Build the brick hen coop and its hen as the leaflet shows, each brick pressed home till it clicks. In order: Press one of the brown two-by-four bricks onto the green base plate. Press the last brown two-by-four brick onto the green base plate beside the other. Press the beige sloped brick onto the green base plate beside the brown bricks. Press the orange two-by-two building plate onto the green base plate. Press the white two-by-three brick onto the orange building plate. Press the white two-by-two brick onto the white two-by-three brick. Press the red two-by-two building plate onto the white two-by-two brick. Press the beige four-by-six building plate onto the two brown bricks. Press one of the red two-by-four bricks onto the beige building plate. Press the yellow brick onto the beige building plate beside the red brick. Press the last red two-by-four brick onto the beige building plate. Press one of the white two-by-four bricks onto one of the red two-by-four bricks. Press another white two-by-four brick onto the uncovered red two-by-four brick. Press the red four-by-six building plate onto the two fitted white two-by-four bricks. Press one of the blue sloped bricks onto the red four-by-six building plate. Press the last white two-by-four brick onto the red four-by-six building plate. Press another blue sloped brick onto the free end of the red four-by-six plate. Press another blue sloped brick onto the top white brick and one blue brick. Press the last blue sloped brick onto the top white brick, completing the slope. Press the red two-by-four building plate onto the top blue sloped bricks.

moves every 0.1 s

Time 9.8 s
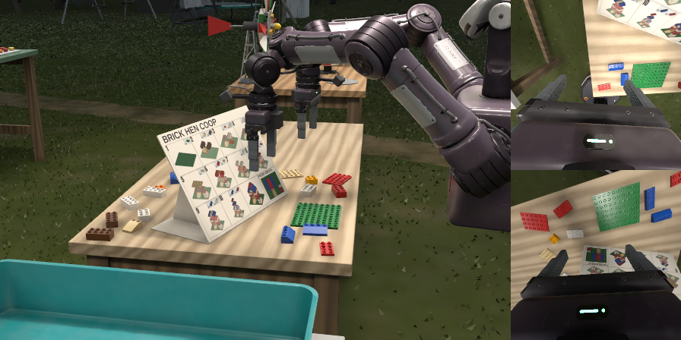C518 R539607665500600500466500406110e615532666 L506604586500600500535500594110e559531529

R501499499 L501499499
R501498499 L501498499
R501495499e497496499 L501495499e499497503
R501490499e497491499 L501490499e498492502
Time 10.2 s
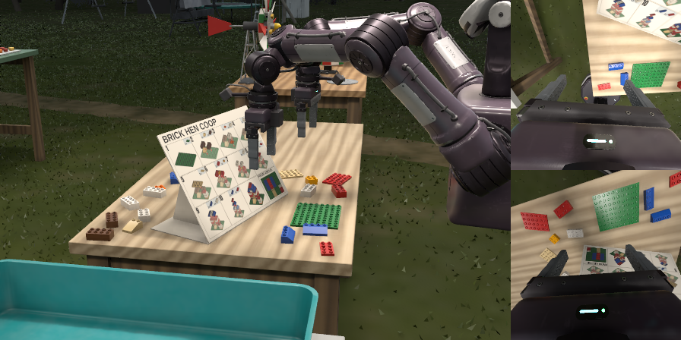C518 R539605665500600500466500406110e615531666 L506602586500600500535500594110e559530529

R501485499e497487499 L501485499e498487502
R501481499e496483499 L501482499e499483503
R501477500e496480498 L501478499e499480504
R501473499e497478497 L502474499e500479504
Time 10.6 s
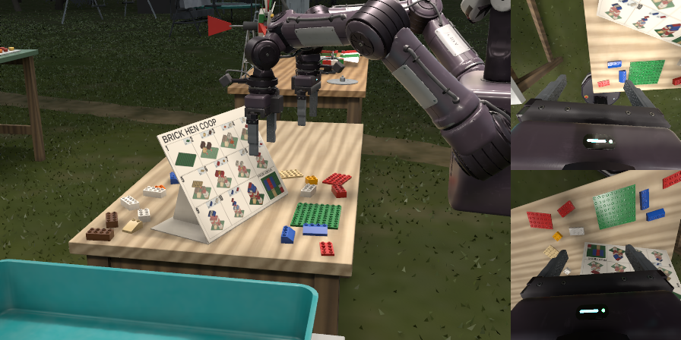C518 R539596665500600500466500406110e615523666 L506593586500600500534500594110e559522529

R501473499e497478496 L501473499e501479505
R501477499e496480497 L501477499e500481504
R501480499e496482499 L501480499e499482503
R501480499e496481499 L501480499e499482503
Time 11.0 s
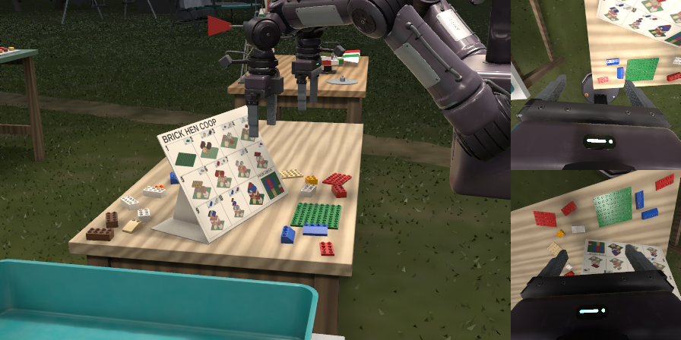C518 R539587665500600500466500406110e615513665 L506584586500600500534500594110e560512529

R501479499e497480498 L501479499e499481503
R502478499e497480498 L501478499e499481503
R502479499e496481499 L501479499e499482503
R501479499e496481499 L501479499e499482503
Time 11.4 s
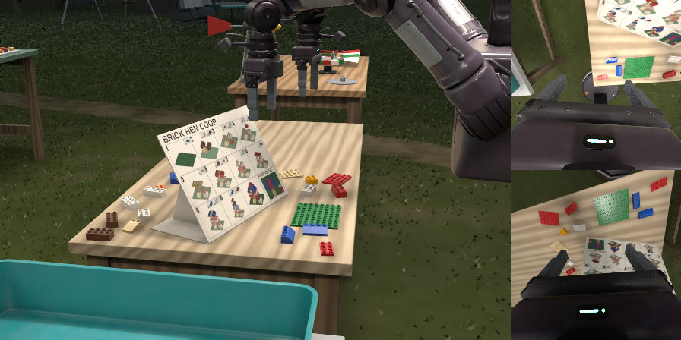C518 R539576665500600500466500406110e616504665 L506573586500600500534500594110e560503529

R501478499e496481498 L501479499e499481504
R501479499e496481498 L501480499e499481503
R501480498e496481498 L502479499e499482503
R501481499e496482499 L502480498e498482503
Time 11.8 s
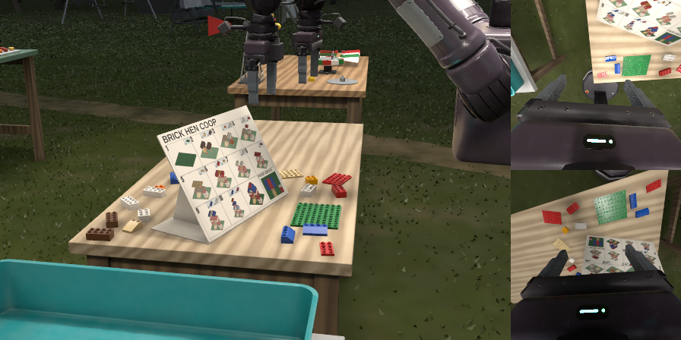C518 R539568665500600500466500406110e616495665 L506565586500600500535500594110e560494529

R501478499e496481498 L501479498e499482504
R501479499e496481498 L501480499e498482504
R501480499e496481499 L501480499e498482504
R501480499e496481499 L501480499e499481503
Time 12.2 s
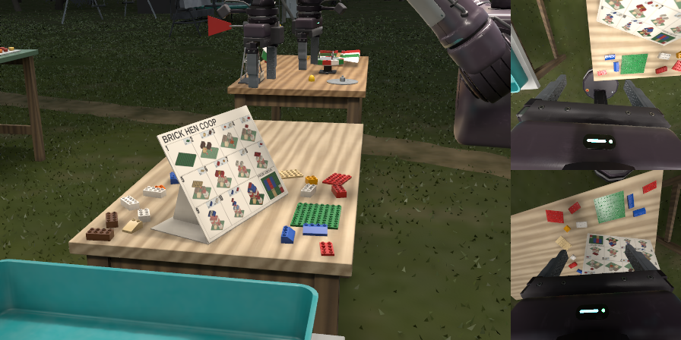C518 R539559665500600500466500406110e616486665 L506556586500600500535500594110e560485529

R501478499e496480498 L501479499e499481504
R502478499e496481498 L501479499e499481504
R502479499e496481498 L501479498e499482504
R501481498e496482499 L502480498e498483503
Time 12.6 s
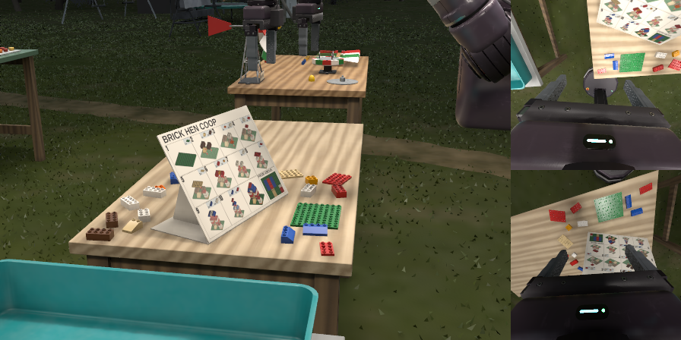C518 R539549665500600500466500406110e616477665 L506546586500600500534500594110e560475529

R501484498e496483500 L502484499e497484502
R501489499e496487501 L501490499e496488502
R501494500 L501495499e497495503
R501498499 Le499500504
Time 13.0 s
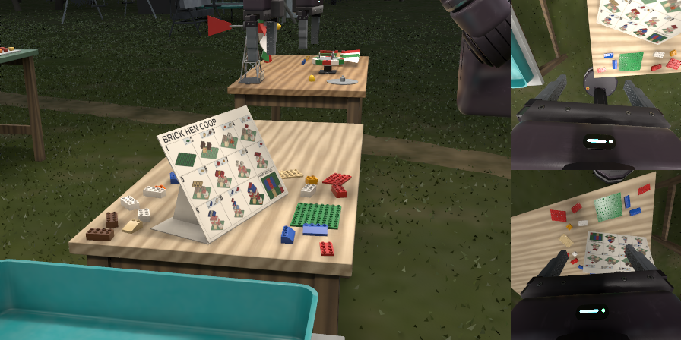C518 R539545665500600500466500406110e615471666 L506543586500600500535500594110e559469528

hold
hold
hold
R502501499 L502501498
R501508499e496510498 L501508498e499511504
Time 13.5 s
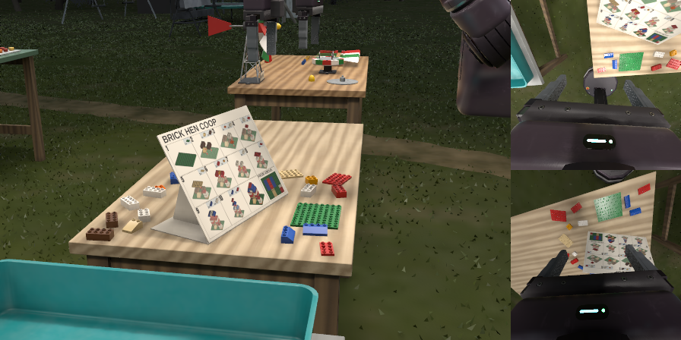C518 R539546665500600500466500406110e616471666 L506543586500600500535500594110e559469528

R501516499e496519498 L501517499e499520504
R501521499e496523498 L501522499e499524504
R500522499e496523499 L501522499e499523503
R501519499e496521498 L501519499e499522504
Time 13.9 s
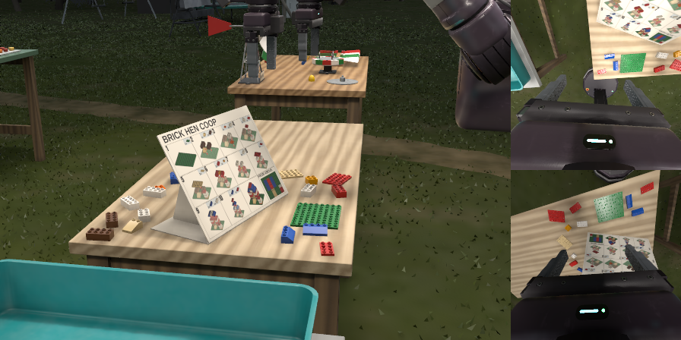C518 R539555665500600500466500406110e615480667 L506552586500600500534500594110e559478528

R502511498e497516496 L501511499e501517505
hold
L502499498
hold
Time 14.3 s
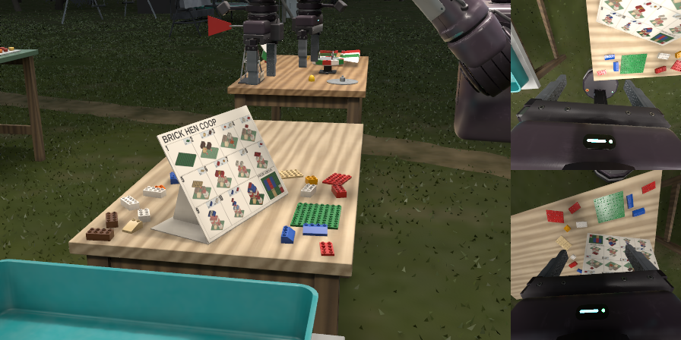C518 R539558665500600500466500406110e616483666 L506555586500600500535500594110e559482529

hold
hold
L499504490500503500460
L497509480500507500460
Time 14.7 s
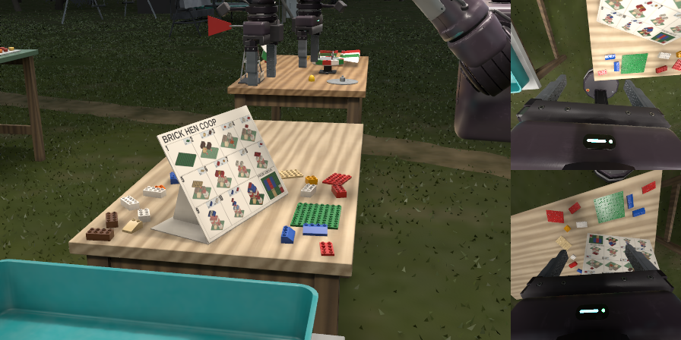C518 R539558665500600500466500406110e616483666 L506556585500600500536500593110e559482527

L494515467501512500460
R501499498 L492520456501515500500
L490524448500518500460
L489527445500520500460
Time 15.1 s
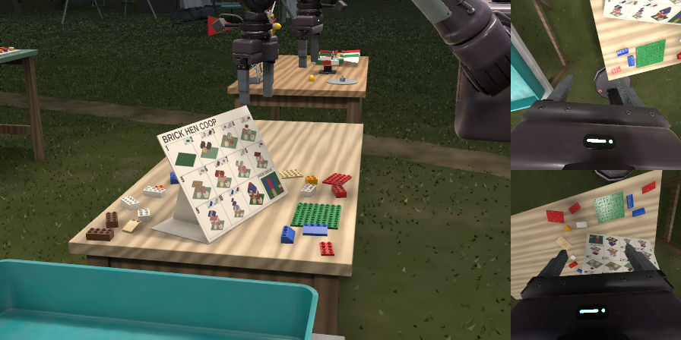C518 R539558664500600500466500406110e616483666 L502565567500600500556500583077e557484512

L489527445500520500468e492517462
L489526445500520501500e491521464
L490525448500519500500e494521468
L492523454499517500500e495520474
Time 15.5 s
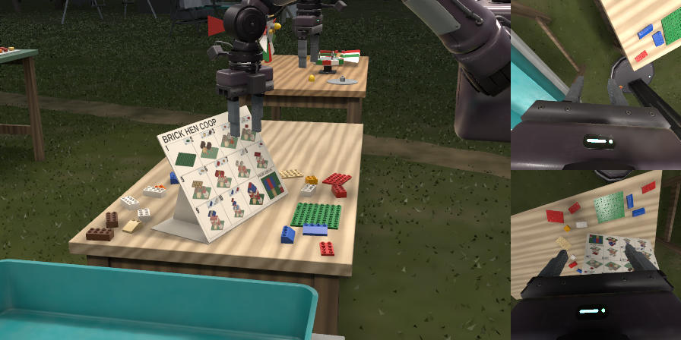C518 R539558664500600500466500406110e616484666 L497575546500600501576500565045e555492495

L494517465499513501500e495518481
L496510477500509501500
L499505489500504500500
hold
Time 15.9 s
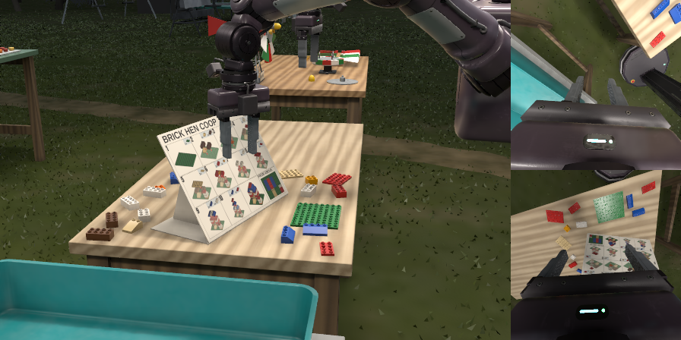C518 R539558664500600500466500406110e616483666 L494583532500600501586500550045e554497487

L502499501499500500500
hold
hold
B503495499
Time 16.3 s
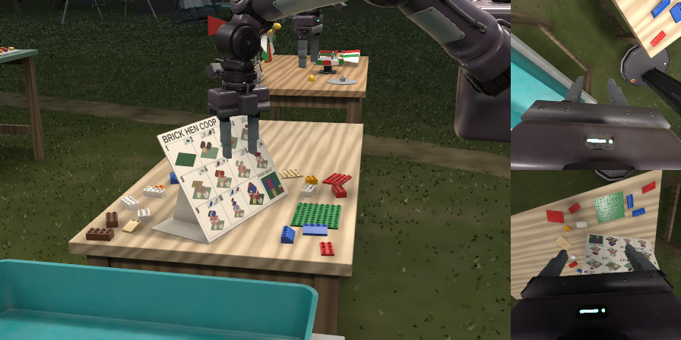C518 R539558664500600500466500406110e615483666 L494583532500600500586500550045e554497488

B509487496
B517478493
B523470490
B528462488
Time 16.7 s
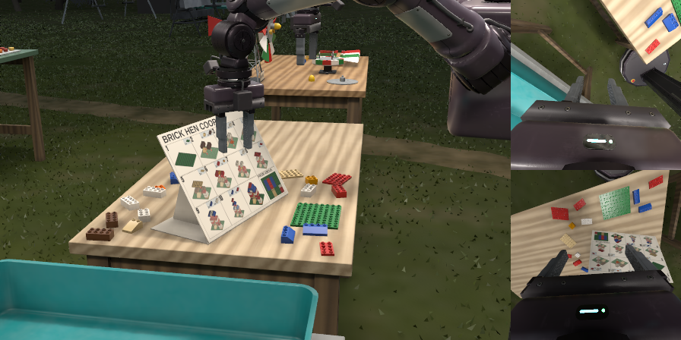C518 R538558676500600500464500407110e614484677 L491582544500600500587500549045e549497501

B532456486
B535451485
B536449485
B537448484
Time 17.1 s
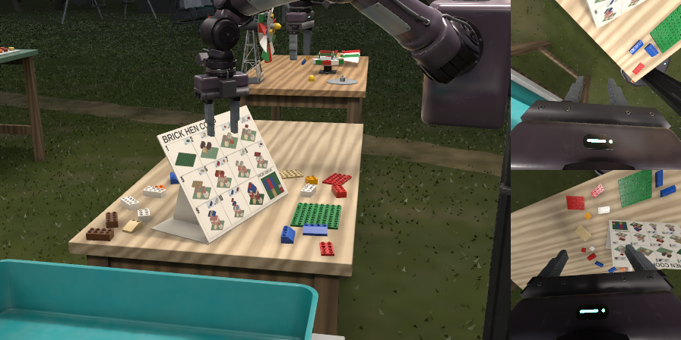C518 R536558707500600500460500409110e613484703 L483583577500600500589500545045e540497530

B537448484
B537449484
B534453485
B530458487
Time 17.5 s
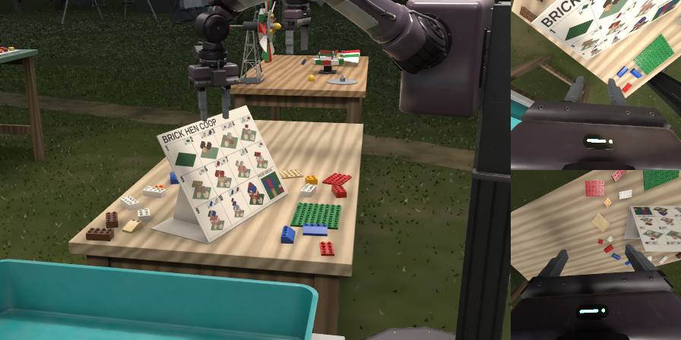C518 R536558739500600500455500411110e612483732 L477583613500600500592500540045e531497562

B525465489
B521472491
B515481494
B508490497
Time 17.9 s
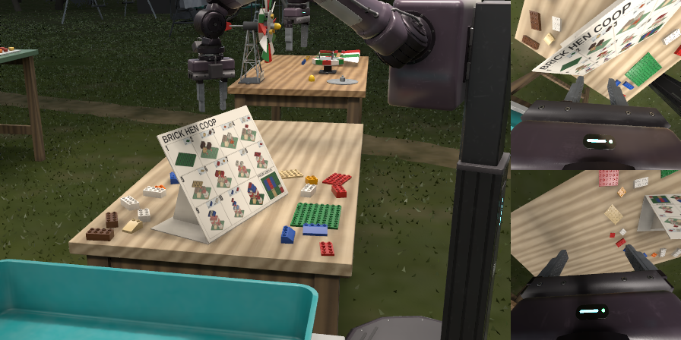C518 R537558758500600499453500412110e613483748 L474582633500600500593500538045e527496580

B503497499
B506501497
B515502494
B524502490
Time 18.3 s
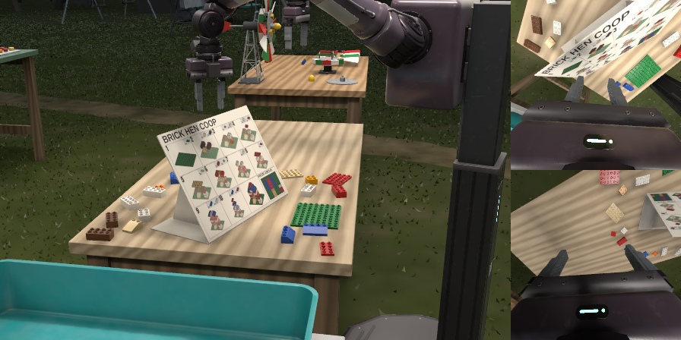C518 R536557759500600500452500412110e611483750 L472582635500600500593500537045e523497583

B531502487
B536502485
B540502483
B542502482
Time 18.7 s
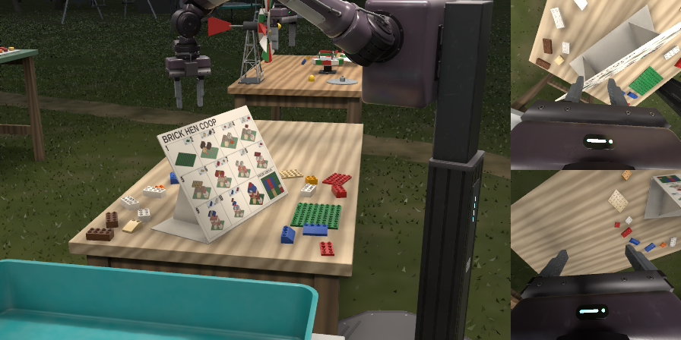C518 R526558771501600500448500415110e601484757 L456583650500600500595500532045e506497595

B543503482
B542503482
B540502483
B536502485
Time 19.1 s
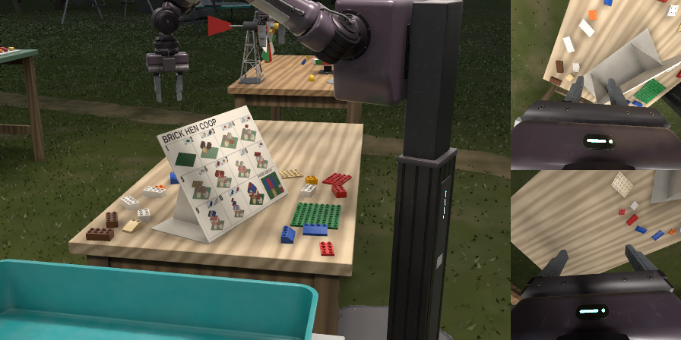C518 R516558784500600500443500418110e591483767 L440583667500600500596500527045e487497610

B531502487
B524502490
B516501493
B507501496
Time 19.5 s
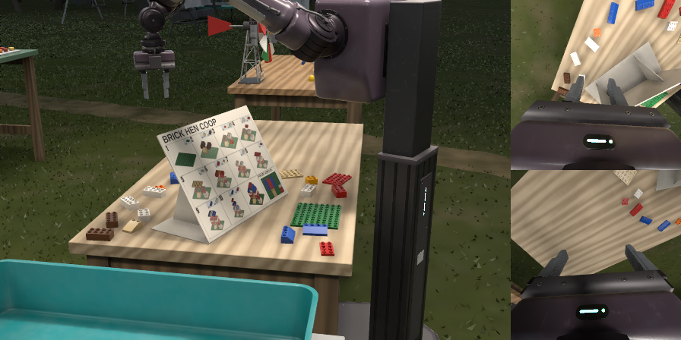C518 R511558793500600500441500420110e586483773 L431583678500600500597500524045e476496619

hold
hold
hold
hold
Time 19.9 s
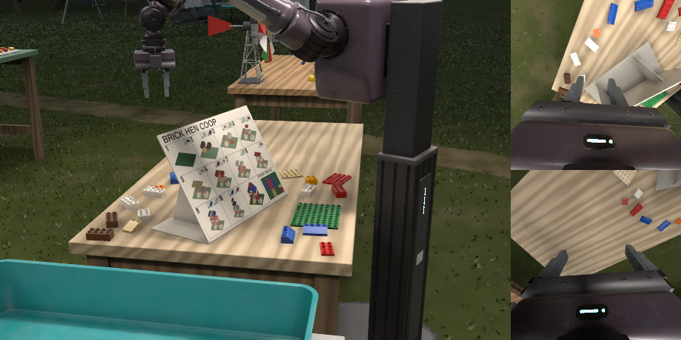C518 R512557792500600500440500420110e585483773 L431582678500600500597500524045e476497619

hold
hold
hold
hold
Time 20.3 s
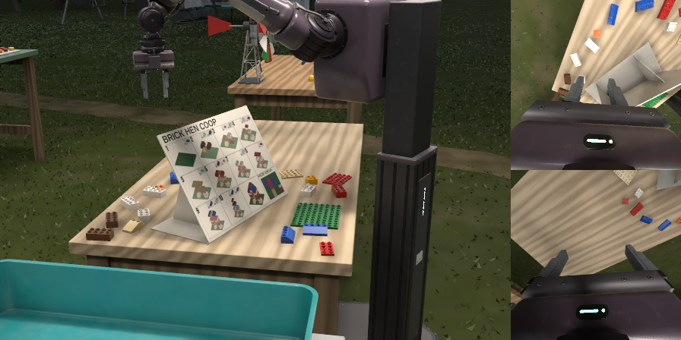C518 R511558793500600500440500420110e585484773 L431583679500600500597500524045e475497619

R502499499 L499507493
L494517487e493514496
L489527479e490523490
L485535472e489529485
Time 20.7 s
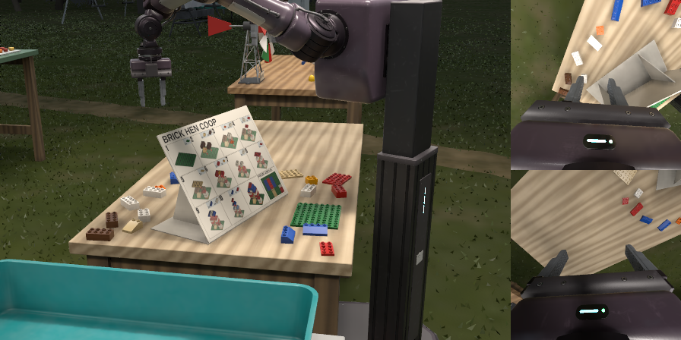C518 R511558793500600500440500420110e585484773 L429588675500600500597500524045e473502616

L483541467e489534483
L483544464e491536484
L483545464e493535487
L482544465e495532490
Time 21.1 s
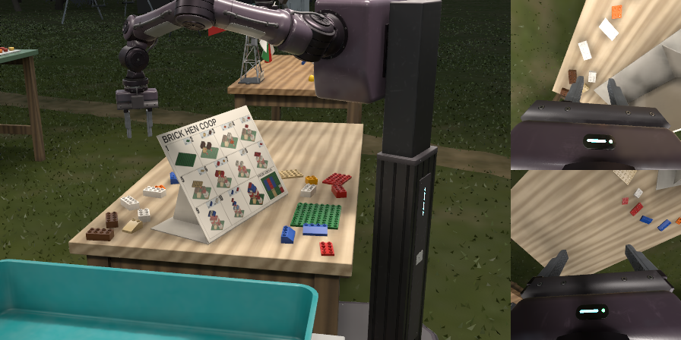C518 R511558793500600500440500420110e585484773 L420609658501600500597499524045e470517608

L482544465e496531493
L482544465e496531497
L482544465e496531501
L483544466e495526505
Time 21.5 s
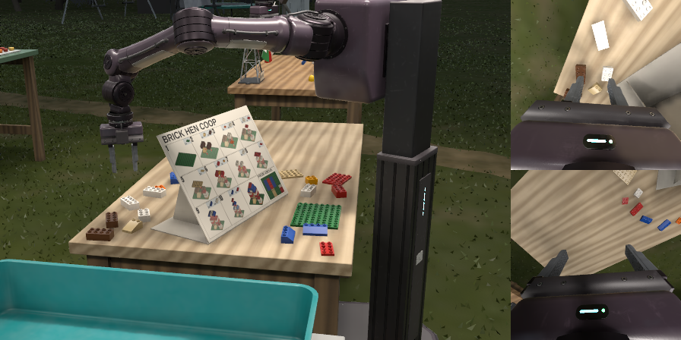C518 R511558793500600500440500420110e585484773 L412627644501600500597499524045e468531605

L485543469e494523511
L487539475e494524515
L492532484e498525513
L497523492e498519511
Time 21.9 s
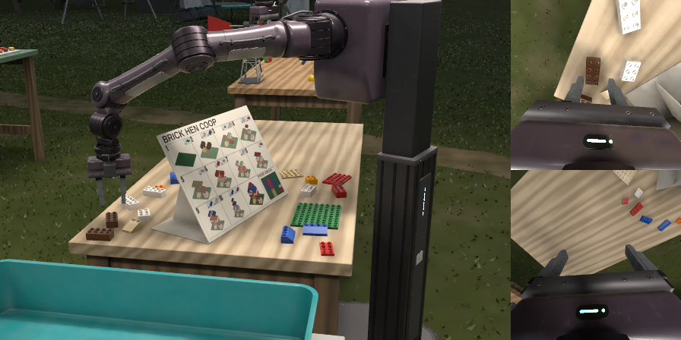C518 R511558793500600500440500420110e585484773 L405646631501600500597499524045e467541609

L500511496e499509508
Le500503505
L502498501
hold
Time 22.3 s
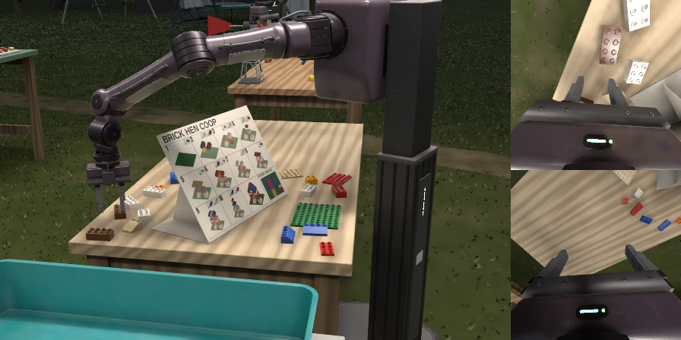C518 R511558793500600500440500420110e585484773 L404651630500600500597500524045e467543610

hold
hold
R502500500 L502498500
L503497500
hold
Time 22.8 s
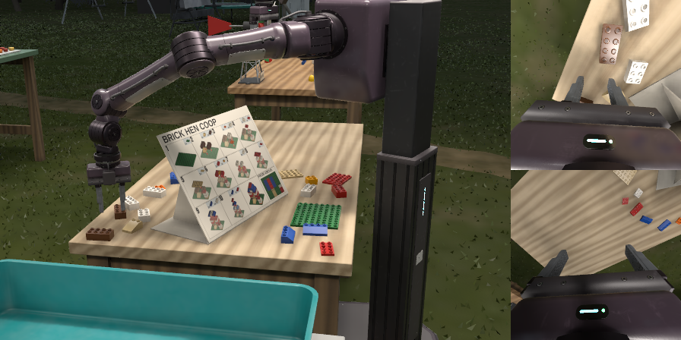C518 R511558793500600500440500420110e585484773 L405650630500600500597500524045e467543609

hold
hold
L503499508
L504499517
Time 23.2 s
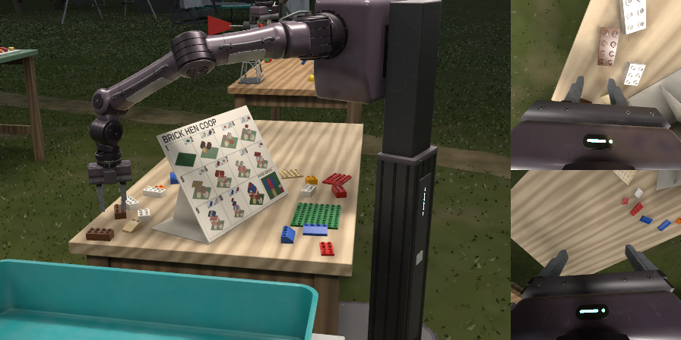C518 R511558793500600500440500420110e585484773 L405650633500600500597500524045e467543610

L505499526
L505499530500499501500
L505499527
L504499519
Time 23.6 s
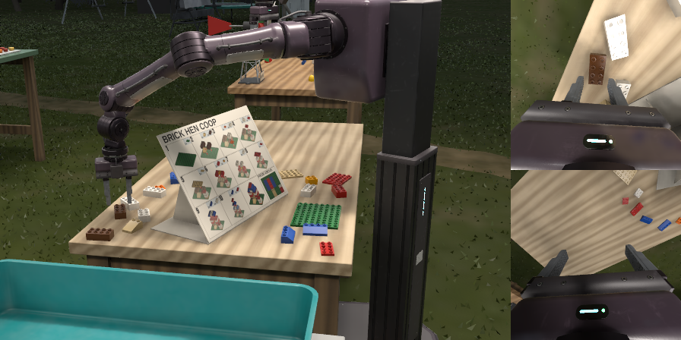C518 R511558793500600500440500420110e585484773 L406650644499600500597501524045e466544614

L503498510
hold
hold
hold
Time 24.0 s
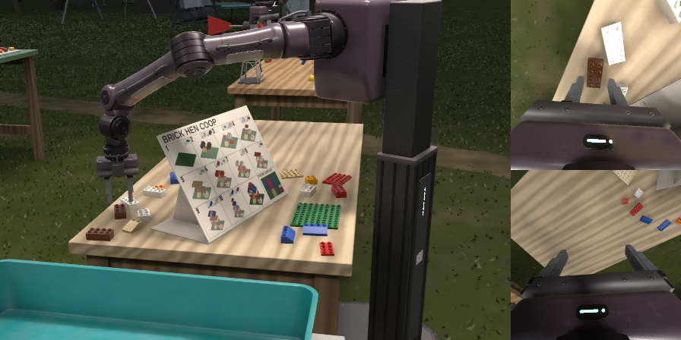C518 R511558793500600500440500420110e585484773 L407650646499600500597501525045e465544615

L502499500
hold
L501506501
L498520502500501500500
L498523503500501500473
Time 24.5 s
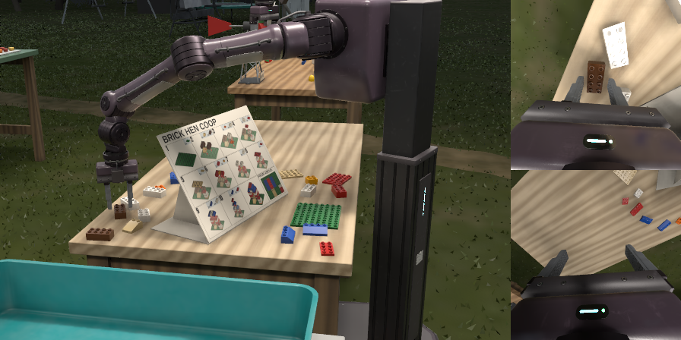C518 R511558793500600500440500420110e585484773 L406655646500600500597500524045e465547618

L500514502500500500500
L501504501
hold
hold
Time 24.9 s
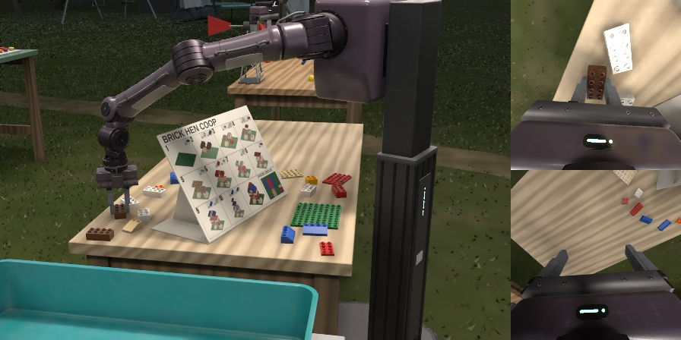C518 R511558793500600500440500420110e585484773 L405659647500600500597500524030e465549621

hold
hold
hold
hold
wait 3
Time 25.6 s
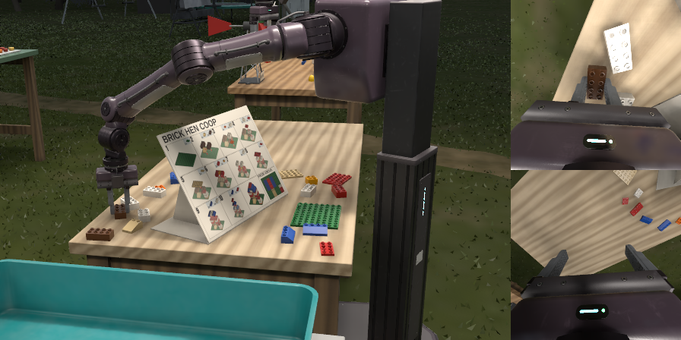C518 R511558793500600500440500420110e585484773 L405659647500600500597500524030e465549621

L502498499
hold
hold
hold
L502485500
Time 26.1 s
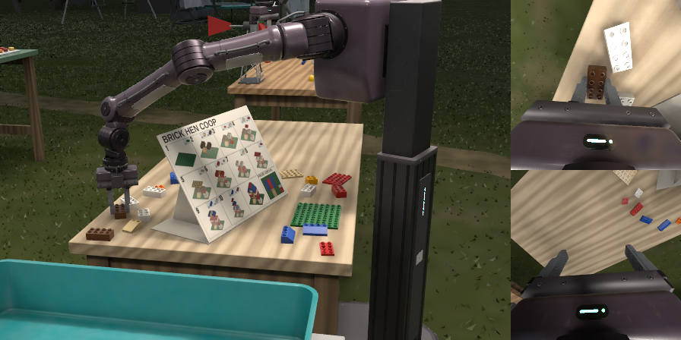C518 R511558793500600500440500420110e585484773 L406659646500600500597500524030e465549621

L502473498
L500476490500499500500e499486493
L498485479500497500500
L497485466500494500500
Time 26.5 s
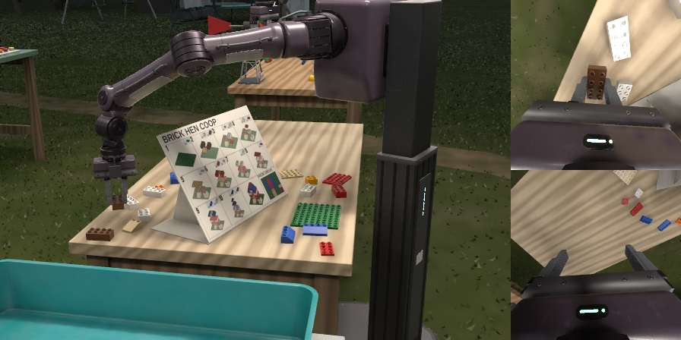C518 R511558793500600500440500420110e585484773 L405650642500600500597500526030e465543615

L498481454500492500500
L504477446500491500500
L511475443500490500500
L518476443500489500500
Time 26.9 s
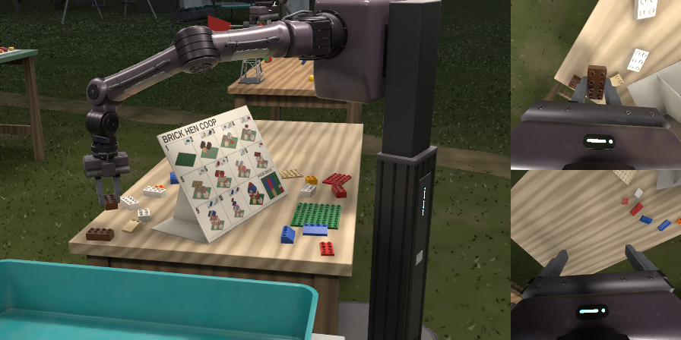C518 R511558793500600500440500420110e585484773 L406641619499600500592500539030e471539599

L522477447500489500500
L523480456500491500500
L521485466500493499500
L516489476500495499500
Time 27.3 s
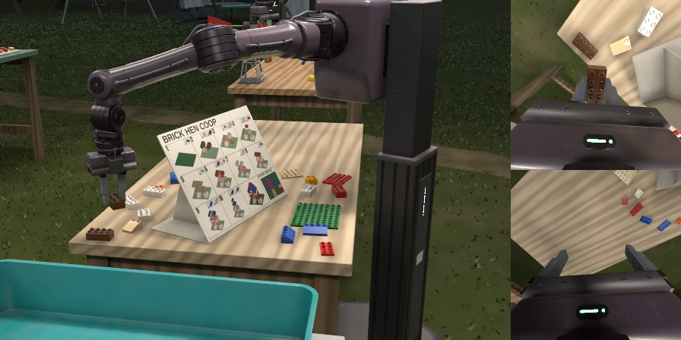C518 R511558793500600500440500420110e585484773 L415633599500600501586500552030e483537582

L514491482499496500500
L519490479499495500500
L526487472500493500500
L538485468501491500500
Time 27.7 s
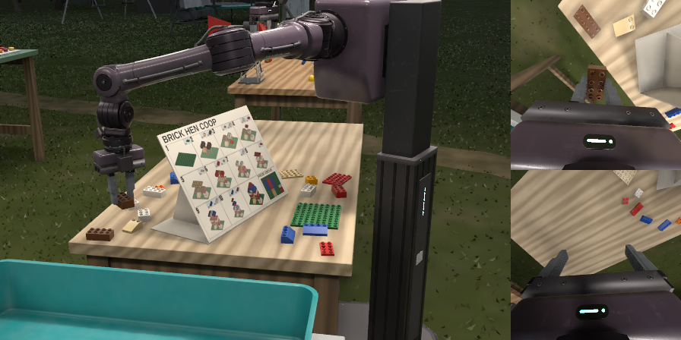C518 R511558793500600500440500420110e585484773 L423628589500600500581500559030e492538573

L549485469500490500500
L555488480500491500500e548499474
L556492493500492499500e545487480
L546497504500494499500e533481489
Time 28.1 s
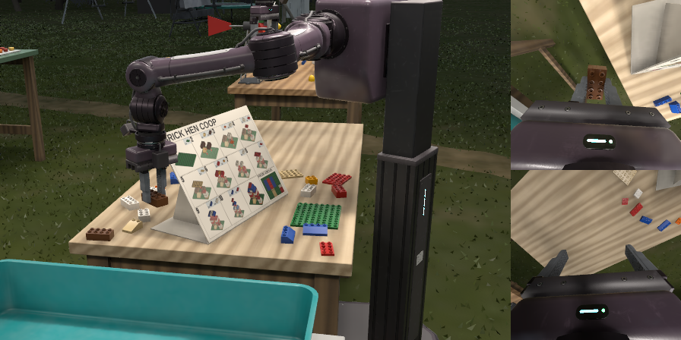C518 R511558792500600500440500420110e585484773 L443624580499600500573500568030e515537561

L534501510500497500500e522481494
L526503512500498500500e514484497
L524504512500498500500e510485499
L532507516501496499500e512486499
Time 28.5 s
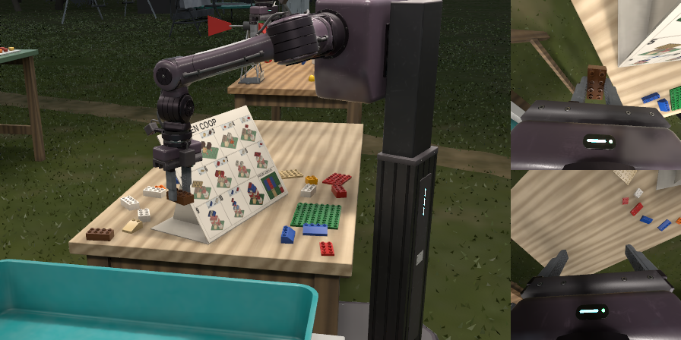C518 R511558793500600500440500420110e584484773 L458625584499600500569501572030e523529559

L542512522501493500500e518493498
L548518525500488500500e519498497
L550524526500485500500e515502498
L545527524501483500500
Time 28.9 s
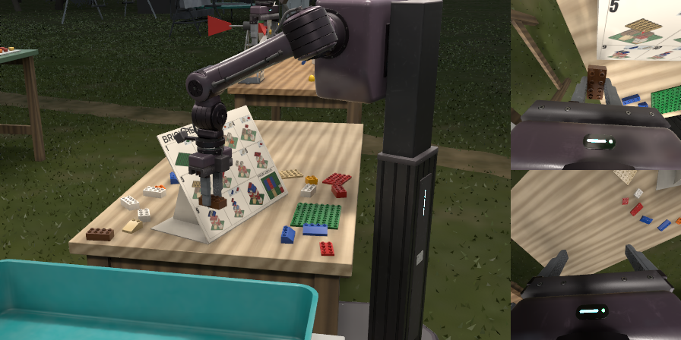C518 R511558793500600500440500420110e584484773 L478633595500600500556500583030e531527558

L539526520501482500500
L529521514500485500500
L519515509500490500500
L510508505500495500500
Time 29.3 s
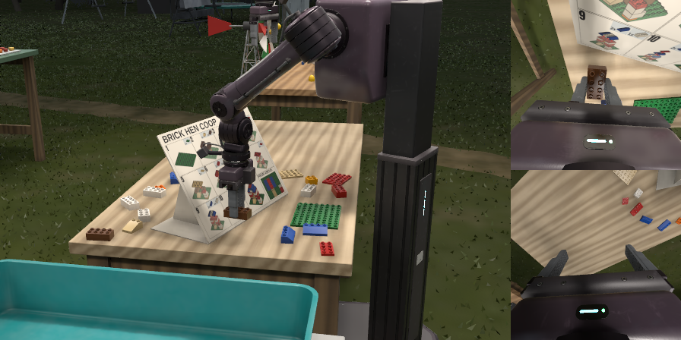C518 R511558793500600500440500420110e584484773 L490642601500600500537500593030e532528558

hold
hold
hold
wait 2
L500500500
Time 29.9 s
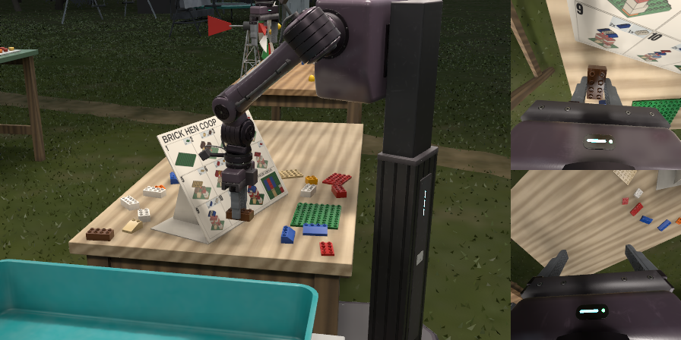C518 R511558793500600500440500420110e584484773 L491643602500600500535500594030e532528558

hold
hold
hold
B499497501
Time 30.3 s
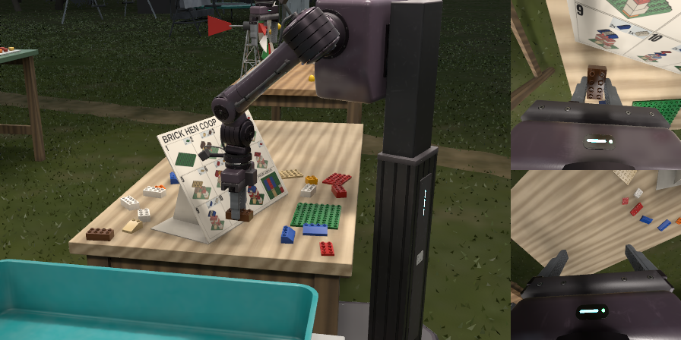C518 R511558793500600500440500420110e584484773 L491644602500600500535500594030e531528558

B498487505
B497474511
B495461517
B493451520
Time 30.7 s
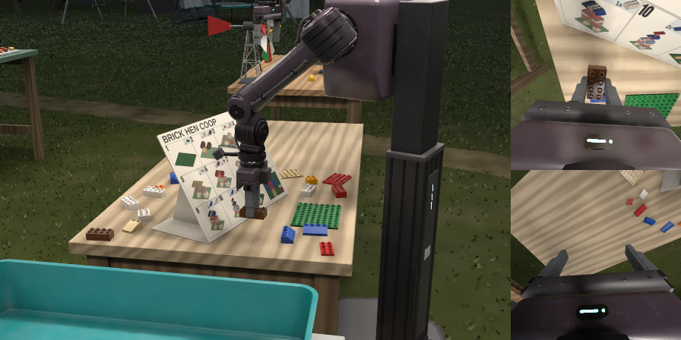C518 R514558797501600500443500418110e589484780 L500644606500600500532500595030e542528564

B493443523
B493440525
B493441525
B493446523
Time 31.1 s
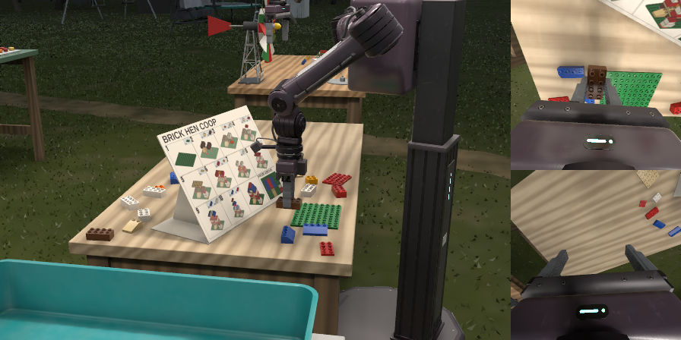C518 R524558814500600500450500414110e598484799 L526643622500600500524500597030e567528580

B494453520
B495463516
B497475510
B499488505
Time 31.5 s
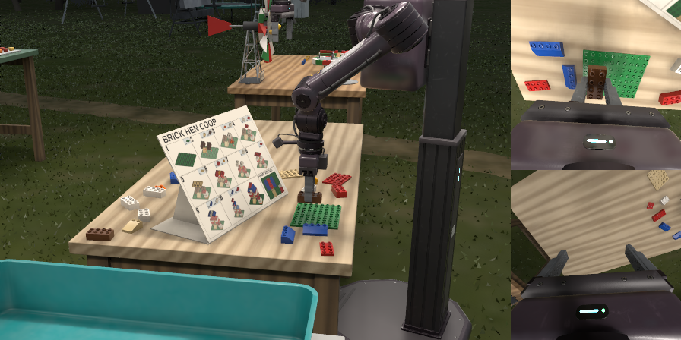C518 R528558822500600499454500411110e603484812 L539643630499600500520500598030e584528592

hold
hold
hold
hold
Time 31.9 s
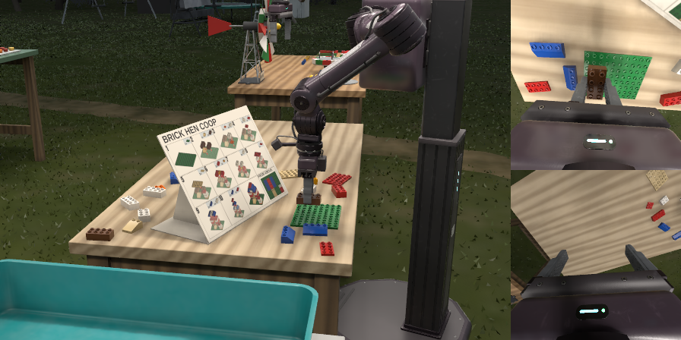C518 R527558820501600500454500411110e603484812 L537644629500600500520500598030e584528592

hold
hold
hold
hold
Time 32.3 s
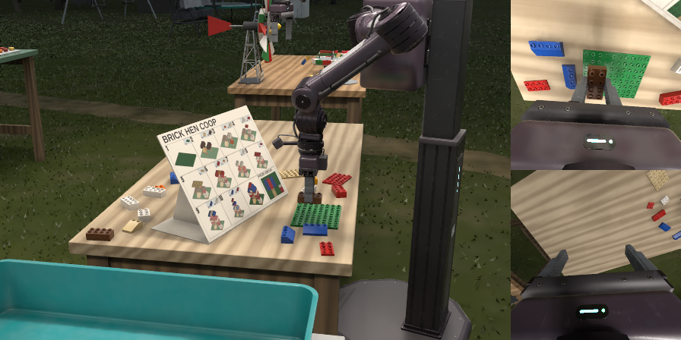C518 R528558821500600500454500411110e603484813 L538644630500600500520500598030e584528592

hold
L501509500
L501518501
L500519501
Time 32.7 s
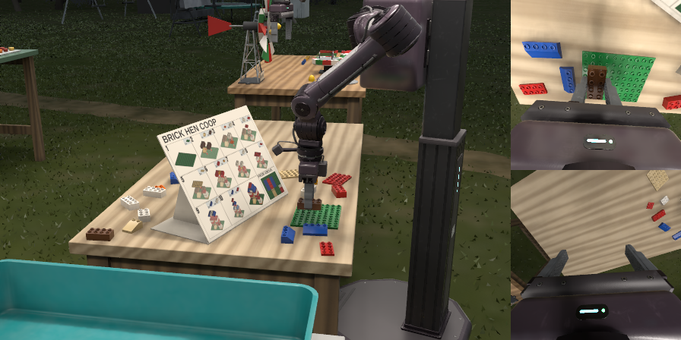C518 R527558821500600500454500411110e603484813 L538648629500600500520500598030e581529592

L500516501
L501509501
L501502500
hold
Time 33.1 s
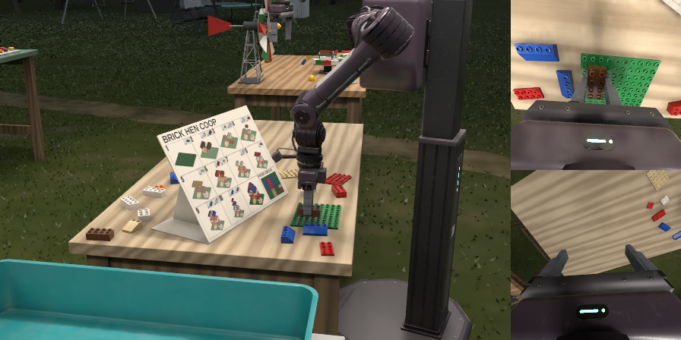C518 R527558821500600500454500411110e603484813 L538653629500600500520500598030e577530592

hold
hold
hold
L502505500
L502509500
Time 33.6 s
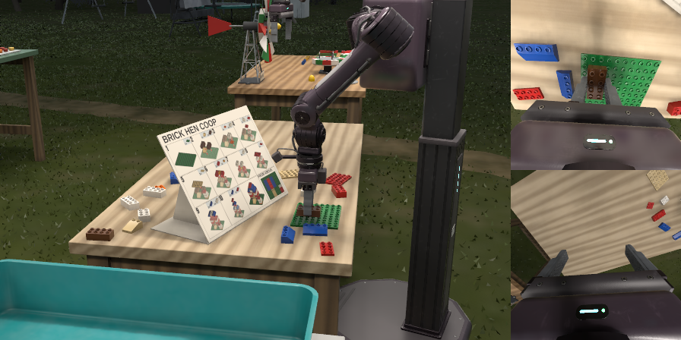C518 R527558821500600500454500411110e603484813 L538653629500600500520500598030e576531592

L502506500
hold
hold
hold
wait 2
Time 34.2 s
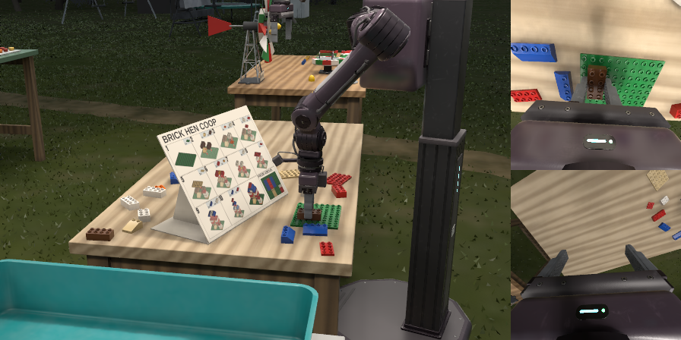C518 R527558821500600500454500411110e603484813 L538655629500600500520500598030e575531592

L501500501
hold
L501499501
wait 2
L501500500
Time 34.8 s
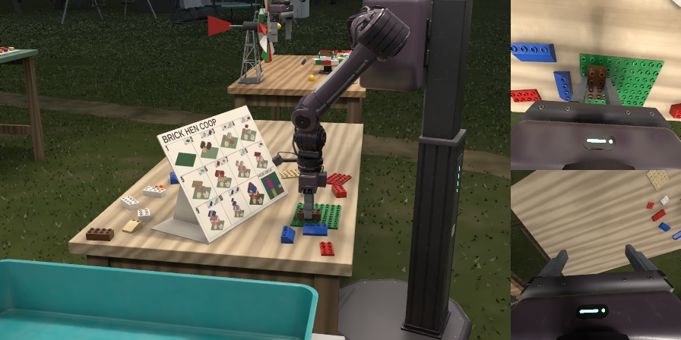C518 R527558821500600500454500411110e603484813 L538655630500600500520500598030e575531592

L501501499
L501502499
L501504500
L501506500e488501501
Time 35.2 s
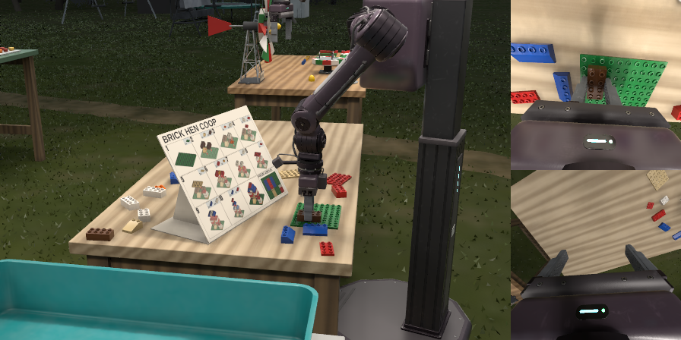C518 R527558821500600500454500411110e603484813 L538657629500600500520500598030e574531592

L501508500e483499502
L501512500e482502502
L501514500e483503502
L501512500
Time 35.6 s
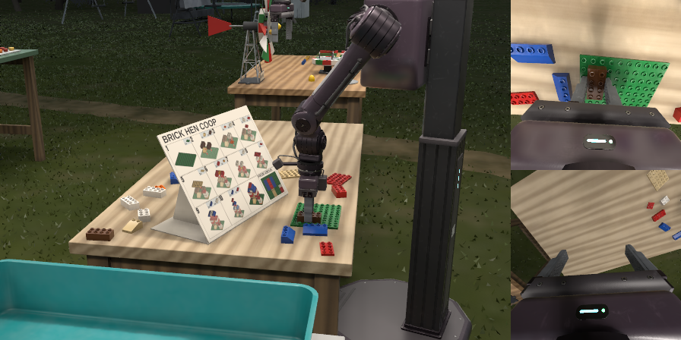C518 R528558821500600500454500411110e603483813 L538658629499600500520501598031e570530593

hold
L501511500500500499500
hold
hold
L501506500
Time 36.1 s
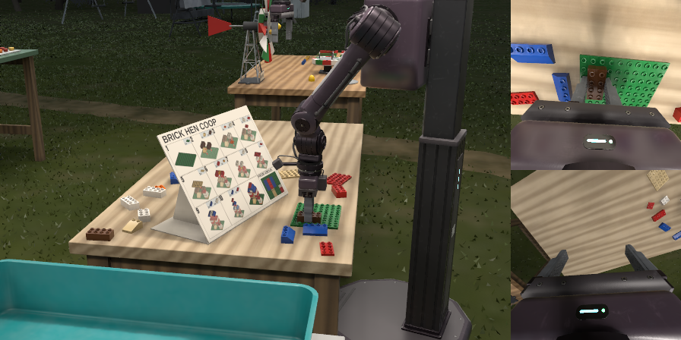C518 R528558821500600500454500411110e603484813 L538658629500600499520501598030e569530593

L501501500500500500510
L501500500500500500504
L501499500500500500512
hold
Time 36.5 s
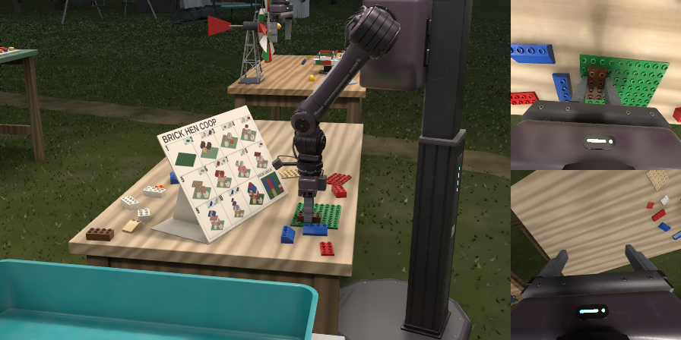C518 R527558821500600500454500411110e603483813 L538658629500600499520501598030e570530593

L501498501
L501498501
hold
hold
hold
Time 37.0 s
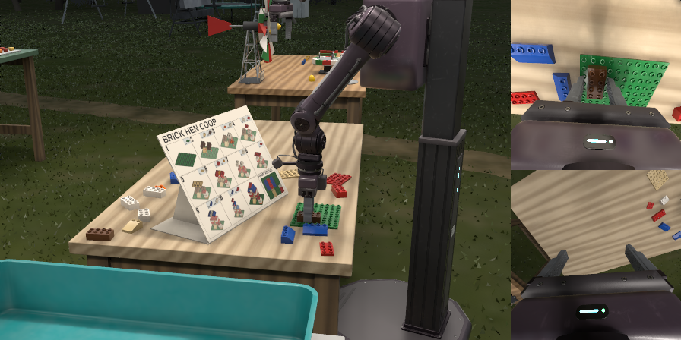C518 R527558821500600500454500411110e603483813 L538657629500600499520501598042e570530593

hold
L501489500
L501478500500500500503
L502474500
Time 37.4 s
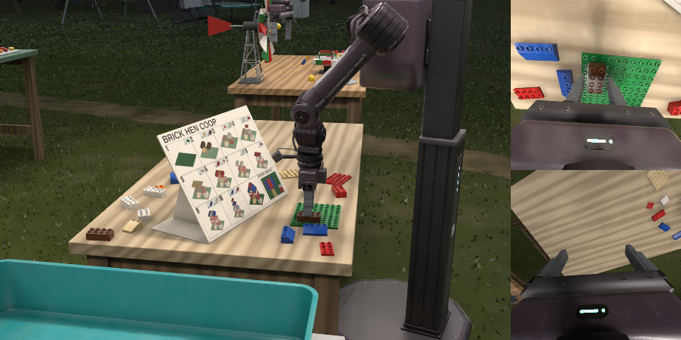C518 R527558821500600500454500411110e603483813 L538653629500600500520500598042e574528592

L502475500
L501479500
L501486500
L501493500
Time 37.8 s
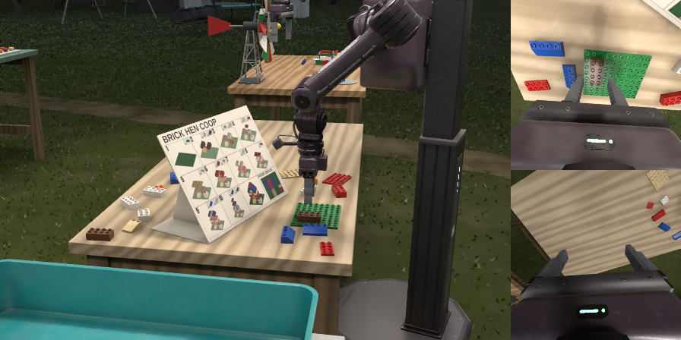C518 R527558821500600500454500411110e603483813 L538644629500600500520500598045e581524593

hold
hold
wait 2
B501503499
B502510495
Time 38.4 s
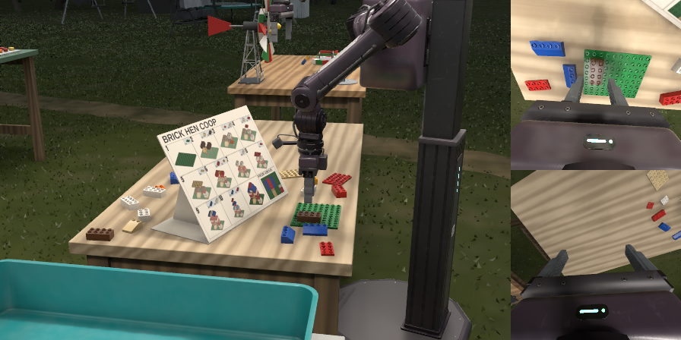C518 R527558821500600500454500411110e603483813 L538643629500600499520501598045e580524592

B505521490
B507533486
B509542483
B511548480
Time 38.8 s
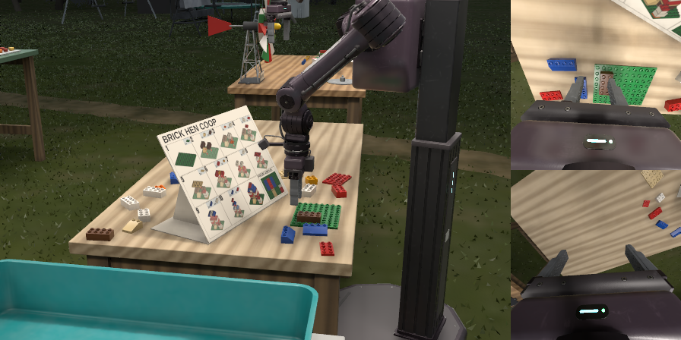C518 R525558817500600499451499413110e598483803 L529643624500600499523501597045e567524584

B513552478
B513554477
B512552478
B511548479
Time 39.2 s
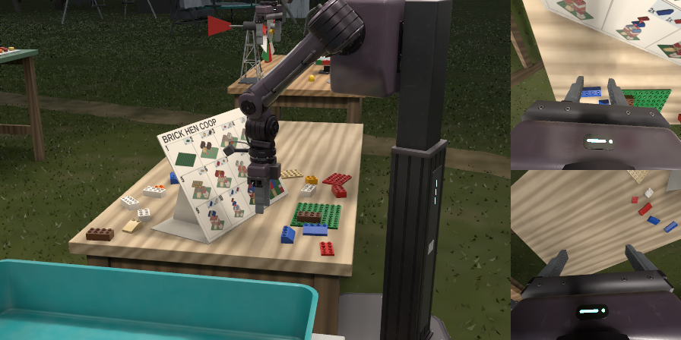C518 R514558802500600500444500417110e589483786 L504643611500600500530500595045e542524570

L502498501500500500500 B510542481
L502498501 B508534485
B505524490
B503513494
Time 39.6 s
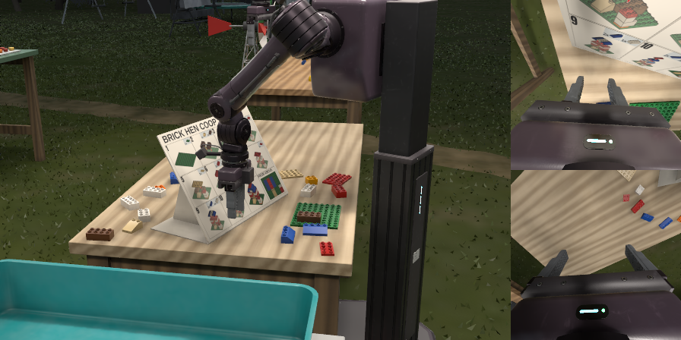C518 R508558795501600500440500420110e582483776 L488643604501600500535500594045e525524562

hold
hold
hold
hold
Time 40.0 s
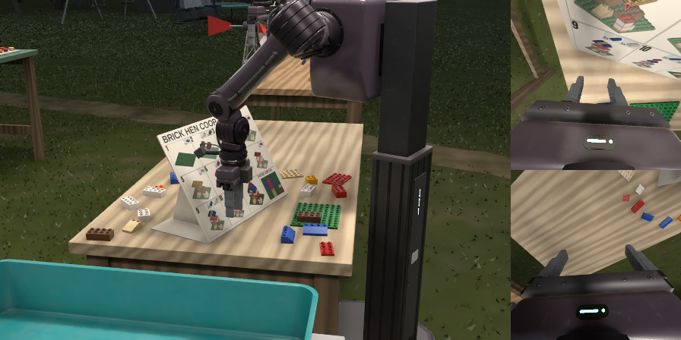C518 R509558796500600500440500420110e582483775 L489643605500600499535501594045e524524561

hold
hold
L501500500
hold
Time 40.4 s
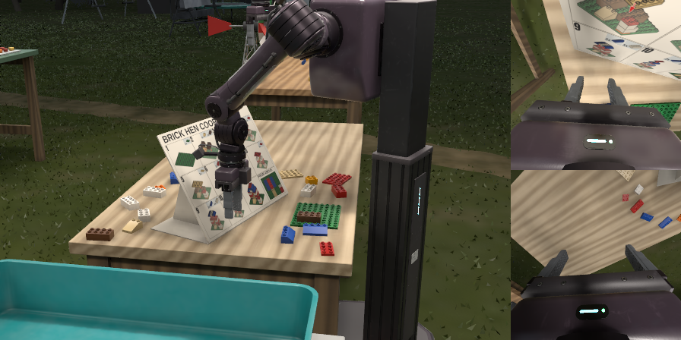C518 R508558795500600500440500420110e581483775 L488643604500600500535500594045e524524561

hold
hold
L492496496500498500500
L482492491500496500500
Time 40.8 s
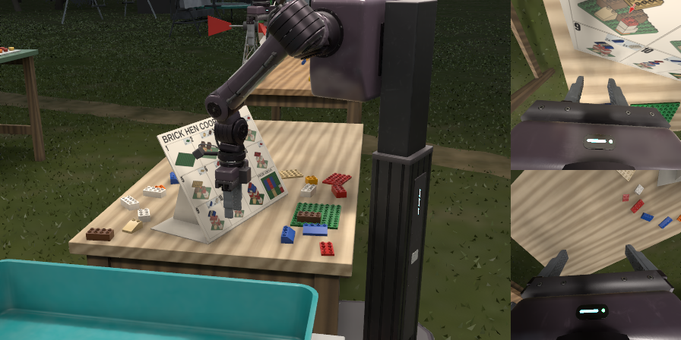C518 R508558795500600500440500420110e582483775 L488643604500600500535500594045e524524561

L472487484
L466484476
L467484472500501500500e498502500
L472485473500503500500e498502500
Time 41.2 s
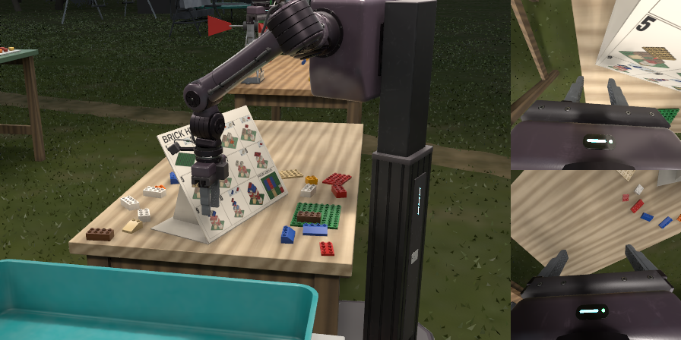C518 R508558795500600500440500420110e582483775 L474637596500600500532500595045e524524561

L479488479500503501500
L485492485500502501500
L482492485499503500500
L474492483499503500500
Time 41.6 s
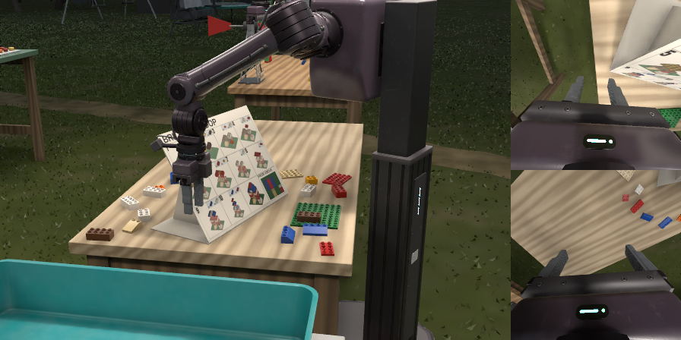C518 R508558795500600500440500420110e582483775 L465633587500600500536500593045e522524562

L459495485
L448500492
L445507503500498500500
L446512513500496500500
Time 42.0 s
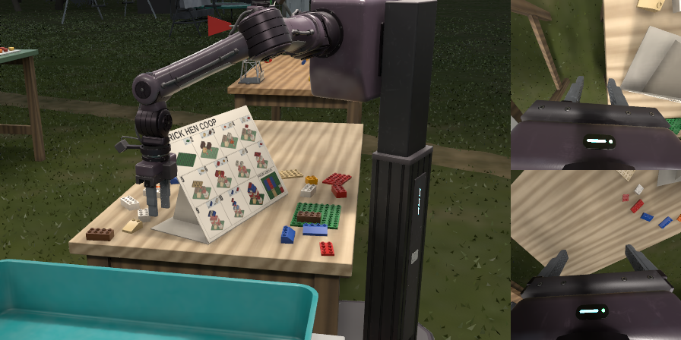C518 R508558795500600500440500420110e582483775 L445632582500600500537500593045e505529566

L448515522500494501500
L451517526500493501500
L453519528499492501500
L454520529499492501500
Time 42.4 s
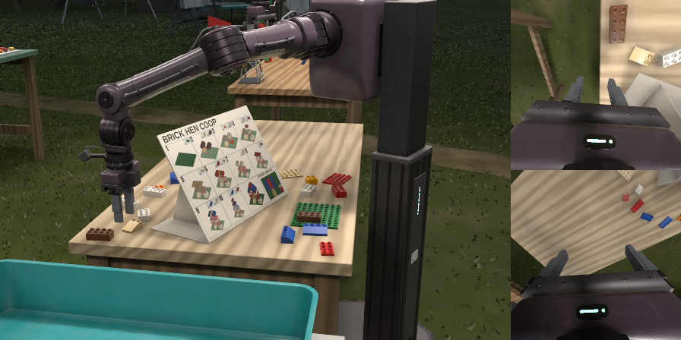C518 R508558795500600500440500420110e582483775 L419641593500600500527500596045e484539579

L458520529500492501500e459522548
L465518528500492501500
L474512523499493501500
L486509515499494500500
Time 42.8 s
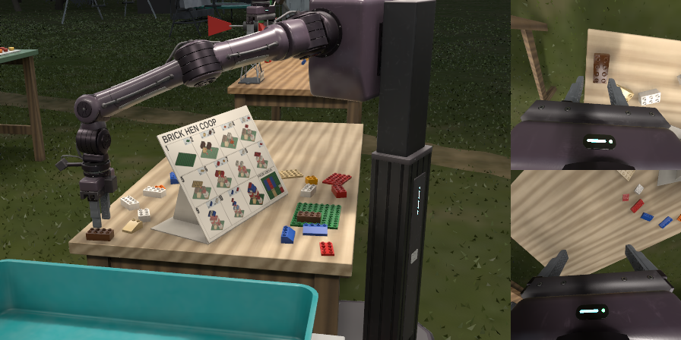C518 R508558795500600500440500420110e582483775 L403649605500600500516500599045e470547599

L495504507
hold
L502499499500500501500
hold
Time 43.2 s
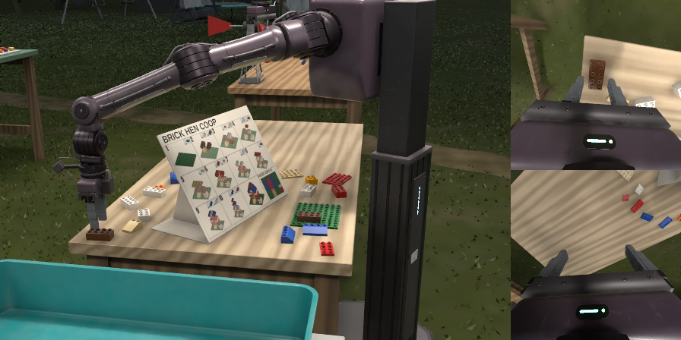C518 R508558795500600500440500420110e582483775 L401651607500600500513500599045e469549603

hold
L501512501
L501524501500500500473
L501520501
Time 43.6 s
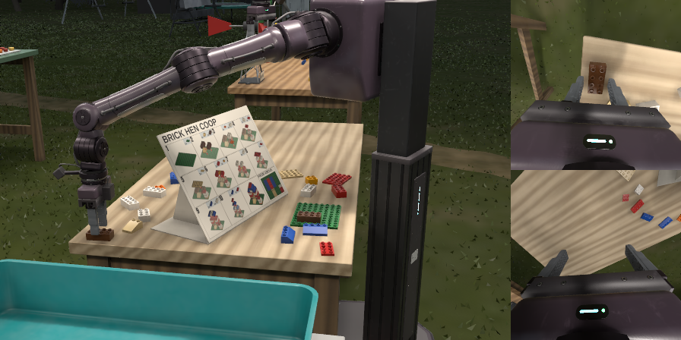C518 R508558795500600500440500420110e582483775 L401656607500600500513500599045e468553606

L502509500
hold
hold
hold
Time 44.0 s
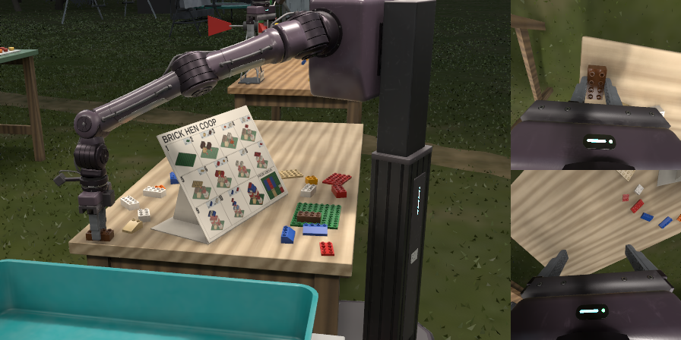C518 R508558795500600500440500420110e582483775 L401659607500600500513500599031e467554608

hold
hold
hold
hold
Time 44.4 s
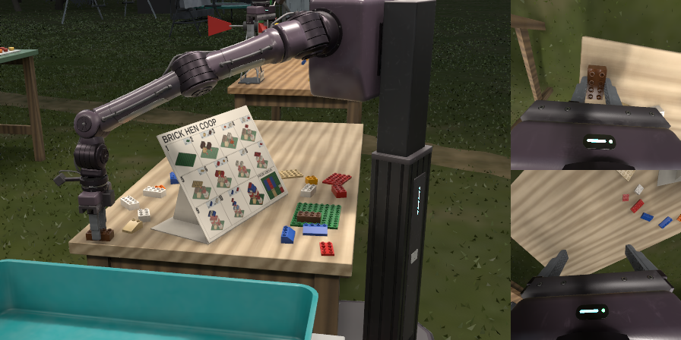C518 R508558795500600500440500420110e582483775 L401659607500600500513500599030e467554608

hold
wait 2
L503498500
hold
hold
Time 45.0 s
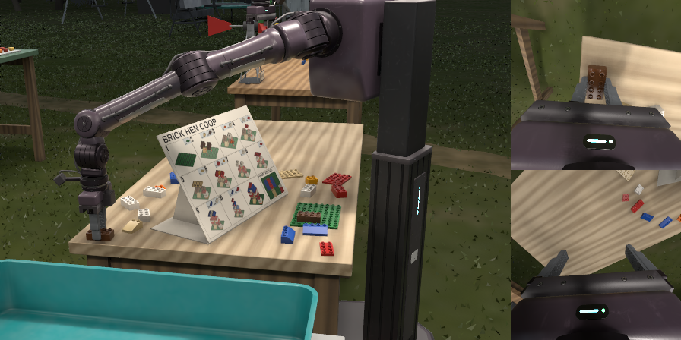C518 R508558795500600500440500420110e582483775 L401659607500600500513500599030e468554608

hold
L503491500
L504484500
L509484495500502500500
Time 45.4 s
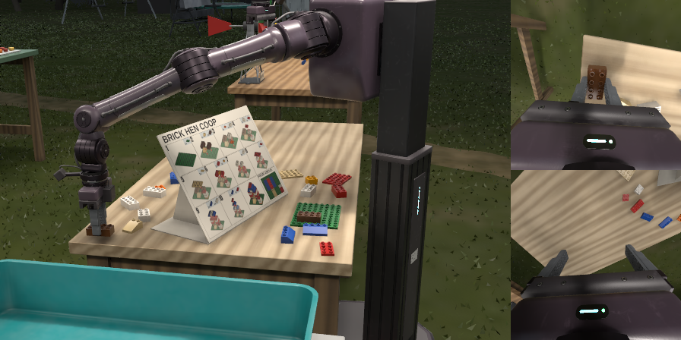C518 R508558795500600500440500420110e582483775 L401655607500600500513500599030e468552605

L517486490500503500500
L527483482500503500500
L535480474500503500500
L538478468501500500500
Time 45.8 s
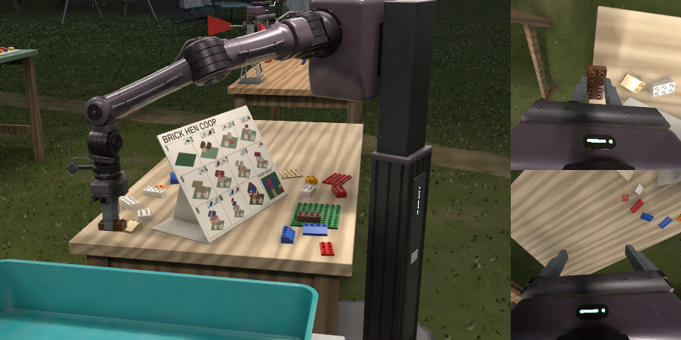C518 R508558795500600500440500420110e582483775 L414648597500600500517500599030e477544588

L538479467501498500500
L531484473500497500500
L522488479500496500500
L517491484500496499500
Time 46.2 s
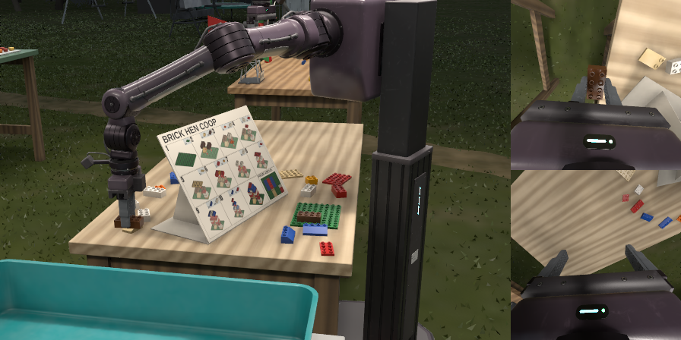C518 R509558795500600500440500420110e582483775 L425642587499600500513500599030e489536575

L518492485500496499500
L528491484500497500500e522492485
L540490484500498500500
L551492490
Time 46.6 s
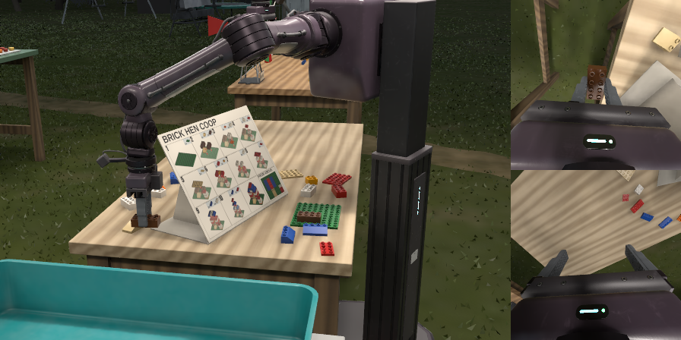C518 R508558795500600500440500420110e582483775 L439638579500600500508500600030e500531568

L558495498500501500500
L559499508500504500500
L558502515500506499500
L557504520500507499500e529489495
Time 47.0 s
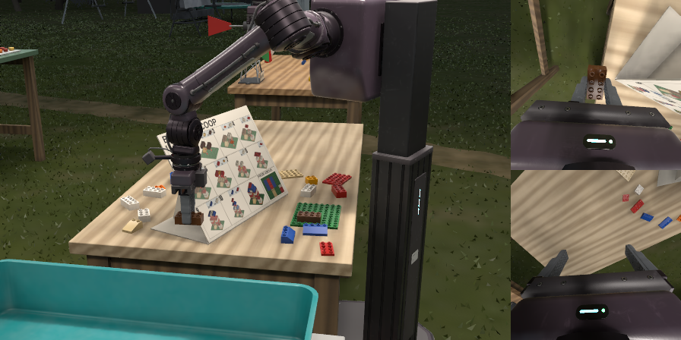C518 R508558795500600500440500420110e582483775 L465638583500600499514501599030e517522563

L555505523500508500500e526490497
L554505524500508500500e522490499
L555506524500508499500e519490499
L552505523501508500500
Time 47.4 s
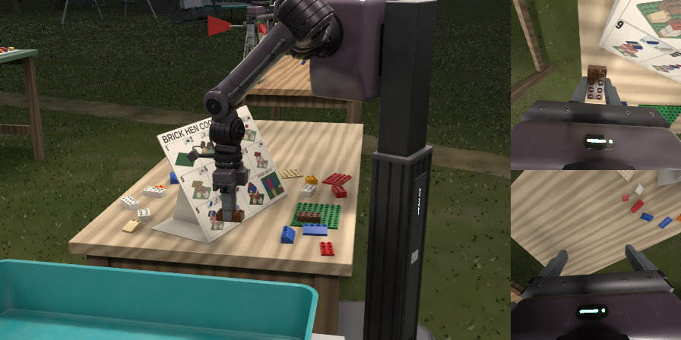C518 R508558795500600500440500420110e582483775 L489641594500600499526501596030e528518562

L546505520501507500500
L534505515500505500500
L523505510500504500500
L512503505
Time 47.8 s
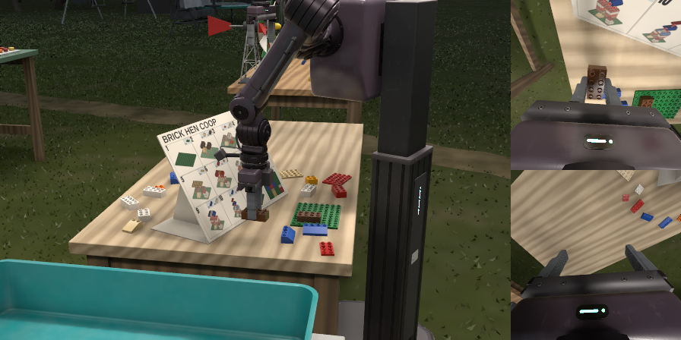C518 R508558795500600500440500420110e581483775 L502643600500600499533500594030e531515563

L504500502500501500500
hold
hold
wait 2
L500501500
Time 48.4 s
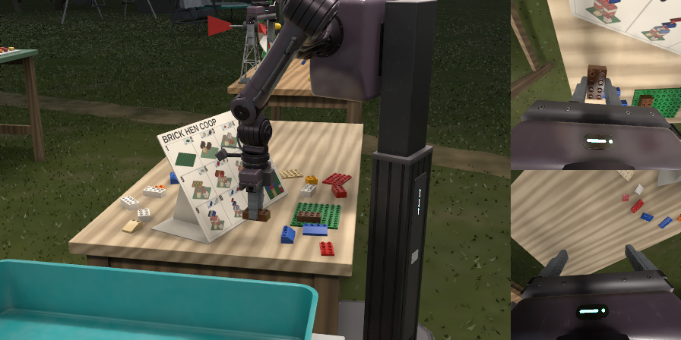C518 R508558795500600500440500420110e581483775 L502643600500600499534501594030e531515563

hold
L500500500
hold
hold
hold
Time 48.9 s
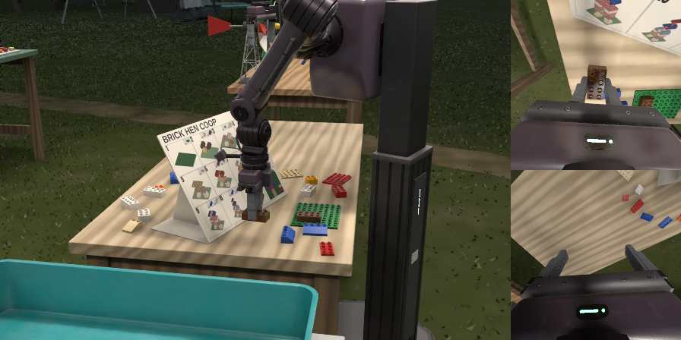C518 R508558795500600500440500420110e581483775 L502644600500600499534501594030e531515563

B500497501
B501489504
B503476508
L503498502 B504464512
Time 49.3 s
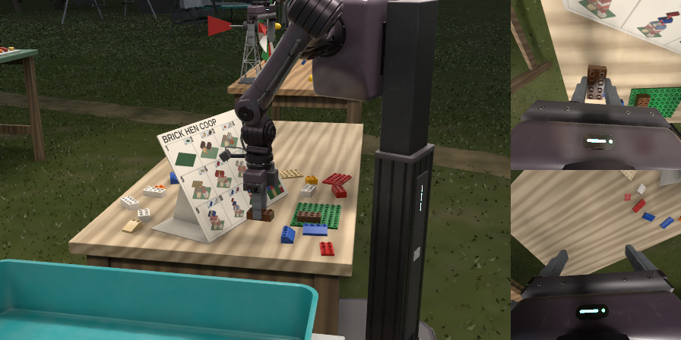C518 R509558799501600500442501419110e583483780 L506644604501600500532500595030e535515566

B505454515
B505447518
B506442520
B507440521
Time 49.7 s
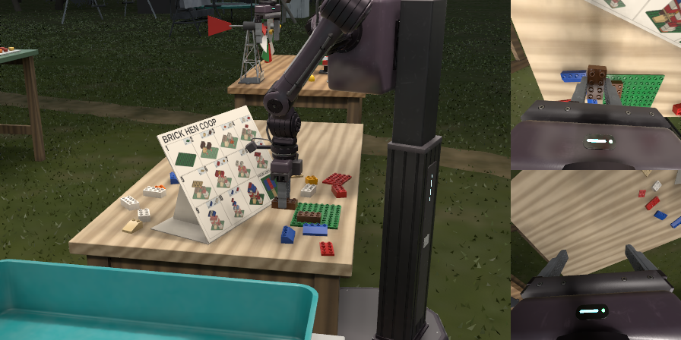C518 R515558817500600500446500416110e589483799 L523643621500600499527501596030e552515584

B507440521
B506443520
B505449517
B504457514
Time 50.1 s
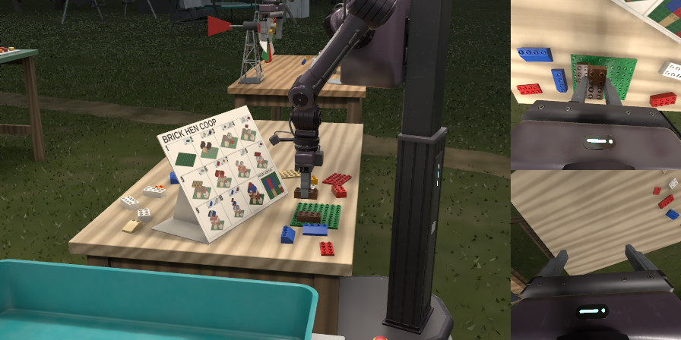C518 R518558832500600500451500413110e593483821 L536643638500600499522501598030e570515604

B504467511
B503478508
B501490504
hold
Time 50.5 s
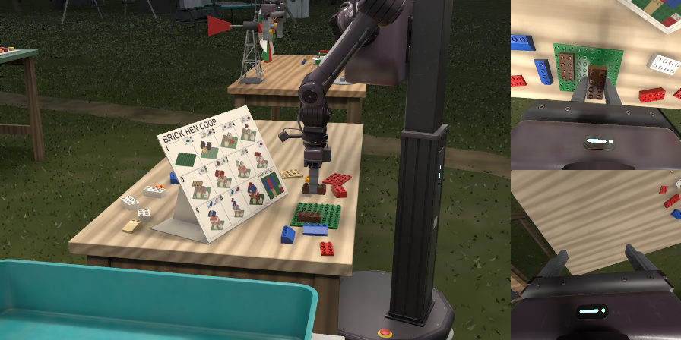C518 R520558840500600499453500412110e595483831 L543643646500600499519501598030e577515613

hold
hold
hold
hold
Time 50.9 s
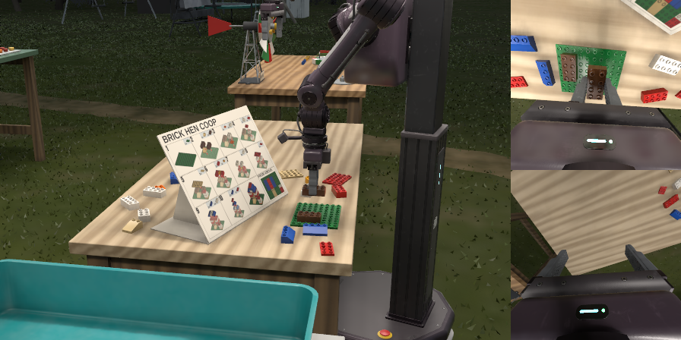C518 R519558839500600500453500412110e595483830 L542644645500600499519501598030e577515612

hold
hold
hold
L500509499
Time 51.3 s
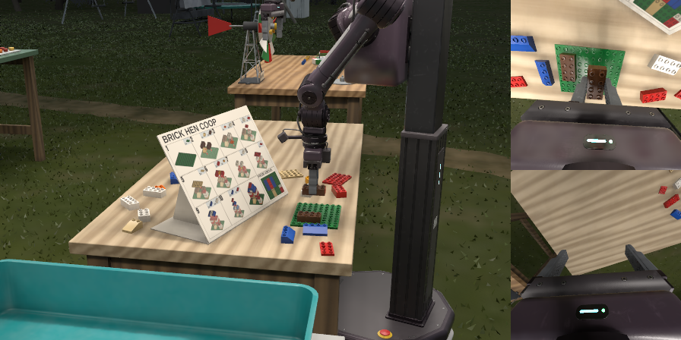C518 R519558839500600500453500412110e595483830 L542644645500600499519501598030e577515613

L499518498
L498520498
L499516498
L500509499
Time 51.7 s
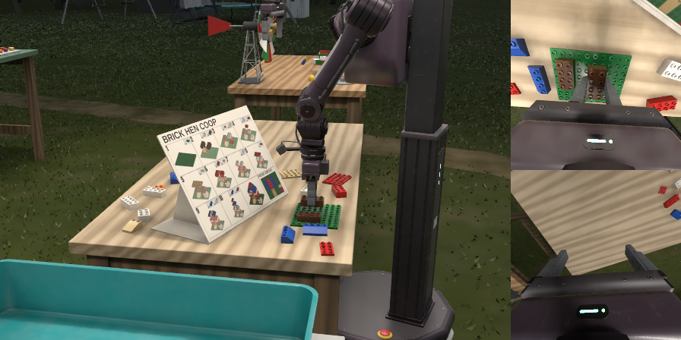C518 R519558839500600500453500412110e595483830 L541652644501600499519501598030e570520611

hold
hold
hold
L501502502
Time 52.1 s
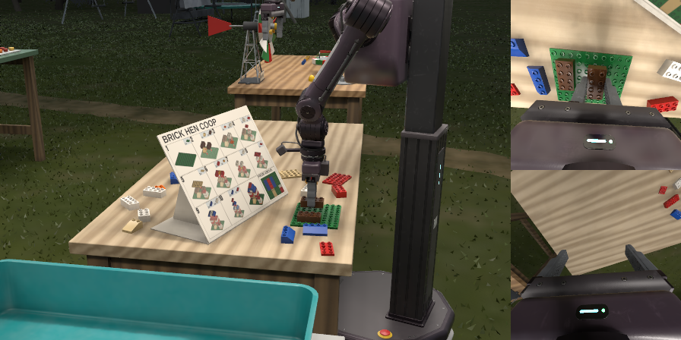C518 R520558839500600500453500412110e595483831 L541652644500600499519501598030e569520611

L501505504
L501506503
L501506501
hold
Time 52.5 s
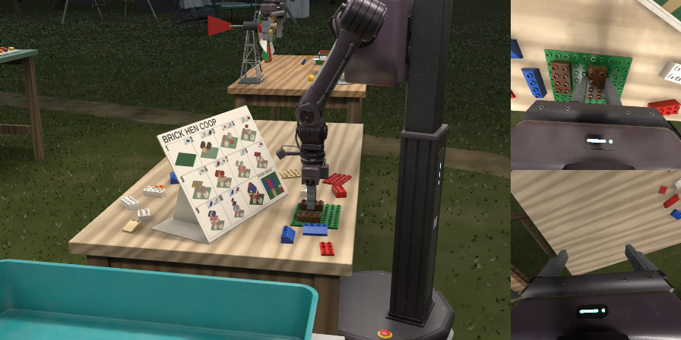C518 R519558839500600500453500412110e595483830 L541655645500600499519501598030e566522611

hold
hold
hold
L500500501
L500501500
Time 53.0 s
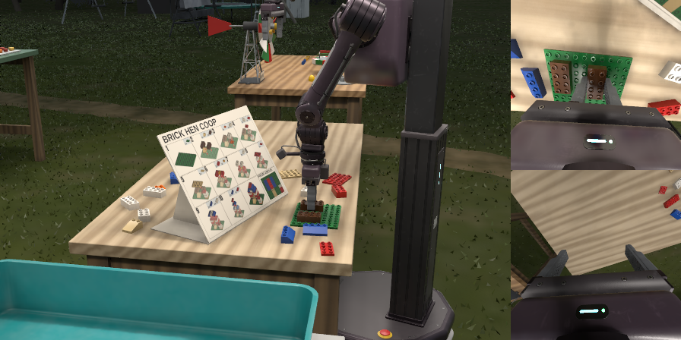C518 R519558839500600500453500412110e595483830 L541655645500600499519501598030e566523611

L500503500
L501505501
L501507500e486503501
L501508500e481502502
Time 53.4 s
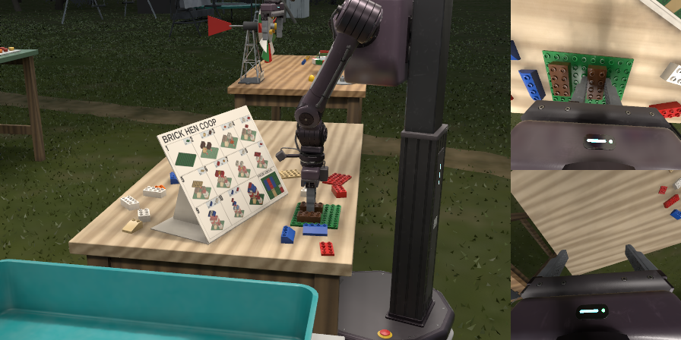C518 R520558839500600500453500412110e595483830 L541657645500600499519501598030e563523611

L501512500e480507502
L501513500e481508502
L502512500e484508502
Le488508501
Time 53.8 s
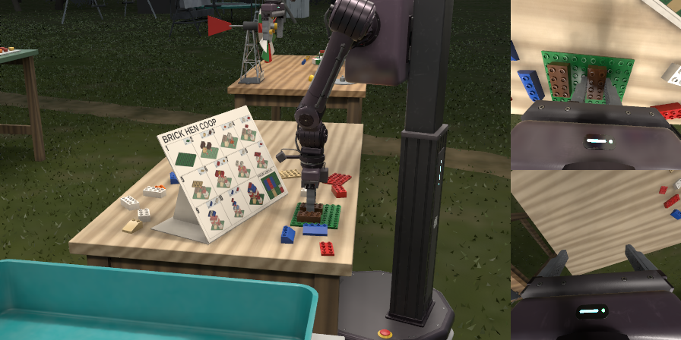C518 R520558840500600500453500412110e595483831 L541658645500600499519501598030e559523611

hold
hold
L502506500
L502501500500500499510
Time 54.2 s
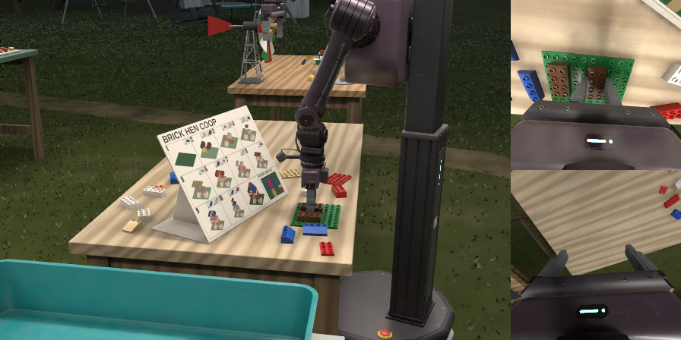C518 R520558840500600500453500412110e595483830 L541658645500600499519501598030e560523611

L501500500500500499504
L501499500500500499512
hold
L502498500
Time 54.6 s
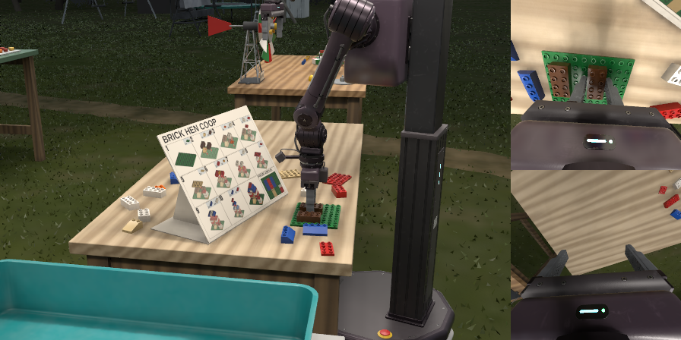C518 R519558839500600500453500412110e595483830 L541658645501600499519501598037e560523611

hold
hold
hold
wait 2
L501489500
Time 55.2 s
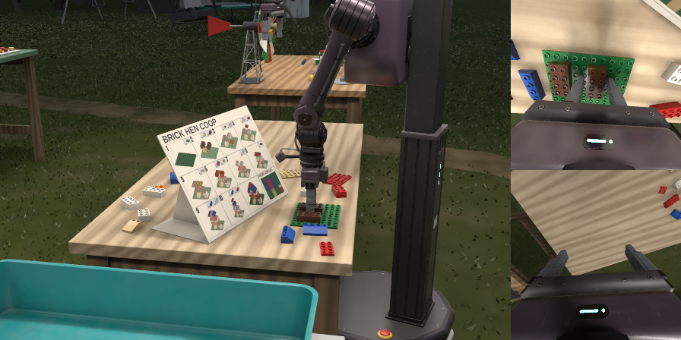C518 R519558839500600500453500412110e595483830 L541657645501600499519501598042e560522611

L501479500500500501503
L501474501
L502474501e522486503
L502480500e517490503
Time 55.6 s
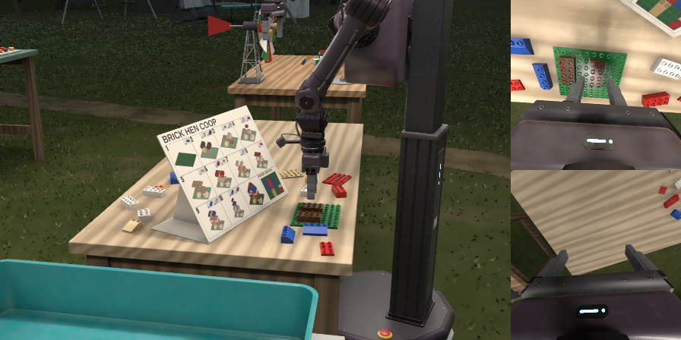C518 R520558839500600500453500412110e595483830 L541647645500600499519501598042e569515612

L501487500e510494502
L500493500
hold
hold
hold
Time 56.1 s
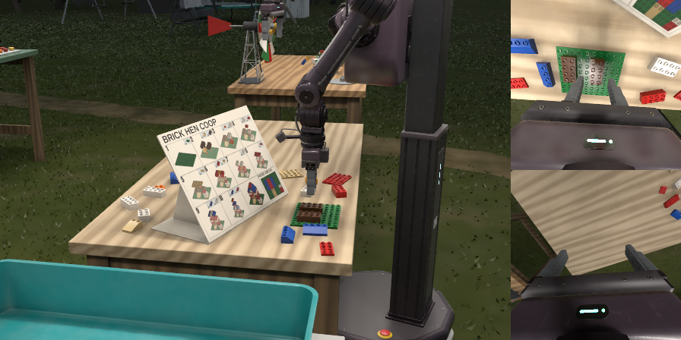C518 R519558839500600500453500412110e595483831 L541643645500600499519501598045e572513613

hold
hold
B501503500
B504513500
B508527500
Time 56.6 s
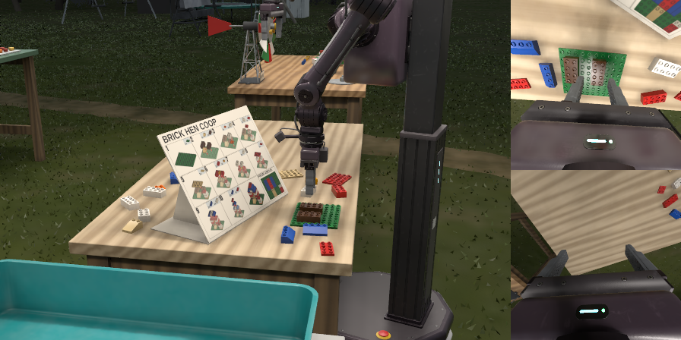C518 R518558838500600499453499412110e593483829 L539643643500600499519501598045e571513611

B511538500
B513546501
B514549501
B514547500
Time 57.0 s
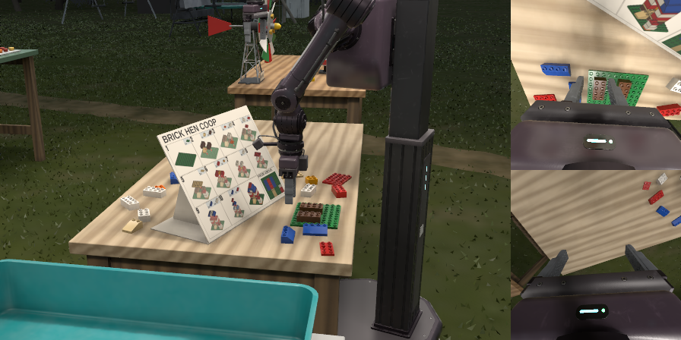C518 R501558820501600500453500412110e579483814 L523644627501600499519500598045e557513597

B512539500
B509529500
L504497503 B505516500
hold
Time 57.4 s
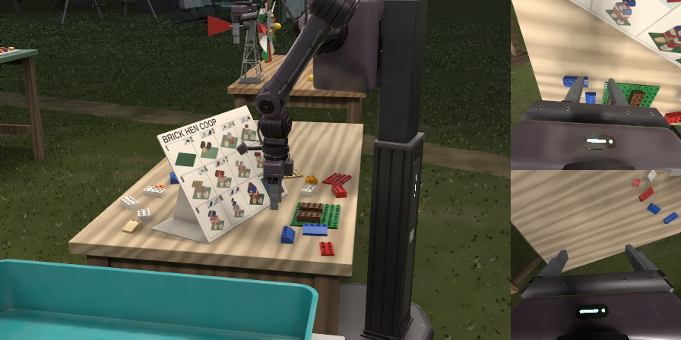C518 R493558813501600500453500412110e570483805 L515644619501600500519500598045e547513587

hold
hold
hold
hold
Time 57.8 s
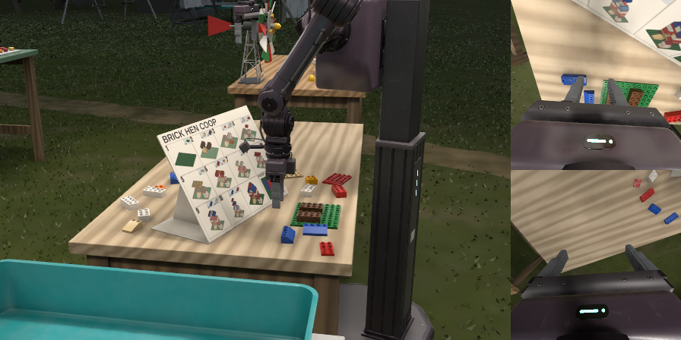C518 R495558814500600500453500412110e570483805 L517643620500600499519501598045e547513587

hold
hold
hold
hold
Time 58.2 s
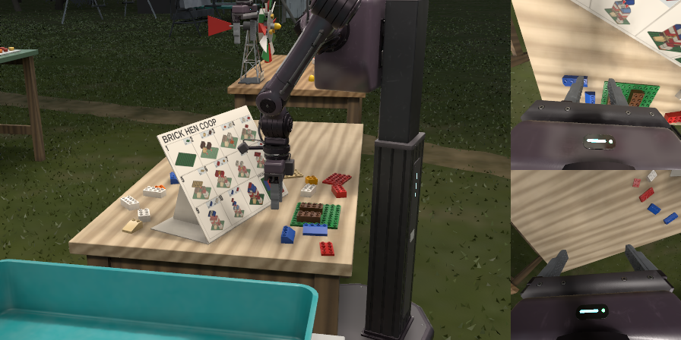C518 R494558813500600500453500412110e569483805 L516643619500600499519501598045e547513587

L493499493500501500500
L482500484500503500500
L471500477500507500500
L461498471500512500500
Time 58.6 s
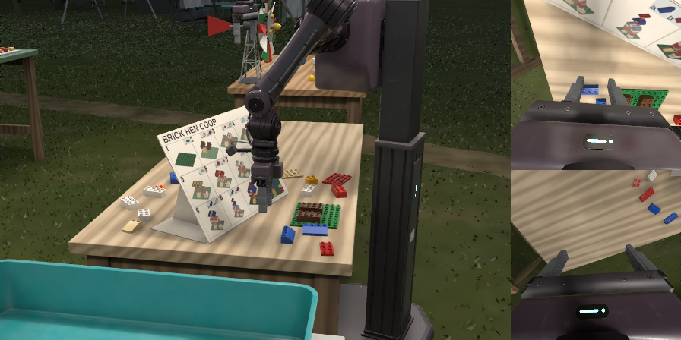C518 R494558813500600500453500412110e569483805 L506643611500600499527500596045e545514587

L453496469500518500500e483509498
L449494469500524500500
L447492471500529501500
L446491473500532501500
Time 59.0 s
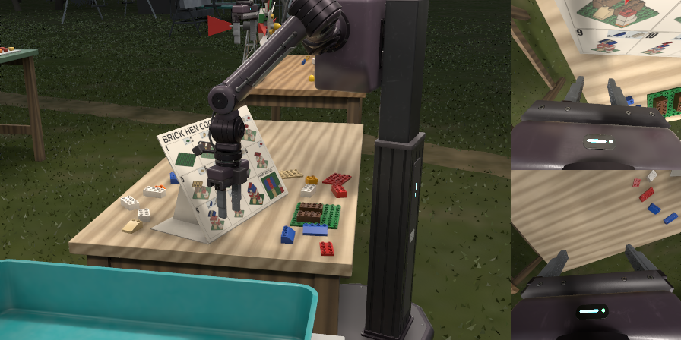C518 R494558813500600500453500412110e569483805 L486641599500600500557500582045e536517586

L445491476499534500500
L444490477499536500500
L444490477500536500500
L443491478500537500500
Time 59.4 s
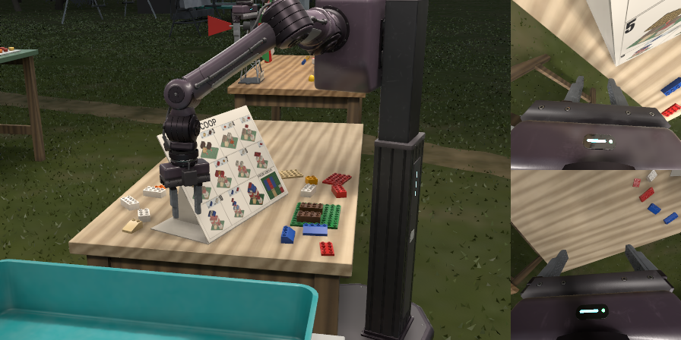C518 R494558813500600500453500412110e569483805 L457637587500600500594500535045e521524588

L443493483499536501500
L444496489499535501500
L450500499499531500500
L458504508500526500500
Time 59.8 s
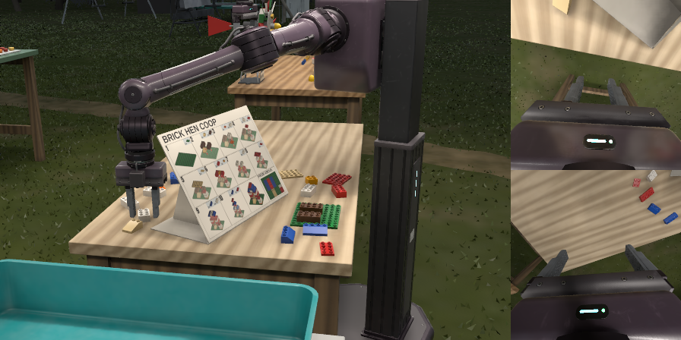C518 R494558813500600500453500412110e570483805 L435636584500600500600500491045e503539596

L470505512499519501500
L481505513499512501500e477512521
R503499500 L486505515499508500500
L486507519499507501500
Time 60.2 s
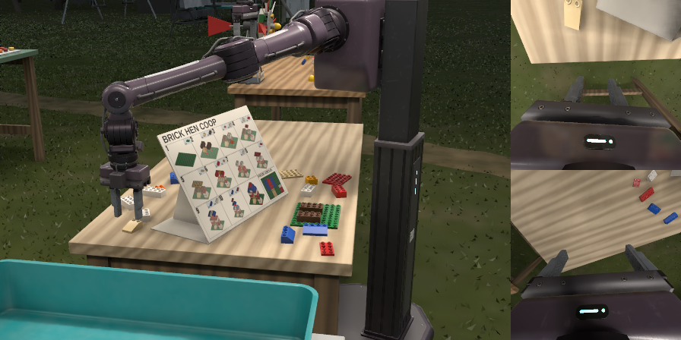C518 R494558813500600500453500412110e570483805 L424639590500600500595500469045e493546606

L487512531499509501500
L487516543500510500500
L491518550500509500500
L498517551500507500500
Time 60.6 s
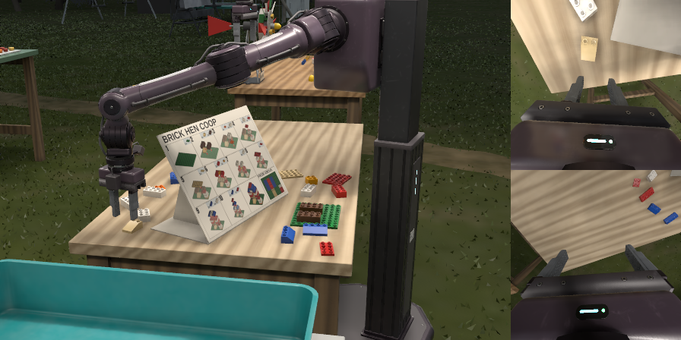C518 R493558813500600500453500412110e570483805 L418647610500600500589500455045e488551613

L504512542500504500500
L505507529500502501500
L504503515
hold
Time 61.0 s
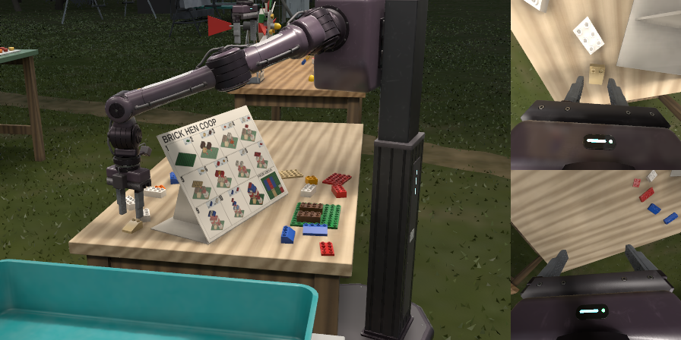C518 R494558813500600500453500412110e570483805 L419650621500600500588500452045e488553613

hold
hold
L502499501
hold
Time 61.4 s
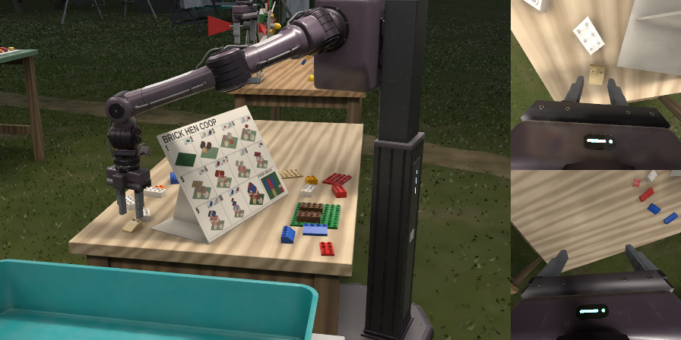C518 R494558813500600500453500412110e570483805 L419651621500600500588500453045e488553613

L502505500
L502518499500501500500
L502523500500501500473
R501500500 L502515500
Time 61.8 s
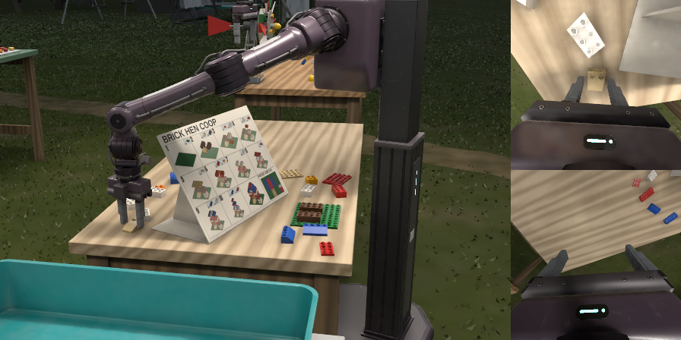C518 R494558813500600500453500412110e570483805 L419658621500600500588500452045e486556616

L501505500
hold
hold
hold
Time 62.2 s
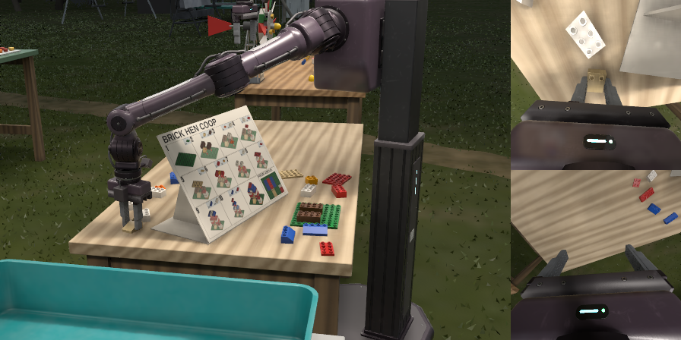C518 R494558813500600500453500412110e570483805 L419659621500600500588500452030e486557617

hold
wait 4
L502498501
L503497501
hold
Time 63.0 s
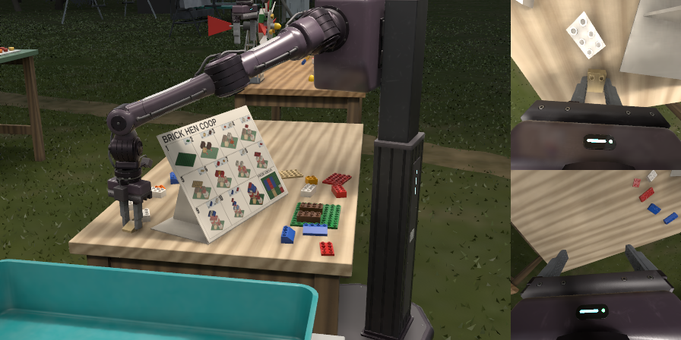C518 R494558813500600500453500412110e570483805 L419658621500600500588500452030e487557616

hold
hold
L501492501
L502484501
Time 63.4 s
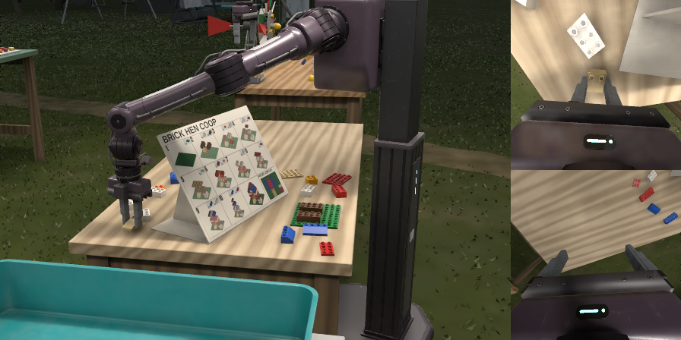C518 R494558813500600500453500412110e570483805 L419656621500600500588500452030e487556616

L503478504
L503475510
L499467520500496500500
L495460531500492499500
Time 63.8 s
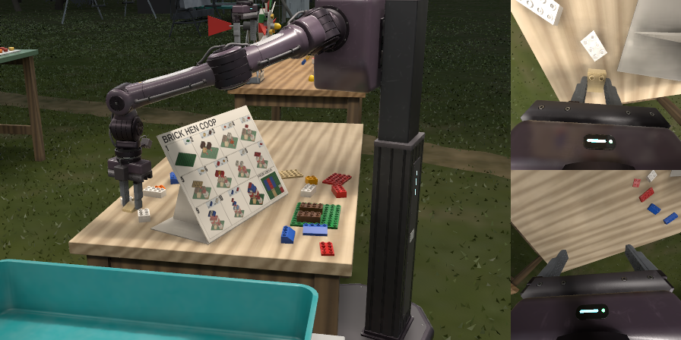C518 R494558813500600500453500412110e570483805 L419646625499600500589501454030e488551612

L494456538500489499500
L497456543500488500500e489488511
L506457544500488500500e490477507
L515459543500488500500e493467503
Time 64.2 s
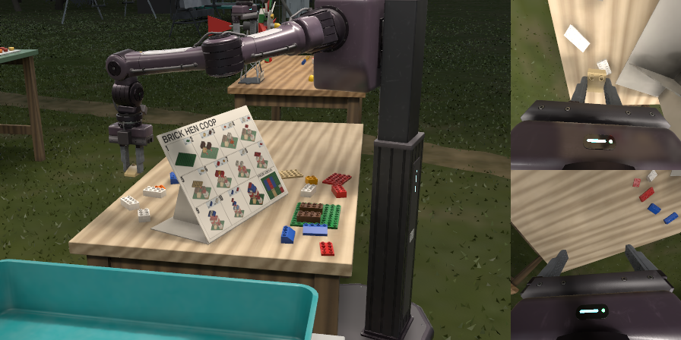C518 R493558813500600500453500412110e570483805 L419625646500600500596500472030e485545615

Re495501498 L522460541500489500500e495465502
Re494501498 L527460541500489500500e496465504
L530462542500489499500e496465508
L531463542500490499500e497466509
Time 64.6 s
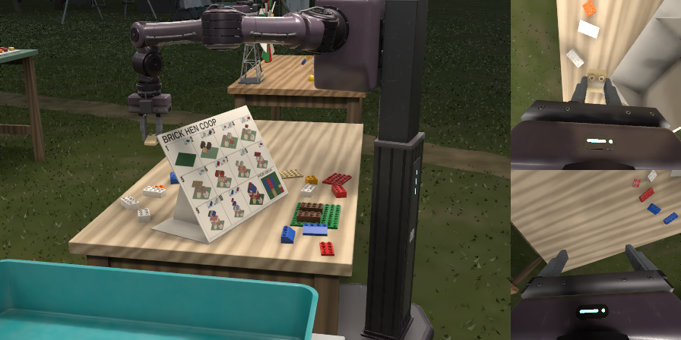C518 R494558813500600500453500412110e570483805 L430609664500600500599500488030e484529615

L532463541500490500500e497467512
L533463541500490500500e497467515
L534464542500490499500e497465520
L535466543500491499500e499461524
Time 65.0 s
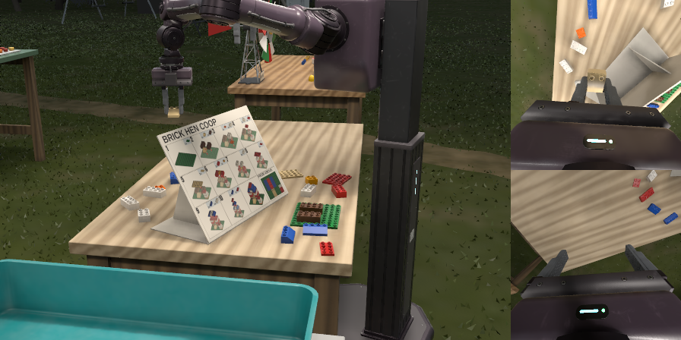C518 R494558813500600500453500412110e570483805 L443595680500600499600500502030e484514620

L538469542500491500500e502460525
L540472542501492500500e503465525
L542479539501494499500e503473524
L542486535501495499500e500482523
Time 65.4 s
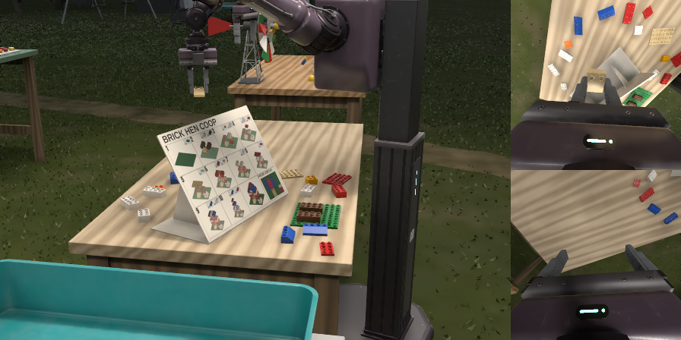C518 R494558813500600500453500412110e570483805 L462583699500600499599500515030e485499630

L535492527
L526497518501499500500
L514500509
hold
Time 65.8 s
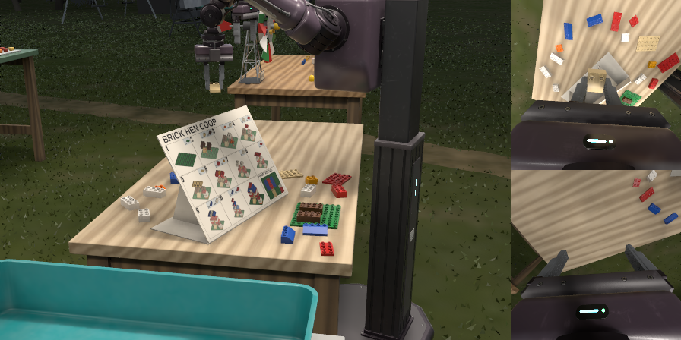C518 R494558813500600500453500412110e570483805 L471582706500600499599501517030e485496634

hold
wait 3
L501500500
hold
hold
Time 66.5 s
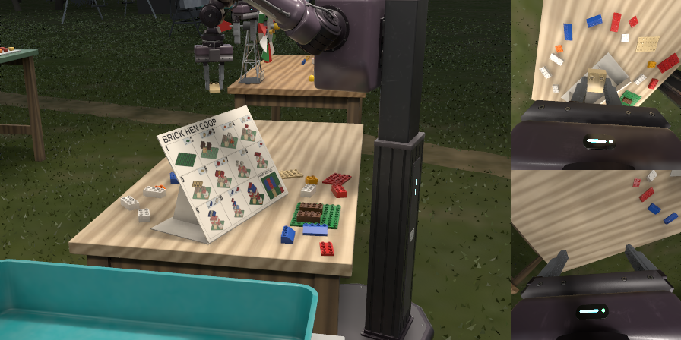C518 R494558813500600500453500412110e570483805 L471582706500600500599500517030e485497634

hold
B500500504
B499499511
B497499520
L501500499 B496498528
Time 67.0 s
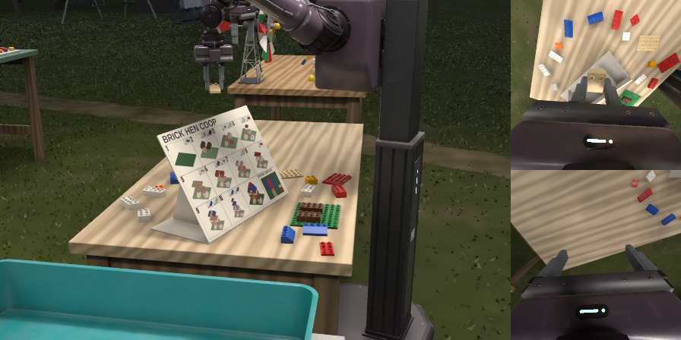C518 R492558812500600500455500411110e567483804 L471582704500600500598500519030e488497631

L501499498500500500500 B496498536
B495497543
B494497550
L501500500 B493497557
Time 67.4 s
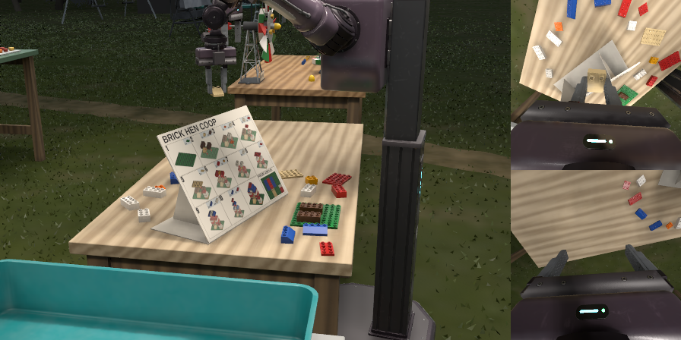C518 R480558797500600500468500405110e556483801 L475582687500600499595500532030e500497619

B493496562
B492495567
B492495572
B491496575
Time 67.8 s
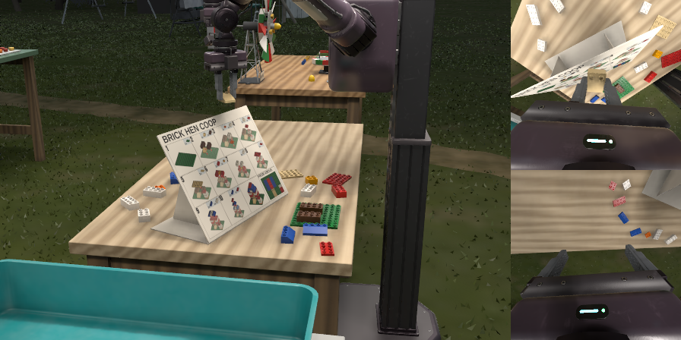C518 R466558773500600500488500401110e540483793 L484582665500600499586500551030e522497603

B491495578
B491495580
B491495581
B490495581
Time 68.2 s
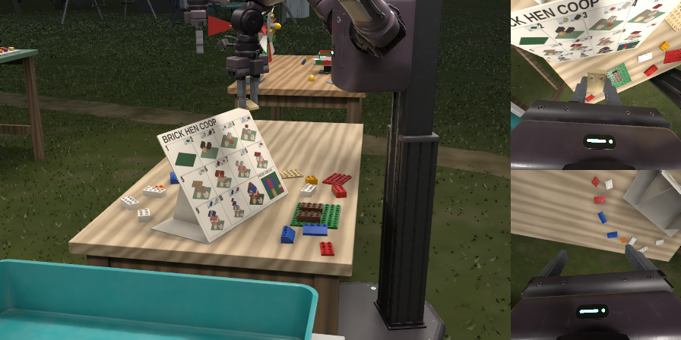C518 R457558746500600500509500400110e524483779 L498582644500600500573500568030e552497591

B490495580
B491495578
B492495575
B492495572
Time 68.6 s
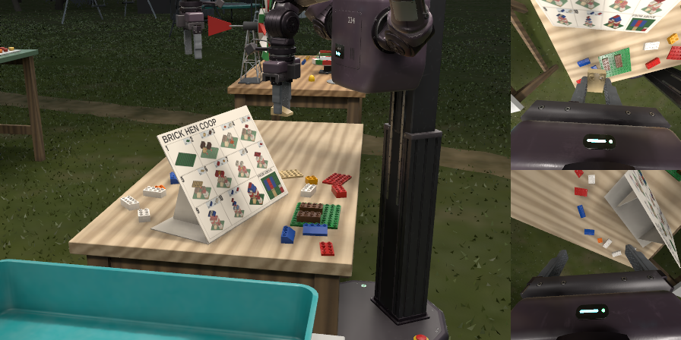C518 R455558710500600500536500407110e511483762 L522582622500600500552500586030e585497586

B492496567
B492496562
B493496557
B494497551
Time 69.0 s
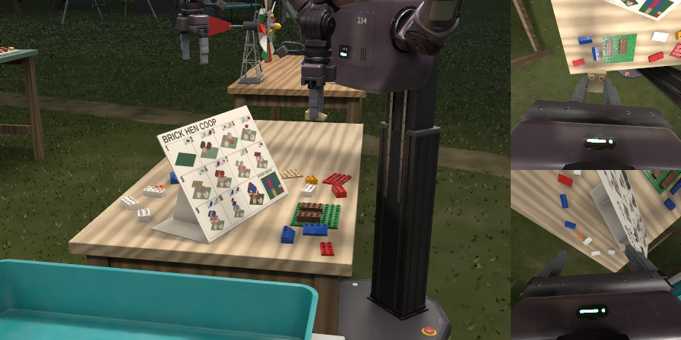C518 R460558684500600500554500416110e504483746 L542582611500600500534500594030e611497588

B495498543
B496498535
B497498528
B498498520
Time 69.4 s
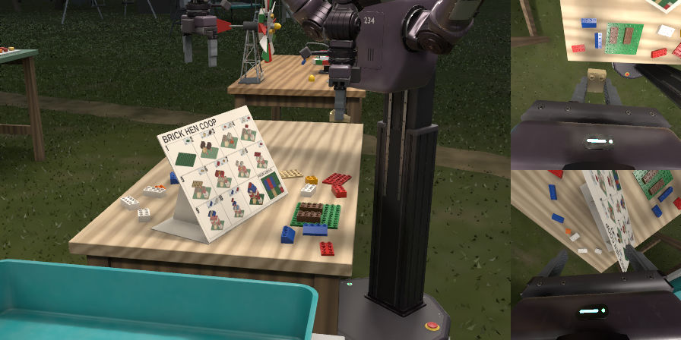C518 R465558670500600500563500422110e502483736 L555582607500600500523500597030e625497592

B498499512
hold
hold
hold
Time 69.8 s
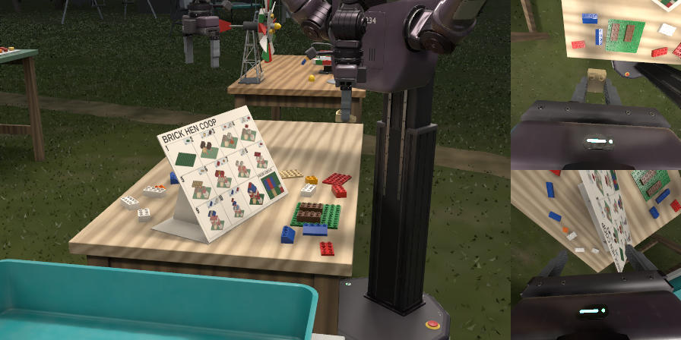C518 R466558667500600500565500424110e502483735 L557582606500600500521500598030e628497593

hold
L500509505
L500520511
L499532516
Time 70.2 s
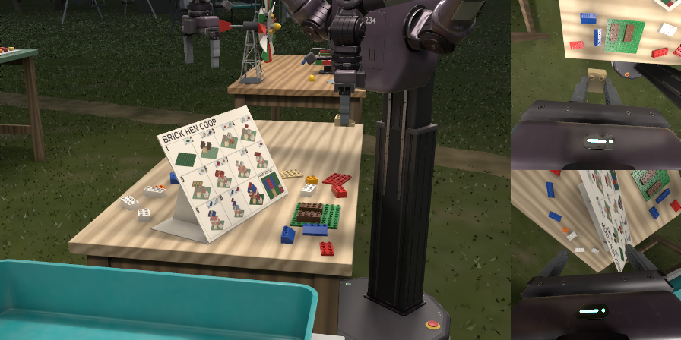C518 R466558667500600500565500424110e502483735 L557586608501600500521500598030e626498592

L498542520
L497549524e472516495
L497552526e467518497
L497554526e465523497
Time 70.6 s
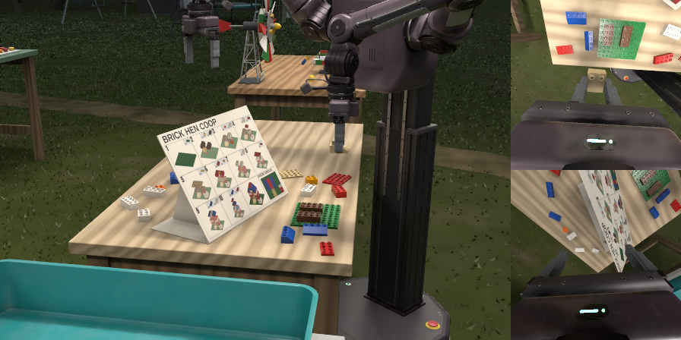C518 R466558667500600500565500424110e502483735 L555608618501600500521500598030e615505589

L497554526e463527499
L498554526
L498553525e469543500
L498551522e472545503
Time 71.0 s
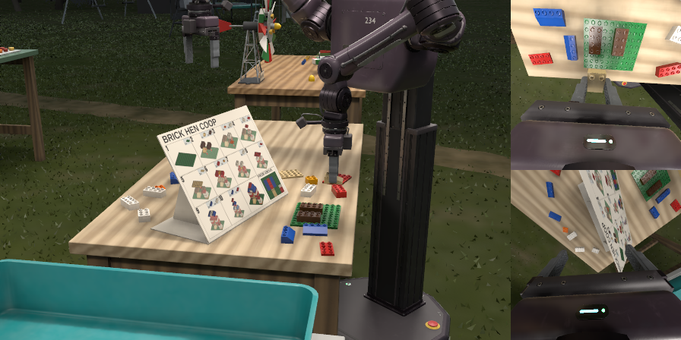C518 R465558667500600500565500424110e502483735 L554632629501600500521500598030e599520589

L498546518e479543504
L499536512e489538502
L501525507
L501512503
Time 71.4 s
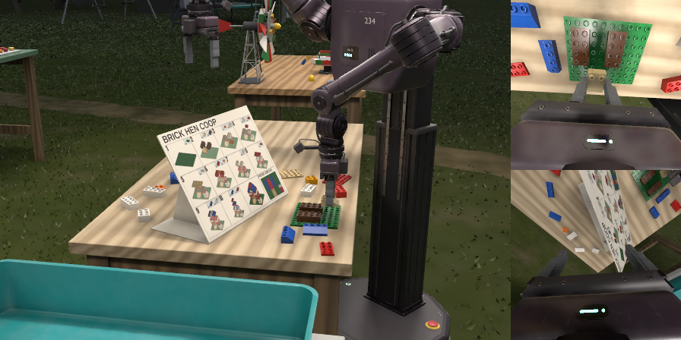C518 R465558667500600500565500424110e502483735 L553649635501600500521500598030e593536591

hold
hold
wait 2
L502499499
hold
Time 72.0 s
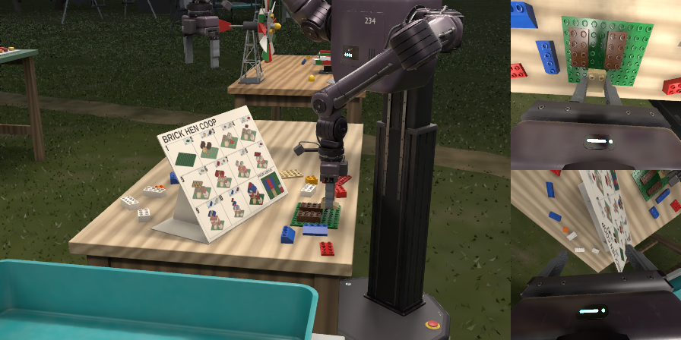C518 R465558667500600500565500424110e502483735 L553650635500600500521500598030e593536591

hold
hold
L502501500500499500500
L504504499500498501500
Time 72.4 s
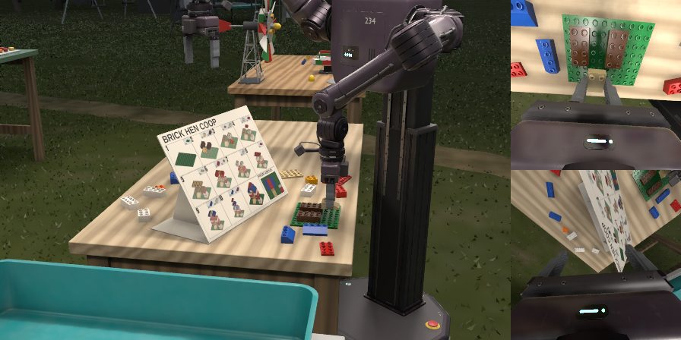C518 R466558667500600500565500424110e502483735 L553650635501600500521500598030e593536591

L503508499
L502510500
L501510500
L500508500
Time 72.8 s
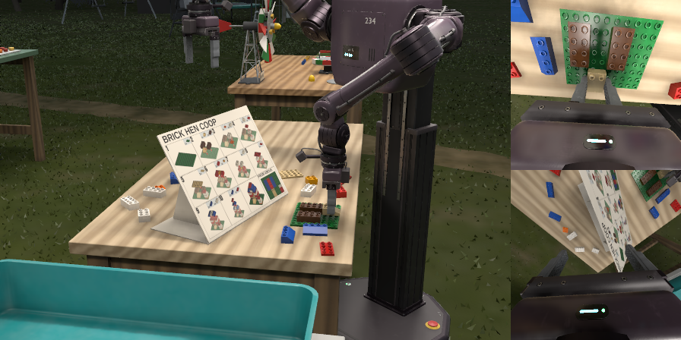C518 R466558667500600500565500424110e502483735 L554654634500600500519500598030e593539591

hold
hold
hold
L500501501
L499503502
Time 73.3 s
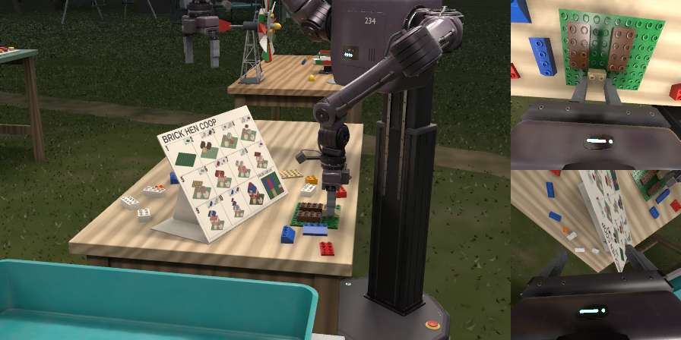C518 R466558667500600500565500424110e502483735 L554655634500600500519500598030e593540591

L500504502
L500504500500500501500
L501506500
L501510500e502510500
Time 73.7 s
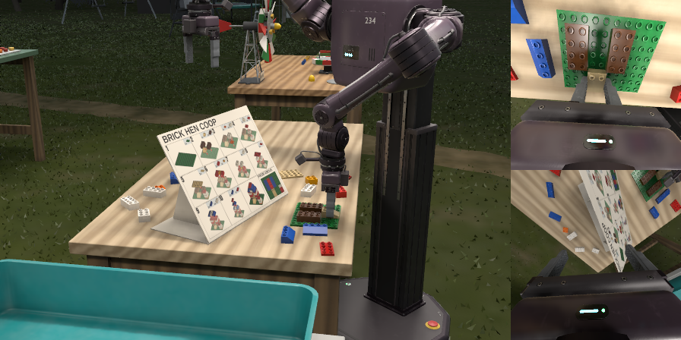C518 R466558668500600500565500424110e502483735 L553656635499600499519501598030e592541591

L501513500e504515500
L501515500e504516500
Le501512501
hold
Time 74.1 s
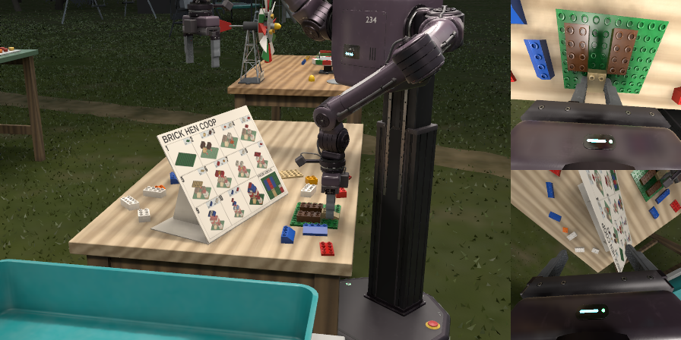C518 R466558668500600500565500424110e501483734 L553658635499600500520501598030e594544591

hold
hold
L501506500
L502501500500500500510
L501500500500500500504
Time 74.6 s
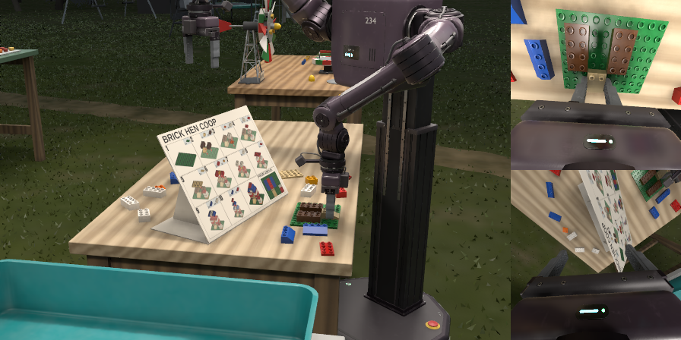C518 R465558667500600500564500424110e502483734 L553658635499600500520501598030e594544591

L501500500500500500512
L502499500
L502498501
hold
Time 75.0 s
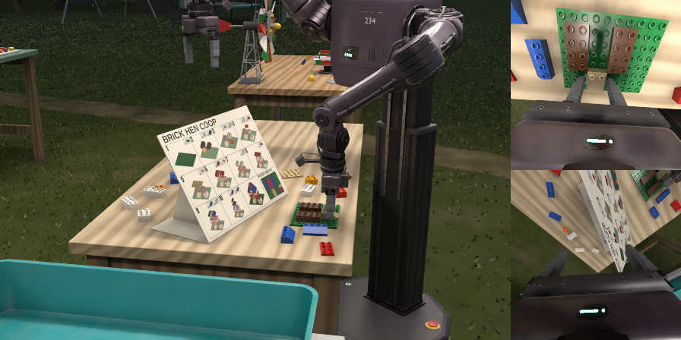C518 R466558668500600500564500424110e502483735 L553657634499600500520501598042e595544590

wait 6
L501500501
hold
hold
L501500500
hold
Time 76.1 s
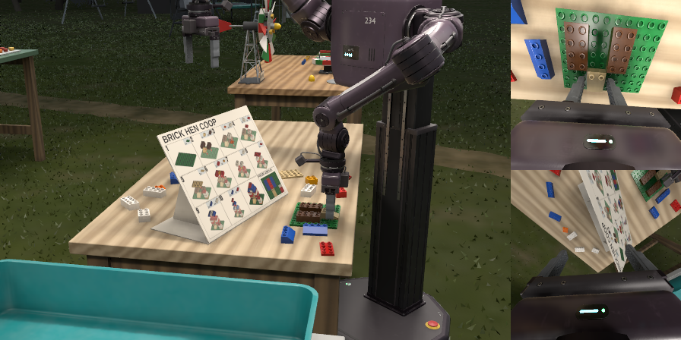C518 R466558667500600500565500424110e502483735 L553657635499600500520501598042e595544590

R501501501500500500460 L501498500
R498507503500497500460 L501489500
R494515507500493500460 L501480500
R489525511500489500500 L502477498
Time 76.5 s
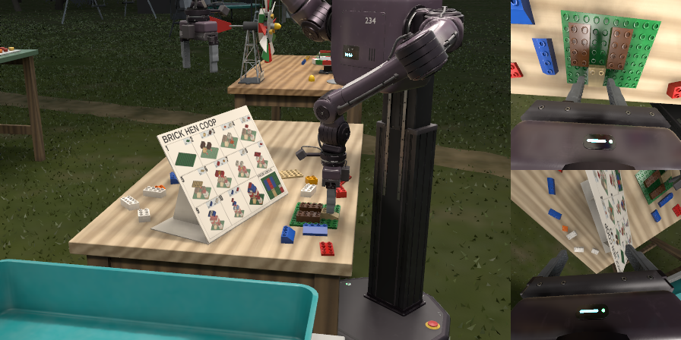C518 R464562669500600500568500427110e500484736 L554653634499600500520501598042e596542590

R485534514500485500500 L502475496
R482542516500482500500 L505468488e514477493
R479547518500480501500e479528508 L508460481
R478548519499479501500e476535510 L512456475
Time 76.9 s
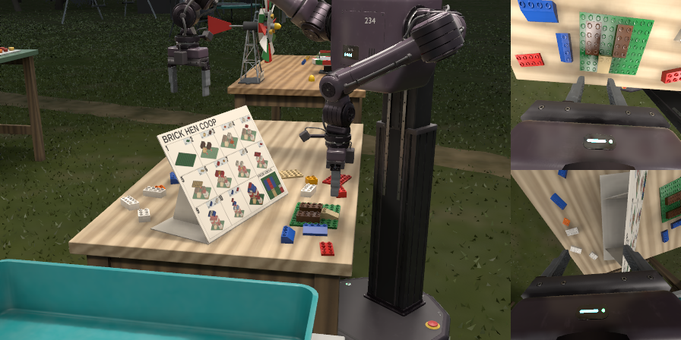C518 R454582676500600500587500451095e493493739 L556636628499600500520501598042e603532586

R478549519499479500460e477539509 L513454472
R479549519500478500460e481538506 L513452470
R478549519500478501460e484537503 L513452470
R478548519500479501461e487538503 L514453470
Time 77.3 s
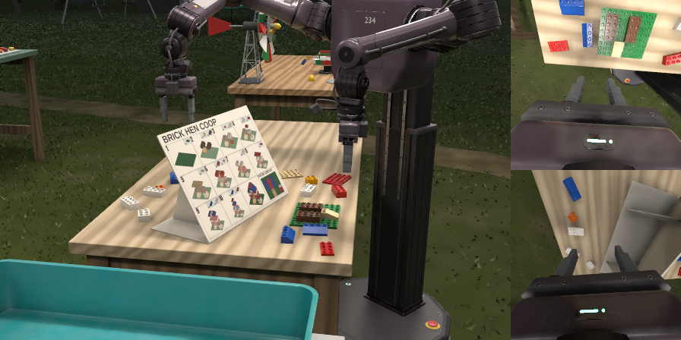C518 R445602684501600500598500479070e485509743 L561618616498600500520501598042e622520584

R478548519500479501500e489538500 L514453470e534477505
R478549519499478501500e491539498 L513452470e530474508
R478549519499478500500e493537495 L512452470e526472511
R478549519500479500500e496536490 L512456472e521474512
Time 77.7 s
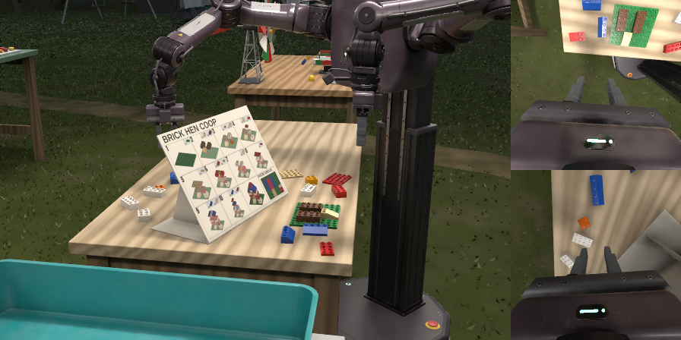C518 R434627693501600500599499515031e481526744 L567594601498600500520500598042e637510587

R479548517500479501500e498534486 L511460475e516478512
R482544515500482501500e500534484 L509469481e509482510
R486539512499486501500 L507479487e504489506
R492531507499490501500 L504489493e499494503
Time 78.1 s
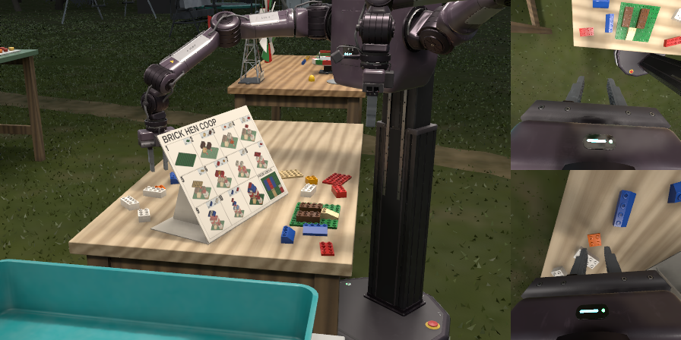C518 R426646699500600500592500539031e480540739 L570582594499600500520500598042e644503591

R496521503500495501500
R499510501
R501502500
R502499501500500500500
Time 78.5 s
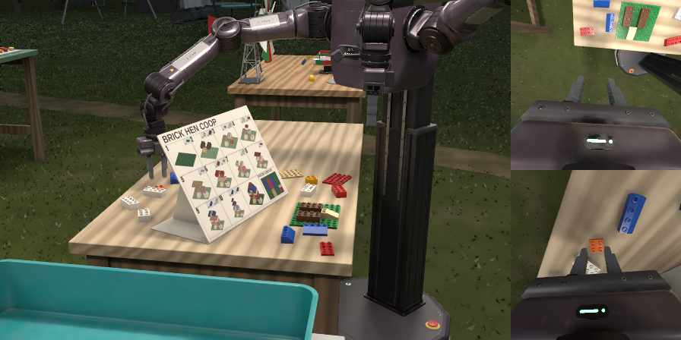C518 R425651700500600500591500542031e481544736 L570582594499600500520500598042e644502592

R502498501
hold
hold
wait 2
R503498501
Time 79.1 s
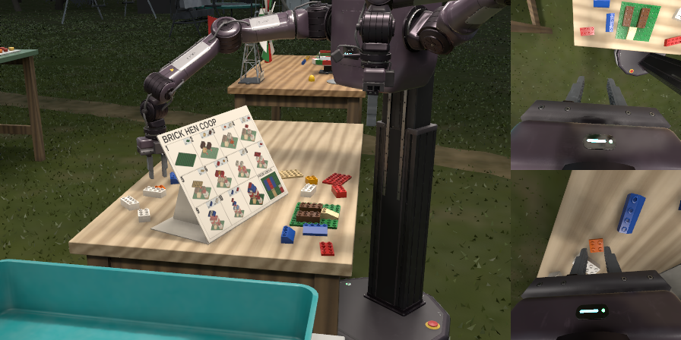C518 R425651700500600500591500542031e481544736 L570582594499600500520500598042e644502592

hold
hold
hold
R502508499
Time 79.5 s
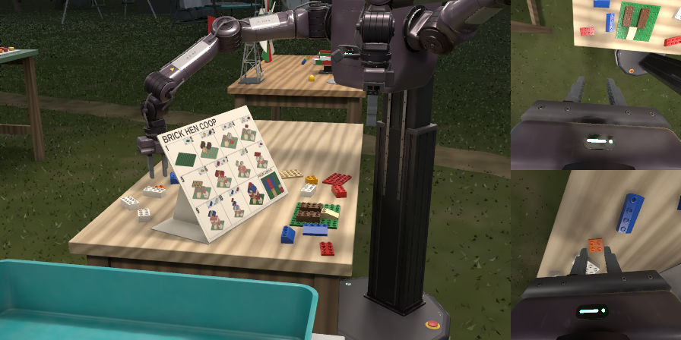C518 R425651700500600500591500542031e481543736 L570582594499600500520500598042e644502592

R502517499
R502518499
R502514499
R502508500
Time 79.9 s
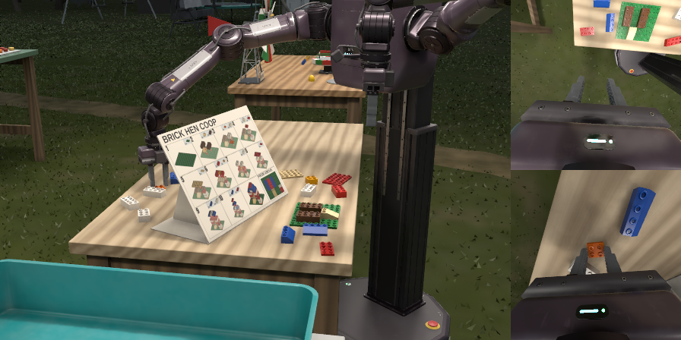C518 R426658699500600500591500542031e482549732 L570582594499600500520500598042e644502592

hold
hold
R502499501499500500481
hold
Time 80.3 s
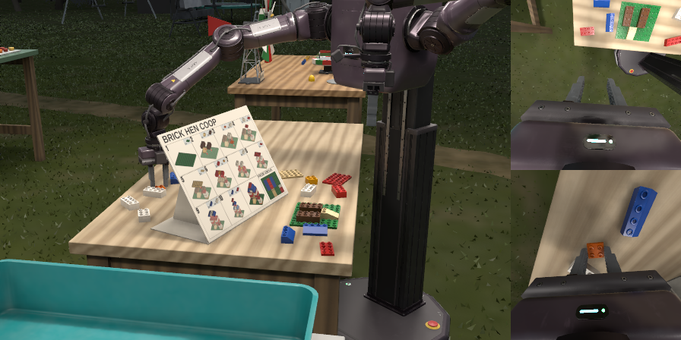C518 R426659699500600499591500542031e482550732 L570582594499600500520500598042e644502592

hold
hold
hold
hold
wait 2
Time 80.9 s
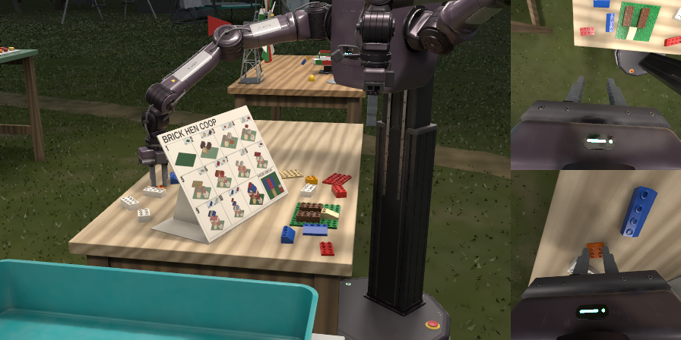C518 R426659699500600499591500542025e482550733 L570582594499600500520500598042e644502592

R501490500
R503481500
R511468500
R520458499
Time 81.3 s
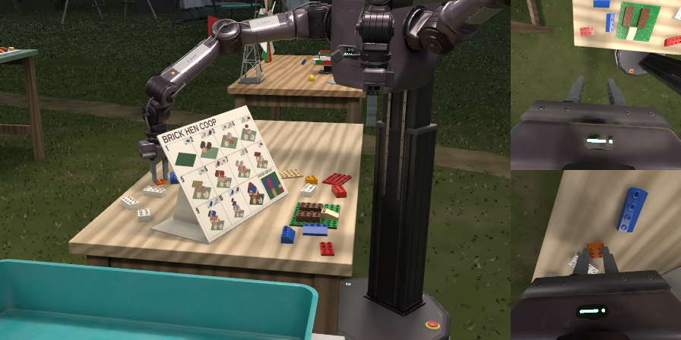C518 R427653699500600500591500542025e481543738 L570582593499600500520500598042e644502592

R525449496
R528446495501498500500e500468523
R530445494501496500500e502470521
R531445493500494499500e504473518
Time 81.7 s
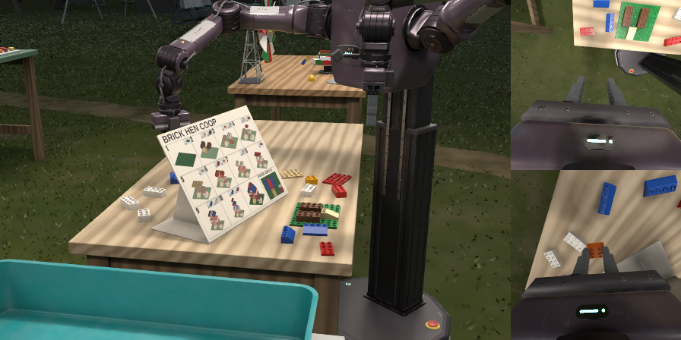C518 R437631696499600500590501544025e481529752 L570582594499600500520500598042e644502592

R531446492500491499500
R532447492501488499500e505476506
R532448491501485499500e506471502
R531452491500484499500e508468499
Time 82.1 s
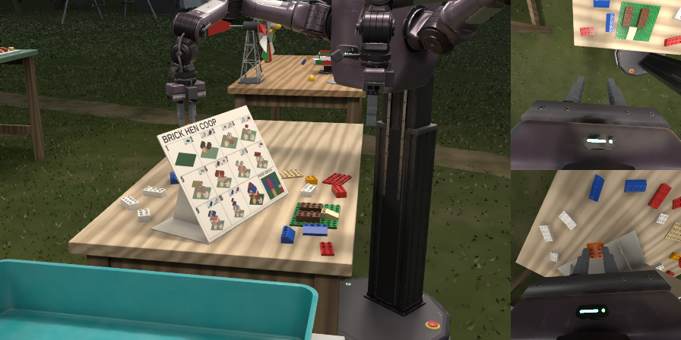C518 R452605692499600500580501560025e483518758 L570582594499600500520500598042e644502592

R526461491500485499500e508471496
R521471493501487500500e507475494
R516480495501490500500e505482494
R513484496500491499500e504488495
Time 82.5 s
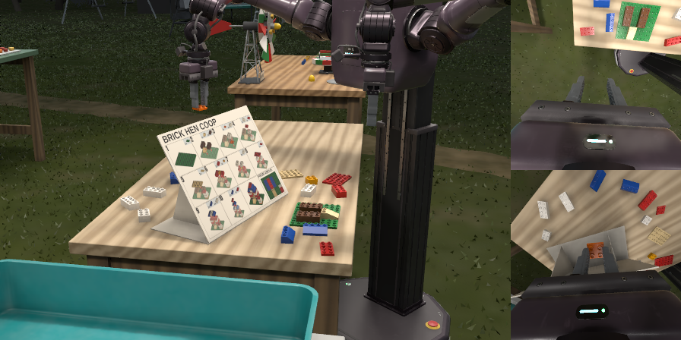C518 R462591689499600500567500574025e487507757 L570582594499600500520500598042e644502592

R518481493500488499500e506484495
R527476490500485500500e508480493
R540478484500482500500e508481491
R550485480500480500500e509479486
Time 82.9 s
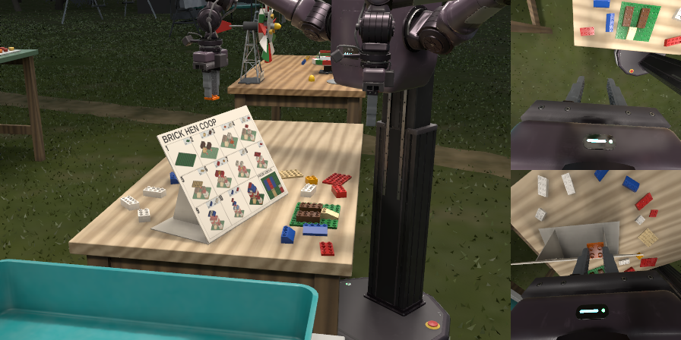C518 R470583685500600500552500585025e490499756 L570582594499600500520500598042e644502592

R554499478500483500500e507483480
R554514477500488499500e501494476
R551526478499492499500
R548533480499495499500
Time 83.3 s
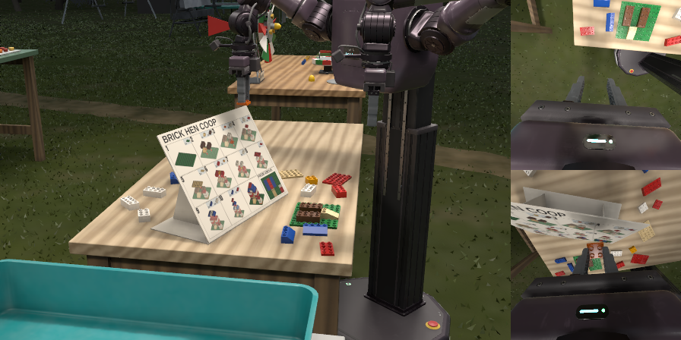C518 R494585675500600500531500595025e491496745 L570582593499600500520500598042e644502592

R546537481
R545538481499499500500
R545538482499498500500
R545539483
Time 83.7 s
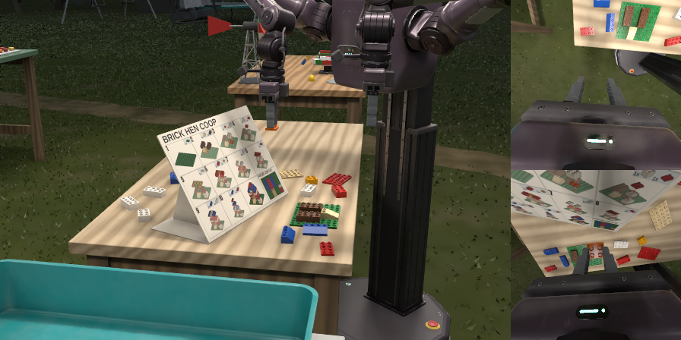C518 R514602666500600500527500596025e490502727 L570582593499600500520500598042e644502592

R543541484500498500500
R542542486
R541543488499498500500
R541544490e516531457
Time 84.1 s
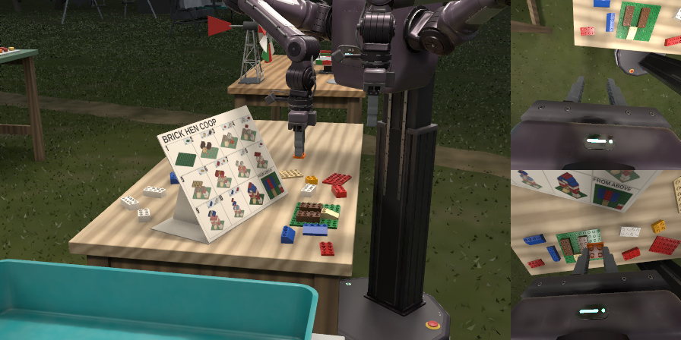C518 R533621659500600500525500597025e494514705 L570582593499600500520500598042e644502592

R539545492499498500500e519532460
R538545493e523535463
R535543495499498500500
R530539497499498500500
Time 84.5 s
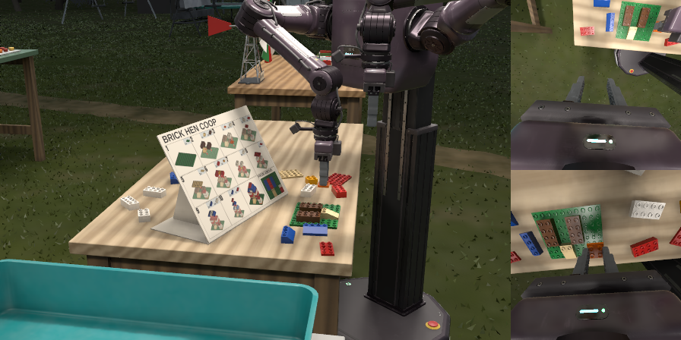C518 R552643655500600500521500598025e504529689 L570582593499600500520500598042e644502592

R522530499
R514519500500499500500e510521492
R506509501e503513498
R502502501
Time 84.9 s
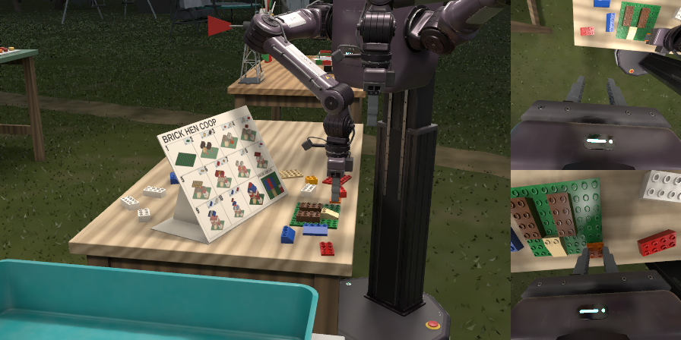C518 R559653654500600500520500598025e509539684 L570582593499600500520500598042e644502592

hold
hold
hold
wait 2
R498500502
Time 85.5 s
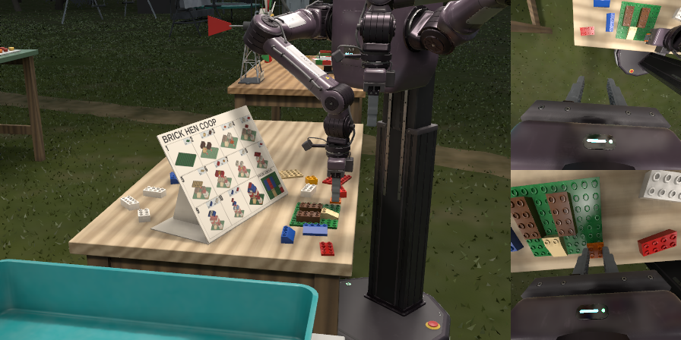C518 R559653654500600500520500598025e509539684 L570582593499600500520500598042e644502592

hold
hold
hold
R500503501
R500506501500500499500e496510504
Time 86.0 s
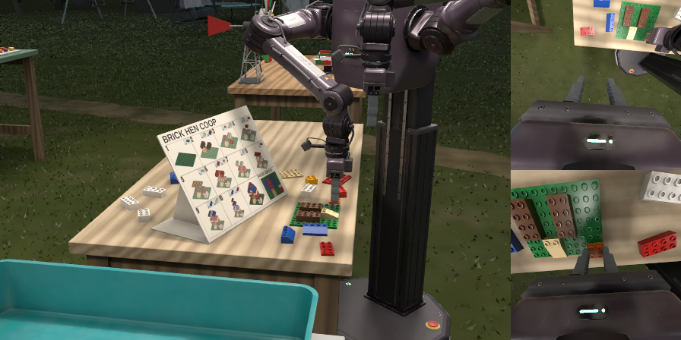C518 R559654654500600500520500598025e508539685 L570582593499600500520500598042e644502592

R500504501
hold
hold
hold
R500500501
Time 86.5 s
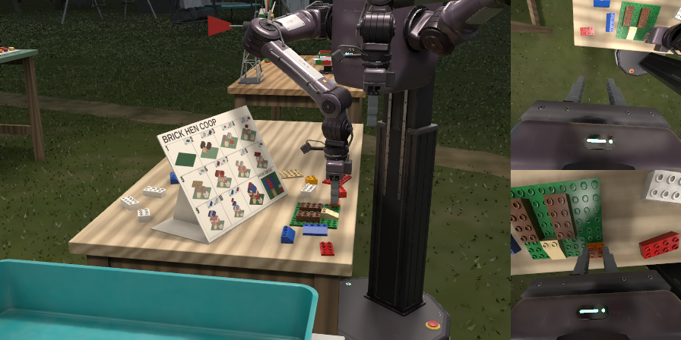C518 R559655654501600500520500598025e507541686 L570582593499600500520500598042e644502592

R501501500
R501503500
R500505501
R500507502
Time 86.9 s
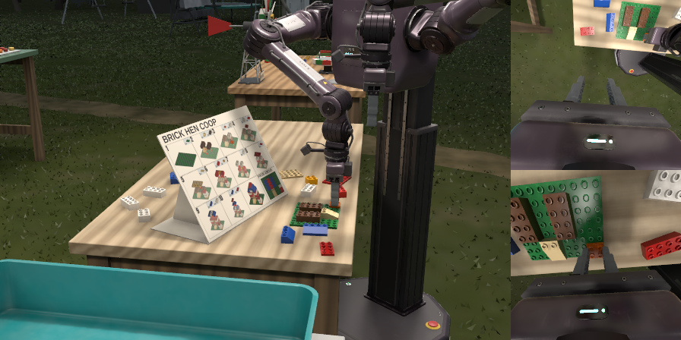C518 R559656654501600500520500598025e508542685 L570582593499600500520500598042e644502592

R501509502e500512502
R501512502e500518503
R500514502e500517503
R500515502e501514502
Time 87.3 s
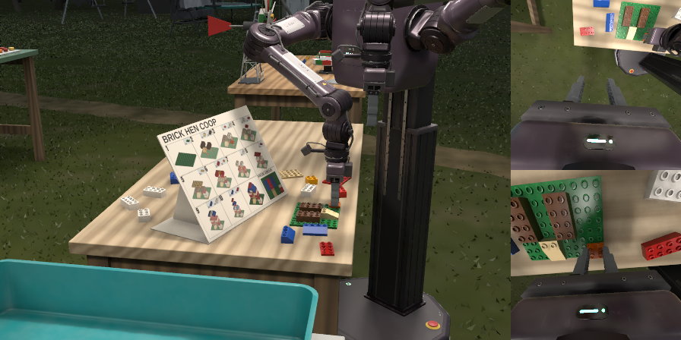C518 R559656654500600500520500598025e507545686 L570582594499600500520501598042e644502592

Re501510501
hold
hold
R500507502
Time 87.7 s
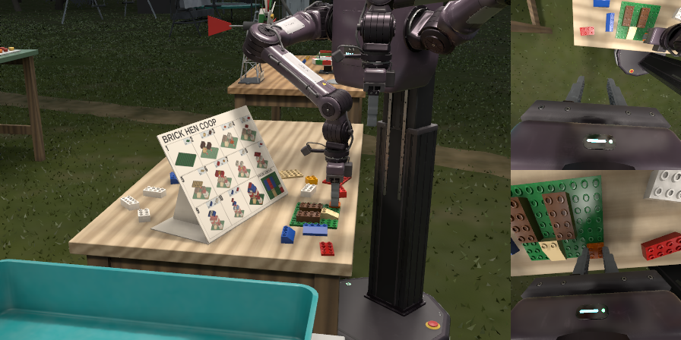C518 R559656654500600500520500598025e507545686 L570582594499600500520500598042e644502592

R500501502
R500498502
R500497502
hold
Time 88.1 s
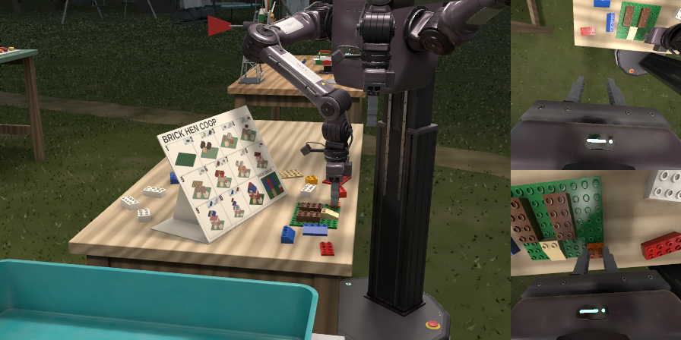C518 R559656654501600500520500598025e507545687 L570582593499600500520500598042e644502592

R501498502
hold
hold
R500500501
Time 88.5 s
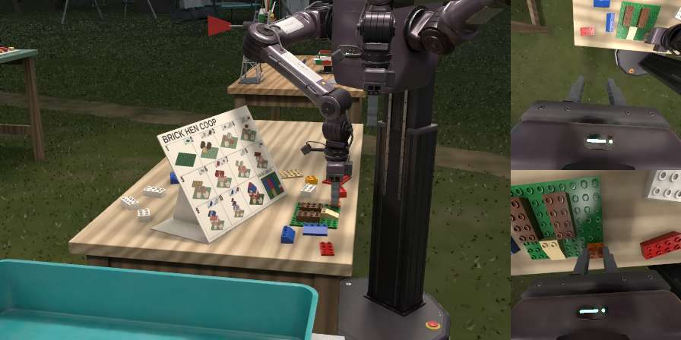C518 R559656654501600500520500598025e507545687 L570582593499600500520500598042e644502592

R501501501500500501500
R501502502
R500503502
R500506501
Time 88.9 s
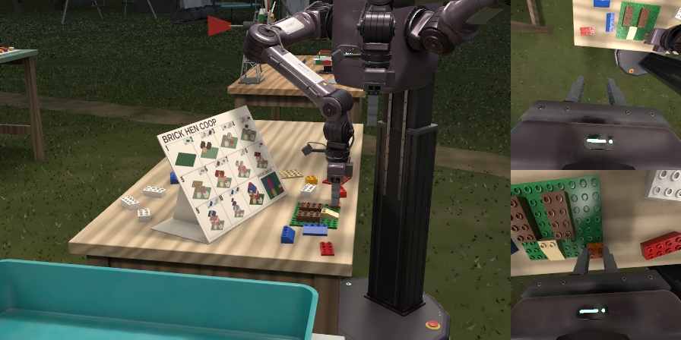C518 R559656654500600500520500598025e507546686 L570582593499600500520500598042e644502592

R500509501
R500512501
R500515501
hold
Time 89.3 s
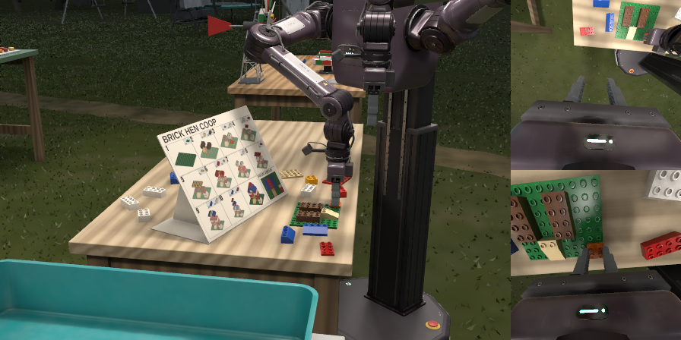C518 R559656654499600500520500598025e508546686 L570582594499600500520501598042e644502592

hold
R500508501
R500501501
R500499501
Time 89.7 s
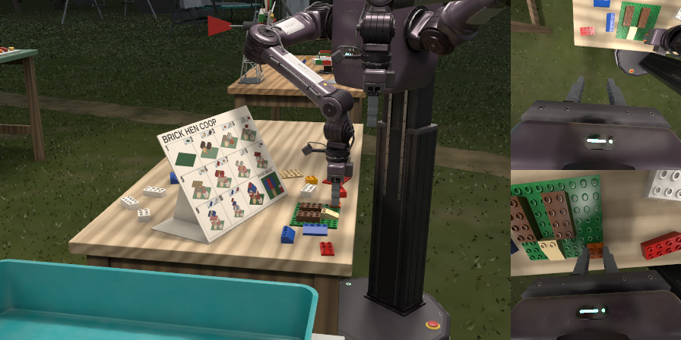C518 R559656654500600500520500598025e507546686 L570583593499600500520500598042e644502592

R500497501
hold
hold
hold
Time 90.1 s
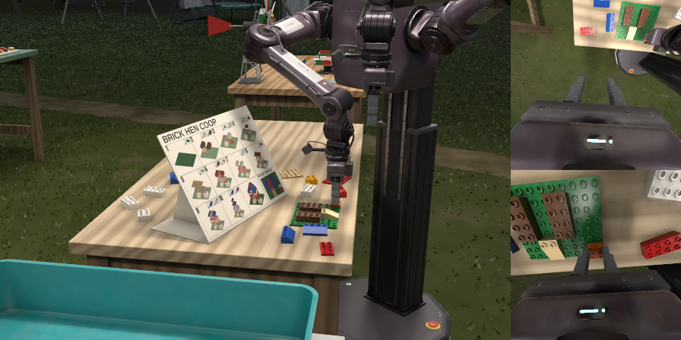C518 R559656654500600500520500598025e507546686 L570582593499600500520500598042e644502592

hold
hold
R500501501
R500502501
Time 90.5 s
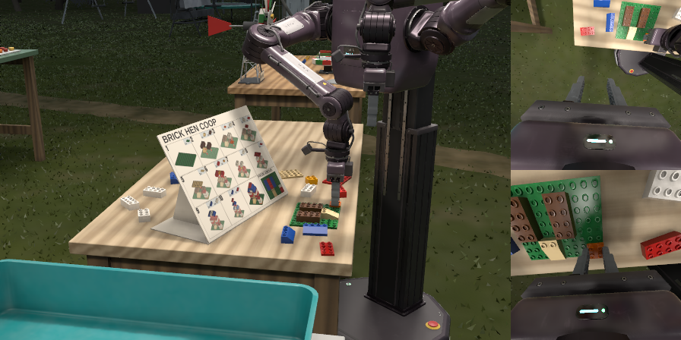C518 R559656654500600500520500598025e507546687 L570582593499600500520500598042e644502592

R500503501
R500506501
R500508501
R500511501
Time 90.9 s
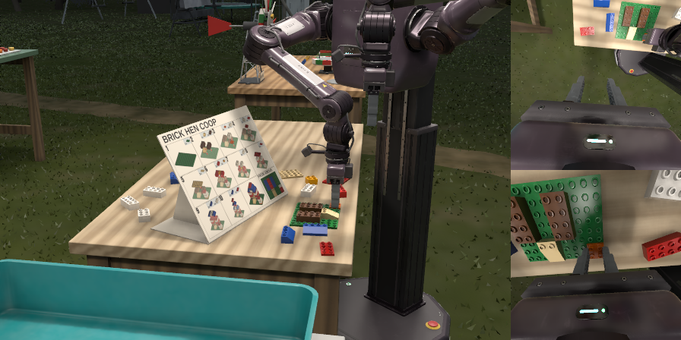C518 R559657654500600500520500598025e507547686 L570582594499600500520501598042e644502592

R500512501
R500513501
hold
hold
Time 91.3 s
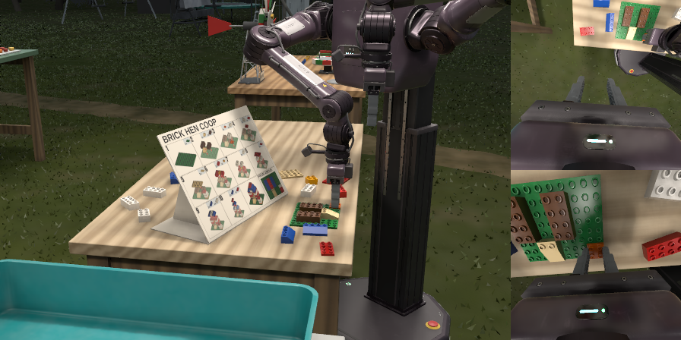C518 R559657654500600500520500598025e508547686 L570582594499600500520501598042e644502592

hold
R500507501
R500501501
R500500501
R500499502500500500512
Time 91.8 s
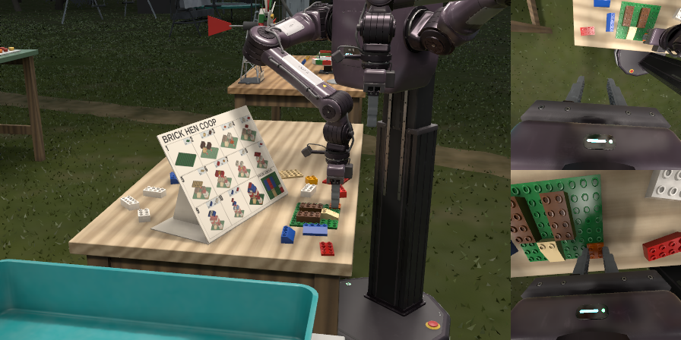C518 R559657653500600500520500598025e507547686 L570582593499600500520500598042e644502592

hold
hold
hold
hold
hold
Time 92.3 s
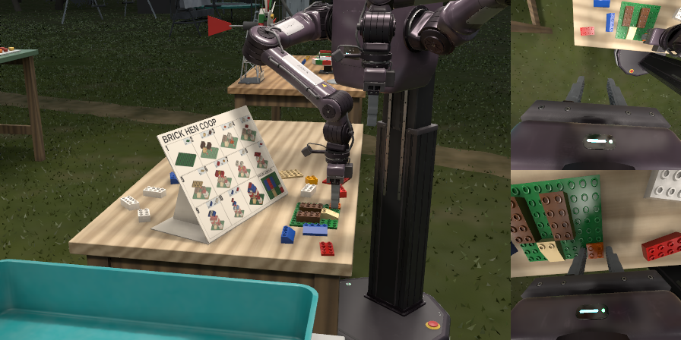C518 R559657654500600500520500598037e507547687 L570582593499600500520500598042e644502592

R500495501
R498489501499499500509
R488479501499494500500
R476468500500488500500e484469511
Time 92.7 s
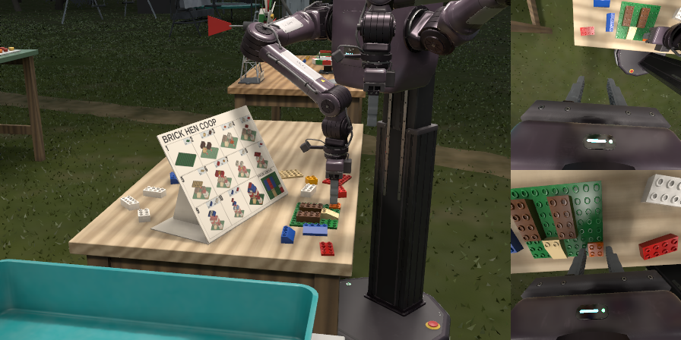C518 R558654654500600500518500598037e505543688 L570582593499600500520500598042e644502592

R466459501500483500500e481459517
R462455503500480500500
R460454505500478500500
R459454507501477500500
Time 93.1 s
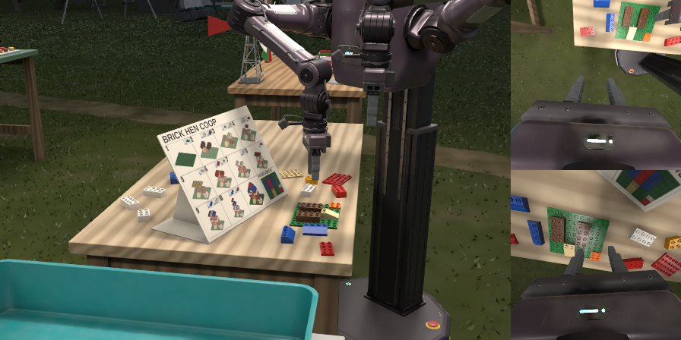C518 R543636654500600499491501600046e496524699 L570582593499600500520500598042e644502591

R459454509501475500500
R459456512500474500500
R458457515500473500500e493465542
R457458518500472500500e497467544
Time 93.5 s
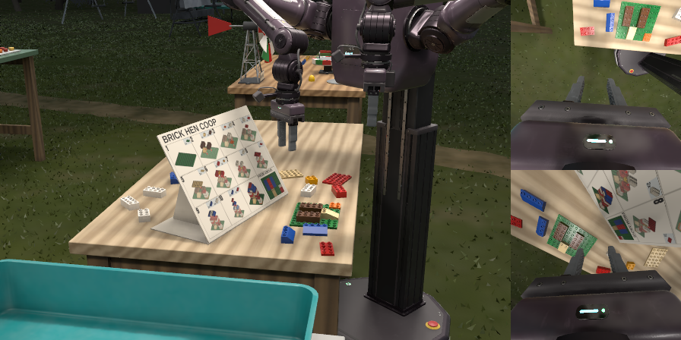C518 R522613659500600500449500586046e490508717 L570582593499600500520500598042e644502592

R457460519500471500500e500472542
R457460520500471501500
R456461522501471501500
R455463522501470500500
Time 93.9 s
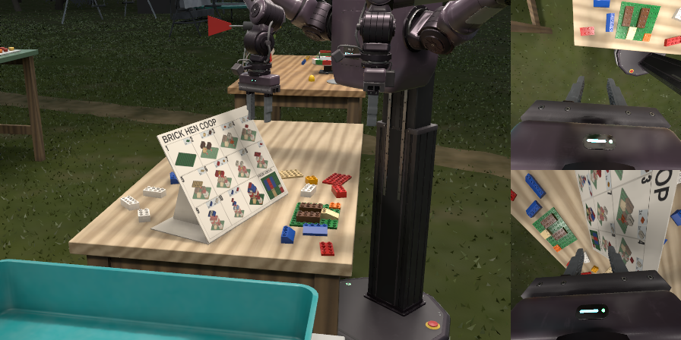C518 R503595668500600500417500556046e491497736 L570582593499600500520500598042e644502592

R453467522500470500500
R452472523500471501500
R453481523500474501500
R457490521500478500500e500502512
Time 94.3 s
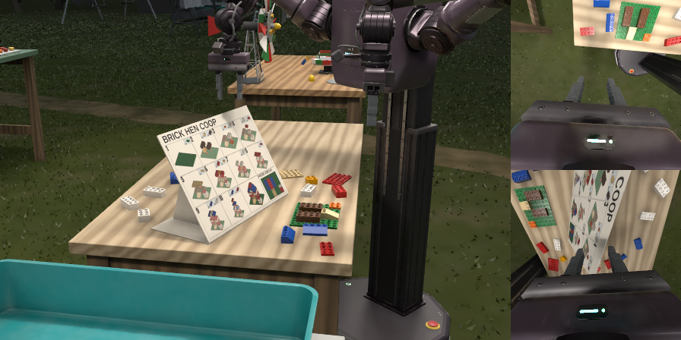C518 R482583677500600499401500517046e493493749 L570582594499600500520500598042e644502592

R467499516501484500500e497506506
R476505512501489501500
R480509510500492501500
R480513509500494501500e492512500
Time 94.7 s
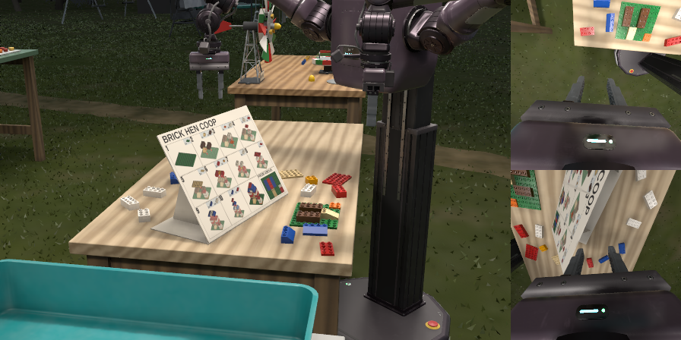C518 R469585683500600500400500497046e492495752 L570582593499600500520500598042e644502592

R475524511500493500500e488520498
R468536512500492500500e485528497
R466545511500493500500e483535494
R467550509500495501500e484538492
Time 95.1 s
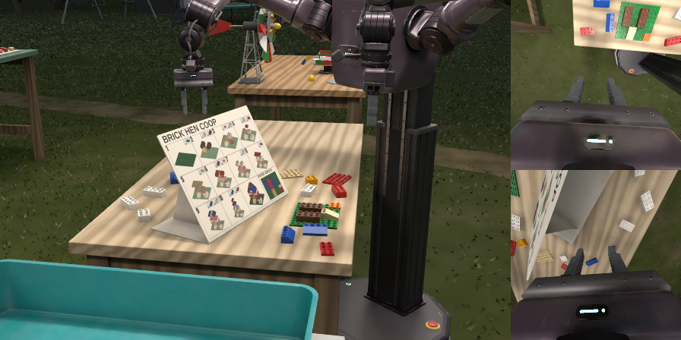C518 R456600687501600500401501487046e486507751 L570582594499600500520500598042e644502592

R470553508500496501500e486539490
R473553506499497501500e488540487
R475554505499498501500e491540485
R476555504500498501500e494541478
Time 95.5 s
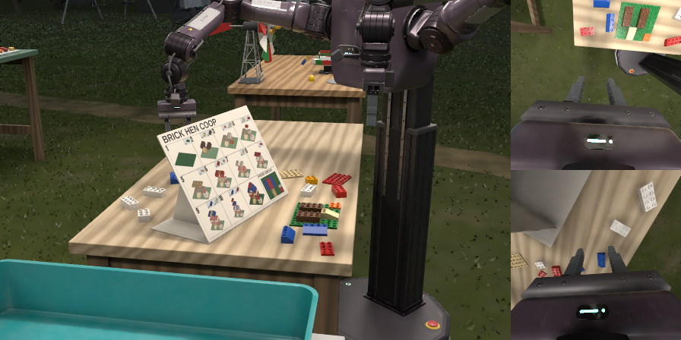C518 R443624690500600500402500482046e481524747 L570582594499600500520501598042e644502592

R477552503500498500500e496540475
R480545501
R486533501499499501500
R492521500
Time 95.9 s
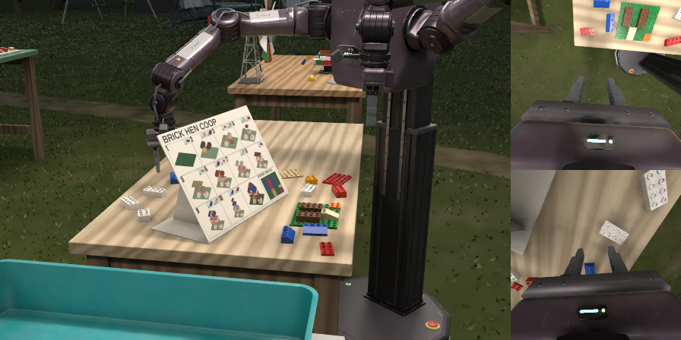C518 R433644692501600501402501479046e480538738 L570582594499600500520500598042e644502592

R497509500
R500502500
hold
hold
hold
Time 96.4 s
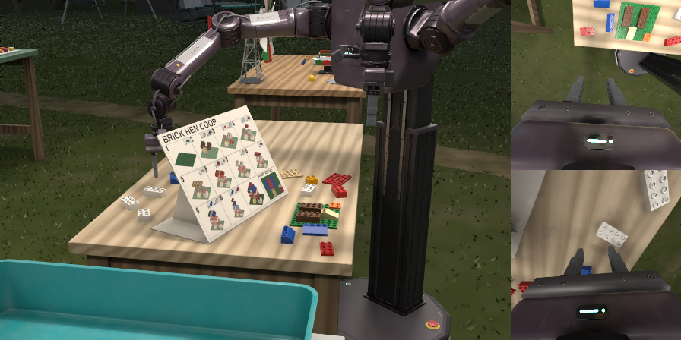C518 R432647691500600500402500479046e481540736 L570582594499600500520500598042e644502592

hold
R502498500
hold
R502499500
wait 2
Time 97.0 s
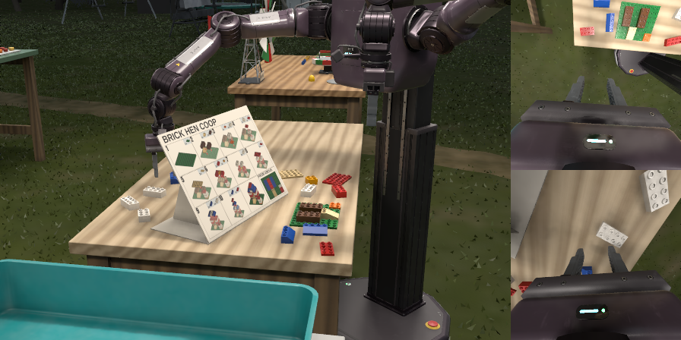C518 R432647691500600500402500479046e481540736 L570582594499600500520500598042e644502592

hold
B502502500
B509507500
B519515500
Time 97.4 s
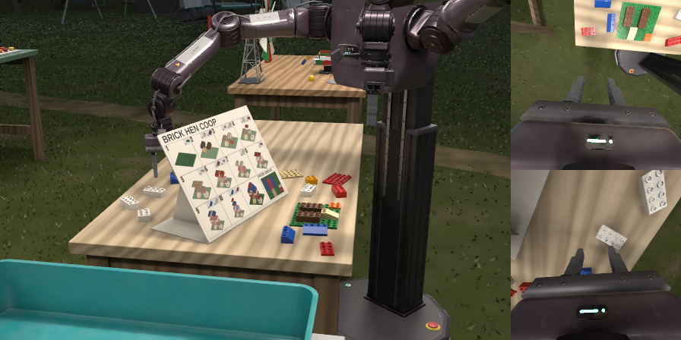C518 R432646689500600499402500479046e480540734 L570581592499600499520501598042e644502590

B528523501
B535530501
B540534501
B542535501
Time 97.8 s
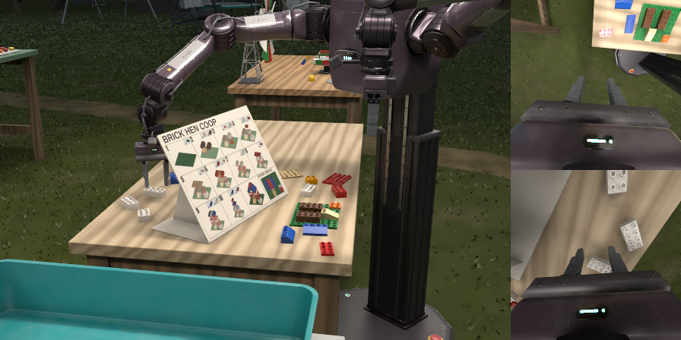C518 R428647666500600500402500479046e477540715 L566583569499600500519500598042e641502571

B542535501
B539533500
B534528500
B527522501
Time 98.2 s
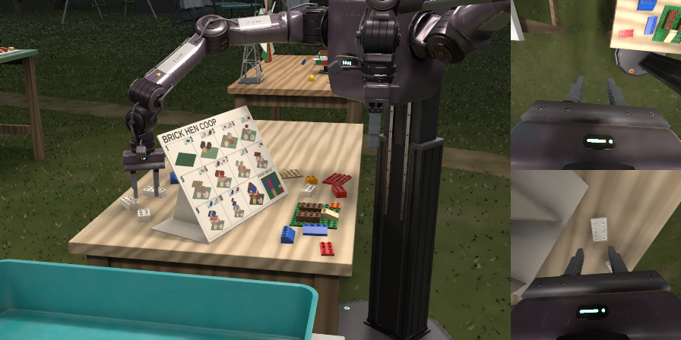C518 R425647645500600500402500479046e473539693 L563582548499600500519500598042e637502549

B519516501
B510508500
hold
hold
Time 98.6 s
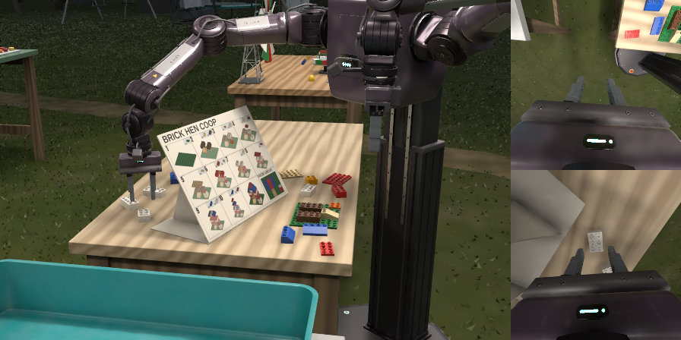C518 R424647640500600500402500479046e471539686 L562582543499600500519500598042e636502542

hold
hold
hold
hold
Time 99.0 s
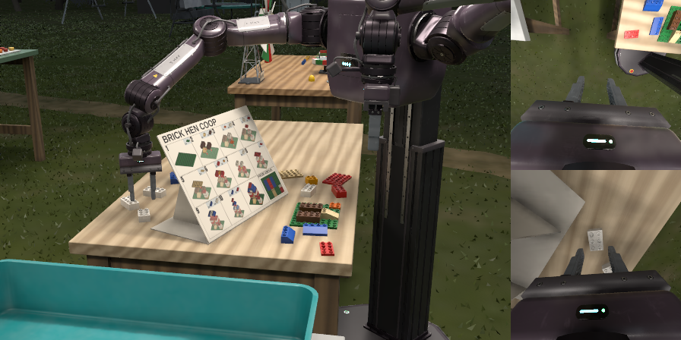C518 R424647640500600500402500479046e472540686 L562582544499600500519500598042e636502542

hold
hold
hold
R501501501
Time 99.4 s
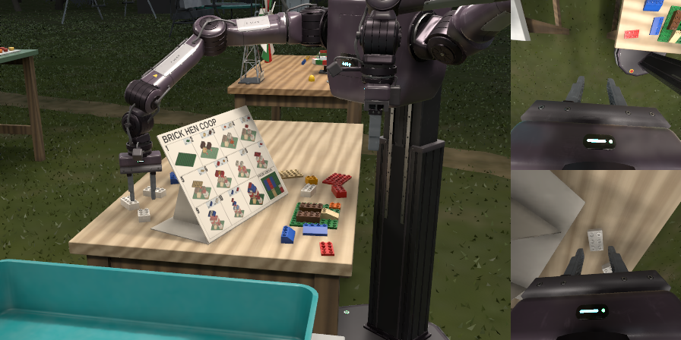C518 R424647641500600500402500479046e472540686 L562582544499600500519501598042e636502542

R501510501
R501519502500499500500
R501523502
R500522502500499500473
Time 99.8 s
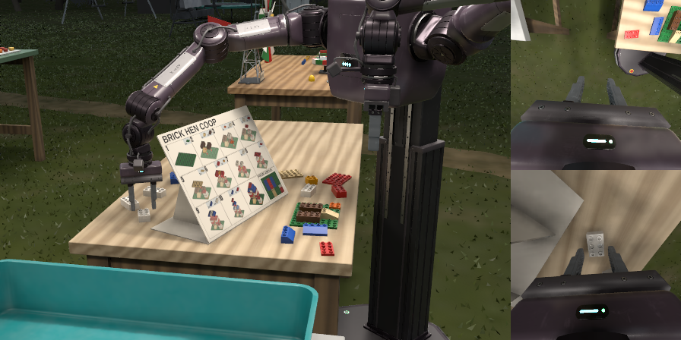C518 R424655641500600500402500478046e472544683 L562582544499600500519500598042e636502542

R501515501
R501507501
hold
hold
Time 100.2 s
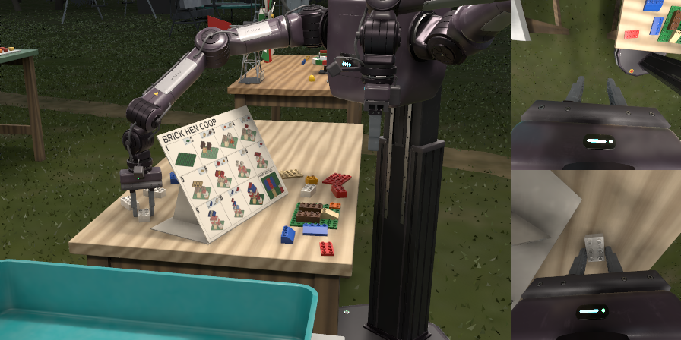C518 R423659641500600500403500477035e473547681 L562582544499600500519500598042e636502542

hold
hold
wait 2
R502491501
R502481501500501500500
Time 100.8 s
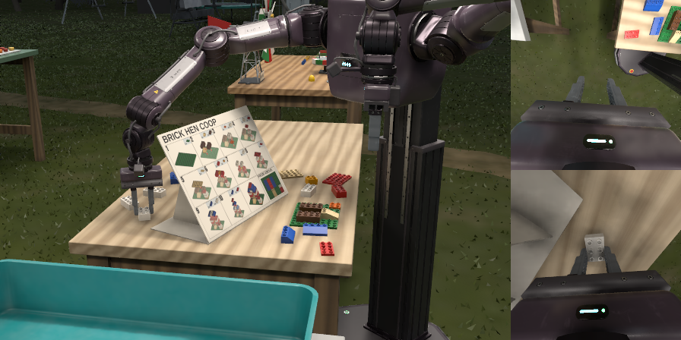C518 R424656641500600500403500478031e473546682 L562582544499600500519500598042e636502542

R501467501500504500500
R502456502500506500500
R503446502500508500500
R504441502500509500500
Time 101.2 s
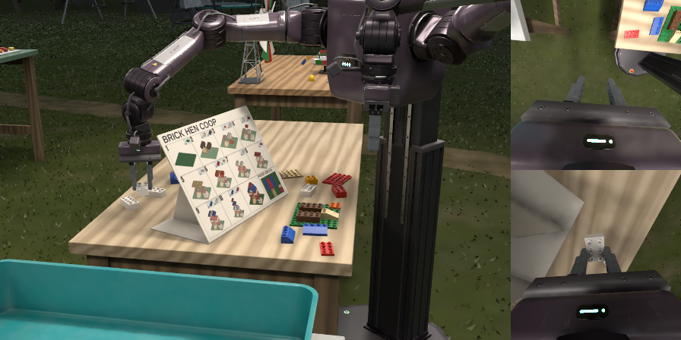C518 R424639641500600500401499486031e471536690 L562582544499600500519500598042e636502542

R505439501500510500500
R506439500501510499500
R508439500501511499500
R512440498500513500500e506467506
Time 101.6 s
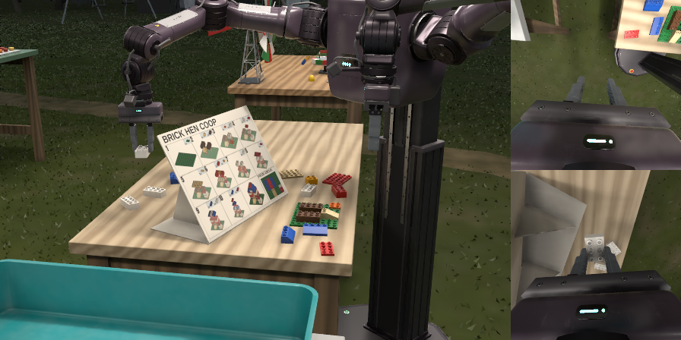C518 R427609641500600500400500504031e472524697 L562582544499600500519500598042e636502542

R518442497500515500500e508462503
R523446496500515499500e510463501
R525457496500514499500e510469500
R523469495501513500500e509478499
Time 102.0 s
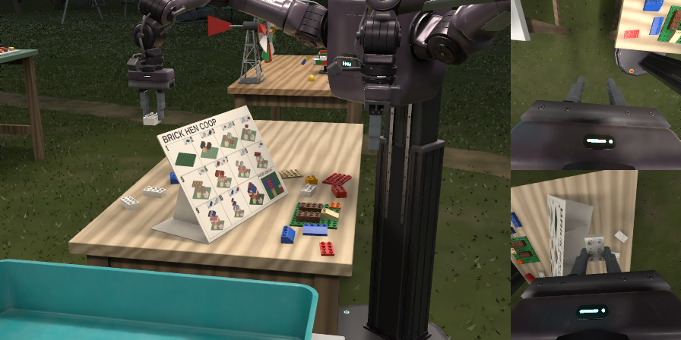C518 R435590639500600499403500524031e476508701 L562582544499600500519500598042e636502542

R519481496501510500500e506485498
R516488497500508499500e505488498
R521489496499510500500e504491501
R530490494500514500500e505491503
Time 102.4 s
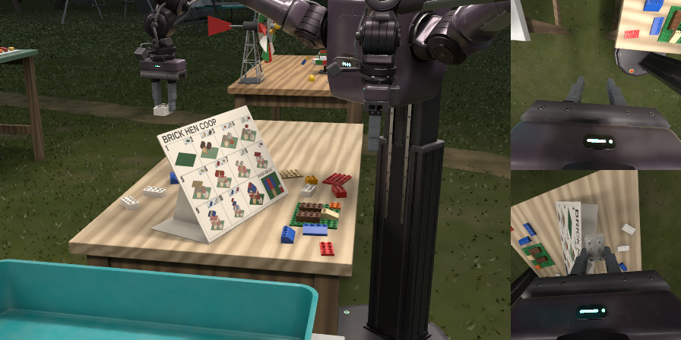C518 R445582637500600500409500541031e479502702 L562582544499600500519500598042e636502542

R542495493500520500500e504493504
R551503492500525500500e501499505
R554514492500527499500e497506503
R553524493499528499500e495510498
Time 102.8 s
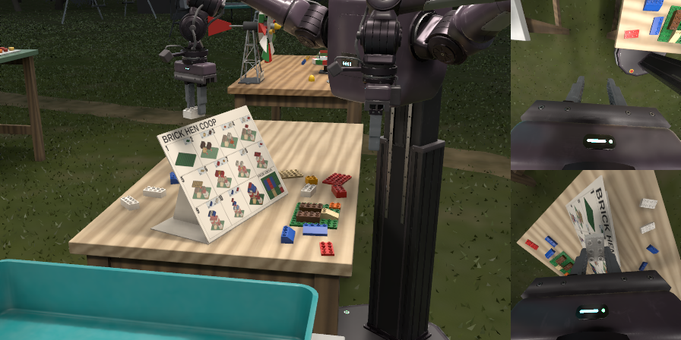C518 R467586633500600500430500572031e480501705 L562582544499600500519500598042e636502542

R552531494499528500500
R550534495500527500500
R548536496500526499500
R547538496499526499500
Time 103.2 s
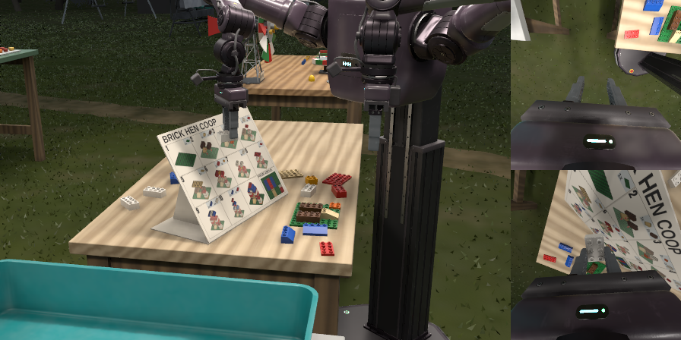C518 R489602631500600500464500593031e477507701 L562582544499600500519500598042e636502542

R545540496499526500500
R541544496500525500500
R534548496500523500500
R527552497499521500500
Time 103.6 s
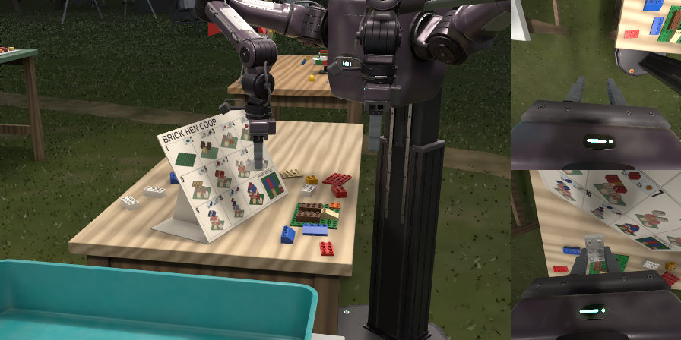C518 R505622629499600501500499600031e473517687 L562582543499600500519500598042e636502542

R518551499499518500500
R510547501500514500500
R504537501500509500500
R501525501499505500500
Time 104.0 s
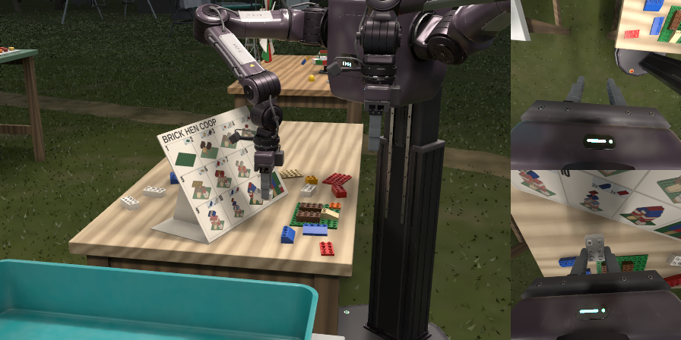C518 R509641628500600501519500598031e473531679 L562582543499600500519500598042e636502542

R500512501499503500500
hold
R500499501
hold
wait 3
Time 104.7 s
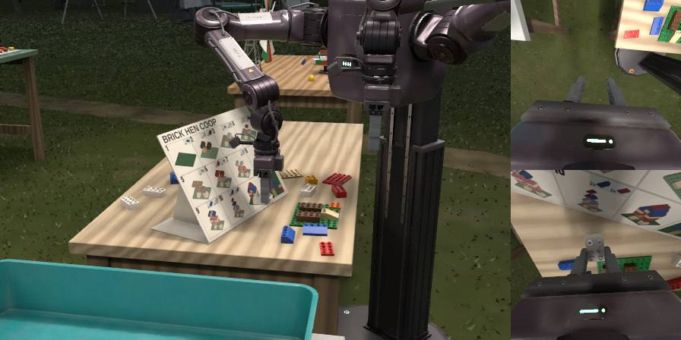C518 R509643628500600500521500598031e473533679 L562582543499600500519500598042e636502542

R499500501
hold
hold
hold
B497501500
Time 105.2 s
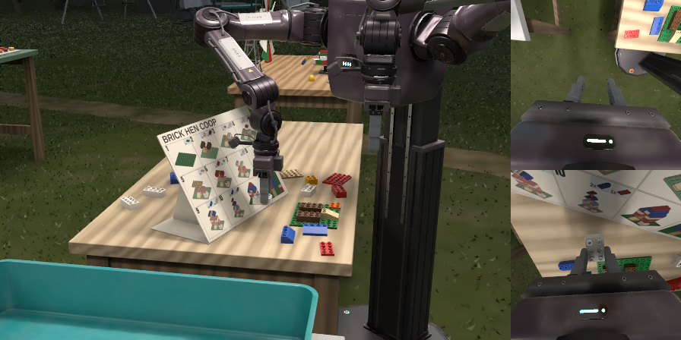C518 R509643628500600500521500598031e472533679 L562582543499600500519500598042e636502542

B488503500
B474506500
B461509501
B451511501
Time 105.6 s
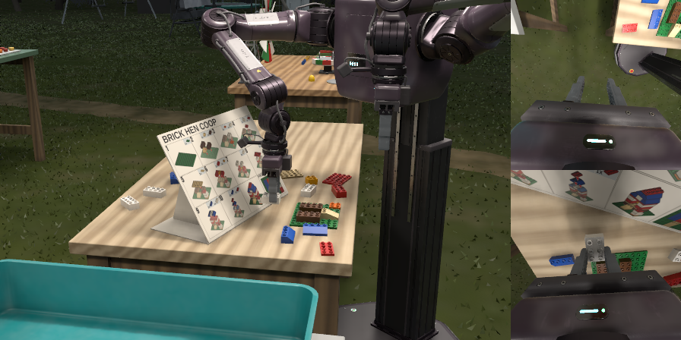C518 R517644633500600500521500598031e482533684 L570583548500600500519500598042e646502547

B445512501
B441513500
B442514500
B445513501
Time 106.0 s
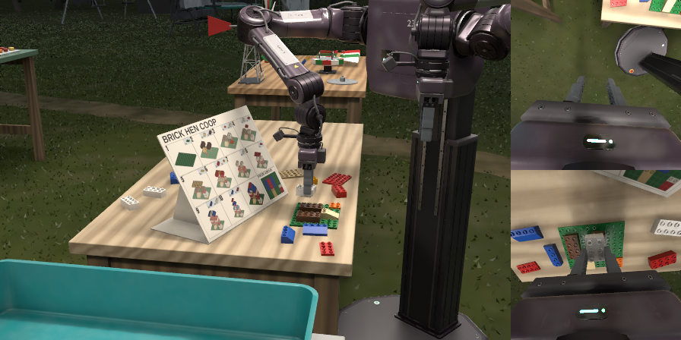C518 R539643644500600500520500598031e505533695 L592582559499600500519501598042e669502559

B452511501
B460509500
R499500501 B471507500
B484504500
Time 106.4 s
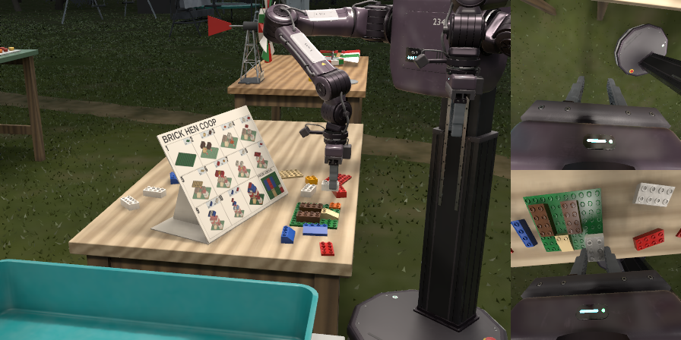C518 R559643654499600500520500598031e522534704 L612582569499600500519501598042e685502568

hold
hold
hold
hold
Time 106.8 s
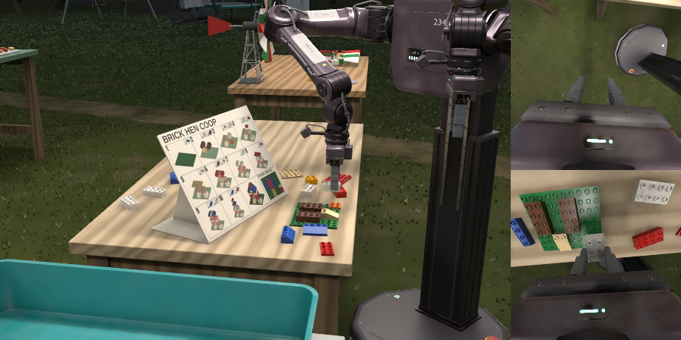C518 R558644654500600500520500598031e522534704 L611583569499600500519500598042e686502568

hold
hold
hold
hold
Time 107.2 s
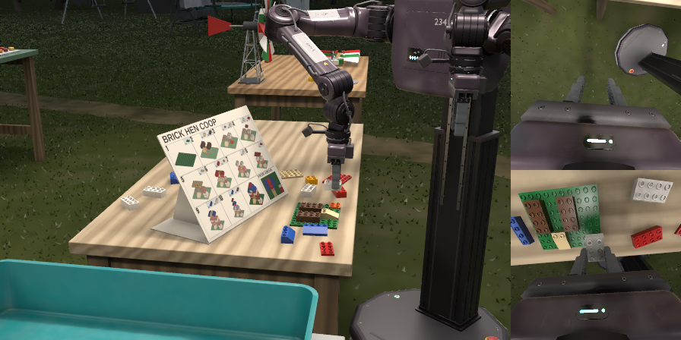C518 R559643654500600500520500598031e523533704 L613582570499600500519501598042e687502568

hold
hold
R501508502
R501516502
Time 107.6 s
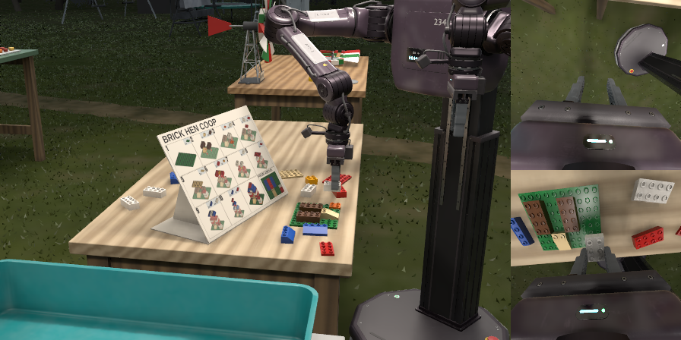C518 R559644654500600500520500598031e523534704 L612582569499600500519500598042e686502568

R500518501500499500500
R500516501
R500509501
hold
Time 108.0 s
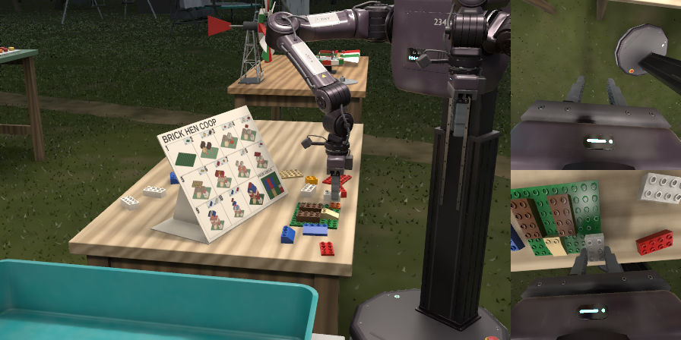C518 R559652654500600500519500598031e523539703 L612582569499600500519500598042e686502568

hold
hold
R501503499
R502506498499501500500
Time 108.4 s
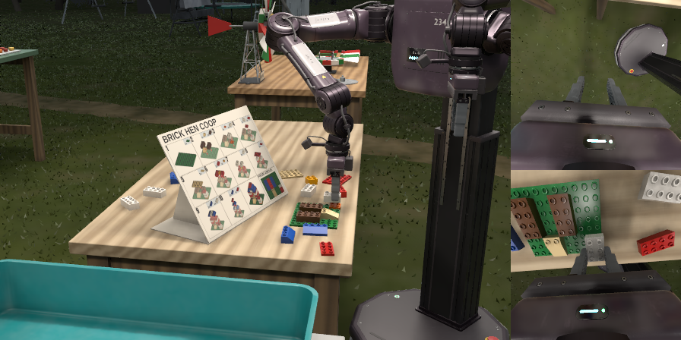C518 R559652654500600500520500598031e523539702 L613582569499600500519500598042e686502568

R501504499
hold
hold
hold
R501501501
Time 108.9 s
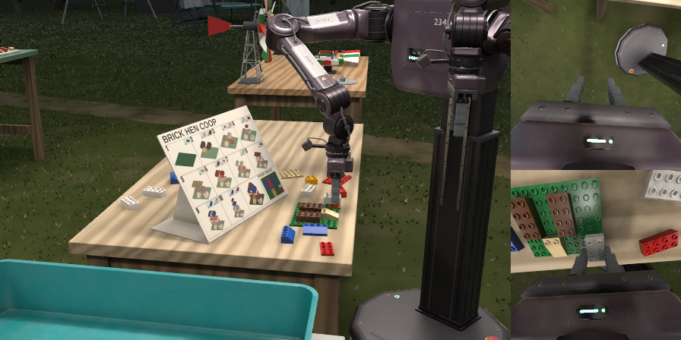C518 R559653654500600499520501598031e523540702 L613582569499600500519500598042e686502568

R500502501
R500503501
R500504501
R500506501
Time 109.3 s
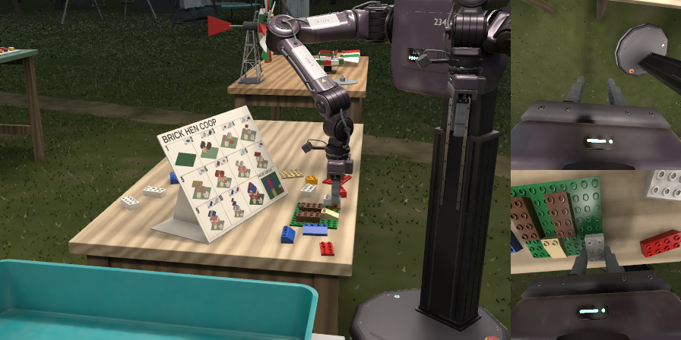C518 R559655654500600499520501598031e523541702 L613582569499600500519500598042e686502568

R500508501
R500510501
R500510501
hold
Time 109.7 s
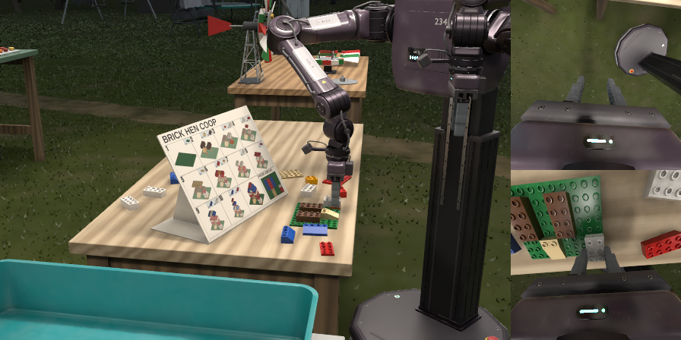C518 R559655654500600500520500598031e524541701 L613582570499600500519501598042e686502568

R500511501500500500500
hold
hold
R500505501
R500501501500500500512
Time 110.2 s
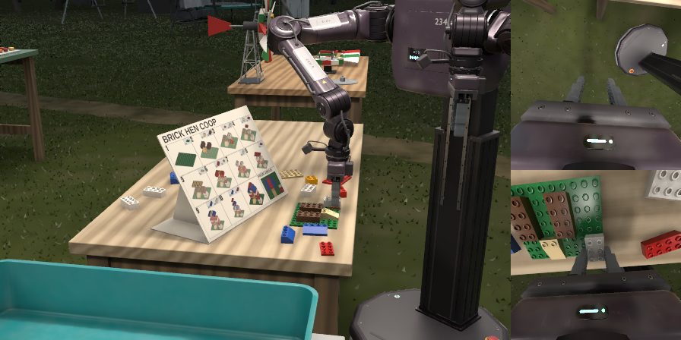C518 R559656654500600500520500598031e524542701 L613582570499600500519500598042e686502568

R500500501
hold
hold
R501499502
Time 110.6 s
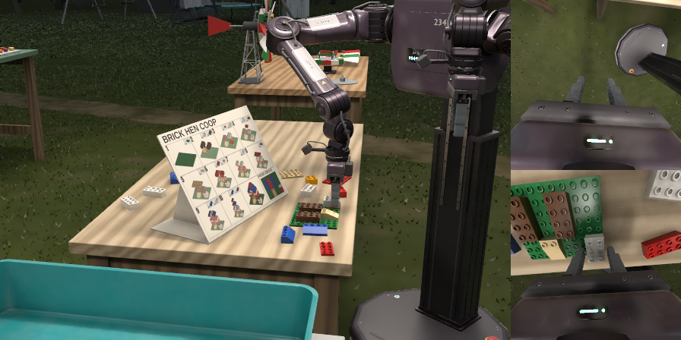C518 R559656653500600500520500598043e524542701 L612582569499600500519500598042e686502568

hold
hold
hold
R500490501e499493501
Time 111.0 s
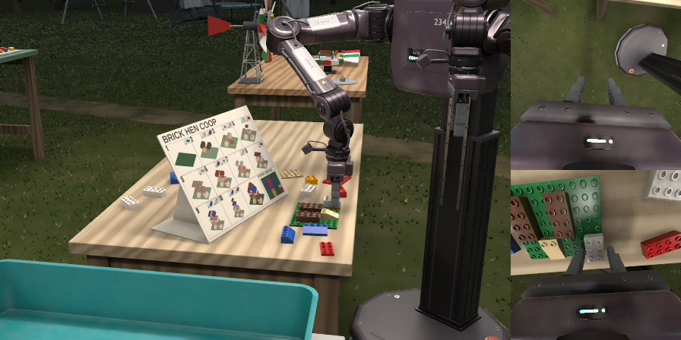C518 R559655654500600500520500598043e524542701 L613582569499600500519500598042e686502568

R500480502499500500503e499485503
R496481508e497486512
R491487518500499500500
R484487530500498500500e494494540
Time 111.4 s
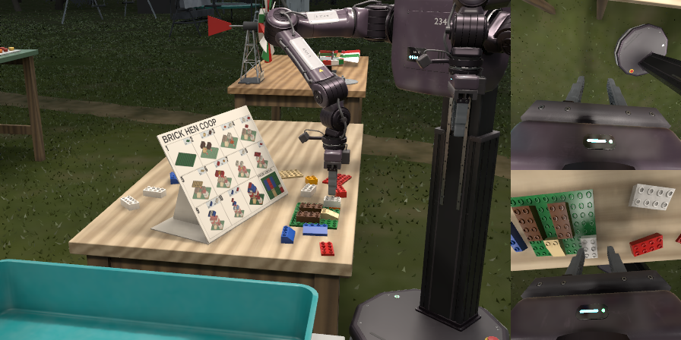C518 R557648657500600499519501598043e522536707 L613582569499600500519500598042e686502568

R478484541500497500500e496494557
R476483547500496500500e501498569
R474484551500494500500e509499574
R474486552501493500500e519502575 Le497499500
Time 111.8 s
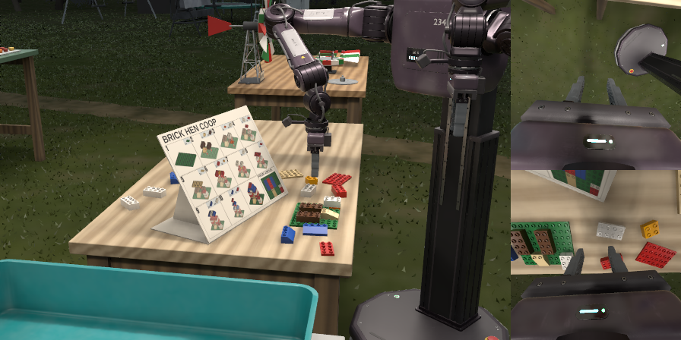C518 R547641677500600499513501599046e523534737 L612582570499600500519500598042e686502568

R474486552501493500500e527504571
R474486553501493500500
R474487553500493500500
R474487552500493500500
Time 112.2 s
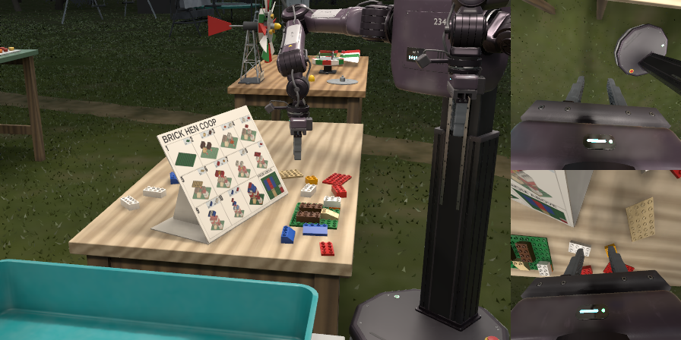C518 R533634703500600499501501600046e539536768 L612582570499600500519500598042e686502568

R474487552500492500500
R473489551501492501500
R472492550501492501500
R470497546501491500500
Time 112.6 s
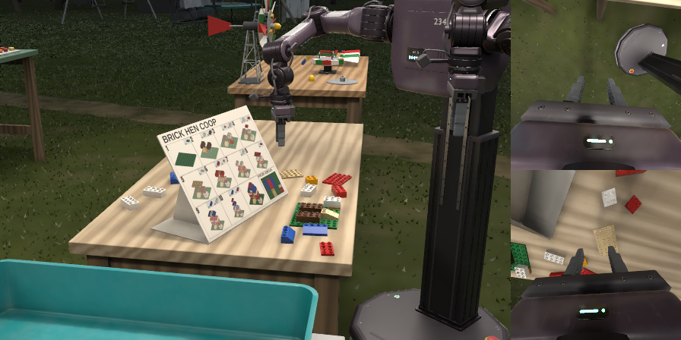C518 R521630725500600500488500599046e557538783 L612582570499600500519500598042e686502568

R471503539500491500500
R475508524500492501500
R481512511501494501500
R485515501501496500500
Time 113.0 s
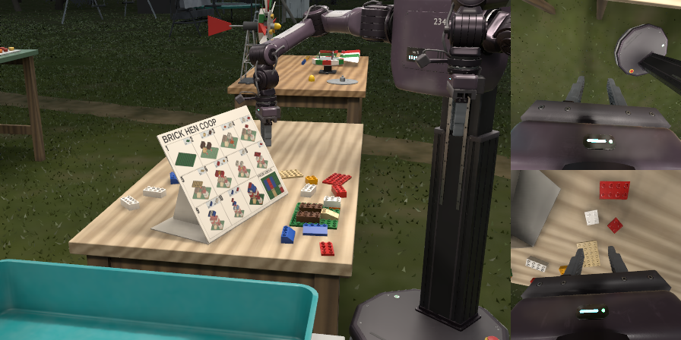C518 R510635734500600500478500598046e558537784 L612582570499600500519501598042e686502568

R486518497500496500500
R482525494500496501500
R478530492500496501500
R481527493500497500500
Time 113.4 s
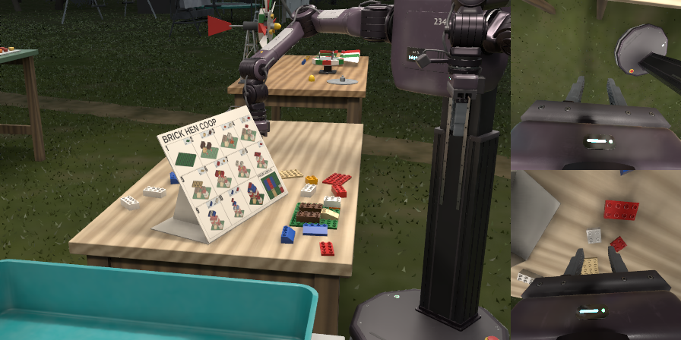C518 R503645732500600500473500596046e548537776 L612582570499600500519501598042e686502568

R487520494500498501500
R494510497
hold
R502498500
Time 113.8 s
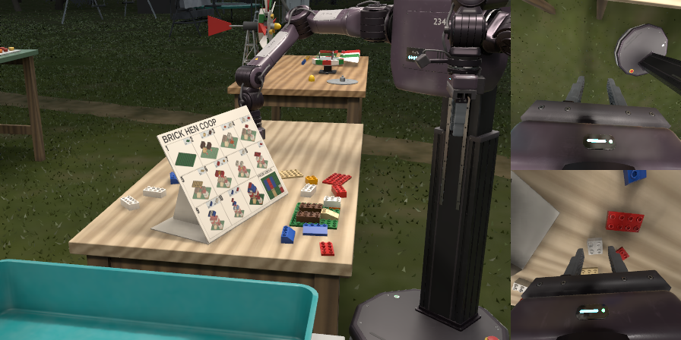C518 R499651730500600500471500596046e543537772 L612582570499600500519501598042e686502568

hold
hold
hold
hold
R501499499
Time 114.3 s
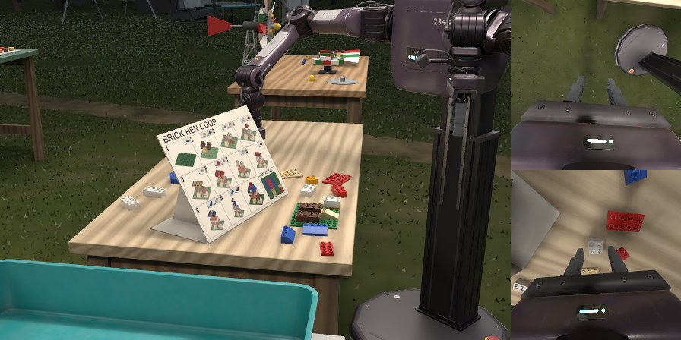C518 R499651730500600500471500596046e543537772 L612582570499600500519500598042e686502568

hold
hold
hold
R502513501
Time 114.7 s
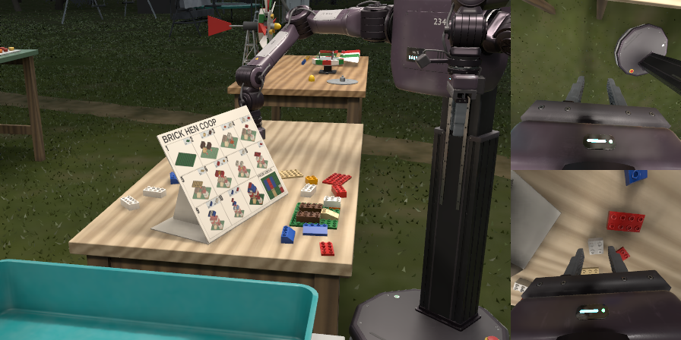C518 R499651730500600500471500596046e543537772 L612582570499600500519501598042e686502568

R503525501500500500473
R503520500
R501508499
R501502500
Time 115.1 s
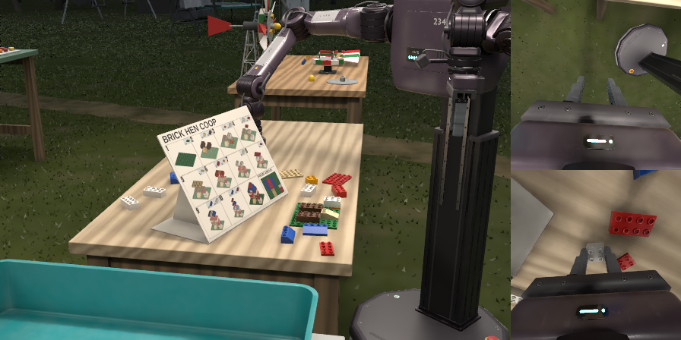C518 R499659730500600500471500596031e539539768 L612582570499600500519500598042e686502568

hold
hold
hold
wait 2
R502492501
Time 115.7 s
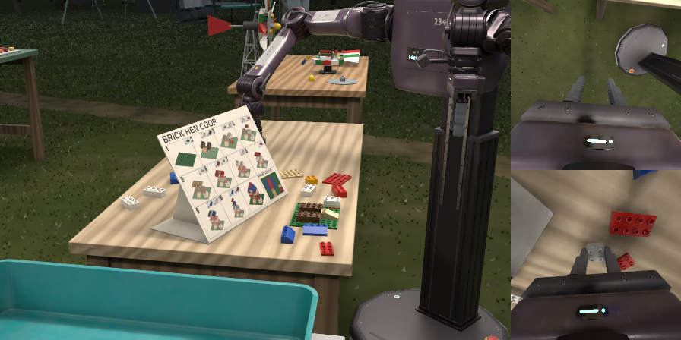C518 R499659730500600500471500596031e539539768 L612582570499600500519500598042e686502568

R502484500500501500500
R506480498500504500500
R512479495500508500500
R520472492500512500500
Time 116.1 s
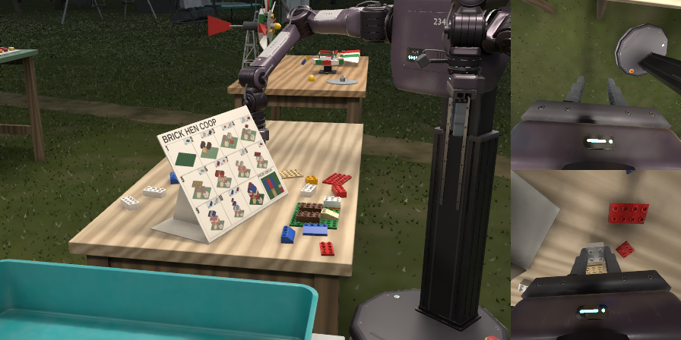C518 R503650729500600500480500598031e543537773 L612582570499600500519501598042e686502568

R525466490500514500500
R527467492500512500500
R525473494500509499500
R522481496500506499500
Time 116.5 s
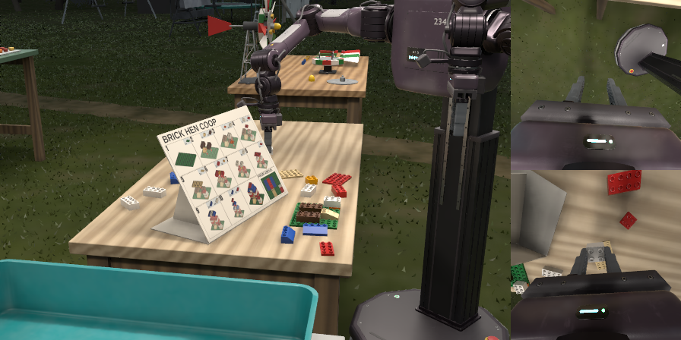C518 R512638726500600500495500600031e552536780 L613582570499600500519501598042e686502568

R520487493500503500500
R525491482500503500500
R531494469500505500500
R534499457500506500500
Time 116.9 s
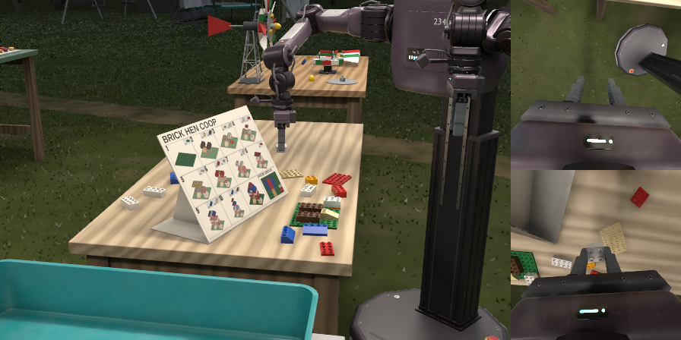C518 R523633718499600500501500600031e552536780 L612582570499600500519501598042e686502568

R535503450500506499500
R534506446500507499500
R533507445500507500500e455502447
R533507446500507500500e459502437
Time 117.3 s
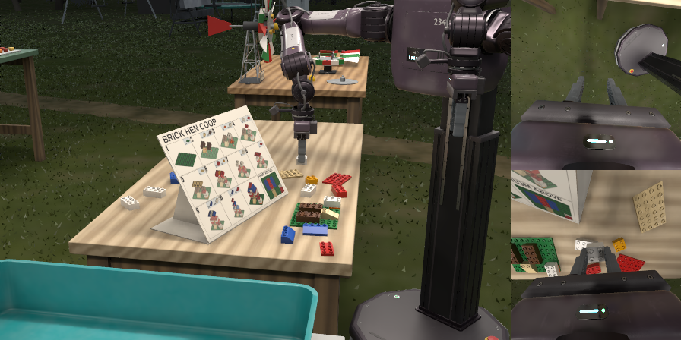C518 R539636691500600500512500599031e534537761 L612582570499600500519501598042e686502568

R532506447500507500500e465504434
R534507447499506500500e474507429
R532508446499506500500
R528511448
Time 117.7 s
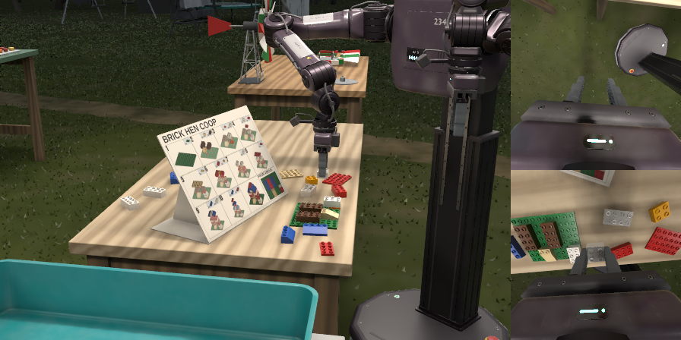C518 R553640668500600500521500598031e522540731 L612582570499600500519501598042e686502568

R524515453500502500500
R517515464500500500500
R509512477499498500500
R503506490
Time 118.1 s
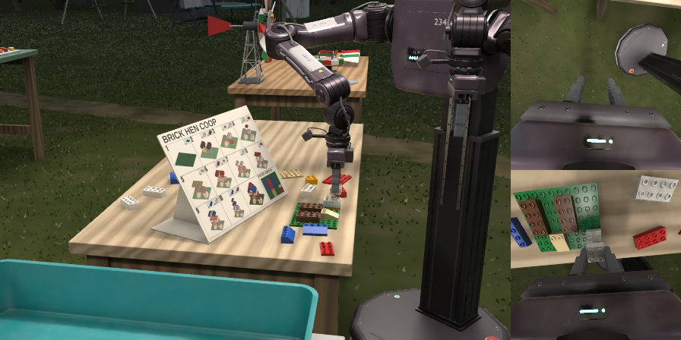C518 R559646654500600501521499598031e523546710 L613582569499600500519500598042e686502568

hold
hold
R500500501
hold
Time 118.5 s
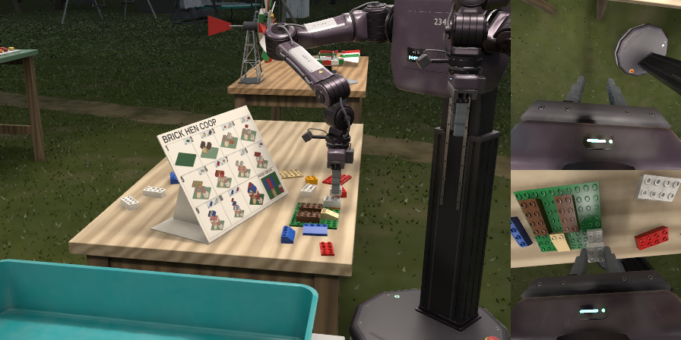C518 R559647653500600500521500598031e523547710 L613582570499600500519500598042e686502568

R500503501
R499506502
hold
R500501502
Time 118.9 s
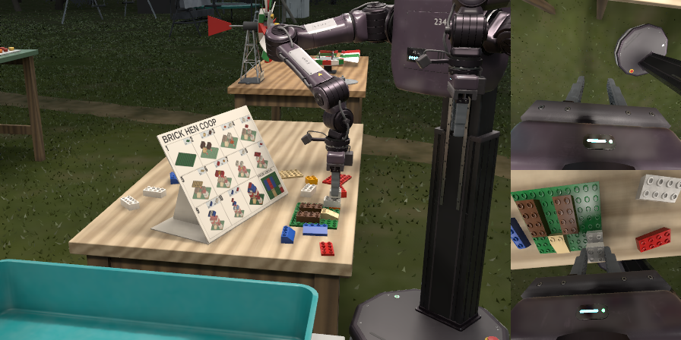C518 R559648653500600500520500598031e523548710 L613582569499600500519500598042e686502568

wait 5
R500500502
hold
hold
hold
hold
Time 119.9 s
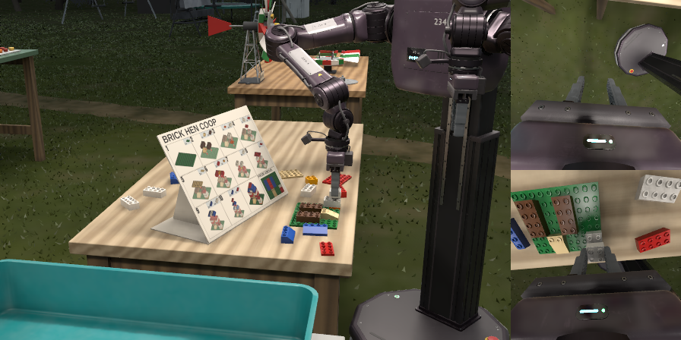C518 R559648654500600500521500598031e523548710 L613582569499600500519500598042e686502568

R501501500
R500504500
R500505501
R501506501
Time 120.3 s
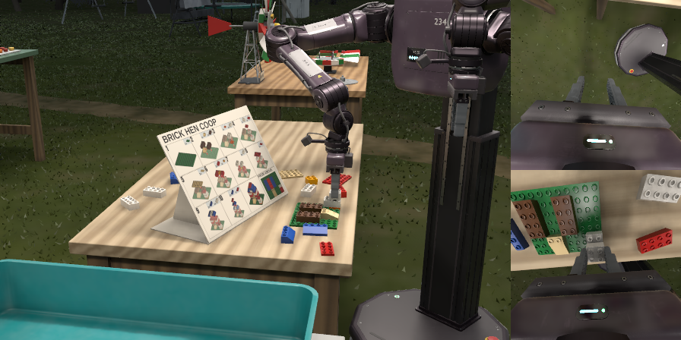C518 R559650654500600500521500598031e523548710 L613582570499600500519500598042e686502568

R501509501
R501512501
R501514501
R501515501
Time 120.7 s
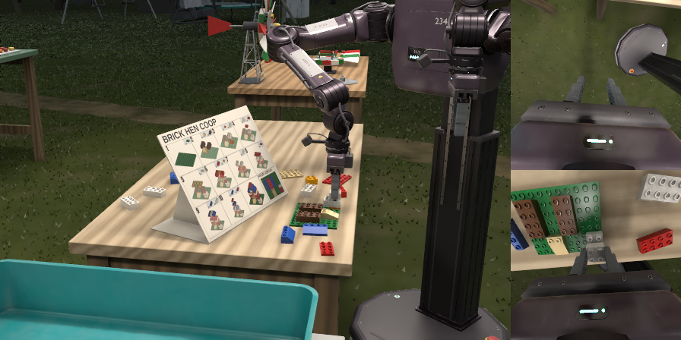C518 R559650654499600500520500598031e523549709 L613582570499600500519501598042e686502568

hold
hold
hold
R500504502e500499498
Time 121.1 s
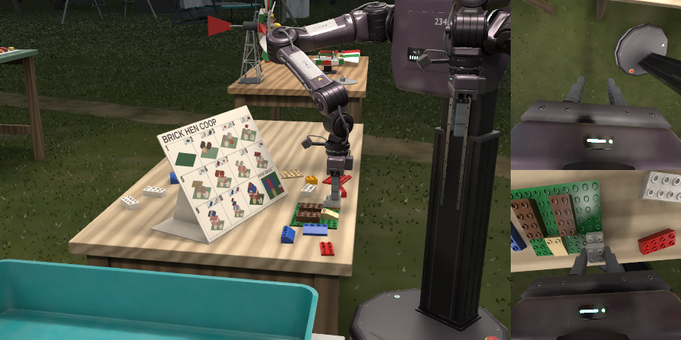C518 R559651653500600500520500598031e523549709 L613582570499600500519500598042e686502568

R500501502500500500510
R500500502500500500503
R500500502500500500512
R500499502
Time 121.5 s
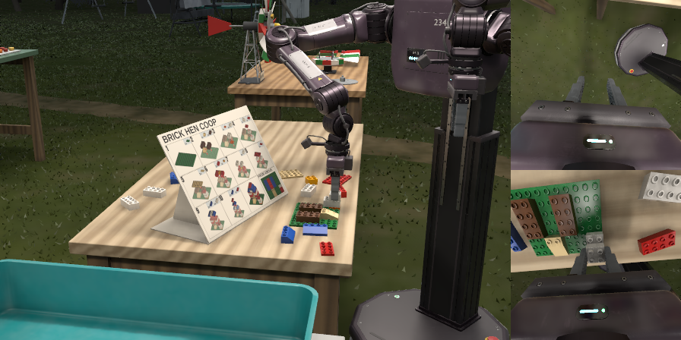C518 R559651654500600500520500598038e523549709 L613582569499600500519500598042e686502568

R501498501
hold
hold
R500499501
hold
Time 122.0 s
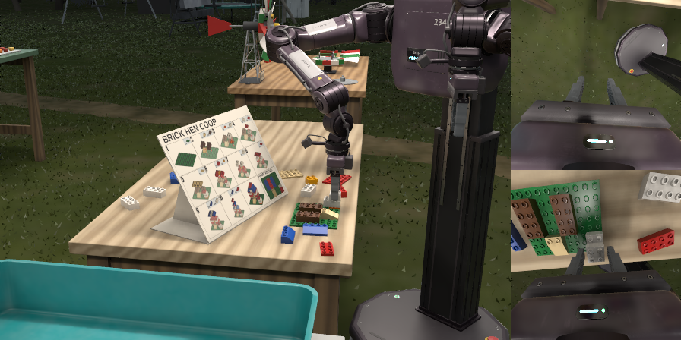C518 R559651654500600500520500598043e523548709 L613582569499600500519500598042e686502568

hold
hold
R500490501
R500480502500500500488
R498479507
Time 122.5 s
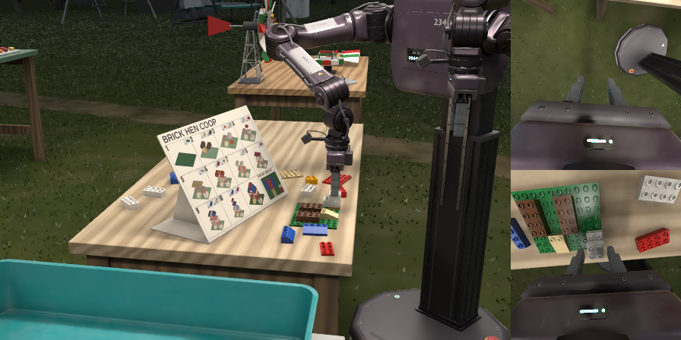C518 R559648654500600500520500598043e523546710 L613582569499600500519500598042e686502568

R494483515500502500500
R487488529499504500500
R480494543500505500500
R476499552500506500500e505490560
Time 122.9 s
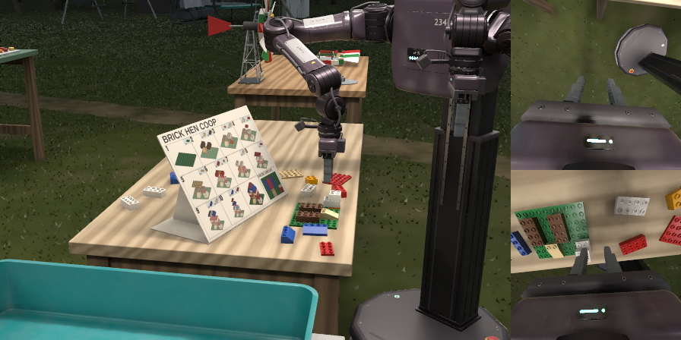C518 R553641665500600500525500597031e522542725 L613582569499600500519500598042e686502568

R475502555500507500500
R475502555500507500500
R474502555500507500500
R472502554500507500500
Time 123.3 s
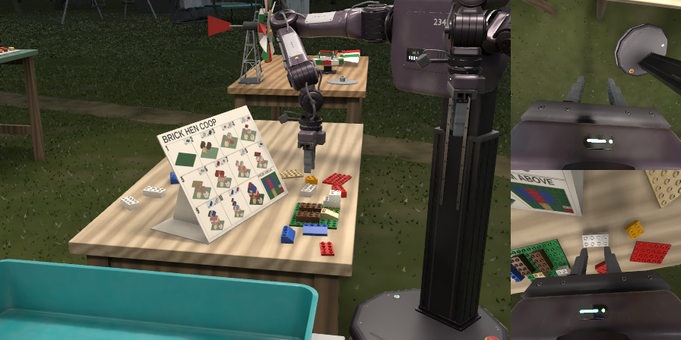C518 R542642690500600500535500594031e530539755 L612582570499600500519500598042e686502568

R471502553500507500500
R470502552501507500500
R468503552501507500500
R467503550500507500500
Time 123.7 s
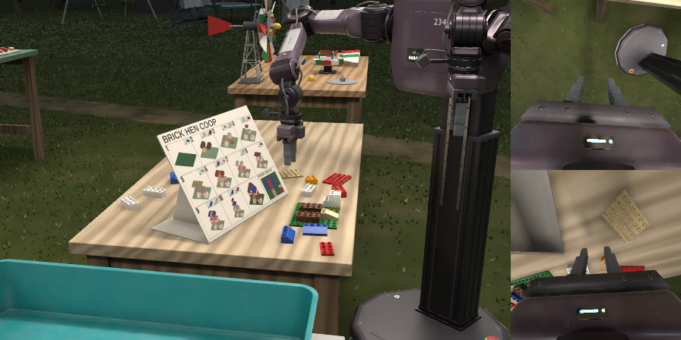C518 R528643713500600500545500589031e546537775 L612582570499600500519500598042e686502568

R465502549500507501500
R464502548500507501500e518499513
R464503547500507500500e511501507
R466505543501506500500e504502501
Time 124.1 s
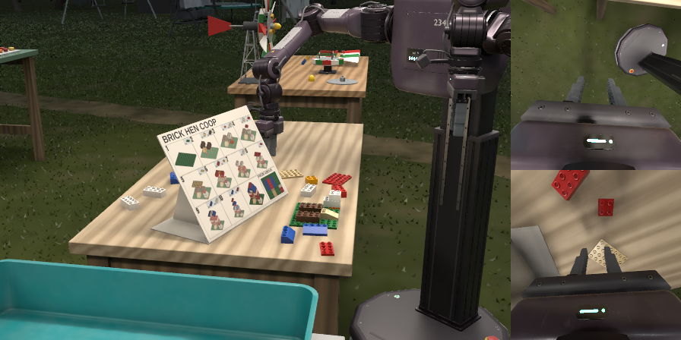C518 R512645734500600499554500584031e554536781 L612582570499600500519500598042e686502568

R470508538501506500500
R480512526500504501500
R490514515500502501500
R496508506
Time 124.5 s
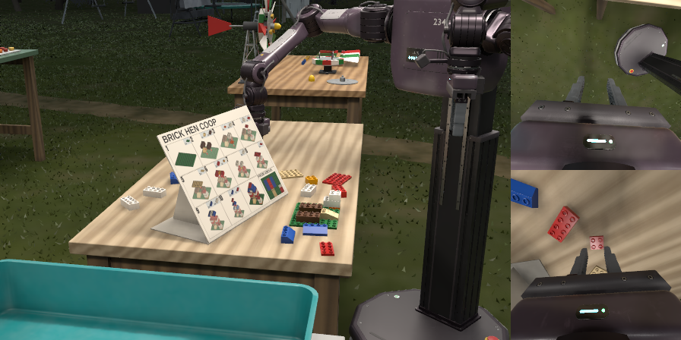C518 R502649746500600500559500581031e552537780 L612582570499600500519501598042e686502568

hold
hold
R502499500
hold
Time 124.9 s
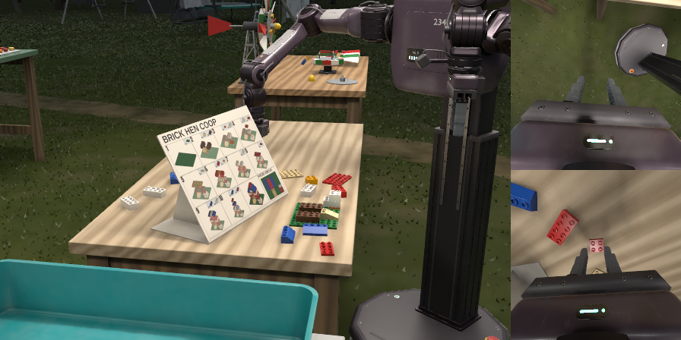C518 R502651747500600500560500580031e552537780 L612582570499600500519501598042e686502568

hold
R502499499
R502499498
hold
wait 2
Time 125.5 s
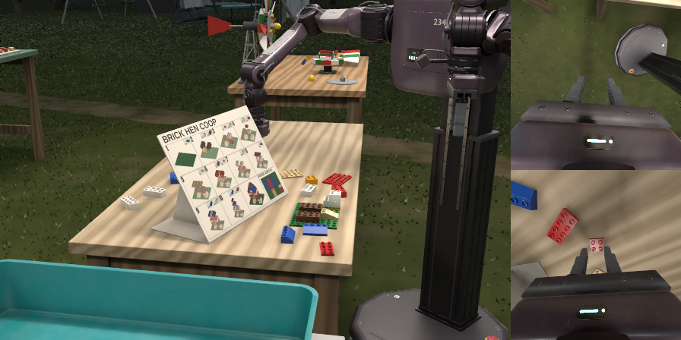C518 R502651746500600500560500580031e552537780 L612582570499600500519501598042e686502568

R502508500500501500500
R504517500
R504519499500501500500
R503516499
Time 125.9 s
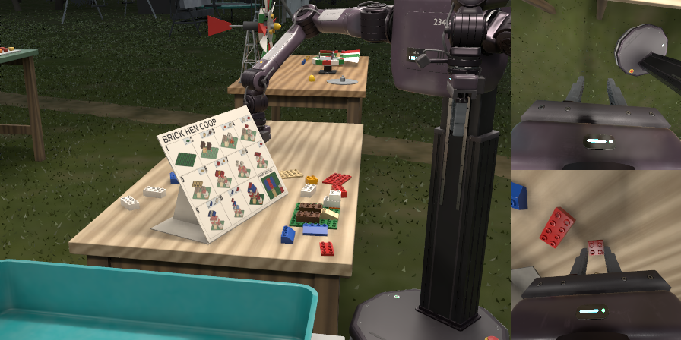C518 R503656746500600500560500580031e549537777 L612582570499600500519501598042e686502568

R502508500
R502501500
R502500500500500500481
hold
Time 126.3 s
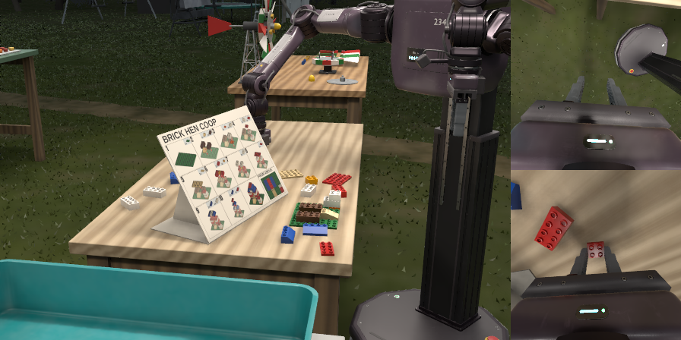C518 R503659746500600500561500579031e548537776 L612582570499600500519501598042e686502568

hold
hold
hold
hold
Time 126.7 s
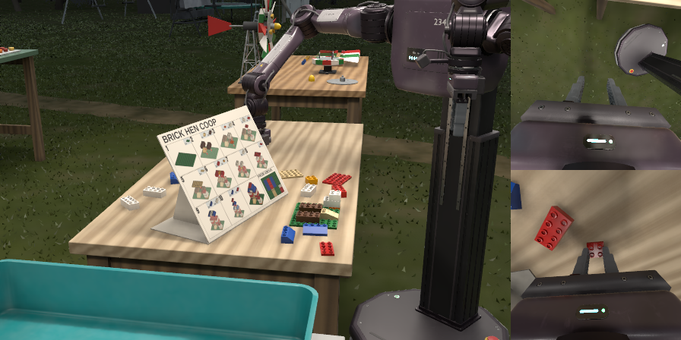C518 R503659746500600500561500579025e548537776 L612582570499600500519500598042e686502568

hold
hold
R501492501
R502484500
R505480495
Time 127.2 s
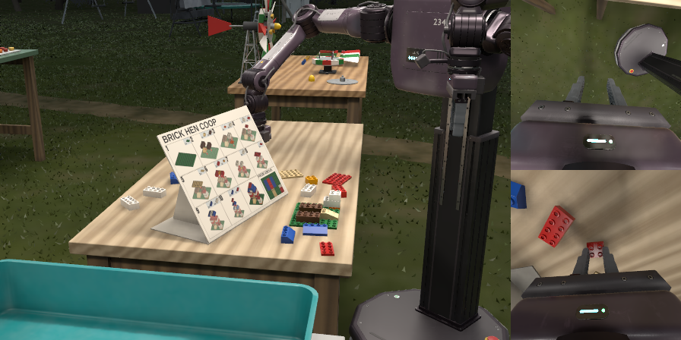C518 R503655746500600500561500579025e550537778 L612582570499600500519501598042e686502568

R509480488500499500500
R519483476500496500500
R529486465500494500500
R535488457500494500500
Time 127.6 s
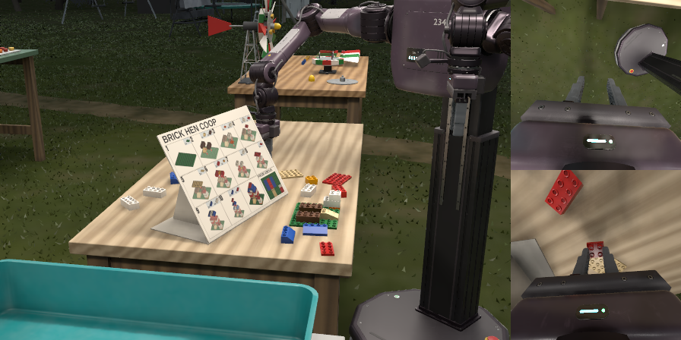C518 R513648734500600500556500583025e553536780 L612582570499600500519501598042e686502568

R537490454500493500500
R537492452500493500500
R536492451500493500500
R534492450500493499500
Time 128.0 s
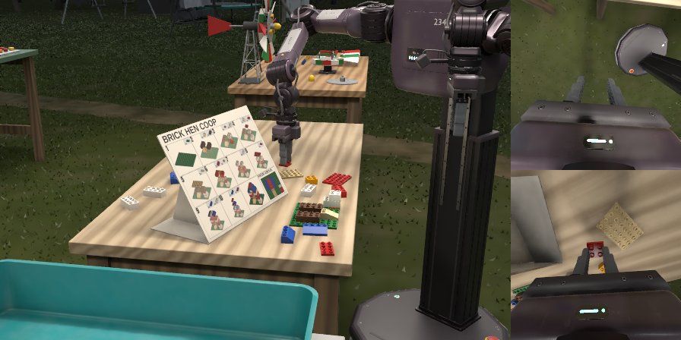C518 R529644712500600500546500589025e547537775 L612582570499600500519501598042e686502568

R533492449500492499500e466504465
R532492449500492500500e464502457
R530492448500493500500e464502448
R529492448500493500500e467503442
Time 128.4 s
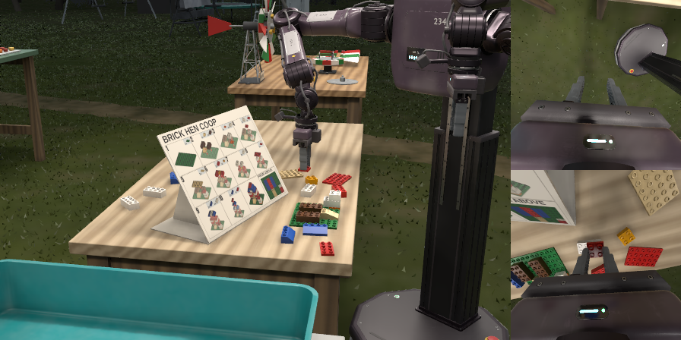C518 R542641689500600500536500593025e531538757 L612582570499600500519501598042e686502568

R528492447500493500500e472504437
R528492446500493499500e478503433
R527493447500493499500e485501432
R525496450499493500500
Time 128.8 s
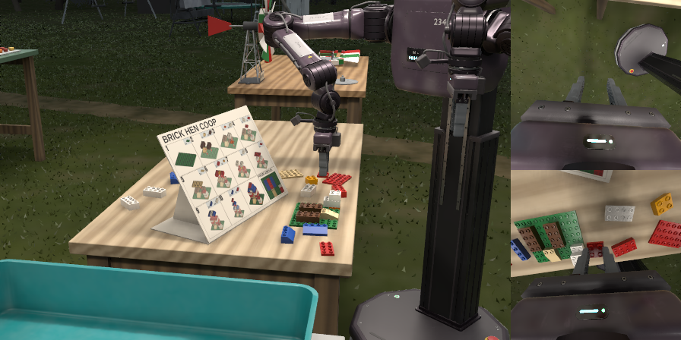C518 R553638665501600501526499597025e522539728 L612582569499600500519500598042e686502568

R523501455499494500500
R517507469500496500500
R509511483500497500500
R504508493
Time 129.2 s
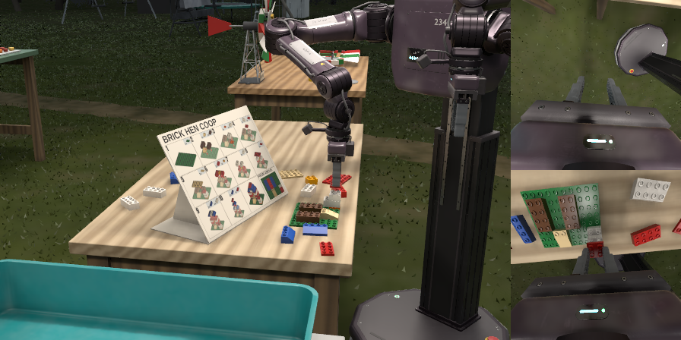C518 R560641653500600501520499598025e522543709 L613582569499600500519500598042e686502568

hold
R500500501499500500500
hold
R500500502
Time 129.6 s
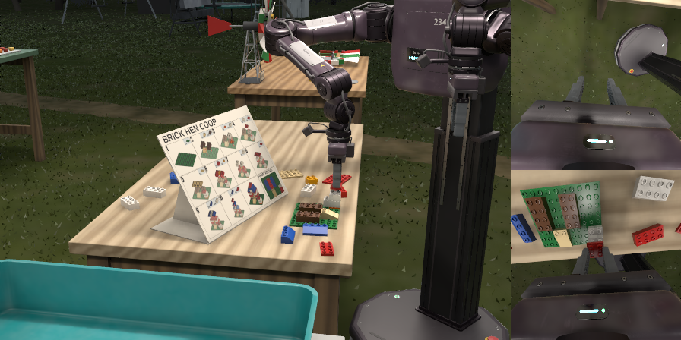C518 R560642653501600500520500598025e522543709 L613582570499600500519500598042e686502568

R499503502
R499506502
R499504502
R500501502499500500500
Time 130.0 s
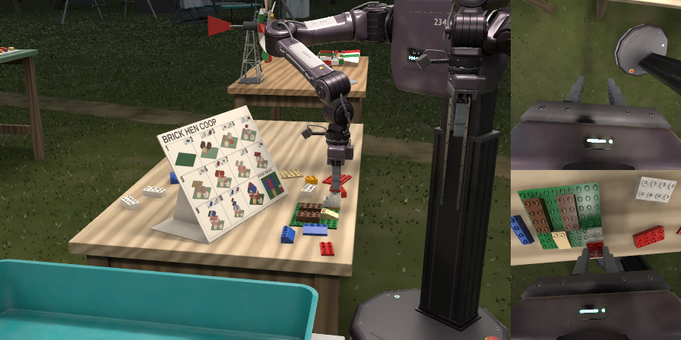C518 R559644653501600500520500598025e522544709 L613582569499600500519500598042e686502568

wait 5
R500500501
hold
hold
R500499501
hold
hold
R501500501
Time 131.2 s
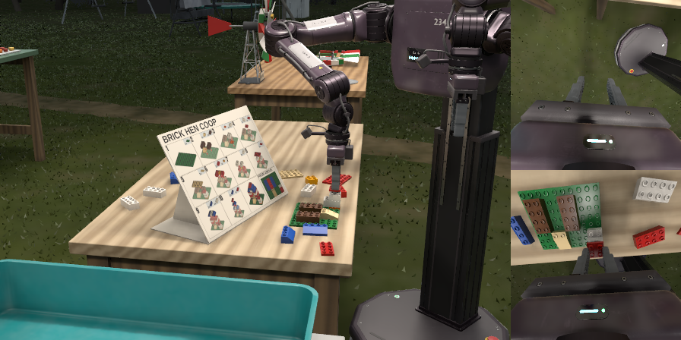C518 R559644653501600500520500598025e522544710 L613582569499600500519500598042e686502568

R501502501501500500500
R501504501
R500506501
R500508501
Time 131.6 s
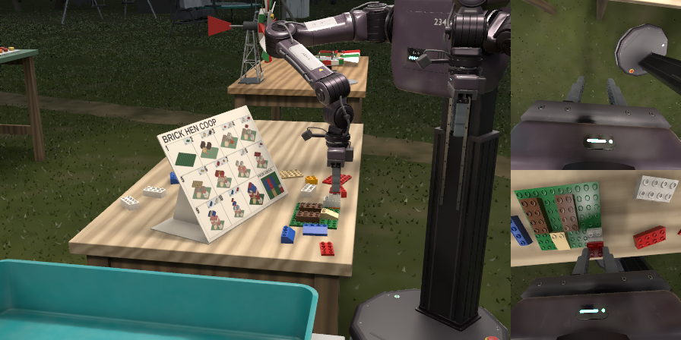C518 R559645653501600501520499598025e523545709 L613582569499600500519500598042e686502568

R500509501
R500511501
R500511501
hold
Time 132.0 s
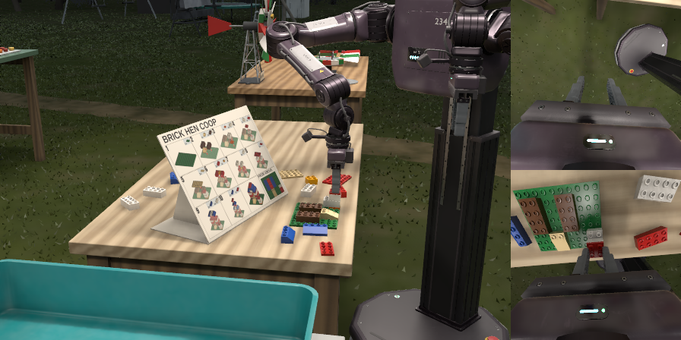C518 R559646653500600500520500598025e523546709 L613582570499600500519501598042e686502568

hold
hold
hold
R500506502
R500501502
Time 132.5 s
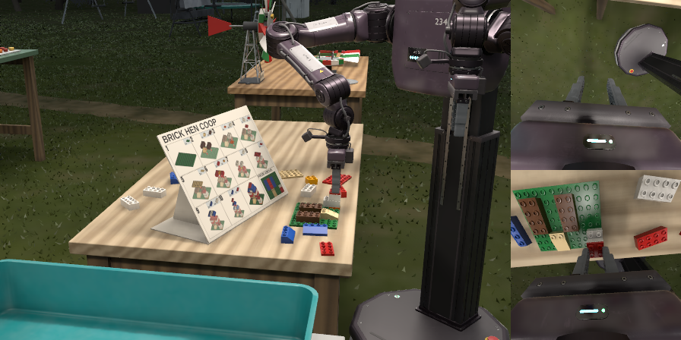C518 R559646653500600501520499598025e523546709 L613582570499600500519500598042e686502568

R500499501
R500499501500500500512
hold
hold
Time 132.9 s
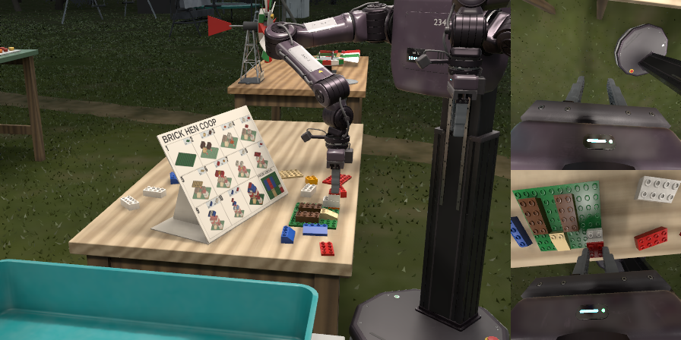C518 R559646653500600501520499598025e523546709 L612582569499600500519500598042e686502568

hold
R501499501
hold
hold
hold
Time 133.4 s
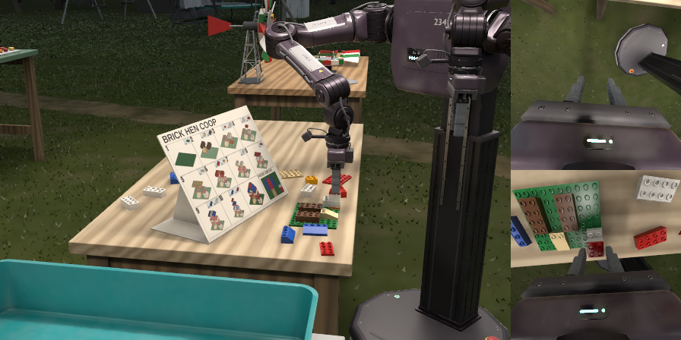C518 R559646653500600501520499598037e523546709 L613582569499600500519500598042e686502568

R500495501
R500491502499500500526
R498488507499499500500
R494486516500498500500e497489517
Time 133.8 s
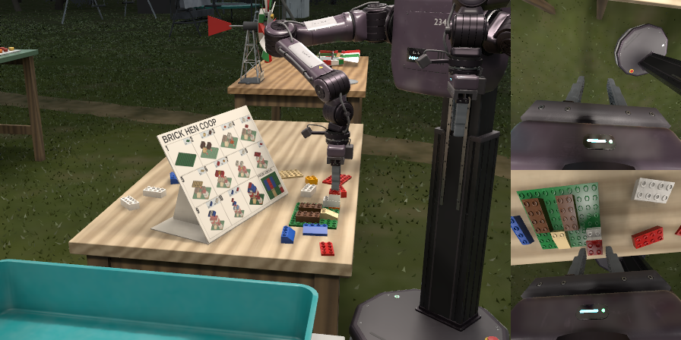C518 R559644654501600500520500598037e522544711 L613582569499600500519500598042e686502568

R488490530500495500500e497487532
R483496544500492500500
R480501553500491500500
R479504557500491500500
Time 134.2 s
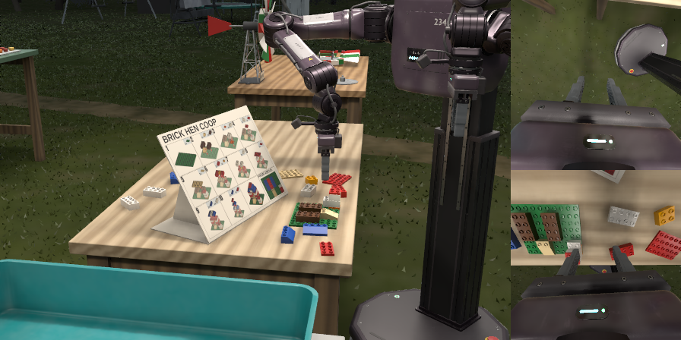C518 R552640672501600500509500600063e522540732 L613582569499600500519500598042e686502568

R479505558500490500500
R479504557500490500500
R478504557500490501500
R478505557500490501500
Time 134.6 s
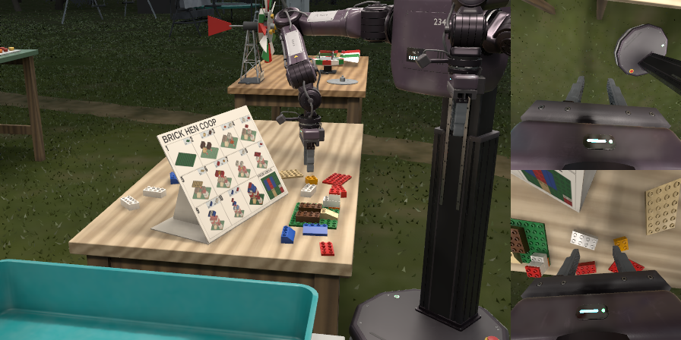C518 R542642697500600500494500600063e535538762 L612582570499600500519500598042e686502568

R479505557500490500500
R479505556500490500500
R480507552500490501500e539498530
R483510546501491501500e529500521
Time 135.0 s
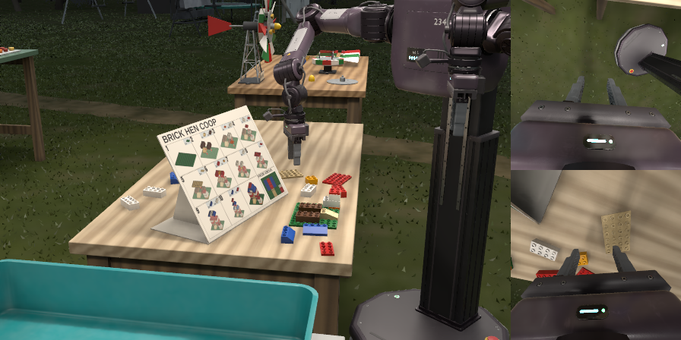C518 R533645721500600499479501598063e554537781 L612582570499600500519500598042e686502568

R488514532501494500500
R493515518500497500500
R497509507
hold
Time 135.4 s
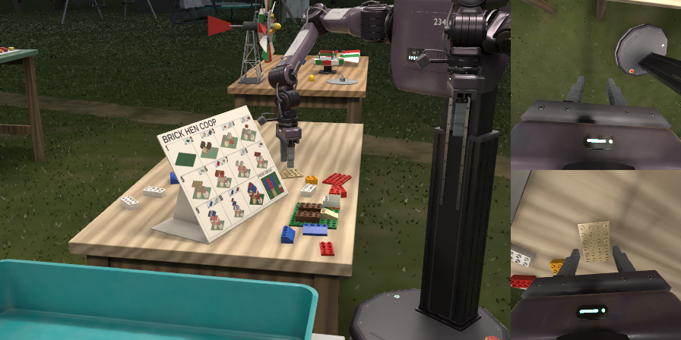C518 R528651731500600500474500596063e558537784 L612582570499600500519500598042e686502568

hold
R502499500
hold
hold
R501499499
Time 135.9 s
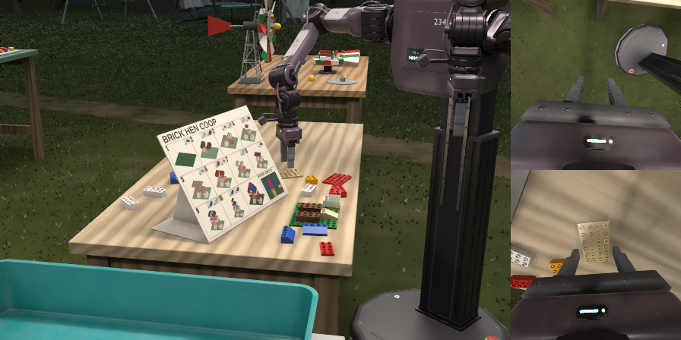C518 R529651731500600500474500596063e558537784 L612582570499600500519501598042e686502568

hold
R501499499
hold
hold
hold
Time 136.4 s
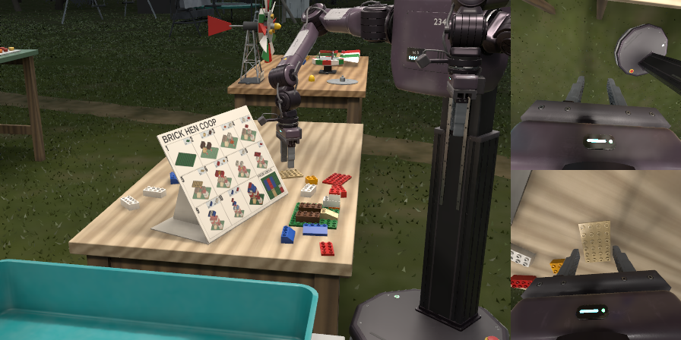C518 R529651731500600500474500596063e557537783 L612582570499600500519501598042e686502568

R501508501
R501517501
R501518500500499500500e482499489
R501514500e484498489
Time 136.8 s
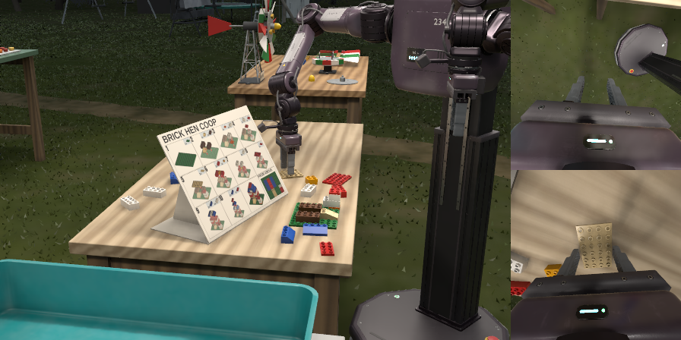C518 R529658731500600500473500596063e553536780 L612582570499600500519501598042e686502568

R501507500
hold
hold
R501499500500500500482
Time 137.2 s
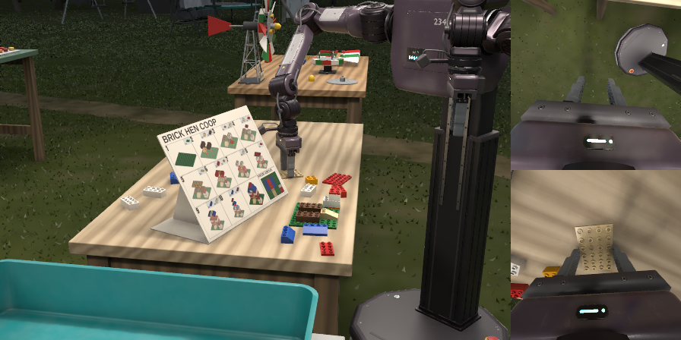C518 R529659731500600500473500596063e551536779 L612582570499600500519501598042e686502568

R501500500
hold
hold
hold
hold
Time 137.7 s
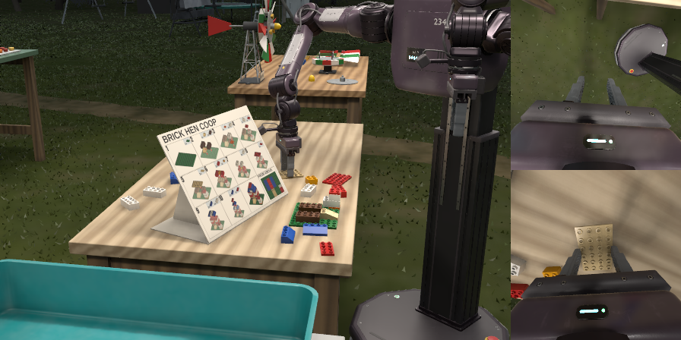C518 R529659731500600500473500596057e551536779 L612582570499600500519500598042e686502568

R501492501
R501484500
R501478497500499500500
R502474493500498500500
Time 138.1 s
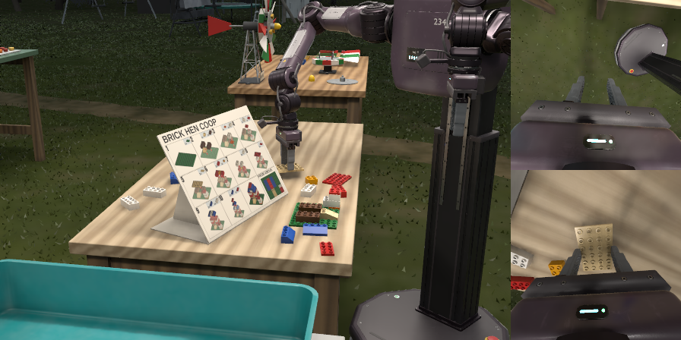C518 R529653730500600500472500596057e554535782 L612582570499600500519501598042e686502568

R504465484500495500500
R506457475500492500500
R508453468501489500500
R509453462501487500500
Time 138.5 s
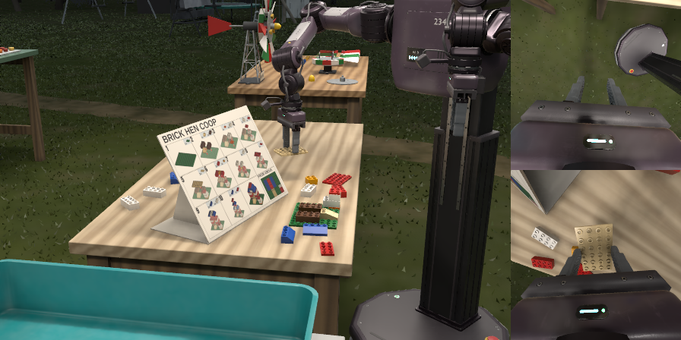C518 R531633718500600500459500591057e556534782 L612582570499600500519501598042e686502568

R508462454500484500500
R508474446500482499500
R508488441500480499500
R507500438500479500500e451503441
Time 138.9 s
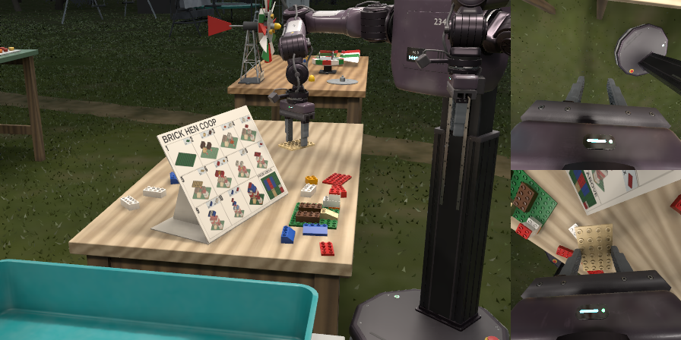C518 R534624694501600500435500576057e539536768 L612582570499600500519501598042e686502568

R507510439500480500500e458503435
R507515440500480500500e466502434
R508519441499480500500e475502432
R506521442499480500500e483503433
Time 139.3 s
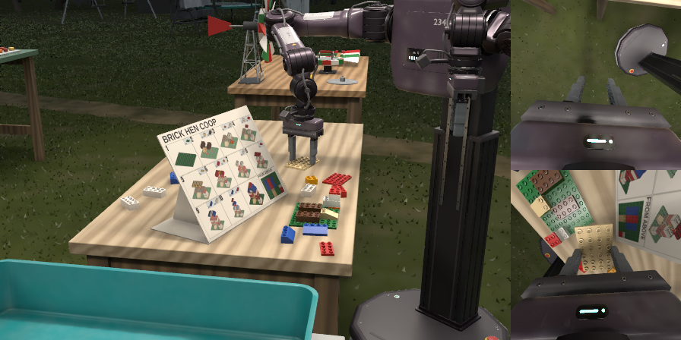C518 R537631667501600501415500553057e524537738 L612582570499600500519501598042e686502568

R505522443499480500500e491508433
R505522444499481500500e497509438
R505522448499483501500e503512443
R505523457499485501500e507514451
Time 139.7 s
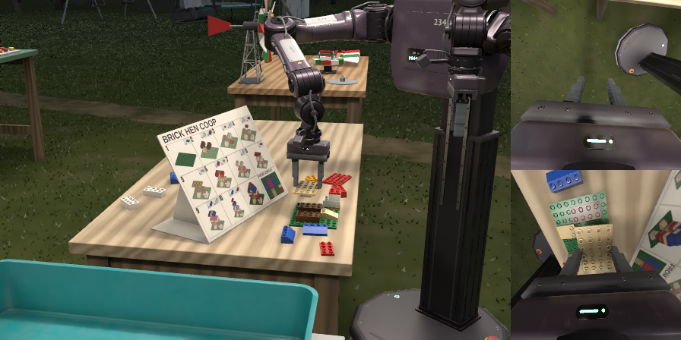C518 R538640646501600501405500530057e522541711 L612582569499600500519500598042e686502568

R504522471499490500500
R502520486499495500500
R500511495499498500500
hold
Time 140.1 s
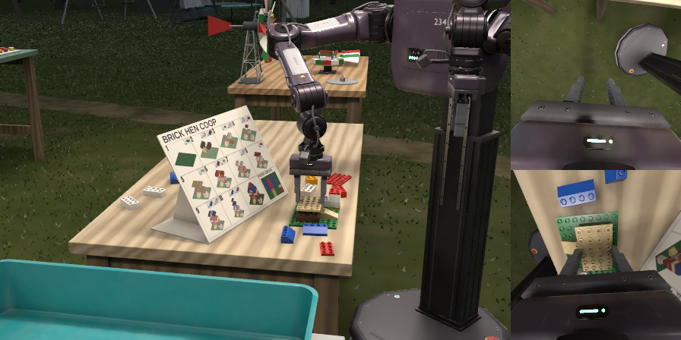C518 R540649637500600500402500520057e524546701 L613582569499600500519500598042e687502568

hold
hold
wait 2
R500499502
R499499503
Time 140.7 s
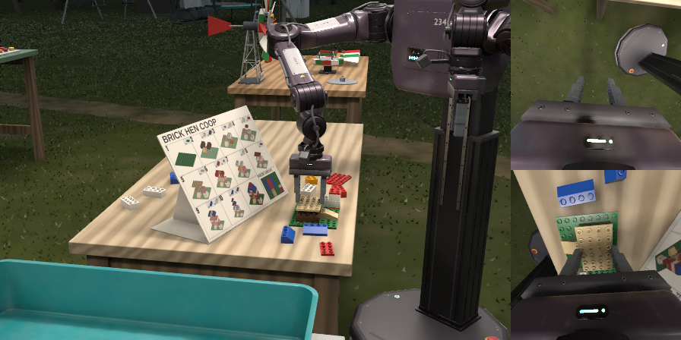C518 R539648637500600500402500520057e524545701 L613582569499600500519500598042e686502568

hold
hold
hold
R500503501
R500506502
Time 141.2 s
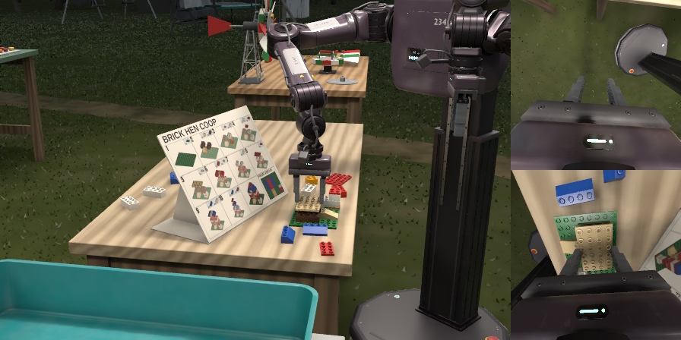C518 R539649637500600500402500520057e524546701 L613582569499600500519500598042e686502568

hold
R500501502
hold
hold
R501500501
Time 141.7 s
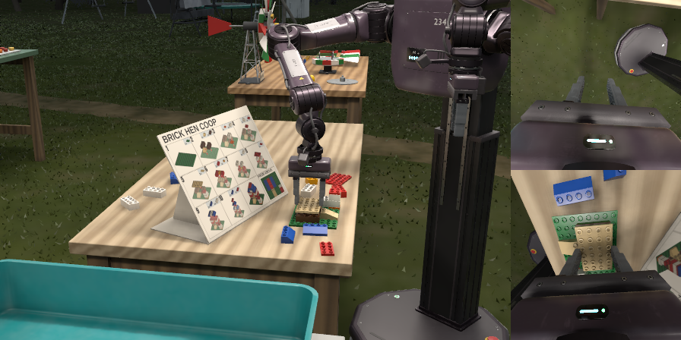C518 R539650638500600500402500520057e524546701 L613582569499600500519500598042e686502568

R501502501
R501503501
R501505501
R500507501
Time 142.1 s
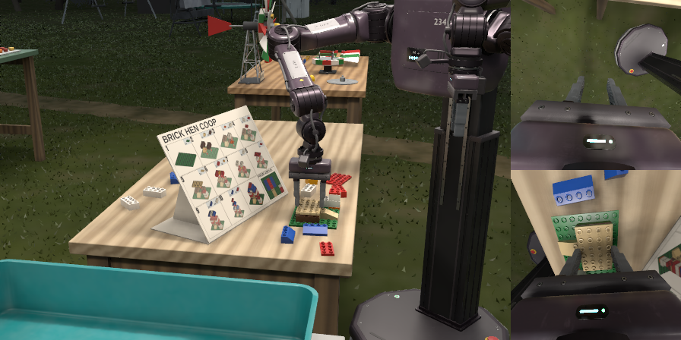C518 R539651638500600500402500520057e524547701 L613582569499600500519500598042e686502568

R500512501
R500516501
R500520501
hold
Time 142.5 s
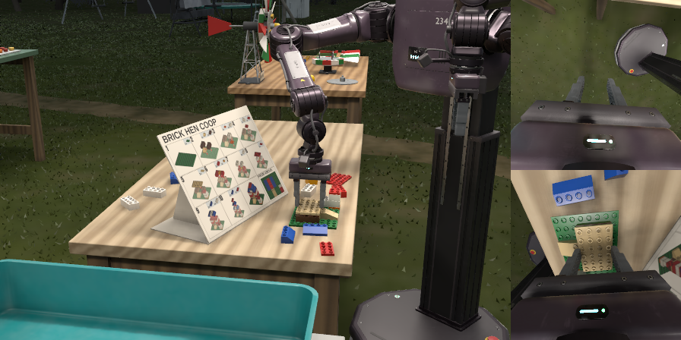C518 R539652637500600500402500520057e525547700 L613582570499600500519501598042e686501568

hold
R500510501
R500501501
R500498501
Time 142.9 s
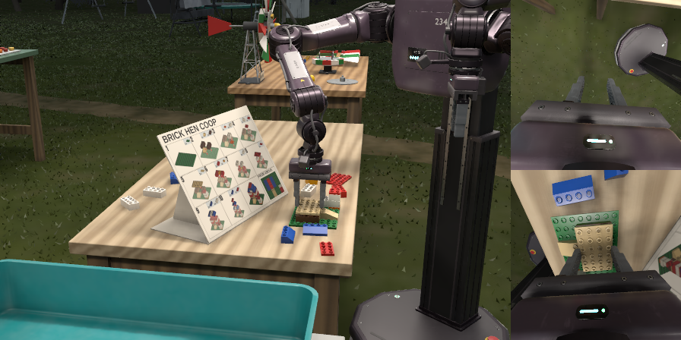C518 R539652637500600500402500520057e525547701 L613583569499600500519500598042e686502568

R501497502
hold
hold
hold
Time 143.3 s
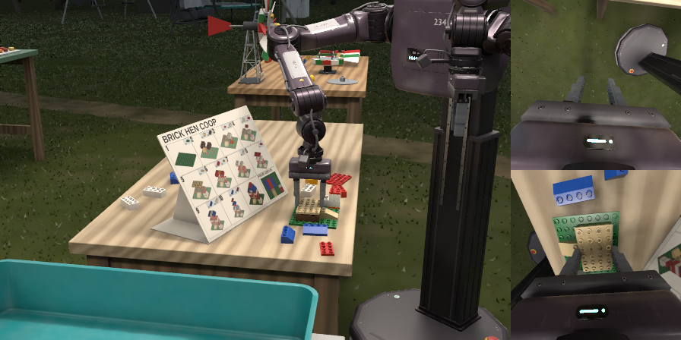C518 R539651637500600500402500520057e524547701 L613582569499600500519500598042e687502568

R500499500
hold
hold
R500500502500500501500
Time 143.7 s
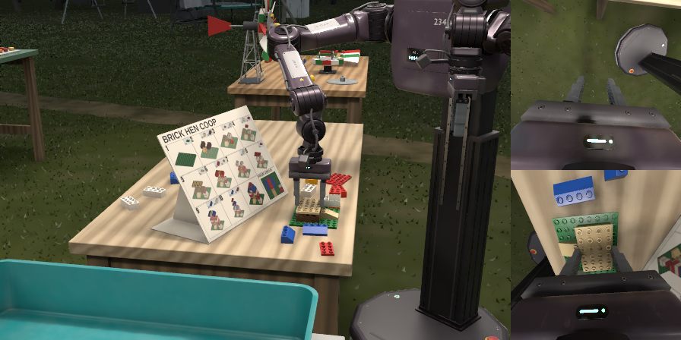C518 R539651637500600500402500520057e524547701 L612582569499600500519500598042e686502568

hold
R501502501500500501500
R501503501
R500507501
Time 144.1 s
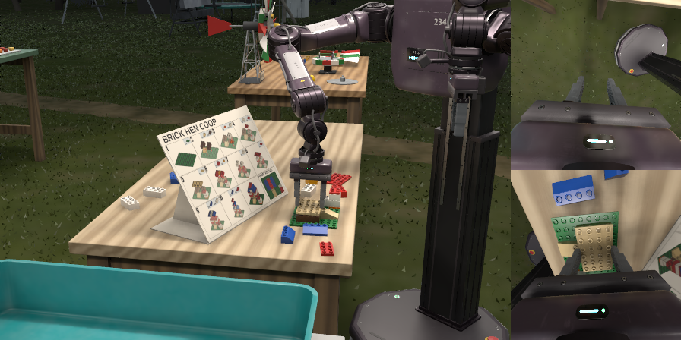C518 R539652637499600500402499520057e525547701 L613582569499600500519500598042e686502568

R500510501
R500514501
R500518502
R500519502
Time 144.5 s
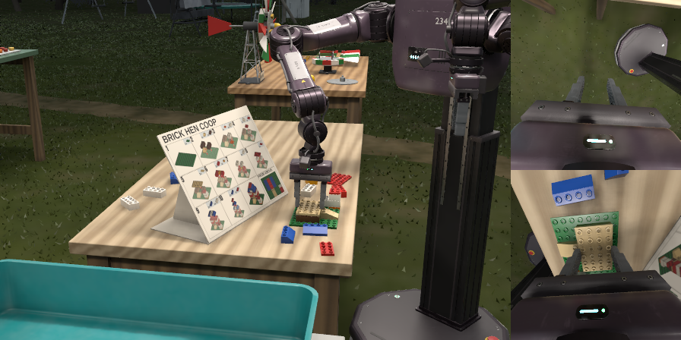C518 R539653637499600500402499520057e525548700 L613582570499600500519501598042e686502568

hold
hold
R500508502
R500501502
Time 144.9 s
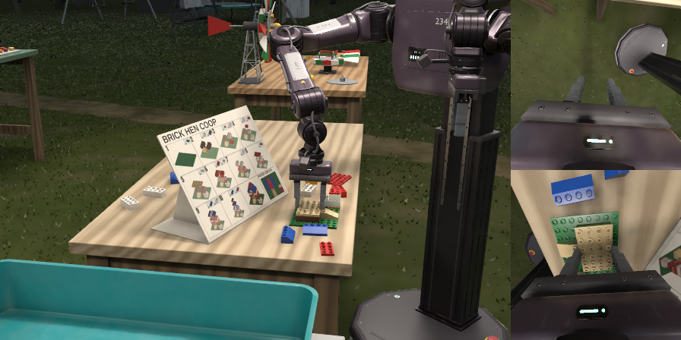C518 R539653637499600500402499520057e525548700 L613582570499600500519500598042e686502568

R500499502
R501499501500500500512
hold
R501499502
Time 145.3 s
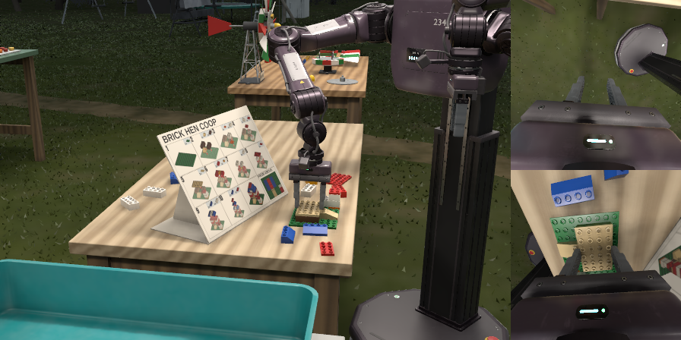C518 R539653637499600500402499520057e525548701 L612582569499600500519500598042e686502568

hold
hold
hold
hold
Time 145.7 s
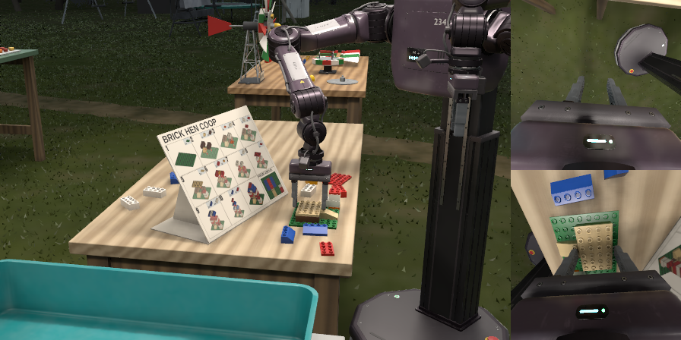C518 R539653638499600500402499520069e525548701 L612582569499600500519500598042e686502568

R501499501
hold
hold
R500495501
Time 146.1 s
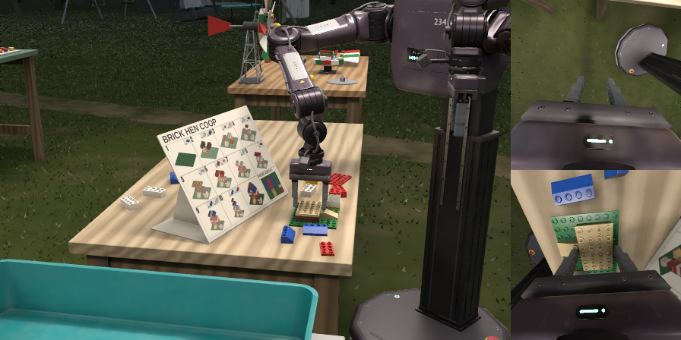C518 R539652638499600500402499520069e525548701 L613582569499600500519500598042e686502568

R499491501
R493492503
R488495504500500499500
R491497503
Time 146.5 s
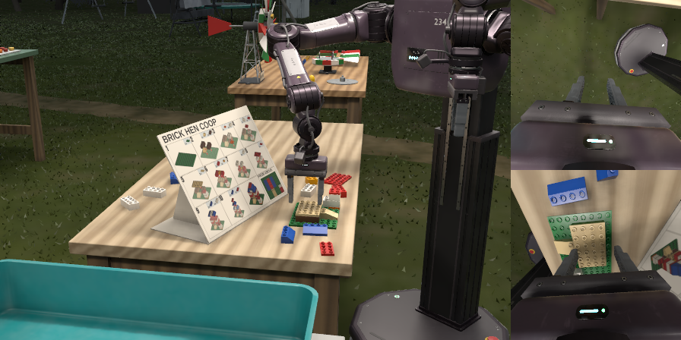C518 R536649638500600500402500520069e524546703 L613582569499600500519500598042e686502568

hold
hold
R500499501499500500460
R500499501499500500460
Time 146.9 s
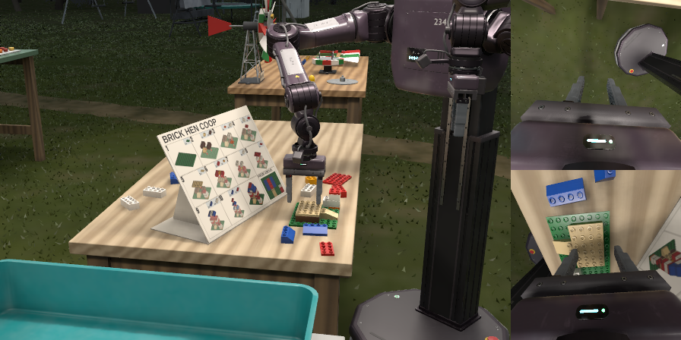C518 R535649638500600500402500520069e524546703 L613582569499600500519500598042e686502568

R500500501500500500460
hold
R501500501500500500460
R501499501500500500460
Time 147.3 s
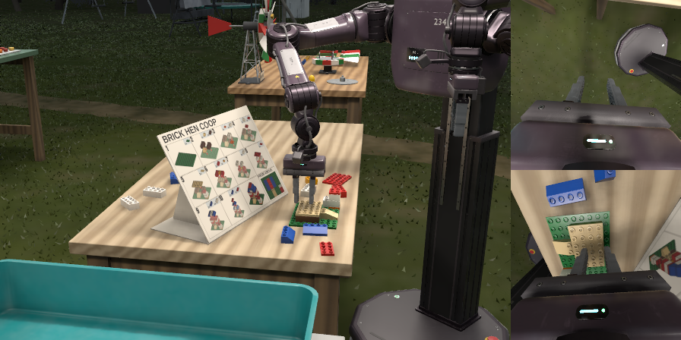C518 R535649638500600500402500520029e524546703 L613582569499600500519500598042e686502568

R501499501500500500470
hold
hold
hold
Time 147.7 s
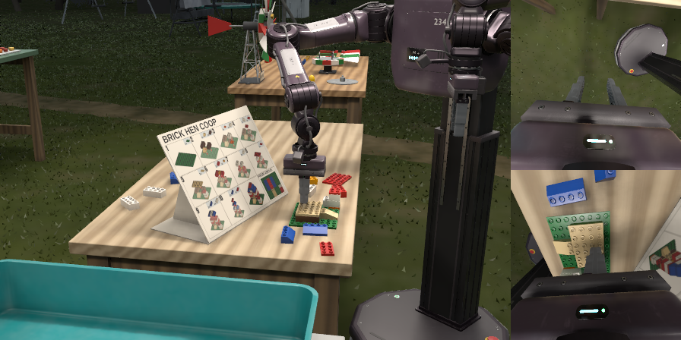C518 R535649638500600500402500520000e524546703 L613582569499600500519500598042e686502568

R500500501
R500503501
R500506502
R500509502
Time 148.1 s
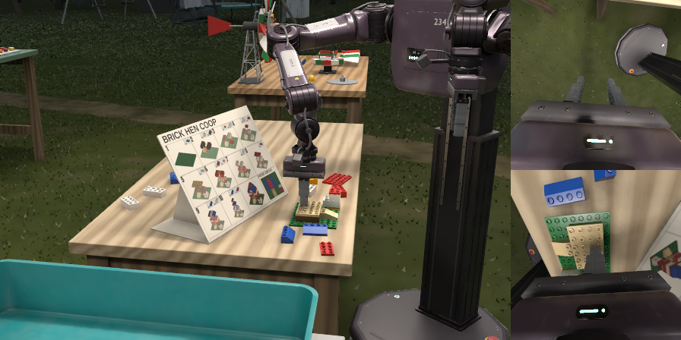C518 R535651638500600500402500520000e524547703 L613582569499600500519500598042e686502568

R501510501
R501510501
R501513501
R501516501
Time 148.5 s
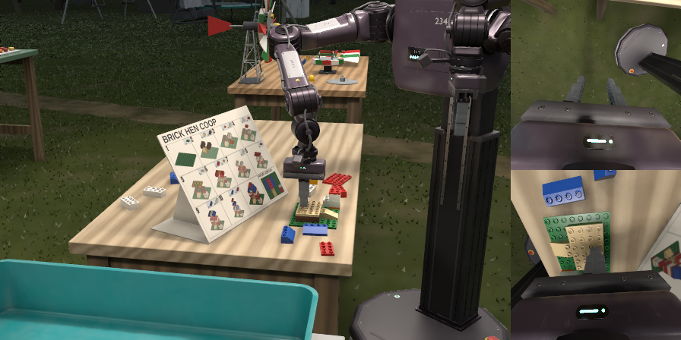C518 R535652638500600500402500520000e524547702 L613582570499600500519501598042e686502568

R501517501
R501518501
hold
hold
R501509501
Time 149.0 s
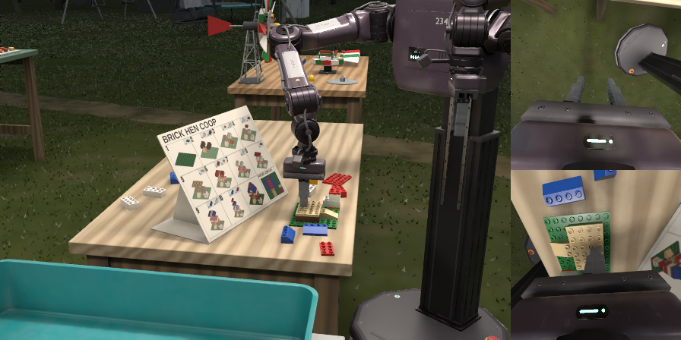C518 R535652638500600500402500520000e524547702 L613582570499600500519501598042e686502568

R501500501
R501492501e499494500
R501487501e498489502
R502488502e499493500
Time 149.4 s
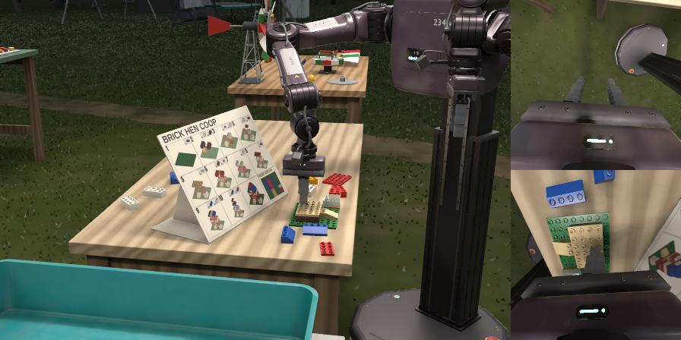C518 R535649638500600500402500520000e524545703 L612582569499600500519500598042e686502568

hold
hold
hold
hold
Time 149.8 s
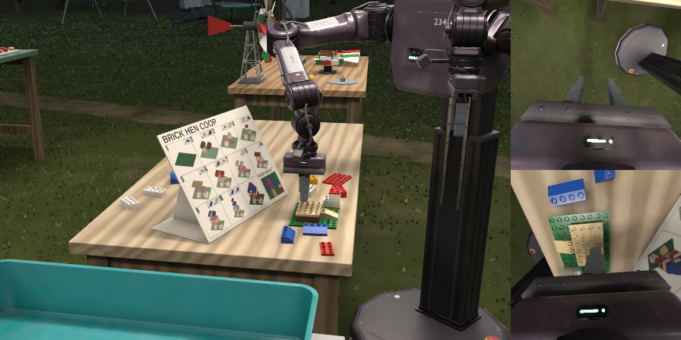C518 R535648638500600500402500520000e524544703 L613582569499600500519500598042e686502568

hold
R505493509500499500540
R511486517500497500540
R518480527500495500540
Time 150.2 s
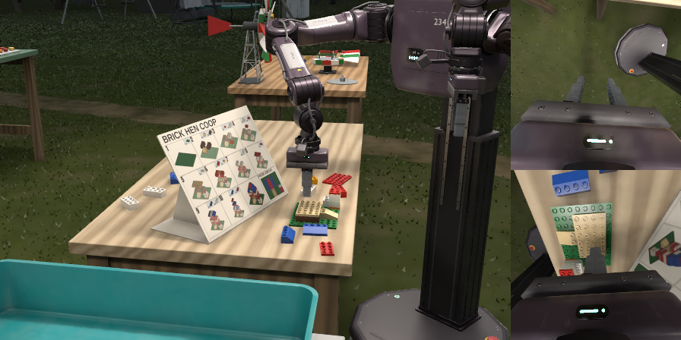C518 R538645642500600500402500518000e523543706 L613582569499600500519500598042e687502568

R524479537500493500540
R529486545500491500540
R533496550500490500538
R534506552500490500500
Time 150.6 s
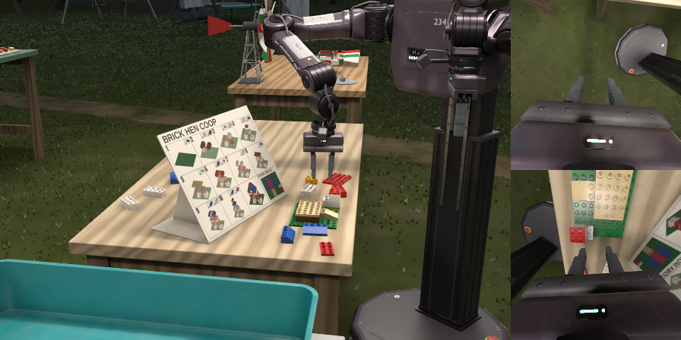C518 R552639663500600500400500503044e521540722 L613582570499600500519500598042e686502568

R534512550500491500500e503506529
R532516547500491500500e504507526
R527518541500492500500
R519519529501495499500
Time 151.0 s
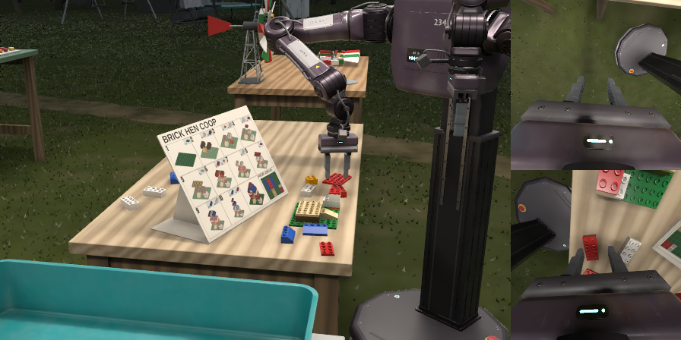C518 R564647682500600500400500490046e523544734 L613582570499600500519500598042e686502568

R511518516501497499500
R504511506500499500500
hold
hold
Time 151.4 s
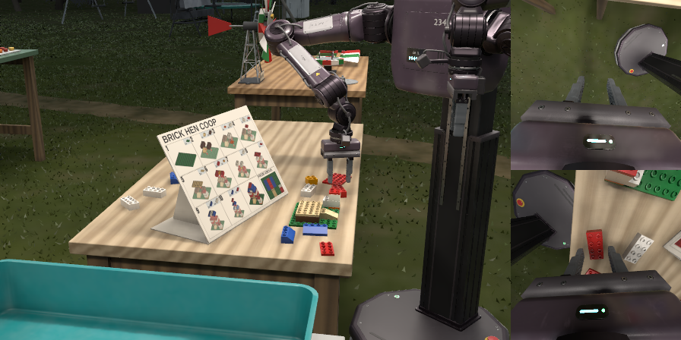C518 R566651685500600500401500489046e524547736 L612582569499600500519500598042e686502568

hold
R501513501
R501525501500499500473
R501521501
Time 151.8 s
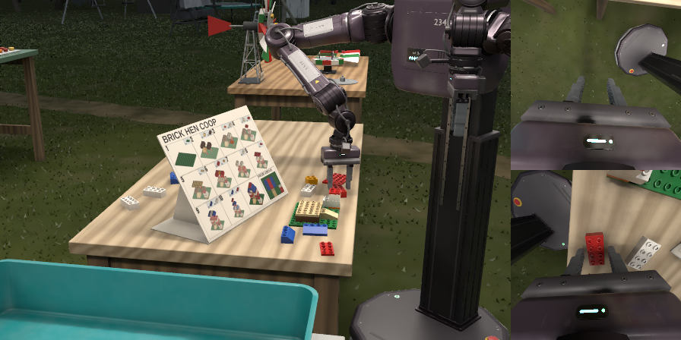C518 R566658685500600501401500488046e524549735 L613582570499600500519500598042e686502568

R500509501
R500502500
hold
R501500501
hold
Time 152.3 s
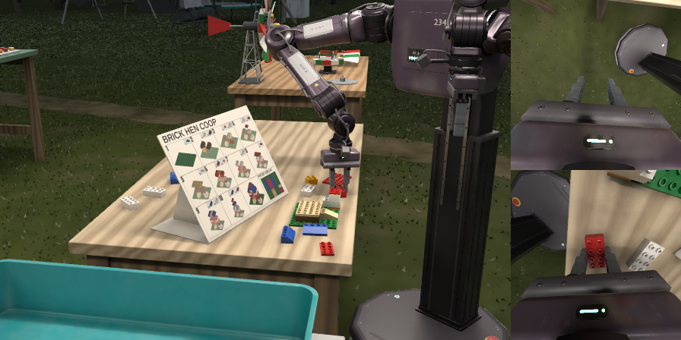C518 R566659685500600500401500488031e524550734 L613582570499600500519500598042e686502568

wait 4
R501501500
hold
hold
R501493500
R500485500
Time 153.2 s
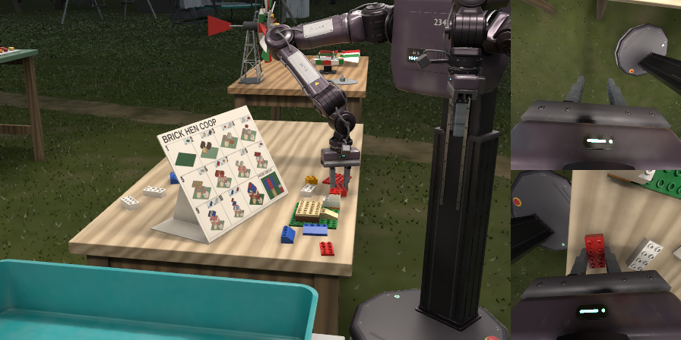C518 R566657685500600500401500488031e524550734 L612582570499600500519500598042e686502568

R498480497500498500500
R496477492500494500500
R491473481500487500500e495484485
R485470470500480500500e494480476
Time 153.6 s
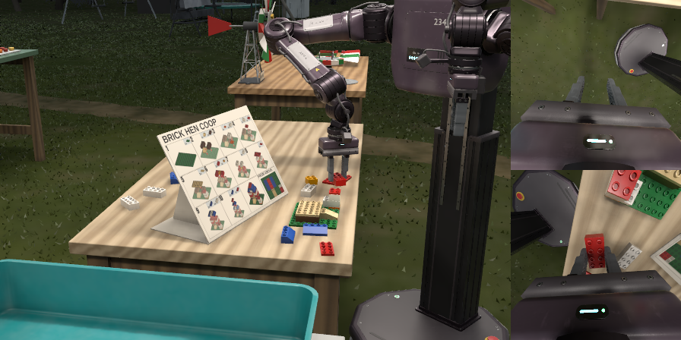C518 R564648680500600500403500478031e523545733 L612582570499600500519501598042e686502568

R479468460500474500500
R476470453500469500500
R474477449500466500500
R472487446500464500500
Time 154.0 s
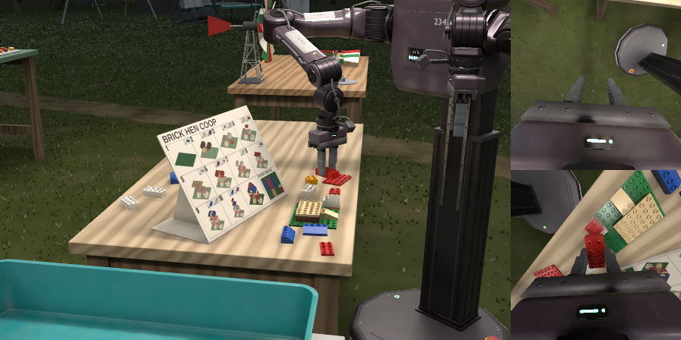C518 R553635660501600500422501437031e521536719 L612582569499600500519500598042e686502568

R472500446500464501500e503492454
R473511447499465501500e506498453
R476518454499470500500e508504458
R481522464499475500500
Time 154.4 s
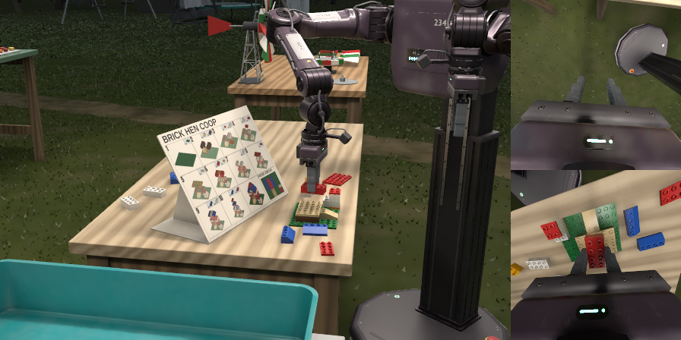C518 R540640635501600501468501405031e524535700 L613582569499600500519500598042e686502568

R488522478499483500500
R493519489499491500500
R497512497
R499504501500499501500
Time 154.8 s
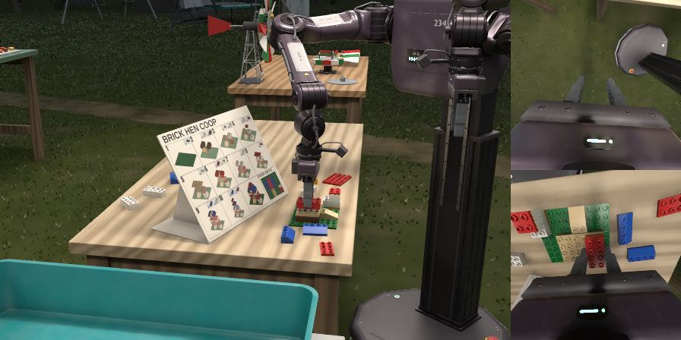C518 R538647630501600500480500402031e526539692 L613582569499600500519500598042e687502568

hold
hold
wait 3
R500499502
hold
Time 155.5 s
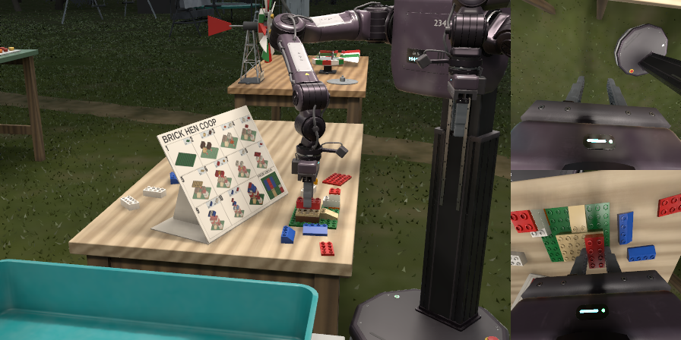C518 R537647630500600500480500402031e526539692 L613582569499600500519500598042e687502568

hold
hold
R500503501
R499507500
R499507500
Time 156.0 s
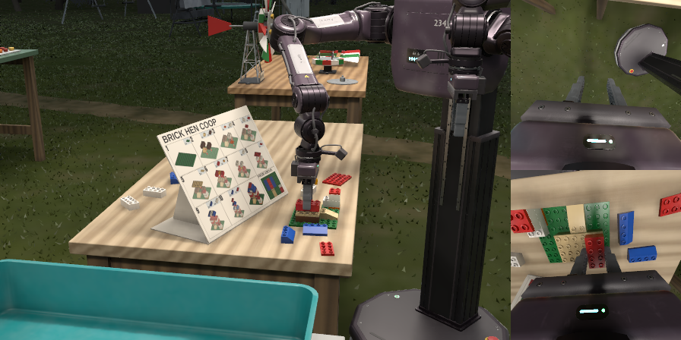C518 R537649629500600500480500402031e526540691 L613582569499600500519500598042e687502568

R500506501
R501507502
R500508502
R500512502
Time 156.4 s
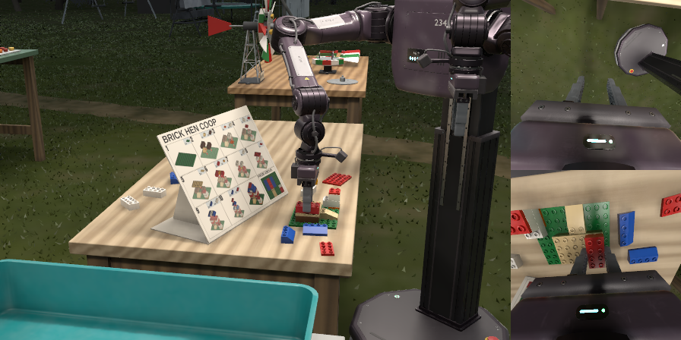C518 R537651629500600500480500402031e527541691 L613582570499600500519501598042e687502568

R500515502
hold
hold
R500507502
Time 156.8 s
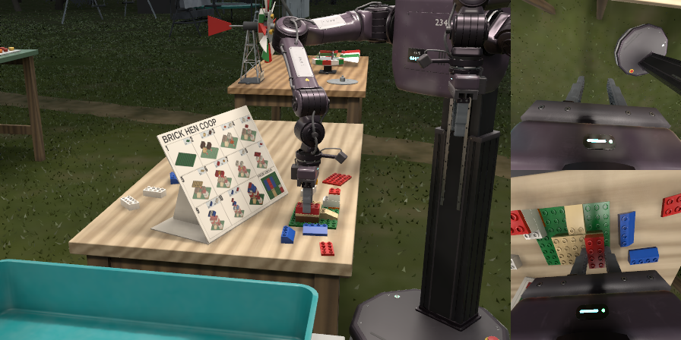C518 R537651629500600500480500402031e527541690 L613582570499600500519501598042e686502568

R500501502500501500512
R500500502
R501500502500500500500
hold
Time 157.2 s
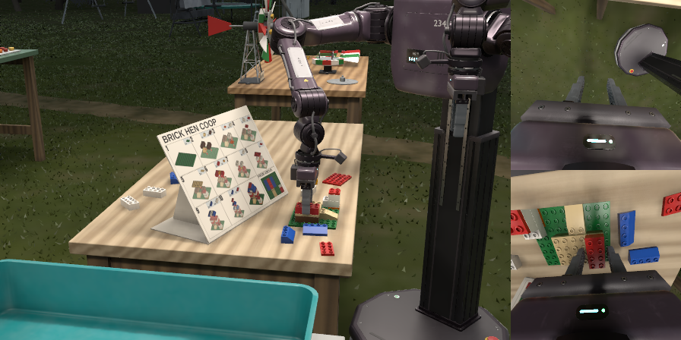C518 R537651629500600500480500402043e527541691 L612582569499600500519500598042e686502568

hold
hold
hold
hold
R500489501
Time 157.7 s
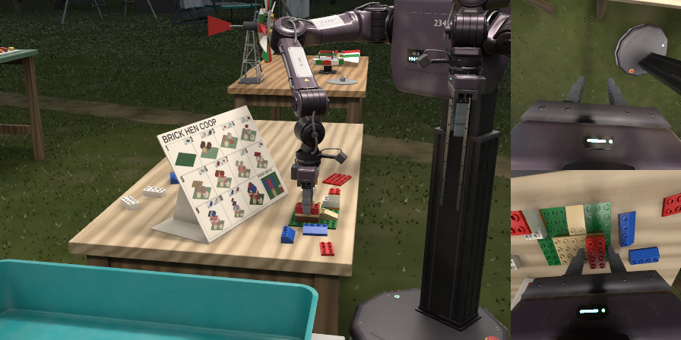C518 R537651629500600500480500402043e527541691 L613582569499600500519500598042e687502568

R501479503500500500503
R501478508500503500500
R502483515500506500500
R504489530500511500500
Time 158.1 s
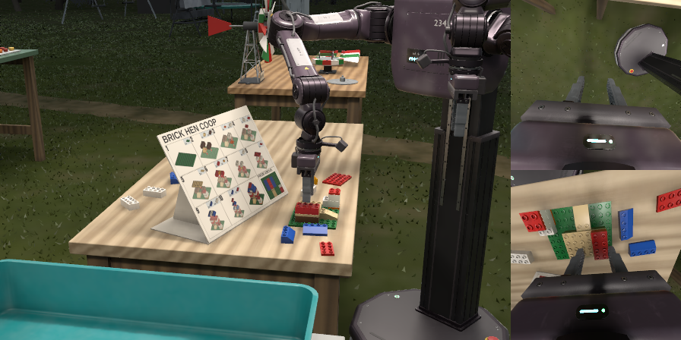C518 R538643633500600500475500403046e525536696 L613582569499600500519500598042e687502568

R505495544500516500500
R506499554500521500500
R508502560500524500500
R508504562500524499500
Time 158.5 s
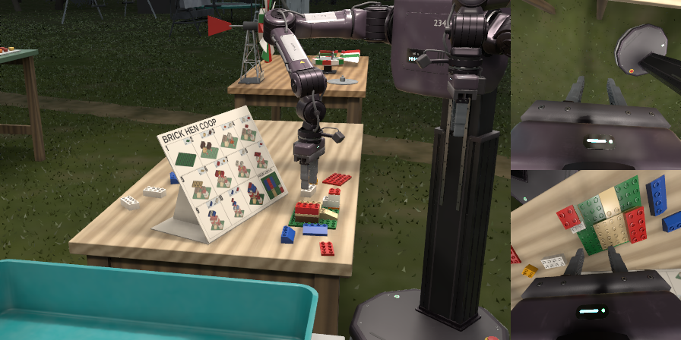C518 R540642655500600500447500415046e521537716 L613582570499600500519500598042e687502568

R508504562500524499500
R508504562500524500500e509501560
R508504561500524500500e515499560
R508503561500524500500
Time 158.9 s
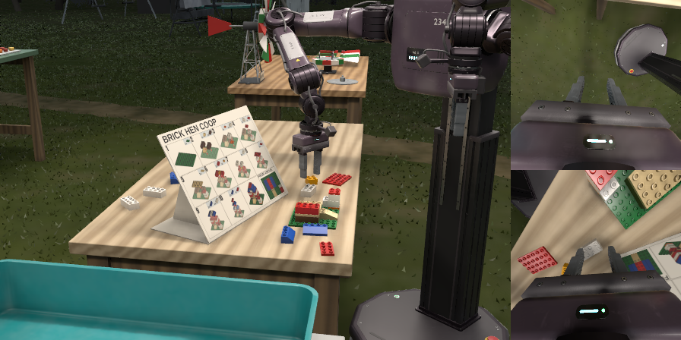C518 R543644682500600500420500440046e525537744 L612582570499600500519500598042e686502568

R509504560500524500500
R508506554500522500500
R506509547501518500500
R504513532501512500500
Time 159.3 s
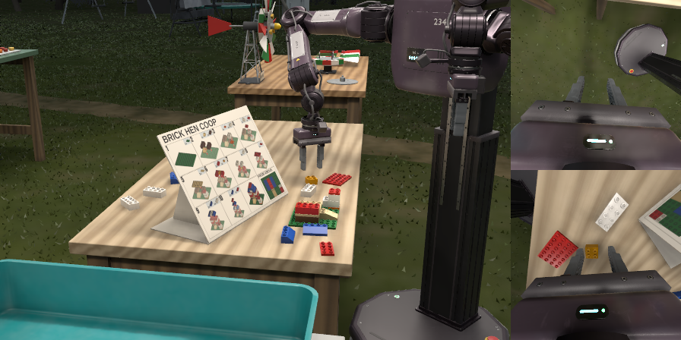C518 R547646706500600500405500469046e541538769 L613582570499600500519501598042e686502568

R502515518500507500500
R501510507
R501503502
hold
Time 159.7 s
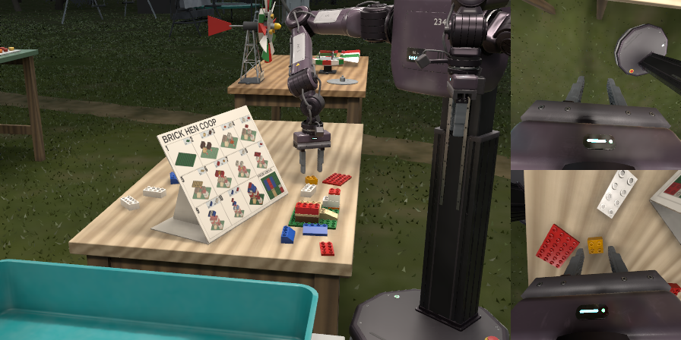C518 R547651710500600500403500475046e543538772 L612582570499600500519500598042e686502568

hold
hold
hold
R501499499
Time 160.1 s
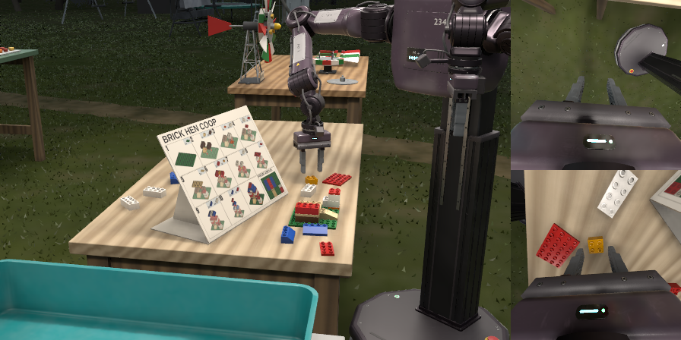C518 R547651711500600500403500475046e543538772 L612582570499600500519501598042e686502568

R501500498
hold
hold
R501499501
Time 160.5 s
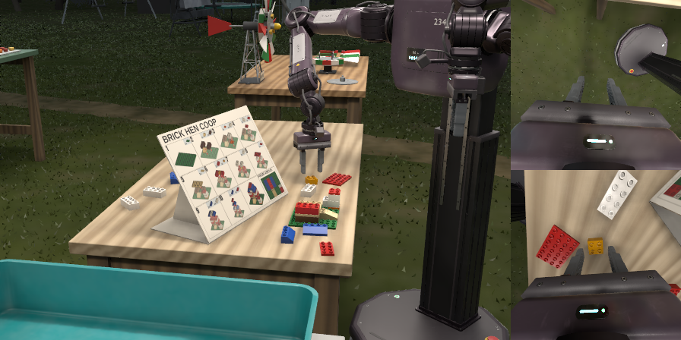C518 R547651710500600500403500475046e543538772 L612582570499600500519500598042e686502568

hold
R501506500
R500520501
R500523501500500500473e491508488
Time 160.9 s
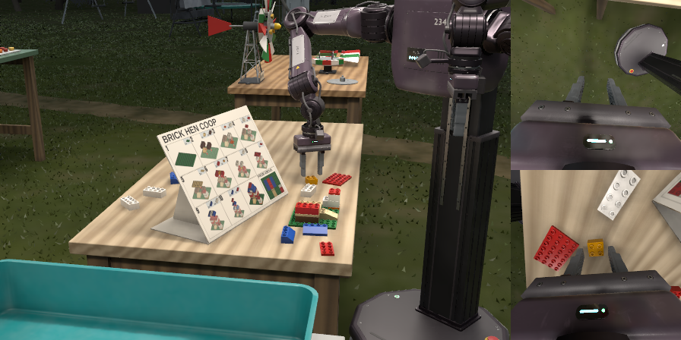C518 R547653710500600500403500475046e541539770 L613582570499600500519501598042e686502568

R501514500e496508494
R502505501e498503497
Re499500498
hold
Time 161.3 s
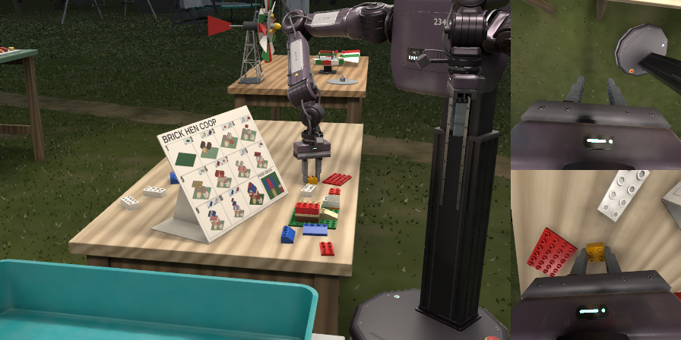C518 R547659710500600500403500475031e540541768 L612582570499600500519501598042e686502568

hold
hold
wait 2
R501492500
R501484499
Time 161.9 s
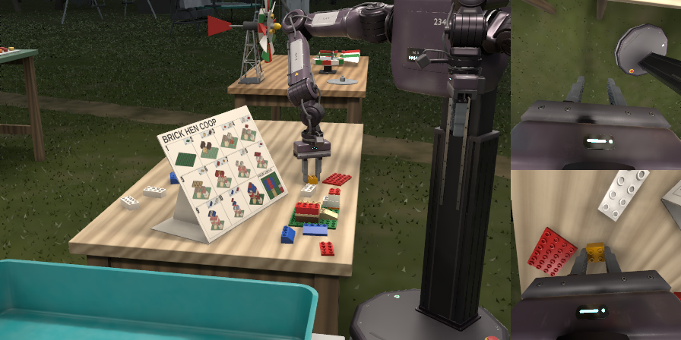C518 R547658710500600500403500475031e540540769 L612582570499600500519500598042e686502568

R499480493500502500500
R498480485501503500500
R495483469501505500500
R492485453500508500500
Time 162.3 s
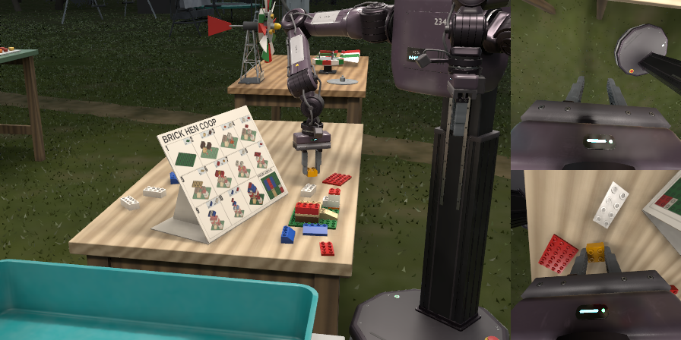C518 R546649703500600500402500480031e537540765 L613582570499600500519501598042e686502568

R491487443500510500500
R491488439500511500500
R491488438500511500500
R490488439500511500500e482501440
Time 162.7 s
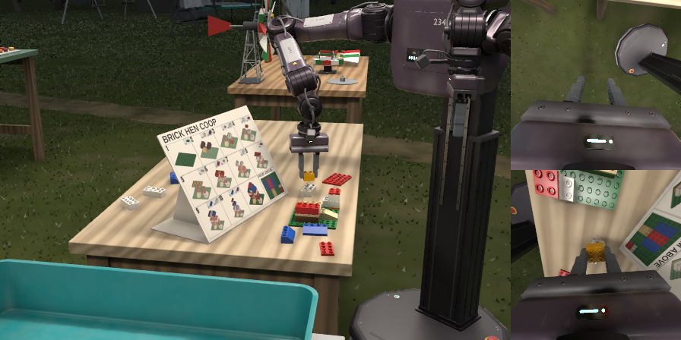C518 R542645680501600500400501493031e525544741 L612582569499600500519500598042e686502568

R490489439500512500500e488500440
R490489439499511501500e494501442
R492492443499510501500e498501448
R492496449499509500500
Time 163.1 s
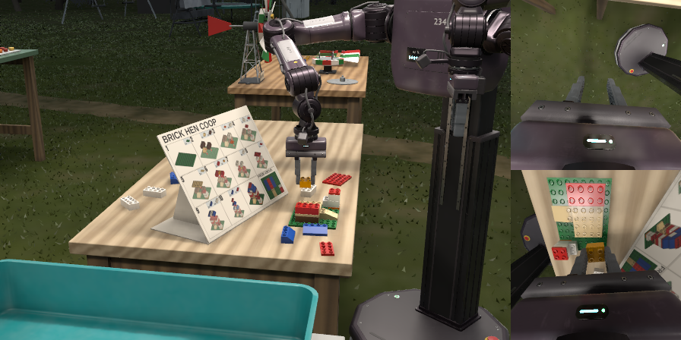C518 R537640649500600500401500512031e522544716 L612582569499600500519500598042e686502568

R494504464499507500500
R497511479500504500500
R499509492
hold
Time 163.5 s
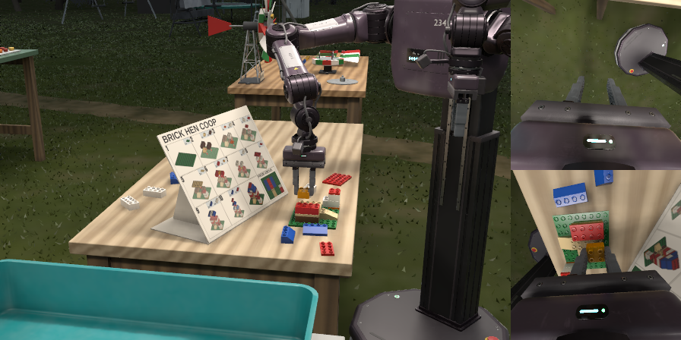C518 R535643638501600500402501519031e523546705 L613582569499600500519500598042e687502568

hold
hold
hold
hold
R499499502
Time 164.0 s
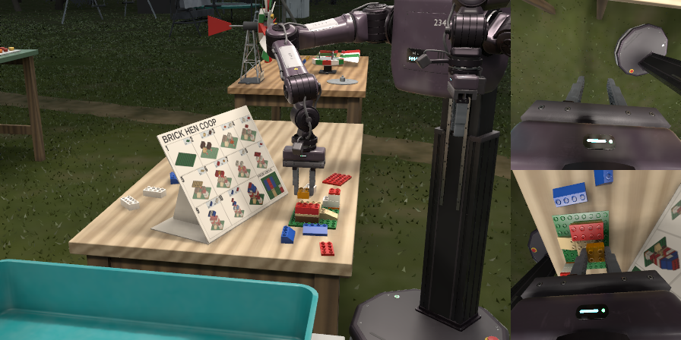C518 R535643638501600500402501519031e523546705 L613582569499600500519500598042e687502568

hold
R500499502
hold
hold
R501502501499501500500
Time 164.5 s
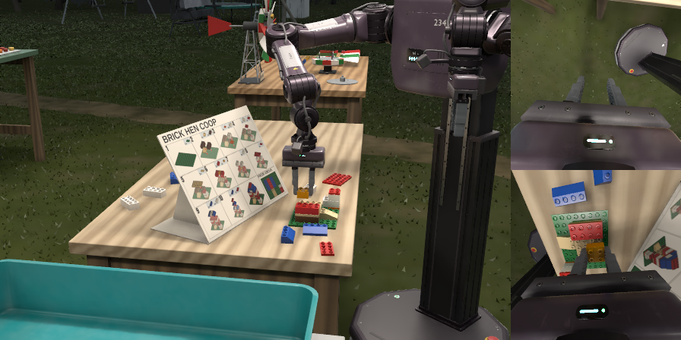C518 R535643638501600500402501519031e523546706 L613582569499600500519500598042e687502568

R501504501
R500508502
R500511501
R500510500
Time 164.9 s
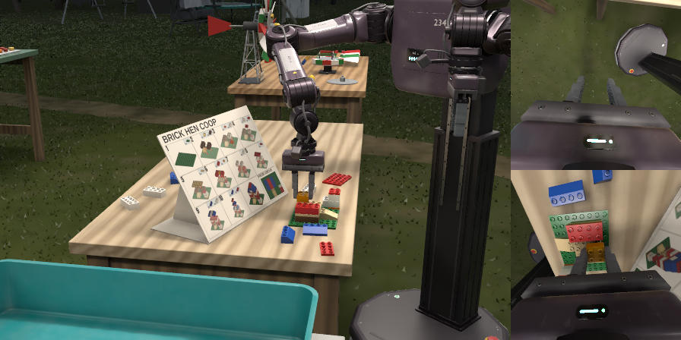C518 R535646639501600499402501520031e523548706 L613582569499600500519500598042e687502568

R500508499
R501507500
R501507501
R500507501
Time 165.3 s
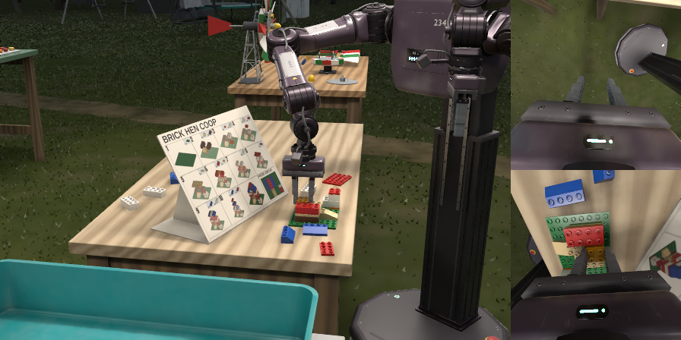C518 R535650638501600499402501520031e524549705 L613582569499600500519500598042e687502568

R500509501
R500512501
R500514501
R500514502
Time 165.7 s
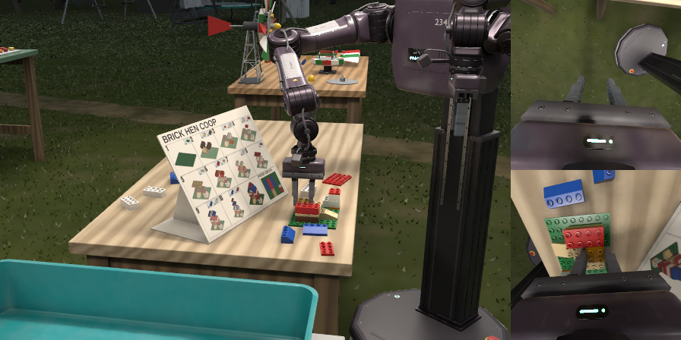C518 R535651638500600499402501520031e524550704 L613582570499600500519501598042e686502568

hold
hold
R500505502
R500501502501500500510
R501500502501500500504
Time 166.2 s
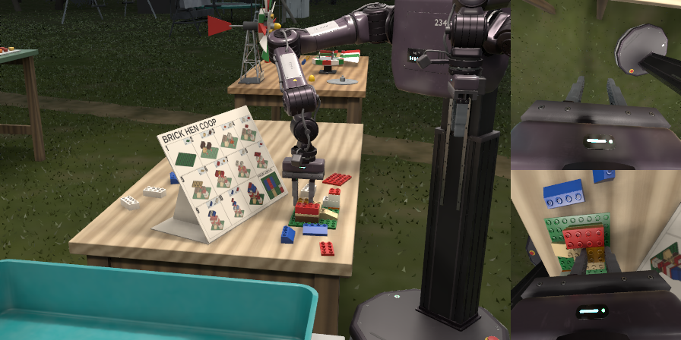C518 R535651638500600499402501520031e524550704 L613582569499600500519500598042e686502568

R501500502500500500512
R501499502
hold
hold
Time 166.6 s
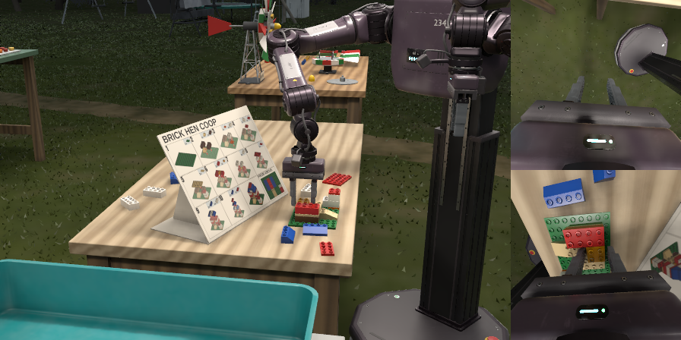C518 R535651638501600499402501520043e524550704 L613582569499600500519500598042e687502568

hold
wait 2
R500488501
R500479502500500500535
R502480509500502500500
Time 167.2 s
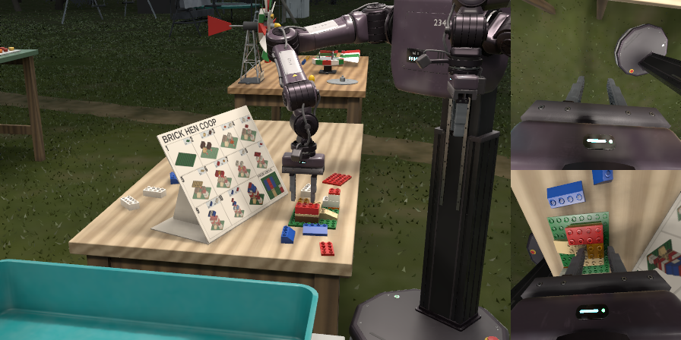C518 R535647638500600499402501520043e523548705 L613582569499600500519500598042e687502568

R503486521500505500500
R502486533500508500500
R501485545500511500500
R499486554500514500500
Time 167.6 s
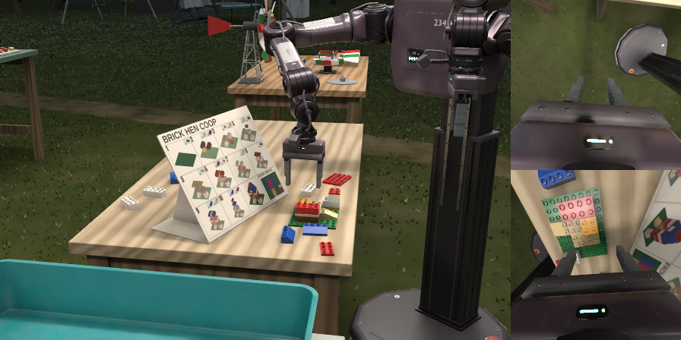C518 R536641649500600500404500529077e522545720 L613582569499600500519500598042e687502568

R498487559500516500500
R498489560500517500500
R498491560500517499500e517488559
R497492561500517499500
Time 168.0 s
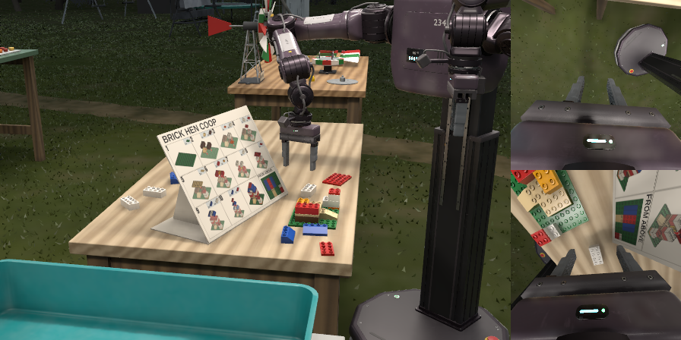C518 R534635678500600499416501555078e527541747 L612582570499600500519500598042e686502568

R496492560501517500500
R496492560501518500500
R494492560500518500500
R490495560500518500500
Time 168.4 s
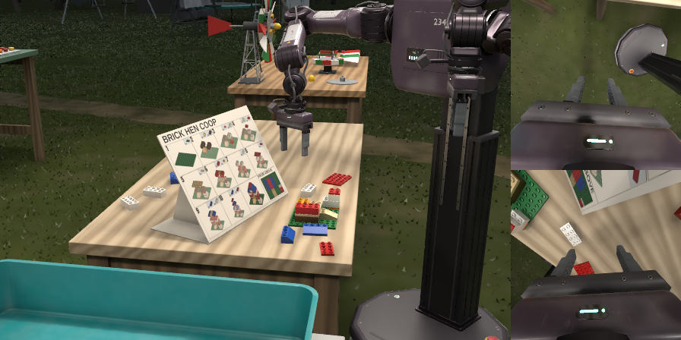C518 R532632704500600499434501575078e544536773 L612582570499600500519500598042e686502568

R485498558501518500500
R477502555501518500500
R469506549501518500500e521497514
R459511539500517500500e502503502
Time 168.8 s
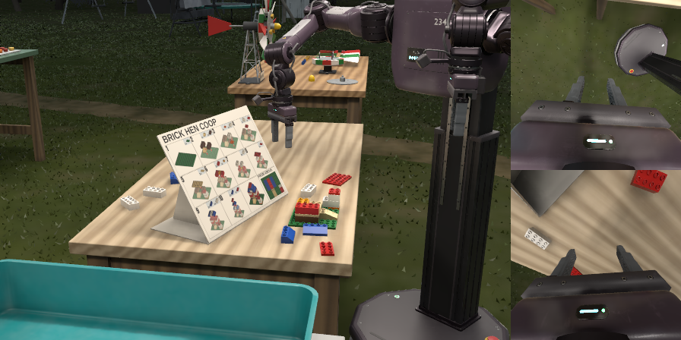C518 R524632726500600499454501589078e559533785 L613582570499600500519500598042e686502568

R452516529500515500500
R448519520501513500500
R448522514501512500500
R452523510500511501500
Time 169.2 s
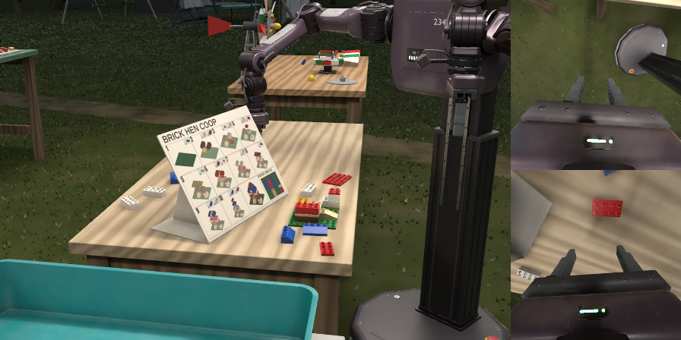C518 R499641739501600500478501597078e550536778 L612582570499600500519501598042e686502568

R459522508500509501500
R470519505501507501500
R481515501501504501500
R492508500500502501500
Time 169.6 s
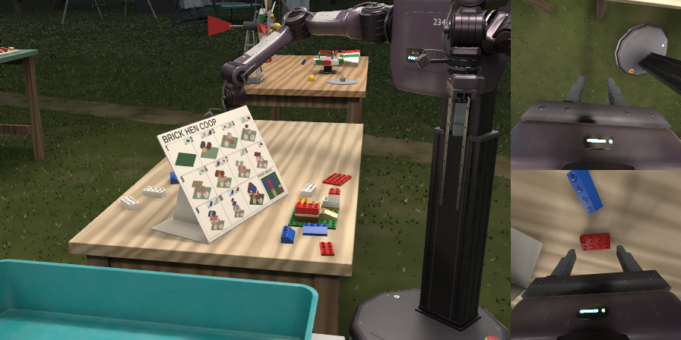C518 R484650741501600500488500599078e540539769 L612582570499600500519501598042e686502568

hold
hold
hold
R501499499
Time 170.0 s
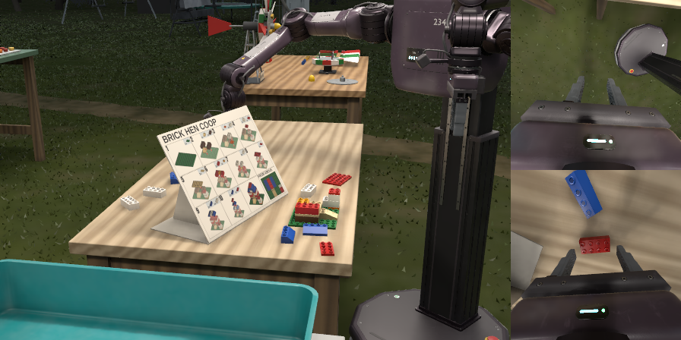C518 R484651741500600500489500599078e540539768 L612582570499600500519501598042e686502568

hold
R501499499
R502499498
hold
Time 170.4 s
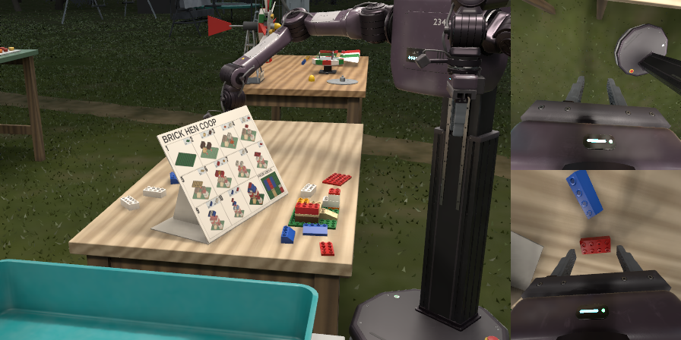C518 R484651741500600500489500599078e539539768 L612582570499600500519501598042e686502568

hold
hold
R501512500
R501524499500499500473
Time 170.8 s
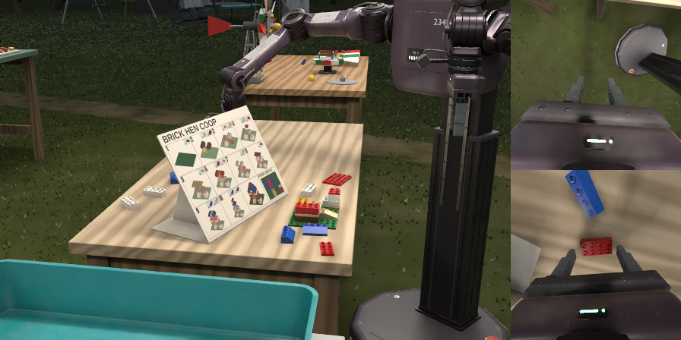C518 R484655740500600500489500599078e539540767 L612582570499600500519501598042e686502568

R501520499
R500508500
R501501501
R502499500
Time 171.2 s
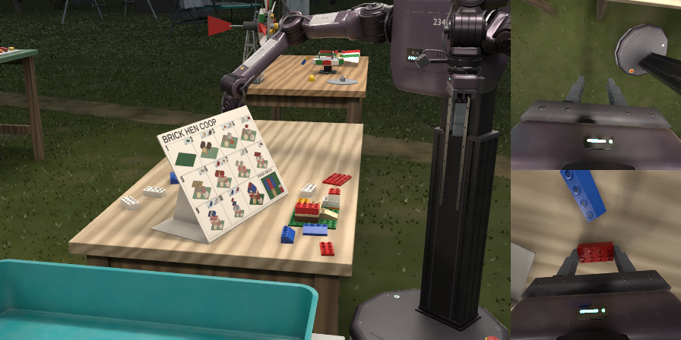C518 R484659740500600500488500599063e537542765 L612582570499600500519501598042e686502568

hold
hold
hold
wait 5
R502499501
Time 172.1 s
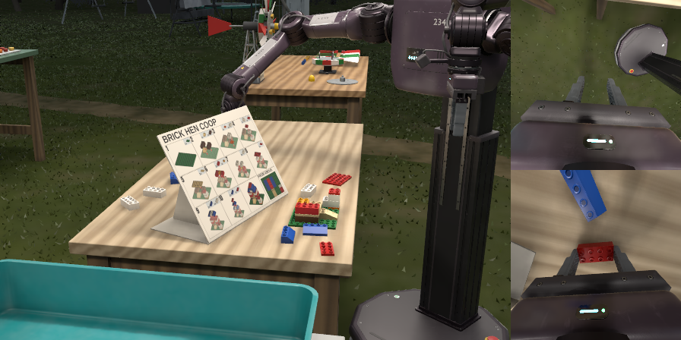C518 R484659740500600500488500599063e537542765 L612582570499600500519501598042e686502568

hold
hold
R501498500
R501497500
R501491500
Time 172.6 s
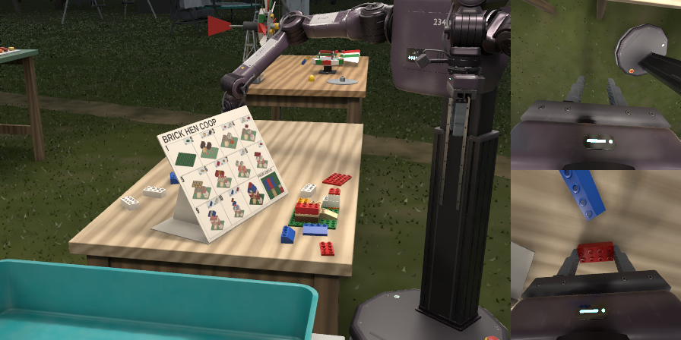C518 R484659741500600500488500599063e537542765 L612582570499600500519501598042e686502568

R502484499
R506481498500498500500
R514479498500494500500
R525474499500489500500
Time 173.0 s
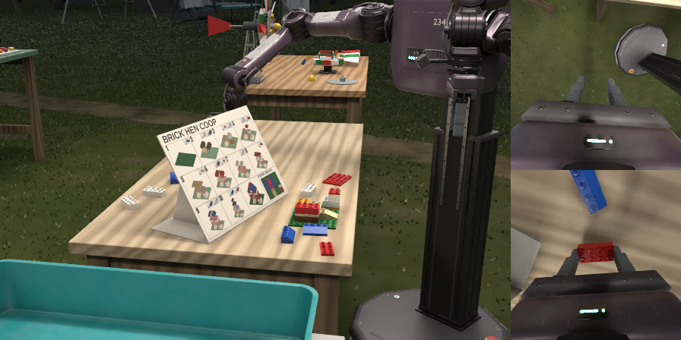C518 R486652740500600500485500599063e541539770 L612582570499600500519501598042e686502568

R534468501500484500500
R542464503500481500500
R547462502500479500500e538493529
R548465494500477500500e535497523
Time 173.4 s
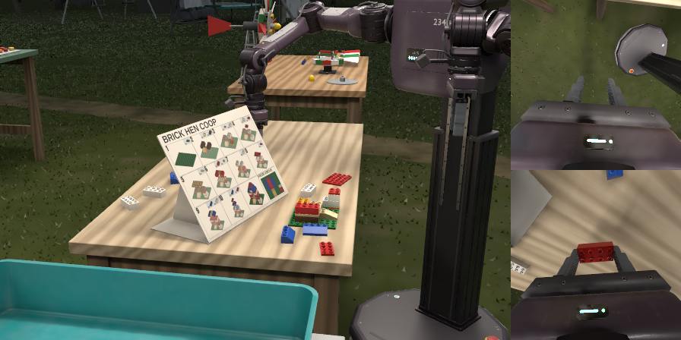C518 R504636741499600500457500590063e556534783 L612582570499600500519500598042e686502568

R547471482500477499500e524499513
R541480466500478499500e504499501
R534489454500479499500e485502492
R526497446501482499500
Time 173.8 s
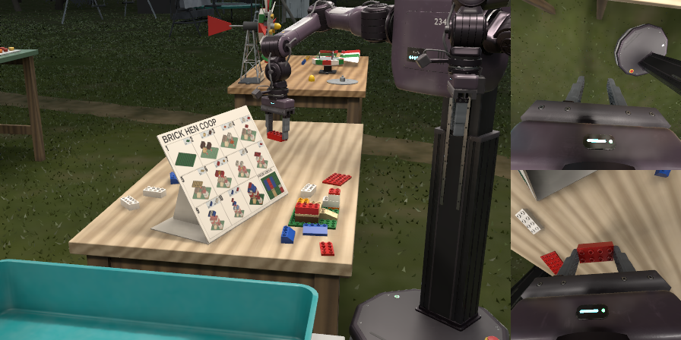C518 R522627727499600500429500571063e560534785 L613582570499600500519501598042e686502568

R520503442500484499500
R517506441500486500500
R515507441500488500500
R514508441499488500500
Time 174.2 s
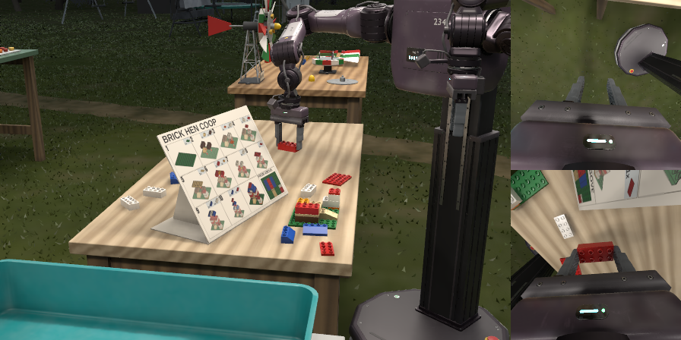C518 R529629701500600501416499554063e540537769 L612582570499600500519501598042e686502568

R514508441499488500500
R513508441500488500500e465507439
R513508440500488500500
R513508441499488500500e479502434
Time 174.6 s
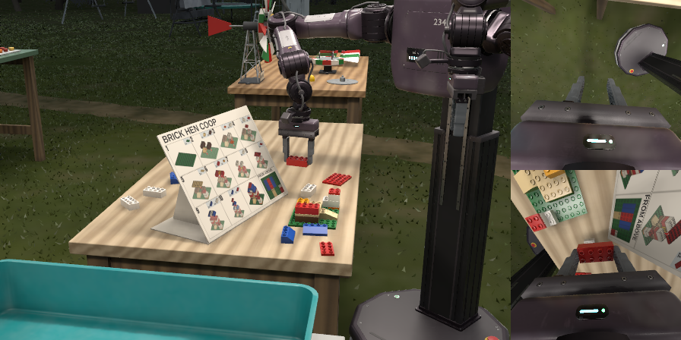C518 R535633675500600501407500537063e525541743 L612582570499600500519501598042e686502568

R514509442499488500500e486501434
R512511446500490500500e493505437
R511515453500492500500e499510446
R507516466499495500500e502509462
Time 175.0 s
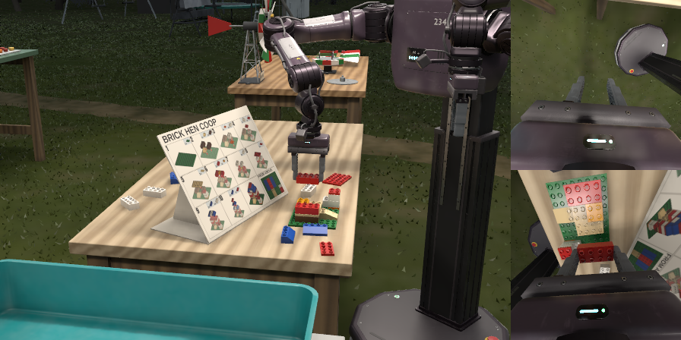C518 R540639651500600501402500522063e522543716 L613582569499600500519500598042e686502568

R504514480e503508476
R502508492
hold
hold
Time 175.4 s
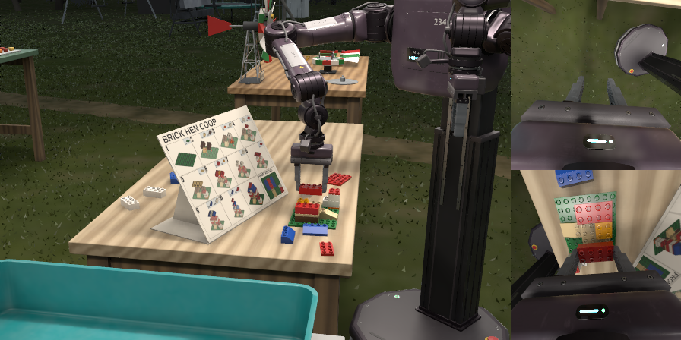C518 R541643645500600501402500521063e522545710 L613582569499600500519500598042e687502568

R500499501
hold
R499501501
R499504502
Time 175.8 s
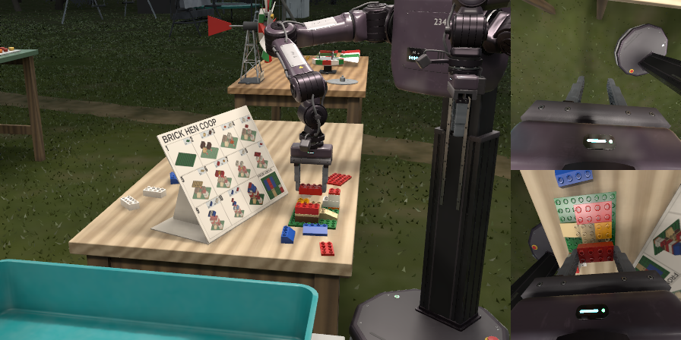C518 R541643645500600500402500521063e522545710 L613582569499600500519500598042e686502568

R500508502
R500510502
R500510502
R501508501
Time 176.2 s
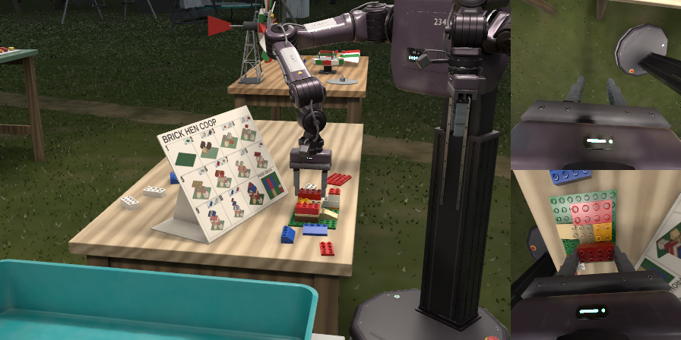C518 R540647645500600501402500521063e523547710 L613582569499600500519500598042e686502568

hold
hold
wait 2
R500500501
R499500501
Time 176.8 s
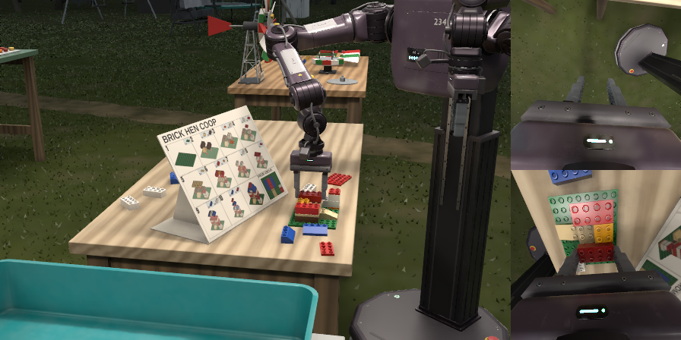C518 R540648645500600500402500521063e523547710 L613582569499600500519500598042e686502568

hold
hold
hold
R500501501
R501502500
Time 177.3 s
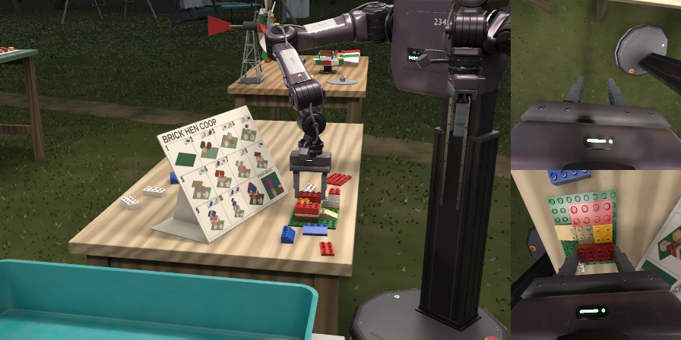C518 R540649645500600500402500521063e523548710 L613582569499600500519500598042e686502568

R501504500
R500505500
R500507501
R501510501
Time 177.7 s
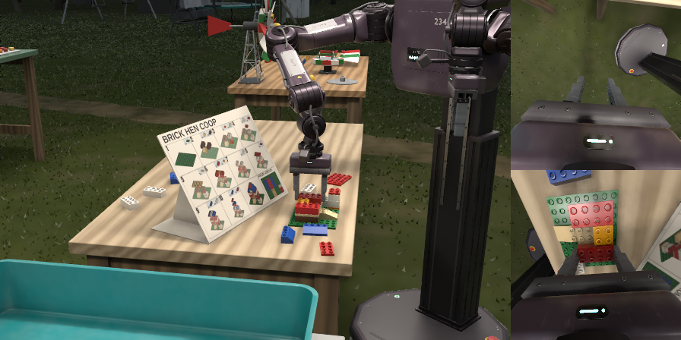C518 R540650645501600500402501521063e523548709 L613582570499600500519501598042e686502568

R501514501
R501517501
hold
hold
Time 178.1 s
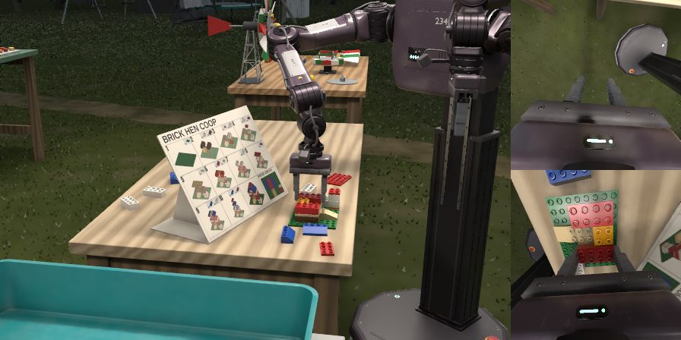C518 R540650645500600500402500521063e523549709 L613582570499600500519501598042e686502568

R501508502
R501501502
R501498502
R501497501
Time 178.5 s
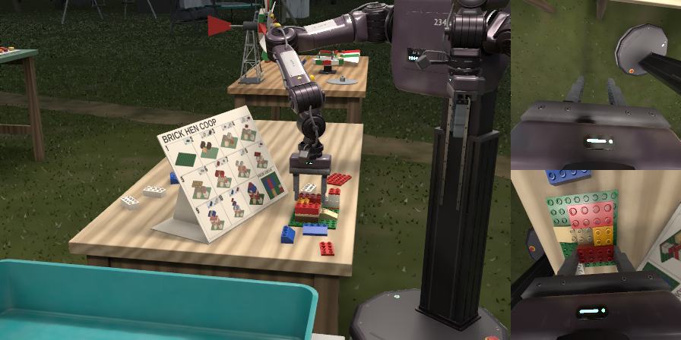C518 R540650645501600501402500521063e523549709 L612583569499600500519500598042e686502568

hold
hold
hold
hold
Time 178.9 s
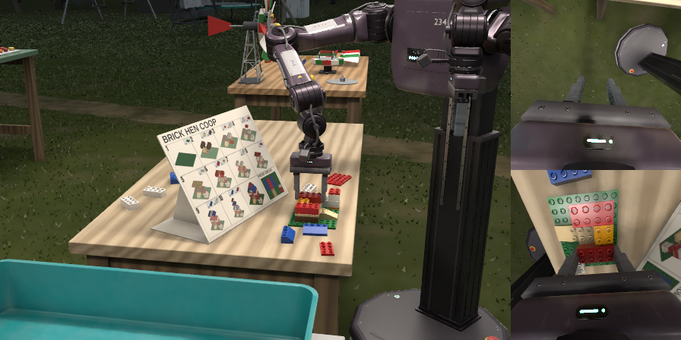C518 R540650645500600500402500521063e523548709 L613582570499600500519501598042e687502568

hold
hold
hold
R501500501
R500502501
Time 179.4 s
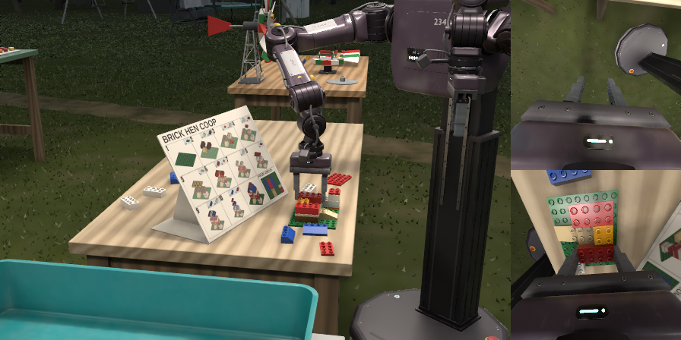C518 R540650645500600500402500521063e523548709 L613582569499600500519500598042e686502568

R500504501
R500506501499500501500
R500510501
R500512501
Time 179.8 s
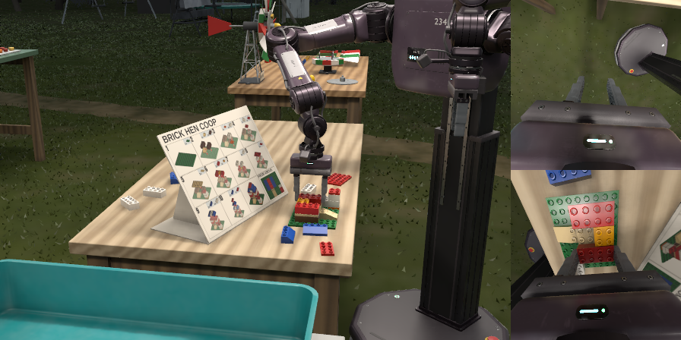C518 R540651645499600500402500521063e523549709 L613582570499600500519500598042e686502568

R500514501
R500513501
R500513502500500500500
hold
hold
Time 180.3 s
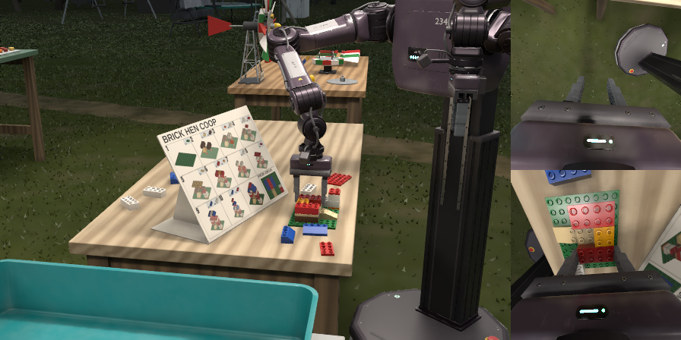C518 R540651645500600500402500521063e523549709 L613582570499600500519501598042e686502568

R500507502
R500501502500500500510
R500500501500500500504
R500499501500500500512
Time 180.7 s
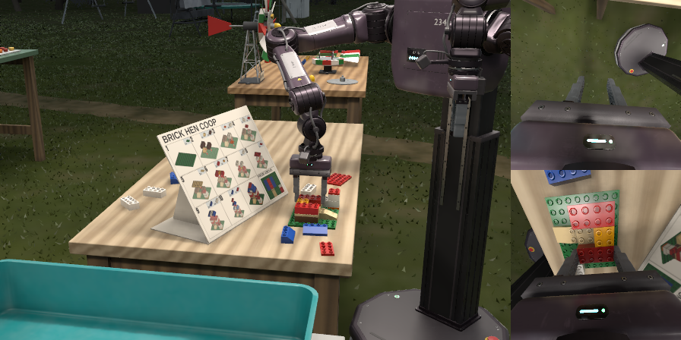C518 R540651645500600500402500520063e523549709 L612582569499600500519500598042e686502568

hold
R502498502
hold
hold
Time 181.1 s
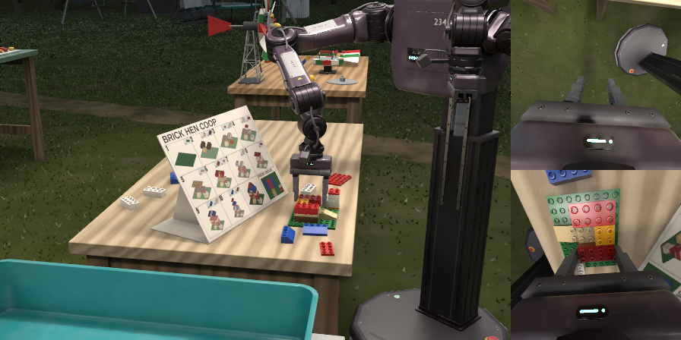C518 R540651645500600500402500520068e523549709 L613582569499600500519500598042e686502568

hold
hold
hold
R500490501
R500480502500500500471
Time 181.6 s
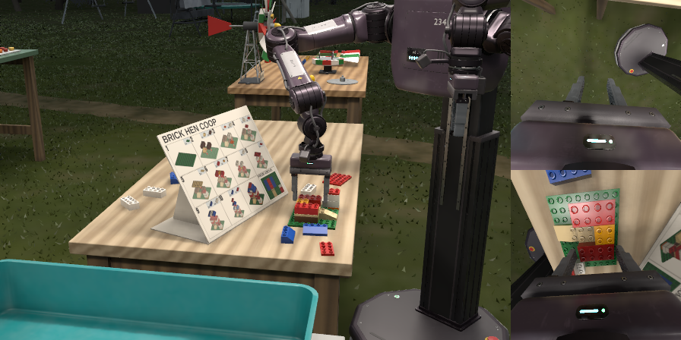C518 R540651645500600500402500520075e523548709 L613582569499600500519500598042e686502568

R501478508500501500500
R502482518500502500500
R502488533500504500500
R503494548500506500500
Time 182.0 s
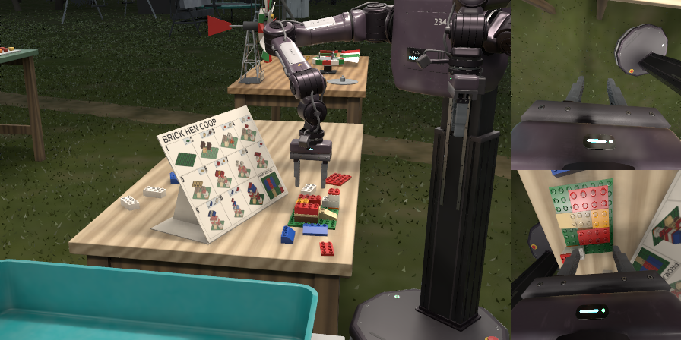C518 R541641653500600500403500524055e522544718 L613582569499600500519500598042e687502568

R504498558500507500500
R504502561500507500500
R504510557500507500500
R504517548500506500500
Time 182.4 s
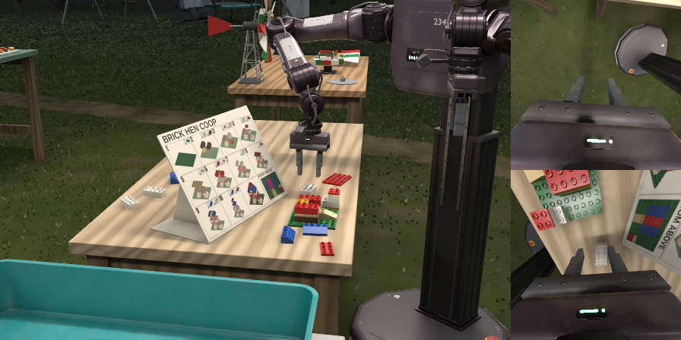C518 R542642675500600500406500533046e526543743 L612582570499600500519500598042e686502568

R503521531500504500500e509500521
R502520515e503502505
R500512505
hold
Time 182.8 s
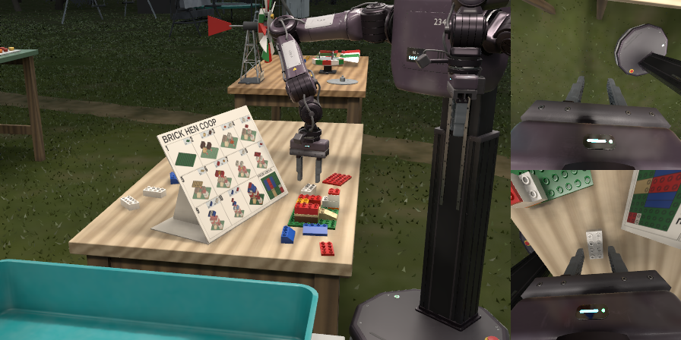C518 R543651687500600500407500538046e528544750 L612582570499600500519500598042e686502568

hold
hold
R501513500
R501525499500500500473
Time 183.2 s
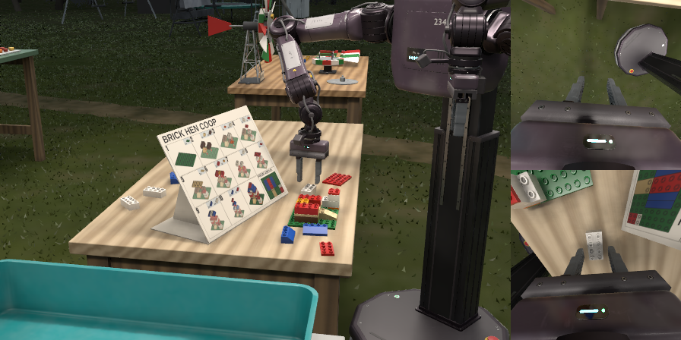C518 R543651687500600500407500538046e528545749 L613582570499600500519500598042e686502568

R501521500
R500509500
R501502500
hold
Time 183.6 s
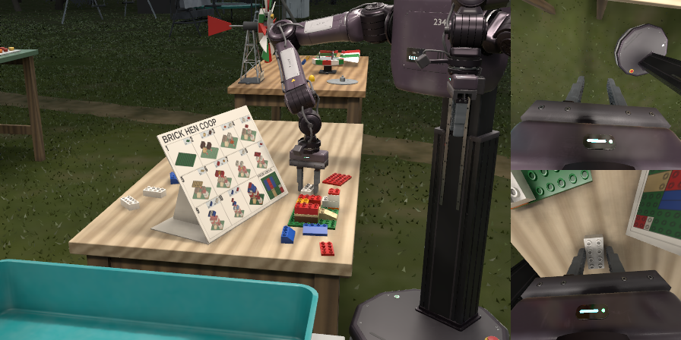C518 R543659687500600500407500538032e528547747 L612582570499600500519500598042e686502568

hold
hold
hold
hold
R500492500
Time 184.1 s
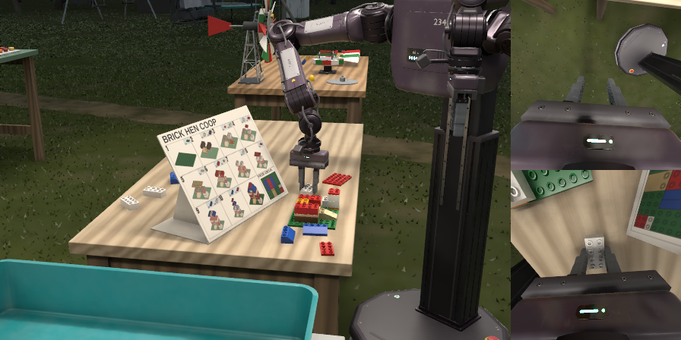C518 R543659687500600500407500537031e528547747 L612582570499600500519500598042e686502568

R501484500500501500500
R501481497500503500500
R500482494500507500500
R499483485500515500500
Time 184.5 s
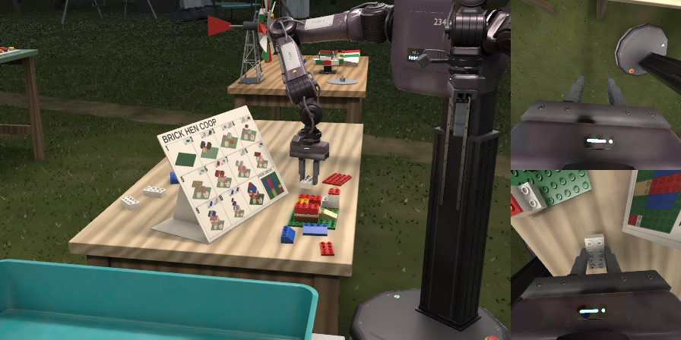C518 R543651684500600500411500546031e528545748 L613582570499600500519501598042e686502568

R499484476500523500500
R499486468501530500500
R498487463501535500500e489502464
R498487460500538500500e491501462
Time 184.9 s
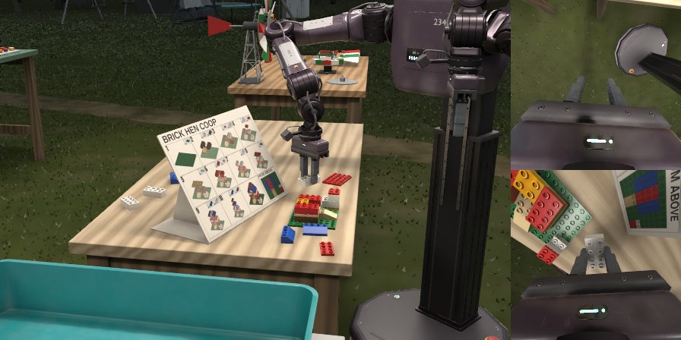C518 R542645672500600500436500577031e524546736 L612582570499600500519500598042e686502568

R498486460499540500500
R498486461500539500500e496501462
R498488462500537500500e497495460
R498492466500533501500e499496464
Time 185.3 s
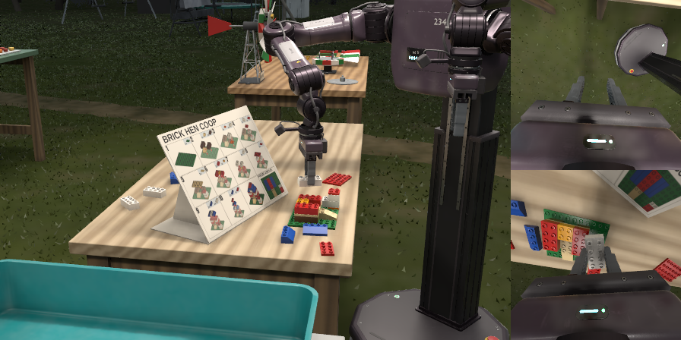C518 R540640654500600500490500599031e522545720 L612582570499600500519501598042e686502568

R499498474500527500500e500496473
R500505483499518500500e501496479
R500510491499510500500e501499487
R499507497499505500500e501502494
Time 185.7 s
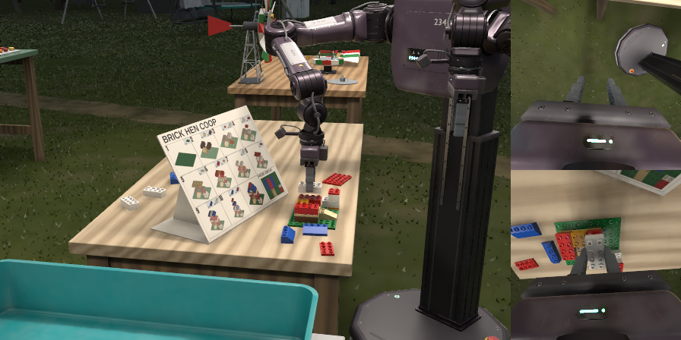C518 R540642645500600500520500598031e522544711 L613582569499600500519500598042e686502568

Re501503497
hold
hold
R501504501
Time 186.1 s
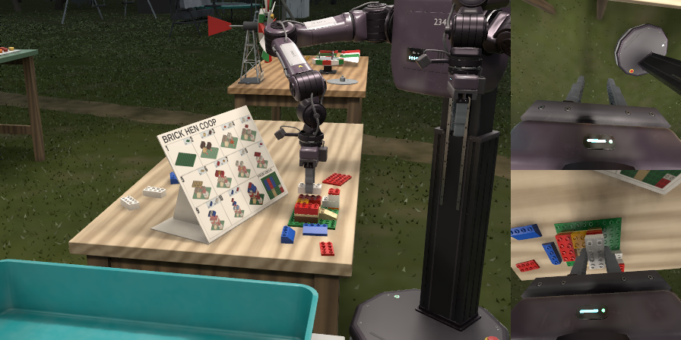C518 R540642645500600500521500598031e522545711 L613582570499600500519500598042e686502568

R501507500501500501500
R501507500
R500506501500500500500
R500507501
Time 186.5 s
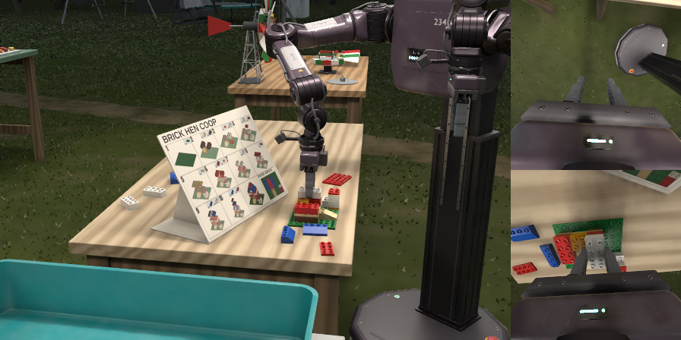C518 R540645644500600501521499598031e523546709 L613582569499600500519500598042e686502568

R500510501
R500513502
R500516502
R500517502
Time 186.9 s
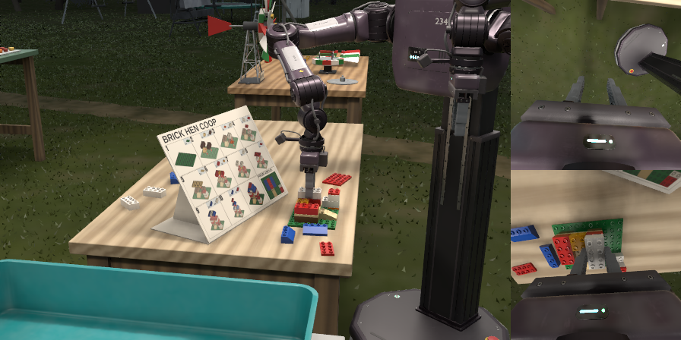C518 R540647644499600501521500598032e523547709 L613582570499600500519501598042e686502568

hold
hold
hold
R500506502
R500501502500500500510
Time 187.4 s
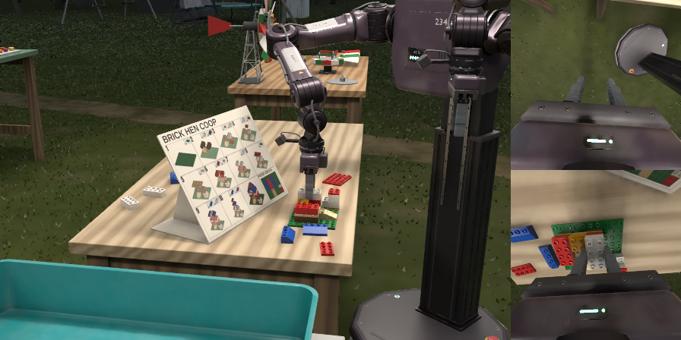C518 R540647644499600500521500598031e523547709 L613582570499600500519500598042e686502568

R500500502500500500504
R501500501500500500512
R501499502
R501498502
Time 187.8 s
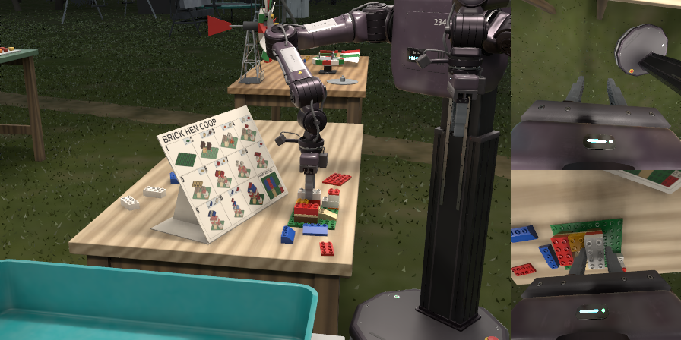C518 R540646644500600501521499598035e523547709 L613582569499600500519500598042e686502568

hold
hold
hold
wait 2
R501489501
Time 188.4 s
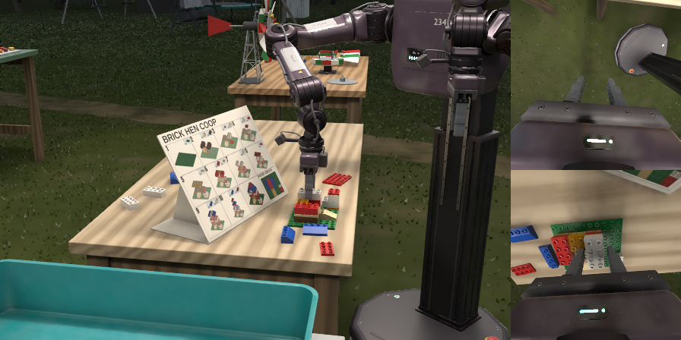C518 R540646645500600501521499598043e523547709 L613582569499600500519500598042e686502568

R501477501499500500503
R500463500e497477503
R500454501e497462499
R501449501e500452498
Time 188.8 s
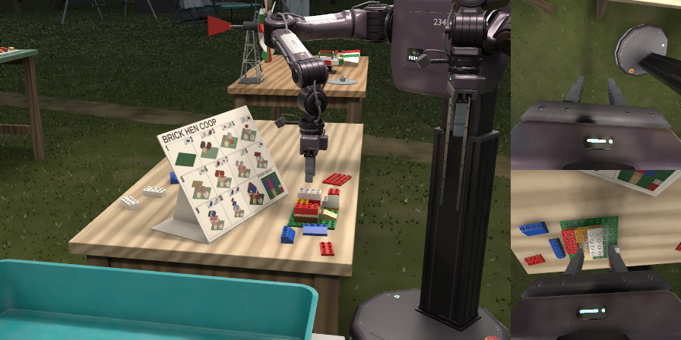C518 R540631644499600500521501598046e522536711 L612582570499600500519500598042e686502568

R501451501e503450499
R501461501e505460499
R501474501e505474498
R500488501e503488497
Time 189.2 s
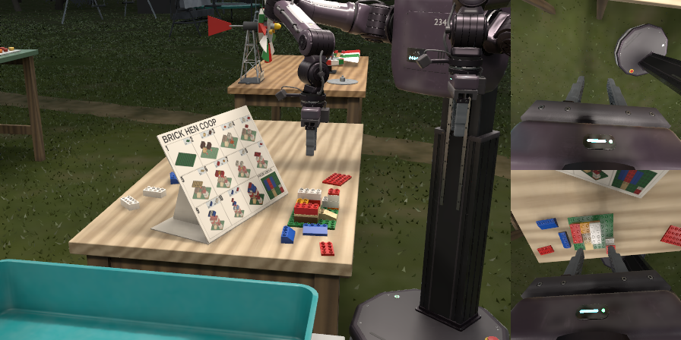C518 R540614644499600500521500598046e523519711 L613582569499600500519500598042e686502568

hold
hold
hold
hold
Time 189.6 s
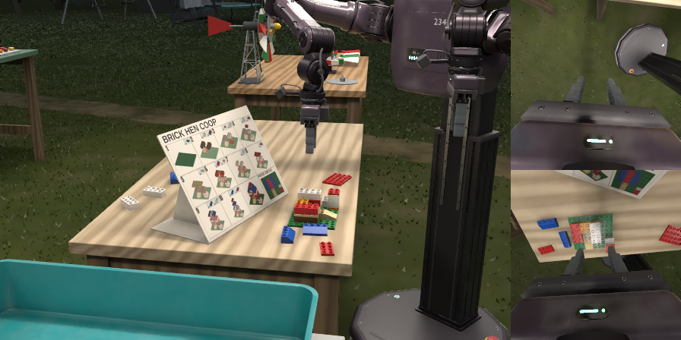C518 R540613644500600500521500598046e523518711 L612582569499600500519500598042e686502568

B504499500
B512497500
R499500501 B521496500
B528494500
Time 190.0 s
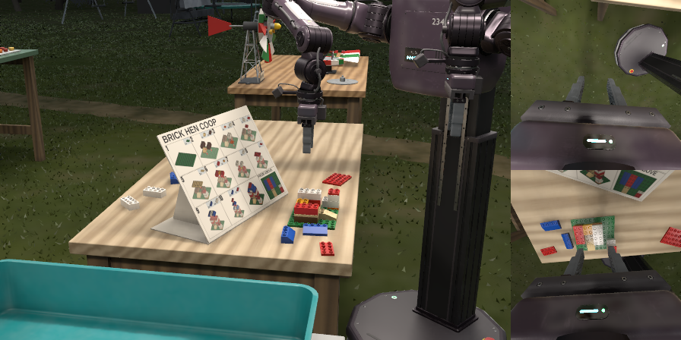C518 R536613642499600500521500598046e519518709 L609582568499600500519501598042e682502566

B534493500
B540491500
B544491500
B546490500
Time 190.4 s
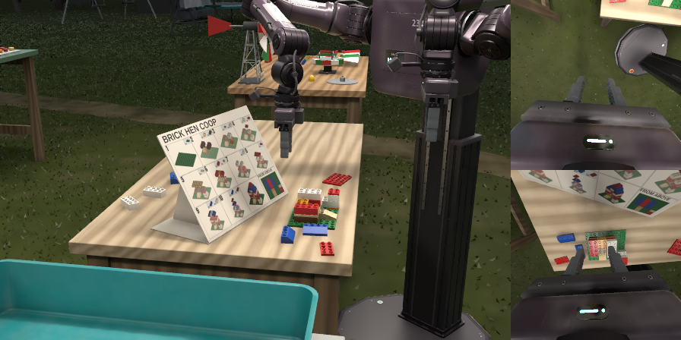C518 R520613634500600500521500598046e504518701 L593582559499600500519500598042e666502558

B546490499
B545490499
B543491500
B540492500
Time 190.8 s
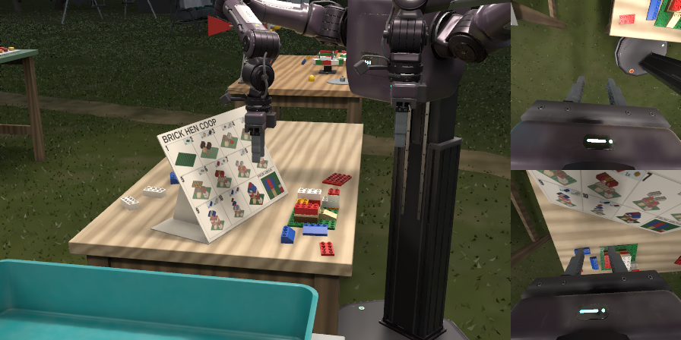C518 R502614624500600500521500598046e486518691 L574582549499600500519500598042e648502548

B535493500
B528494500
B521495500
B513497500
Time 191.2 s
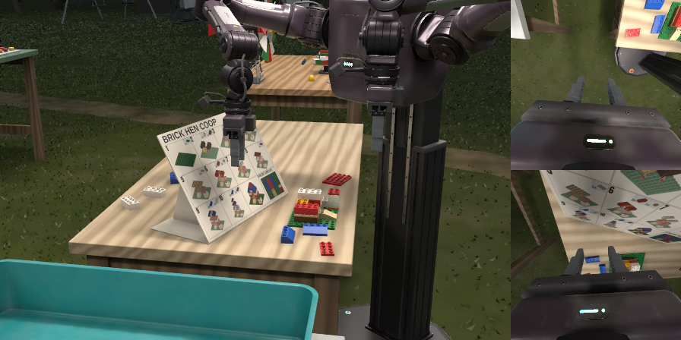C518 R490614617500600500521500598046e474518685 L562582542499600500519500598042e637502541

hold
hold
hold
hold
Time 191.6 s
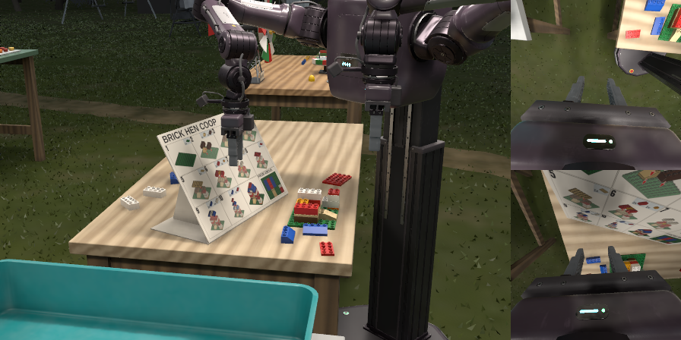C518 R490613617499600500521500598046e473518684 L562582542499600500519501598042e636502541

hold
hold
hold
hold
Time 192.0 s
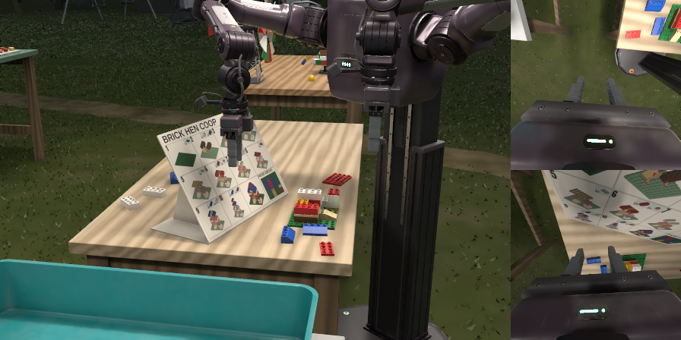C518 R489614617500600500521500598046e473518684 L562582542499600500519500598042e636502541

hold
R493491503
R483483504500501500500e503487506
R473473507500504500500e505479512
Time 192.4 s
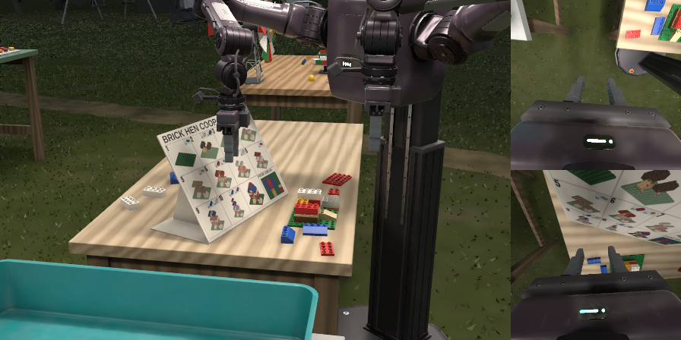C518 R486610618500600500521500598046e473515686 L562582542499600500519500598042e636502541

R465465511500506500500e506478517
R460460514500507500500e508475518
R459460516500509500500e508479516
R466466515500509500500e507484512
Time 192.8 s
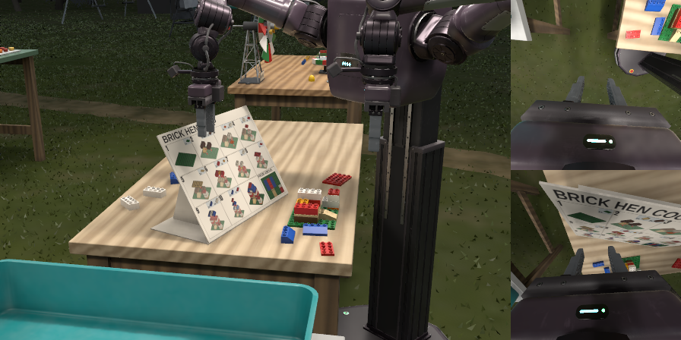C518 R469593623500600500532500595046e476505695 L562582542499600500519500598042e636502541

R474474513500508500500e508484506
R480481510500507500500e506488502
R483486509500506501500e503494501
R477489514501508501500
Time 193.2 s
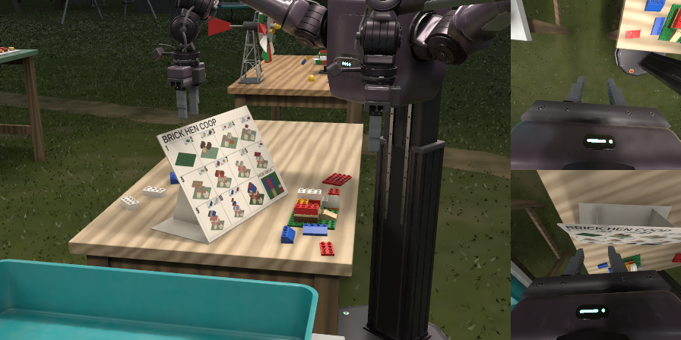C518 R459584628500600499542501591046e479500698 L562582542499600500519500598042e636502541

R467492519501511500500
R459506524500513500500
R455522526500513500500
R458536525500512500500
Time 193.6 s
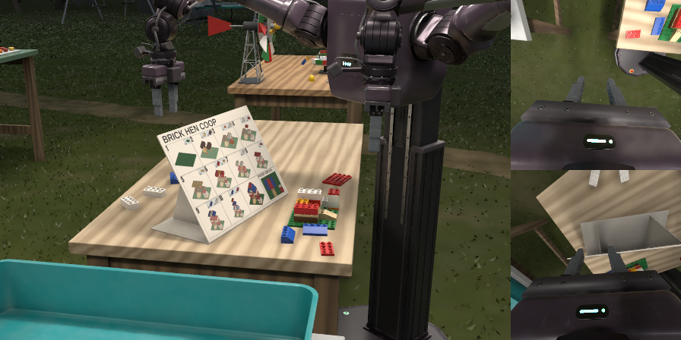C518 R441587637500600500558500581046e478504700 L562582542499600500519500598042e636502541

R463545523500510501500
R468550521500509501500
R471551519500508501500e490532493
R473552519499507501500e490538493
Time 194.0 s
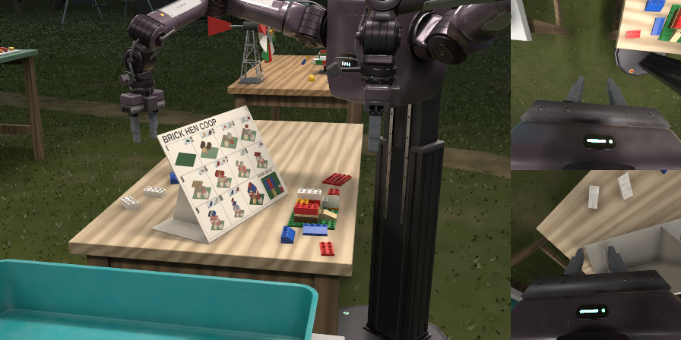C518 R426608646500600500569499572046e473516699 L562582542499600500519501598042e636502541

R474553519499507501500e492539491
R476554520500507500500e493540487
R478554521500507500500e496543483
R483553521500507501500e499538484
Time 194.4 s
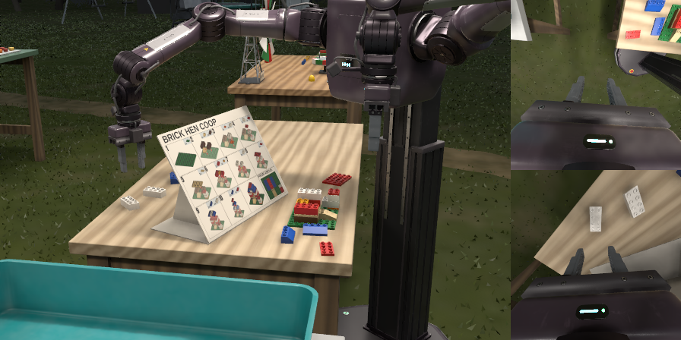C518 R414632655501600500577499564046e471533695 L562582542499600500519501598042e636502541

R488548520500506501500
R492536516499505501500
R497525511499503501500
R500512505
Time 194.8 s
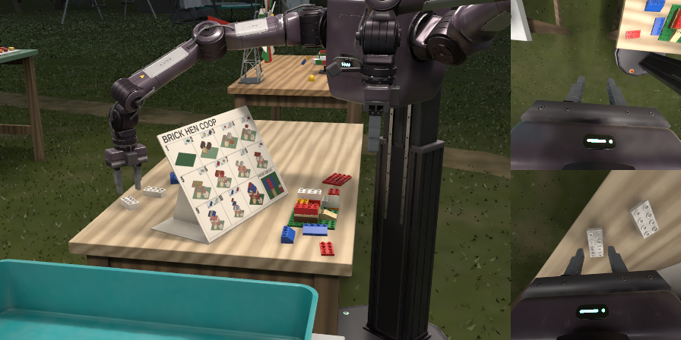C518 R410649662500600500581500558046e471544691 L562582542499600500519501598042e636502541

hold
hold
L501500500
hold
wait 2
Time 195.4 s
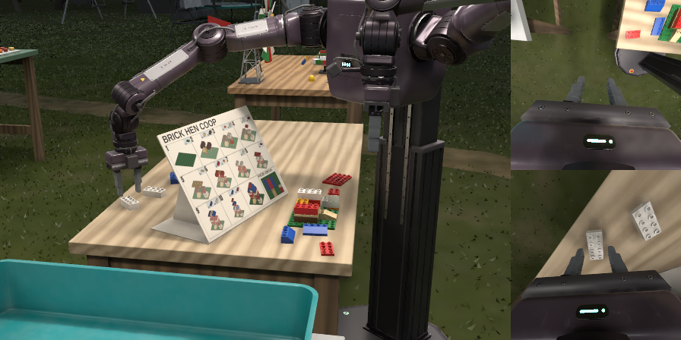C518 R410651663500600500582500558046e471545691 L562582542499600500519500598042e636502541

R503499500
hold
hold
hold
R501512500
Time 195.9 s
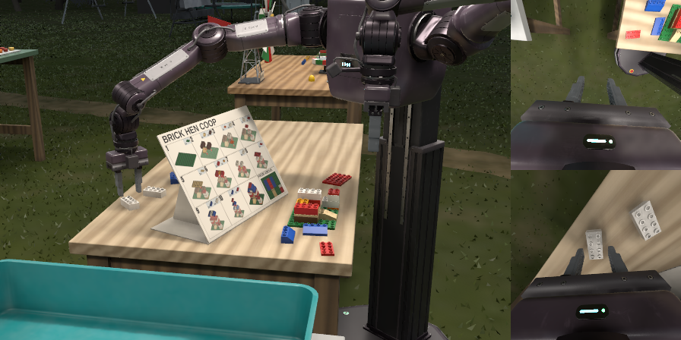C518 R410651663500600500582500558046e471545691 L562582542499600500519500598042e636502541

R501524500500500500473
R501520500
R501508500
R502501501
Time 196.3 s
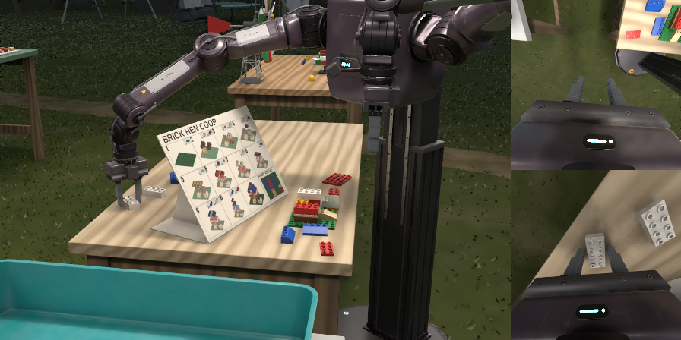C518 R410659663500600500582500558046e473551686 L561582542499600500519500598042e636502541

hold
hold
hold
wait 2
R502499501
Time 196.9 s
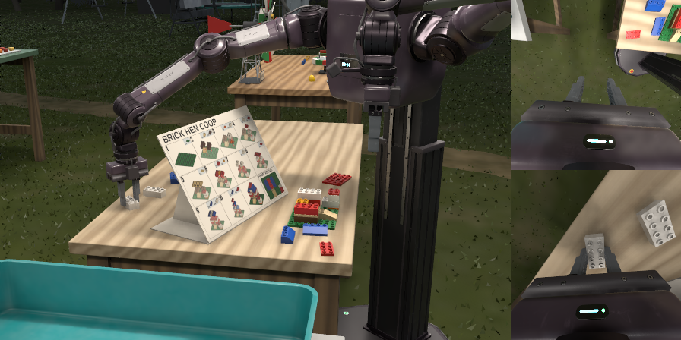C518 R410659663500600500582500558031e473551686 L562582542499600500519500598042e636502541

hold
hold
R502491501
R502481501
R502466501
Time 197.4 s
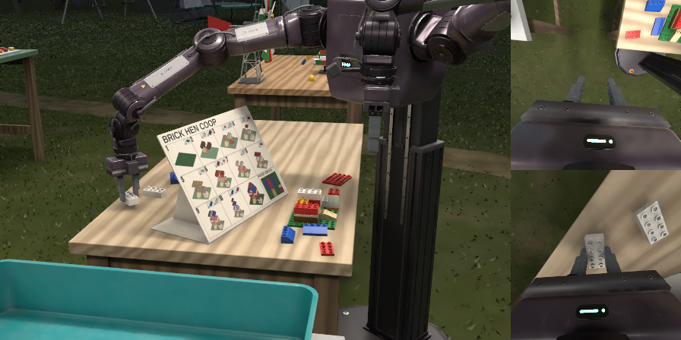C518 R410653663500600500582500558031e472548688 L561582542499600500519500598042e636502541

R502454500
R502444501
R503440500
R505438497501499500500e501468509
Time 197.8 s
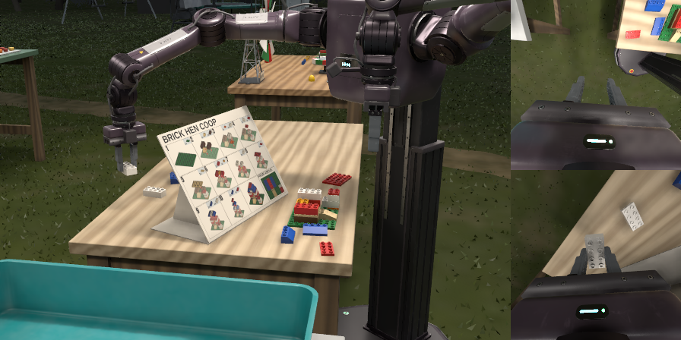C518 R410632663499600499582501558031e471535698 L562582542499600500519500598042e636502541

R507438494501497499500e502468504
R511440489500494499500
R516443482500491499500
R522448475500488500500e504474494
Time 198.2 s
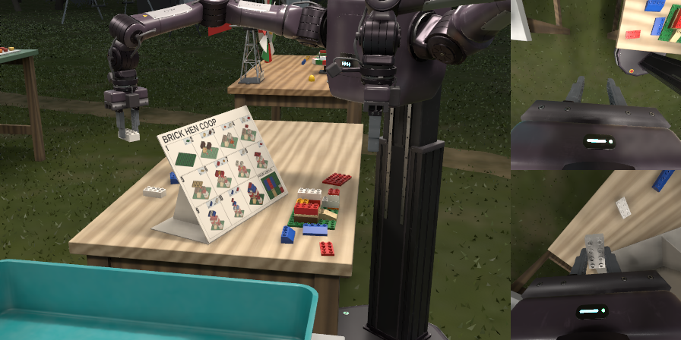C518 R415603656500600499575500567031e472521701 L561582542499600500519500598042e636502541

R527454468500485500500e506470490
R532462463501482500500e507470484
R535469459501480500500e507473480
R537476456500479500500e508474476
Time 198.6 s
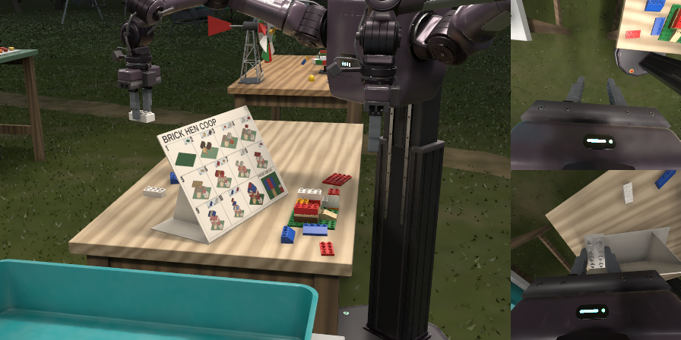C518 R429587639499600500553500585031e475508697 L562582542499600500519500598042e636502541

R537479456500479499500
R534481460500480499500
R530483464499482500500e509483475
R523487474499487500500e510483479
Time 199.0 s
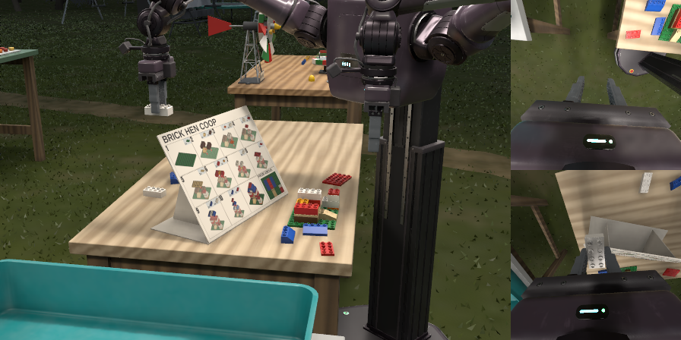C518 R443580622499600500526500597031e479500687 L562582542499600500519500598042e636502541

R516491483500491500500e506492484
R508496492e502499490
hold
hold
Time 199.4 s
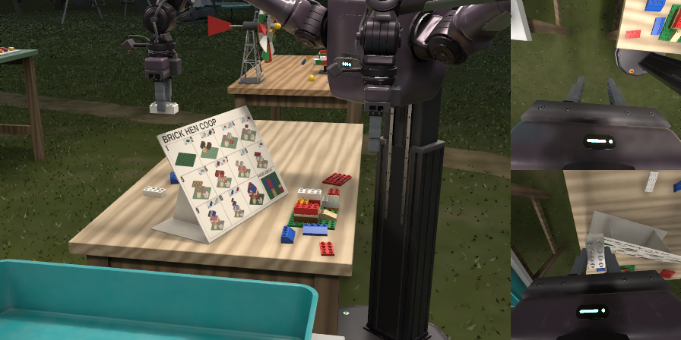C518 R445578618500600500521500598031e481497684 L562582542499600500519500598042e636502541

R501499502
hold
R501499501 B494500500
B484499500
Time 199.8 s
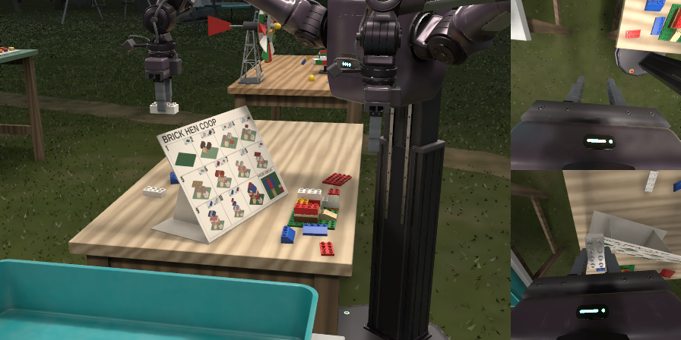C518 R446578619500600500521500598031e482497685 L562582542499600500519500598042e636502541

B472498500
B461497500
B452497500
B445497499
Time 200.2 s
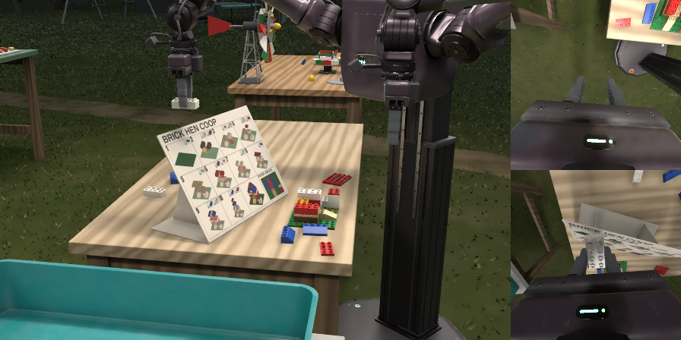C518 R460578633500600500521500598031e493497697 L576582556499600500519501598042e649502553

B440496499
B438496500
B437496500
B437496500
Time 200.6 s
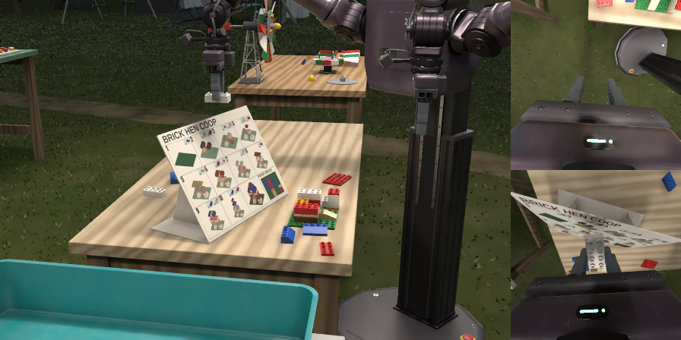C518 R477578650500600500521500598031e513497715 L593582573499600500519500598042e667502571

B440496500
B446496500
B452497499
B461498499
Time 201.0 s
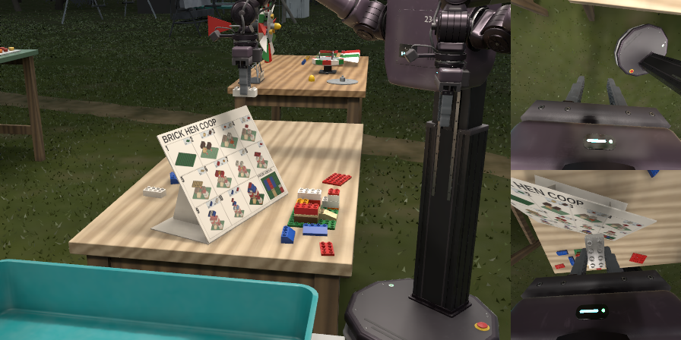C518 R497578669500600500521500598031e531497732 L613582592499600500519501598042e685502589

B471498500
B482499500
hold
hold
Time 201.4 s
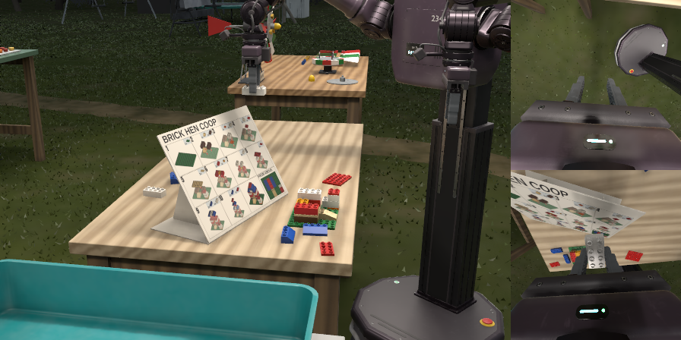C518 R502578674500600500521500598031e537497738 L618582597499600500519501598042e691502595

hold
hold
hold
hold
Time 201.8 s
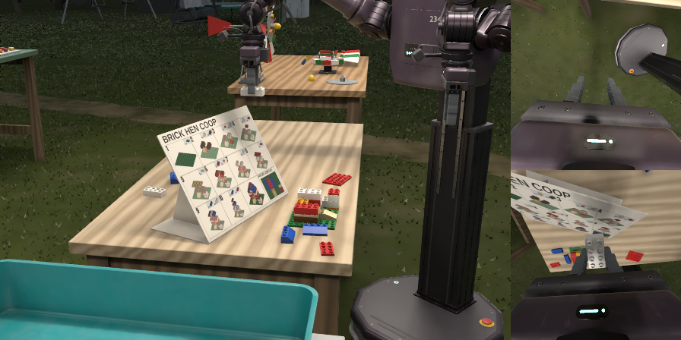C518 R501578673500600500521500598031e537497738 L617582596499600500519500598042e691502595

hold
hold
hold
hold
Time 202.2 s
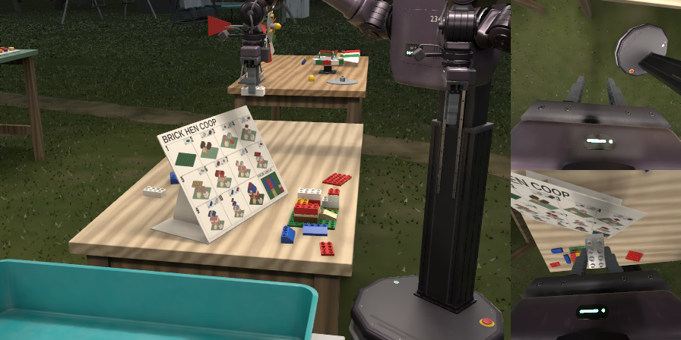C518 R501578673500600500521500598031e537497738 L617582596499600500519500598042e691502595

R506506496
R511514490
R517525481
R521534475
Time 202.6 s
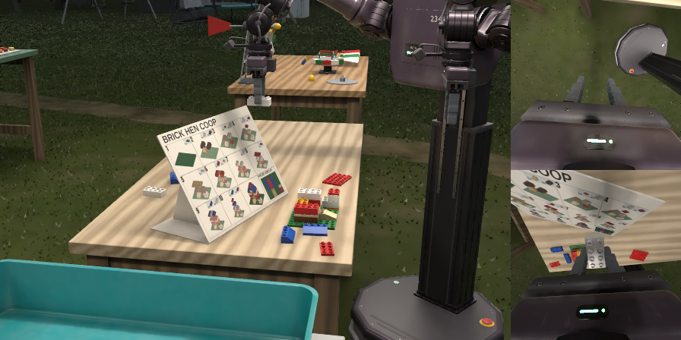C518 R507587667500600501521500598031e536500735 L617582596499600500519501598042e691502595

R525539470
R527541468
R527541468499499500500
R527542469
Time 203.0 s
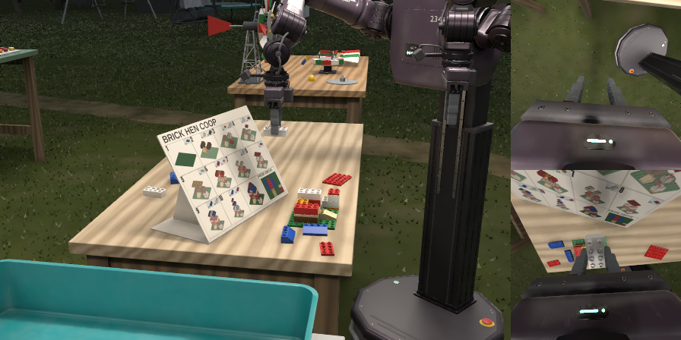C518 R516603654500600501521499598031e535509723 L617582596499600500519500598042e691502595

R527542469e507525463
R527542469e511526461
R527541468e514528462
R526542469
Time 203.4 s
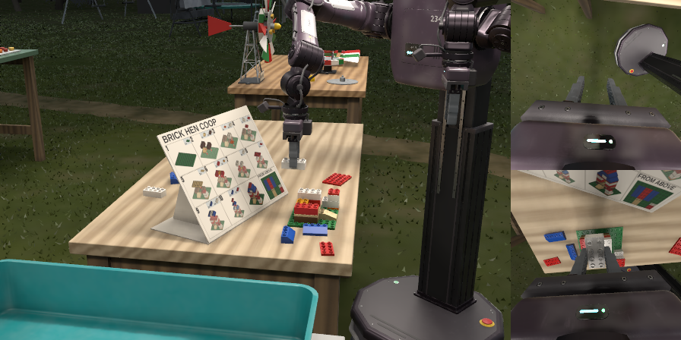C518 R530624637500600500520500598031e539520707 L617582596499600500519500598042e691502595

R523541472
R520539477
R513531486
R507522494
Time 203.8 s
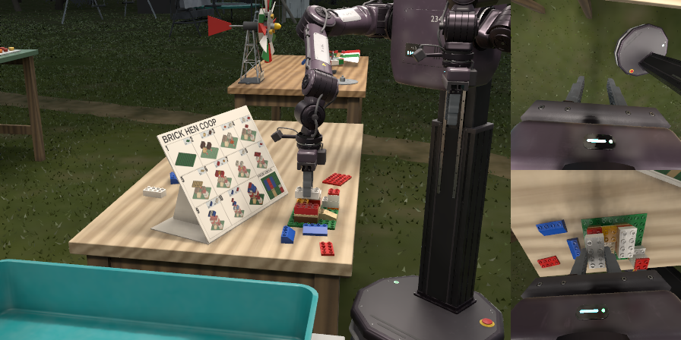C518 R537640628500600500521500598031e547534695 L617582596499600500519500598042e691502595

R502511499
hold
hold
hold
hold
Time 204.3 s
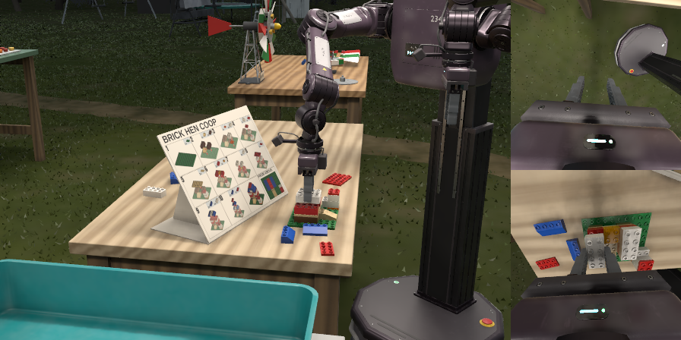C518 R537642628500600500520500598031e548536694 L617582596499600500519500598042e691502595

hold
R499499502
R499499503
R499499503
hold
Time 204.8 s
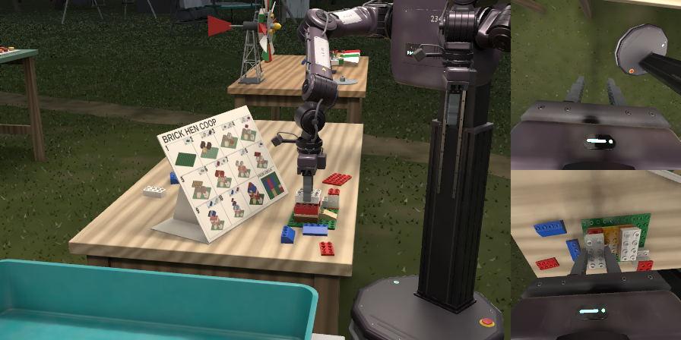C518 R537642628500600500520500598031e548536694 L617582596499600500519500598042e691502595

hold
hold
R500503503 Le498503501
R499505503499500499500
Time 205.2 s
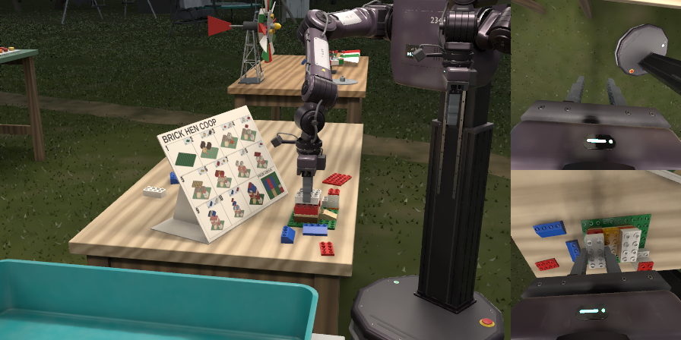C518 R537644629500600500520500598031e547537694 L617583596499600500519500598042e691502595

R500503503
R500500502
hold
hold
hold
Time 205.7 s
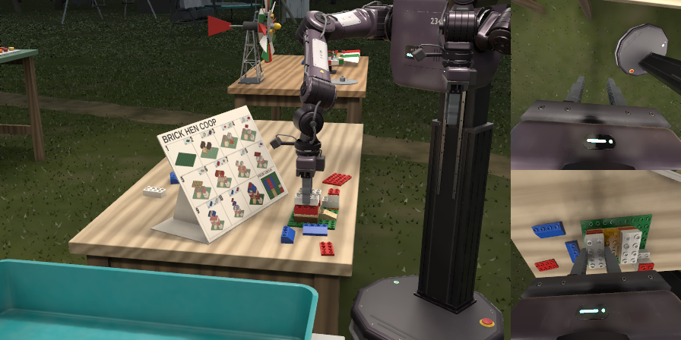C518 R537644629501600499520500598031e547537695 L617582596499600500519500598042e691502595

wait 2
R501500501
R501502501
R501505502
R501507502
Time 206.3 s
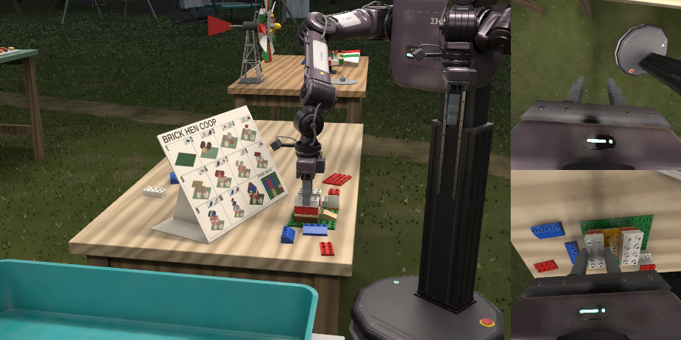C518 R537645628500600499521500598031e547538694 L617582596499600500519500598042e691502595

R501508501
R501512501
R501515501500499500500
R501513502
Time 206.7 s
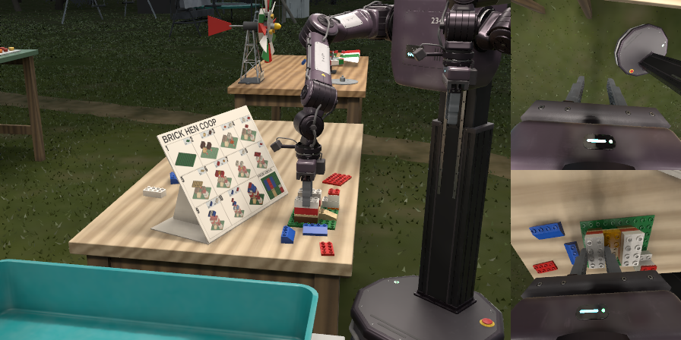C518 R537646628500600499521501598031e548540693 L618582597499600500519501598042e691502595

hold
hold
hold
R501506502
R501501502500499500512
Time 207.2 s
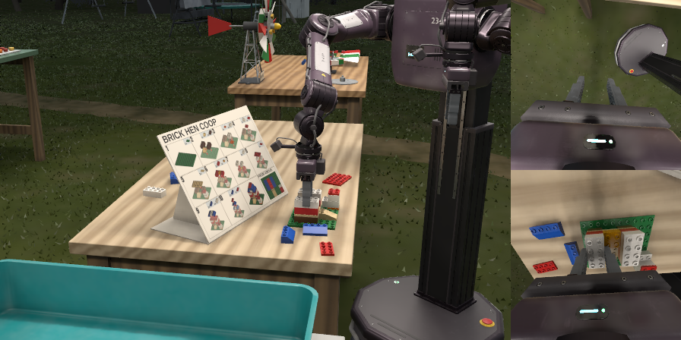C518 R537646628500600499521501598031e548540693 L617582596499600500519500598042e691502595

R501500502
R501499502
R501499502500500500500
hold
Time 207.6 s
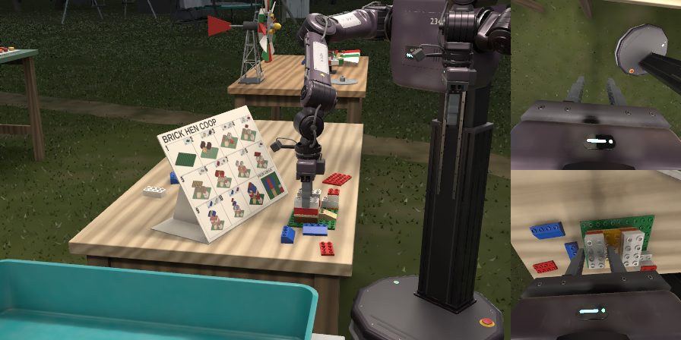C518 R537646628500600500520500598043e547539694 L617582596499600500519500598042e691503595

hold
hold
R501500502
hold
hold
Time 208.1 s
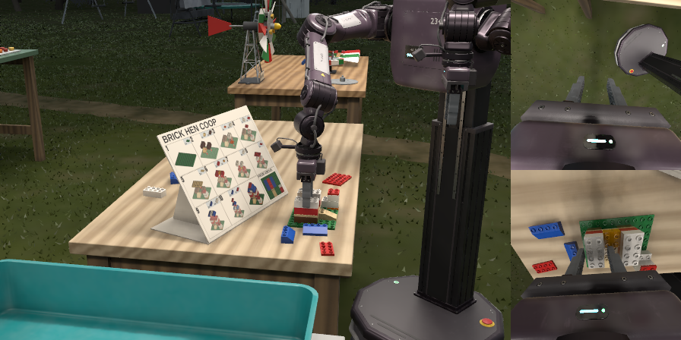C518 R537646628500600500520500598043e547539694 L617582596499600500519500598042e691502595

hold
R500488502
R500478503500500500520
R503477507500498500500
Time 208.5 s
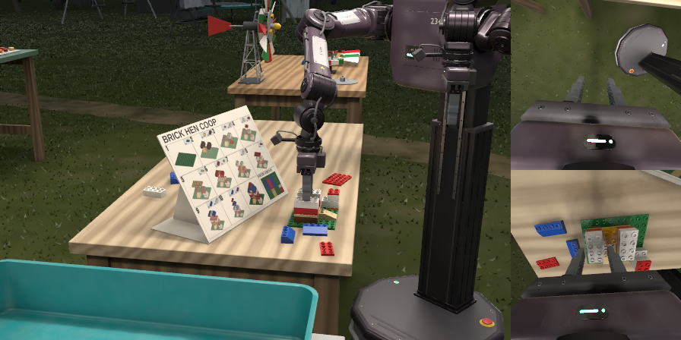C518 R537640629500600500520500598043e546536695 L617582596499600500519500598042e691502595

R507482514500495500500
R513488527500489500500
R519493541500484500500
R523497550500480500500
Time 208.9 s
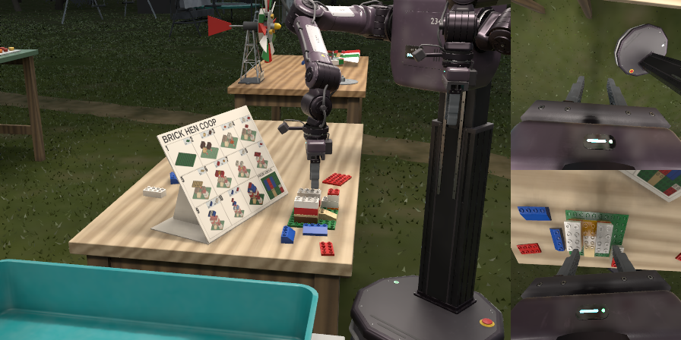C518 R543636642500600499501501600063e539528705 L617582596499600500519500598042e691502595

R525499555500477500500
R526502558500476499500
R525504558501477499500
R523506559501477500500
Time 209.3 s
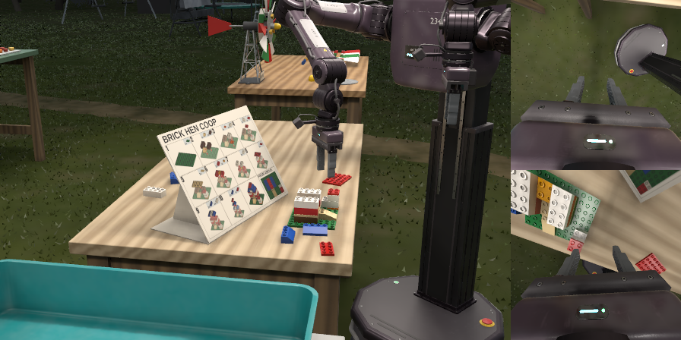C518 R553637664500600499469501595063e532524721 L617582596499600500519500598042e691503595

R520507559500477500500e487511542
R519508559500477499500e486528553
R517510560501477500500e491524551
R516510560501477500500e497520550
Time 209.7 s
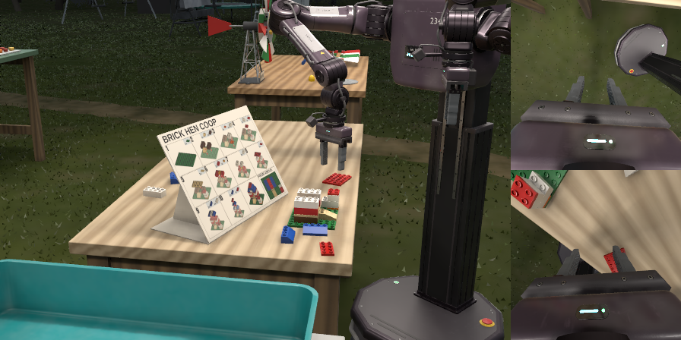C518 R562641693500600500435500576063e527531742 L617582596499600500519500598042e691503595

R517510558500478500500e502525558
R515513552500480500500e507529560
R512515545500483500500e513525553
R507517531500488500500e512516533
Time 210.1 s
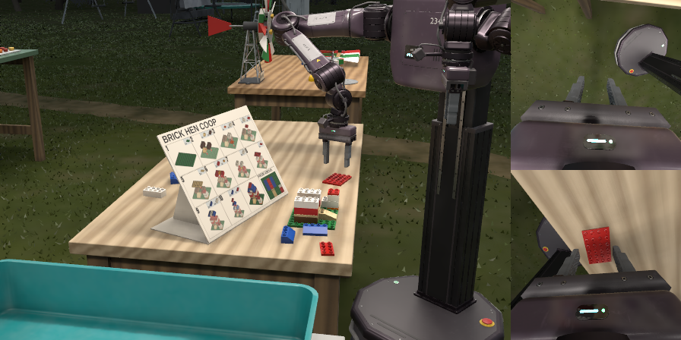C518 R568647715500600500416501554063e530542768 L617582597499600500519500598042e691503595

R505517517501493500500e505510512
R502510506
R501503501
hold
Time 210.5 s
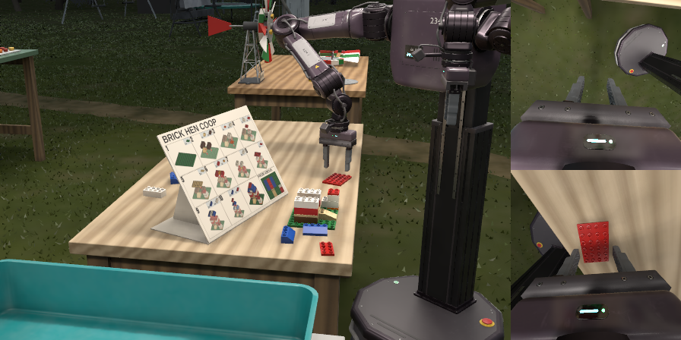C518 R568651717500600500414500551063e531545771 L617582596499600500519500598042e691502595

hold
hold
hold
R501500499
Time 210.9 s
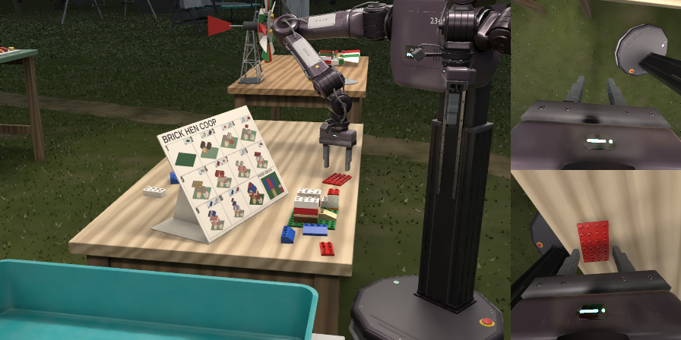C518 R569651717500600500414500551063e531545771 L617582596499600500519501598042e691502595

hold
hold
hold
R501508501
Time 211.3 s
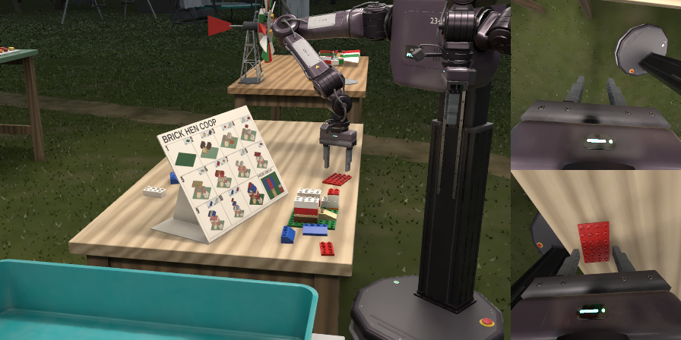C518 R569651717500600500414500551063e531545771 L617582596499600500519500598042e691502595

R502517501
R502519500
R501515500
R501508501e502508502
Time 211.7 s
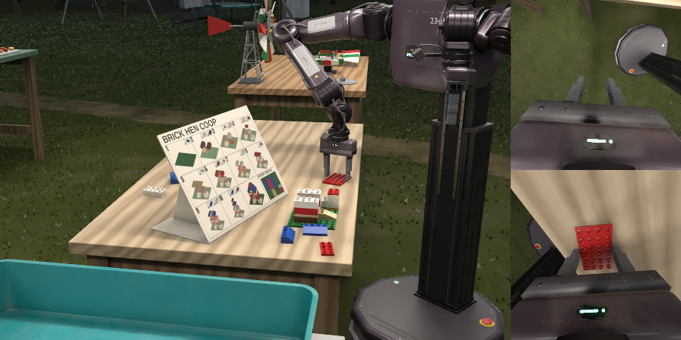C518 R569659717500600501414500551063e531548768 L617582596499600500519500598042e691502595

Re502505504
hold
R500499500499500501482
hold
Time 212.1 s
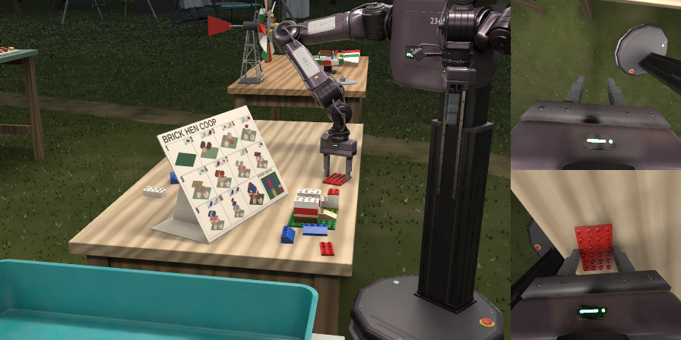C518 R569659717500600500414500551062e532550770 L617582596499600500519500598042e691502595

hold
hold
hold
hold
R501492501
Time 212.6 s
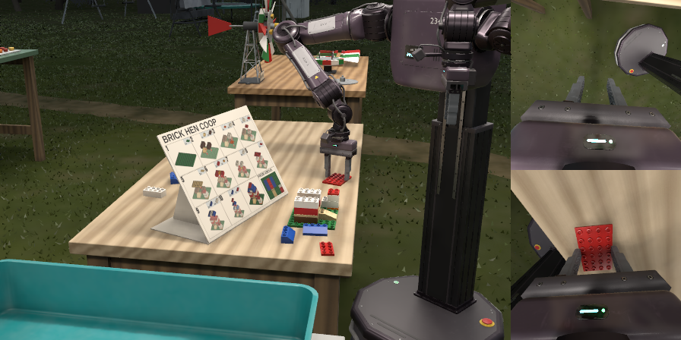C518 R569659717500600500414500551057e532550770 L617582596499600500519500598042e691502595

R501484500
R499480494500499500500
R496479486500498500500
R492480470500496500500e490491470
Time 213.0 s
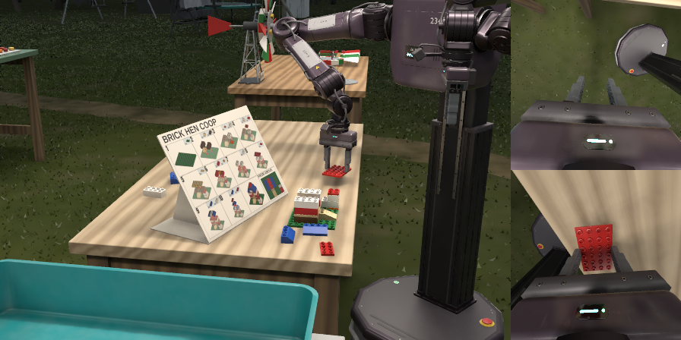C518 R568651714500600499413500550057e531547769 L617582596499600500519501598042e691502595

R488481455501495500500
R485482445501494500500
R485483441500494500500
R484484441499493500500
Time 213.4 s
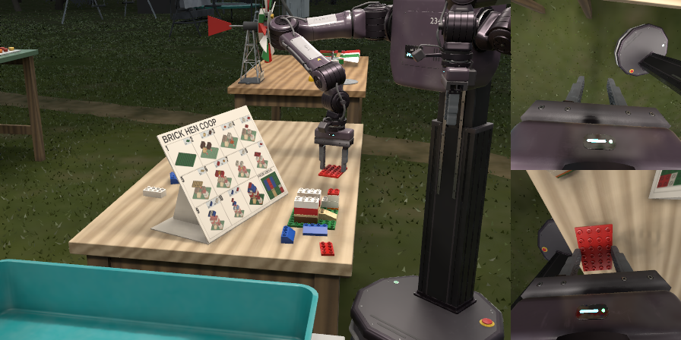C518 R561642687500600500409500541057e527544748 L617582596499600500519500598042e691502595

R483484442499493500500
R481485442499493501500e504490455
R479486442499493501500e508490453
R476487443500493500500e511492455
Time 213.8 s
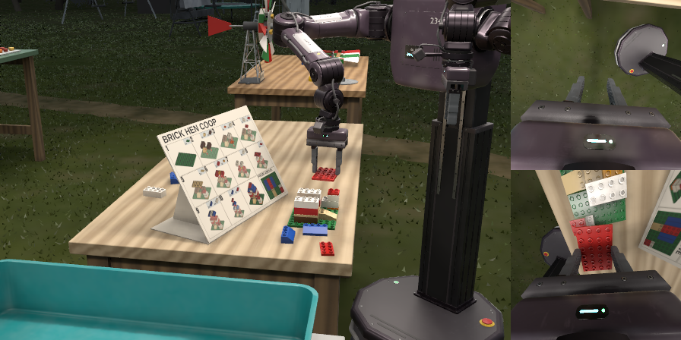C518 R553637664500600500405500532057e529540728 L617582596499600500519501598042e691502595

R473489445500494500500e514494457
R472494449499494500500e516497459 Le498502500
R474498455499494501500
R480505468499496501500
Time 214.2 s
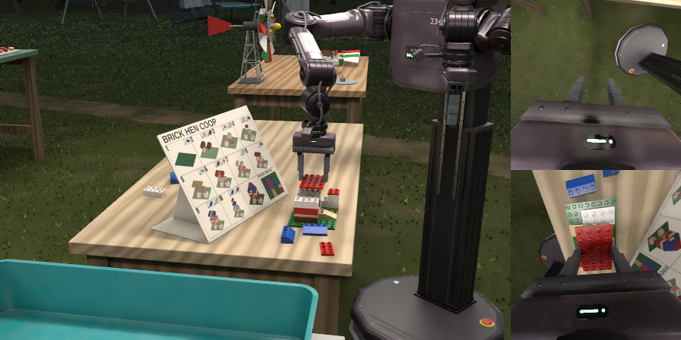C518 R541634639500600500402500522057e536538710 L617582596499600500519500598042e691503595

R488510482499498501500
R495509494
hold
hold
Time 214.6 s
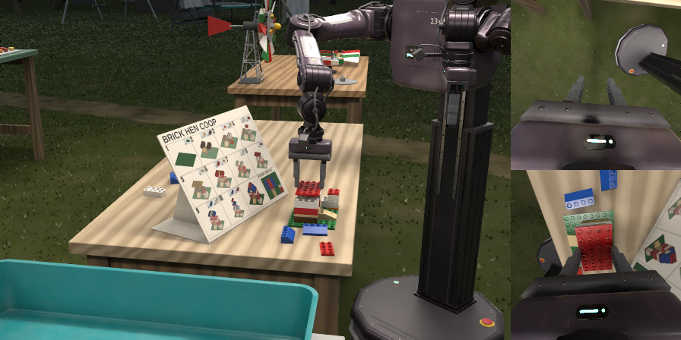C518 R539637636499600499402500521057e539540705 L617582596499600500519500598042e691503595

hold
hold
hold
R500500502
R499500503
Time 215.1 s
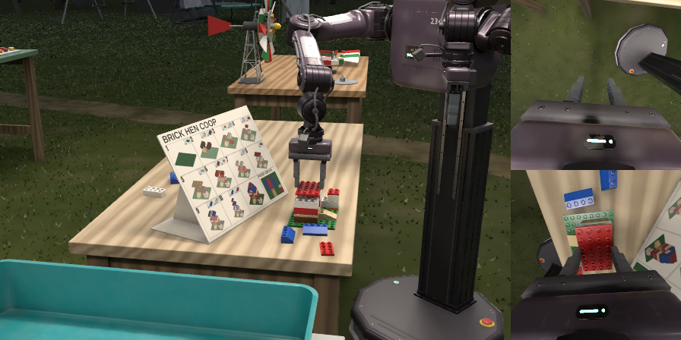C518 R539637636499600500402500521057e539540705 L617582596499600500519500598042e691503595

hold
R500499502
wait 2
R500503501
R500507501501499499500
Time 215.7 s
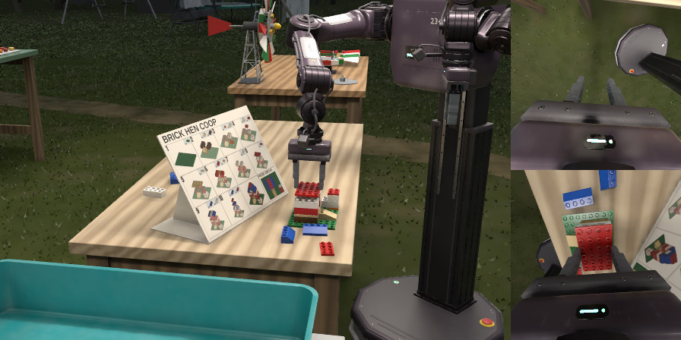C518 R538638636500600500402500521057e539540705 L617582596499600500519500598042e691503595

R500507501
R500506501
R500507502
R500512502
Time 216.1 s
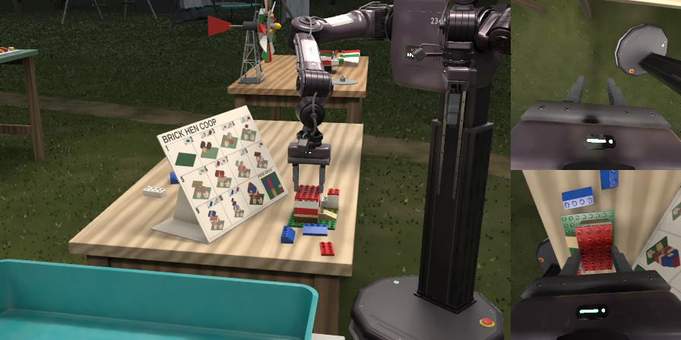C518 R538640636500600500402500520057e540541704 L618582596499600500519501598042e691503595

R500517502
R500520503
R500521503
hold
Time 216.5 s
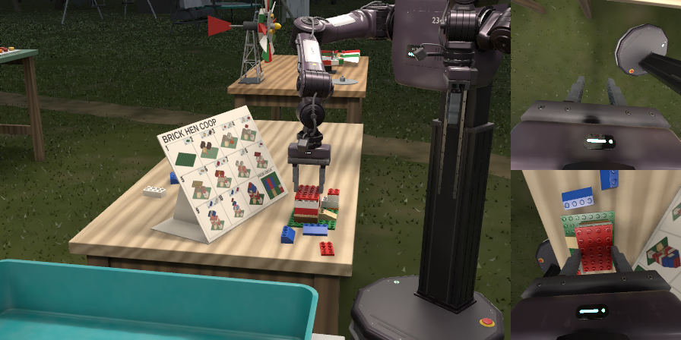C518 R538640636500600500402500520057e540542703 L618582597499600500519501598042e691502595

hold
hold
R500510503
R500502503
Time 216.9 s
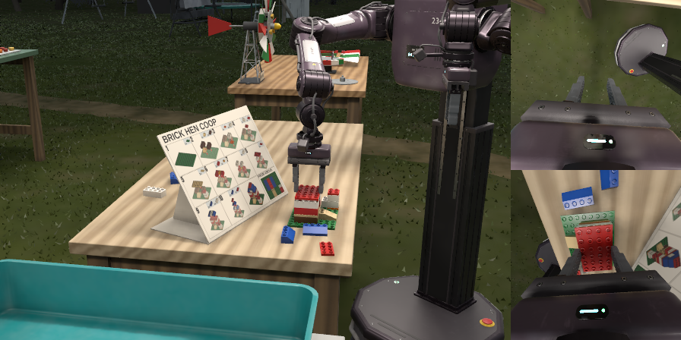C518 R538640636500600500402500520057e540542703 L618582596499600500519501598042e690503595

R500499503
R501497503
R502497503
hold
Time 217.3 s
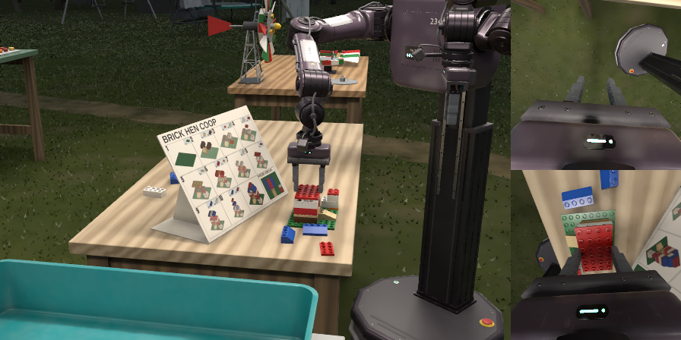C518 R538640636500600501402500520057e539541704 L617582596499600500519500598042e691503595

hold
hold
R499500501
R498501501
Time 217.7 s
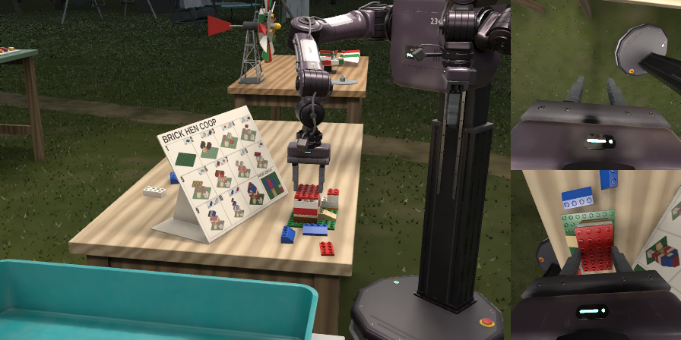C518 R538640636500600501402500520057e539541704 L617582596499600500519500598042e691503595

R499501501
R500503501
R500507502
R500510502
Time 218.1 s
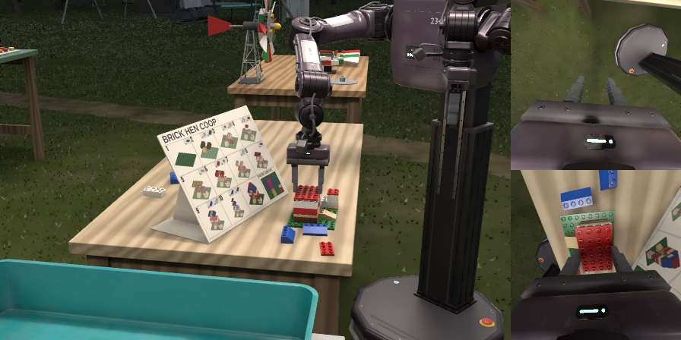C518 R538641636500600500402500520057e540542704 L617582596499600500519501598042e691503595

R500515502
R500520502
hold
hold
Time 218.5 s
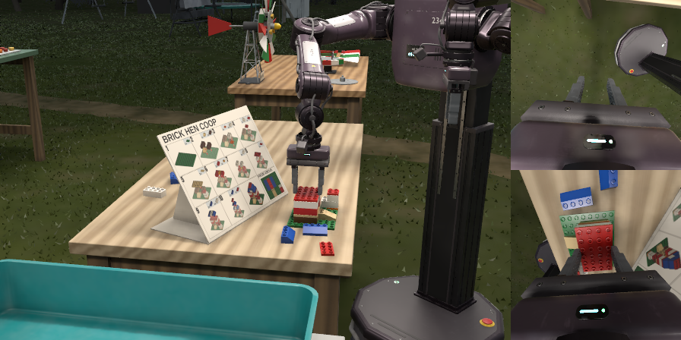C518 R538642636500600500402500520057e541543703 L618582597499600500519501598042e691502595

hold
hold
R500509502
R500502502
R501500502
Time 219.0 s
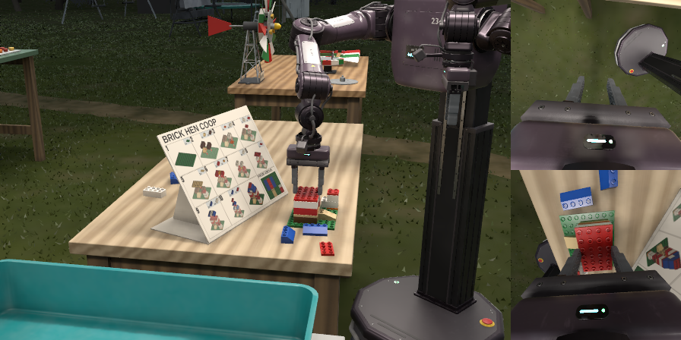C518 R537641636500600500402500520057e540543703 L617583596499600500519500598042e691503595

R501499502500501500512
hold
R502499503500500500500
hold
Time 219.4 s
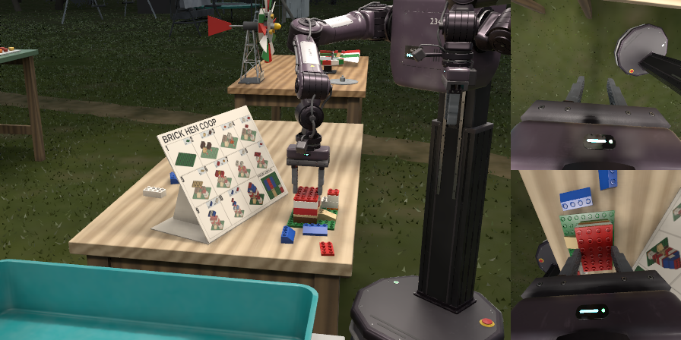C518 R538641636500600500402500521061e540542704 L617582596499600500519500598042e691503595

hold
hold
hold
hold
R500495502
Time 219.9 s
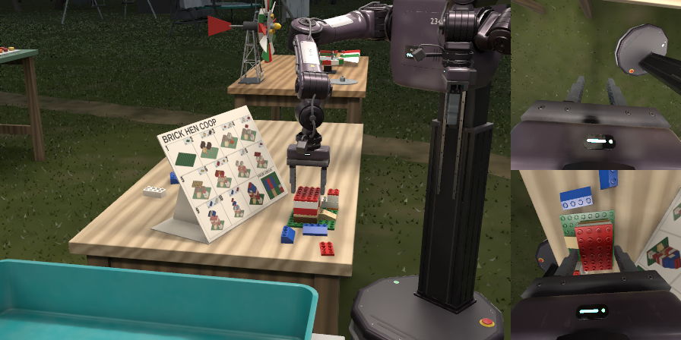C518 R538641636500600501402500520069e540542704 L617582596499600500519500598042e691503595

R500491503500501500509
R498490510500503500500
R496491519500506500500
R494490532500511500500
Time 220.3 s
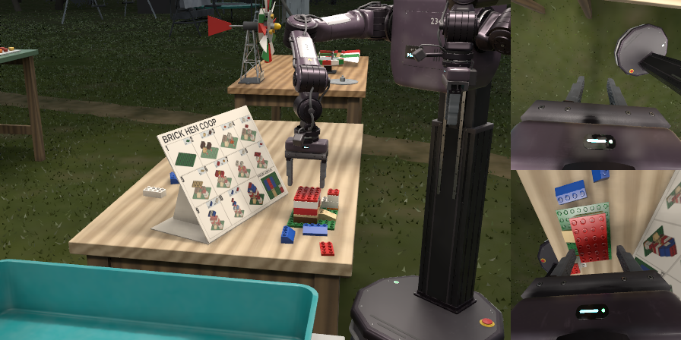C518 R536637641500600501404500527078e537540708 L617582596499600500519500598042e691503595

R494489543500515500500
R493489552499519500500e481488546 Le497498500
R493491557499521499500e483485552
R494493560500522499500
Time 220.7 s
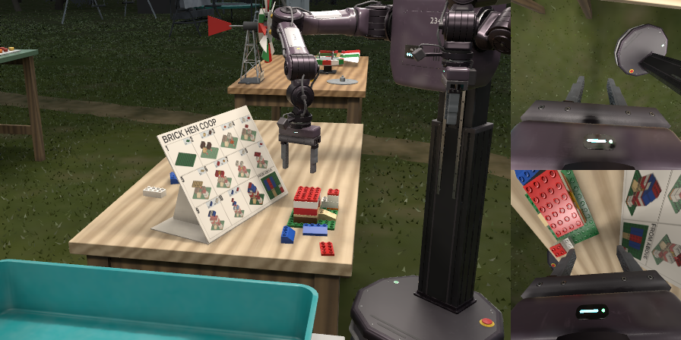C518 R533633661500600500414500551078e528535730 L617582596499600500519500598042e691502595

R495495561501522500500
R495495560501521500500
R494496560500521500500
R494496560500522500500
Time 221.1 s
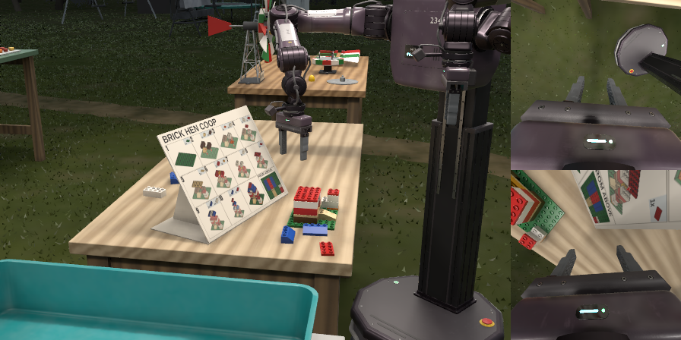C518 R530631691500600500439500579078e527535757 L617582596499600500519500598042e691502595

R495496560500522499500
R495496560500522500500
R494496560501522500500
R493496560501522500500
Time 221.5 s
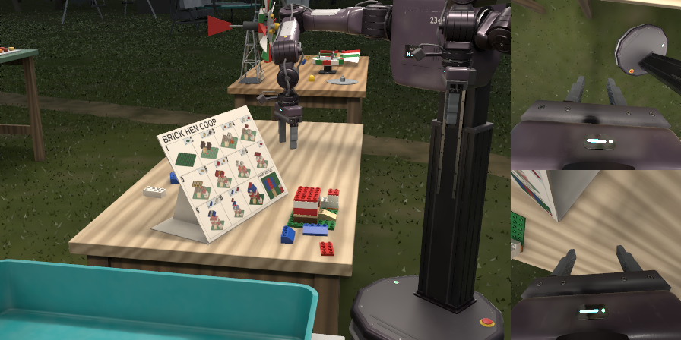C518 R528629717500600500469501595078e536536783 L617582596499600500519500598042e691502595

R492497559500522500500
R487499557500525500500
R478502553501528500500
R465506543501530500500
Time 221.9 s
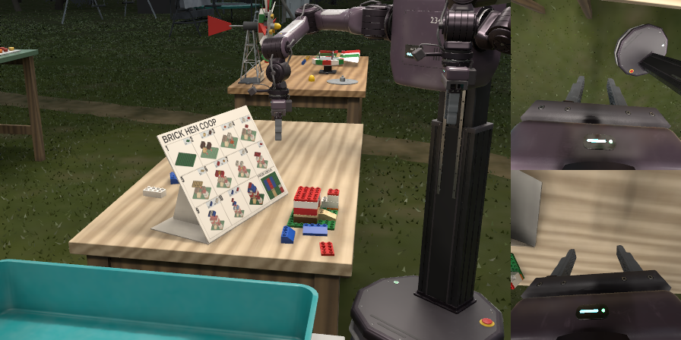C518 R521629739500600499503501600078e552537802 L617582597499600500519501598042e691502595

R455510530500531500500
R448513515500530500500
R445515502501527500500
R444515493501524500500
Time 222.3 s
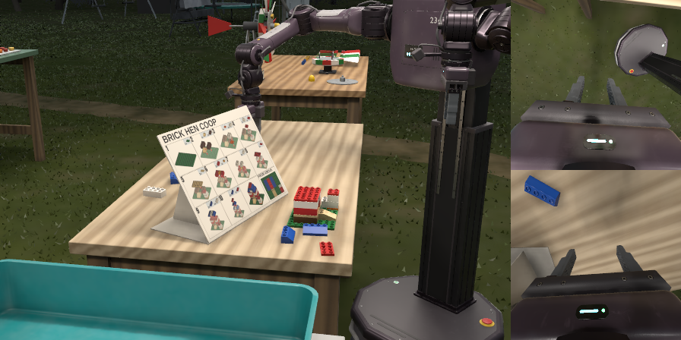C518 R496636747501600500551500586078e546537796 L617582596499600500519501598042e691502595

R445515488500523501500e465502455
R446516485500522501500
R447516485501522501500
R453518485501520501500
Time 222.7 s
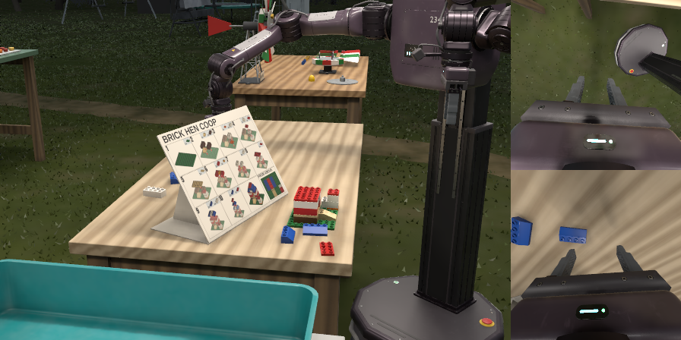C518 R472644741501600500577499564078e532540774 L617582597499600500519501598042e691502595

R462518485500516501500
R475517487500512501500
R486513489500508501500
R495507494e499511477
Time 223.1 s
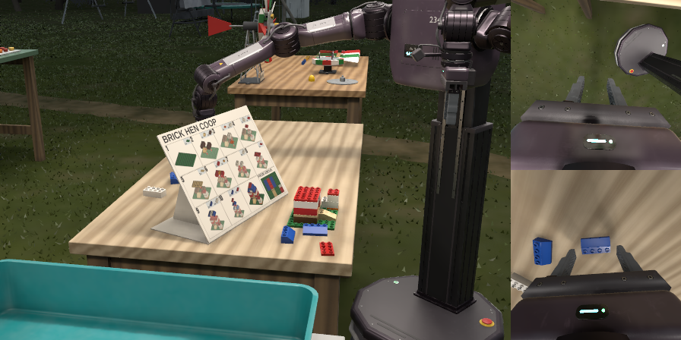C518 R461650737501600500586499551078e528550752 L617582596499600500519501598042e691502595

hold
hold
hold
hold
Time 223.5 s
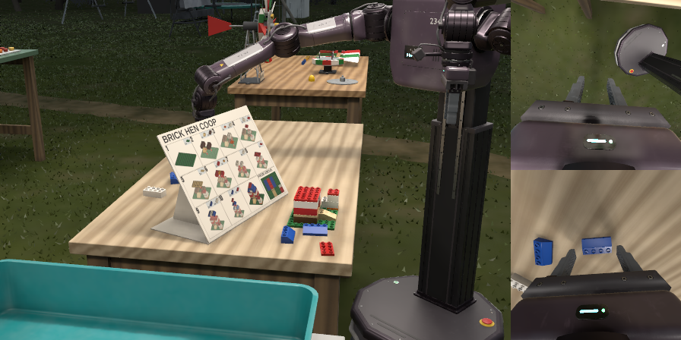C518 R461651736500600500586500550078e528550751 L617582597499600500519501598042e691502595

hold
R503498499
R504498498
hold
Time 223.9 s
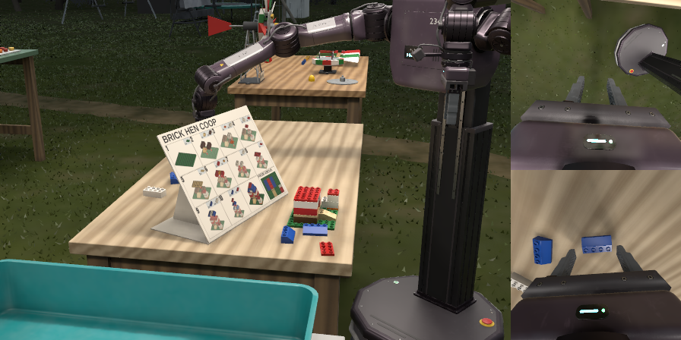C518 R461651736500600500586500551078e528550752 L617582596499600500519501598042e691502595

hold
hold
R502512502
R503524503500501501473
R503519501
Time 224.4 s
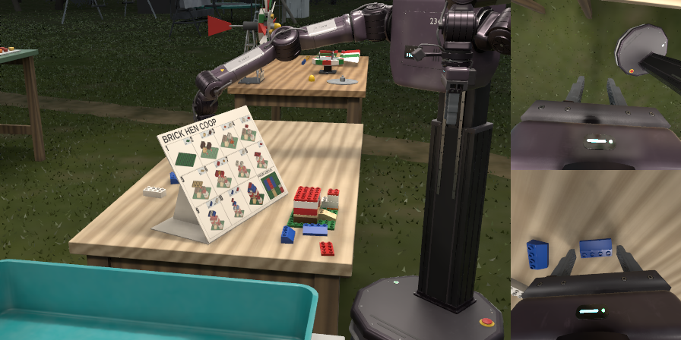C518 R462657736500600500587500550078e529553749 L617582596499600500519501598042e691502595

R502508501
R502501500500500500500
hold
hold
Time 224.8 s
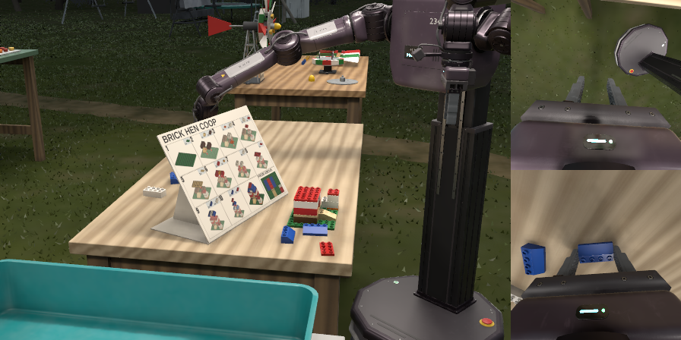C518 R461659736500600500587500550063e529556747 L617582596499600500519501598042e691502595

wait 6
R502498501
hold
hold
hold
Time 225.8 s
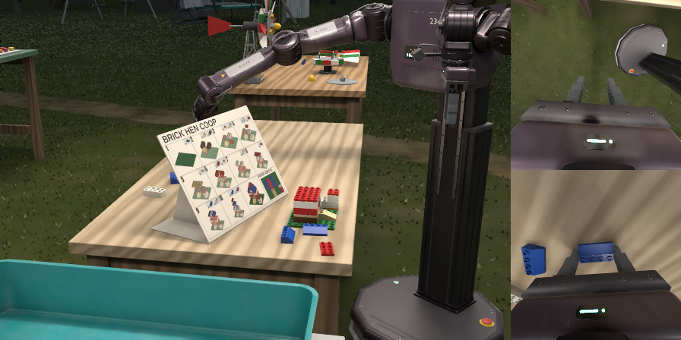C518 R461659737500600500587500550063e529556747 L617582596499600500519501598042e691502595

R503491500
R504484501
R508480502500503500500
R516479502500506499500
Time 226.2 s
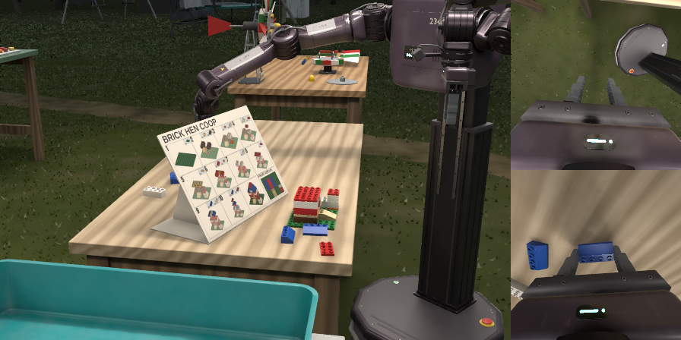C518 R462654737500600500588500548063e528551754 L617582596499600500519500598042e691502595

R525471501500510500500
R534463499500512500500
R542460494499512500500
R549462488499511499500
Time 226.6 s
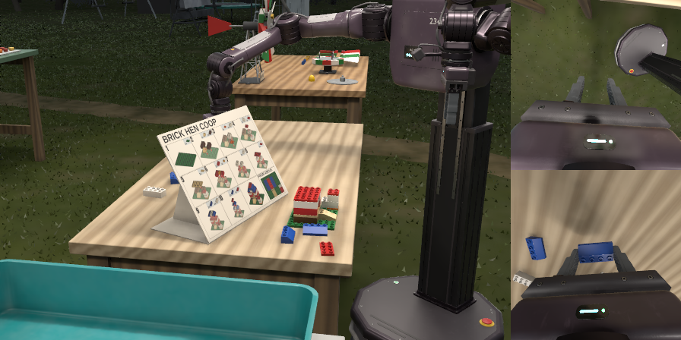C518 R473641737499600500594501535063e533541776 L617582597499600500519500598042e691502595

R552465484500509499500
R553469480500507499500
R554473478500506499500
R555476476500505499500
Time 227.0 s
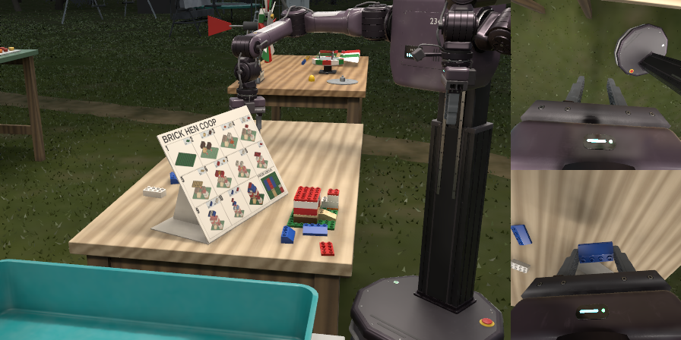C518 R498625728499600500598501521063e539538787 L617582596499600500519500598042e691502595

R556478475500504499500
R555478473500504499500e496491494 Le498500499
R554480470500504498500e490485485 Le499500499
R552482466500504498500e486483477
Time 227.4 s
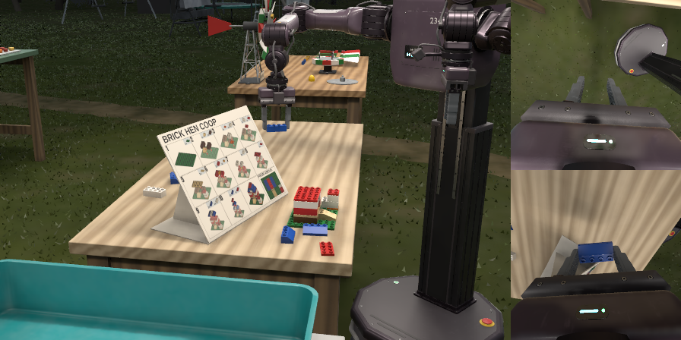C518 R519617718499600499599501516063e538534787 L617582597499600500519501598042e691502595

R548486460500503499500e482476463
R542490454500503499500e480469449
R533494449500503499500e483467438
R525498447500502499500e488468434
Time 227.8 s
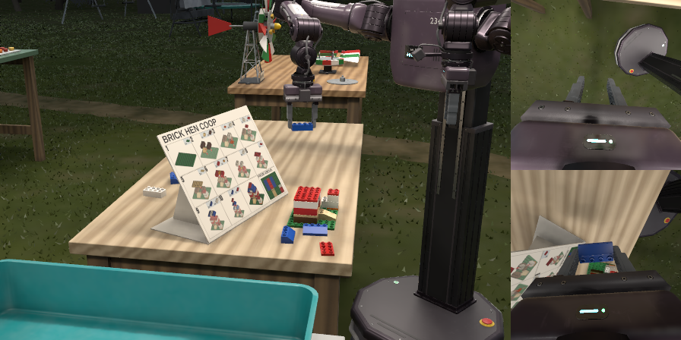C518 R538611700499600500599501510063e531522767 L617582596499600500519501598042e691502595

R515502454e494480443
R507504463e497492457
R503506474500501500500
R500505478
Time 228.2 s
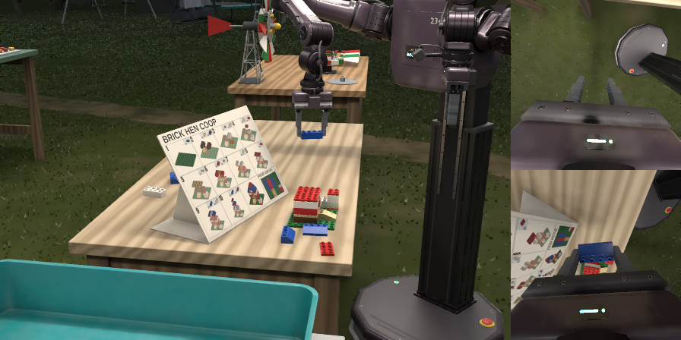C518 R543613679500600501600500508063e529516746 L617582596499600500519500598042e691502595

R500508470499501500500
R499513459499503500500
R498521451500506500500
R497527449500509500500
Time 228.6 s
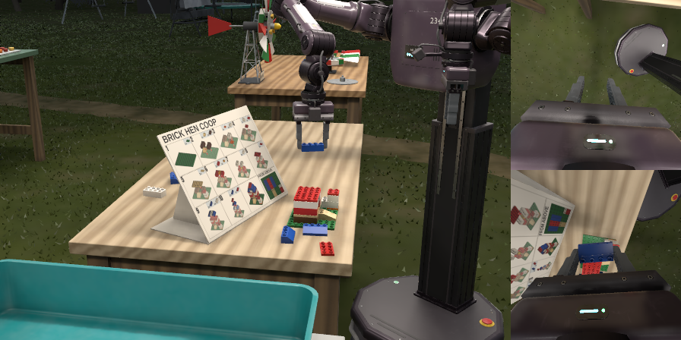C518 R543619662500600501600500503063e530520729 L617582596499600500519501598042e691502595

R495532454499512500500
R494533463499514501500
R495527477499512501500
R496519488499509500500
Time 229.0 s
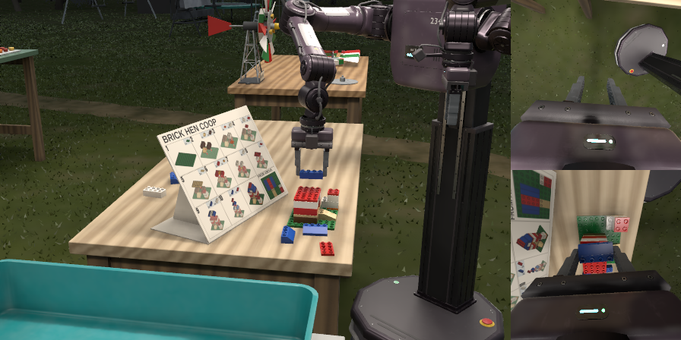C518 R541633645500600501599500485063e535531712 L617582596499600500519500598042e691502595

R497510496499505500500
hold
hold
hold
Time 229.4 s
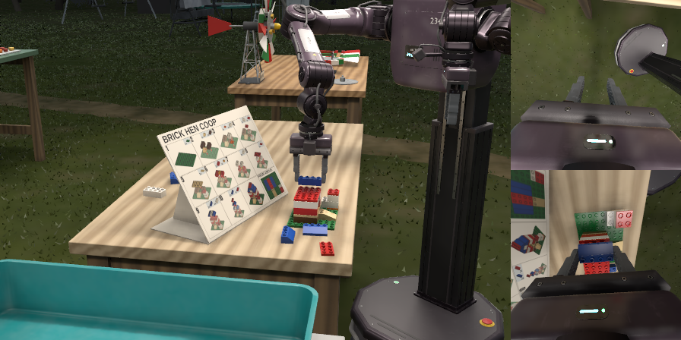C518 R540636644500600500598500480063e535533711 L617582596499600500519500598042e691502595

hold
hold
R499499502
R498500502
R498500502
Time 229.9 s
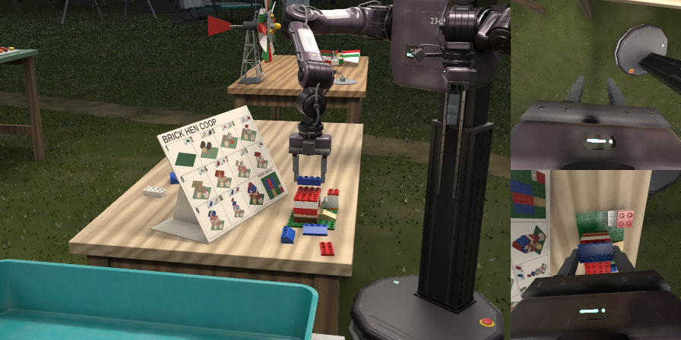C518 R539636644500600500598500480063e535533711 L617582596499600500519500598042e691502595

hold
hold
hold
R500503501500501501500
R500505500499502501500
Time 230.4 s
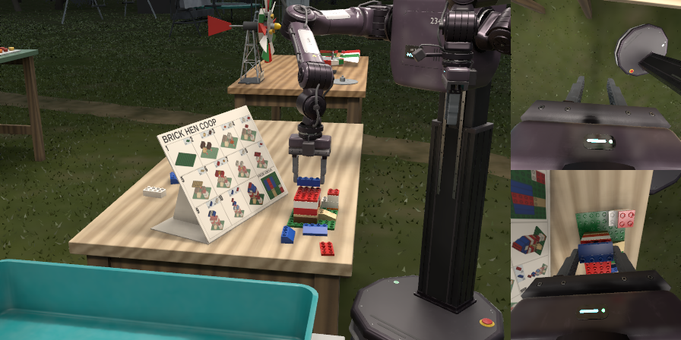C518 R539636644500600500598500480063e535534710 L617582596499600500519500598042e691502595

R500504501
R500501501
hold
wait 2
R501501501
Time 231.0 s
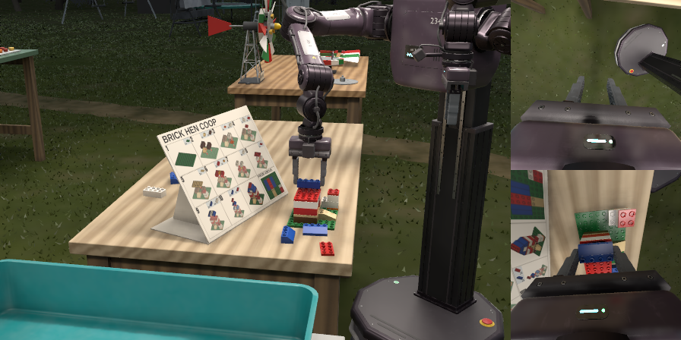C518 R539638644499600499598501479063e535534710 L617582596499600500519500598042e691502595

R501503501
R500505501
R500506501499500501500
R500509502
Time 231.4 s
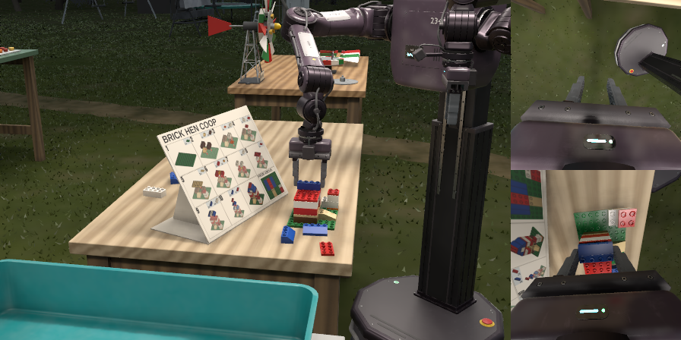C518 R539639643499600499598500479063e536535710 L617582596499600500519500598042e691502595

R500513502
R500516502
hold
hold
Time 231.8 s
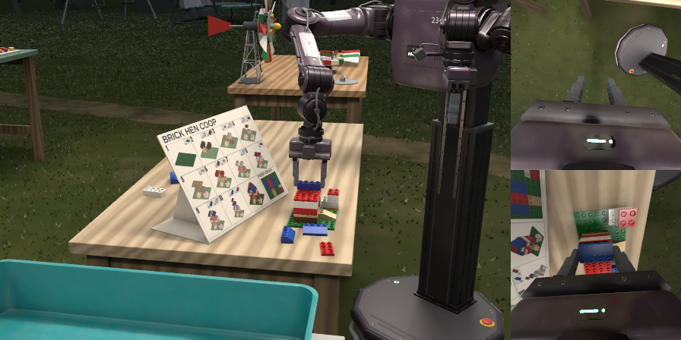C518 R539639643499600498598501479063e536536710 L618582597499600500519501598042e691502595

R500508502501500500500
R500501502
R501498502
R501496502
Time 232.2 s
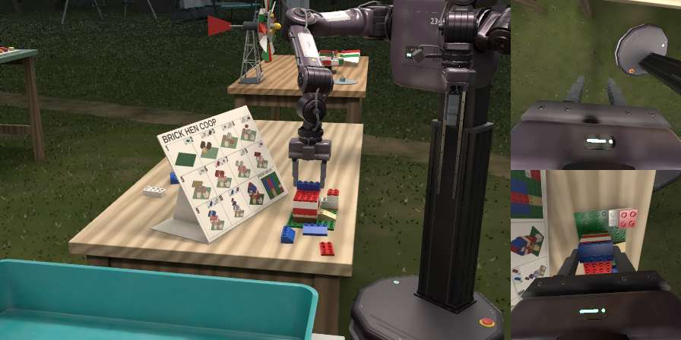C518 R539639643499600499598501479063e536536710 L617583596499600500519500598042e691503595

hold
hold
R501499502
hold
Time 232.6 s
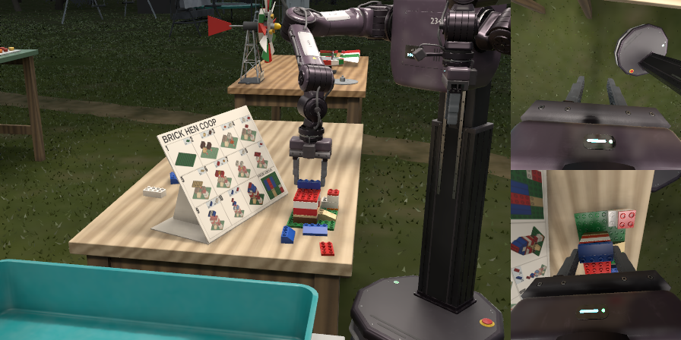C518 R539638643499600499598501479063e535535711 L617582596499600500519501598042e691502595

hold
hold
R500500501498500501500
R500500500497501501500
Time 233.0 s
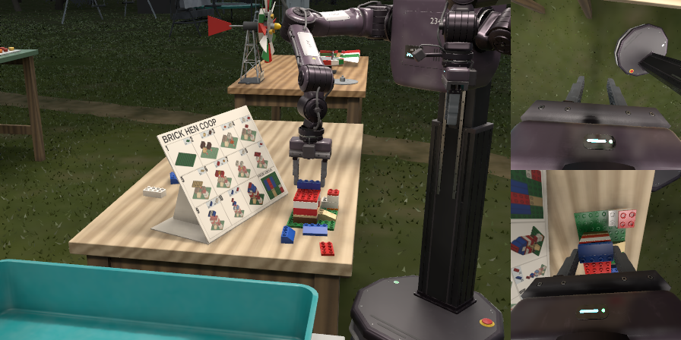C518 R539638643498600498598501479063e535535711 L617582596499600500519500598042e691502595

R500502501
R500504501
R500506501
R500508501
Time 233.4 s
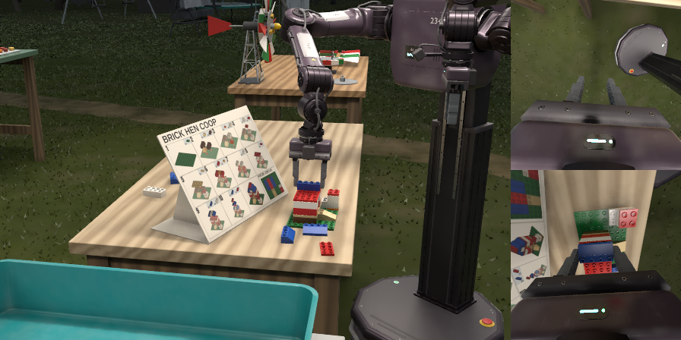C518 R539639643498600496598501478063e535536711 L617582596499600500519500598042e691502595

R500512501
R500515501
hold
R500513502
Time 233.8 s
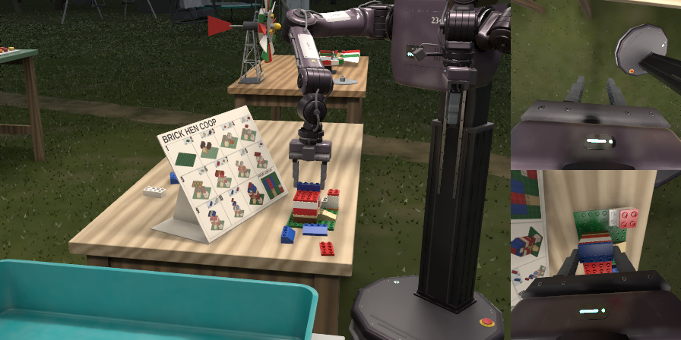C518 R539640643498600496598501478063e535537711 L618582597499600500519501598042e691502595

hold
hold
R500507502e501500497
R500501502500500501512
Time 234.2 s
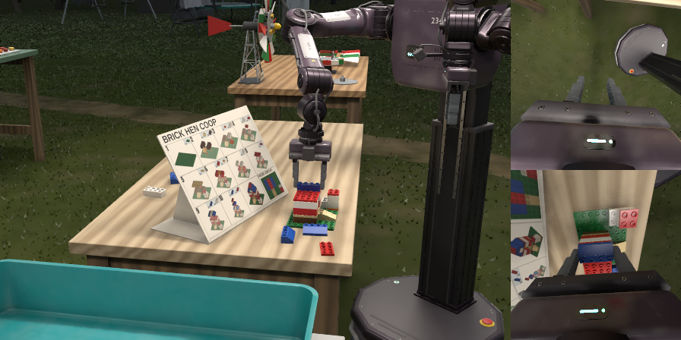C518 R539640643498600496598501478063e535536711 L617582596499600500519500598042e691502595

R500500501
hold
hold
hold
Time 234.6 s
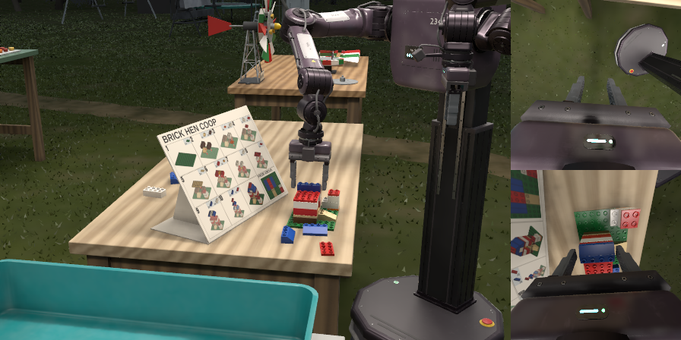C518 R539640643498600496598501478075e535536711 L617582596499600500519500598042e691503595

hold
R500499502
hold
hold
R500488501
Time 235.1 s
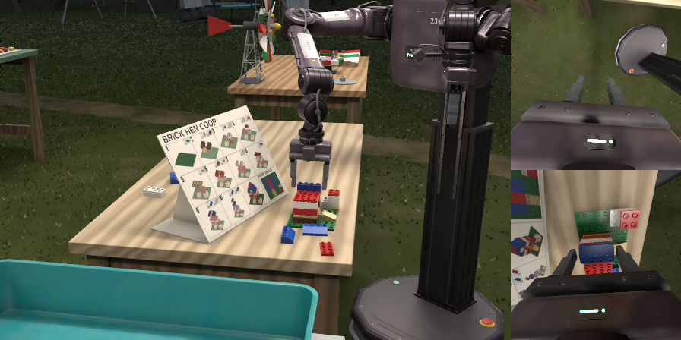C518 R539640643498600496598502478075e535536711 L617582596499600500519500598042e691503595

R500477502500500500503
R501478508500504500500
R501485516500509500500
R497488531500510500500
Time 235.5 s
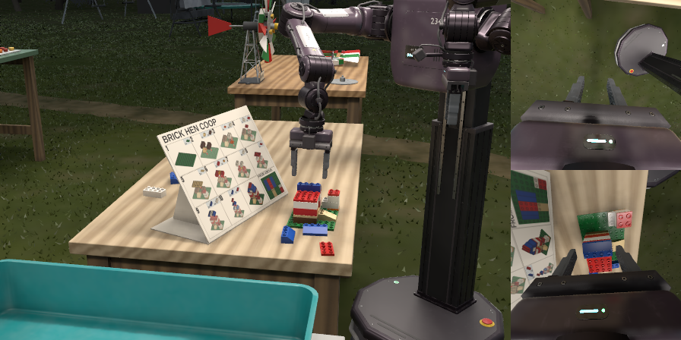C518 R539632646497600497596502472075e533532716 L617582596499600500519500598042e691503595

R492488545500509500500e486490541
R490490555500507499500
R489491559
R488493560501502499500
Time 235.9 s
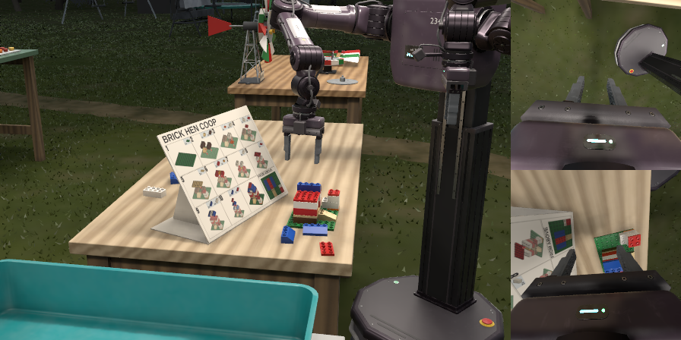C518 R535627668497600497593501462078e527528738 L617582596499600500519500598042e691502595

R487493560
R488494560501501500500e505496556
R488494560501501500500
R485494559501501499500
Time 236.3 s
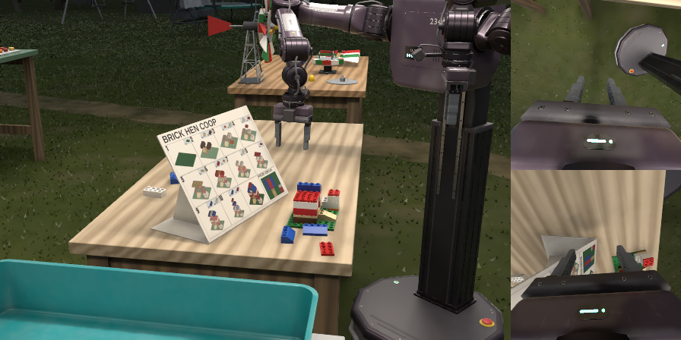C518 R529625695498600498592501461078e529527765 L617582596499600500519500598042e691503595

R481496558501501499500
R476500556
R470504551501501500500
R461509542e512504519
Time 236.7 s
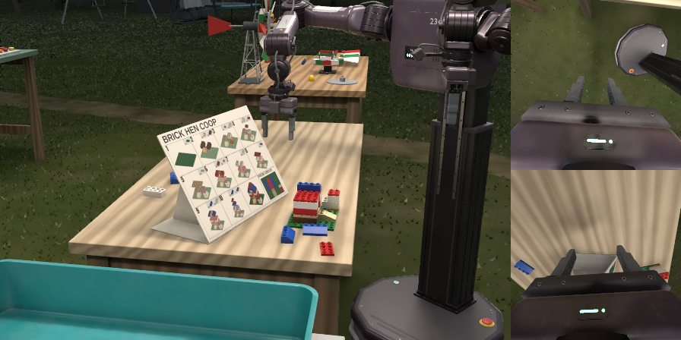C518 R518624719499600498591500459078e539532787 L617582597499600500519500598042e691503595

R454513533501501500500
R449517521
R446521510501500500500
R445523502
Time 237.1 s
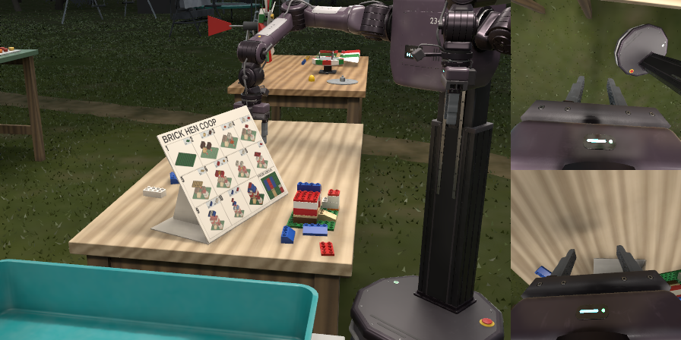C518 R496632729500600499591500459078e537532784 L617582596499600500519501598042e691502595

R446524497
R451524494500499500500
R457523491500498500500
R469519489500498501500
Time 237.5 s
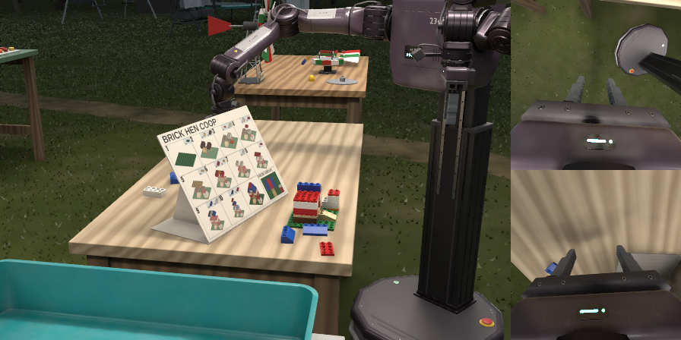C518 R476642728501600500591499460078e528537763 L617582596499600500519501598042e691502595

R481513489500498501500
R492506493
hold
hold
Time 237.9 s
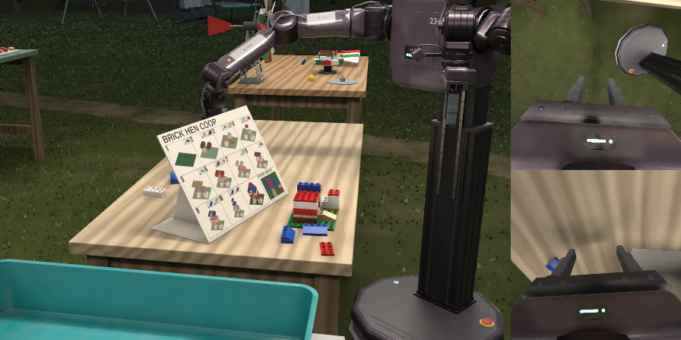C518 R468647725500600500592500462078e527540755 L617582596499600500519501598042e691503595

hold
hold
hold
R502499499
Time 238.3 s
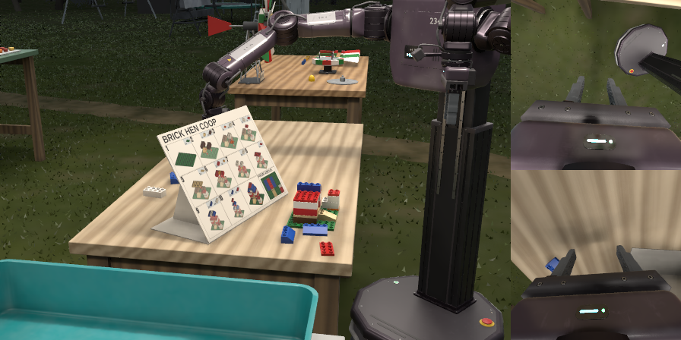C518 R468647725500600500592500462078e527540755 L617582596499600500519501598042e691503595

R503499499
hold
hold
R501499500
B503500500
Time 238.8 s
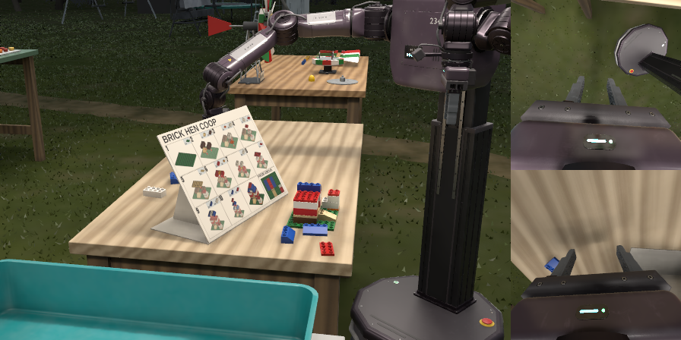C518 R468647724500600500592500462078e527540755 L617582596499600500519501598042e691503595

B509500500
B517500500
B525500500
B532500500
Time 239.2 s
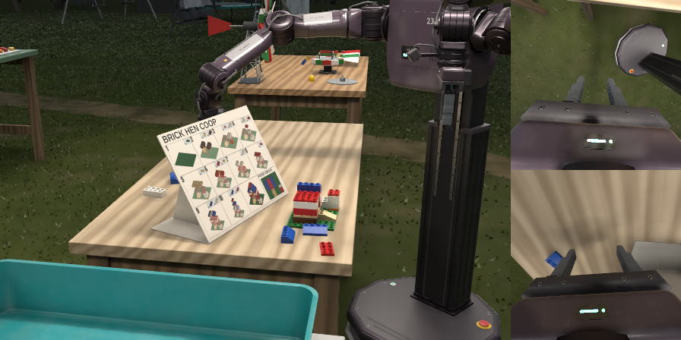C518 R463647720500600500592500462078e522541750 L612582592499600500519501598042e686502591

B537500500
B541500500
B544500500
B546500500
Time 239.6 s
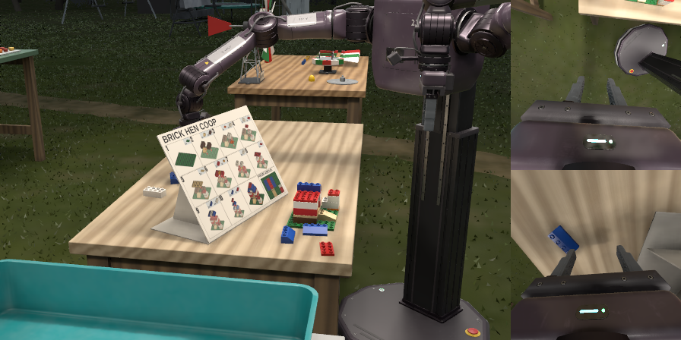C518 R449647708500600500592500462078e508540739 L598582580499600500519501598042e672502579

B546500500
B545500500
B543501501
B539501501
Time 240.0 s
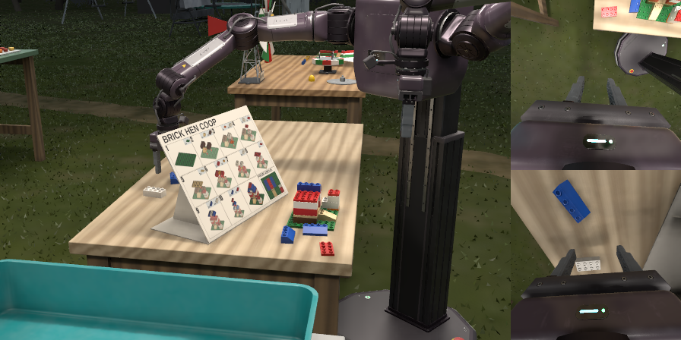C518 R436647697500600500592500462078e493540726 L584582569499600500519500598042e657503566

B533500500
B526500500
B519500500
B512500500
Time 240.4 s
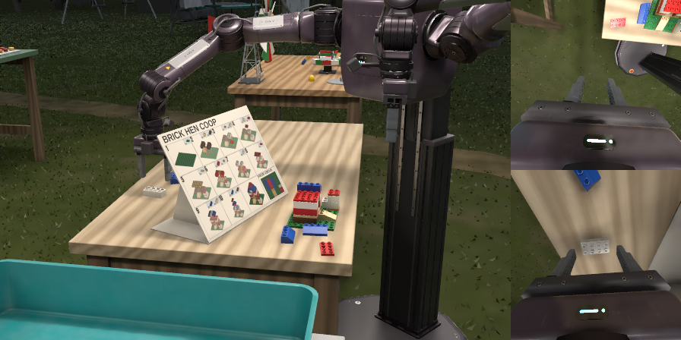C518 R425647687500600500592500462078e484540718 L573582559499600500519500598042e648503558

hold
hold
R502500500
R502509499
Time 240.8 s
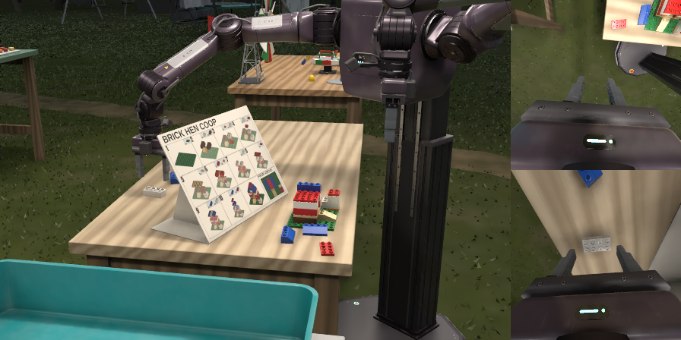C518 R424647686500600500592500462078e483540717 L573582559499600500519501598042e647503557

R501519498e501518488
R501523498500499500500
R502522499500499500473
R502514499
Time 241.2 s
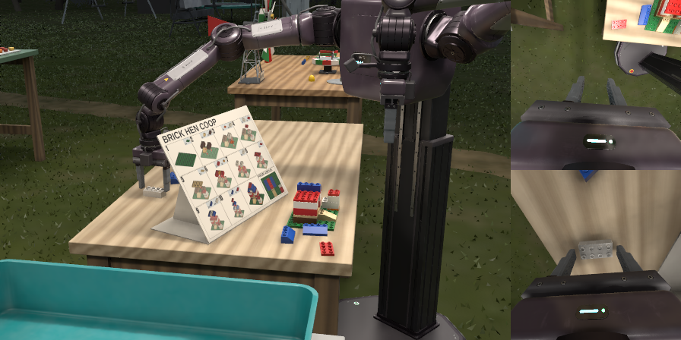C518 R424657685500600500593500463078e483547713 L573582558499600500519500598042e647502557

R502506500
hold
hold
hold
hold
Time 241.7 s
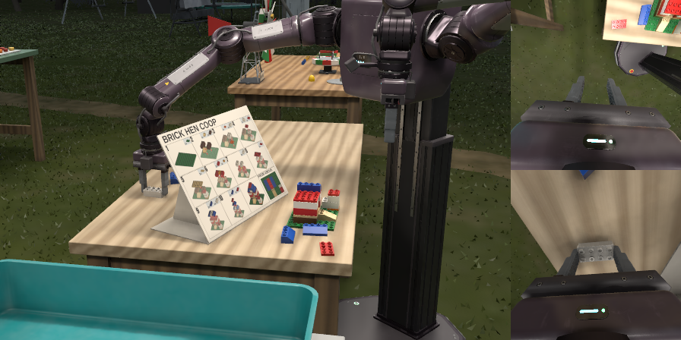C518 R424659685500600500593500463063e483549712 L573582558499600500519501598042e647503557

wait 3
R501499501
hold
hold
R501491501
R500480500
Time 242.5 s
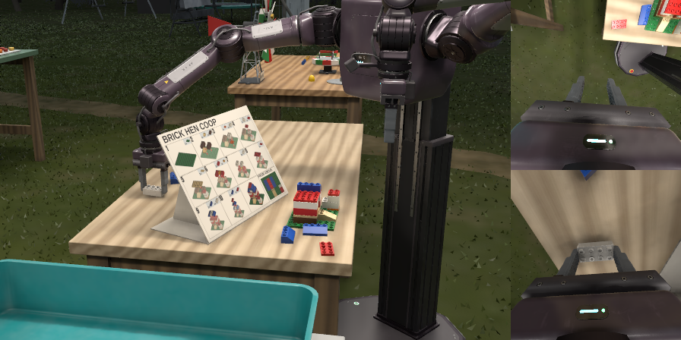C518 R424656685500600500593500463063e483548712 L573582558499600500519500598042e647503557

R496467494500499500500
R491456489500497500500
R488448485501496500500
R488443482501496500500
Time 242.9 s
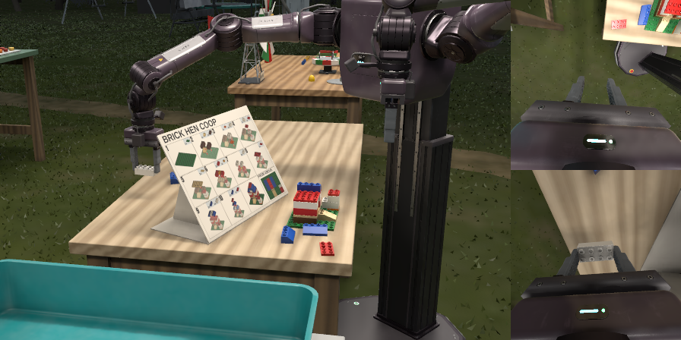C518 R420640681500600500594500466063e482540711 L573582559499600500519501598042e647502557

R493441480500495500500
R500441479500496500500
R510443477500497500500e502471491
R518446475500497500500e504469496
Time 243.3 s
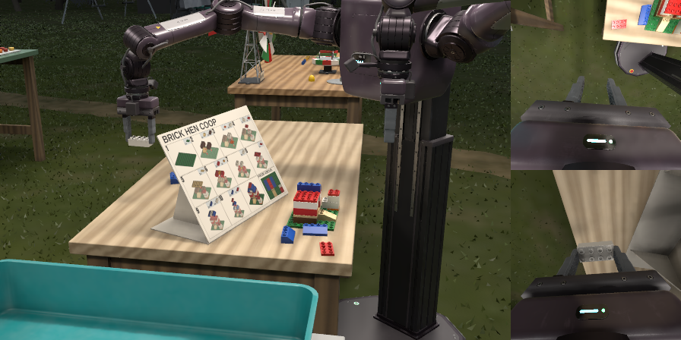C518 R419614671500600500596500472063e483527708 L573582558499600500519500598042e647502557

R526450474500497500500
R533454474e506473502
R540459473500499499500e508469502
R545464474500499499500e510468501
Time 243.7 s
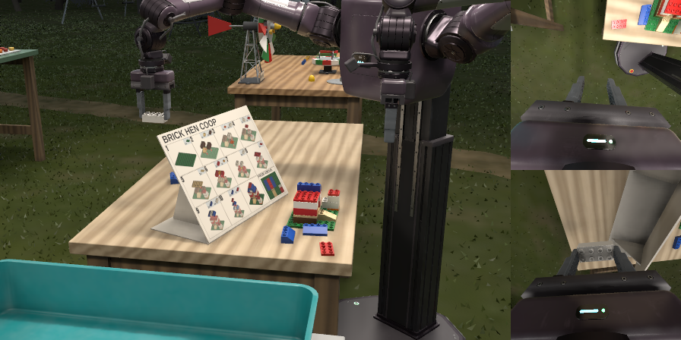C518 R432594659500600500597500475063e486513711 L573582558499600500519500598042e647502557

R548468475e511470500
R551473475e511474499
R554479476e511477498
R556487478e509483498
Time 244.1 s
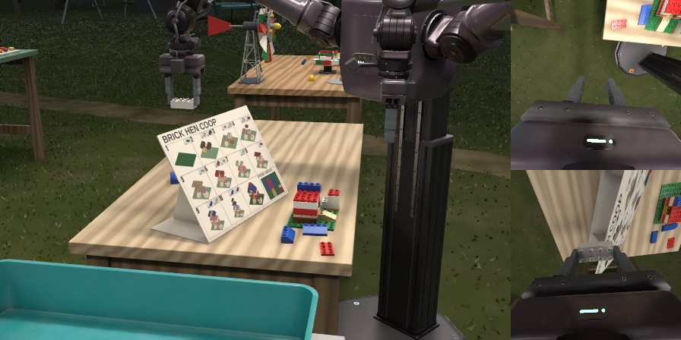C518 R454582648499600500597501475063e491501713 L573582558499600500519500598042e647503557

R558499482e504493499
R557511487e499501499
R550520493
R540525497
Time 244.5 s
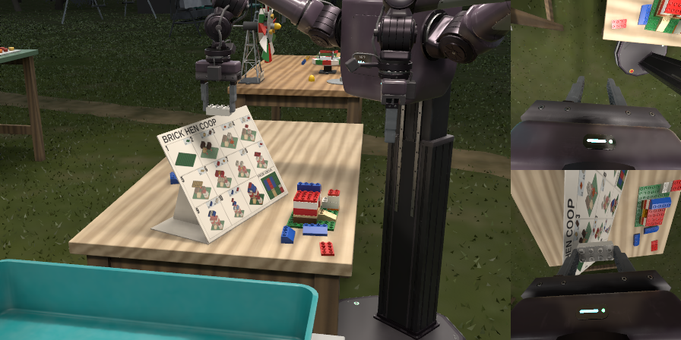C518 R478585642499600500597501475063e492500714 L573582558499600500519500598042e647502557

R527522500
R519518501
R519520501
R525525501500499500500
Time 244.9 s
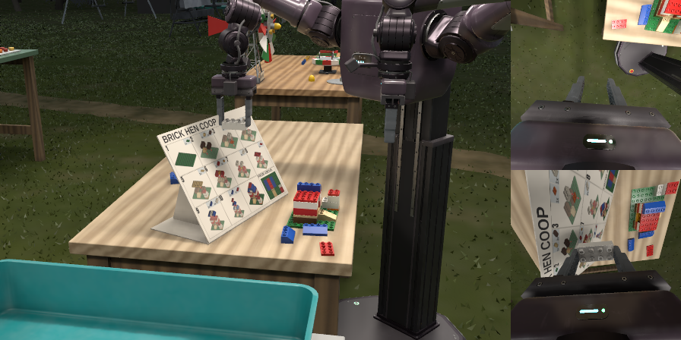C518 R488595642500600500597500475063e489504714 L573582558499600500519500598042e647502557

R535532501
R543537499
R547538497
R549537495
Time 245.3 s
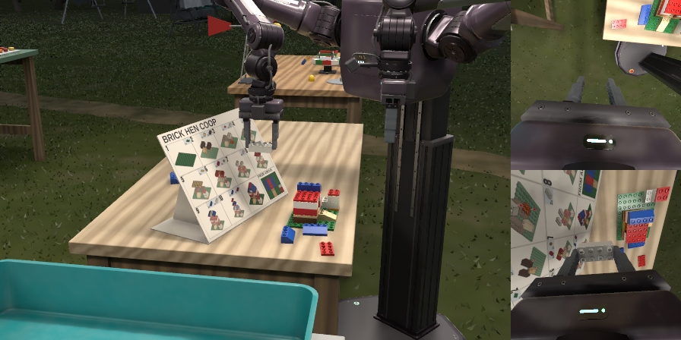C518 R506611641500600500597500476063e487510706 L573582558499600500519500598042e647502557

R550536493500499499500
R550533491
R548529491499499500500e506517455
R544525492499499500500
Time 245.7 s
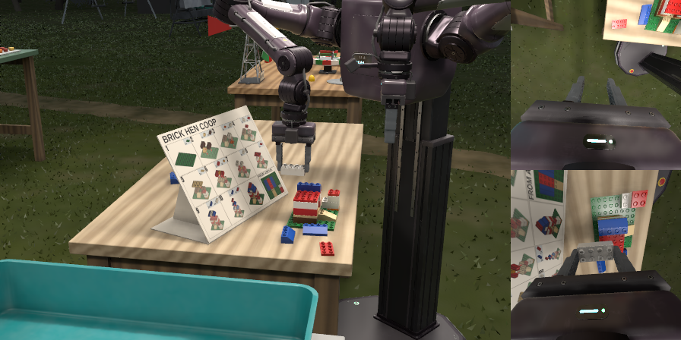C518 R530627637500600500597500478063e487519686 L573582558499600500519500598042e647502557

R533518493
R521511496500499500500
R509505499
R502501501
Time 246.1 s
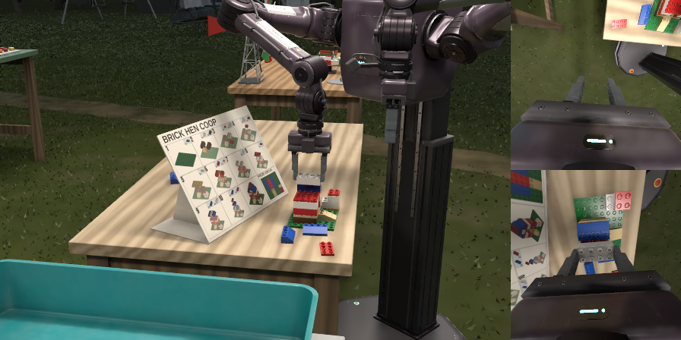C518 R538632635500600500598500479063e490524676 L573582558499600500519500598042e647503557

R500499501
hold
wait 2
R499499502
R498500502
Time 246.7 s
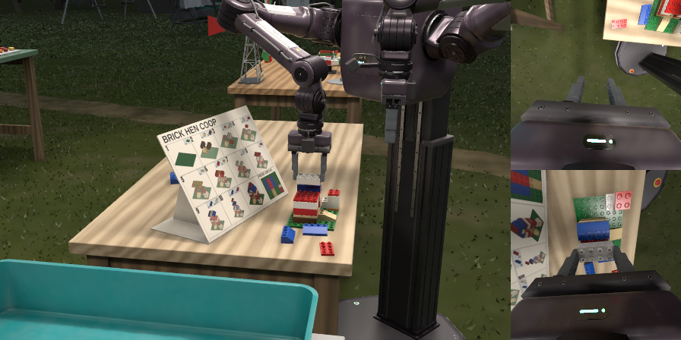C518 R538631635500600500598500479063e490524676 L573582558499600500519500598042e647503557

R499500502
hold
hold
R500501500500501500500
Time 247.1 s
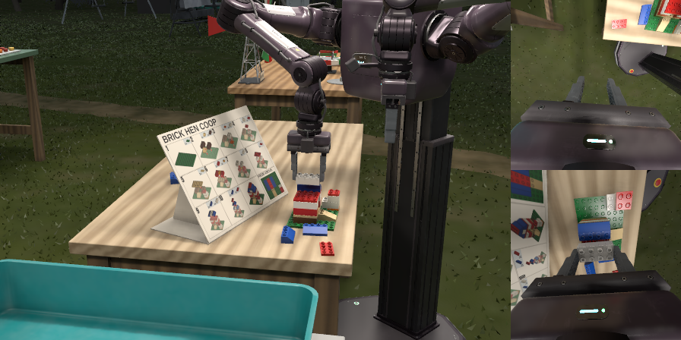C518 R538632635500600500598500478063e490524676 L573582558499600500519500598042e647503557

R499504499
R499508500499501500500
R500510501
R500510501
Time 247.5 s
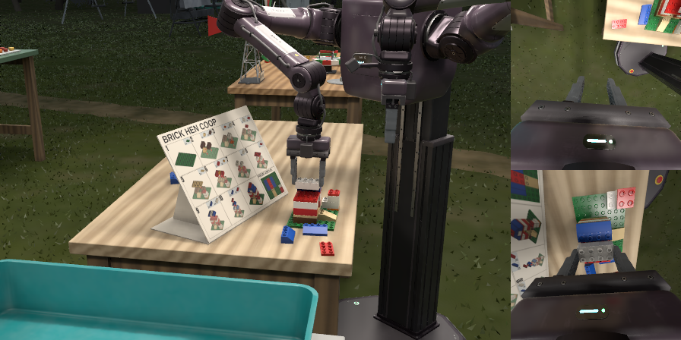C518 R537635634500600500597500477063e490526676 L573582558499600500519500598042e647503557

R500508501
hold
R500501502
hold
hold
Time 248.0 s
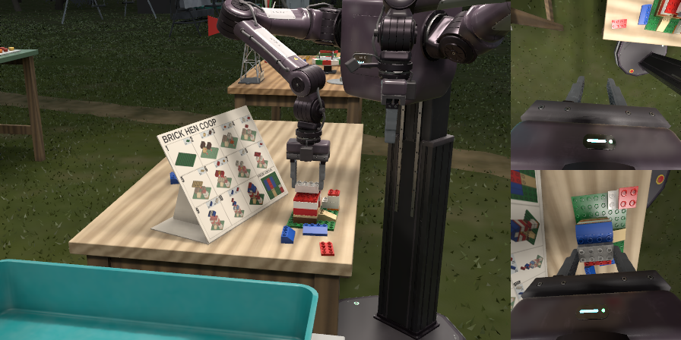C518 R537637634500600499597500477063e490528675 L573582558499600500519500598042e647503557

R501500502
R501502502501500500500
R501504502
R500505501
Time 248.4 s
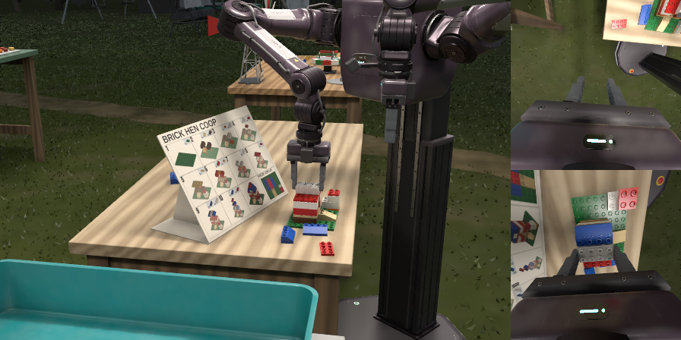C518 R538638635500600500597500477063e490528675 L573582558499600500519500598042e647503557

R500506501
R499509502
R499513502e499515500
R499514502e498520501
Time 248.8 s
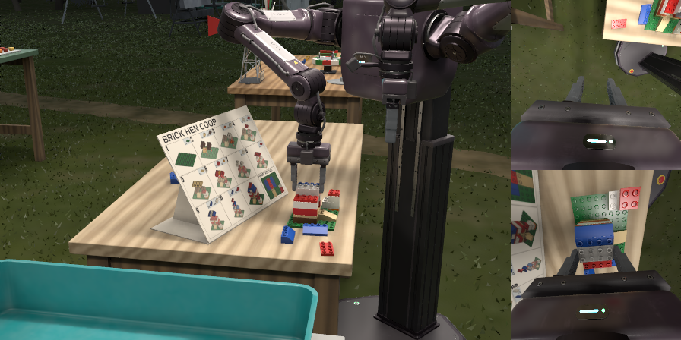C518 R538639635500600500597500477063e490530675 L573582558499600500519501598042e647502557

hold
R499513502
hold
hold
R500506502
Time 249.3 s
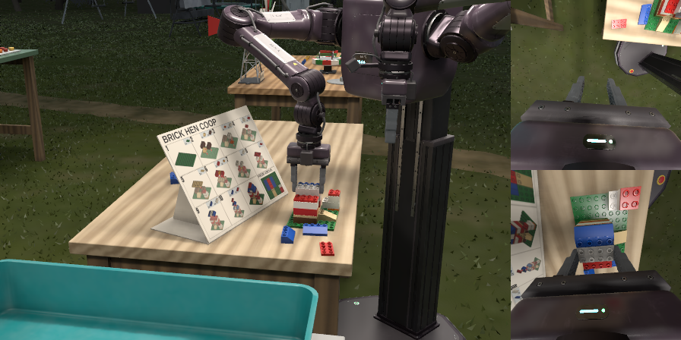C518 R538640635500600500597500477063e490532676 L573582558499600500519500598042e647502557

R499501502500500500512
R500500502
hold
hold
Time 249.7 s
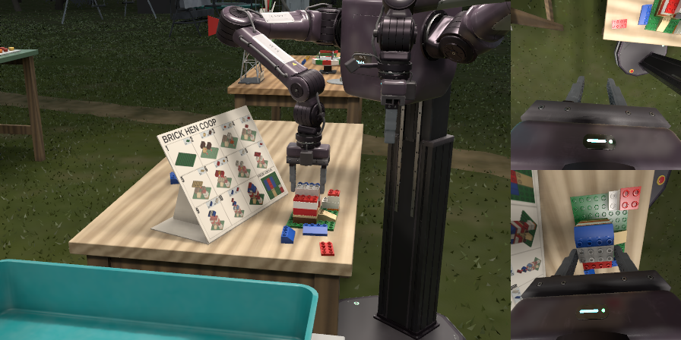C518 R537640635500600500597500477075e489532676 L573582558499600500519500598042e647502557

R500499502
hold
hold
hold
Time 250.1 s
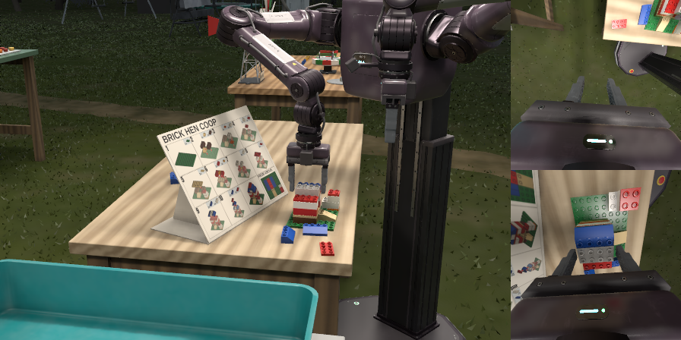C518 R537640635500600500597500477075e489532676 L573582558499600500519500598042e647502557

R500489501
R500479500500499500503
R500478498500496500500
R498483496500491500500
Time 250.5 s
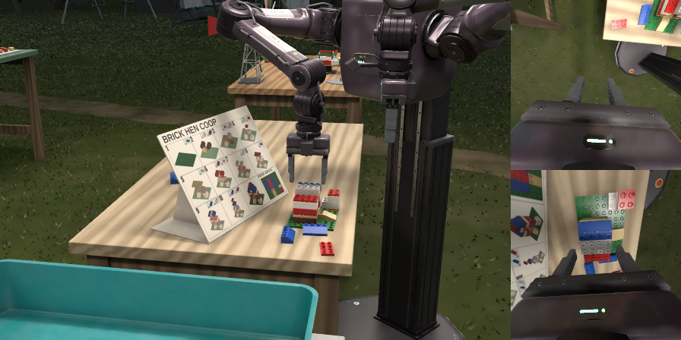C518 R537633634500600500598500480075e489528677 L573582558499600500519500598042e647502557

R495488490500482500500
R491492484500473500500e505487494
R490496479500466500500e508486489
R489499477500462500500e509488487
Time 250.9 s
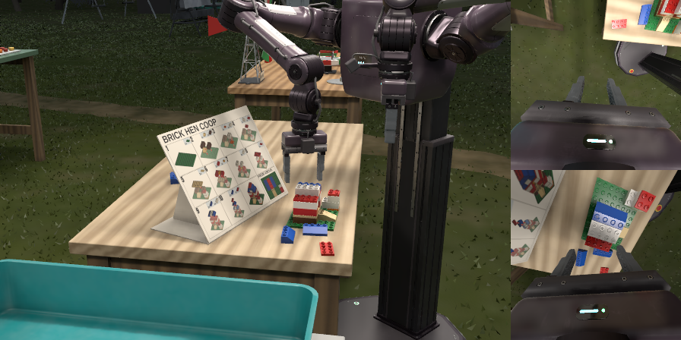C518 R533629626500600500597500525078e491523675 L573582558499600500519500598042e647503557

R488500475500460500500
R487500476500459500500
R488502476499459500500
R488507476499460500500e513495482
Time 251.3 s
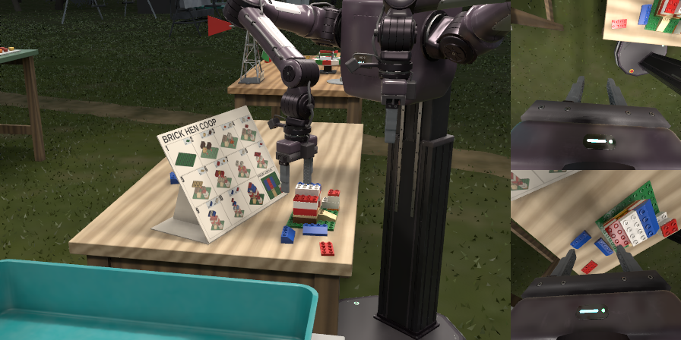C518 R528630616500600500569500572078e496519668 L573582558499600500519500598042e647503557

R488515476500461500500
R489523478500463500500
R492531484499472500500
R494535490499482500500
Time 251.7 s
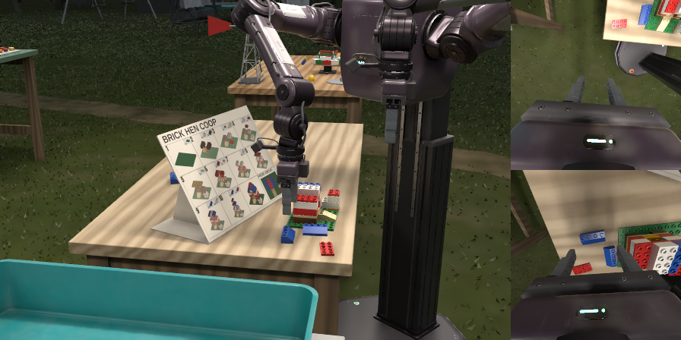C518 R523642605500600501521499598078e502523659 L573582558499600500519500598042e647502557

R497531496499490500500e503528491
R499523500499496500500e499524497
R500512502
hold
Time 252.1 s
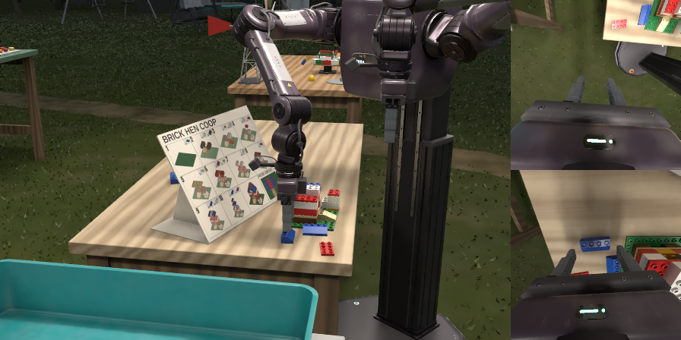C518 R523651605500600500514500599078e502531657 L573582558499600500519500598042e647502557

hold
hold
R500513500e500517499
R500526500500500501473e502530498
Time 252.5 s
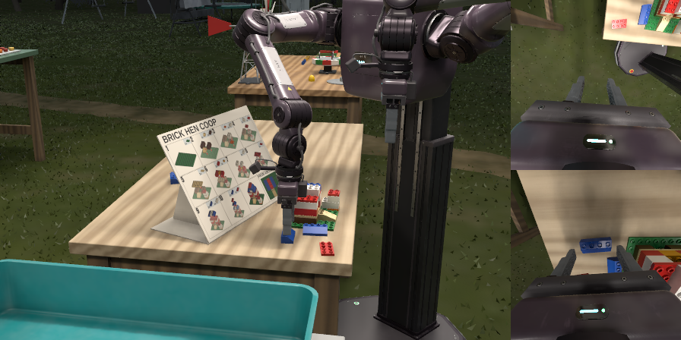C518 R523655604500600500515500599078e502534657 L573582558499600500519500598042e647502557

R500521501e503523497
R500509501e503507498
hold
hold
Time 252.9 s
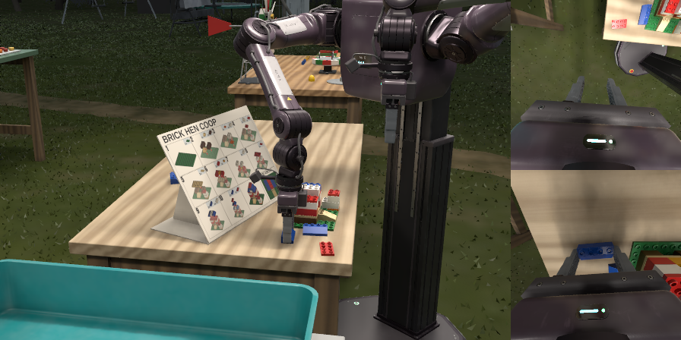C518 R523659604499600500515500599063e503539656 L573582558499600500519500598042e647503557

R501499501
hold
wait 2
R500492502
R500484502
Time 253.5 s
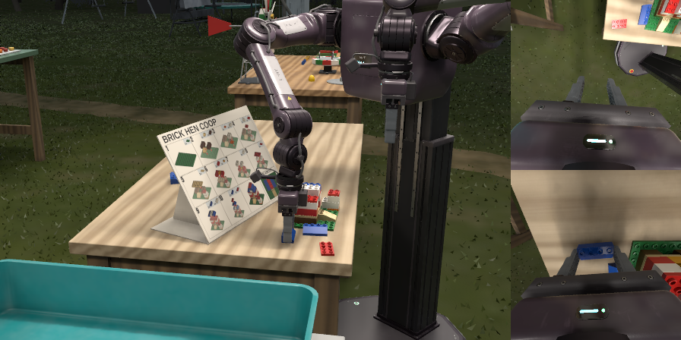C518 R523658604499600500515500599063e502539657 L573582558499600500519500598042e647503557

R501478502500502500500
R502474504500506500500
R504469508500515500500
R506466513500525500500
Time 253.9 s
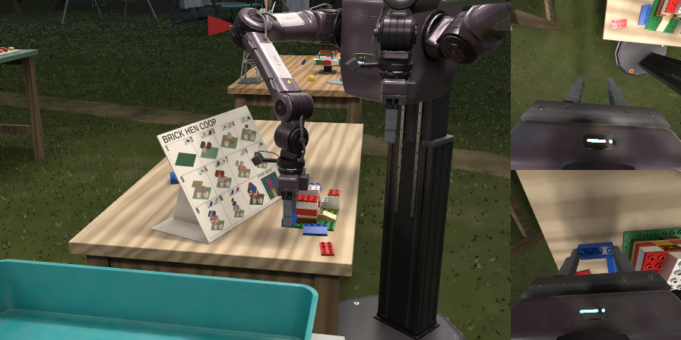C518 R524647606499600500526500597063e499532660 L573582558499600500519500598042e647503557

R509469518500535500500e487490518
R511474521500542499500e488495518
R512479522500545499500e489501517
R512484522501545500500e490504515
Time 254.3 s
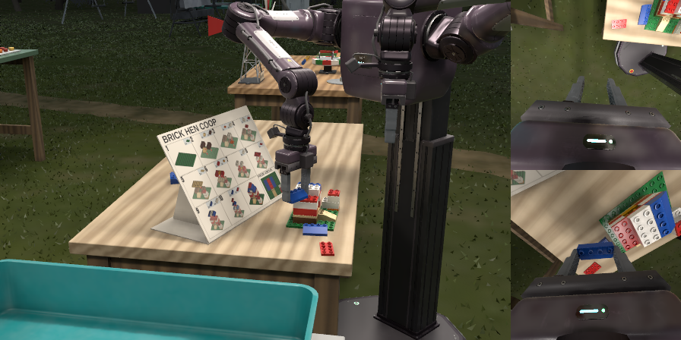C518 R528635614500600500576500565063e493530669 L573582558499600500519500598042e647503557

R513487522501545500500e493505511
R512487521501544500500
R511491521500541500500
R510496519500537500500
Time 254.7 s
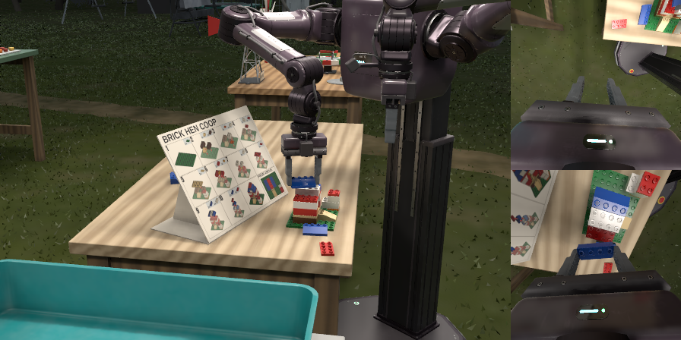C518 R534630623500600500600500504063e490532674 L573582558499600500519500598042e647502557

R507504513500526500500
R504510508500515499500
R502508504500507499500
R501502502500502500500
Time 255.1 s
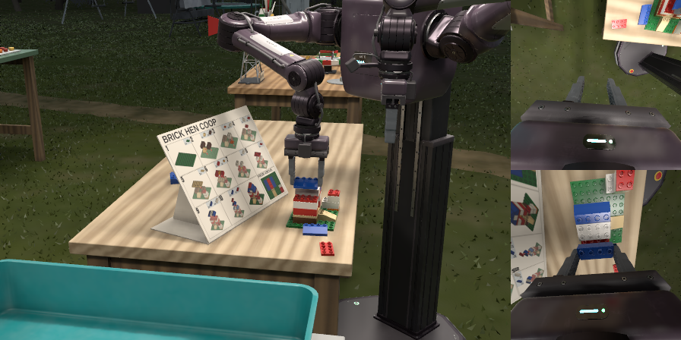C518 R536632627501600501597500477063e489536676 L573582558499600500519500598042e647502557

hold
hold
R499502501
R499504502499500501500
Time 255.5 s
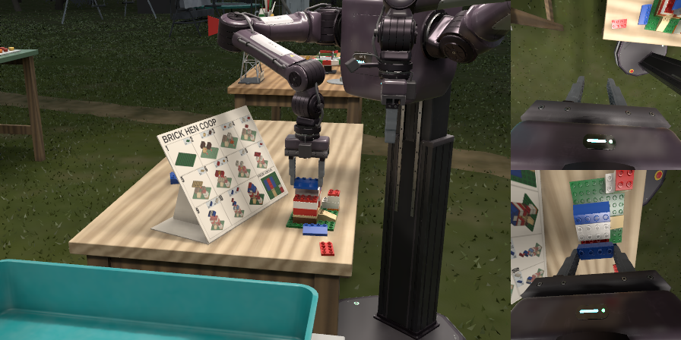C518 R536632627500600501597500477063e489536676 L573582558499600500519500598042e647502557

R500507502e500501499
R500509502
R500509502
R501508502
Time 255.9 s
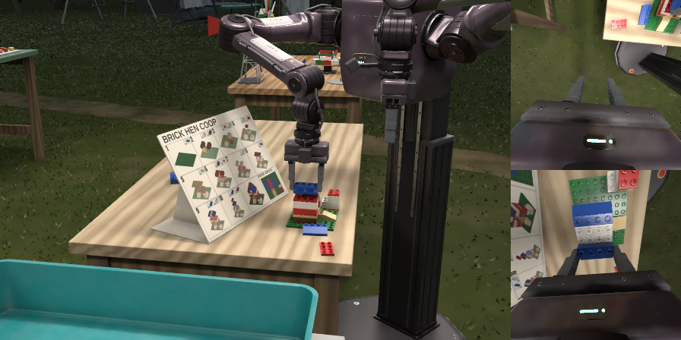C518 R535636627499600500597501477063e489538676 L573582558499600500519500598042e647503557

R501507502
R500507502
R500508502
R500509501
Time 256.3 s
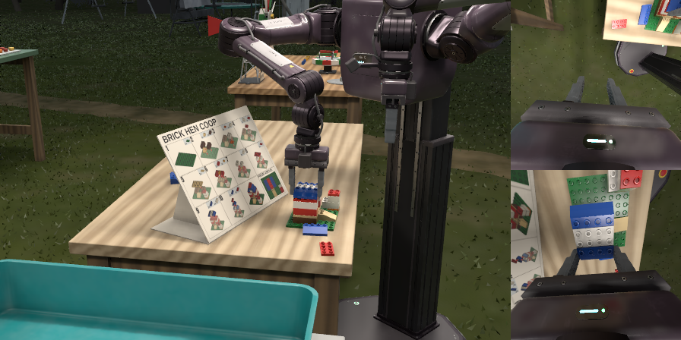C518 R536639627499600500597501477063e490540675 L573582558499600500519500598042e647502557

R500511501
R500513501
R500512501
hold
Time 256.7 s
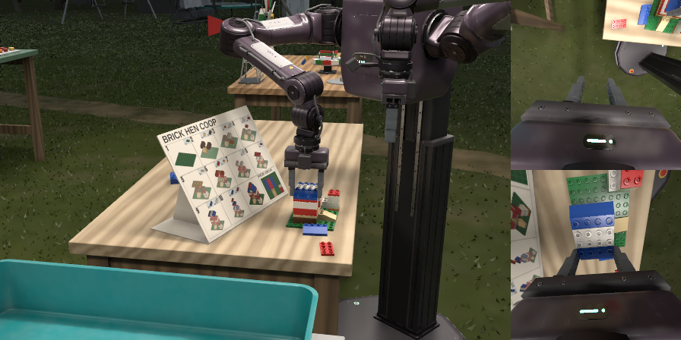C518 R536640627500600500597500477063e490540675 L573582559499600500519501598042e647502557

hold
R500506502
R500501502499500500510
R500500502499500500504
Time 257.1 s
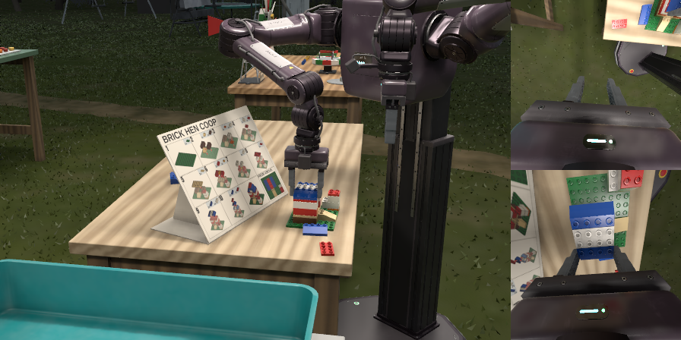C518 R536640627500600500597500477063e490540676 L573583558499600500519500598042e647503557

R500500502500500501512
R501499502
R501497501
hold
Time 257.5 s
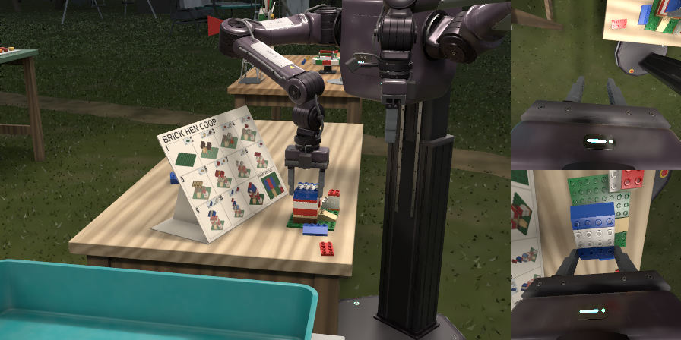C518 R536640627499600500597501477072e490540675 L573582558499600500519500598042e647503557

hold
hold
hold
hold
R500489501
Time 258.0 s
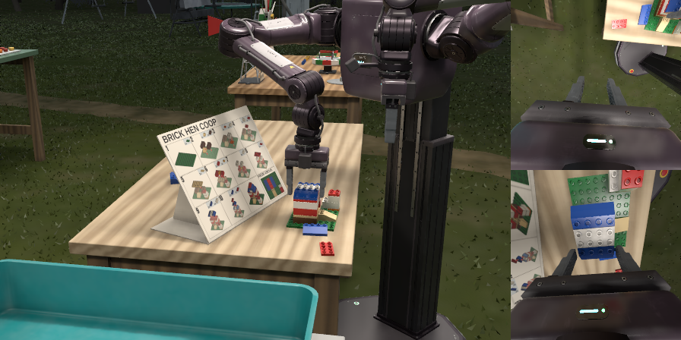C518 R536640627499600500597501477075e490540675 L573582558499600500519500598042e647502557

R501479500499500500503e498486502
R502477496499499499500
R504481491500497499500
R506488484501496500500
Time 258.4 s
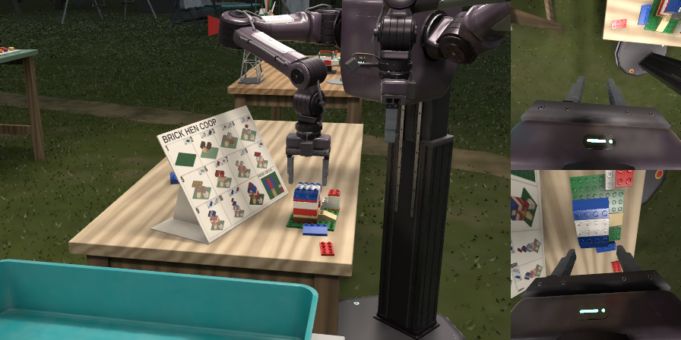C518 R537630624500600500598500480078e490535675 L573582558499600500519500598042e647503557

R507496479500496500500
R507505478500496500500
R507515480500495500500
R505531485500496500500
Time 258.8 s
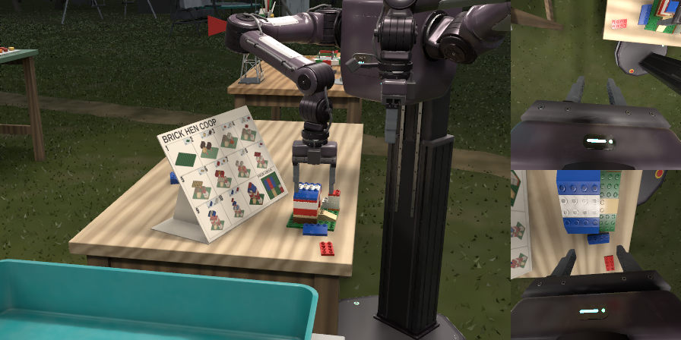C518 R540635614500600500599500486078e495536666 L573582558499600500519500598042e647503557

R504543490500498500500e512523485
R502540495499499500500e510520489
R501529498499499500500
R500515501
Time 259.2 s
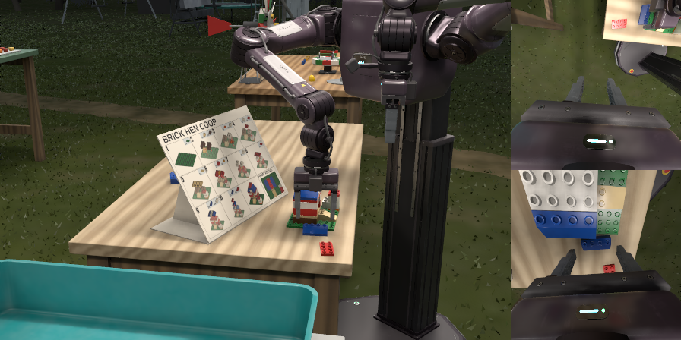C518 R540650612500600500599500488078e499545661 L573582558499600500519500598042e647503557

R500504502
hold
hold
R501513501
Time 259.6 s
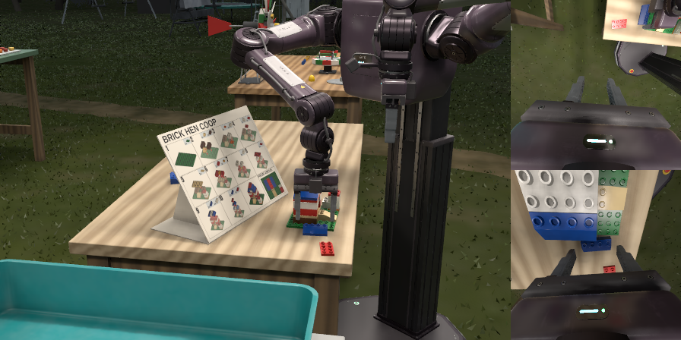C518 R540651612500600500599500488078e499546662 L573582558499600500519500598042e647503557

R501526501500501500473
R500521501
R500509501
R500502502
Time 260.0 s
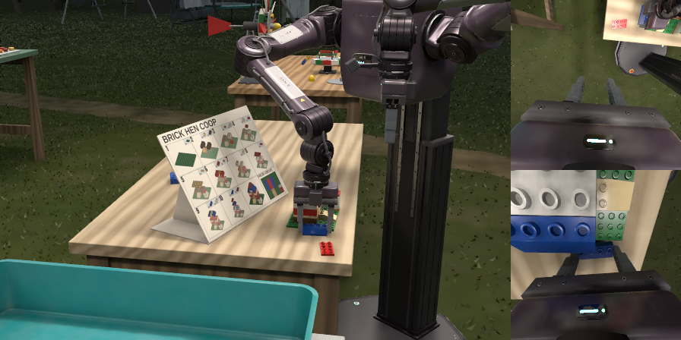C518 R541659612500600500599500487063e501551661 L573582558499600500519500598042e647503557

hold
hold
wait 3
R500490501
R500478501
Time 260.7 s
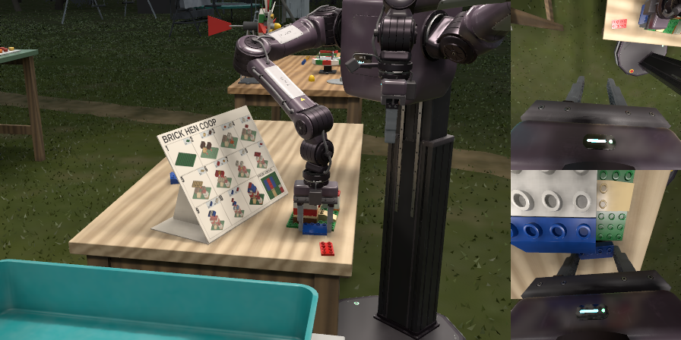C518 R541658612500600500599500487063e500550661 L573582558499600500519500598042e647503557

R500466502e494478502
R500456503
R499447506
R498445511500502500500
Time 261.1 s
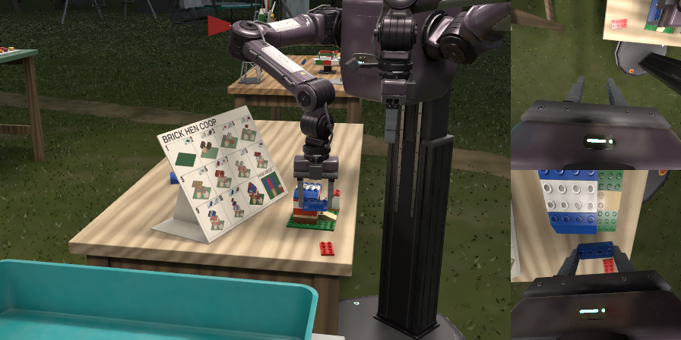C518 R540642612500600500599500487063e497539664 L573582558499600500519500598042e647503557

R497454517500503500500e489471516
R496467522501503500500e492469515
R496482521501503500500e494479513
R497495520501503500500e493492513
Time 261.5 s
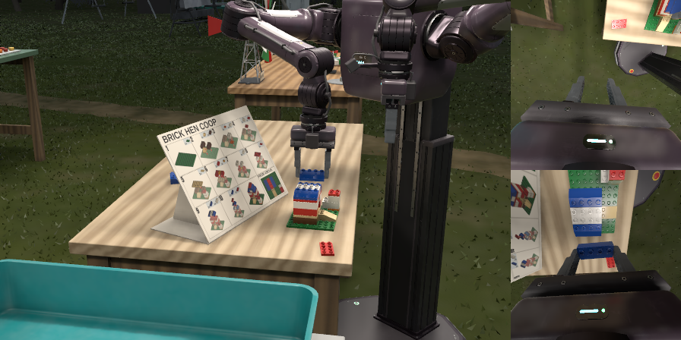C518 R539624621500600500599500483063e493528671 L573582558499600500519500598042e647503557

R496504523500504500500
R495510526500505500500
R496515521
R498518512500501500500
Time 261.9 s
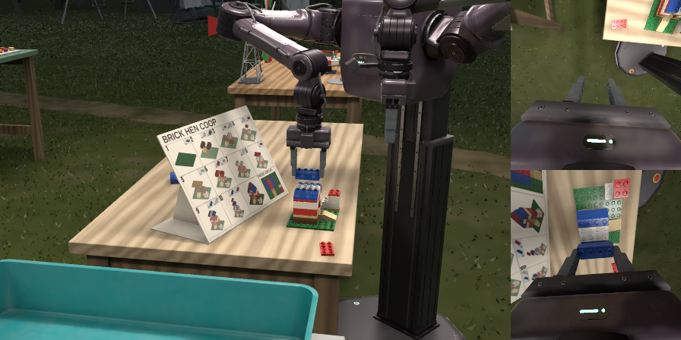C518 R537627629500600500597500477063e489530677 L573582558499600500519500598042e647502557

R500512505500501500500
hold
hold
hold
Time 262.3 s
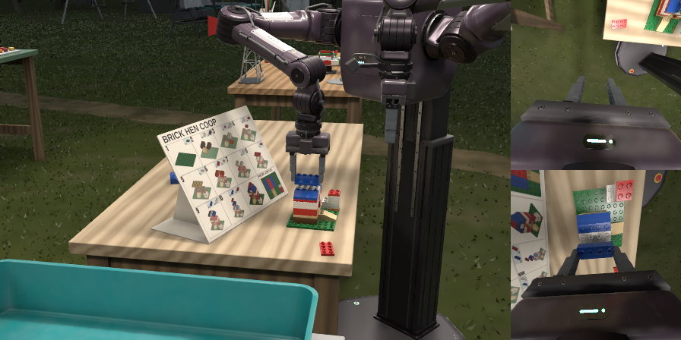C518 R537631631500600501597500476063e489532677 L573582558499600500519500598042e647503557

R500503501499500500500
R500507500
R500508500499500500500
R501506501
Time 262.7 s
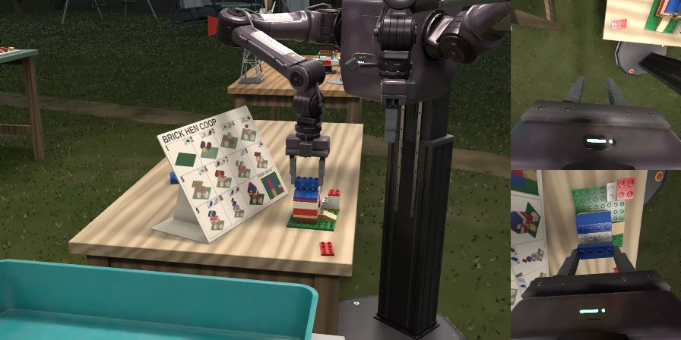C518 R536633631500600500597500476063e489533677 L573582558499600500519500598042e647503557

R501507501
R500508501
R500511501
R500514501
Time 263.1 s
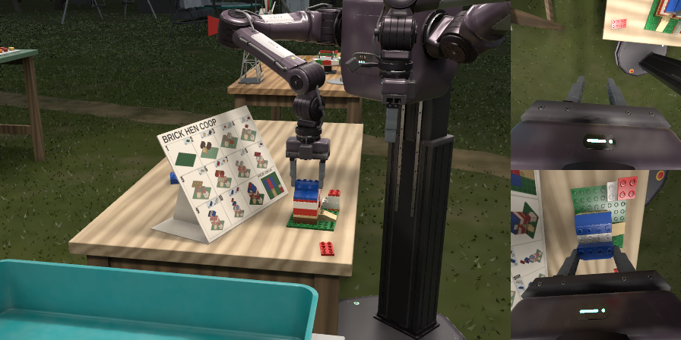C518 R537635631500600499597500476063e489535677 L573582558499600500519501598042e647502557

hold
R500512501
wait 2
R500506502
R500501502500500500512e501497498
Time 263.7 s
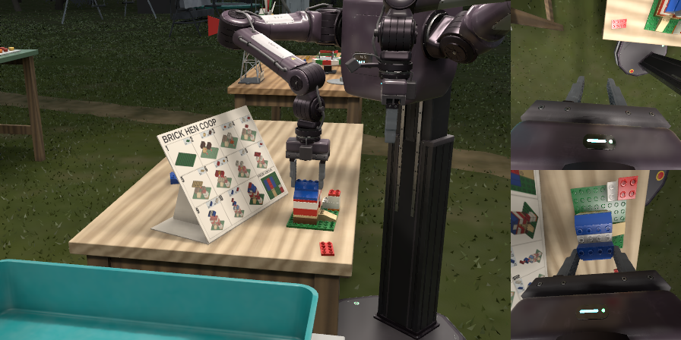C518 R537635631500600499597500476063e489535677 L573582558499600500519500598042e647503557

R500500502
hold
hold
hold
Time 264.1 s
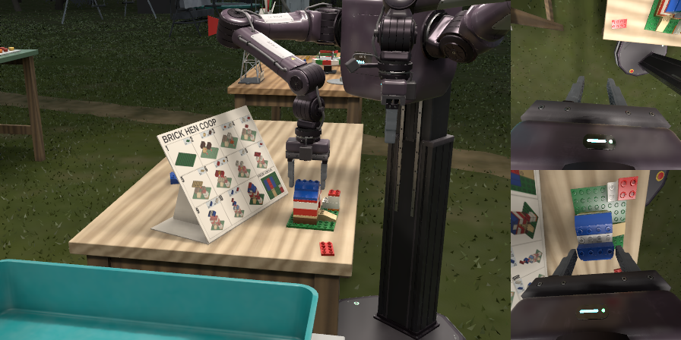C518 R537635631500600500597500477075e489534677 L573582558499600500519500598042e647502557

hold
hold
hold
R501488501
R499476501500499500503
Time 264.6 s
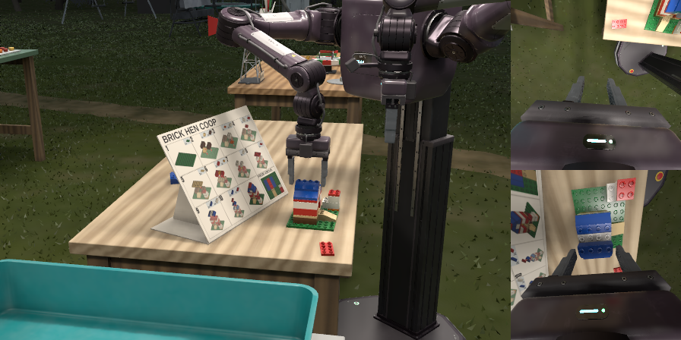C518 R537633631500600499597500477075e489533677 L573582558499600500519500598042e647502557

R488468503500497500500
R475463506500494500500e493472527
R466458508500492500500e496460533
R461455509500491500500e498462538
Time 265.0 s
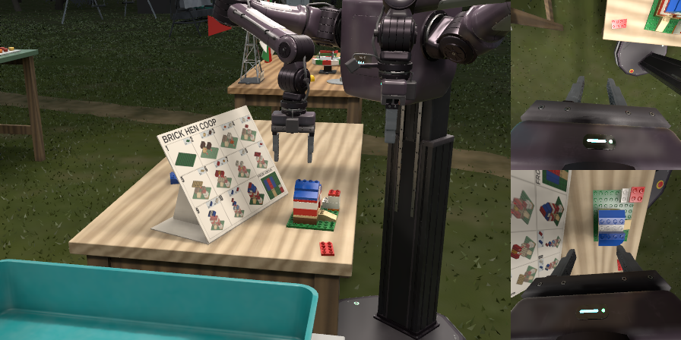C518 R525615633500600499599500486078e487520688 L573582558499600500519500598042e647503557

R458457510500490500500e502463539
R455461511500490500500e505469537
R452463510500491500500e505479534
R449467511500491500500e505485528
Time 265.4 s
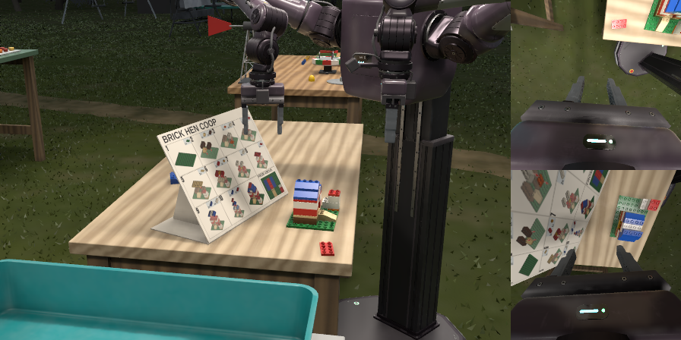C518 R504598637500600499600500501078e488507705 L573582558499600500519500598042e647503557

R447471512501490501500e508482522
R446475512500490501500e508485516
R444478512500490501500e505491511
R443482514501490500500e503494505
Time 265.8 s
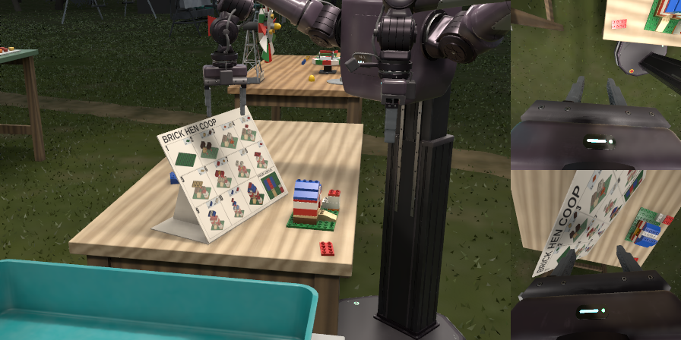C518 R479587642500600499599500516078e491501714 L573582558499600500519500598042e647502557

R443487519501488500500e502497502
R445493524500486501500e501499503
R450501531500483501500
R456510538500481501500
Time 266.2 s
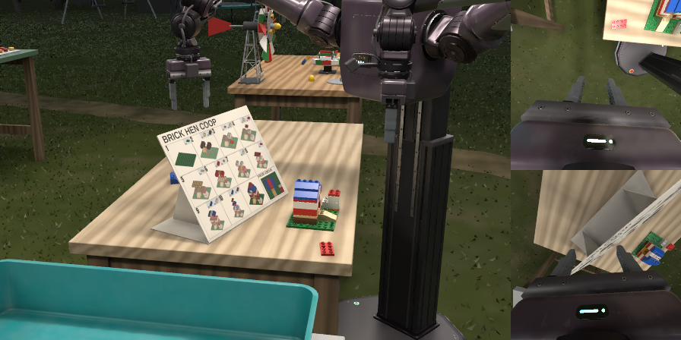C518 R456585653501600499592499538078e492501717 L573582558499600500519500598042e647502557

R467520545500480501500
R477529548500479501500
R487534549500479501500e497527532
R495537548500479501500e498535536
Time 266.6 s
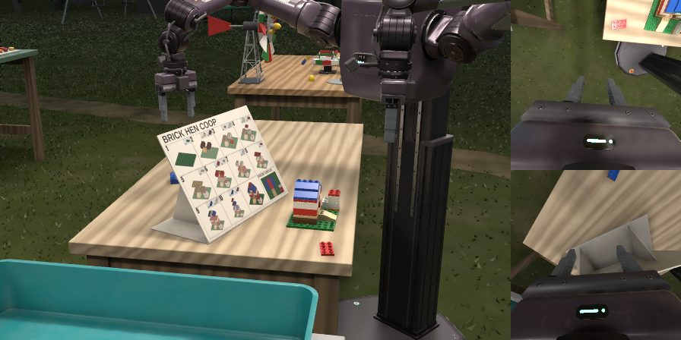C518 R446599674501600499576500565078e491509730 L573582558499600500519500598042e647502557

R498539548500480501500e501537534
R499539548500480501500e505535532
R499538548500480501500e509533531
R499538547500480501500e510531526
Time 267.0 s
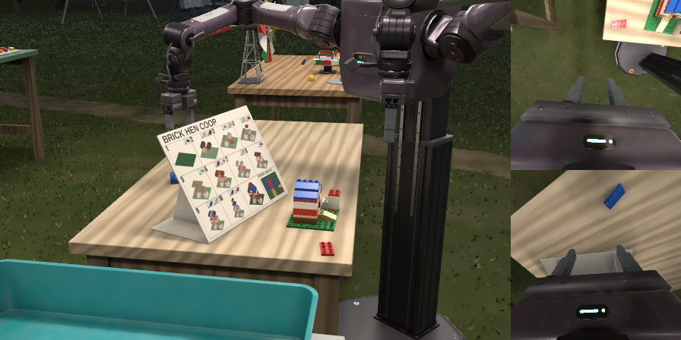C518 R445617696500600499553501585078e494525746 L573582559499600500519501598042e647502557

R498539547501480500500e510528522
R497540545501479500500e508521516
R494542541500476501500e505515508
R490543536500473501500e499512499
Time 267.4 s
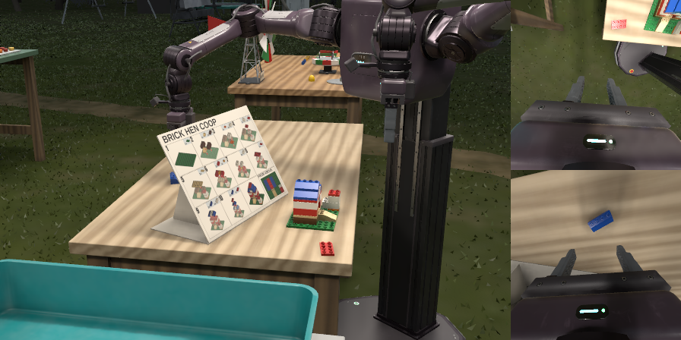C518 R443636715500600500521500598078e498535754 L573582559499600500519501598042e647502557

R487541525500473501500e491511488
R485535512500476501500
R487525502500481501500
R490515497500487501500
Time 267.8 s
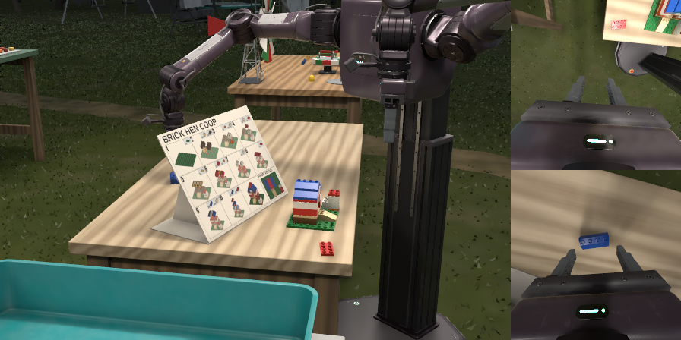C518 R436650720500600500488500599078e493538747 L573582558499600500519501598042e647502557

R496507497500494500500
R500501499500498500500
hold
hold
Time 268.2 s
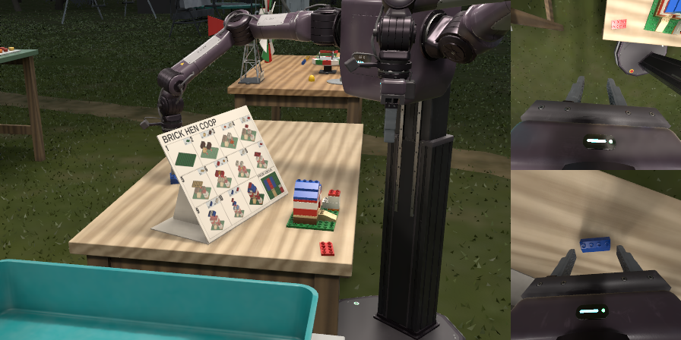C518 R435651719500600500484500599078e492539745 L573582559499600500519501598042e647503557

hold
hold
R502498499
R502498498
R502498499
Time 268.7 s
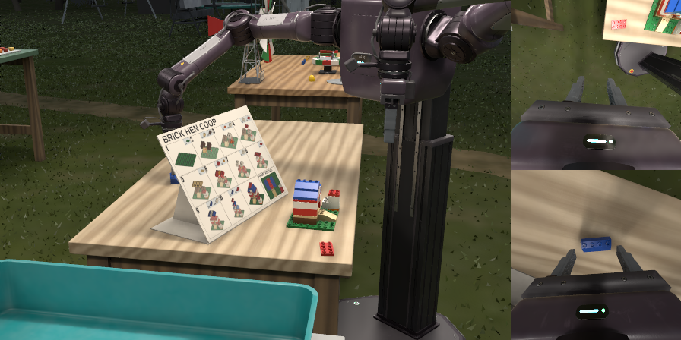C518 R435651719500600500484500599078e492539745 L573582559499600500519501598042e647503557

hold
hold
hold
R502513501
R502525501500500500473
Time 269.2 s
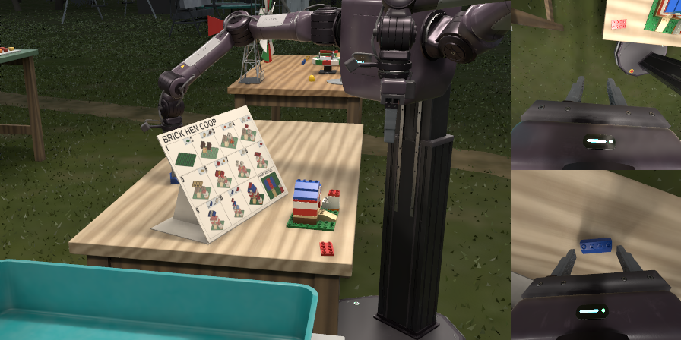C518 R436655719500600500484500599078e492540744 L573582559499600500519501598042e647502557

R502520501
R501508500
hold
hold
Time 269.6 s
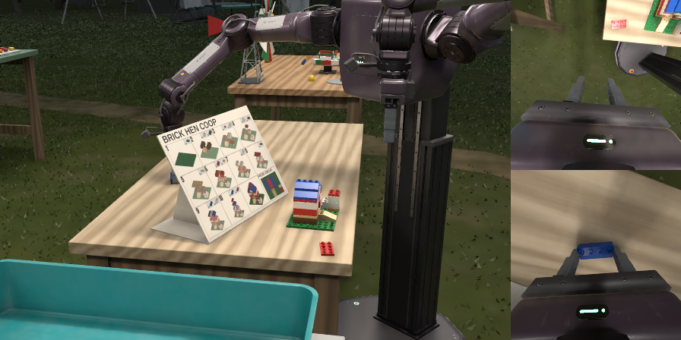C518 R436659719500600500484500599063e490542742 L573582559499600500519501598042e647503557

R501499500
hold
hold
hold
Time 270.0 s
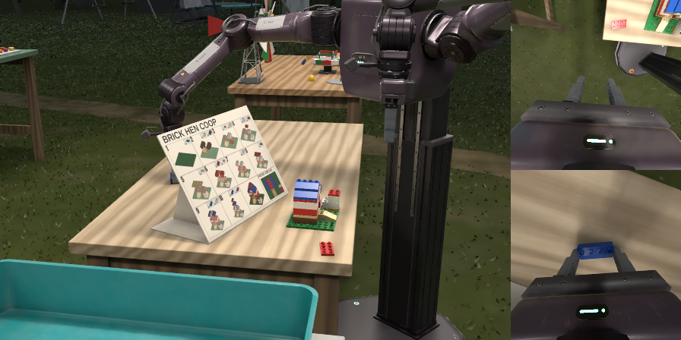C518 R436659719500600500484500599063e490542741 L573582558499600500519501598042e647502557

R502491500
R499483498
R488480487500496501500
R477481474500492500500
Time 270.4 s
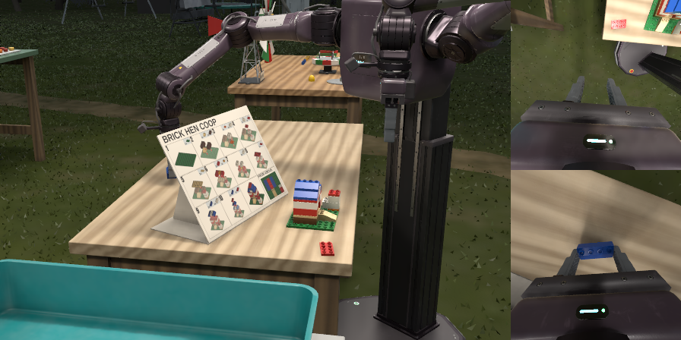C518 R432653716500600500480500598063e490541742 L573582559499600500519501598042e647503557

R469479464500490500500
R467474459500488500500
R472469457501486500500
R480465457501485500500
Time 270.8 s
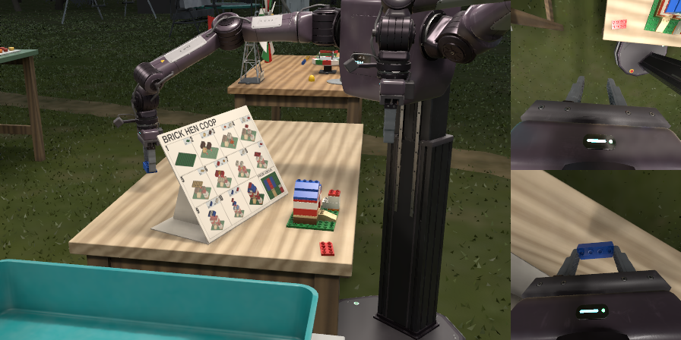C518 R418641697501600500461500592063e484540722 L573582558499600500519500598042e647503557

R490460457500484501500
R500457458500484501500
R510456461500484500500
R518455464500484499500e501478494
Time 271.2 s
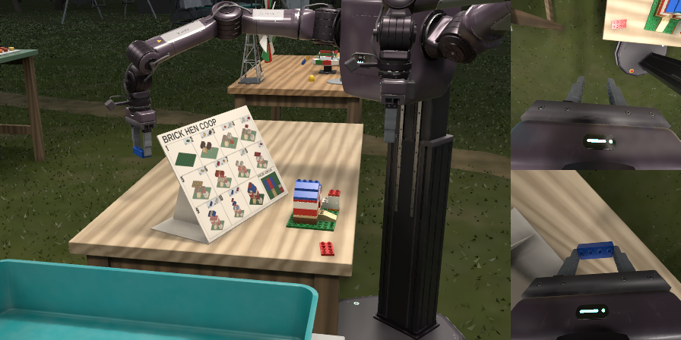C518 R418625681500600500442500582063e482531712 L573582558499600500519501598042e647503557

R525455468500484499500e503475501
R530456470500484500500
R532457471500485500500
R532457472501485499500
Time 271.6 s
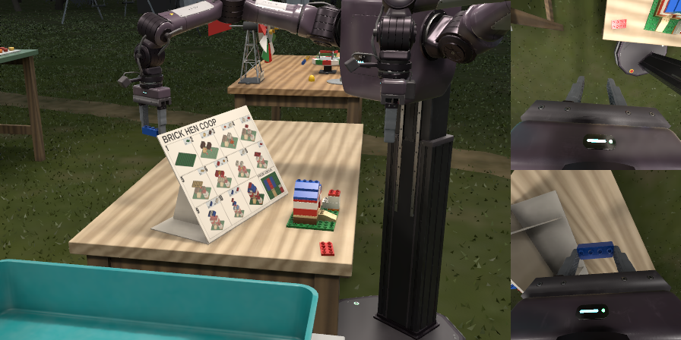C518 R431603665500600500422500563063e484520716 L573582559499600500519501598042e647502557

R532457471501485499500e507473490
R533458471500485499500e509469488
R538462472500485499500e511468489
R543467473500486500500e511471490
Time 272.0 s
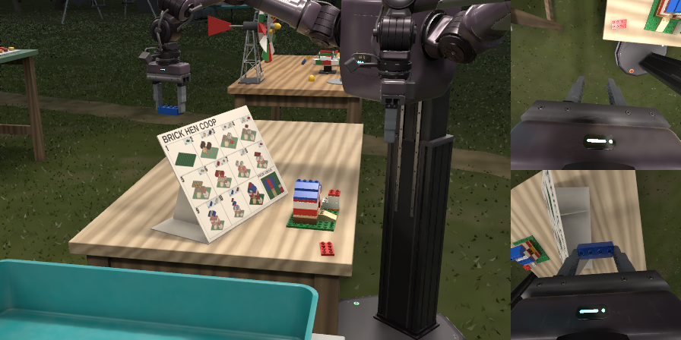C518 R444588654500600500411500546063e488507713 L573582558499600500519500598042e647502557

R549478475500487500500e511475492
R553489478500488499500e508484495
R553501483500491499500e503495498
R550510488500494499500e499502499
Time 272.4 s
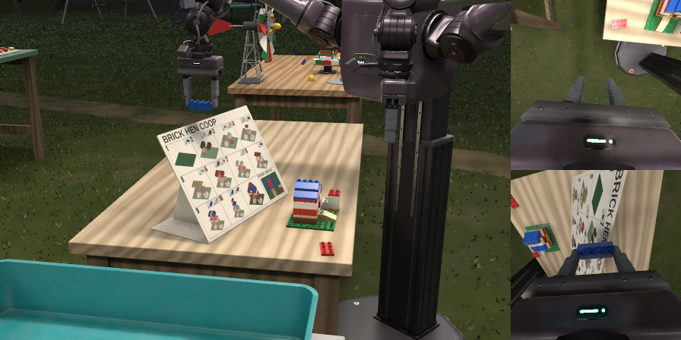C518 R469583643500600501404500528063e492499712 L573582558499600500519500598042e647502557

R540514494500496499500e498504499
R530514497
R523513499499499500500
R522512499
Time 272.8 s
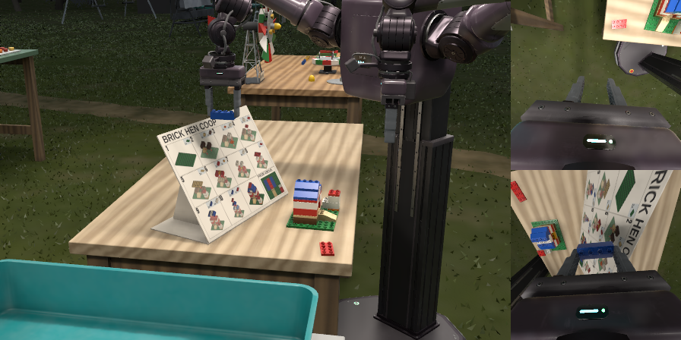C518 R482589642500600501403500525063e491501713 L573582558499600500519500598042e647503557

R529517499500499500500
R538524498
R546529498500499500500
R550531498
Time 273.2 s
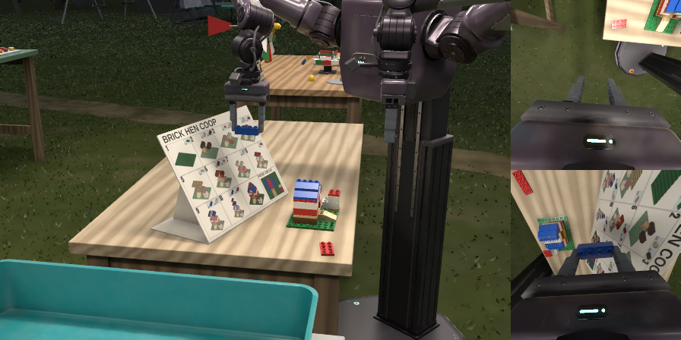C518 R500600640500600501403499524063e489504710 L573582558499600500519500598042e647503557

R551532498500499499500
R551533498
R550533498
R549533499
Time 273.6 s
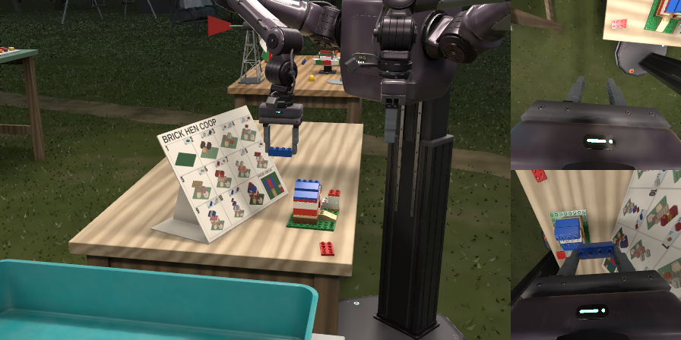C518 R522615639500600502403500523063e488511696 L573582558499600500519500598042e647503557

R545531499
R540527500
R530520500
R519512501
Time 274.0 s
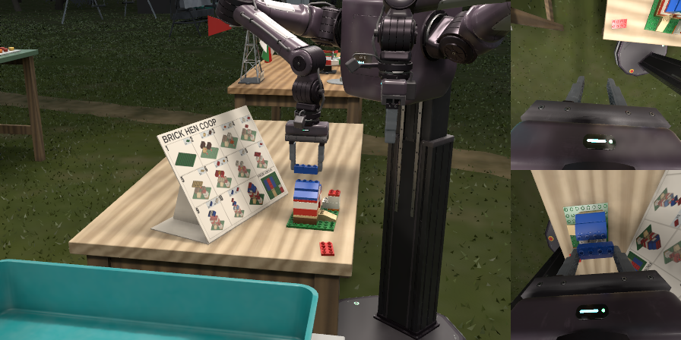C518 R537625639500600502403500523063e489519681 L573582558499600500519500598042e647503557

R509506501
hold
hold
R500499502
hold
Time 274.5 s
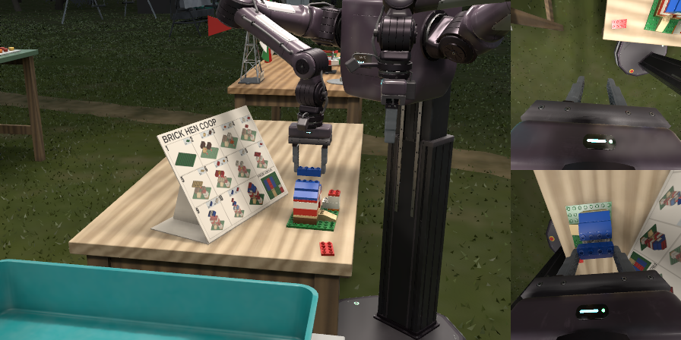C518 R539627639501600501403500523063e490520679 L573582558499600500519500598042e647503557

R500501502
R499504502499500500500
R499508502
R500511502
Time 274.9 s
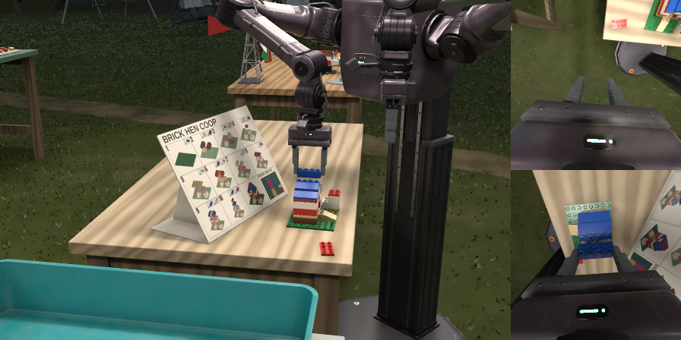C518 R539629639501600501403501523063e490522679 L573582558499600500519500598042e647503557

R500510501
R500508501
hold
hold
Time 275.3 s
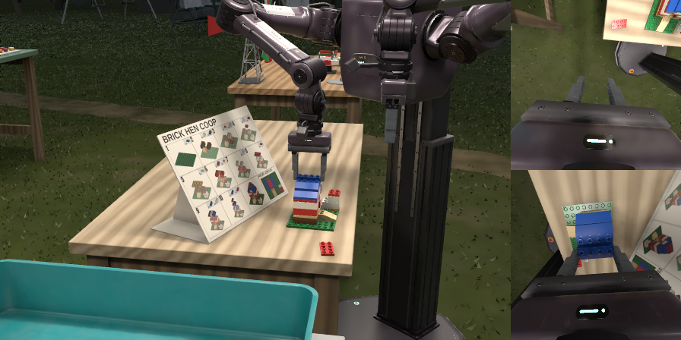C518 R539633639501600501403500523063e490524678 L573582558499600500519500598042e647503557

hold
hold
R500500502
hold
R500500502
R500500502
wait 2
R500500500
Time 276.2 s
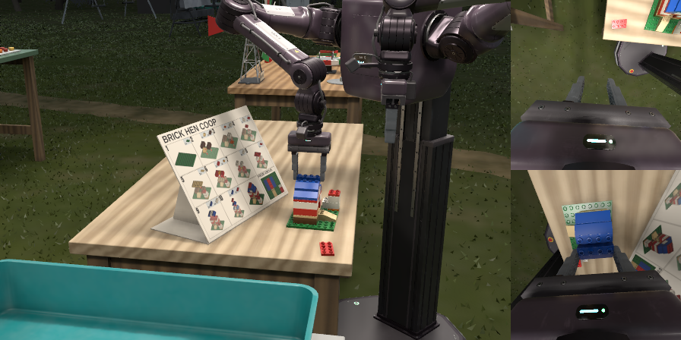C518 R539633639501600501403500523063e489524678 L573582558499600500519500598042e647503557

R500501499
R501503500
R501505501
R500507501
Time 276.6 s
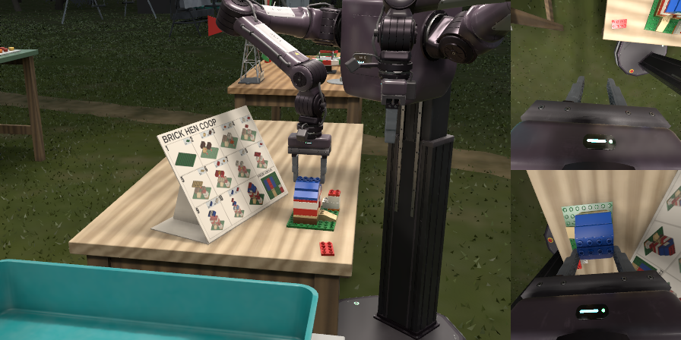C518 R539634639501600501403500523063e490525677 L573582558499600500519500598042e647503557

R500508502
R500512502
R500514502
R500512502
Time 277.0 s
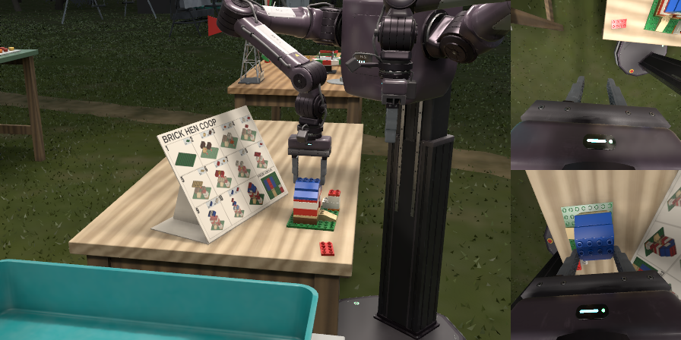C518 R539635639500600500403500523063e490526677 L573582558499600500519501598042e647502557

hold
hold
R500506502
R500501502500501500512
R500500502
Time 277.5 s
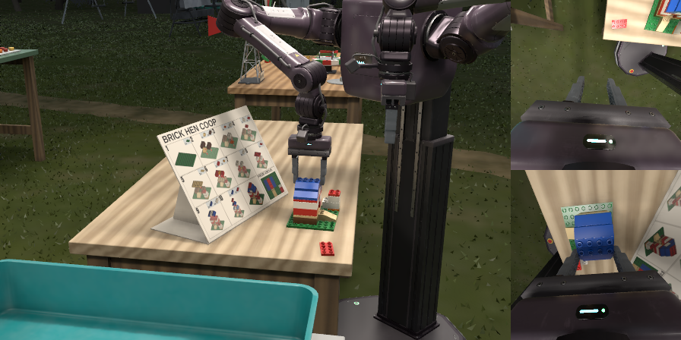C518 R539635639500600500403500524063e490526677 L573583558499600500519500598042e647503557

hold
hold
hold
hold
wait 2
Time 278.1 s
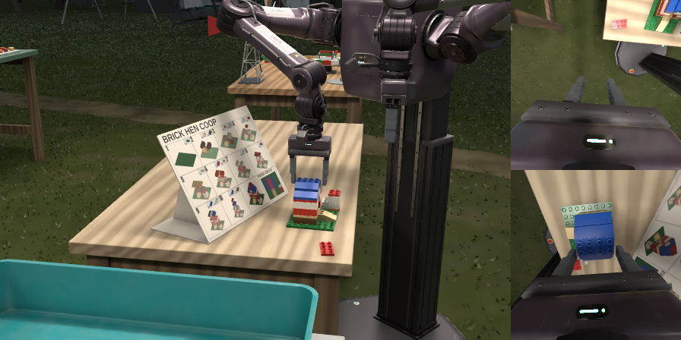C518 R539635639500600500403500524075e490526677 L573582558499600500519500598042e647503557

R500488501e500490503
R500478501500499500460e501483505
R501477497500499500460
R502481493500499500460
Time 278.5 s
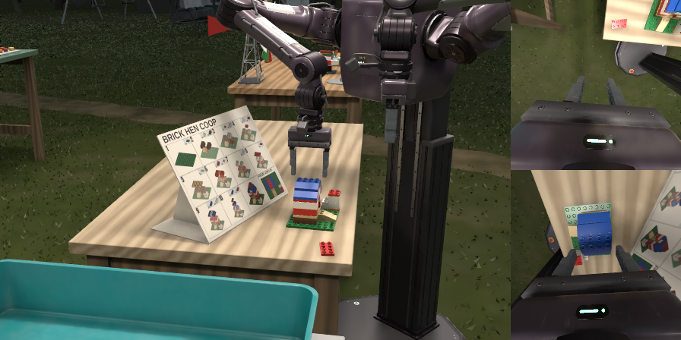C518 R539628638500600500403500523075e490521678 L573582558499600500519500598042e647503557

R503486485500498500500
R503492479500498500500
R503497479500498500469
R503501479500498500500
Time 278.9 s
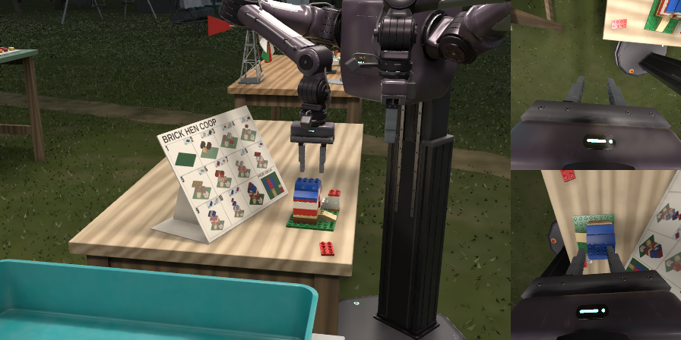C518 R540624630500600500402500520035e493519674 L573582558499600500519500598042e647503557

R504506472500497500500
R505512464499495500500
R506519457499495500500
R506524452499495500500e527516463
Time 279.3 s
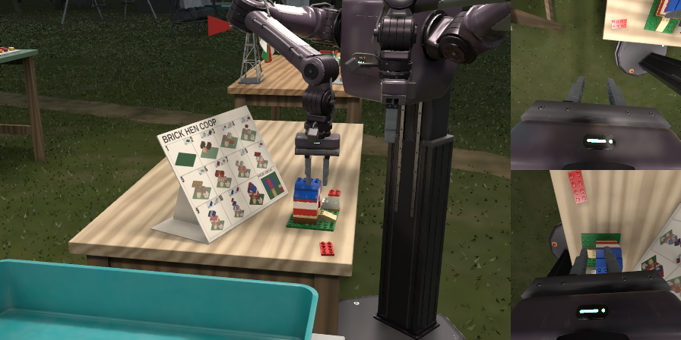C518 R542630614500600501401500514031e499523662 L573582558499600500519500598042e647503557

R506527452499494500500
R506528454499494500500
R506528460499496500500
R505528466499496501500e529529477
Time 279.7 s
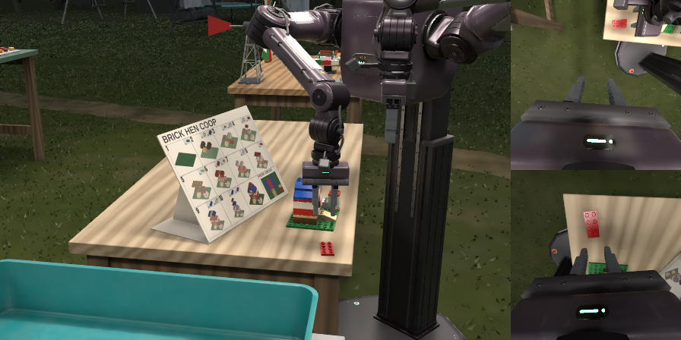C518 R545642593500600500400500506031e513532648 L573582558499600500519500598042e647503557

R502525478e520530487
R501519490499499500500e509527495
R500510498
hold
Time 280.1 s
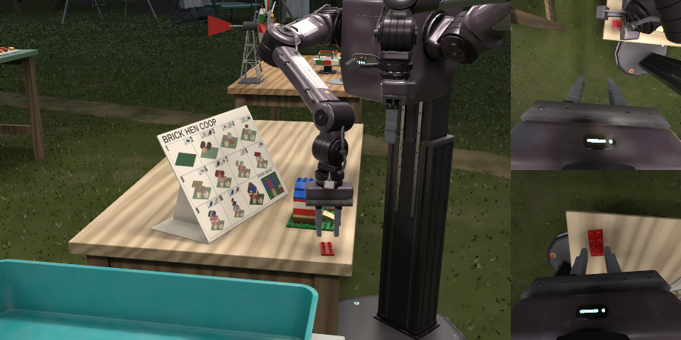C518 R546651587500600500400500504031e518542644 L573582558499600500519500598042e647502557

hold
hold
R500509501
R500517501e506516498
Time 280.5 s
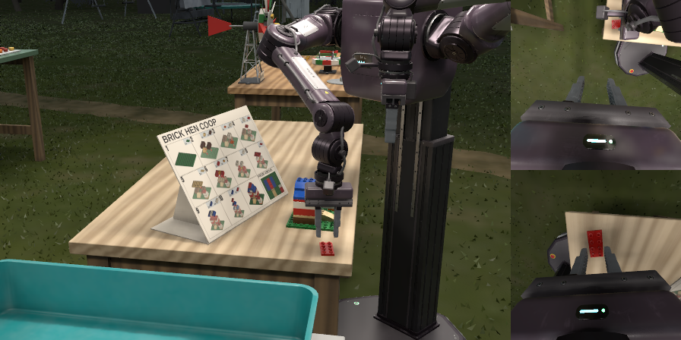C518 R545651586500600500400500504031e518543644 L573582558499600500519500598042e647502557

R500518502e505521499
R500514501e504516501
R500508502
hold
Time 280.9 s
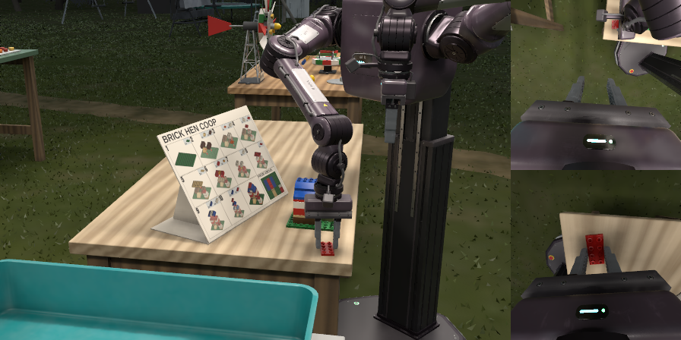C518 R545659587500600500400500504031e520549644 L573582558499600500519500598042e647502557

hold
R500499501500500500481
hold
hold
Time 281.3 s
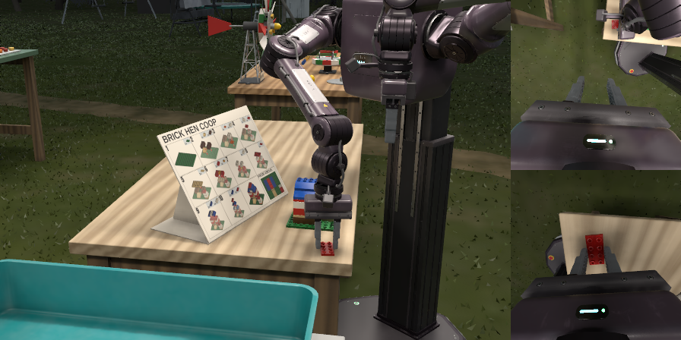C518 R545659587500600500400500504026e520549644 L573582558499600500519500598042e647502557

hold
hold
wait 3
R500492501
R500483502
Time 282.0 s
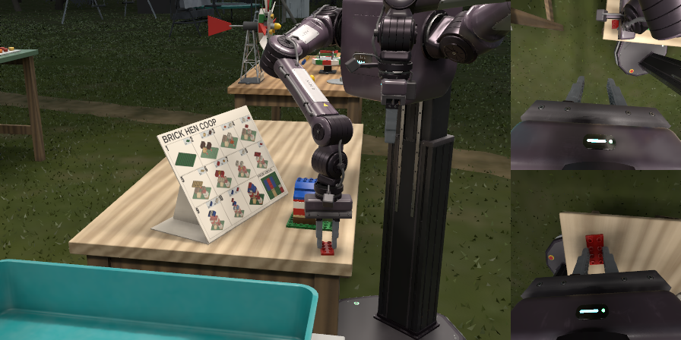C518 R545658586500600500400500504025e519549644 L573582558499600500519500598042e647502557

R499477503500499500500
R500473504500498500500
R499463509500494500500
R498453516500488500500
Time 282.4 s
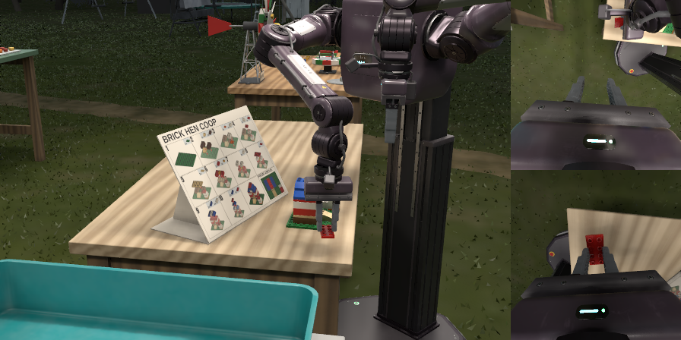C518 R545645588500600500400500499025e514540646 L573582558499600500519500598042e647502557

R496452530500477500500
R494458542501467500500
R492469551501460500500
R492480555501457500500
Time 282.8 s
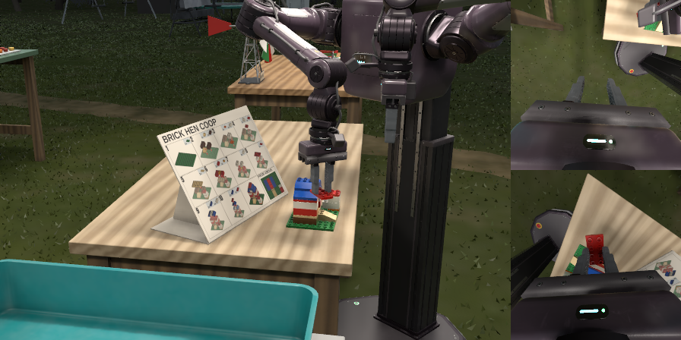C518 R542627605500600499411499454025e503524658 L573582558499600500519500598042e647502557

R492487555501456500500
R492490553501457500500
R493494548501462499500
R495499540500469499500
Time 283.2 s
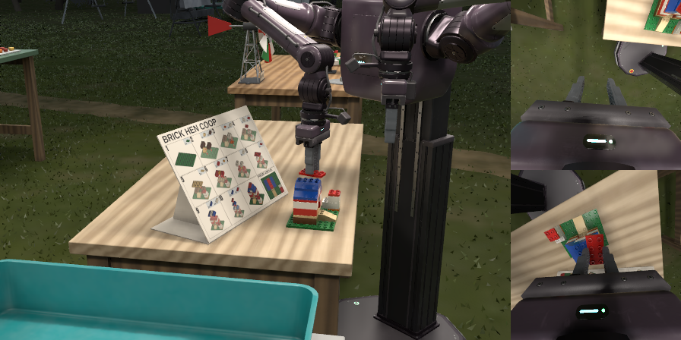C518 R539622627500600500456500410025e494515673 L573582558499600500519500598042e647502557

R496507527500479500500
R498512515500488500500
R499509507501495500500
Re501500498
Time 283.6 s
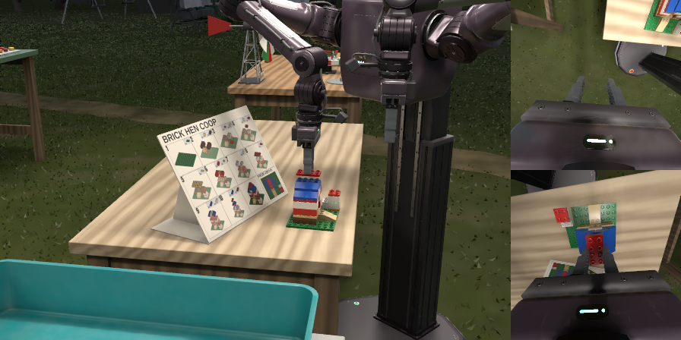C518 R538626635500600500476500403025e492515677 L573582558499600500519500598042e647502557

hold
hold
R500504501
R499508500
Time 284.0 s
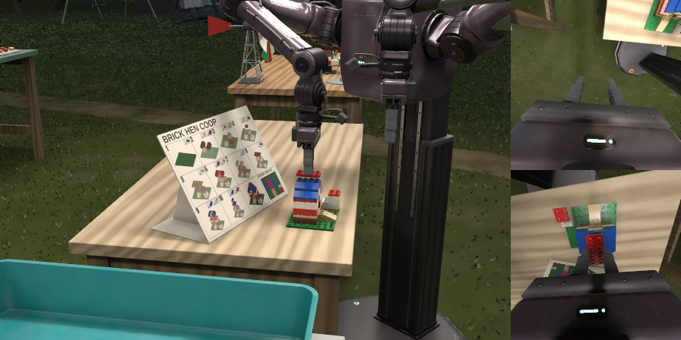C518 R538627635500600500476500403025e492515676 L573582558499600500519500598042e647502557

R500508500
R500506501
R500507501
R500510501
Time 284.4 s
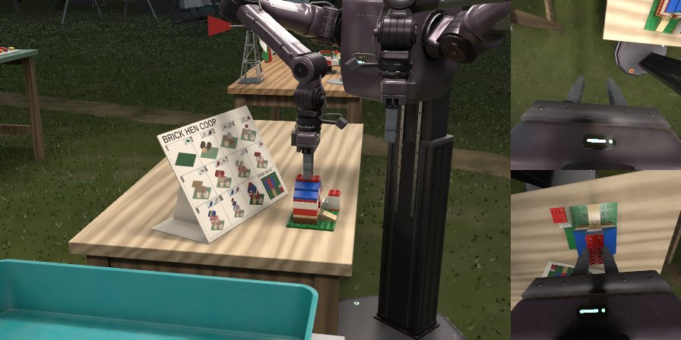C518 R538629635500600500476501403025e492517675 L573582558499600500519500598042e647502557

R500514501
R500515501
R500514501
hold
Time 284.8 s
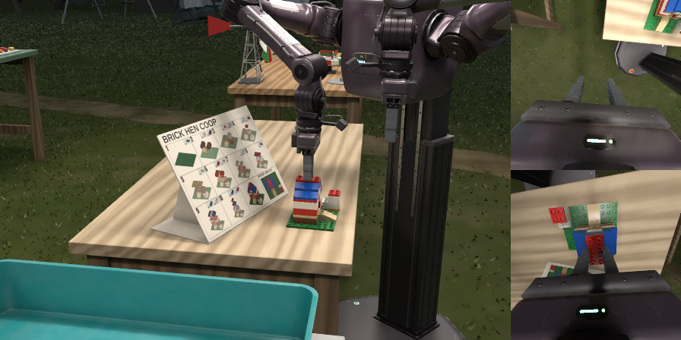C518 R538630635500600500476500403025e492518674 L573582559499600500519501598042e647502557

hold
R500507502
R500501501
R500499501
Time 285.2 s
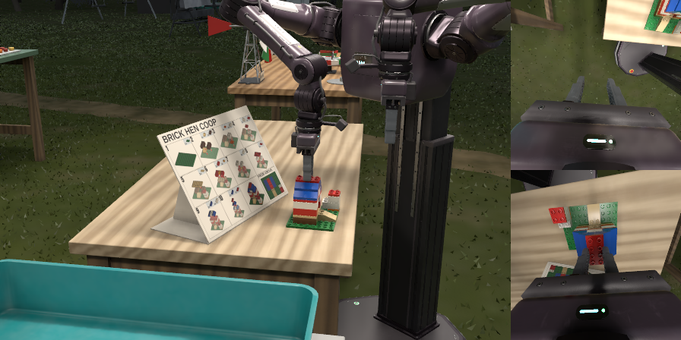C518 R537630634500600500476500403025e492518675 L573583558499600500519500598042e647503557

R501499502500500500512
hold
R501499502
hold
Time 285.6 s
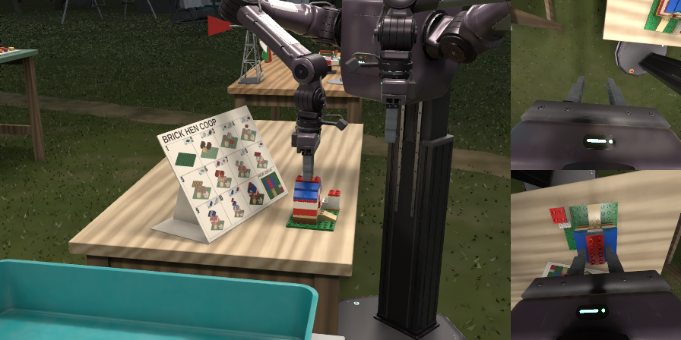C518 R538630635500600500476500403037e492518675 L573582558499600500519501598042e647502557

hold
hold
R500495501
R501491501
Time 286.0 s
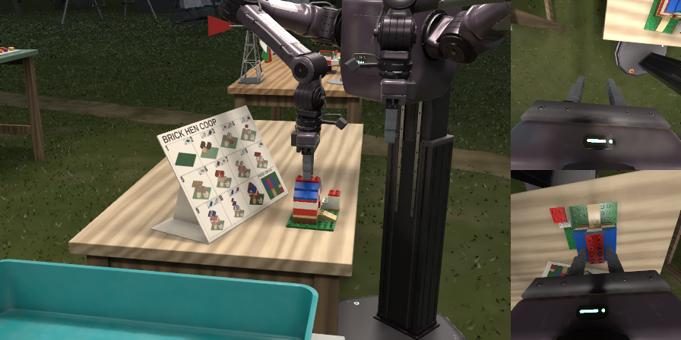C518 R537629634500600500476500403037e492517675 L573582558499600500519500598042e647502557

R502486499
R505482494
R511477484
R516474475e516485482
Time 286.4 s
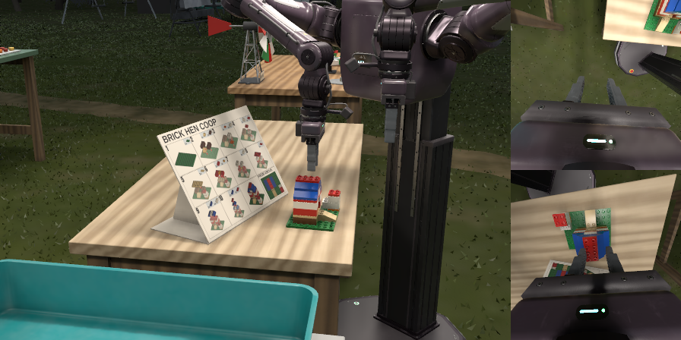C518 R540622631500600500476500403037e494513674 L573582558499600500519500598042e647502557

R520473467
R524474463
R523476465
R520478469
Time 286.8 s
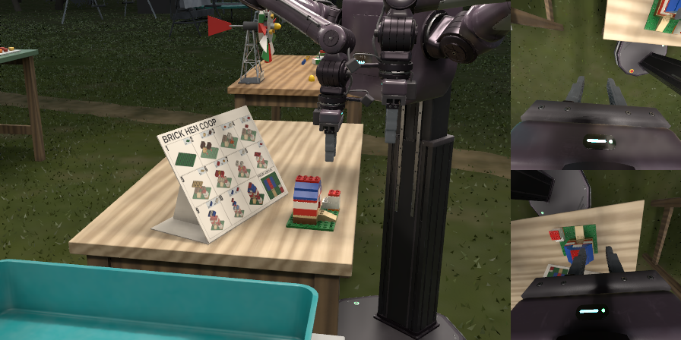C518 R550610615500600501476501403037e504508663 L573582558499600500519500598042e647502557

R515483477
R511489485
R505494493
hold
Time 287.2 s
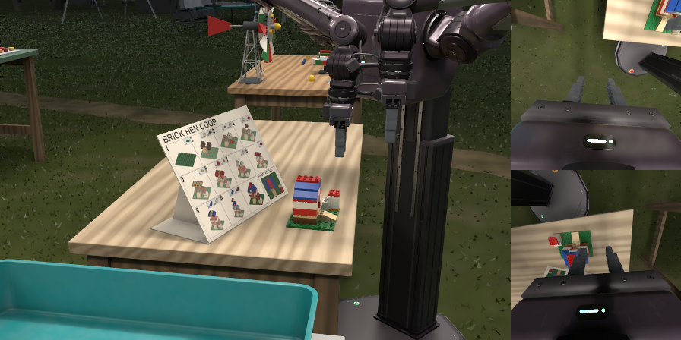C518 R555605607500600501476501403037e510506658 L573582558499600500519500598042e647502557

R500500501
hold
hold
hold
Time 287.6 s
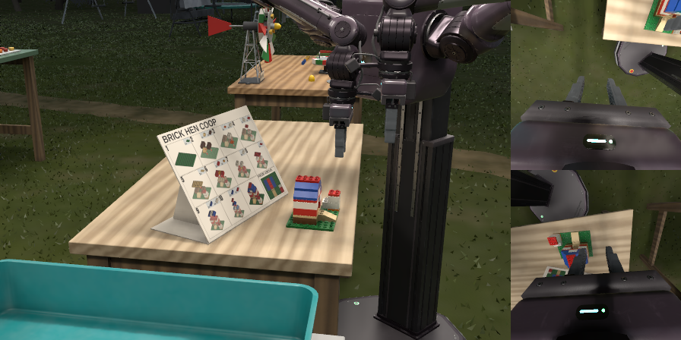C518 R555605607500600500476500403037e510506658 L573582558499600500519500598042e647502557

hold
hold
hold
hold
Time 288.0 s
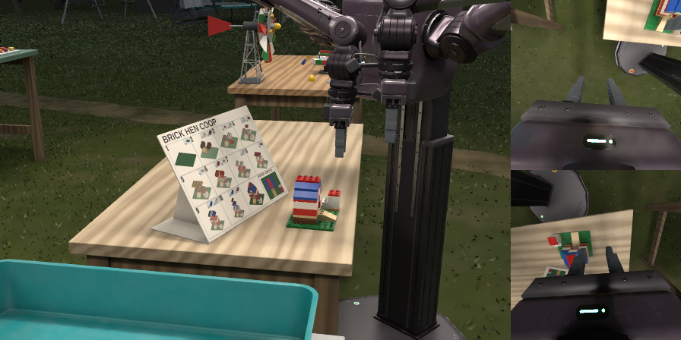C518 R555605607500600500476500403037e510506658 L573582558499600500519500598042e647502557

done
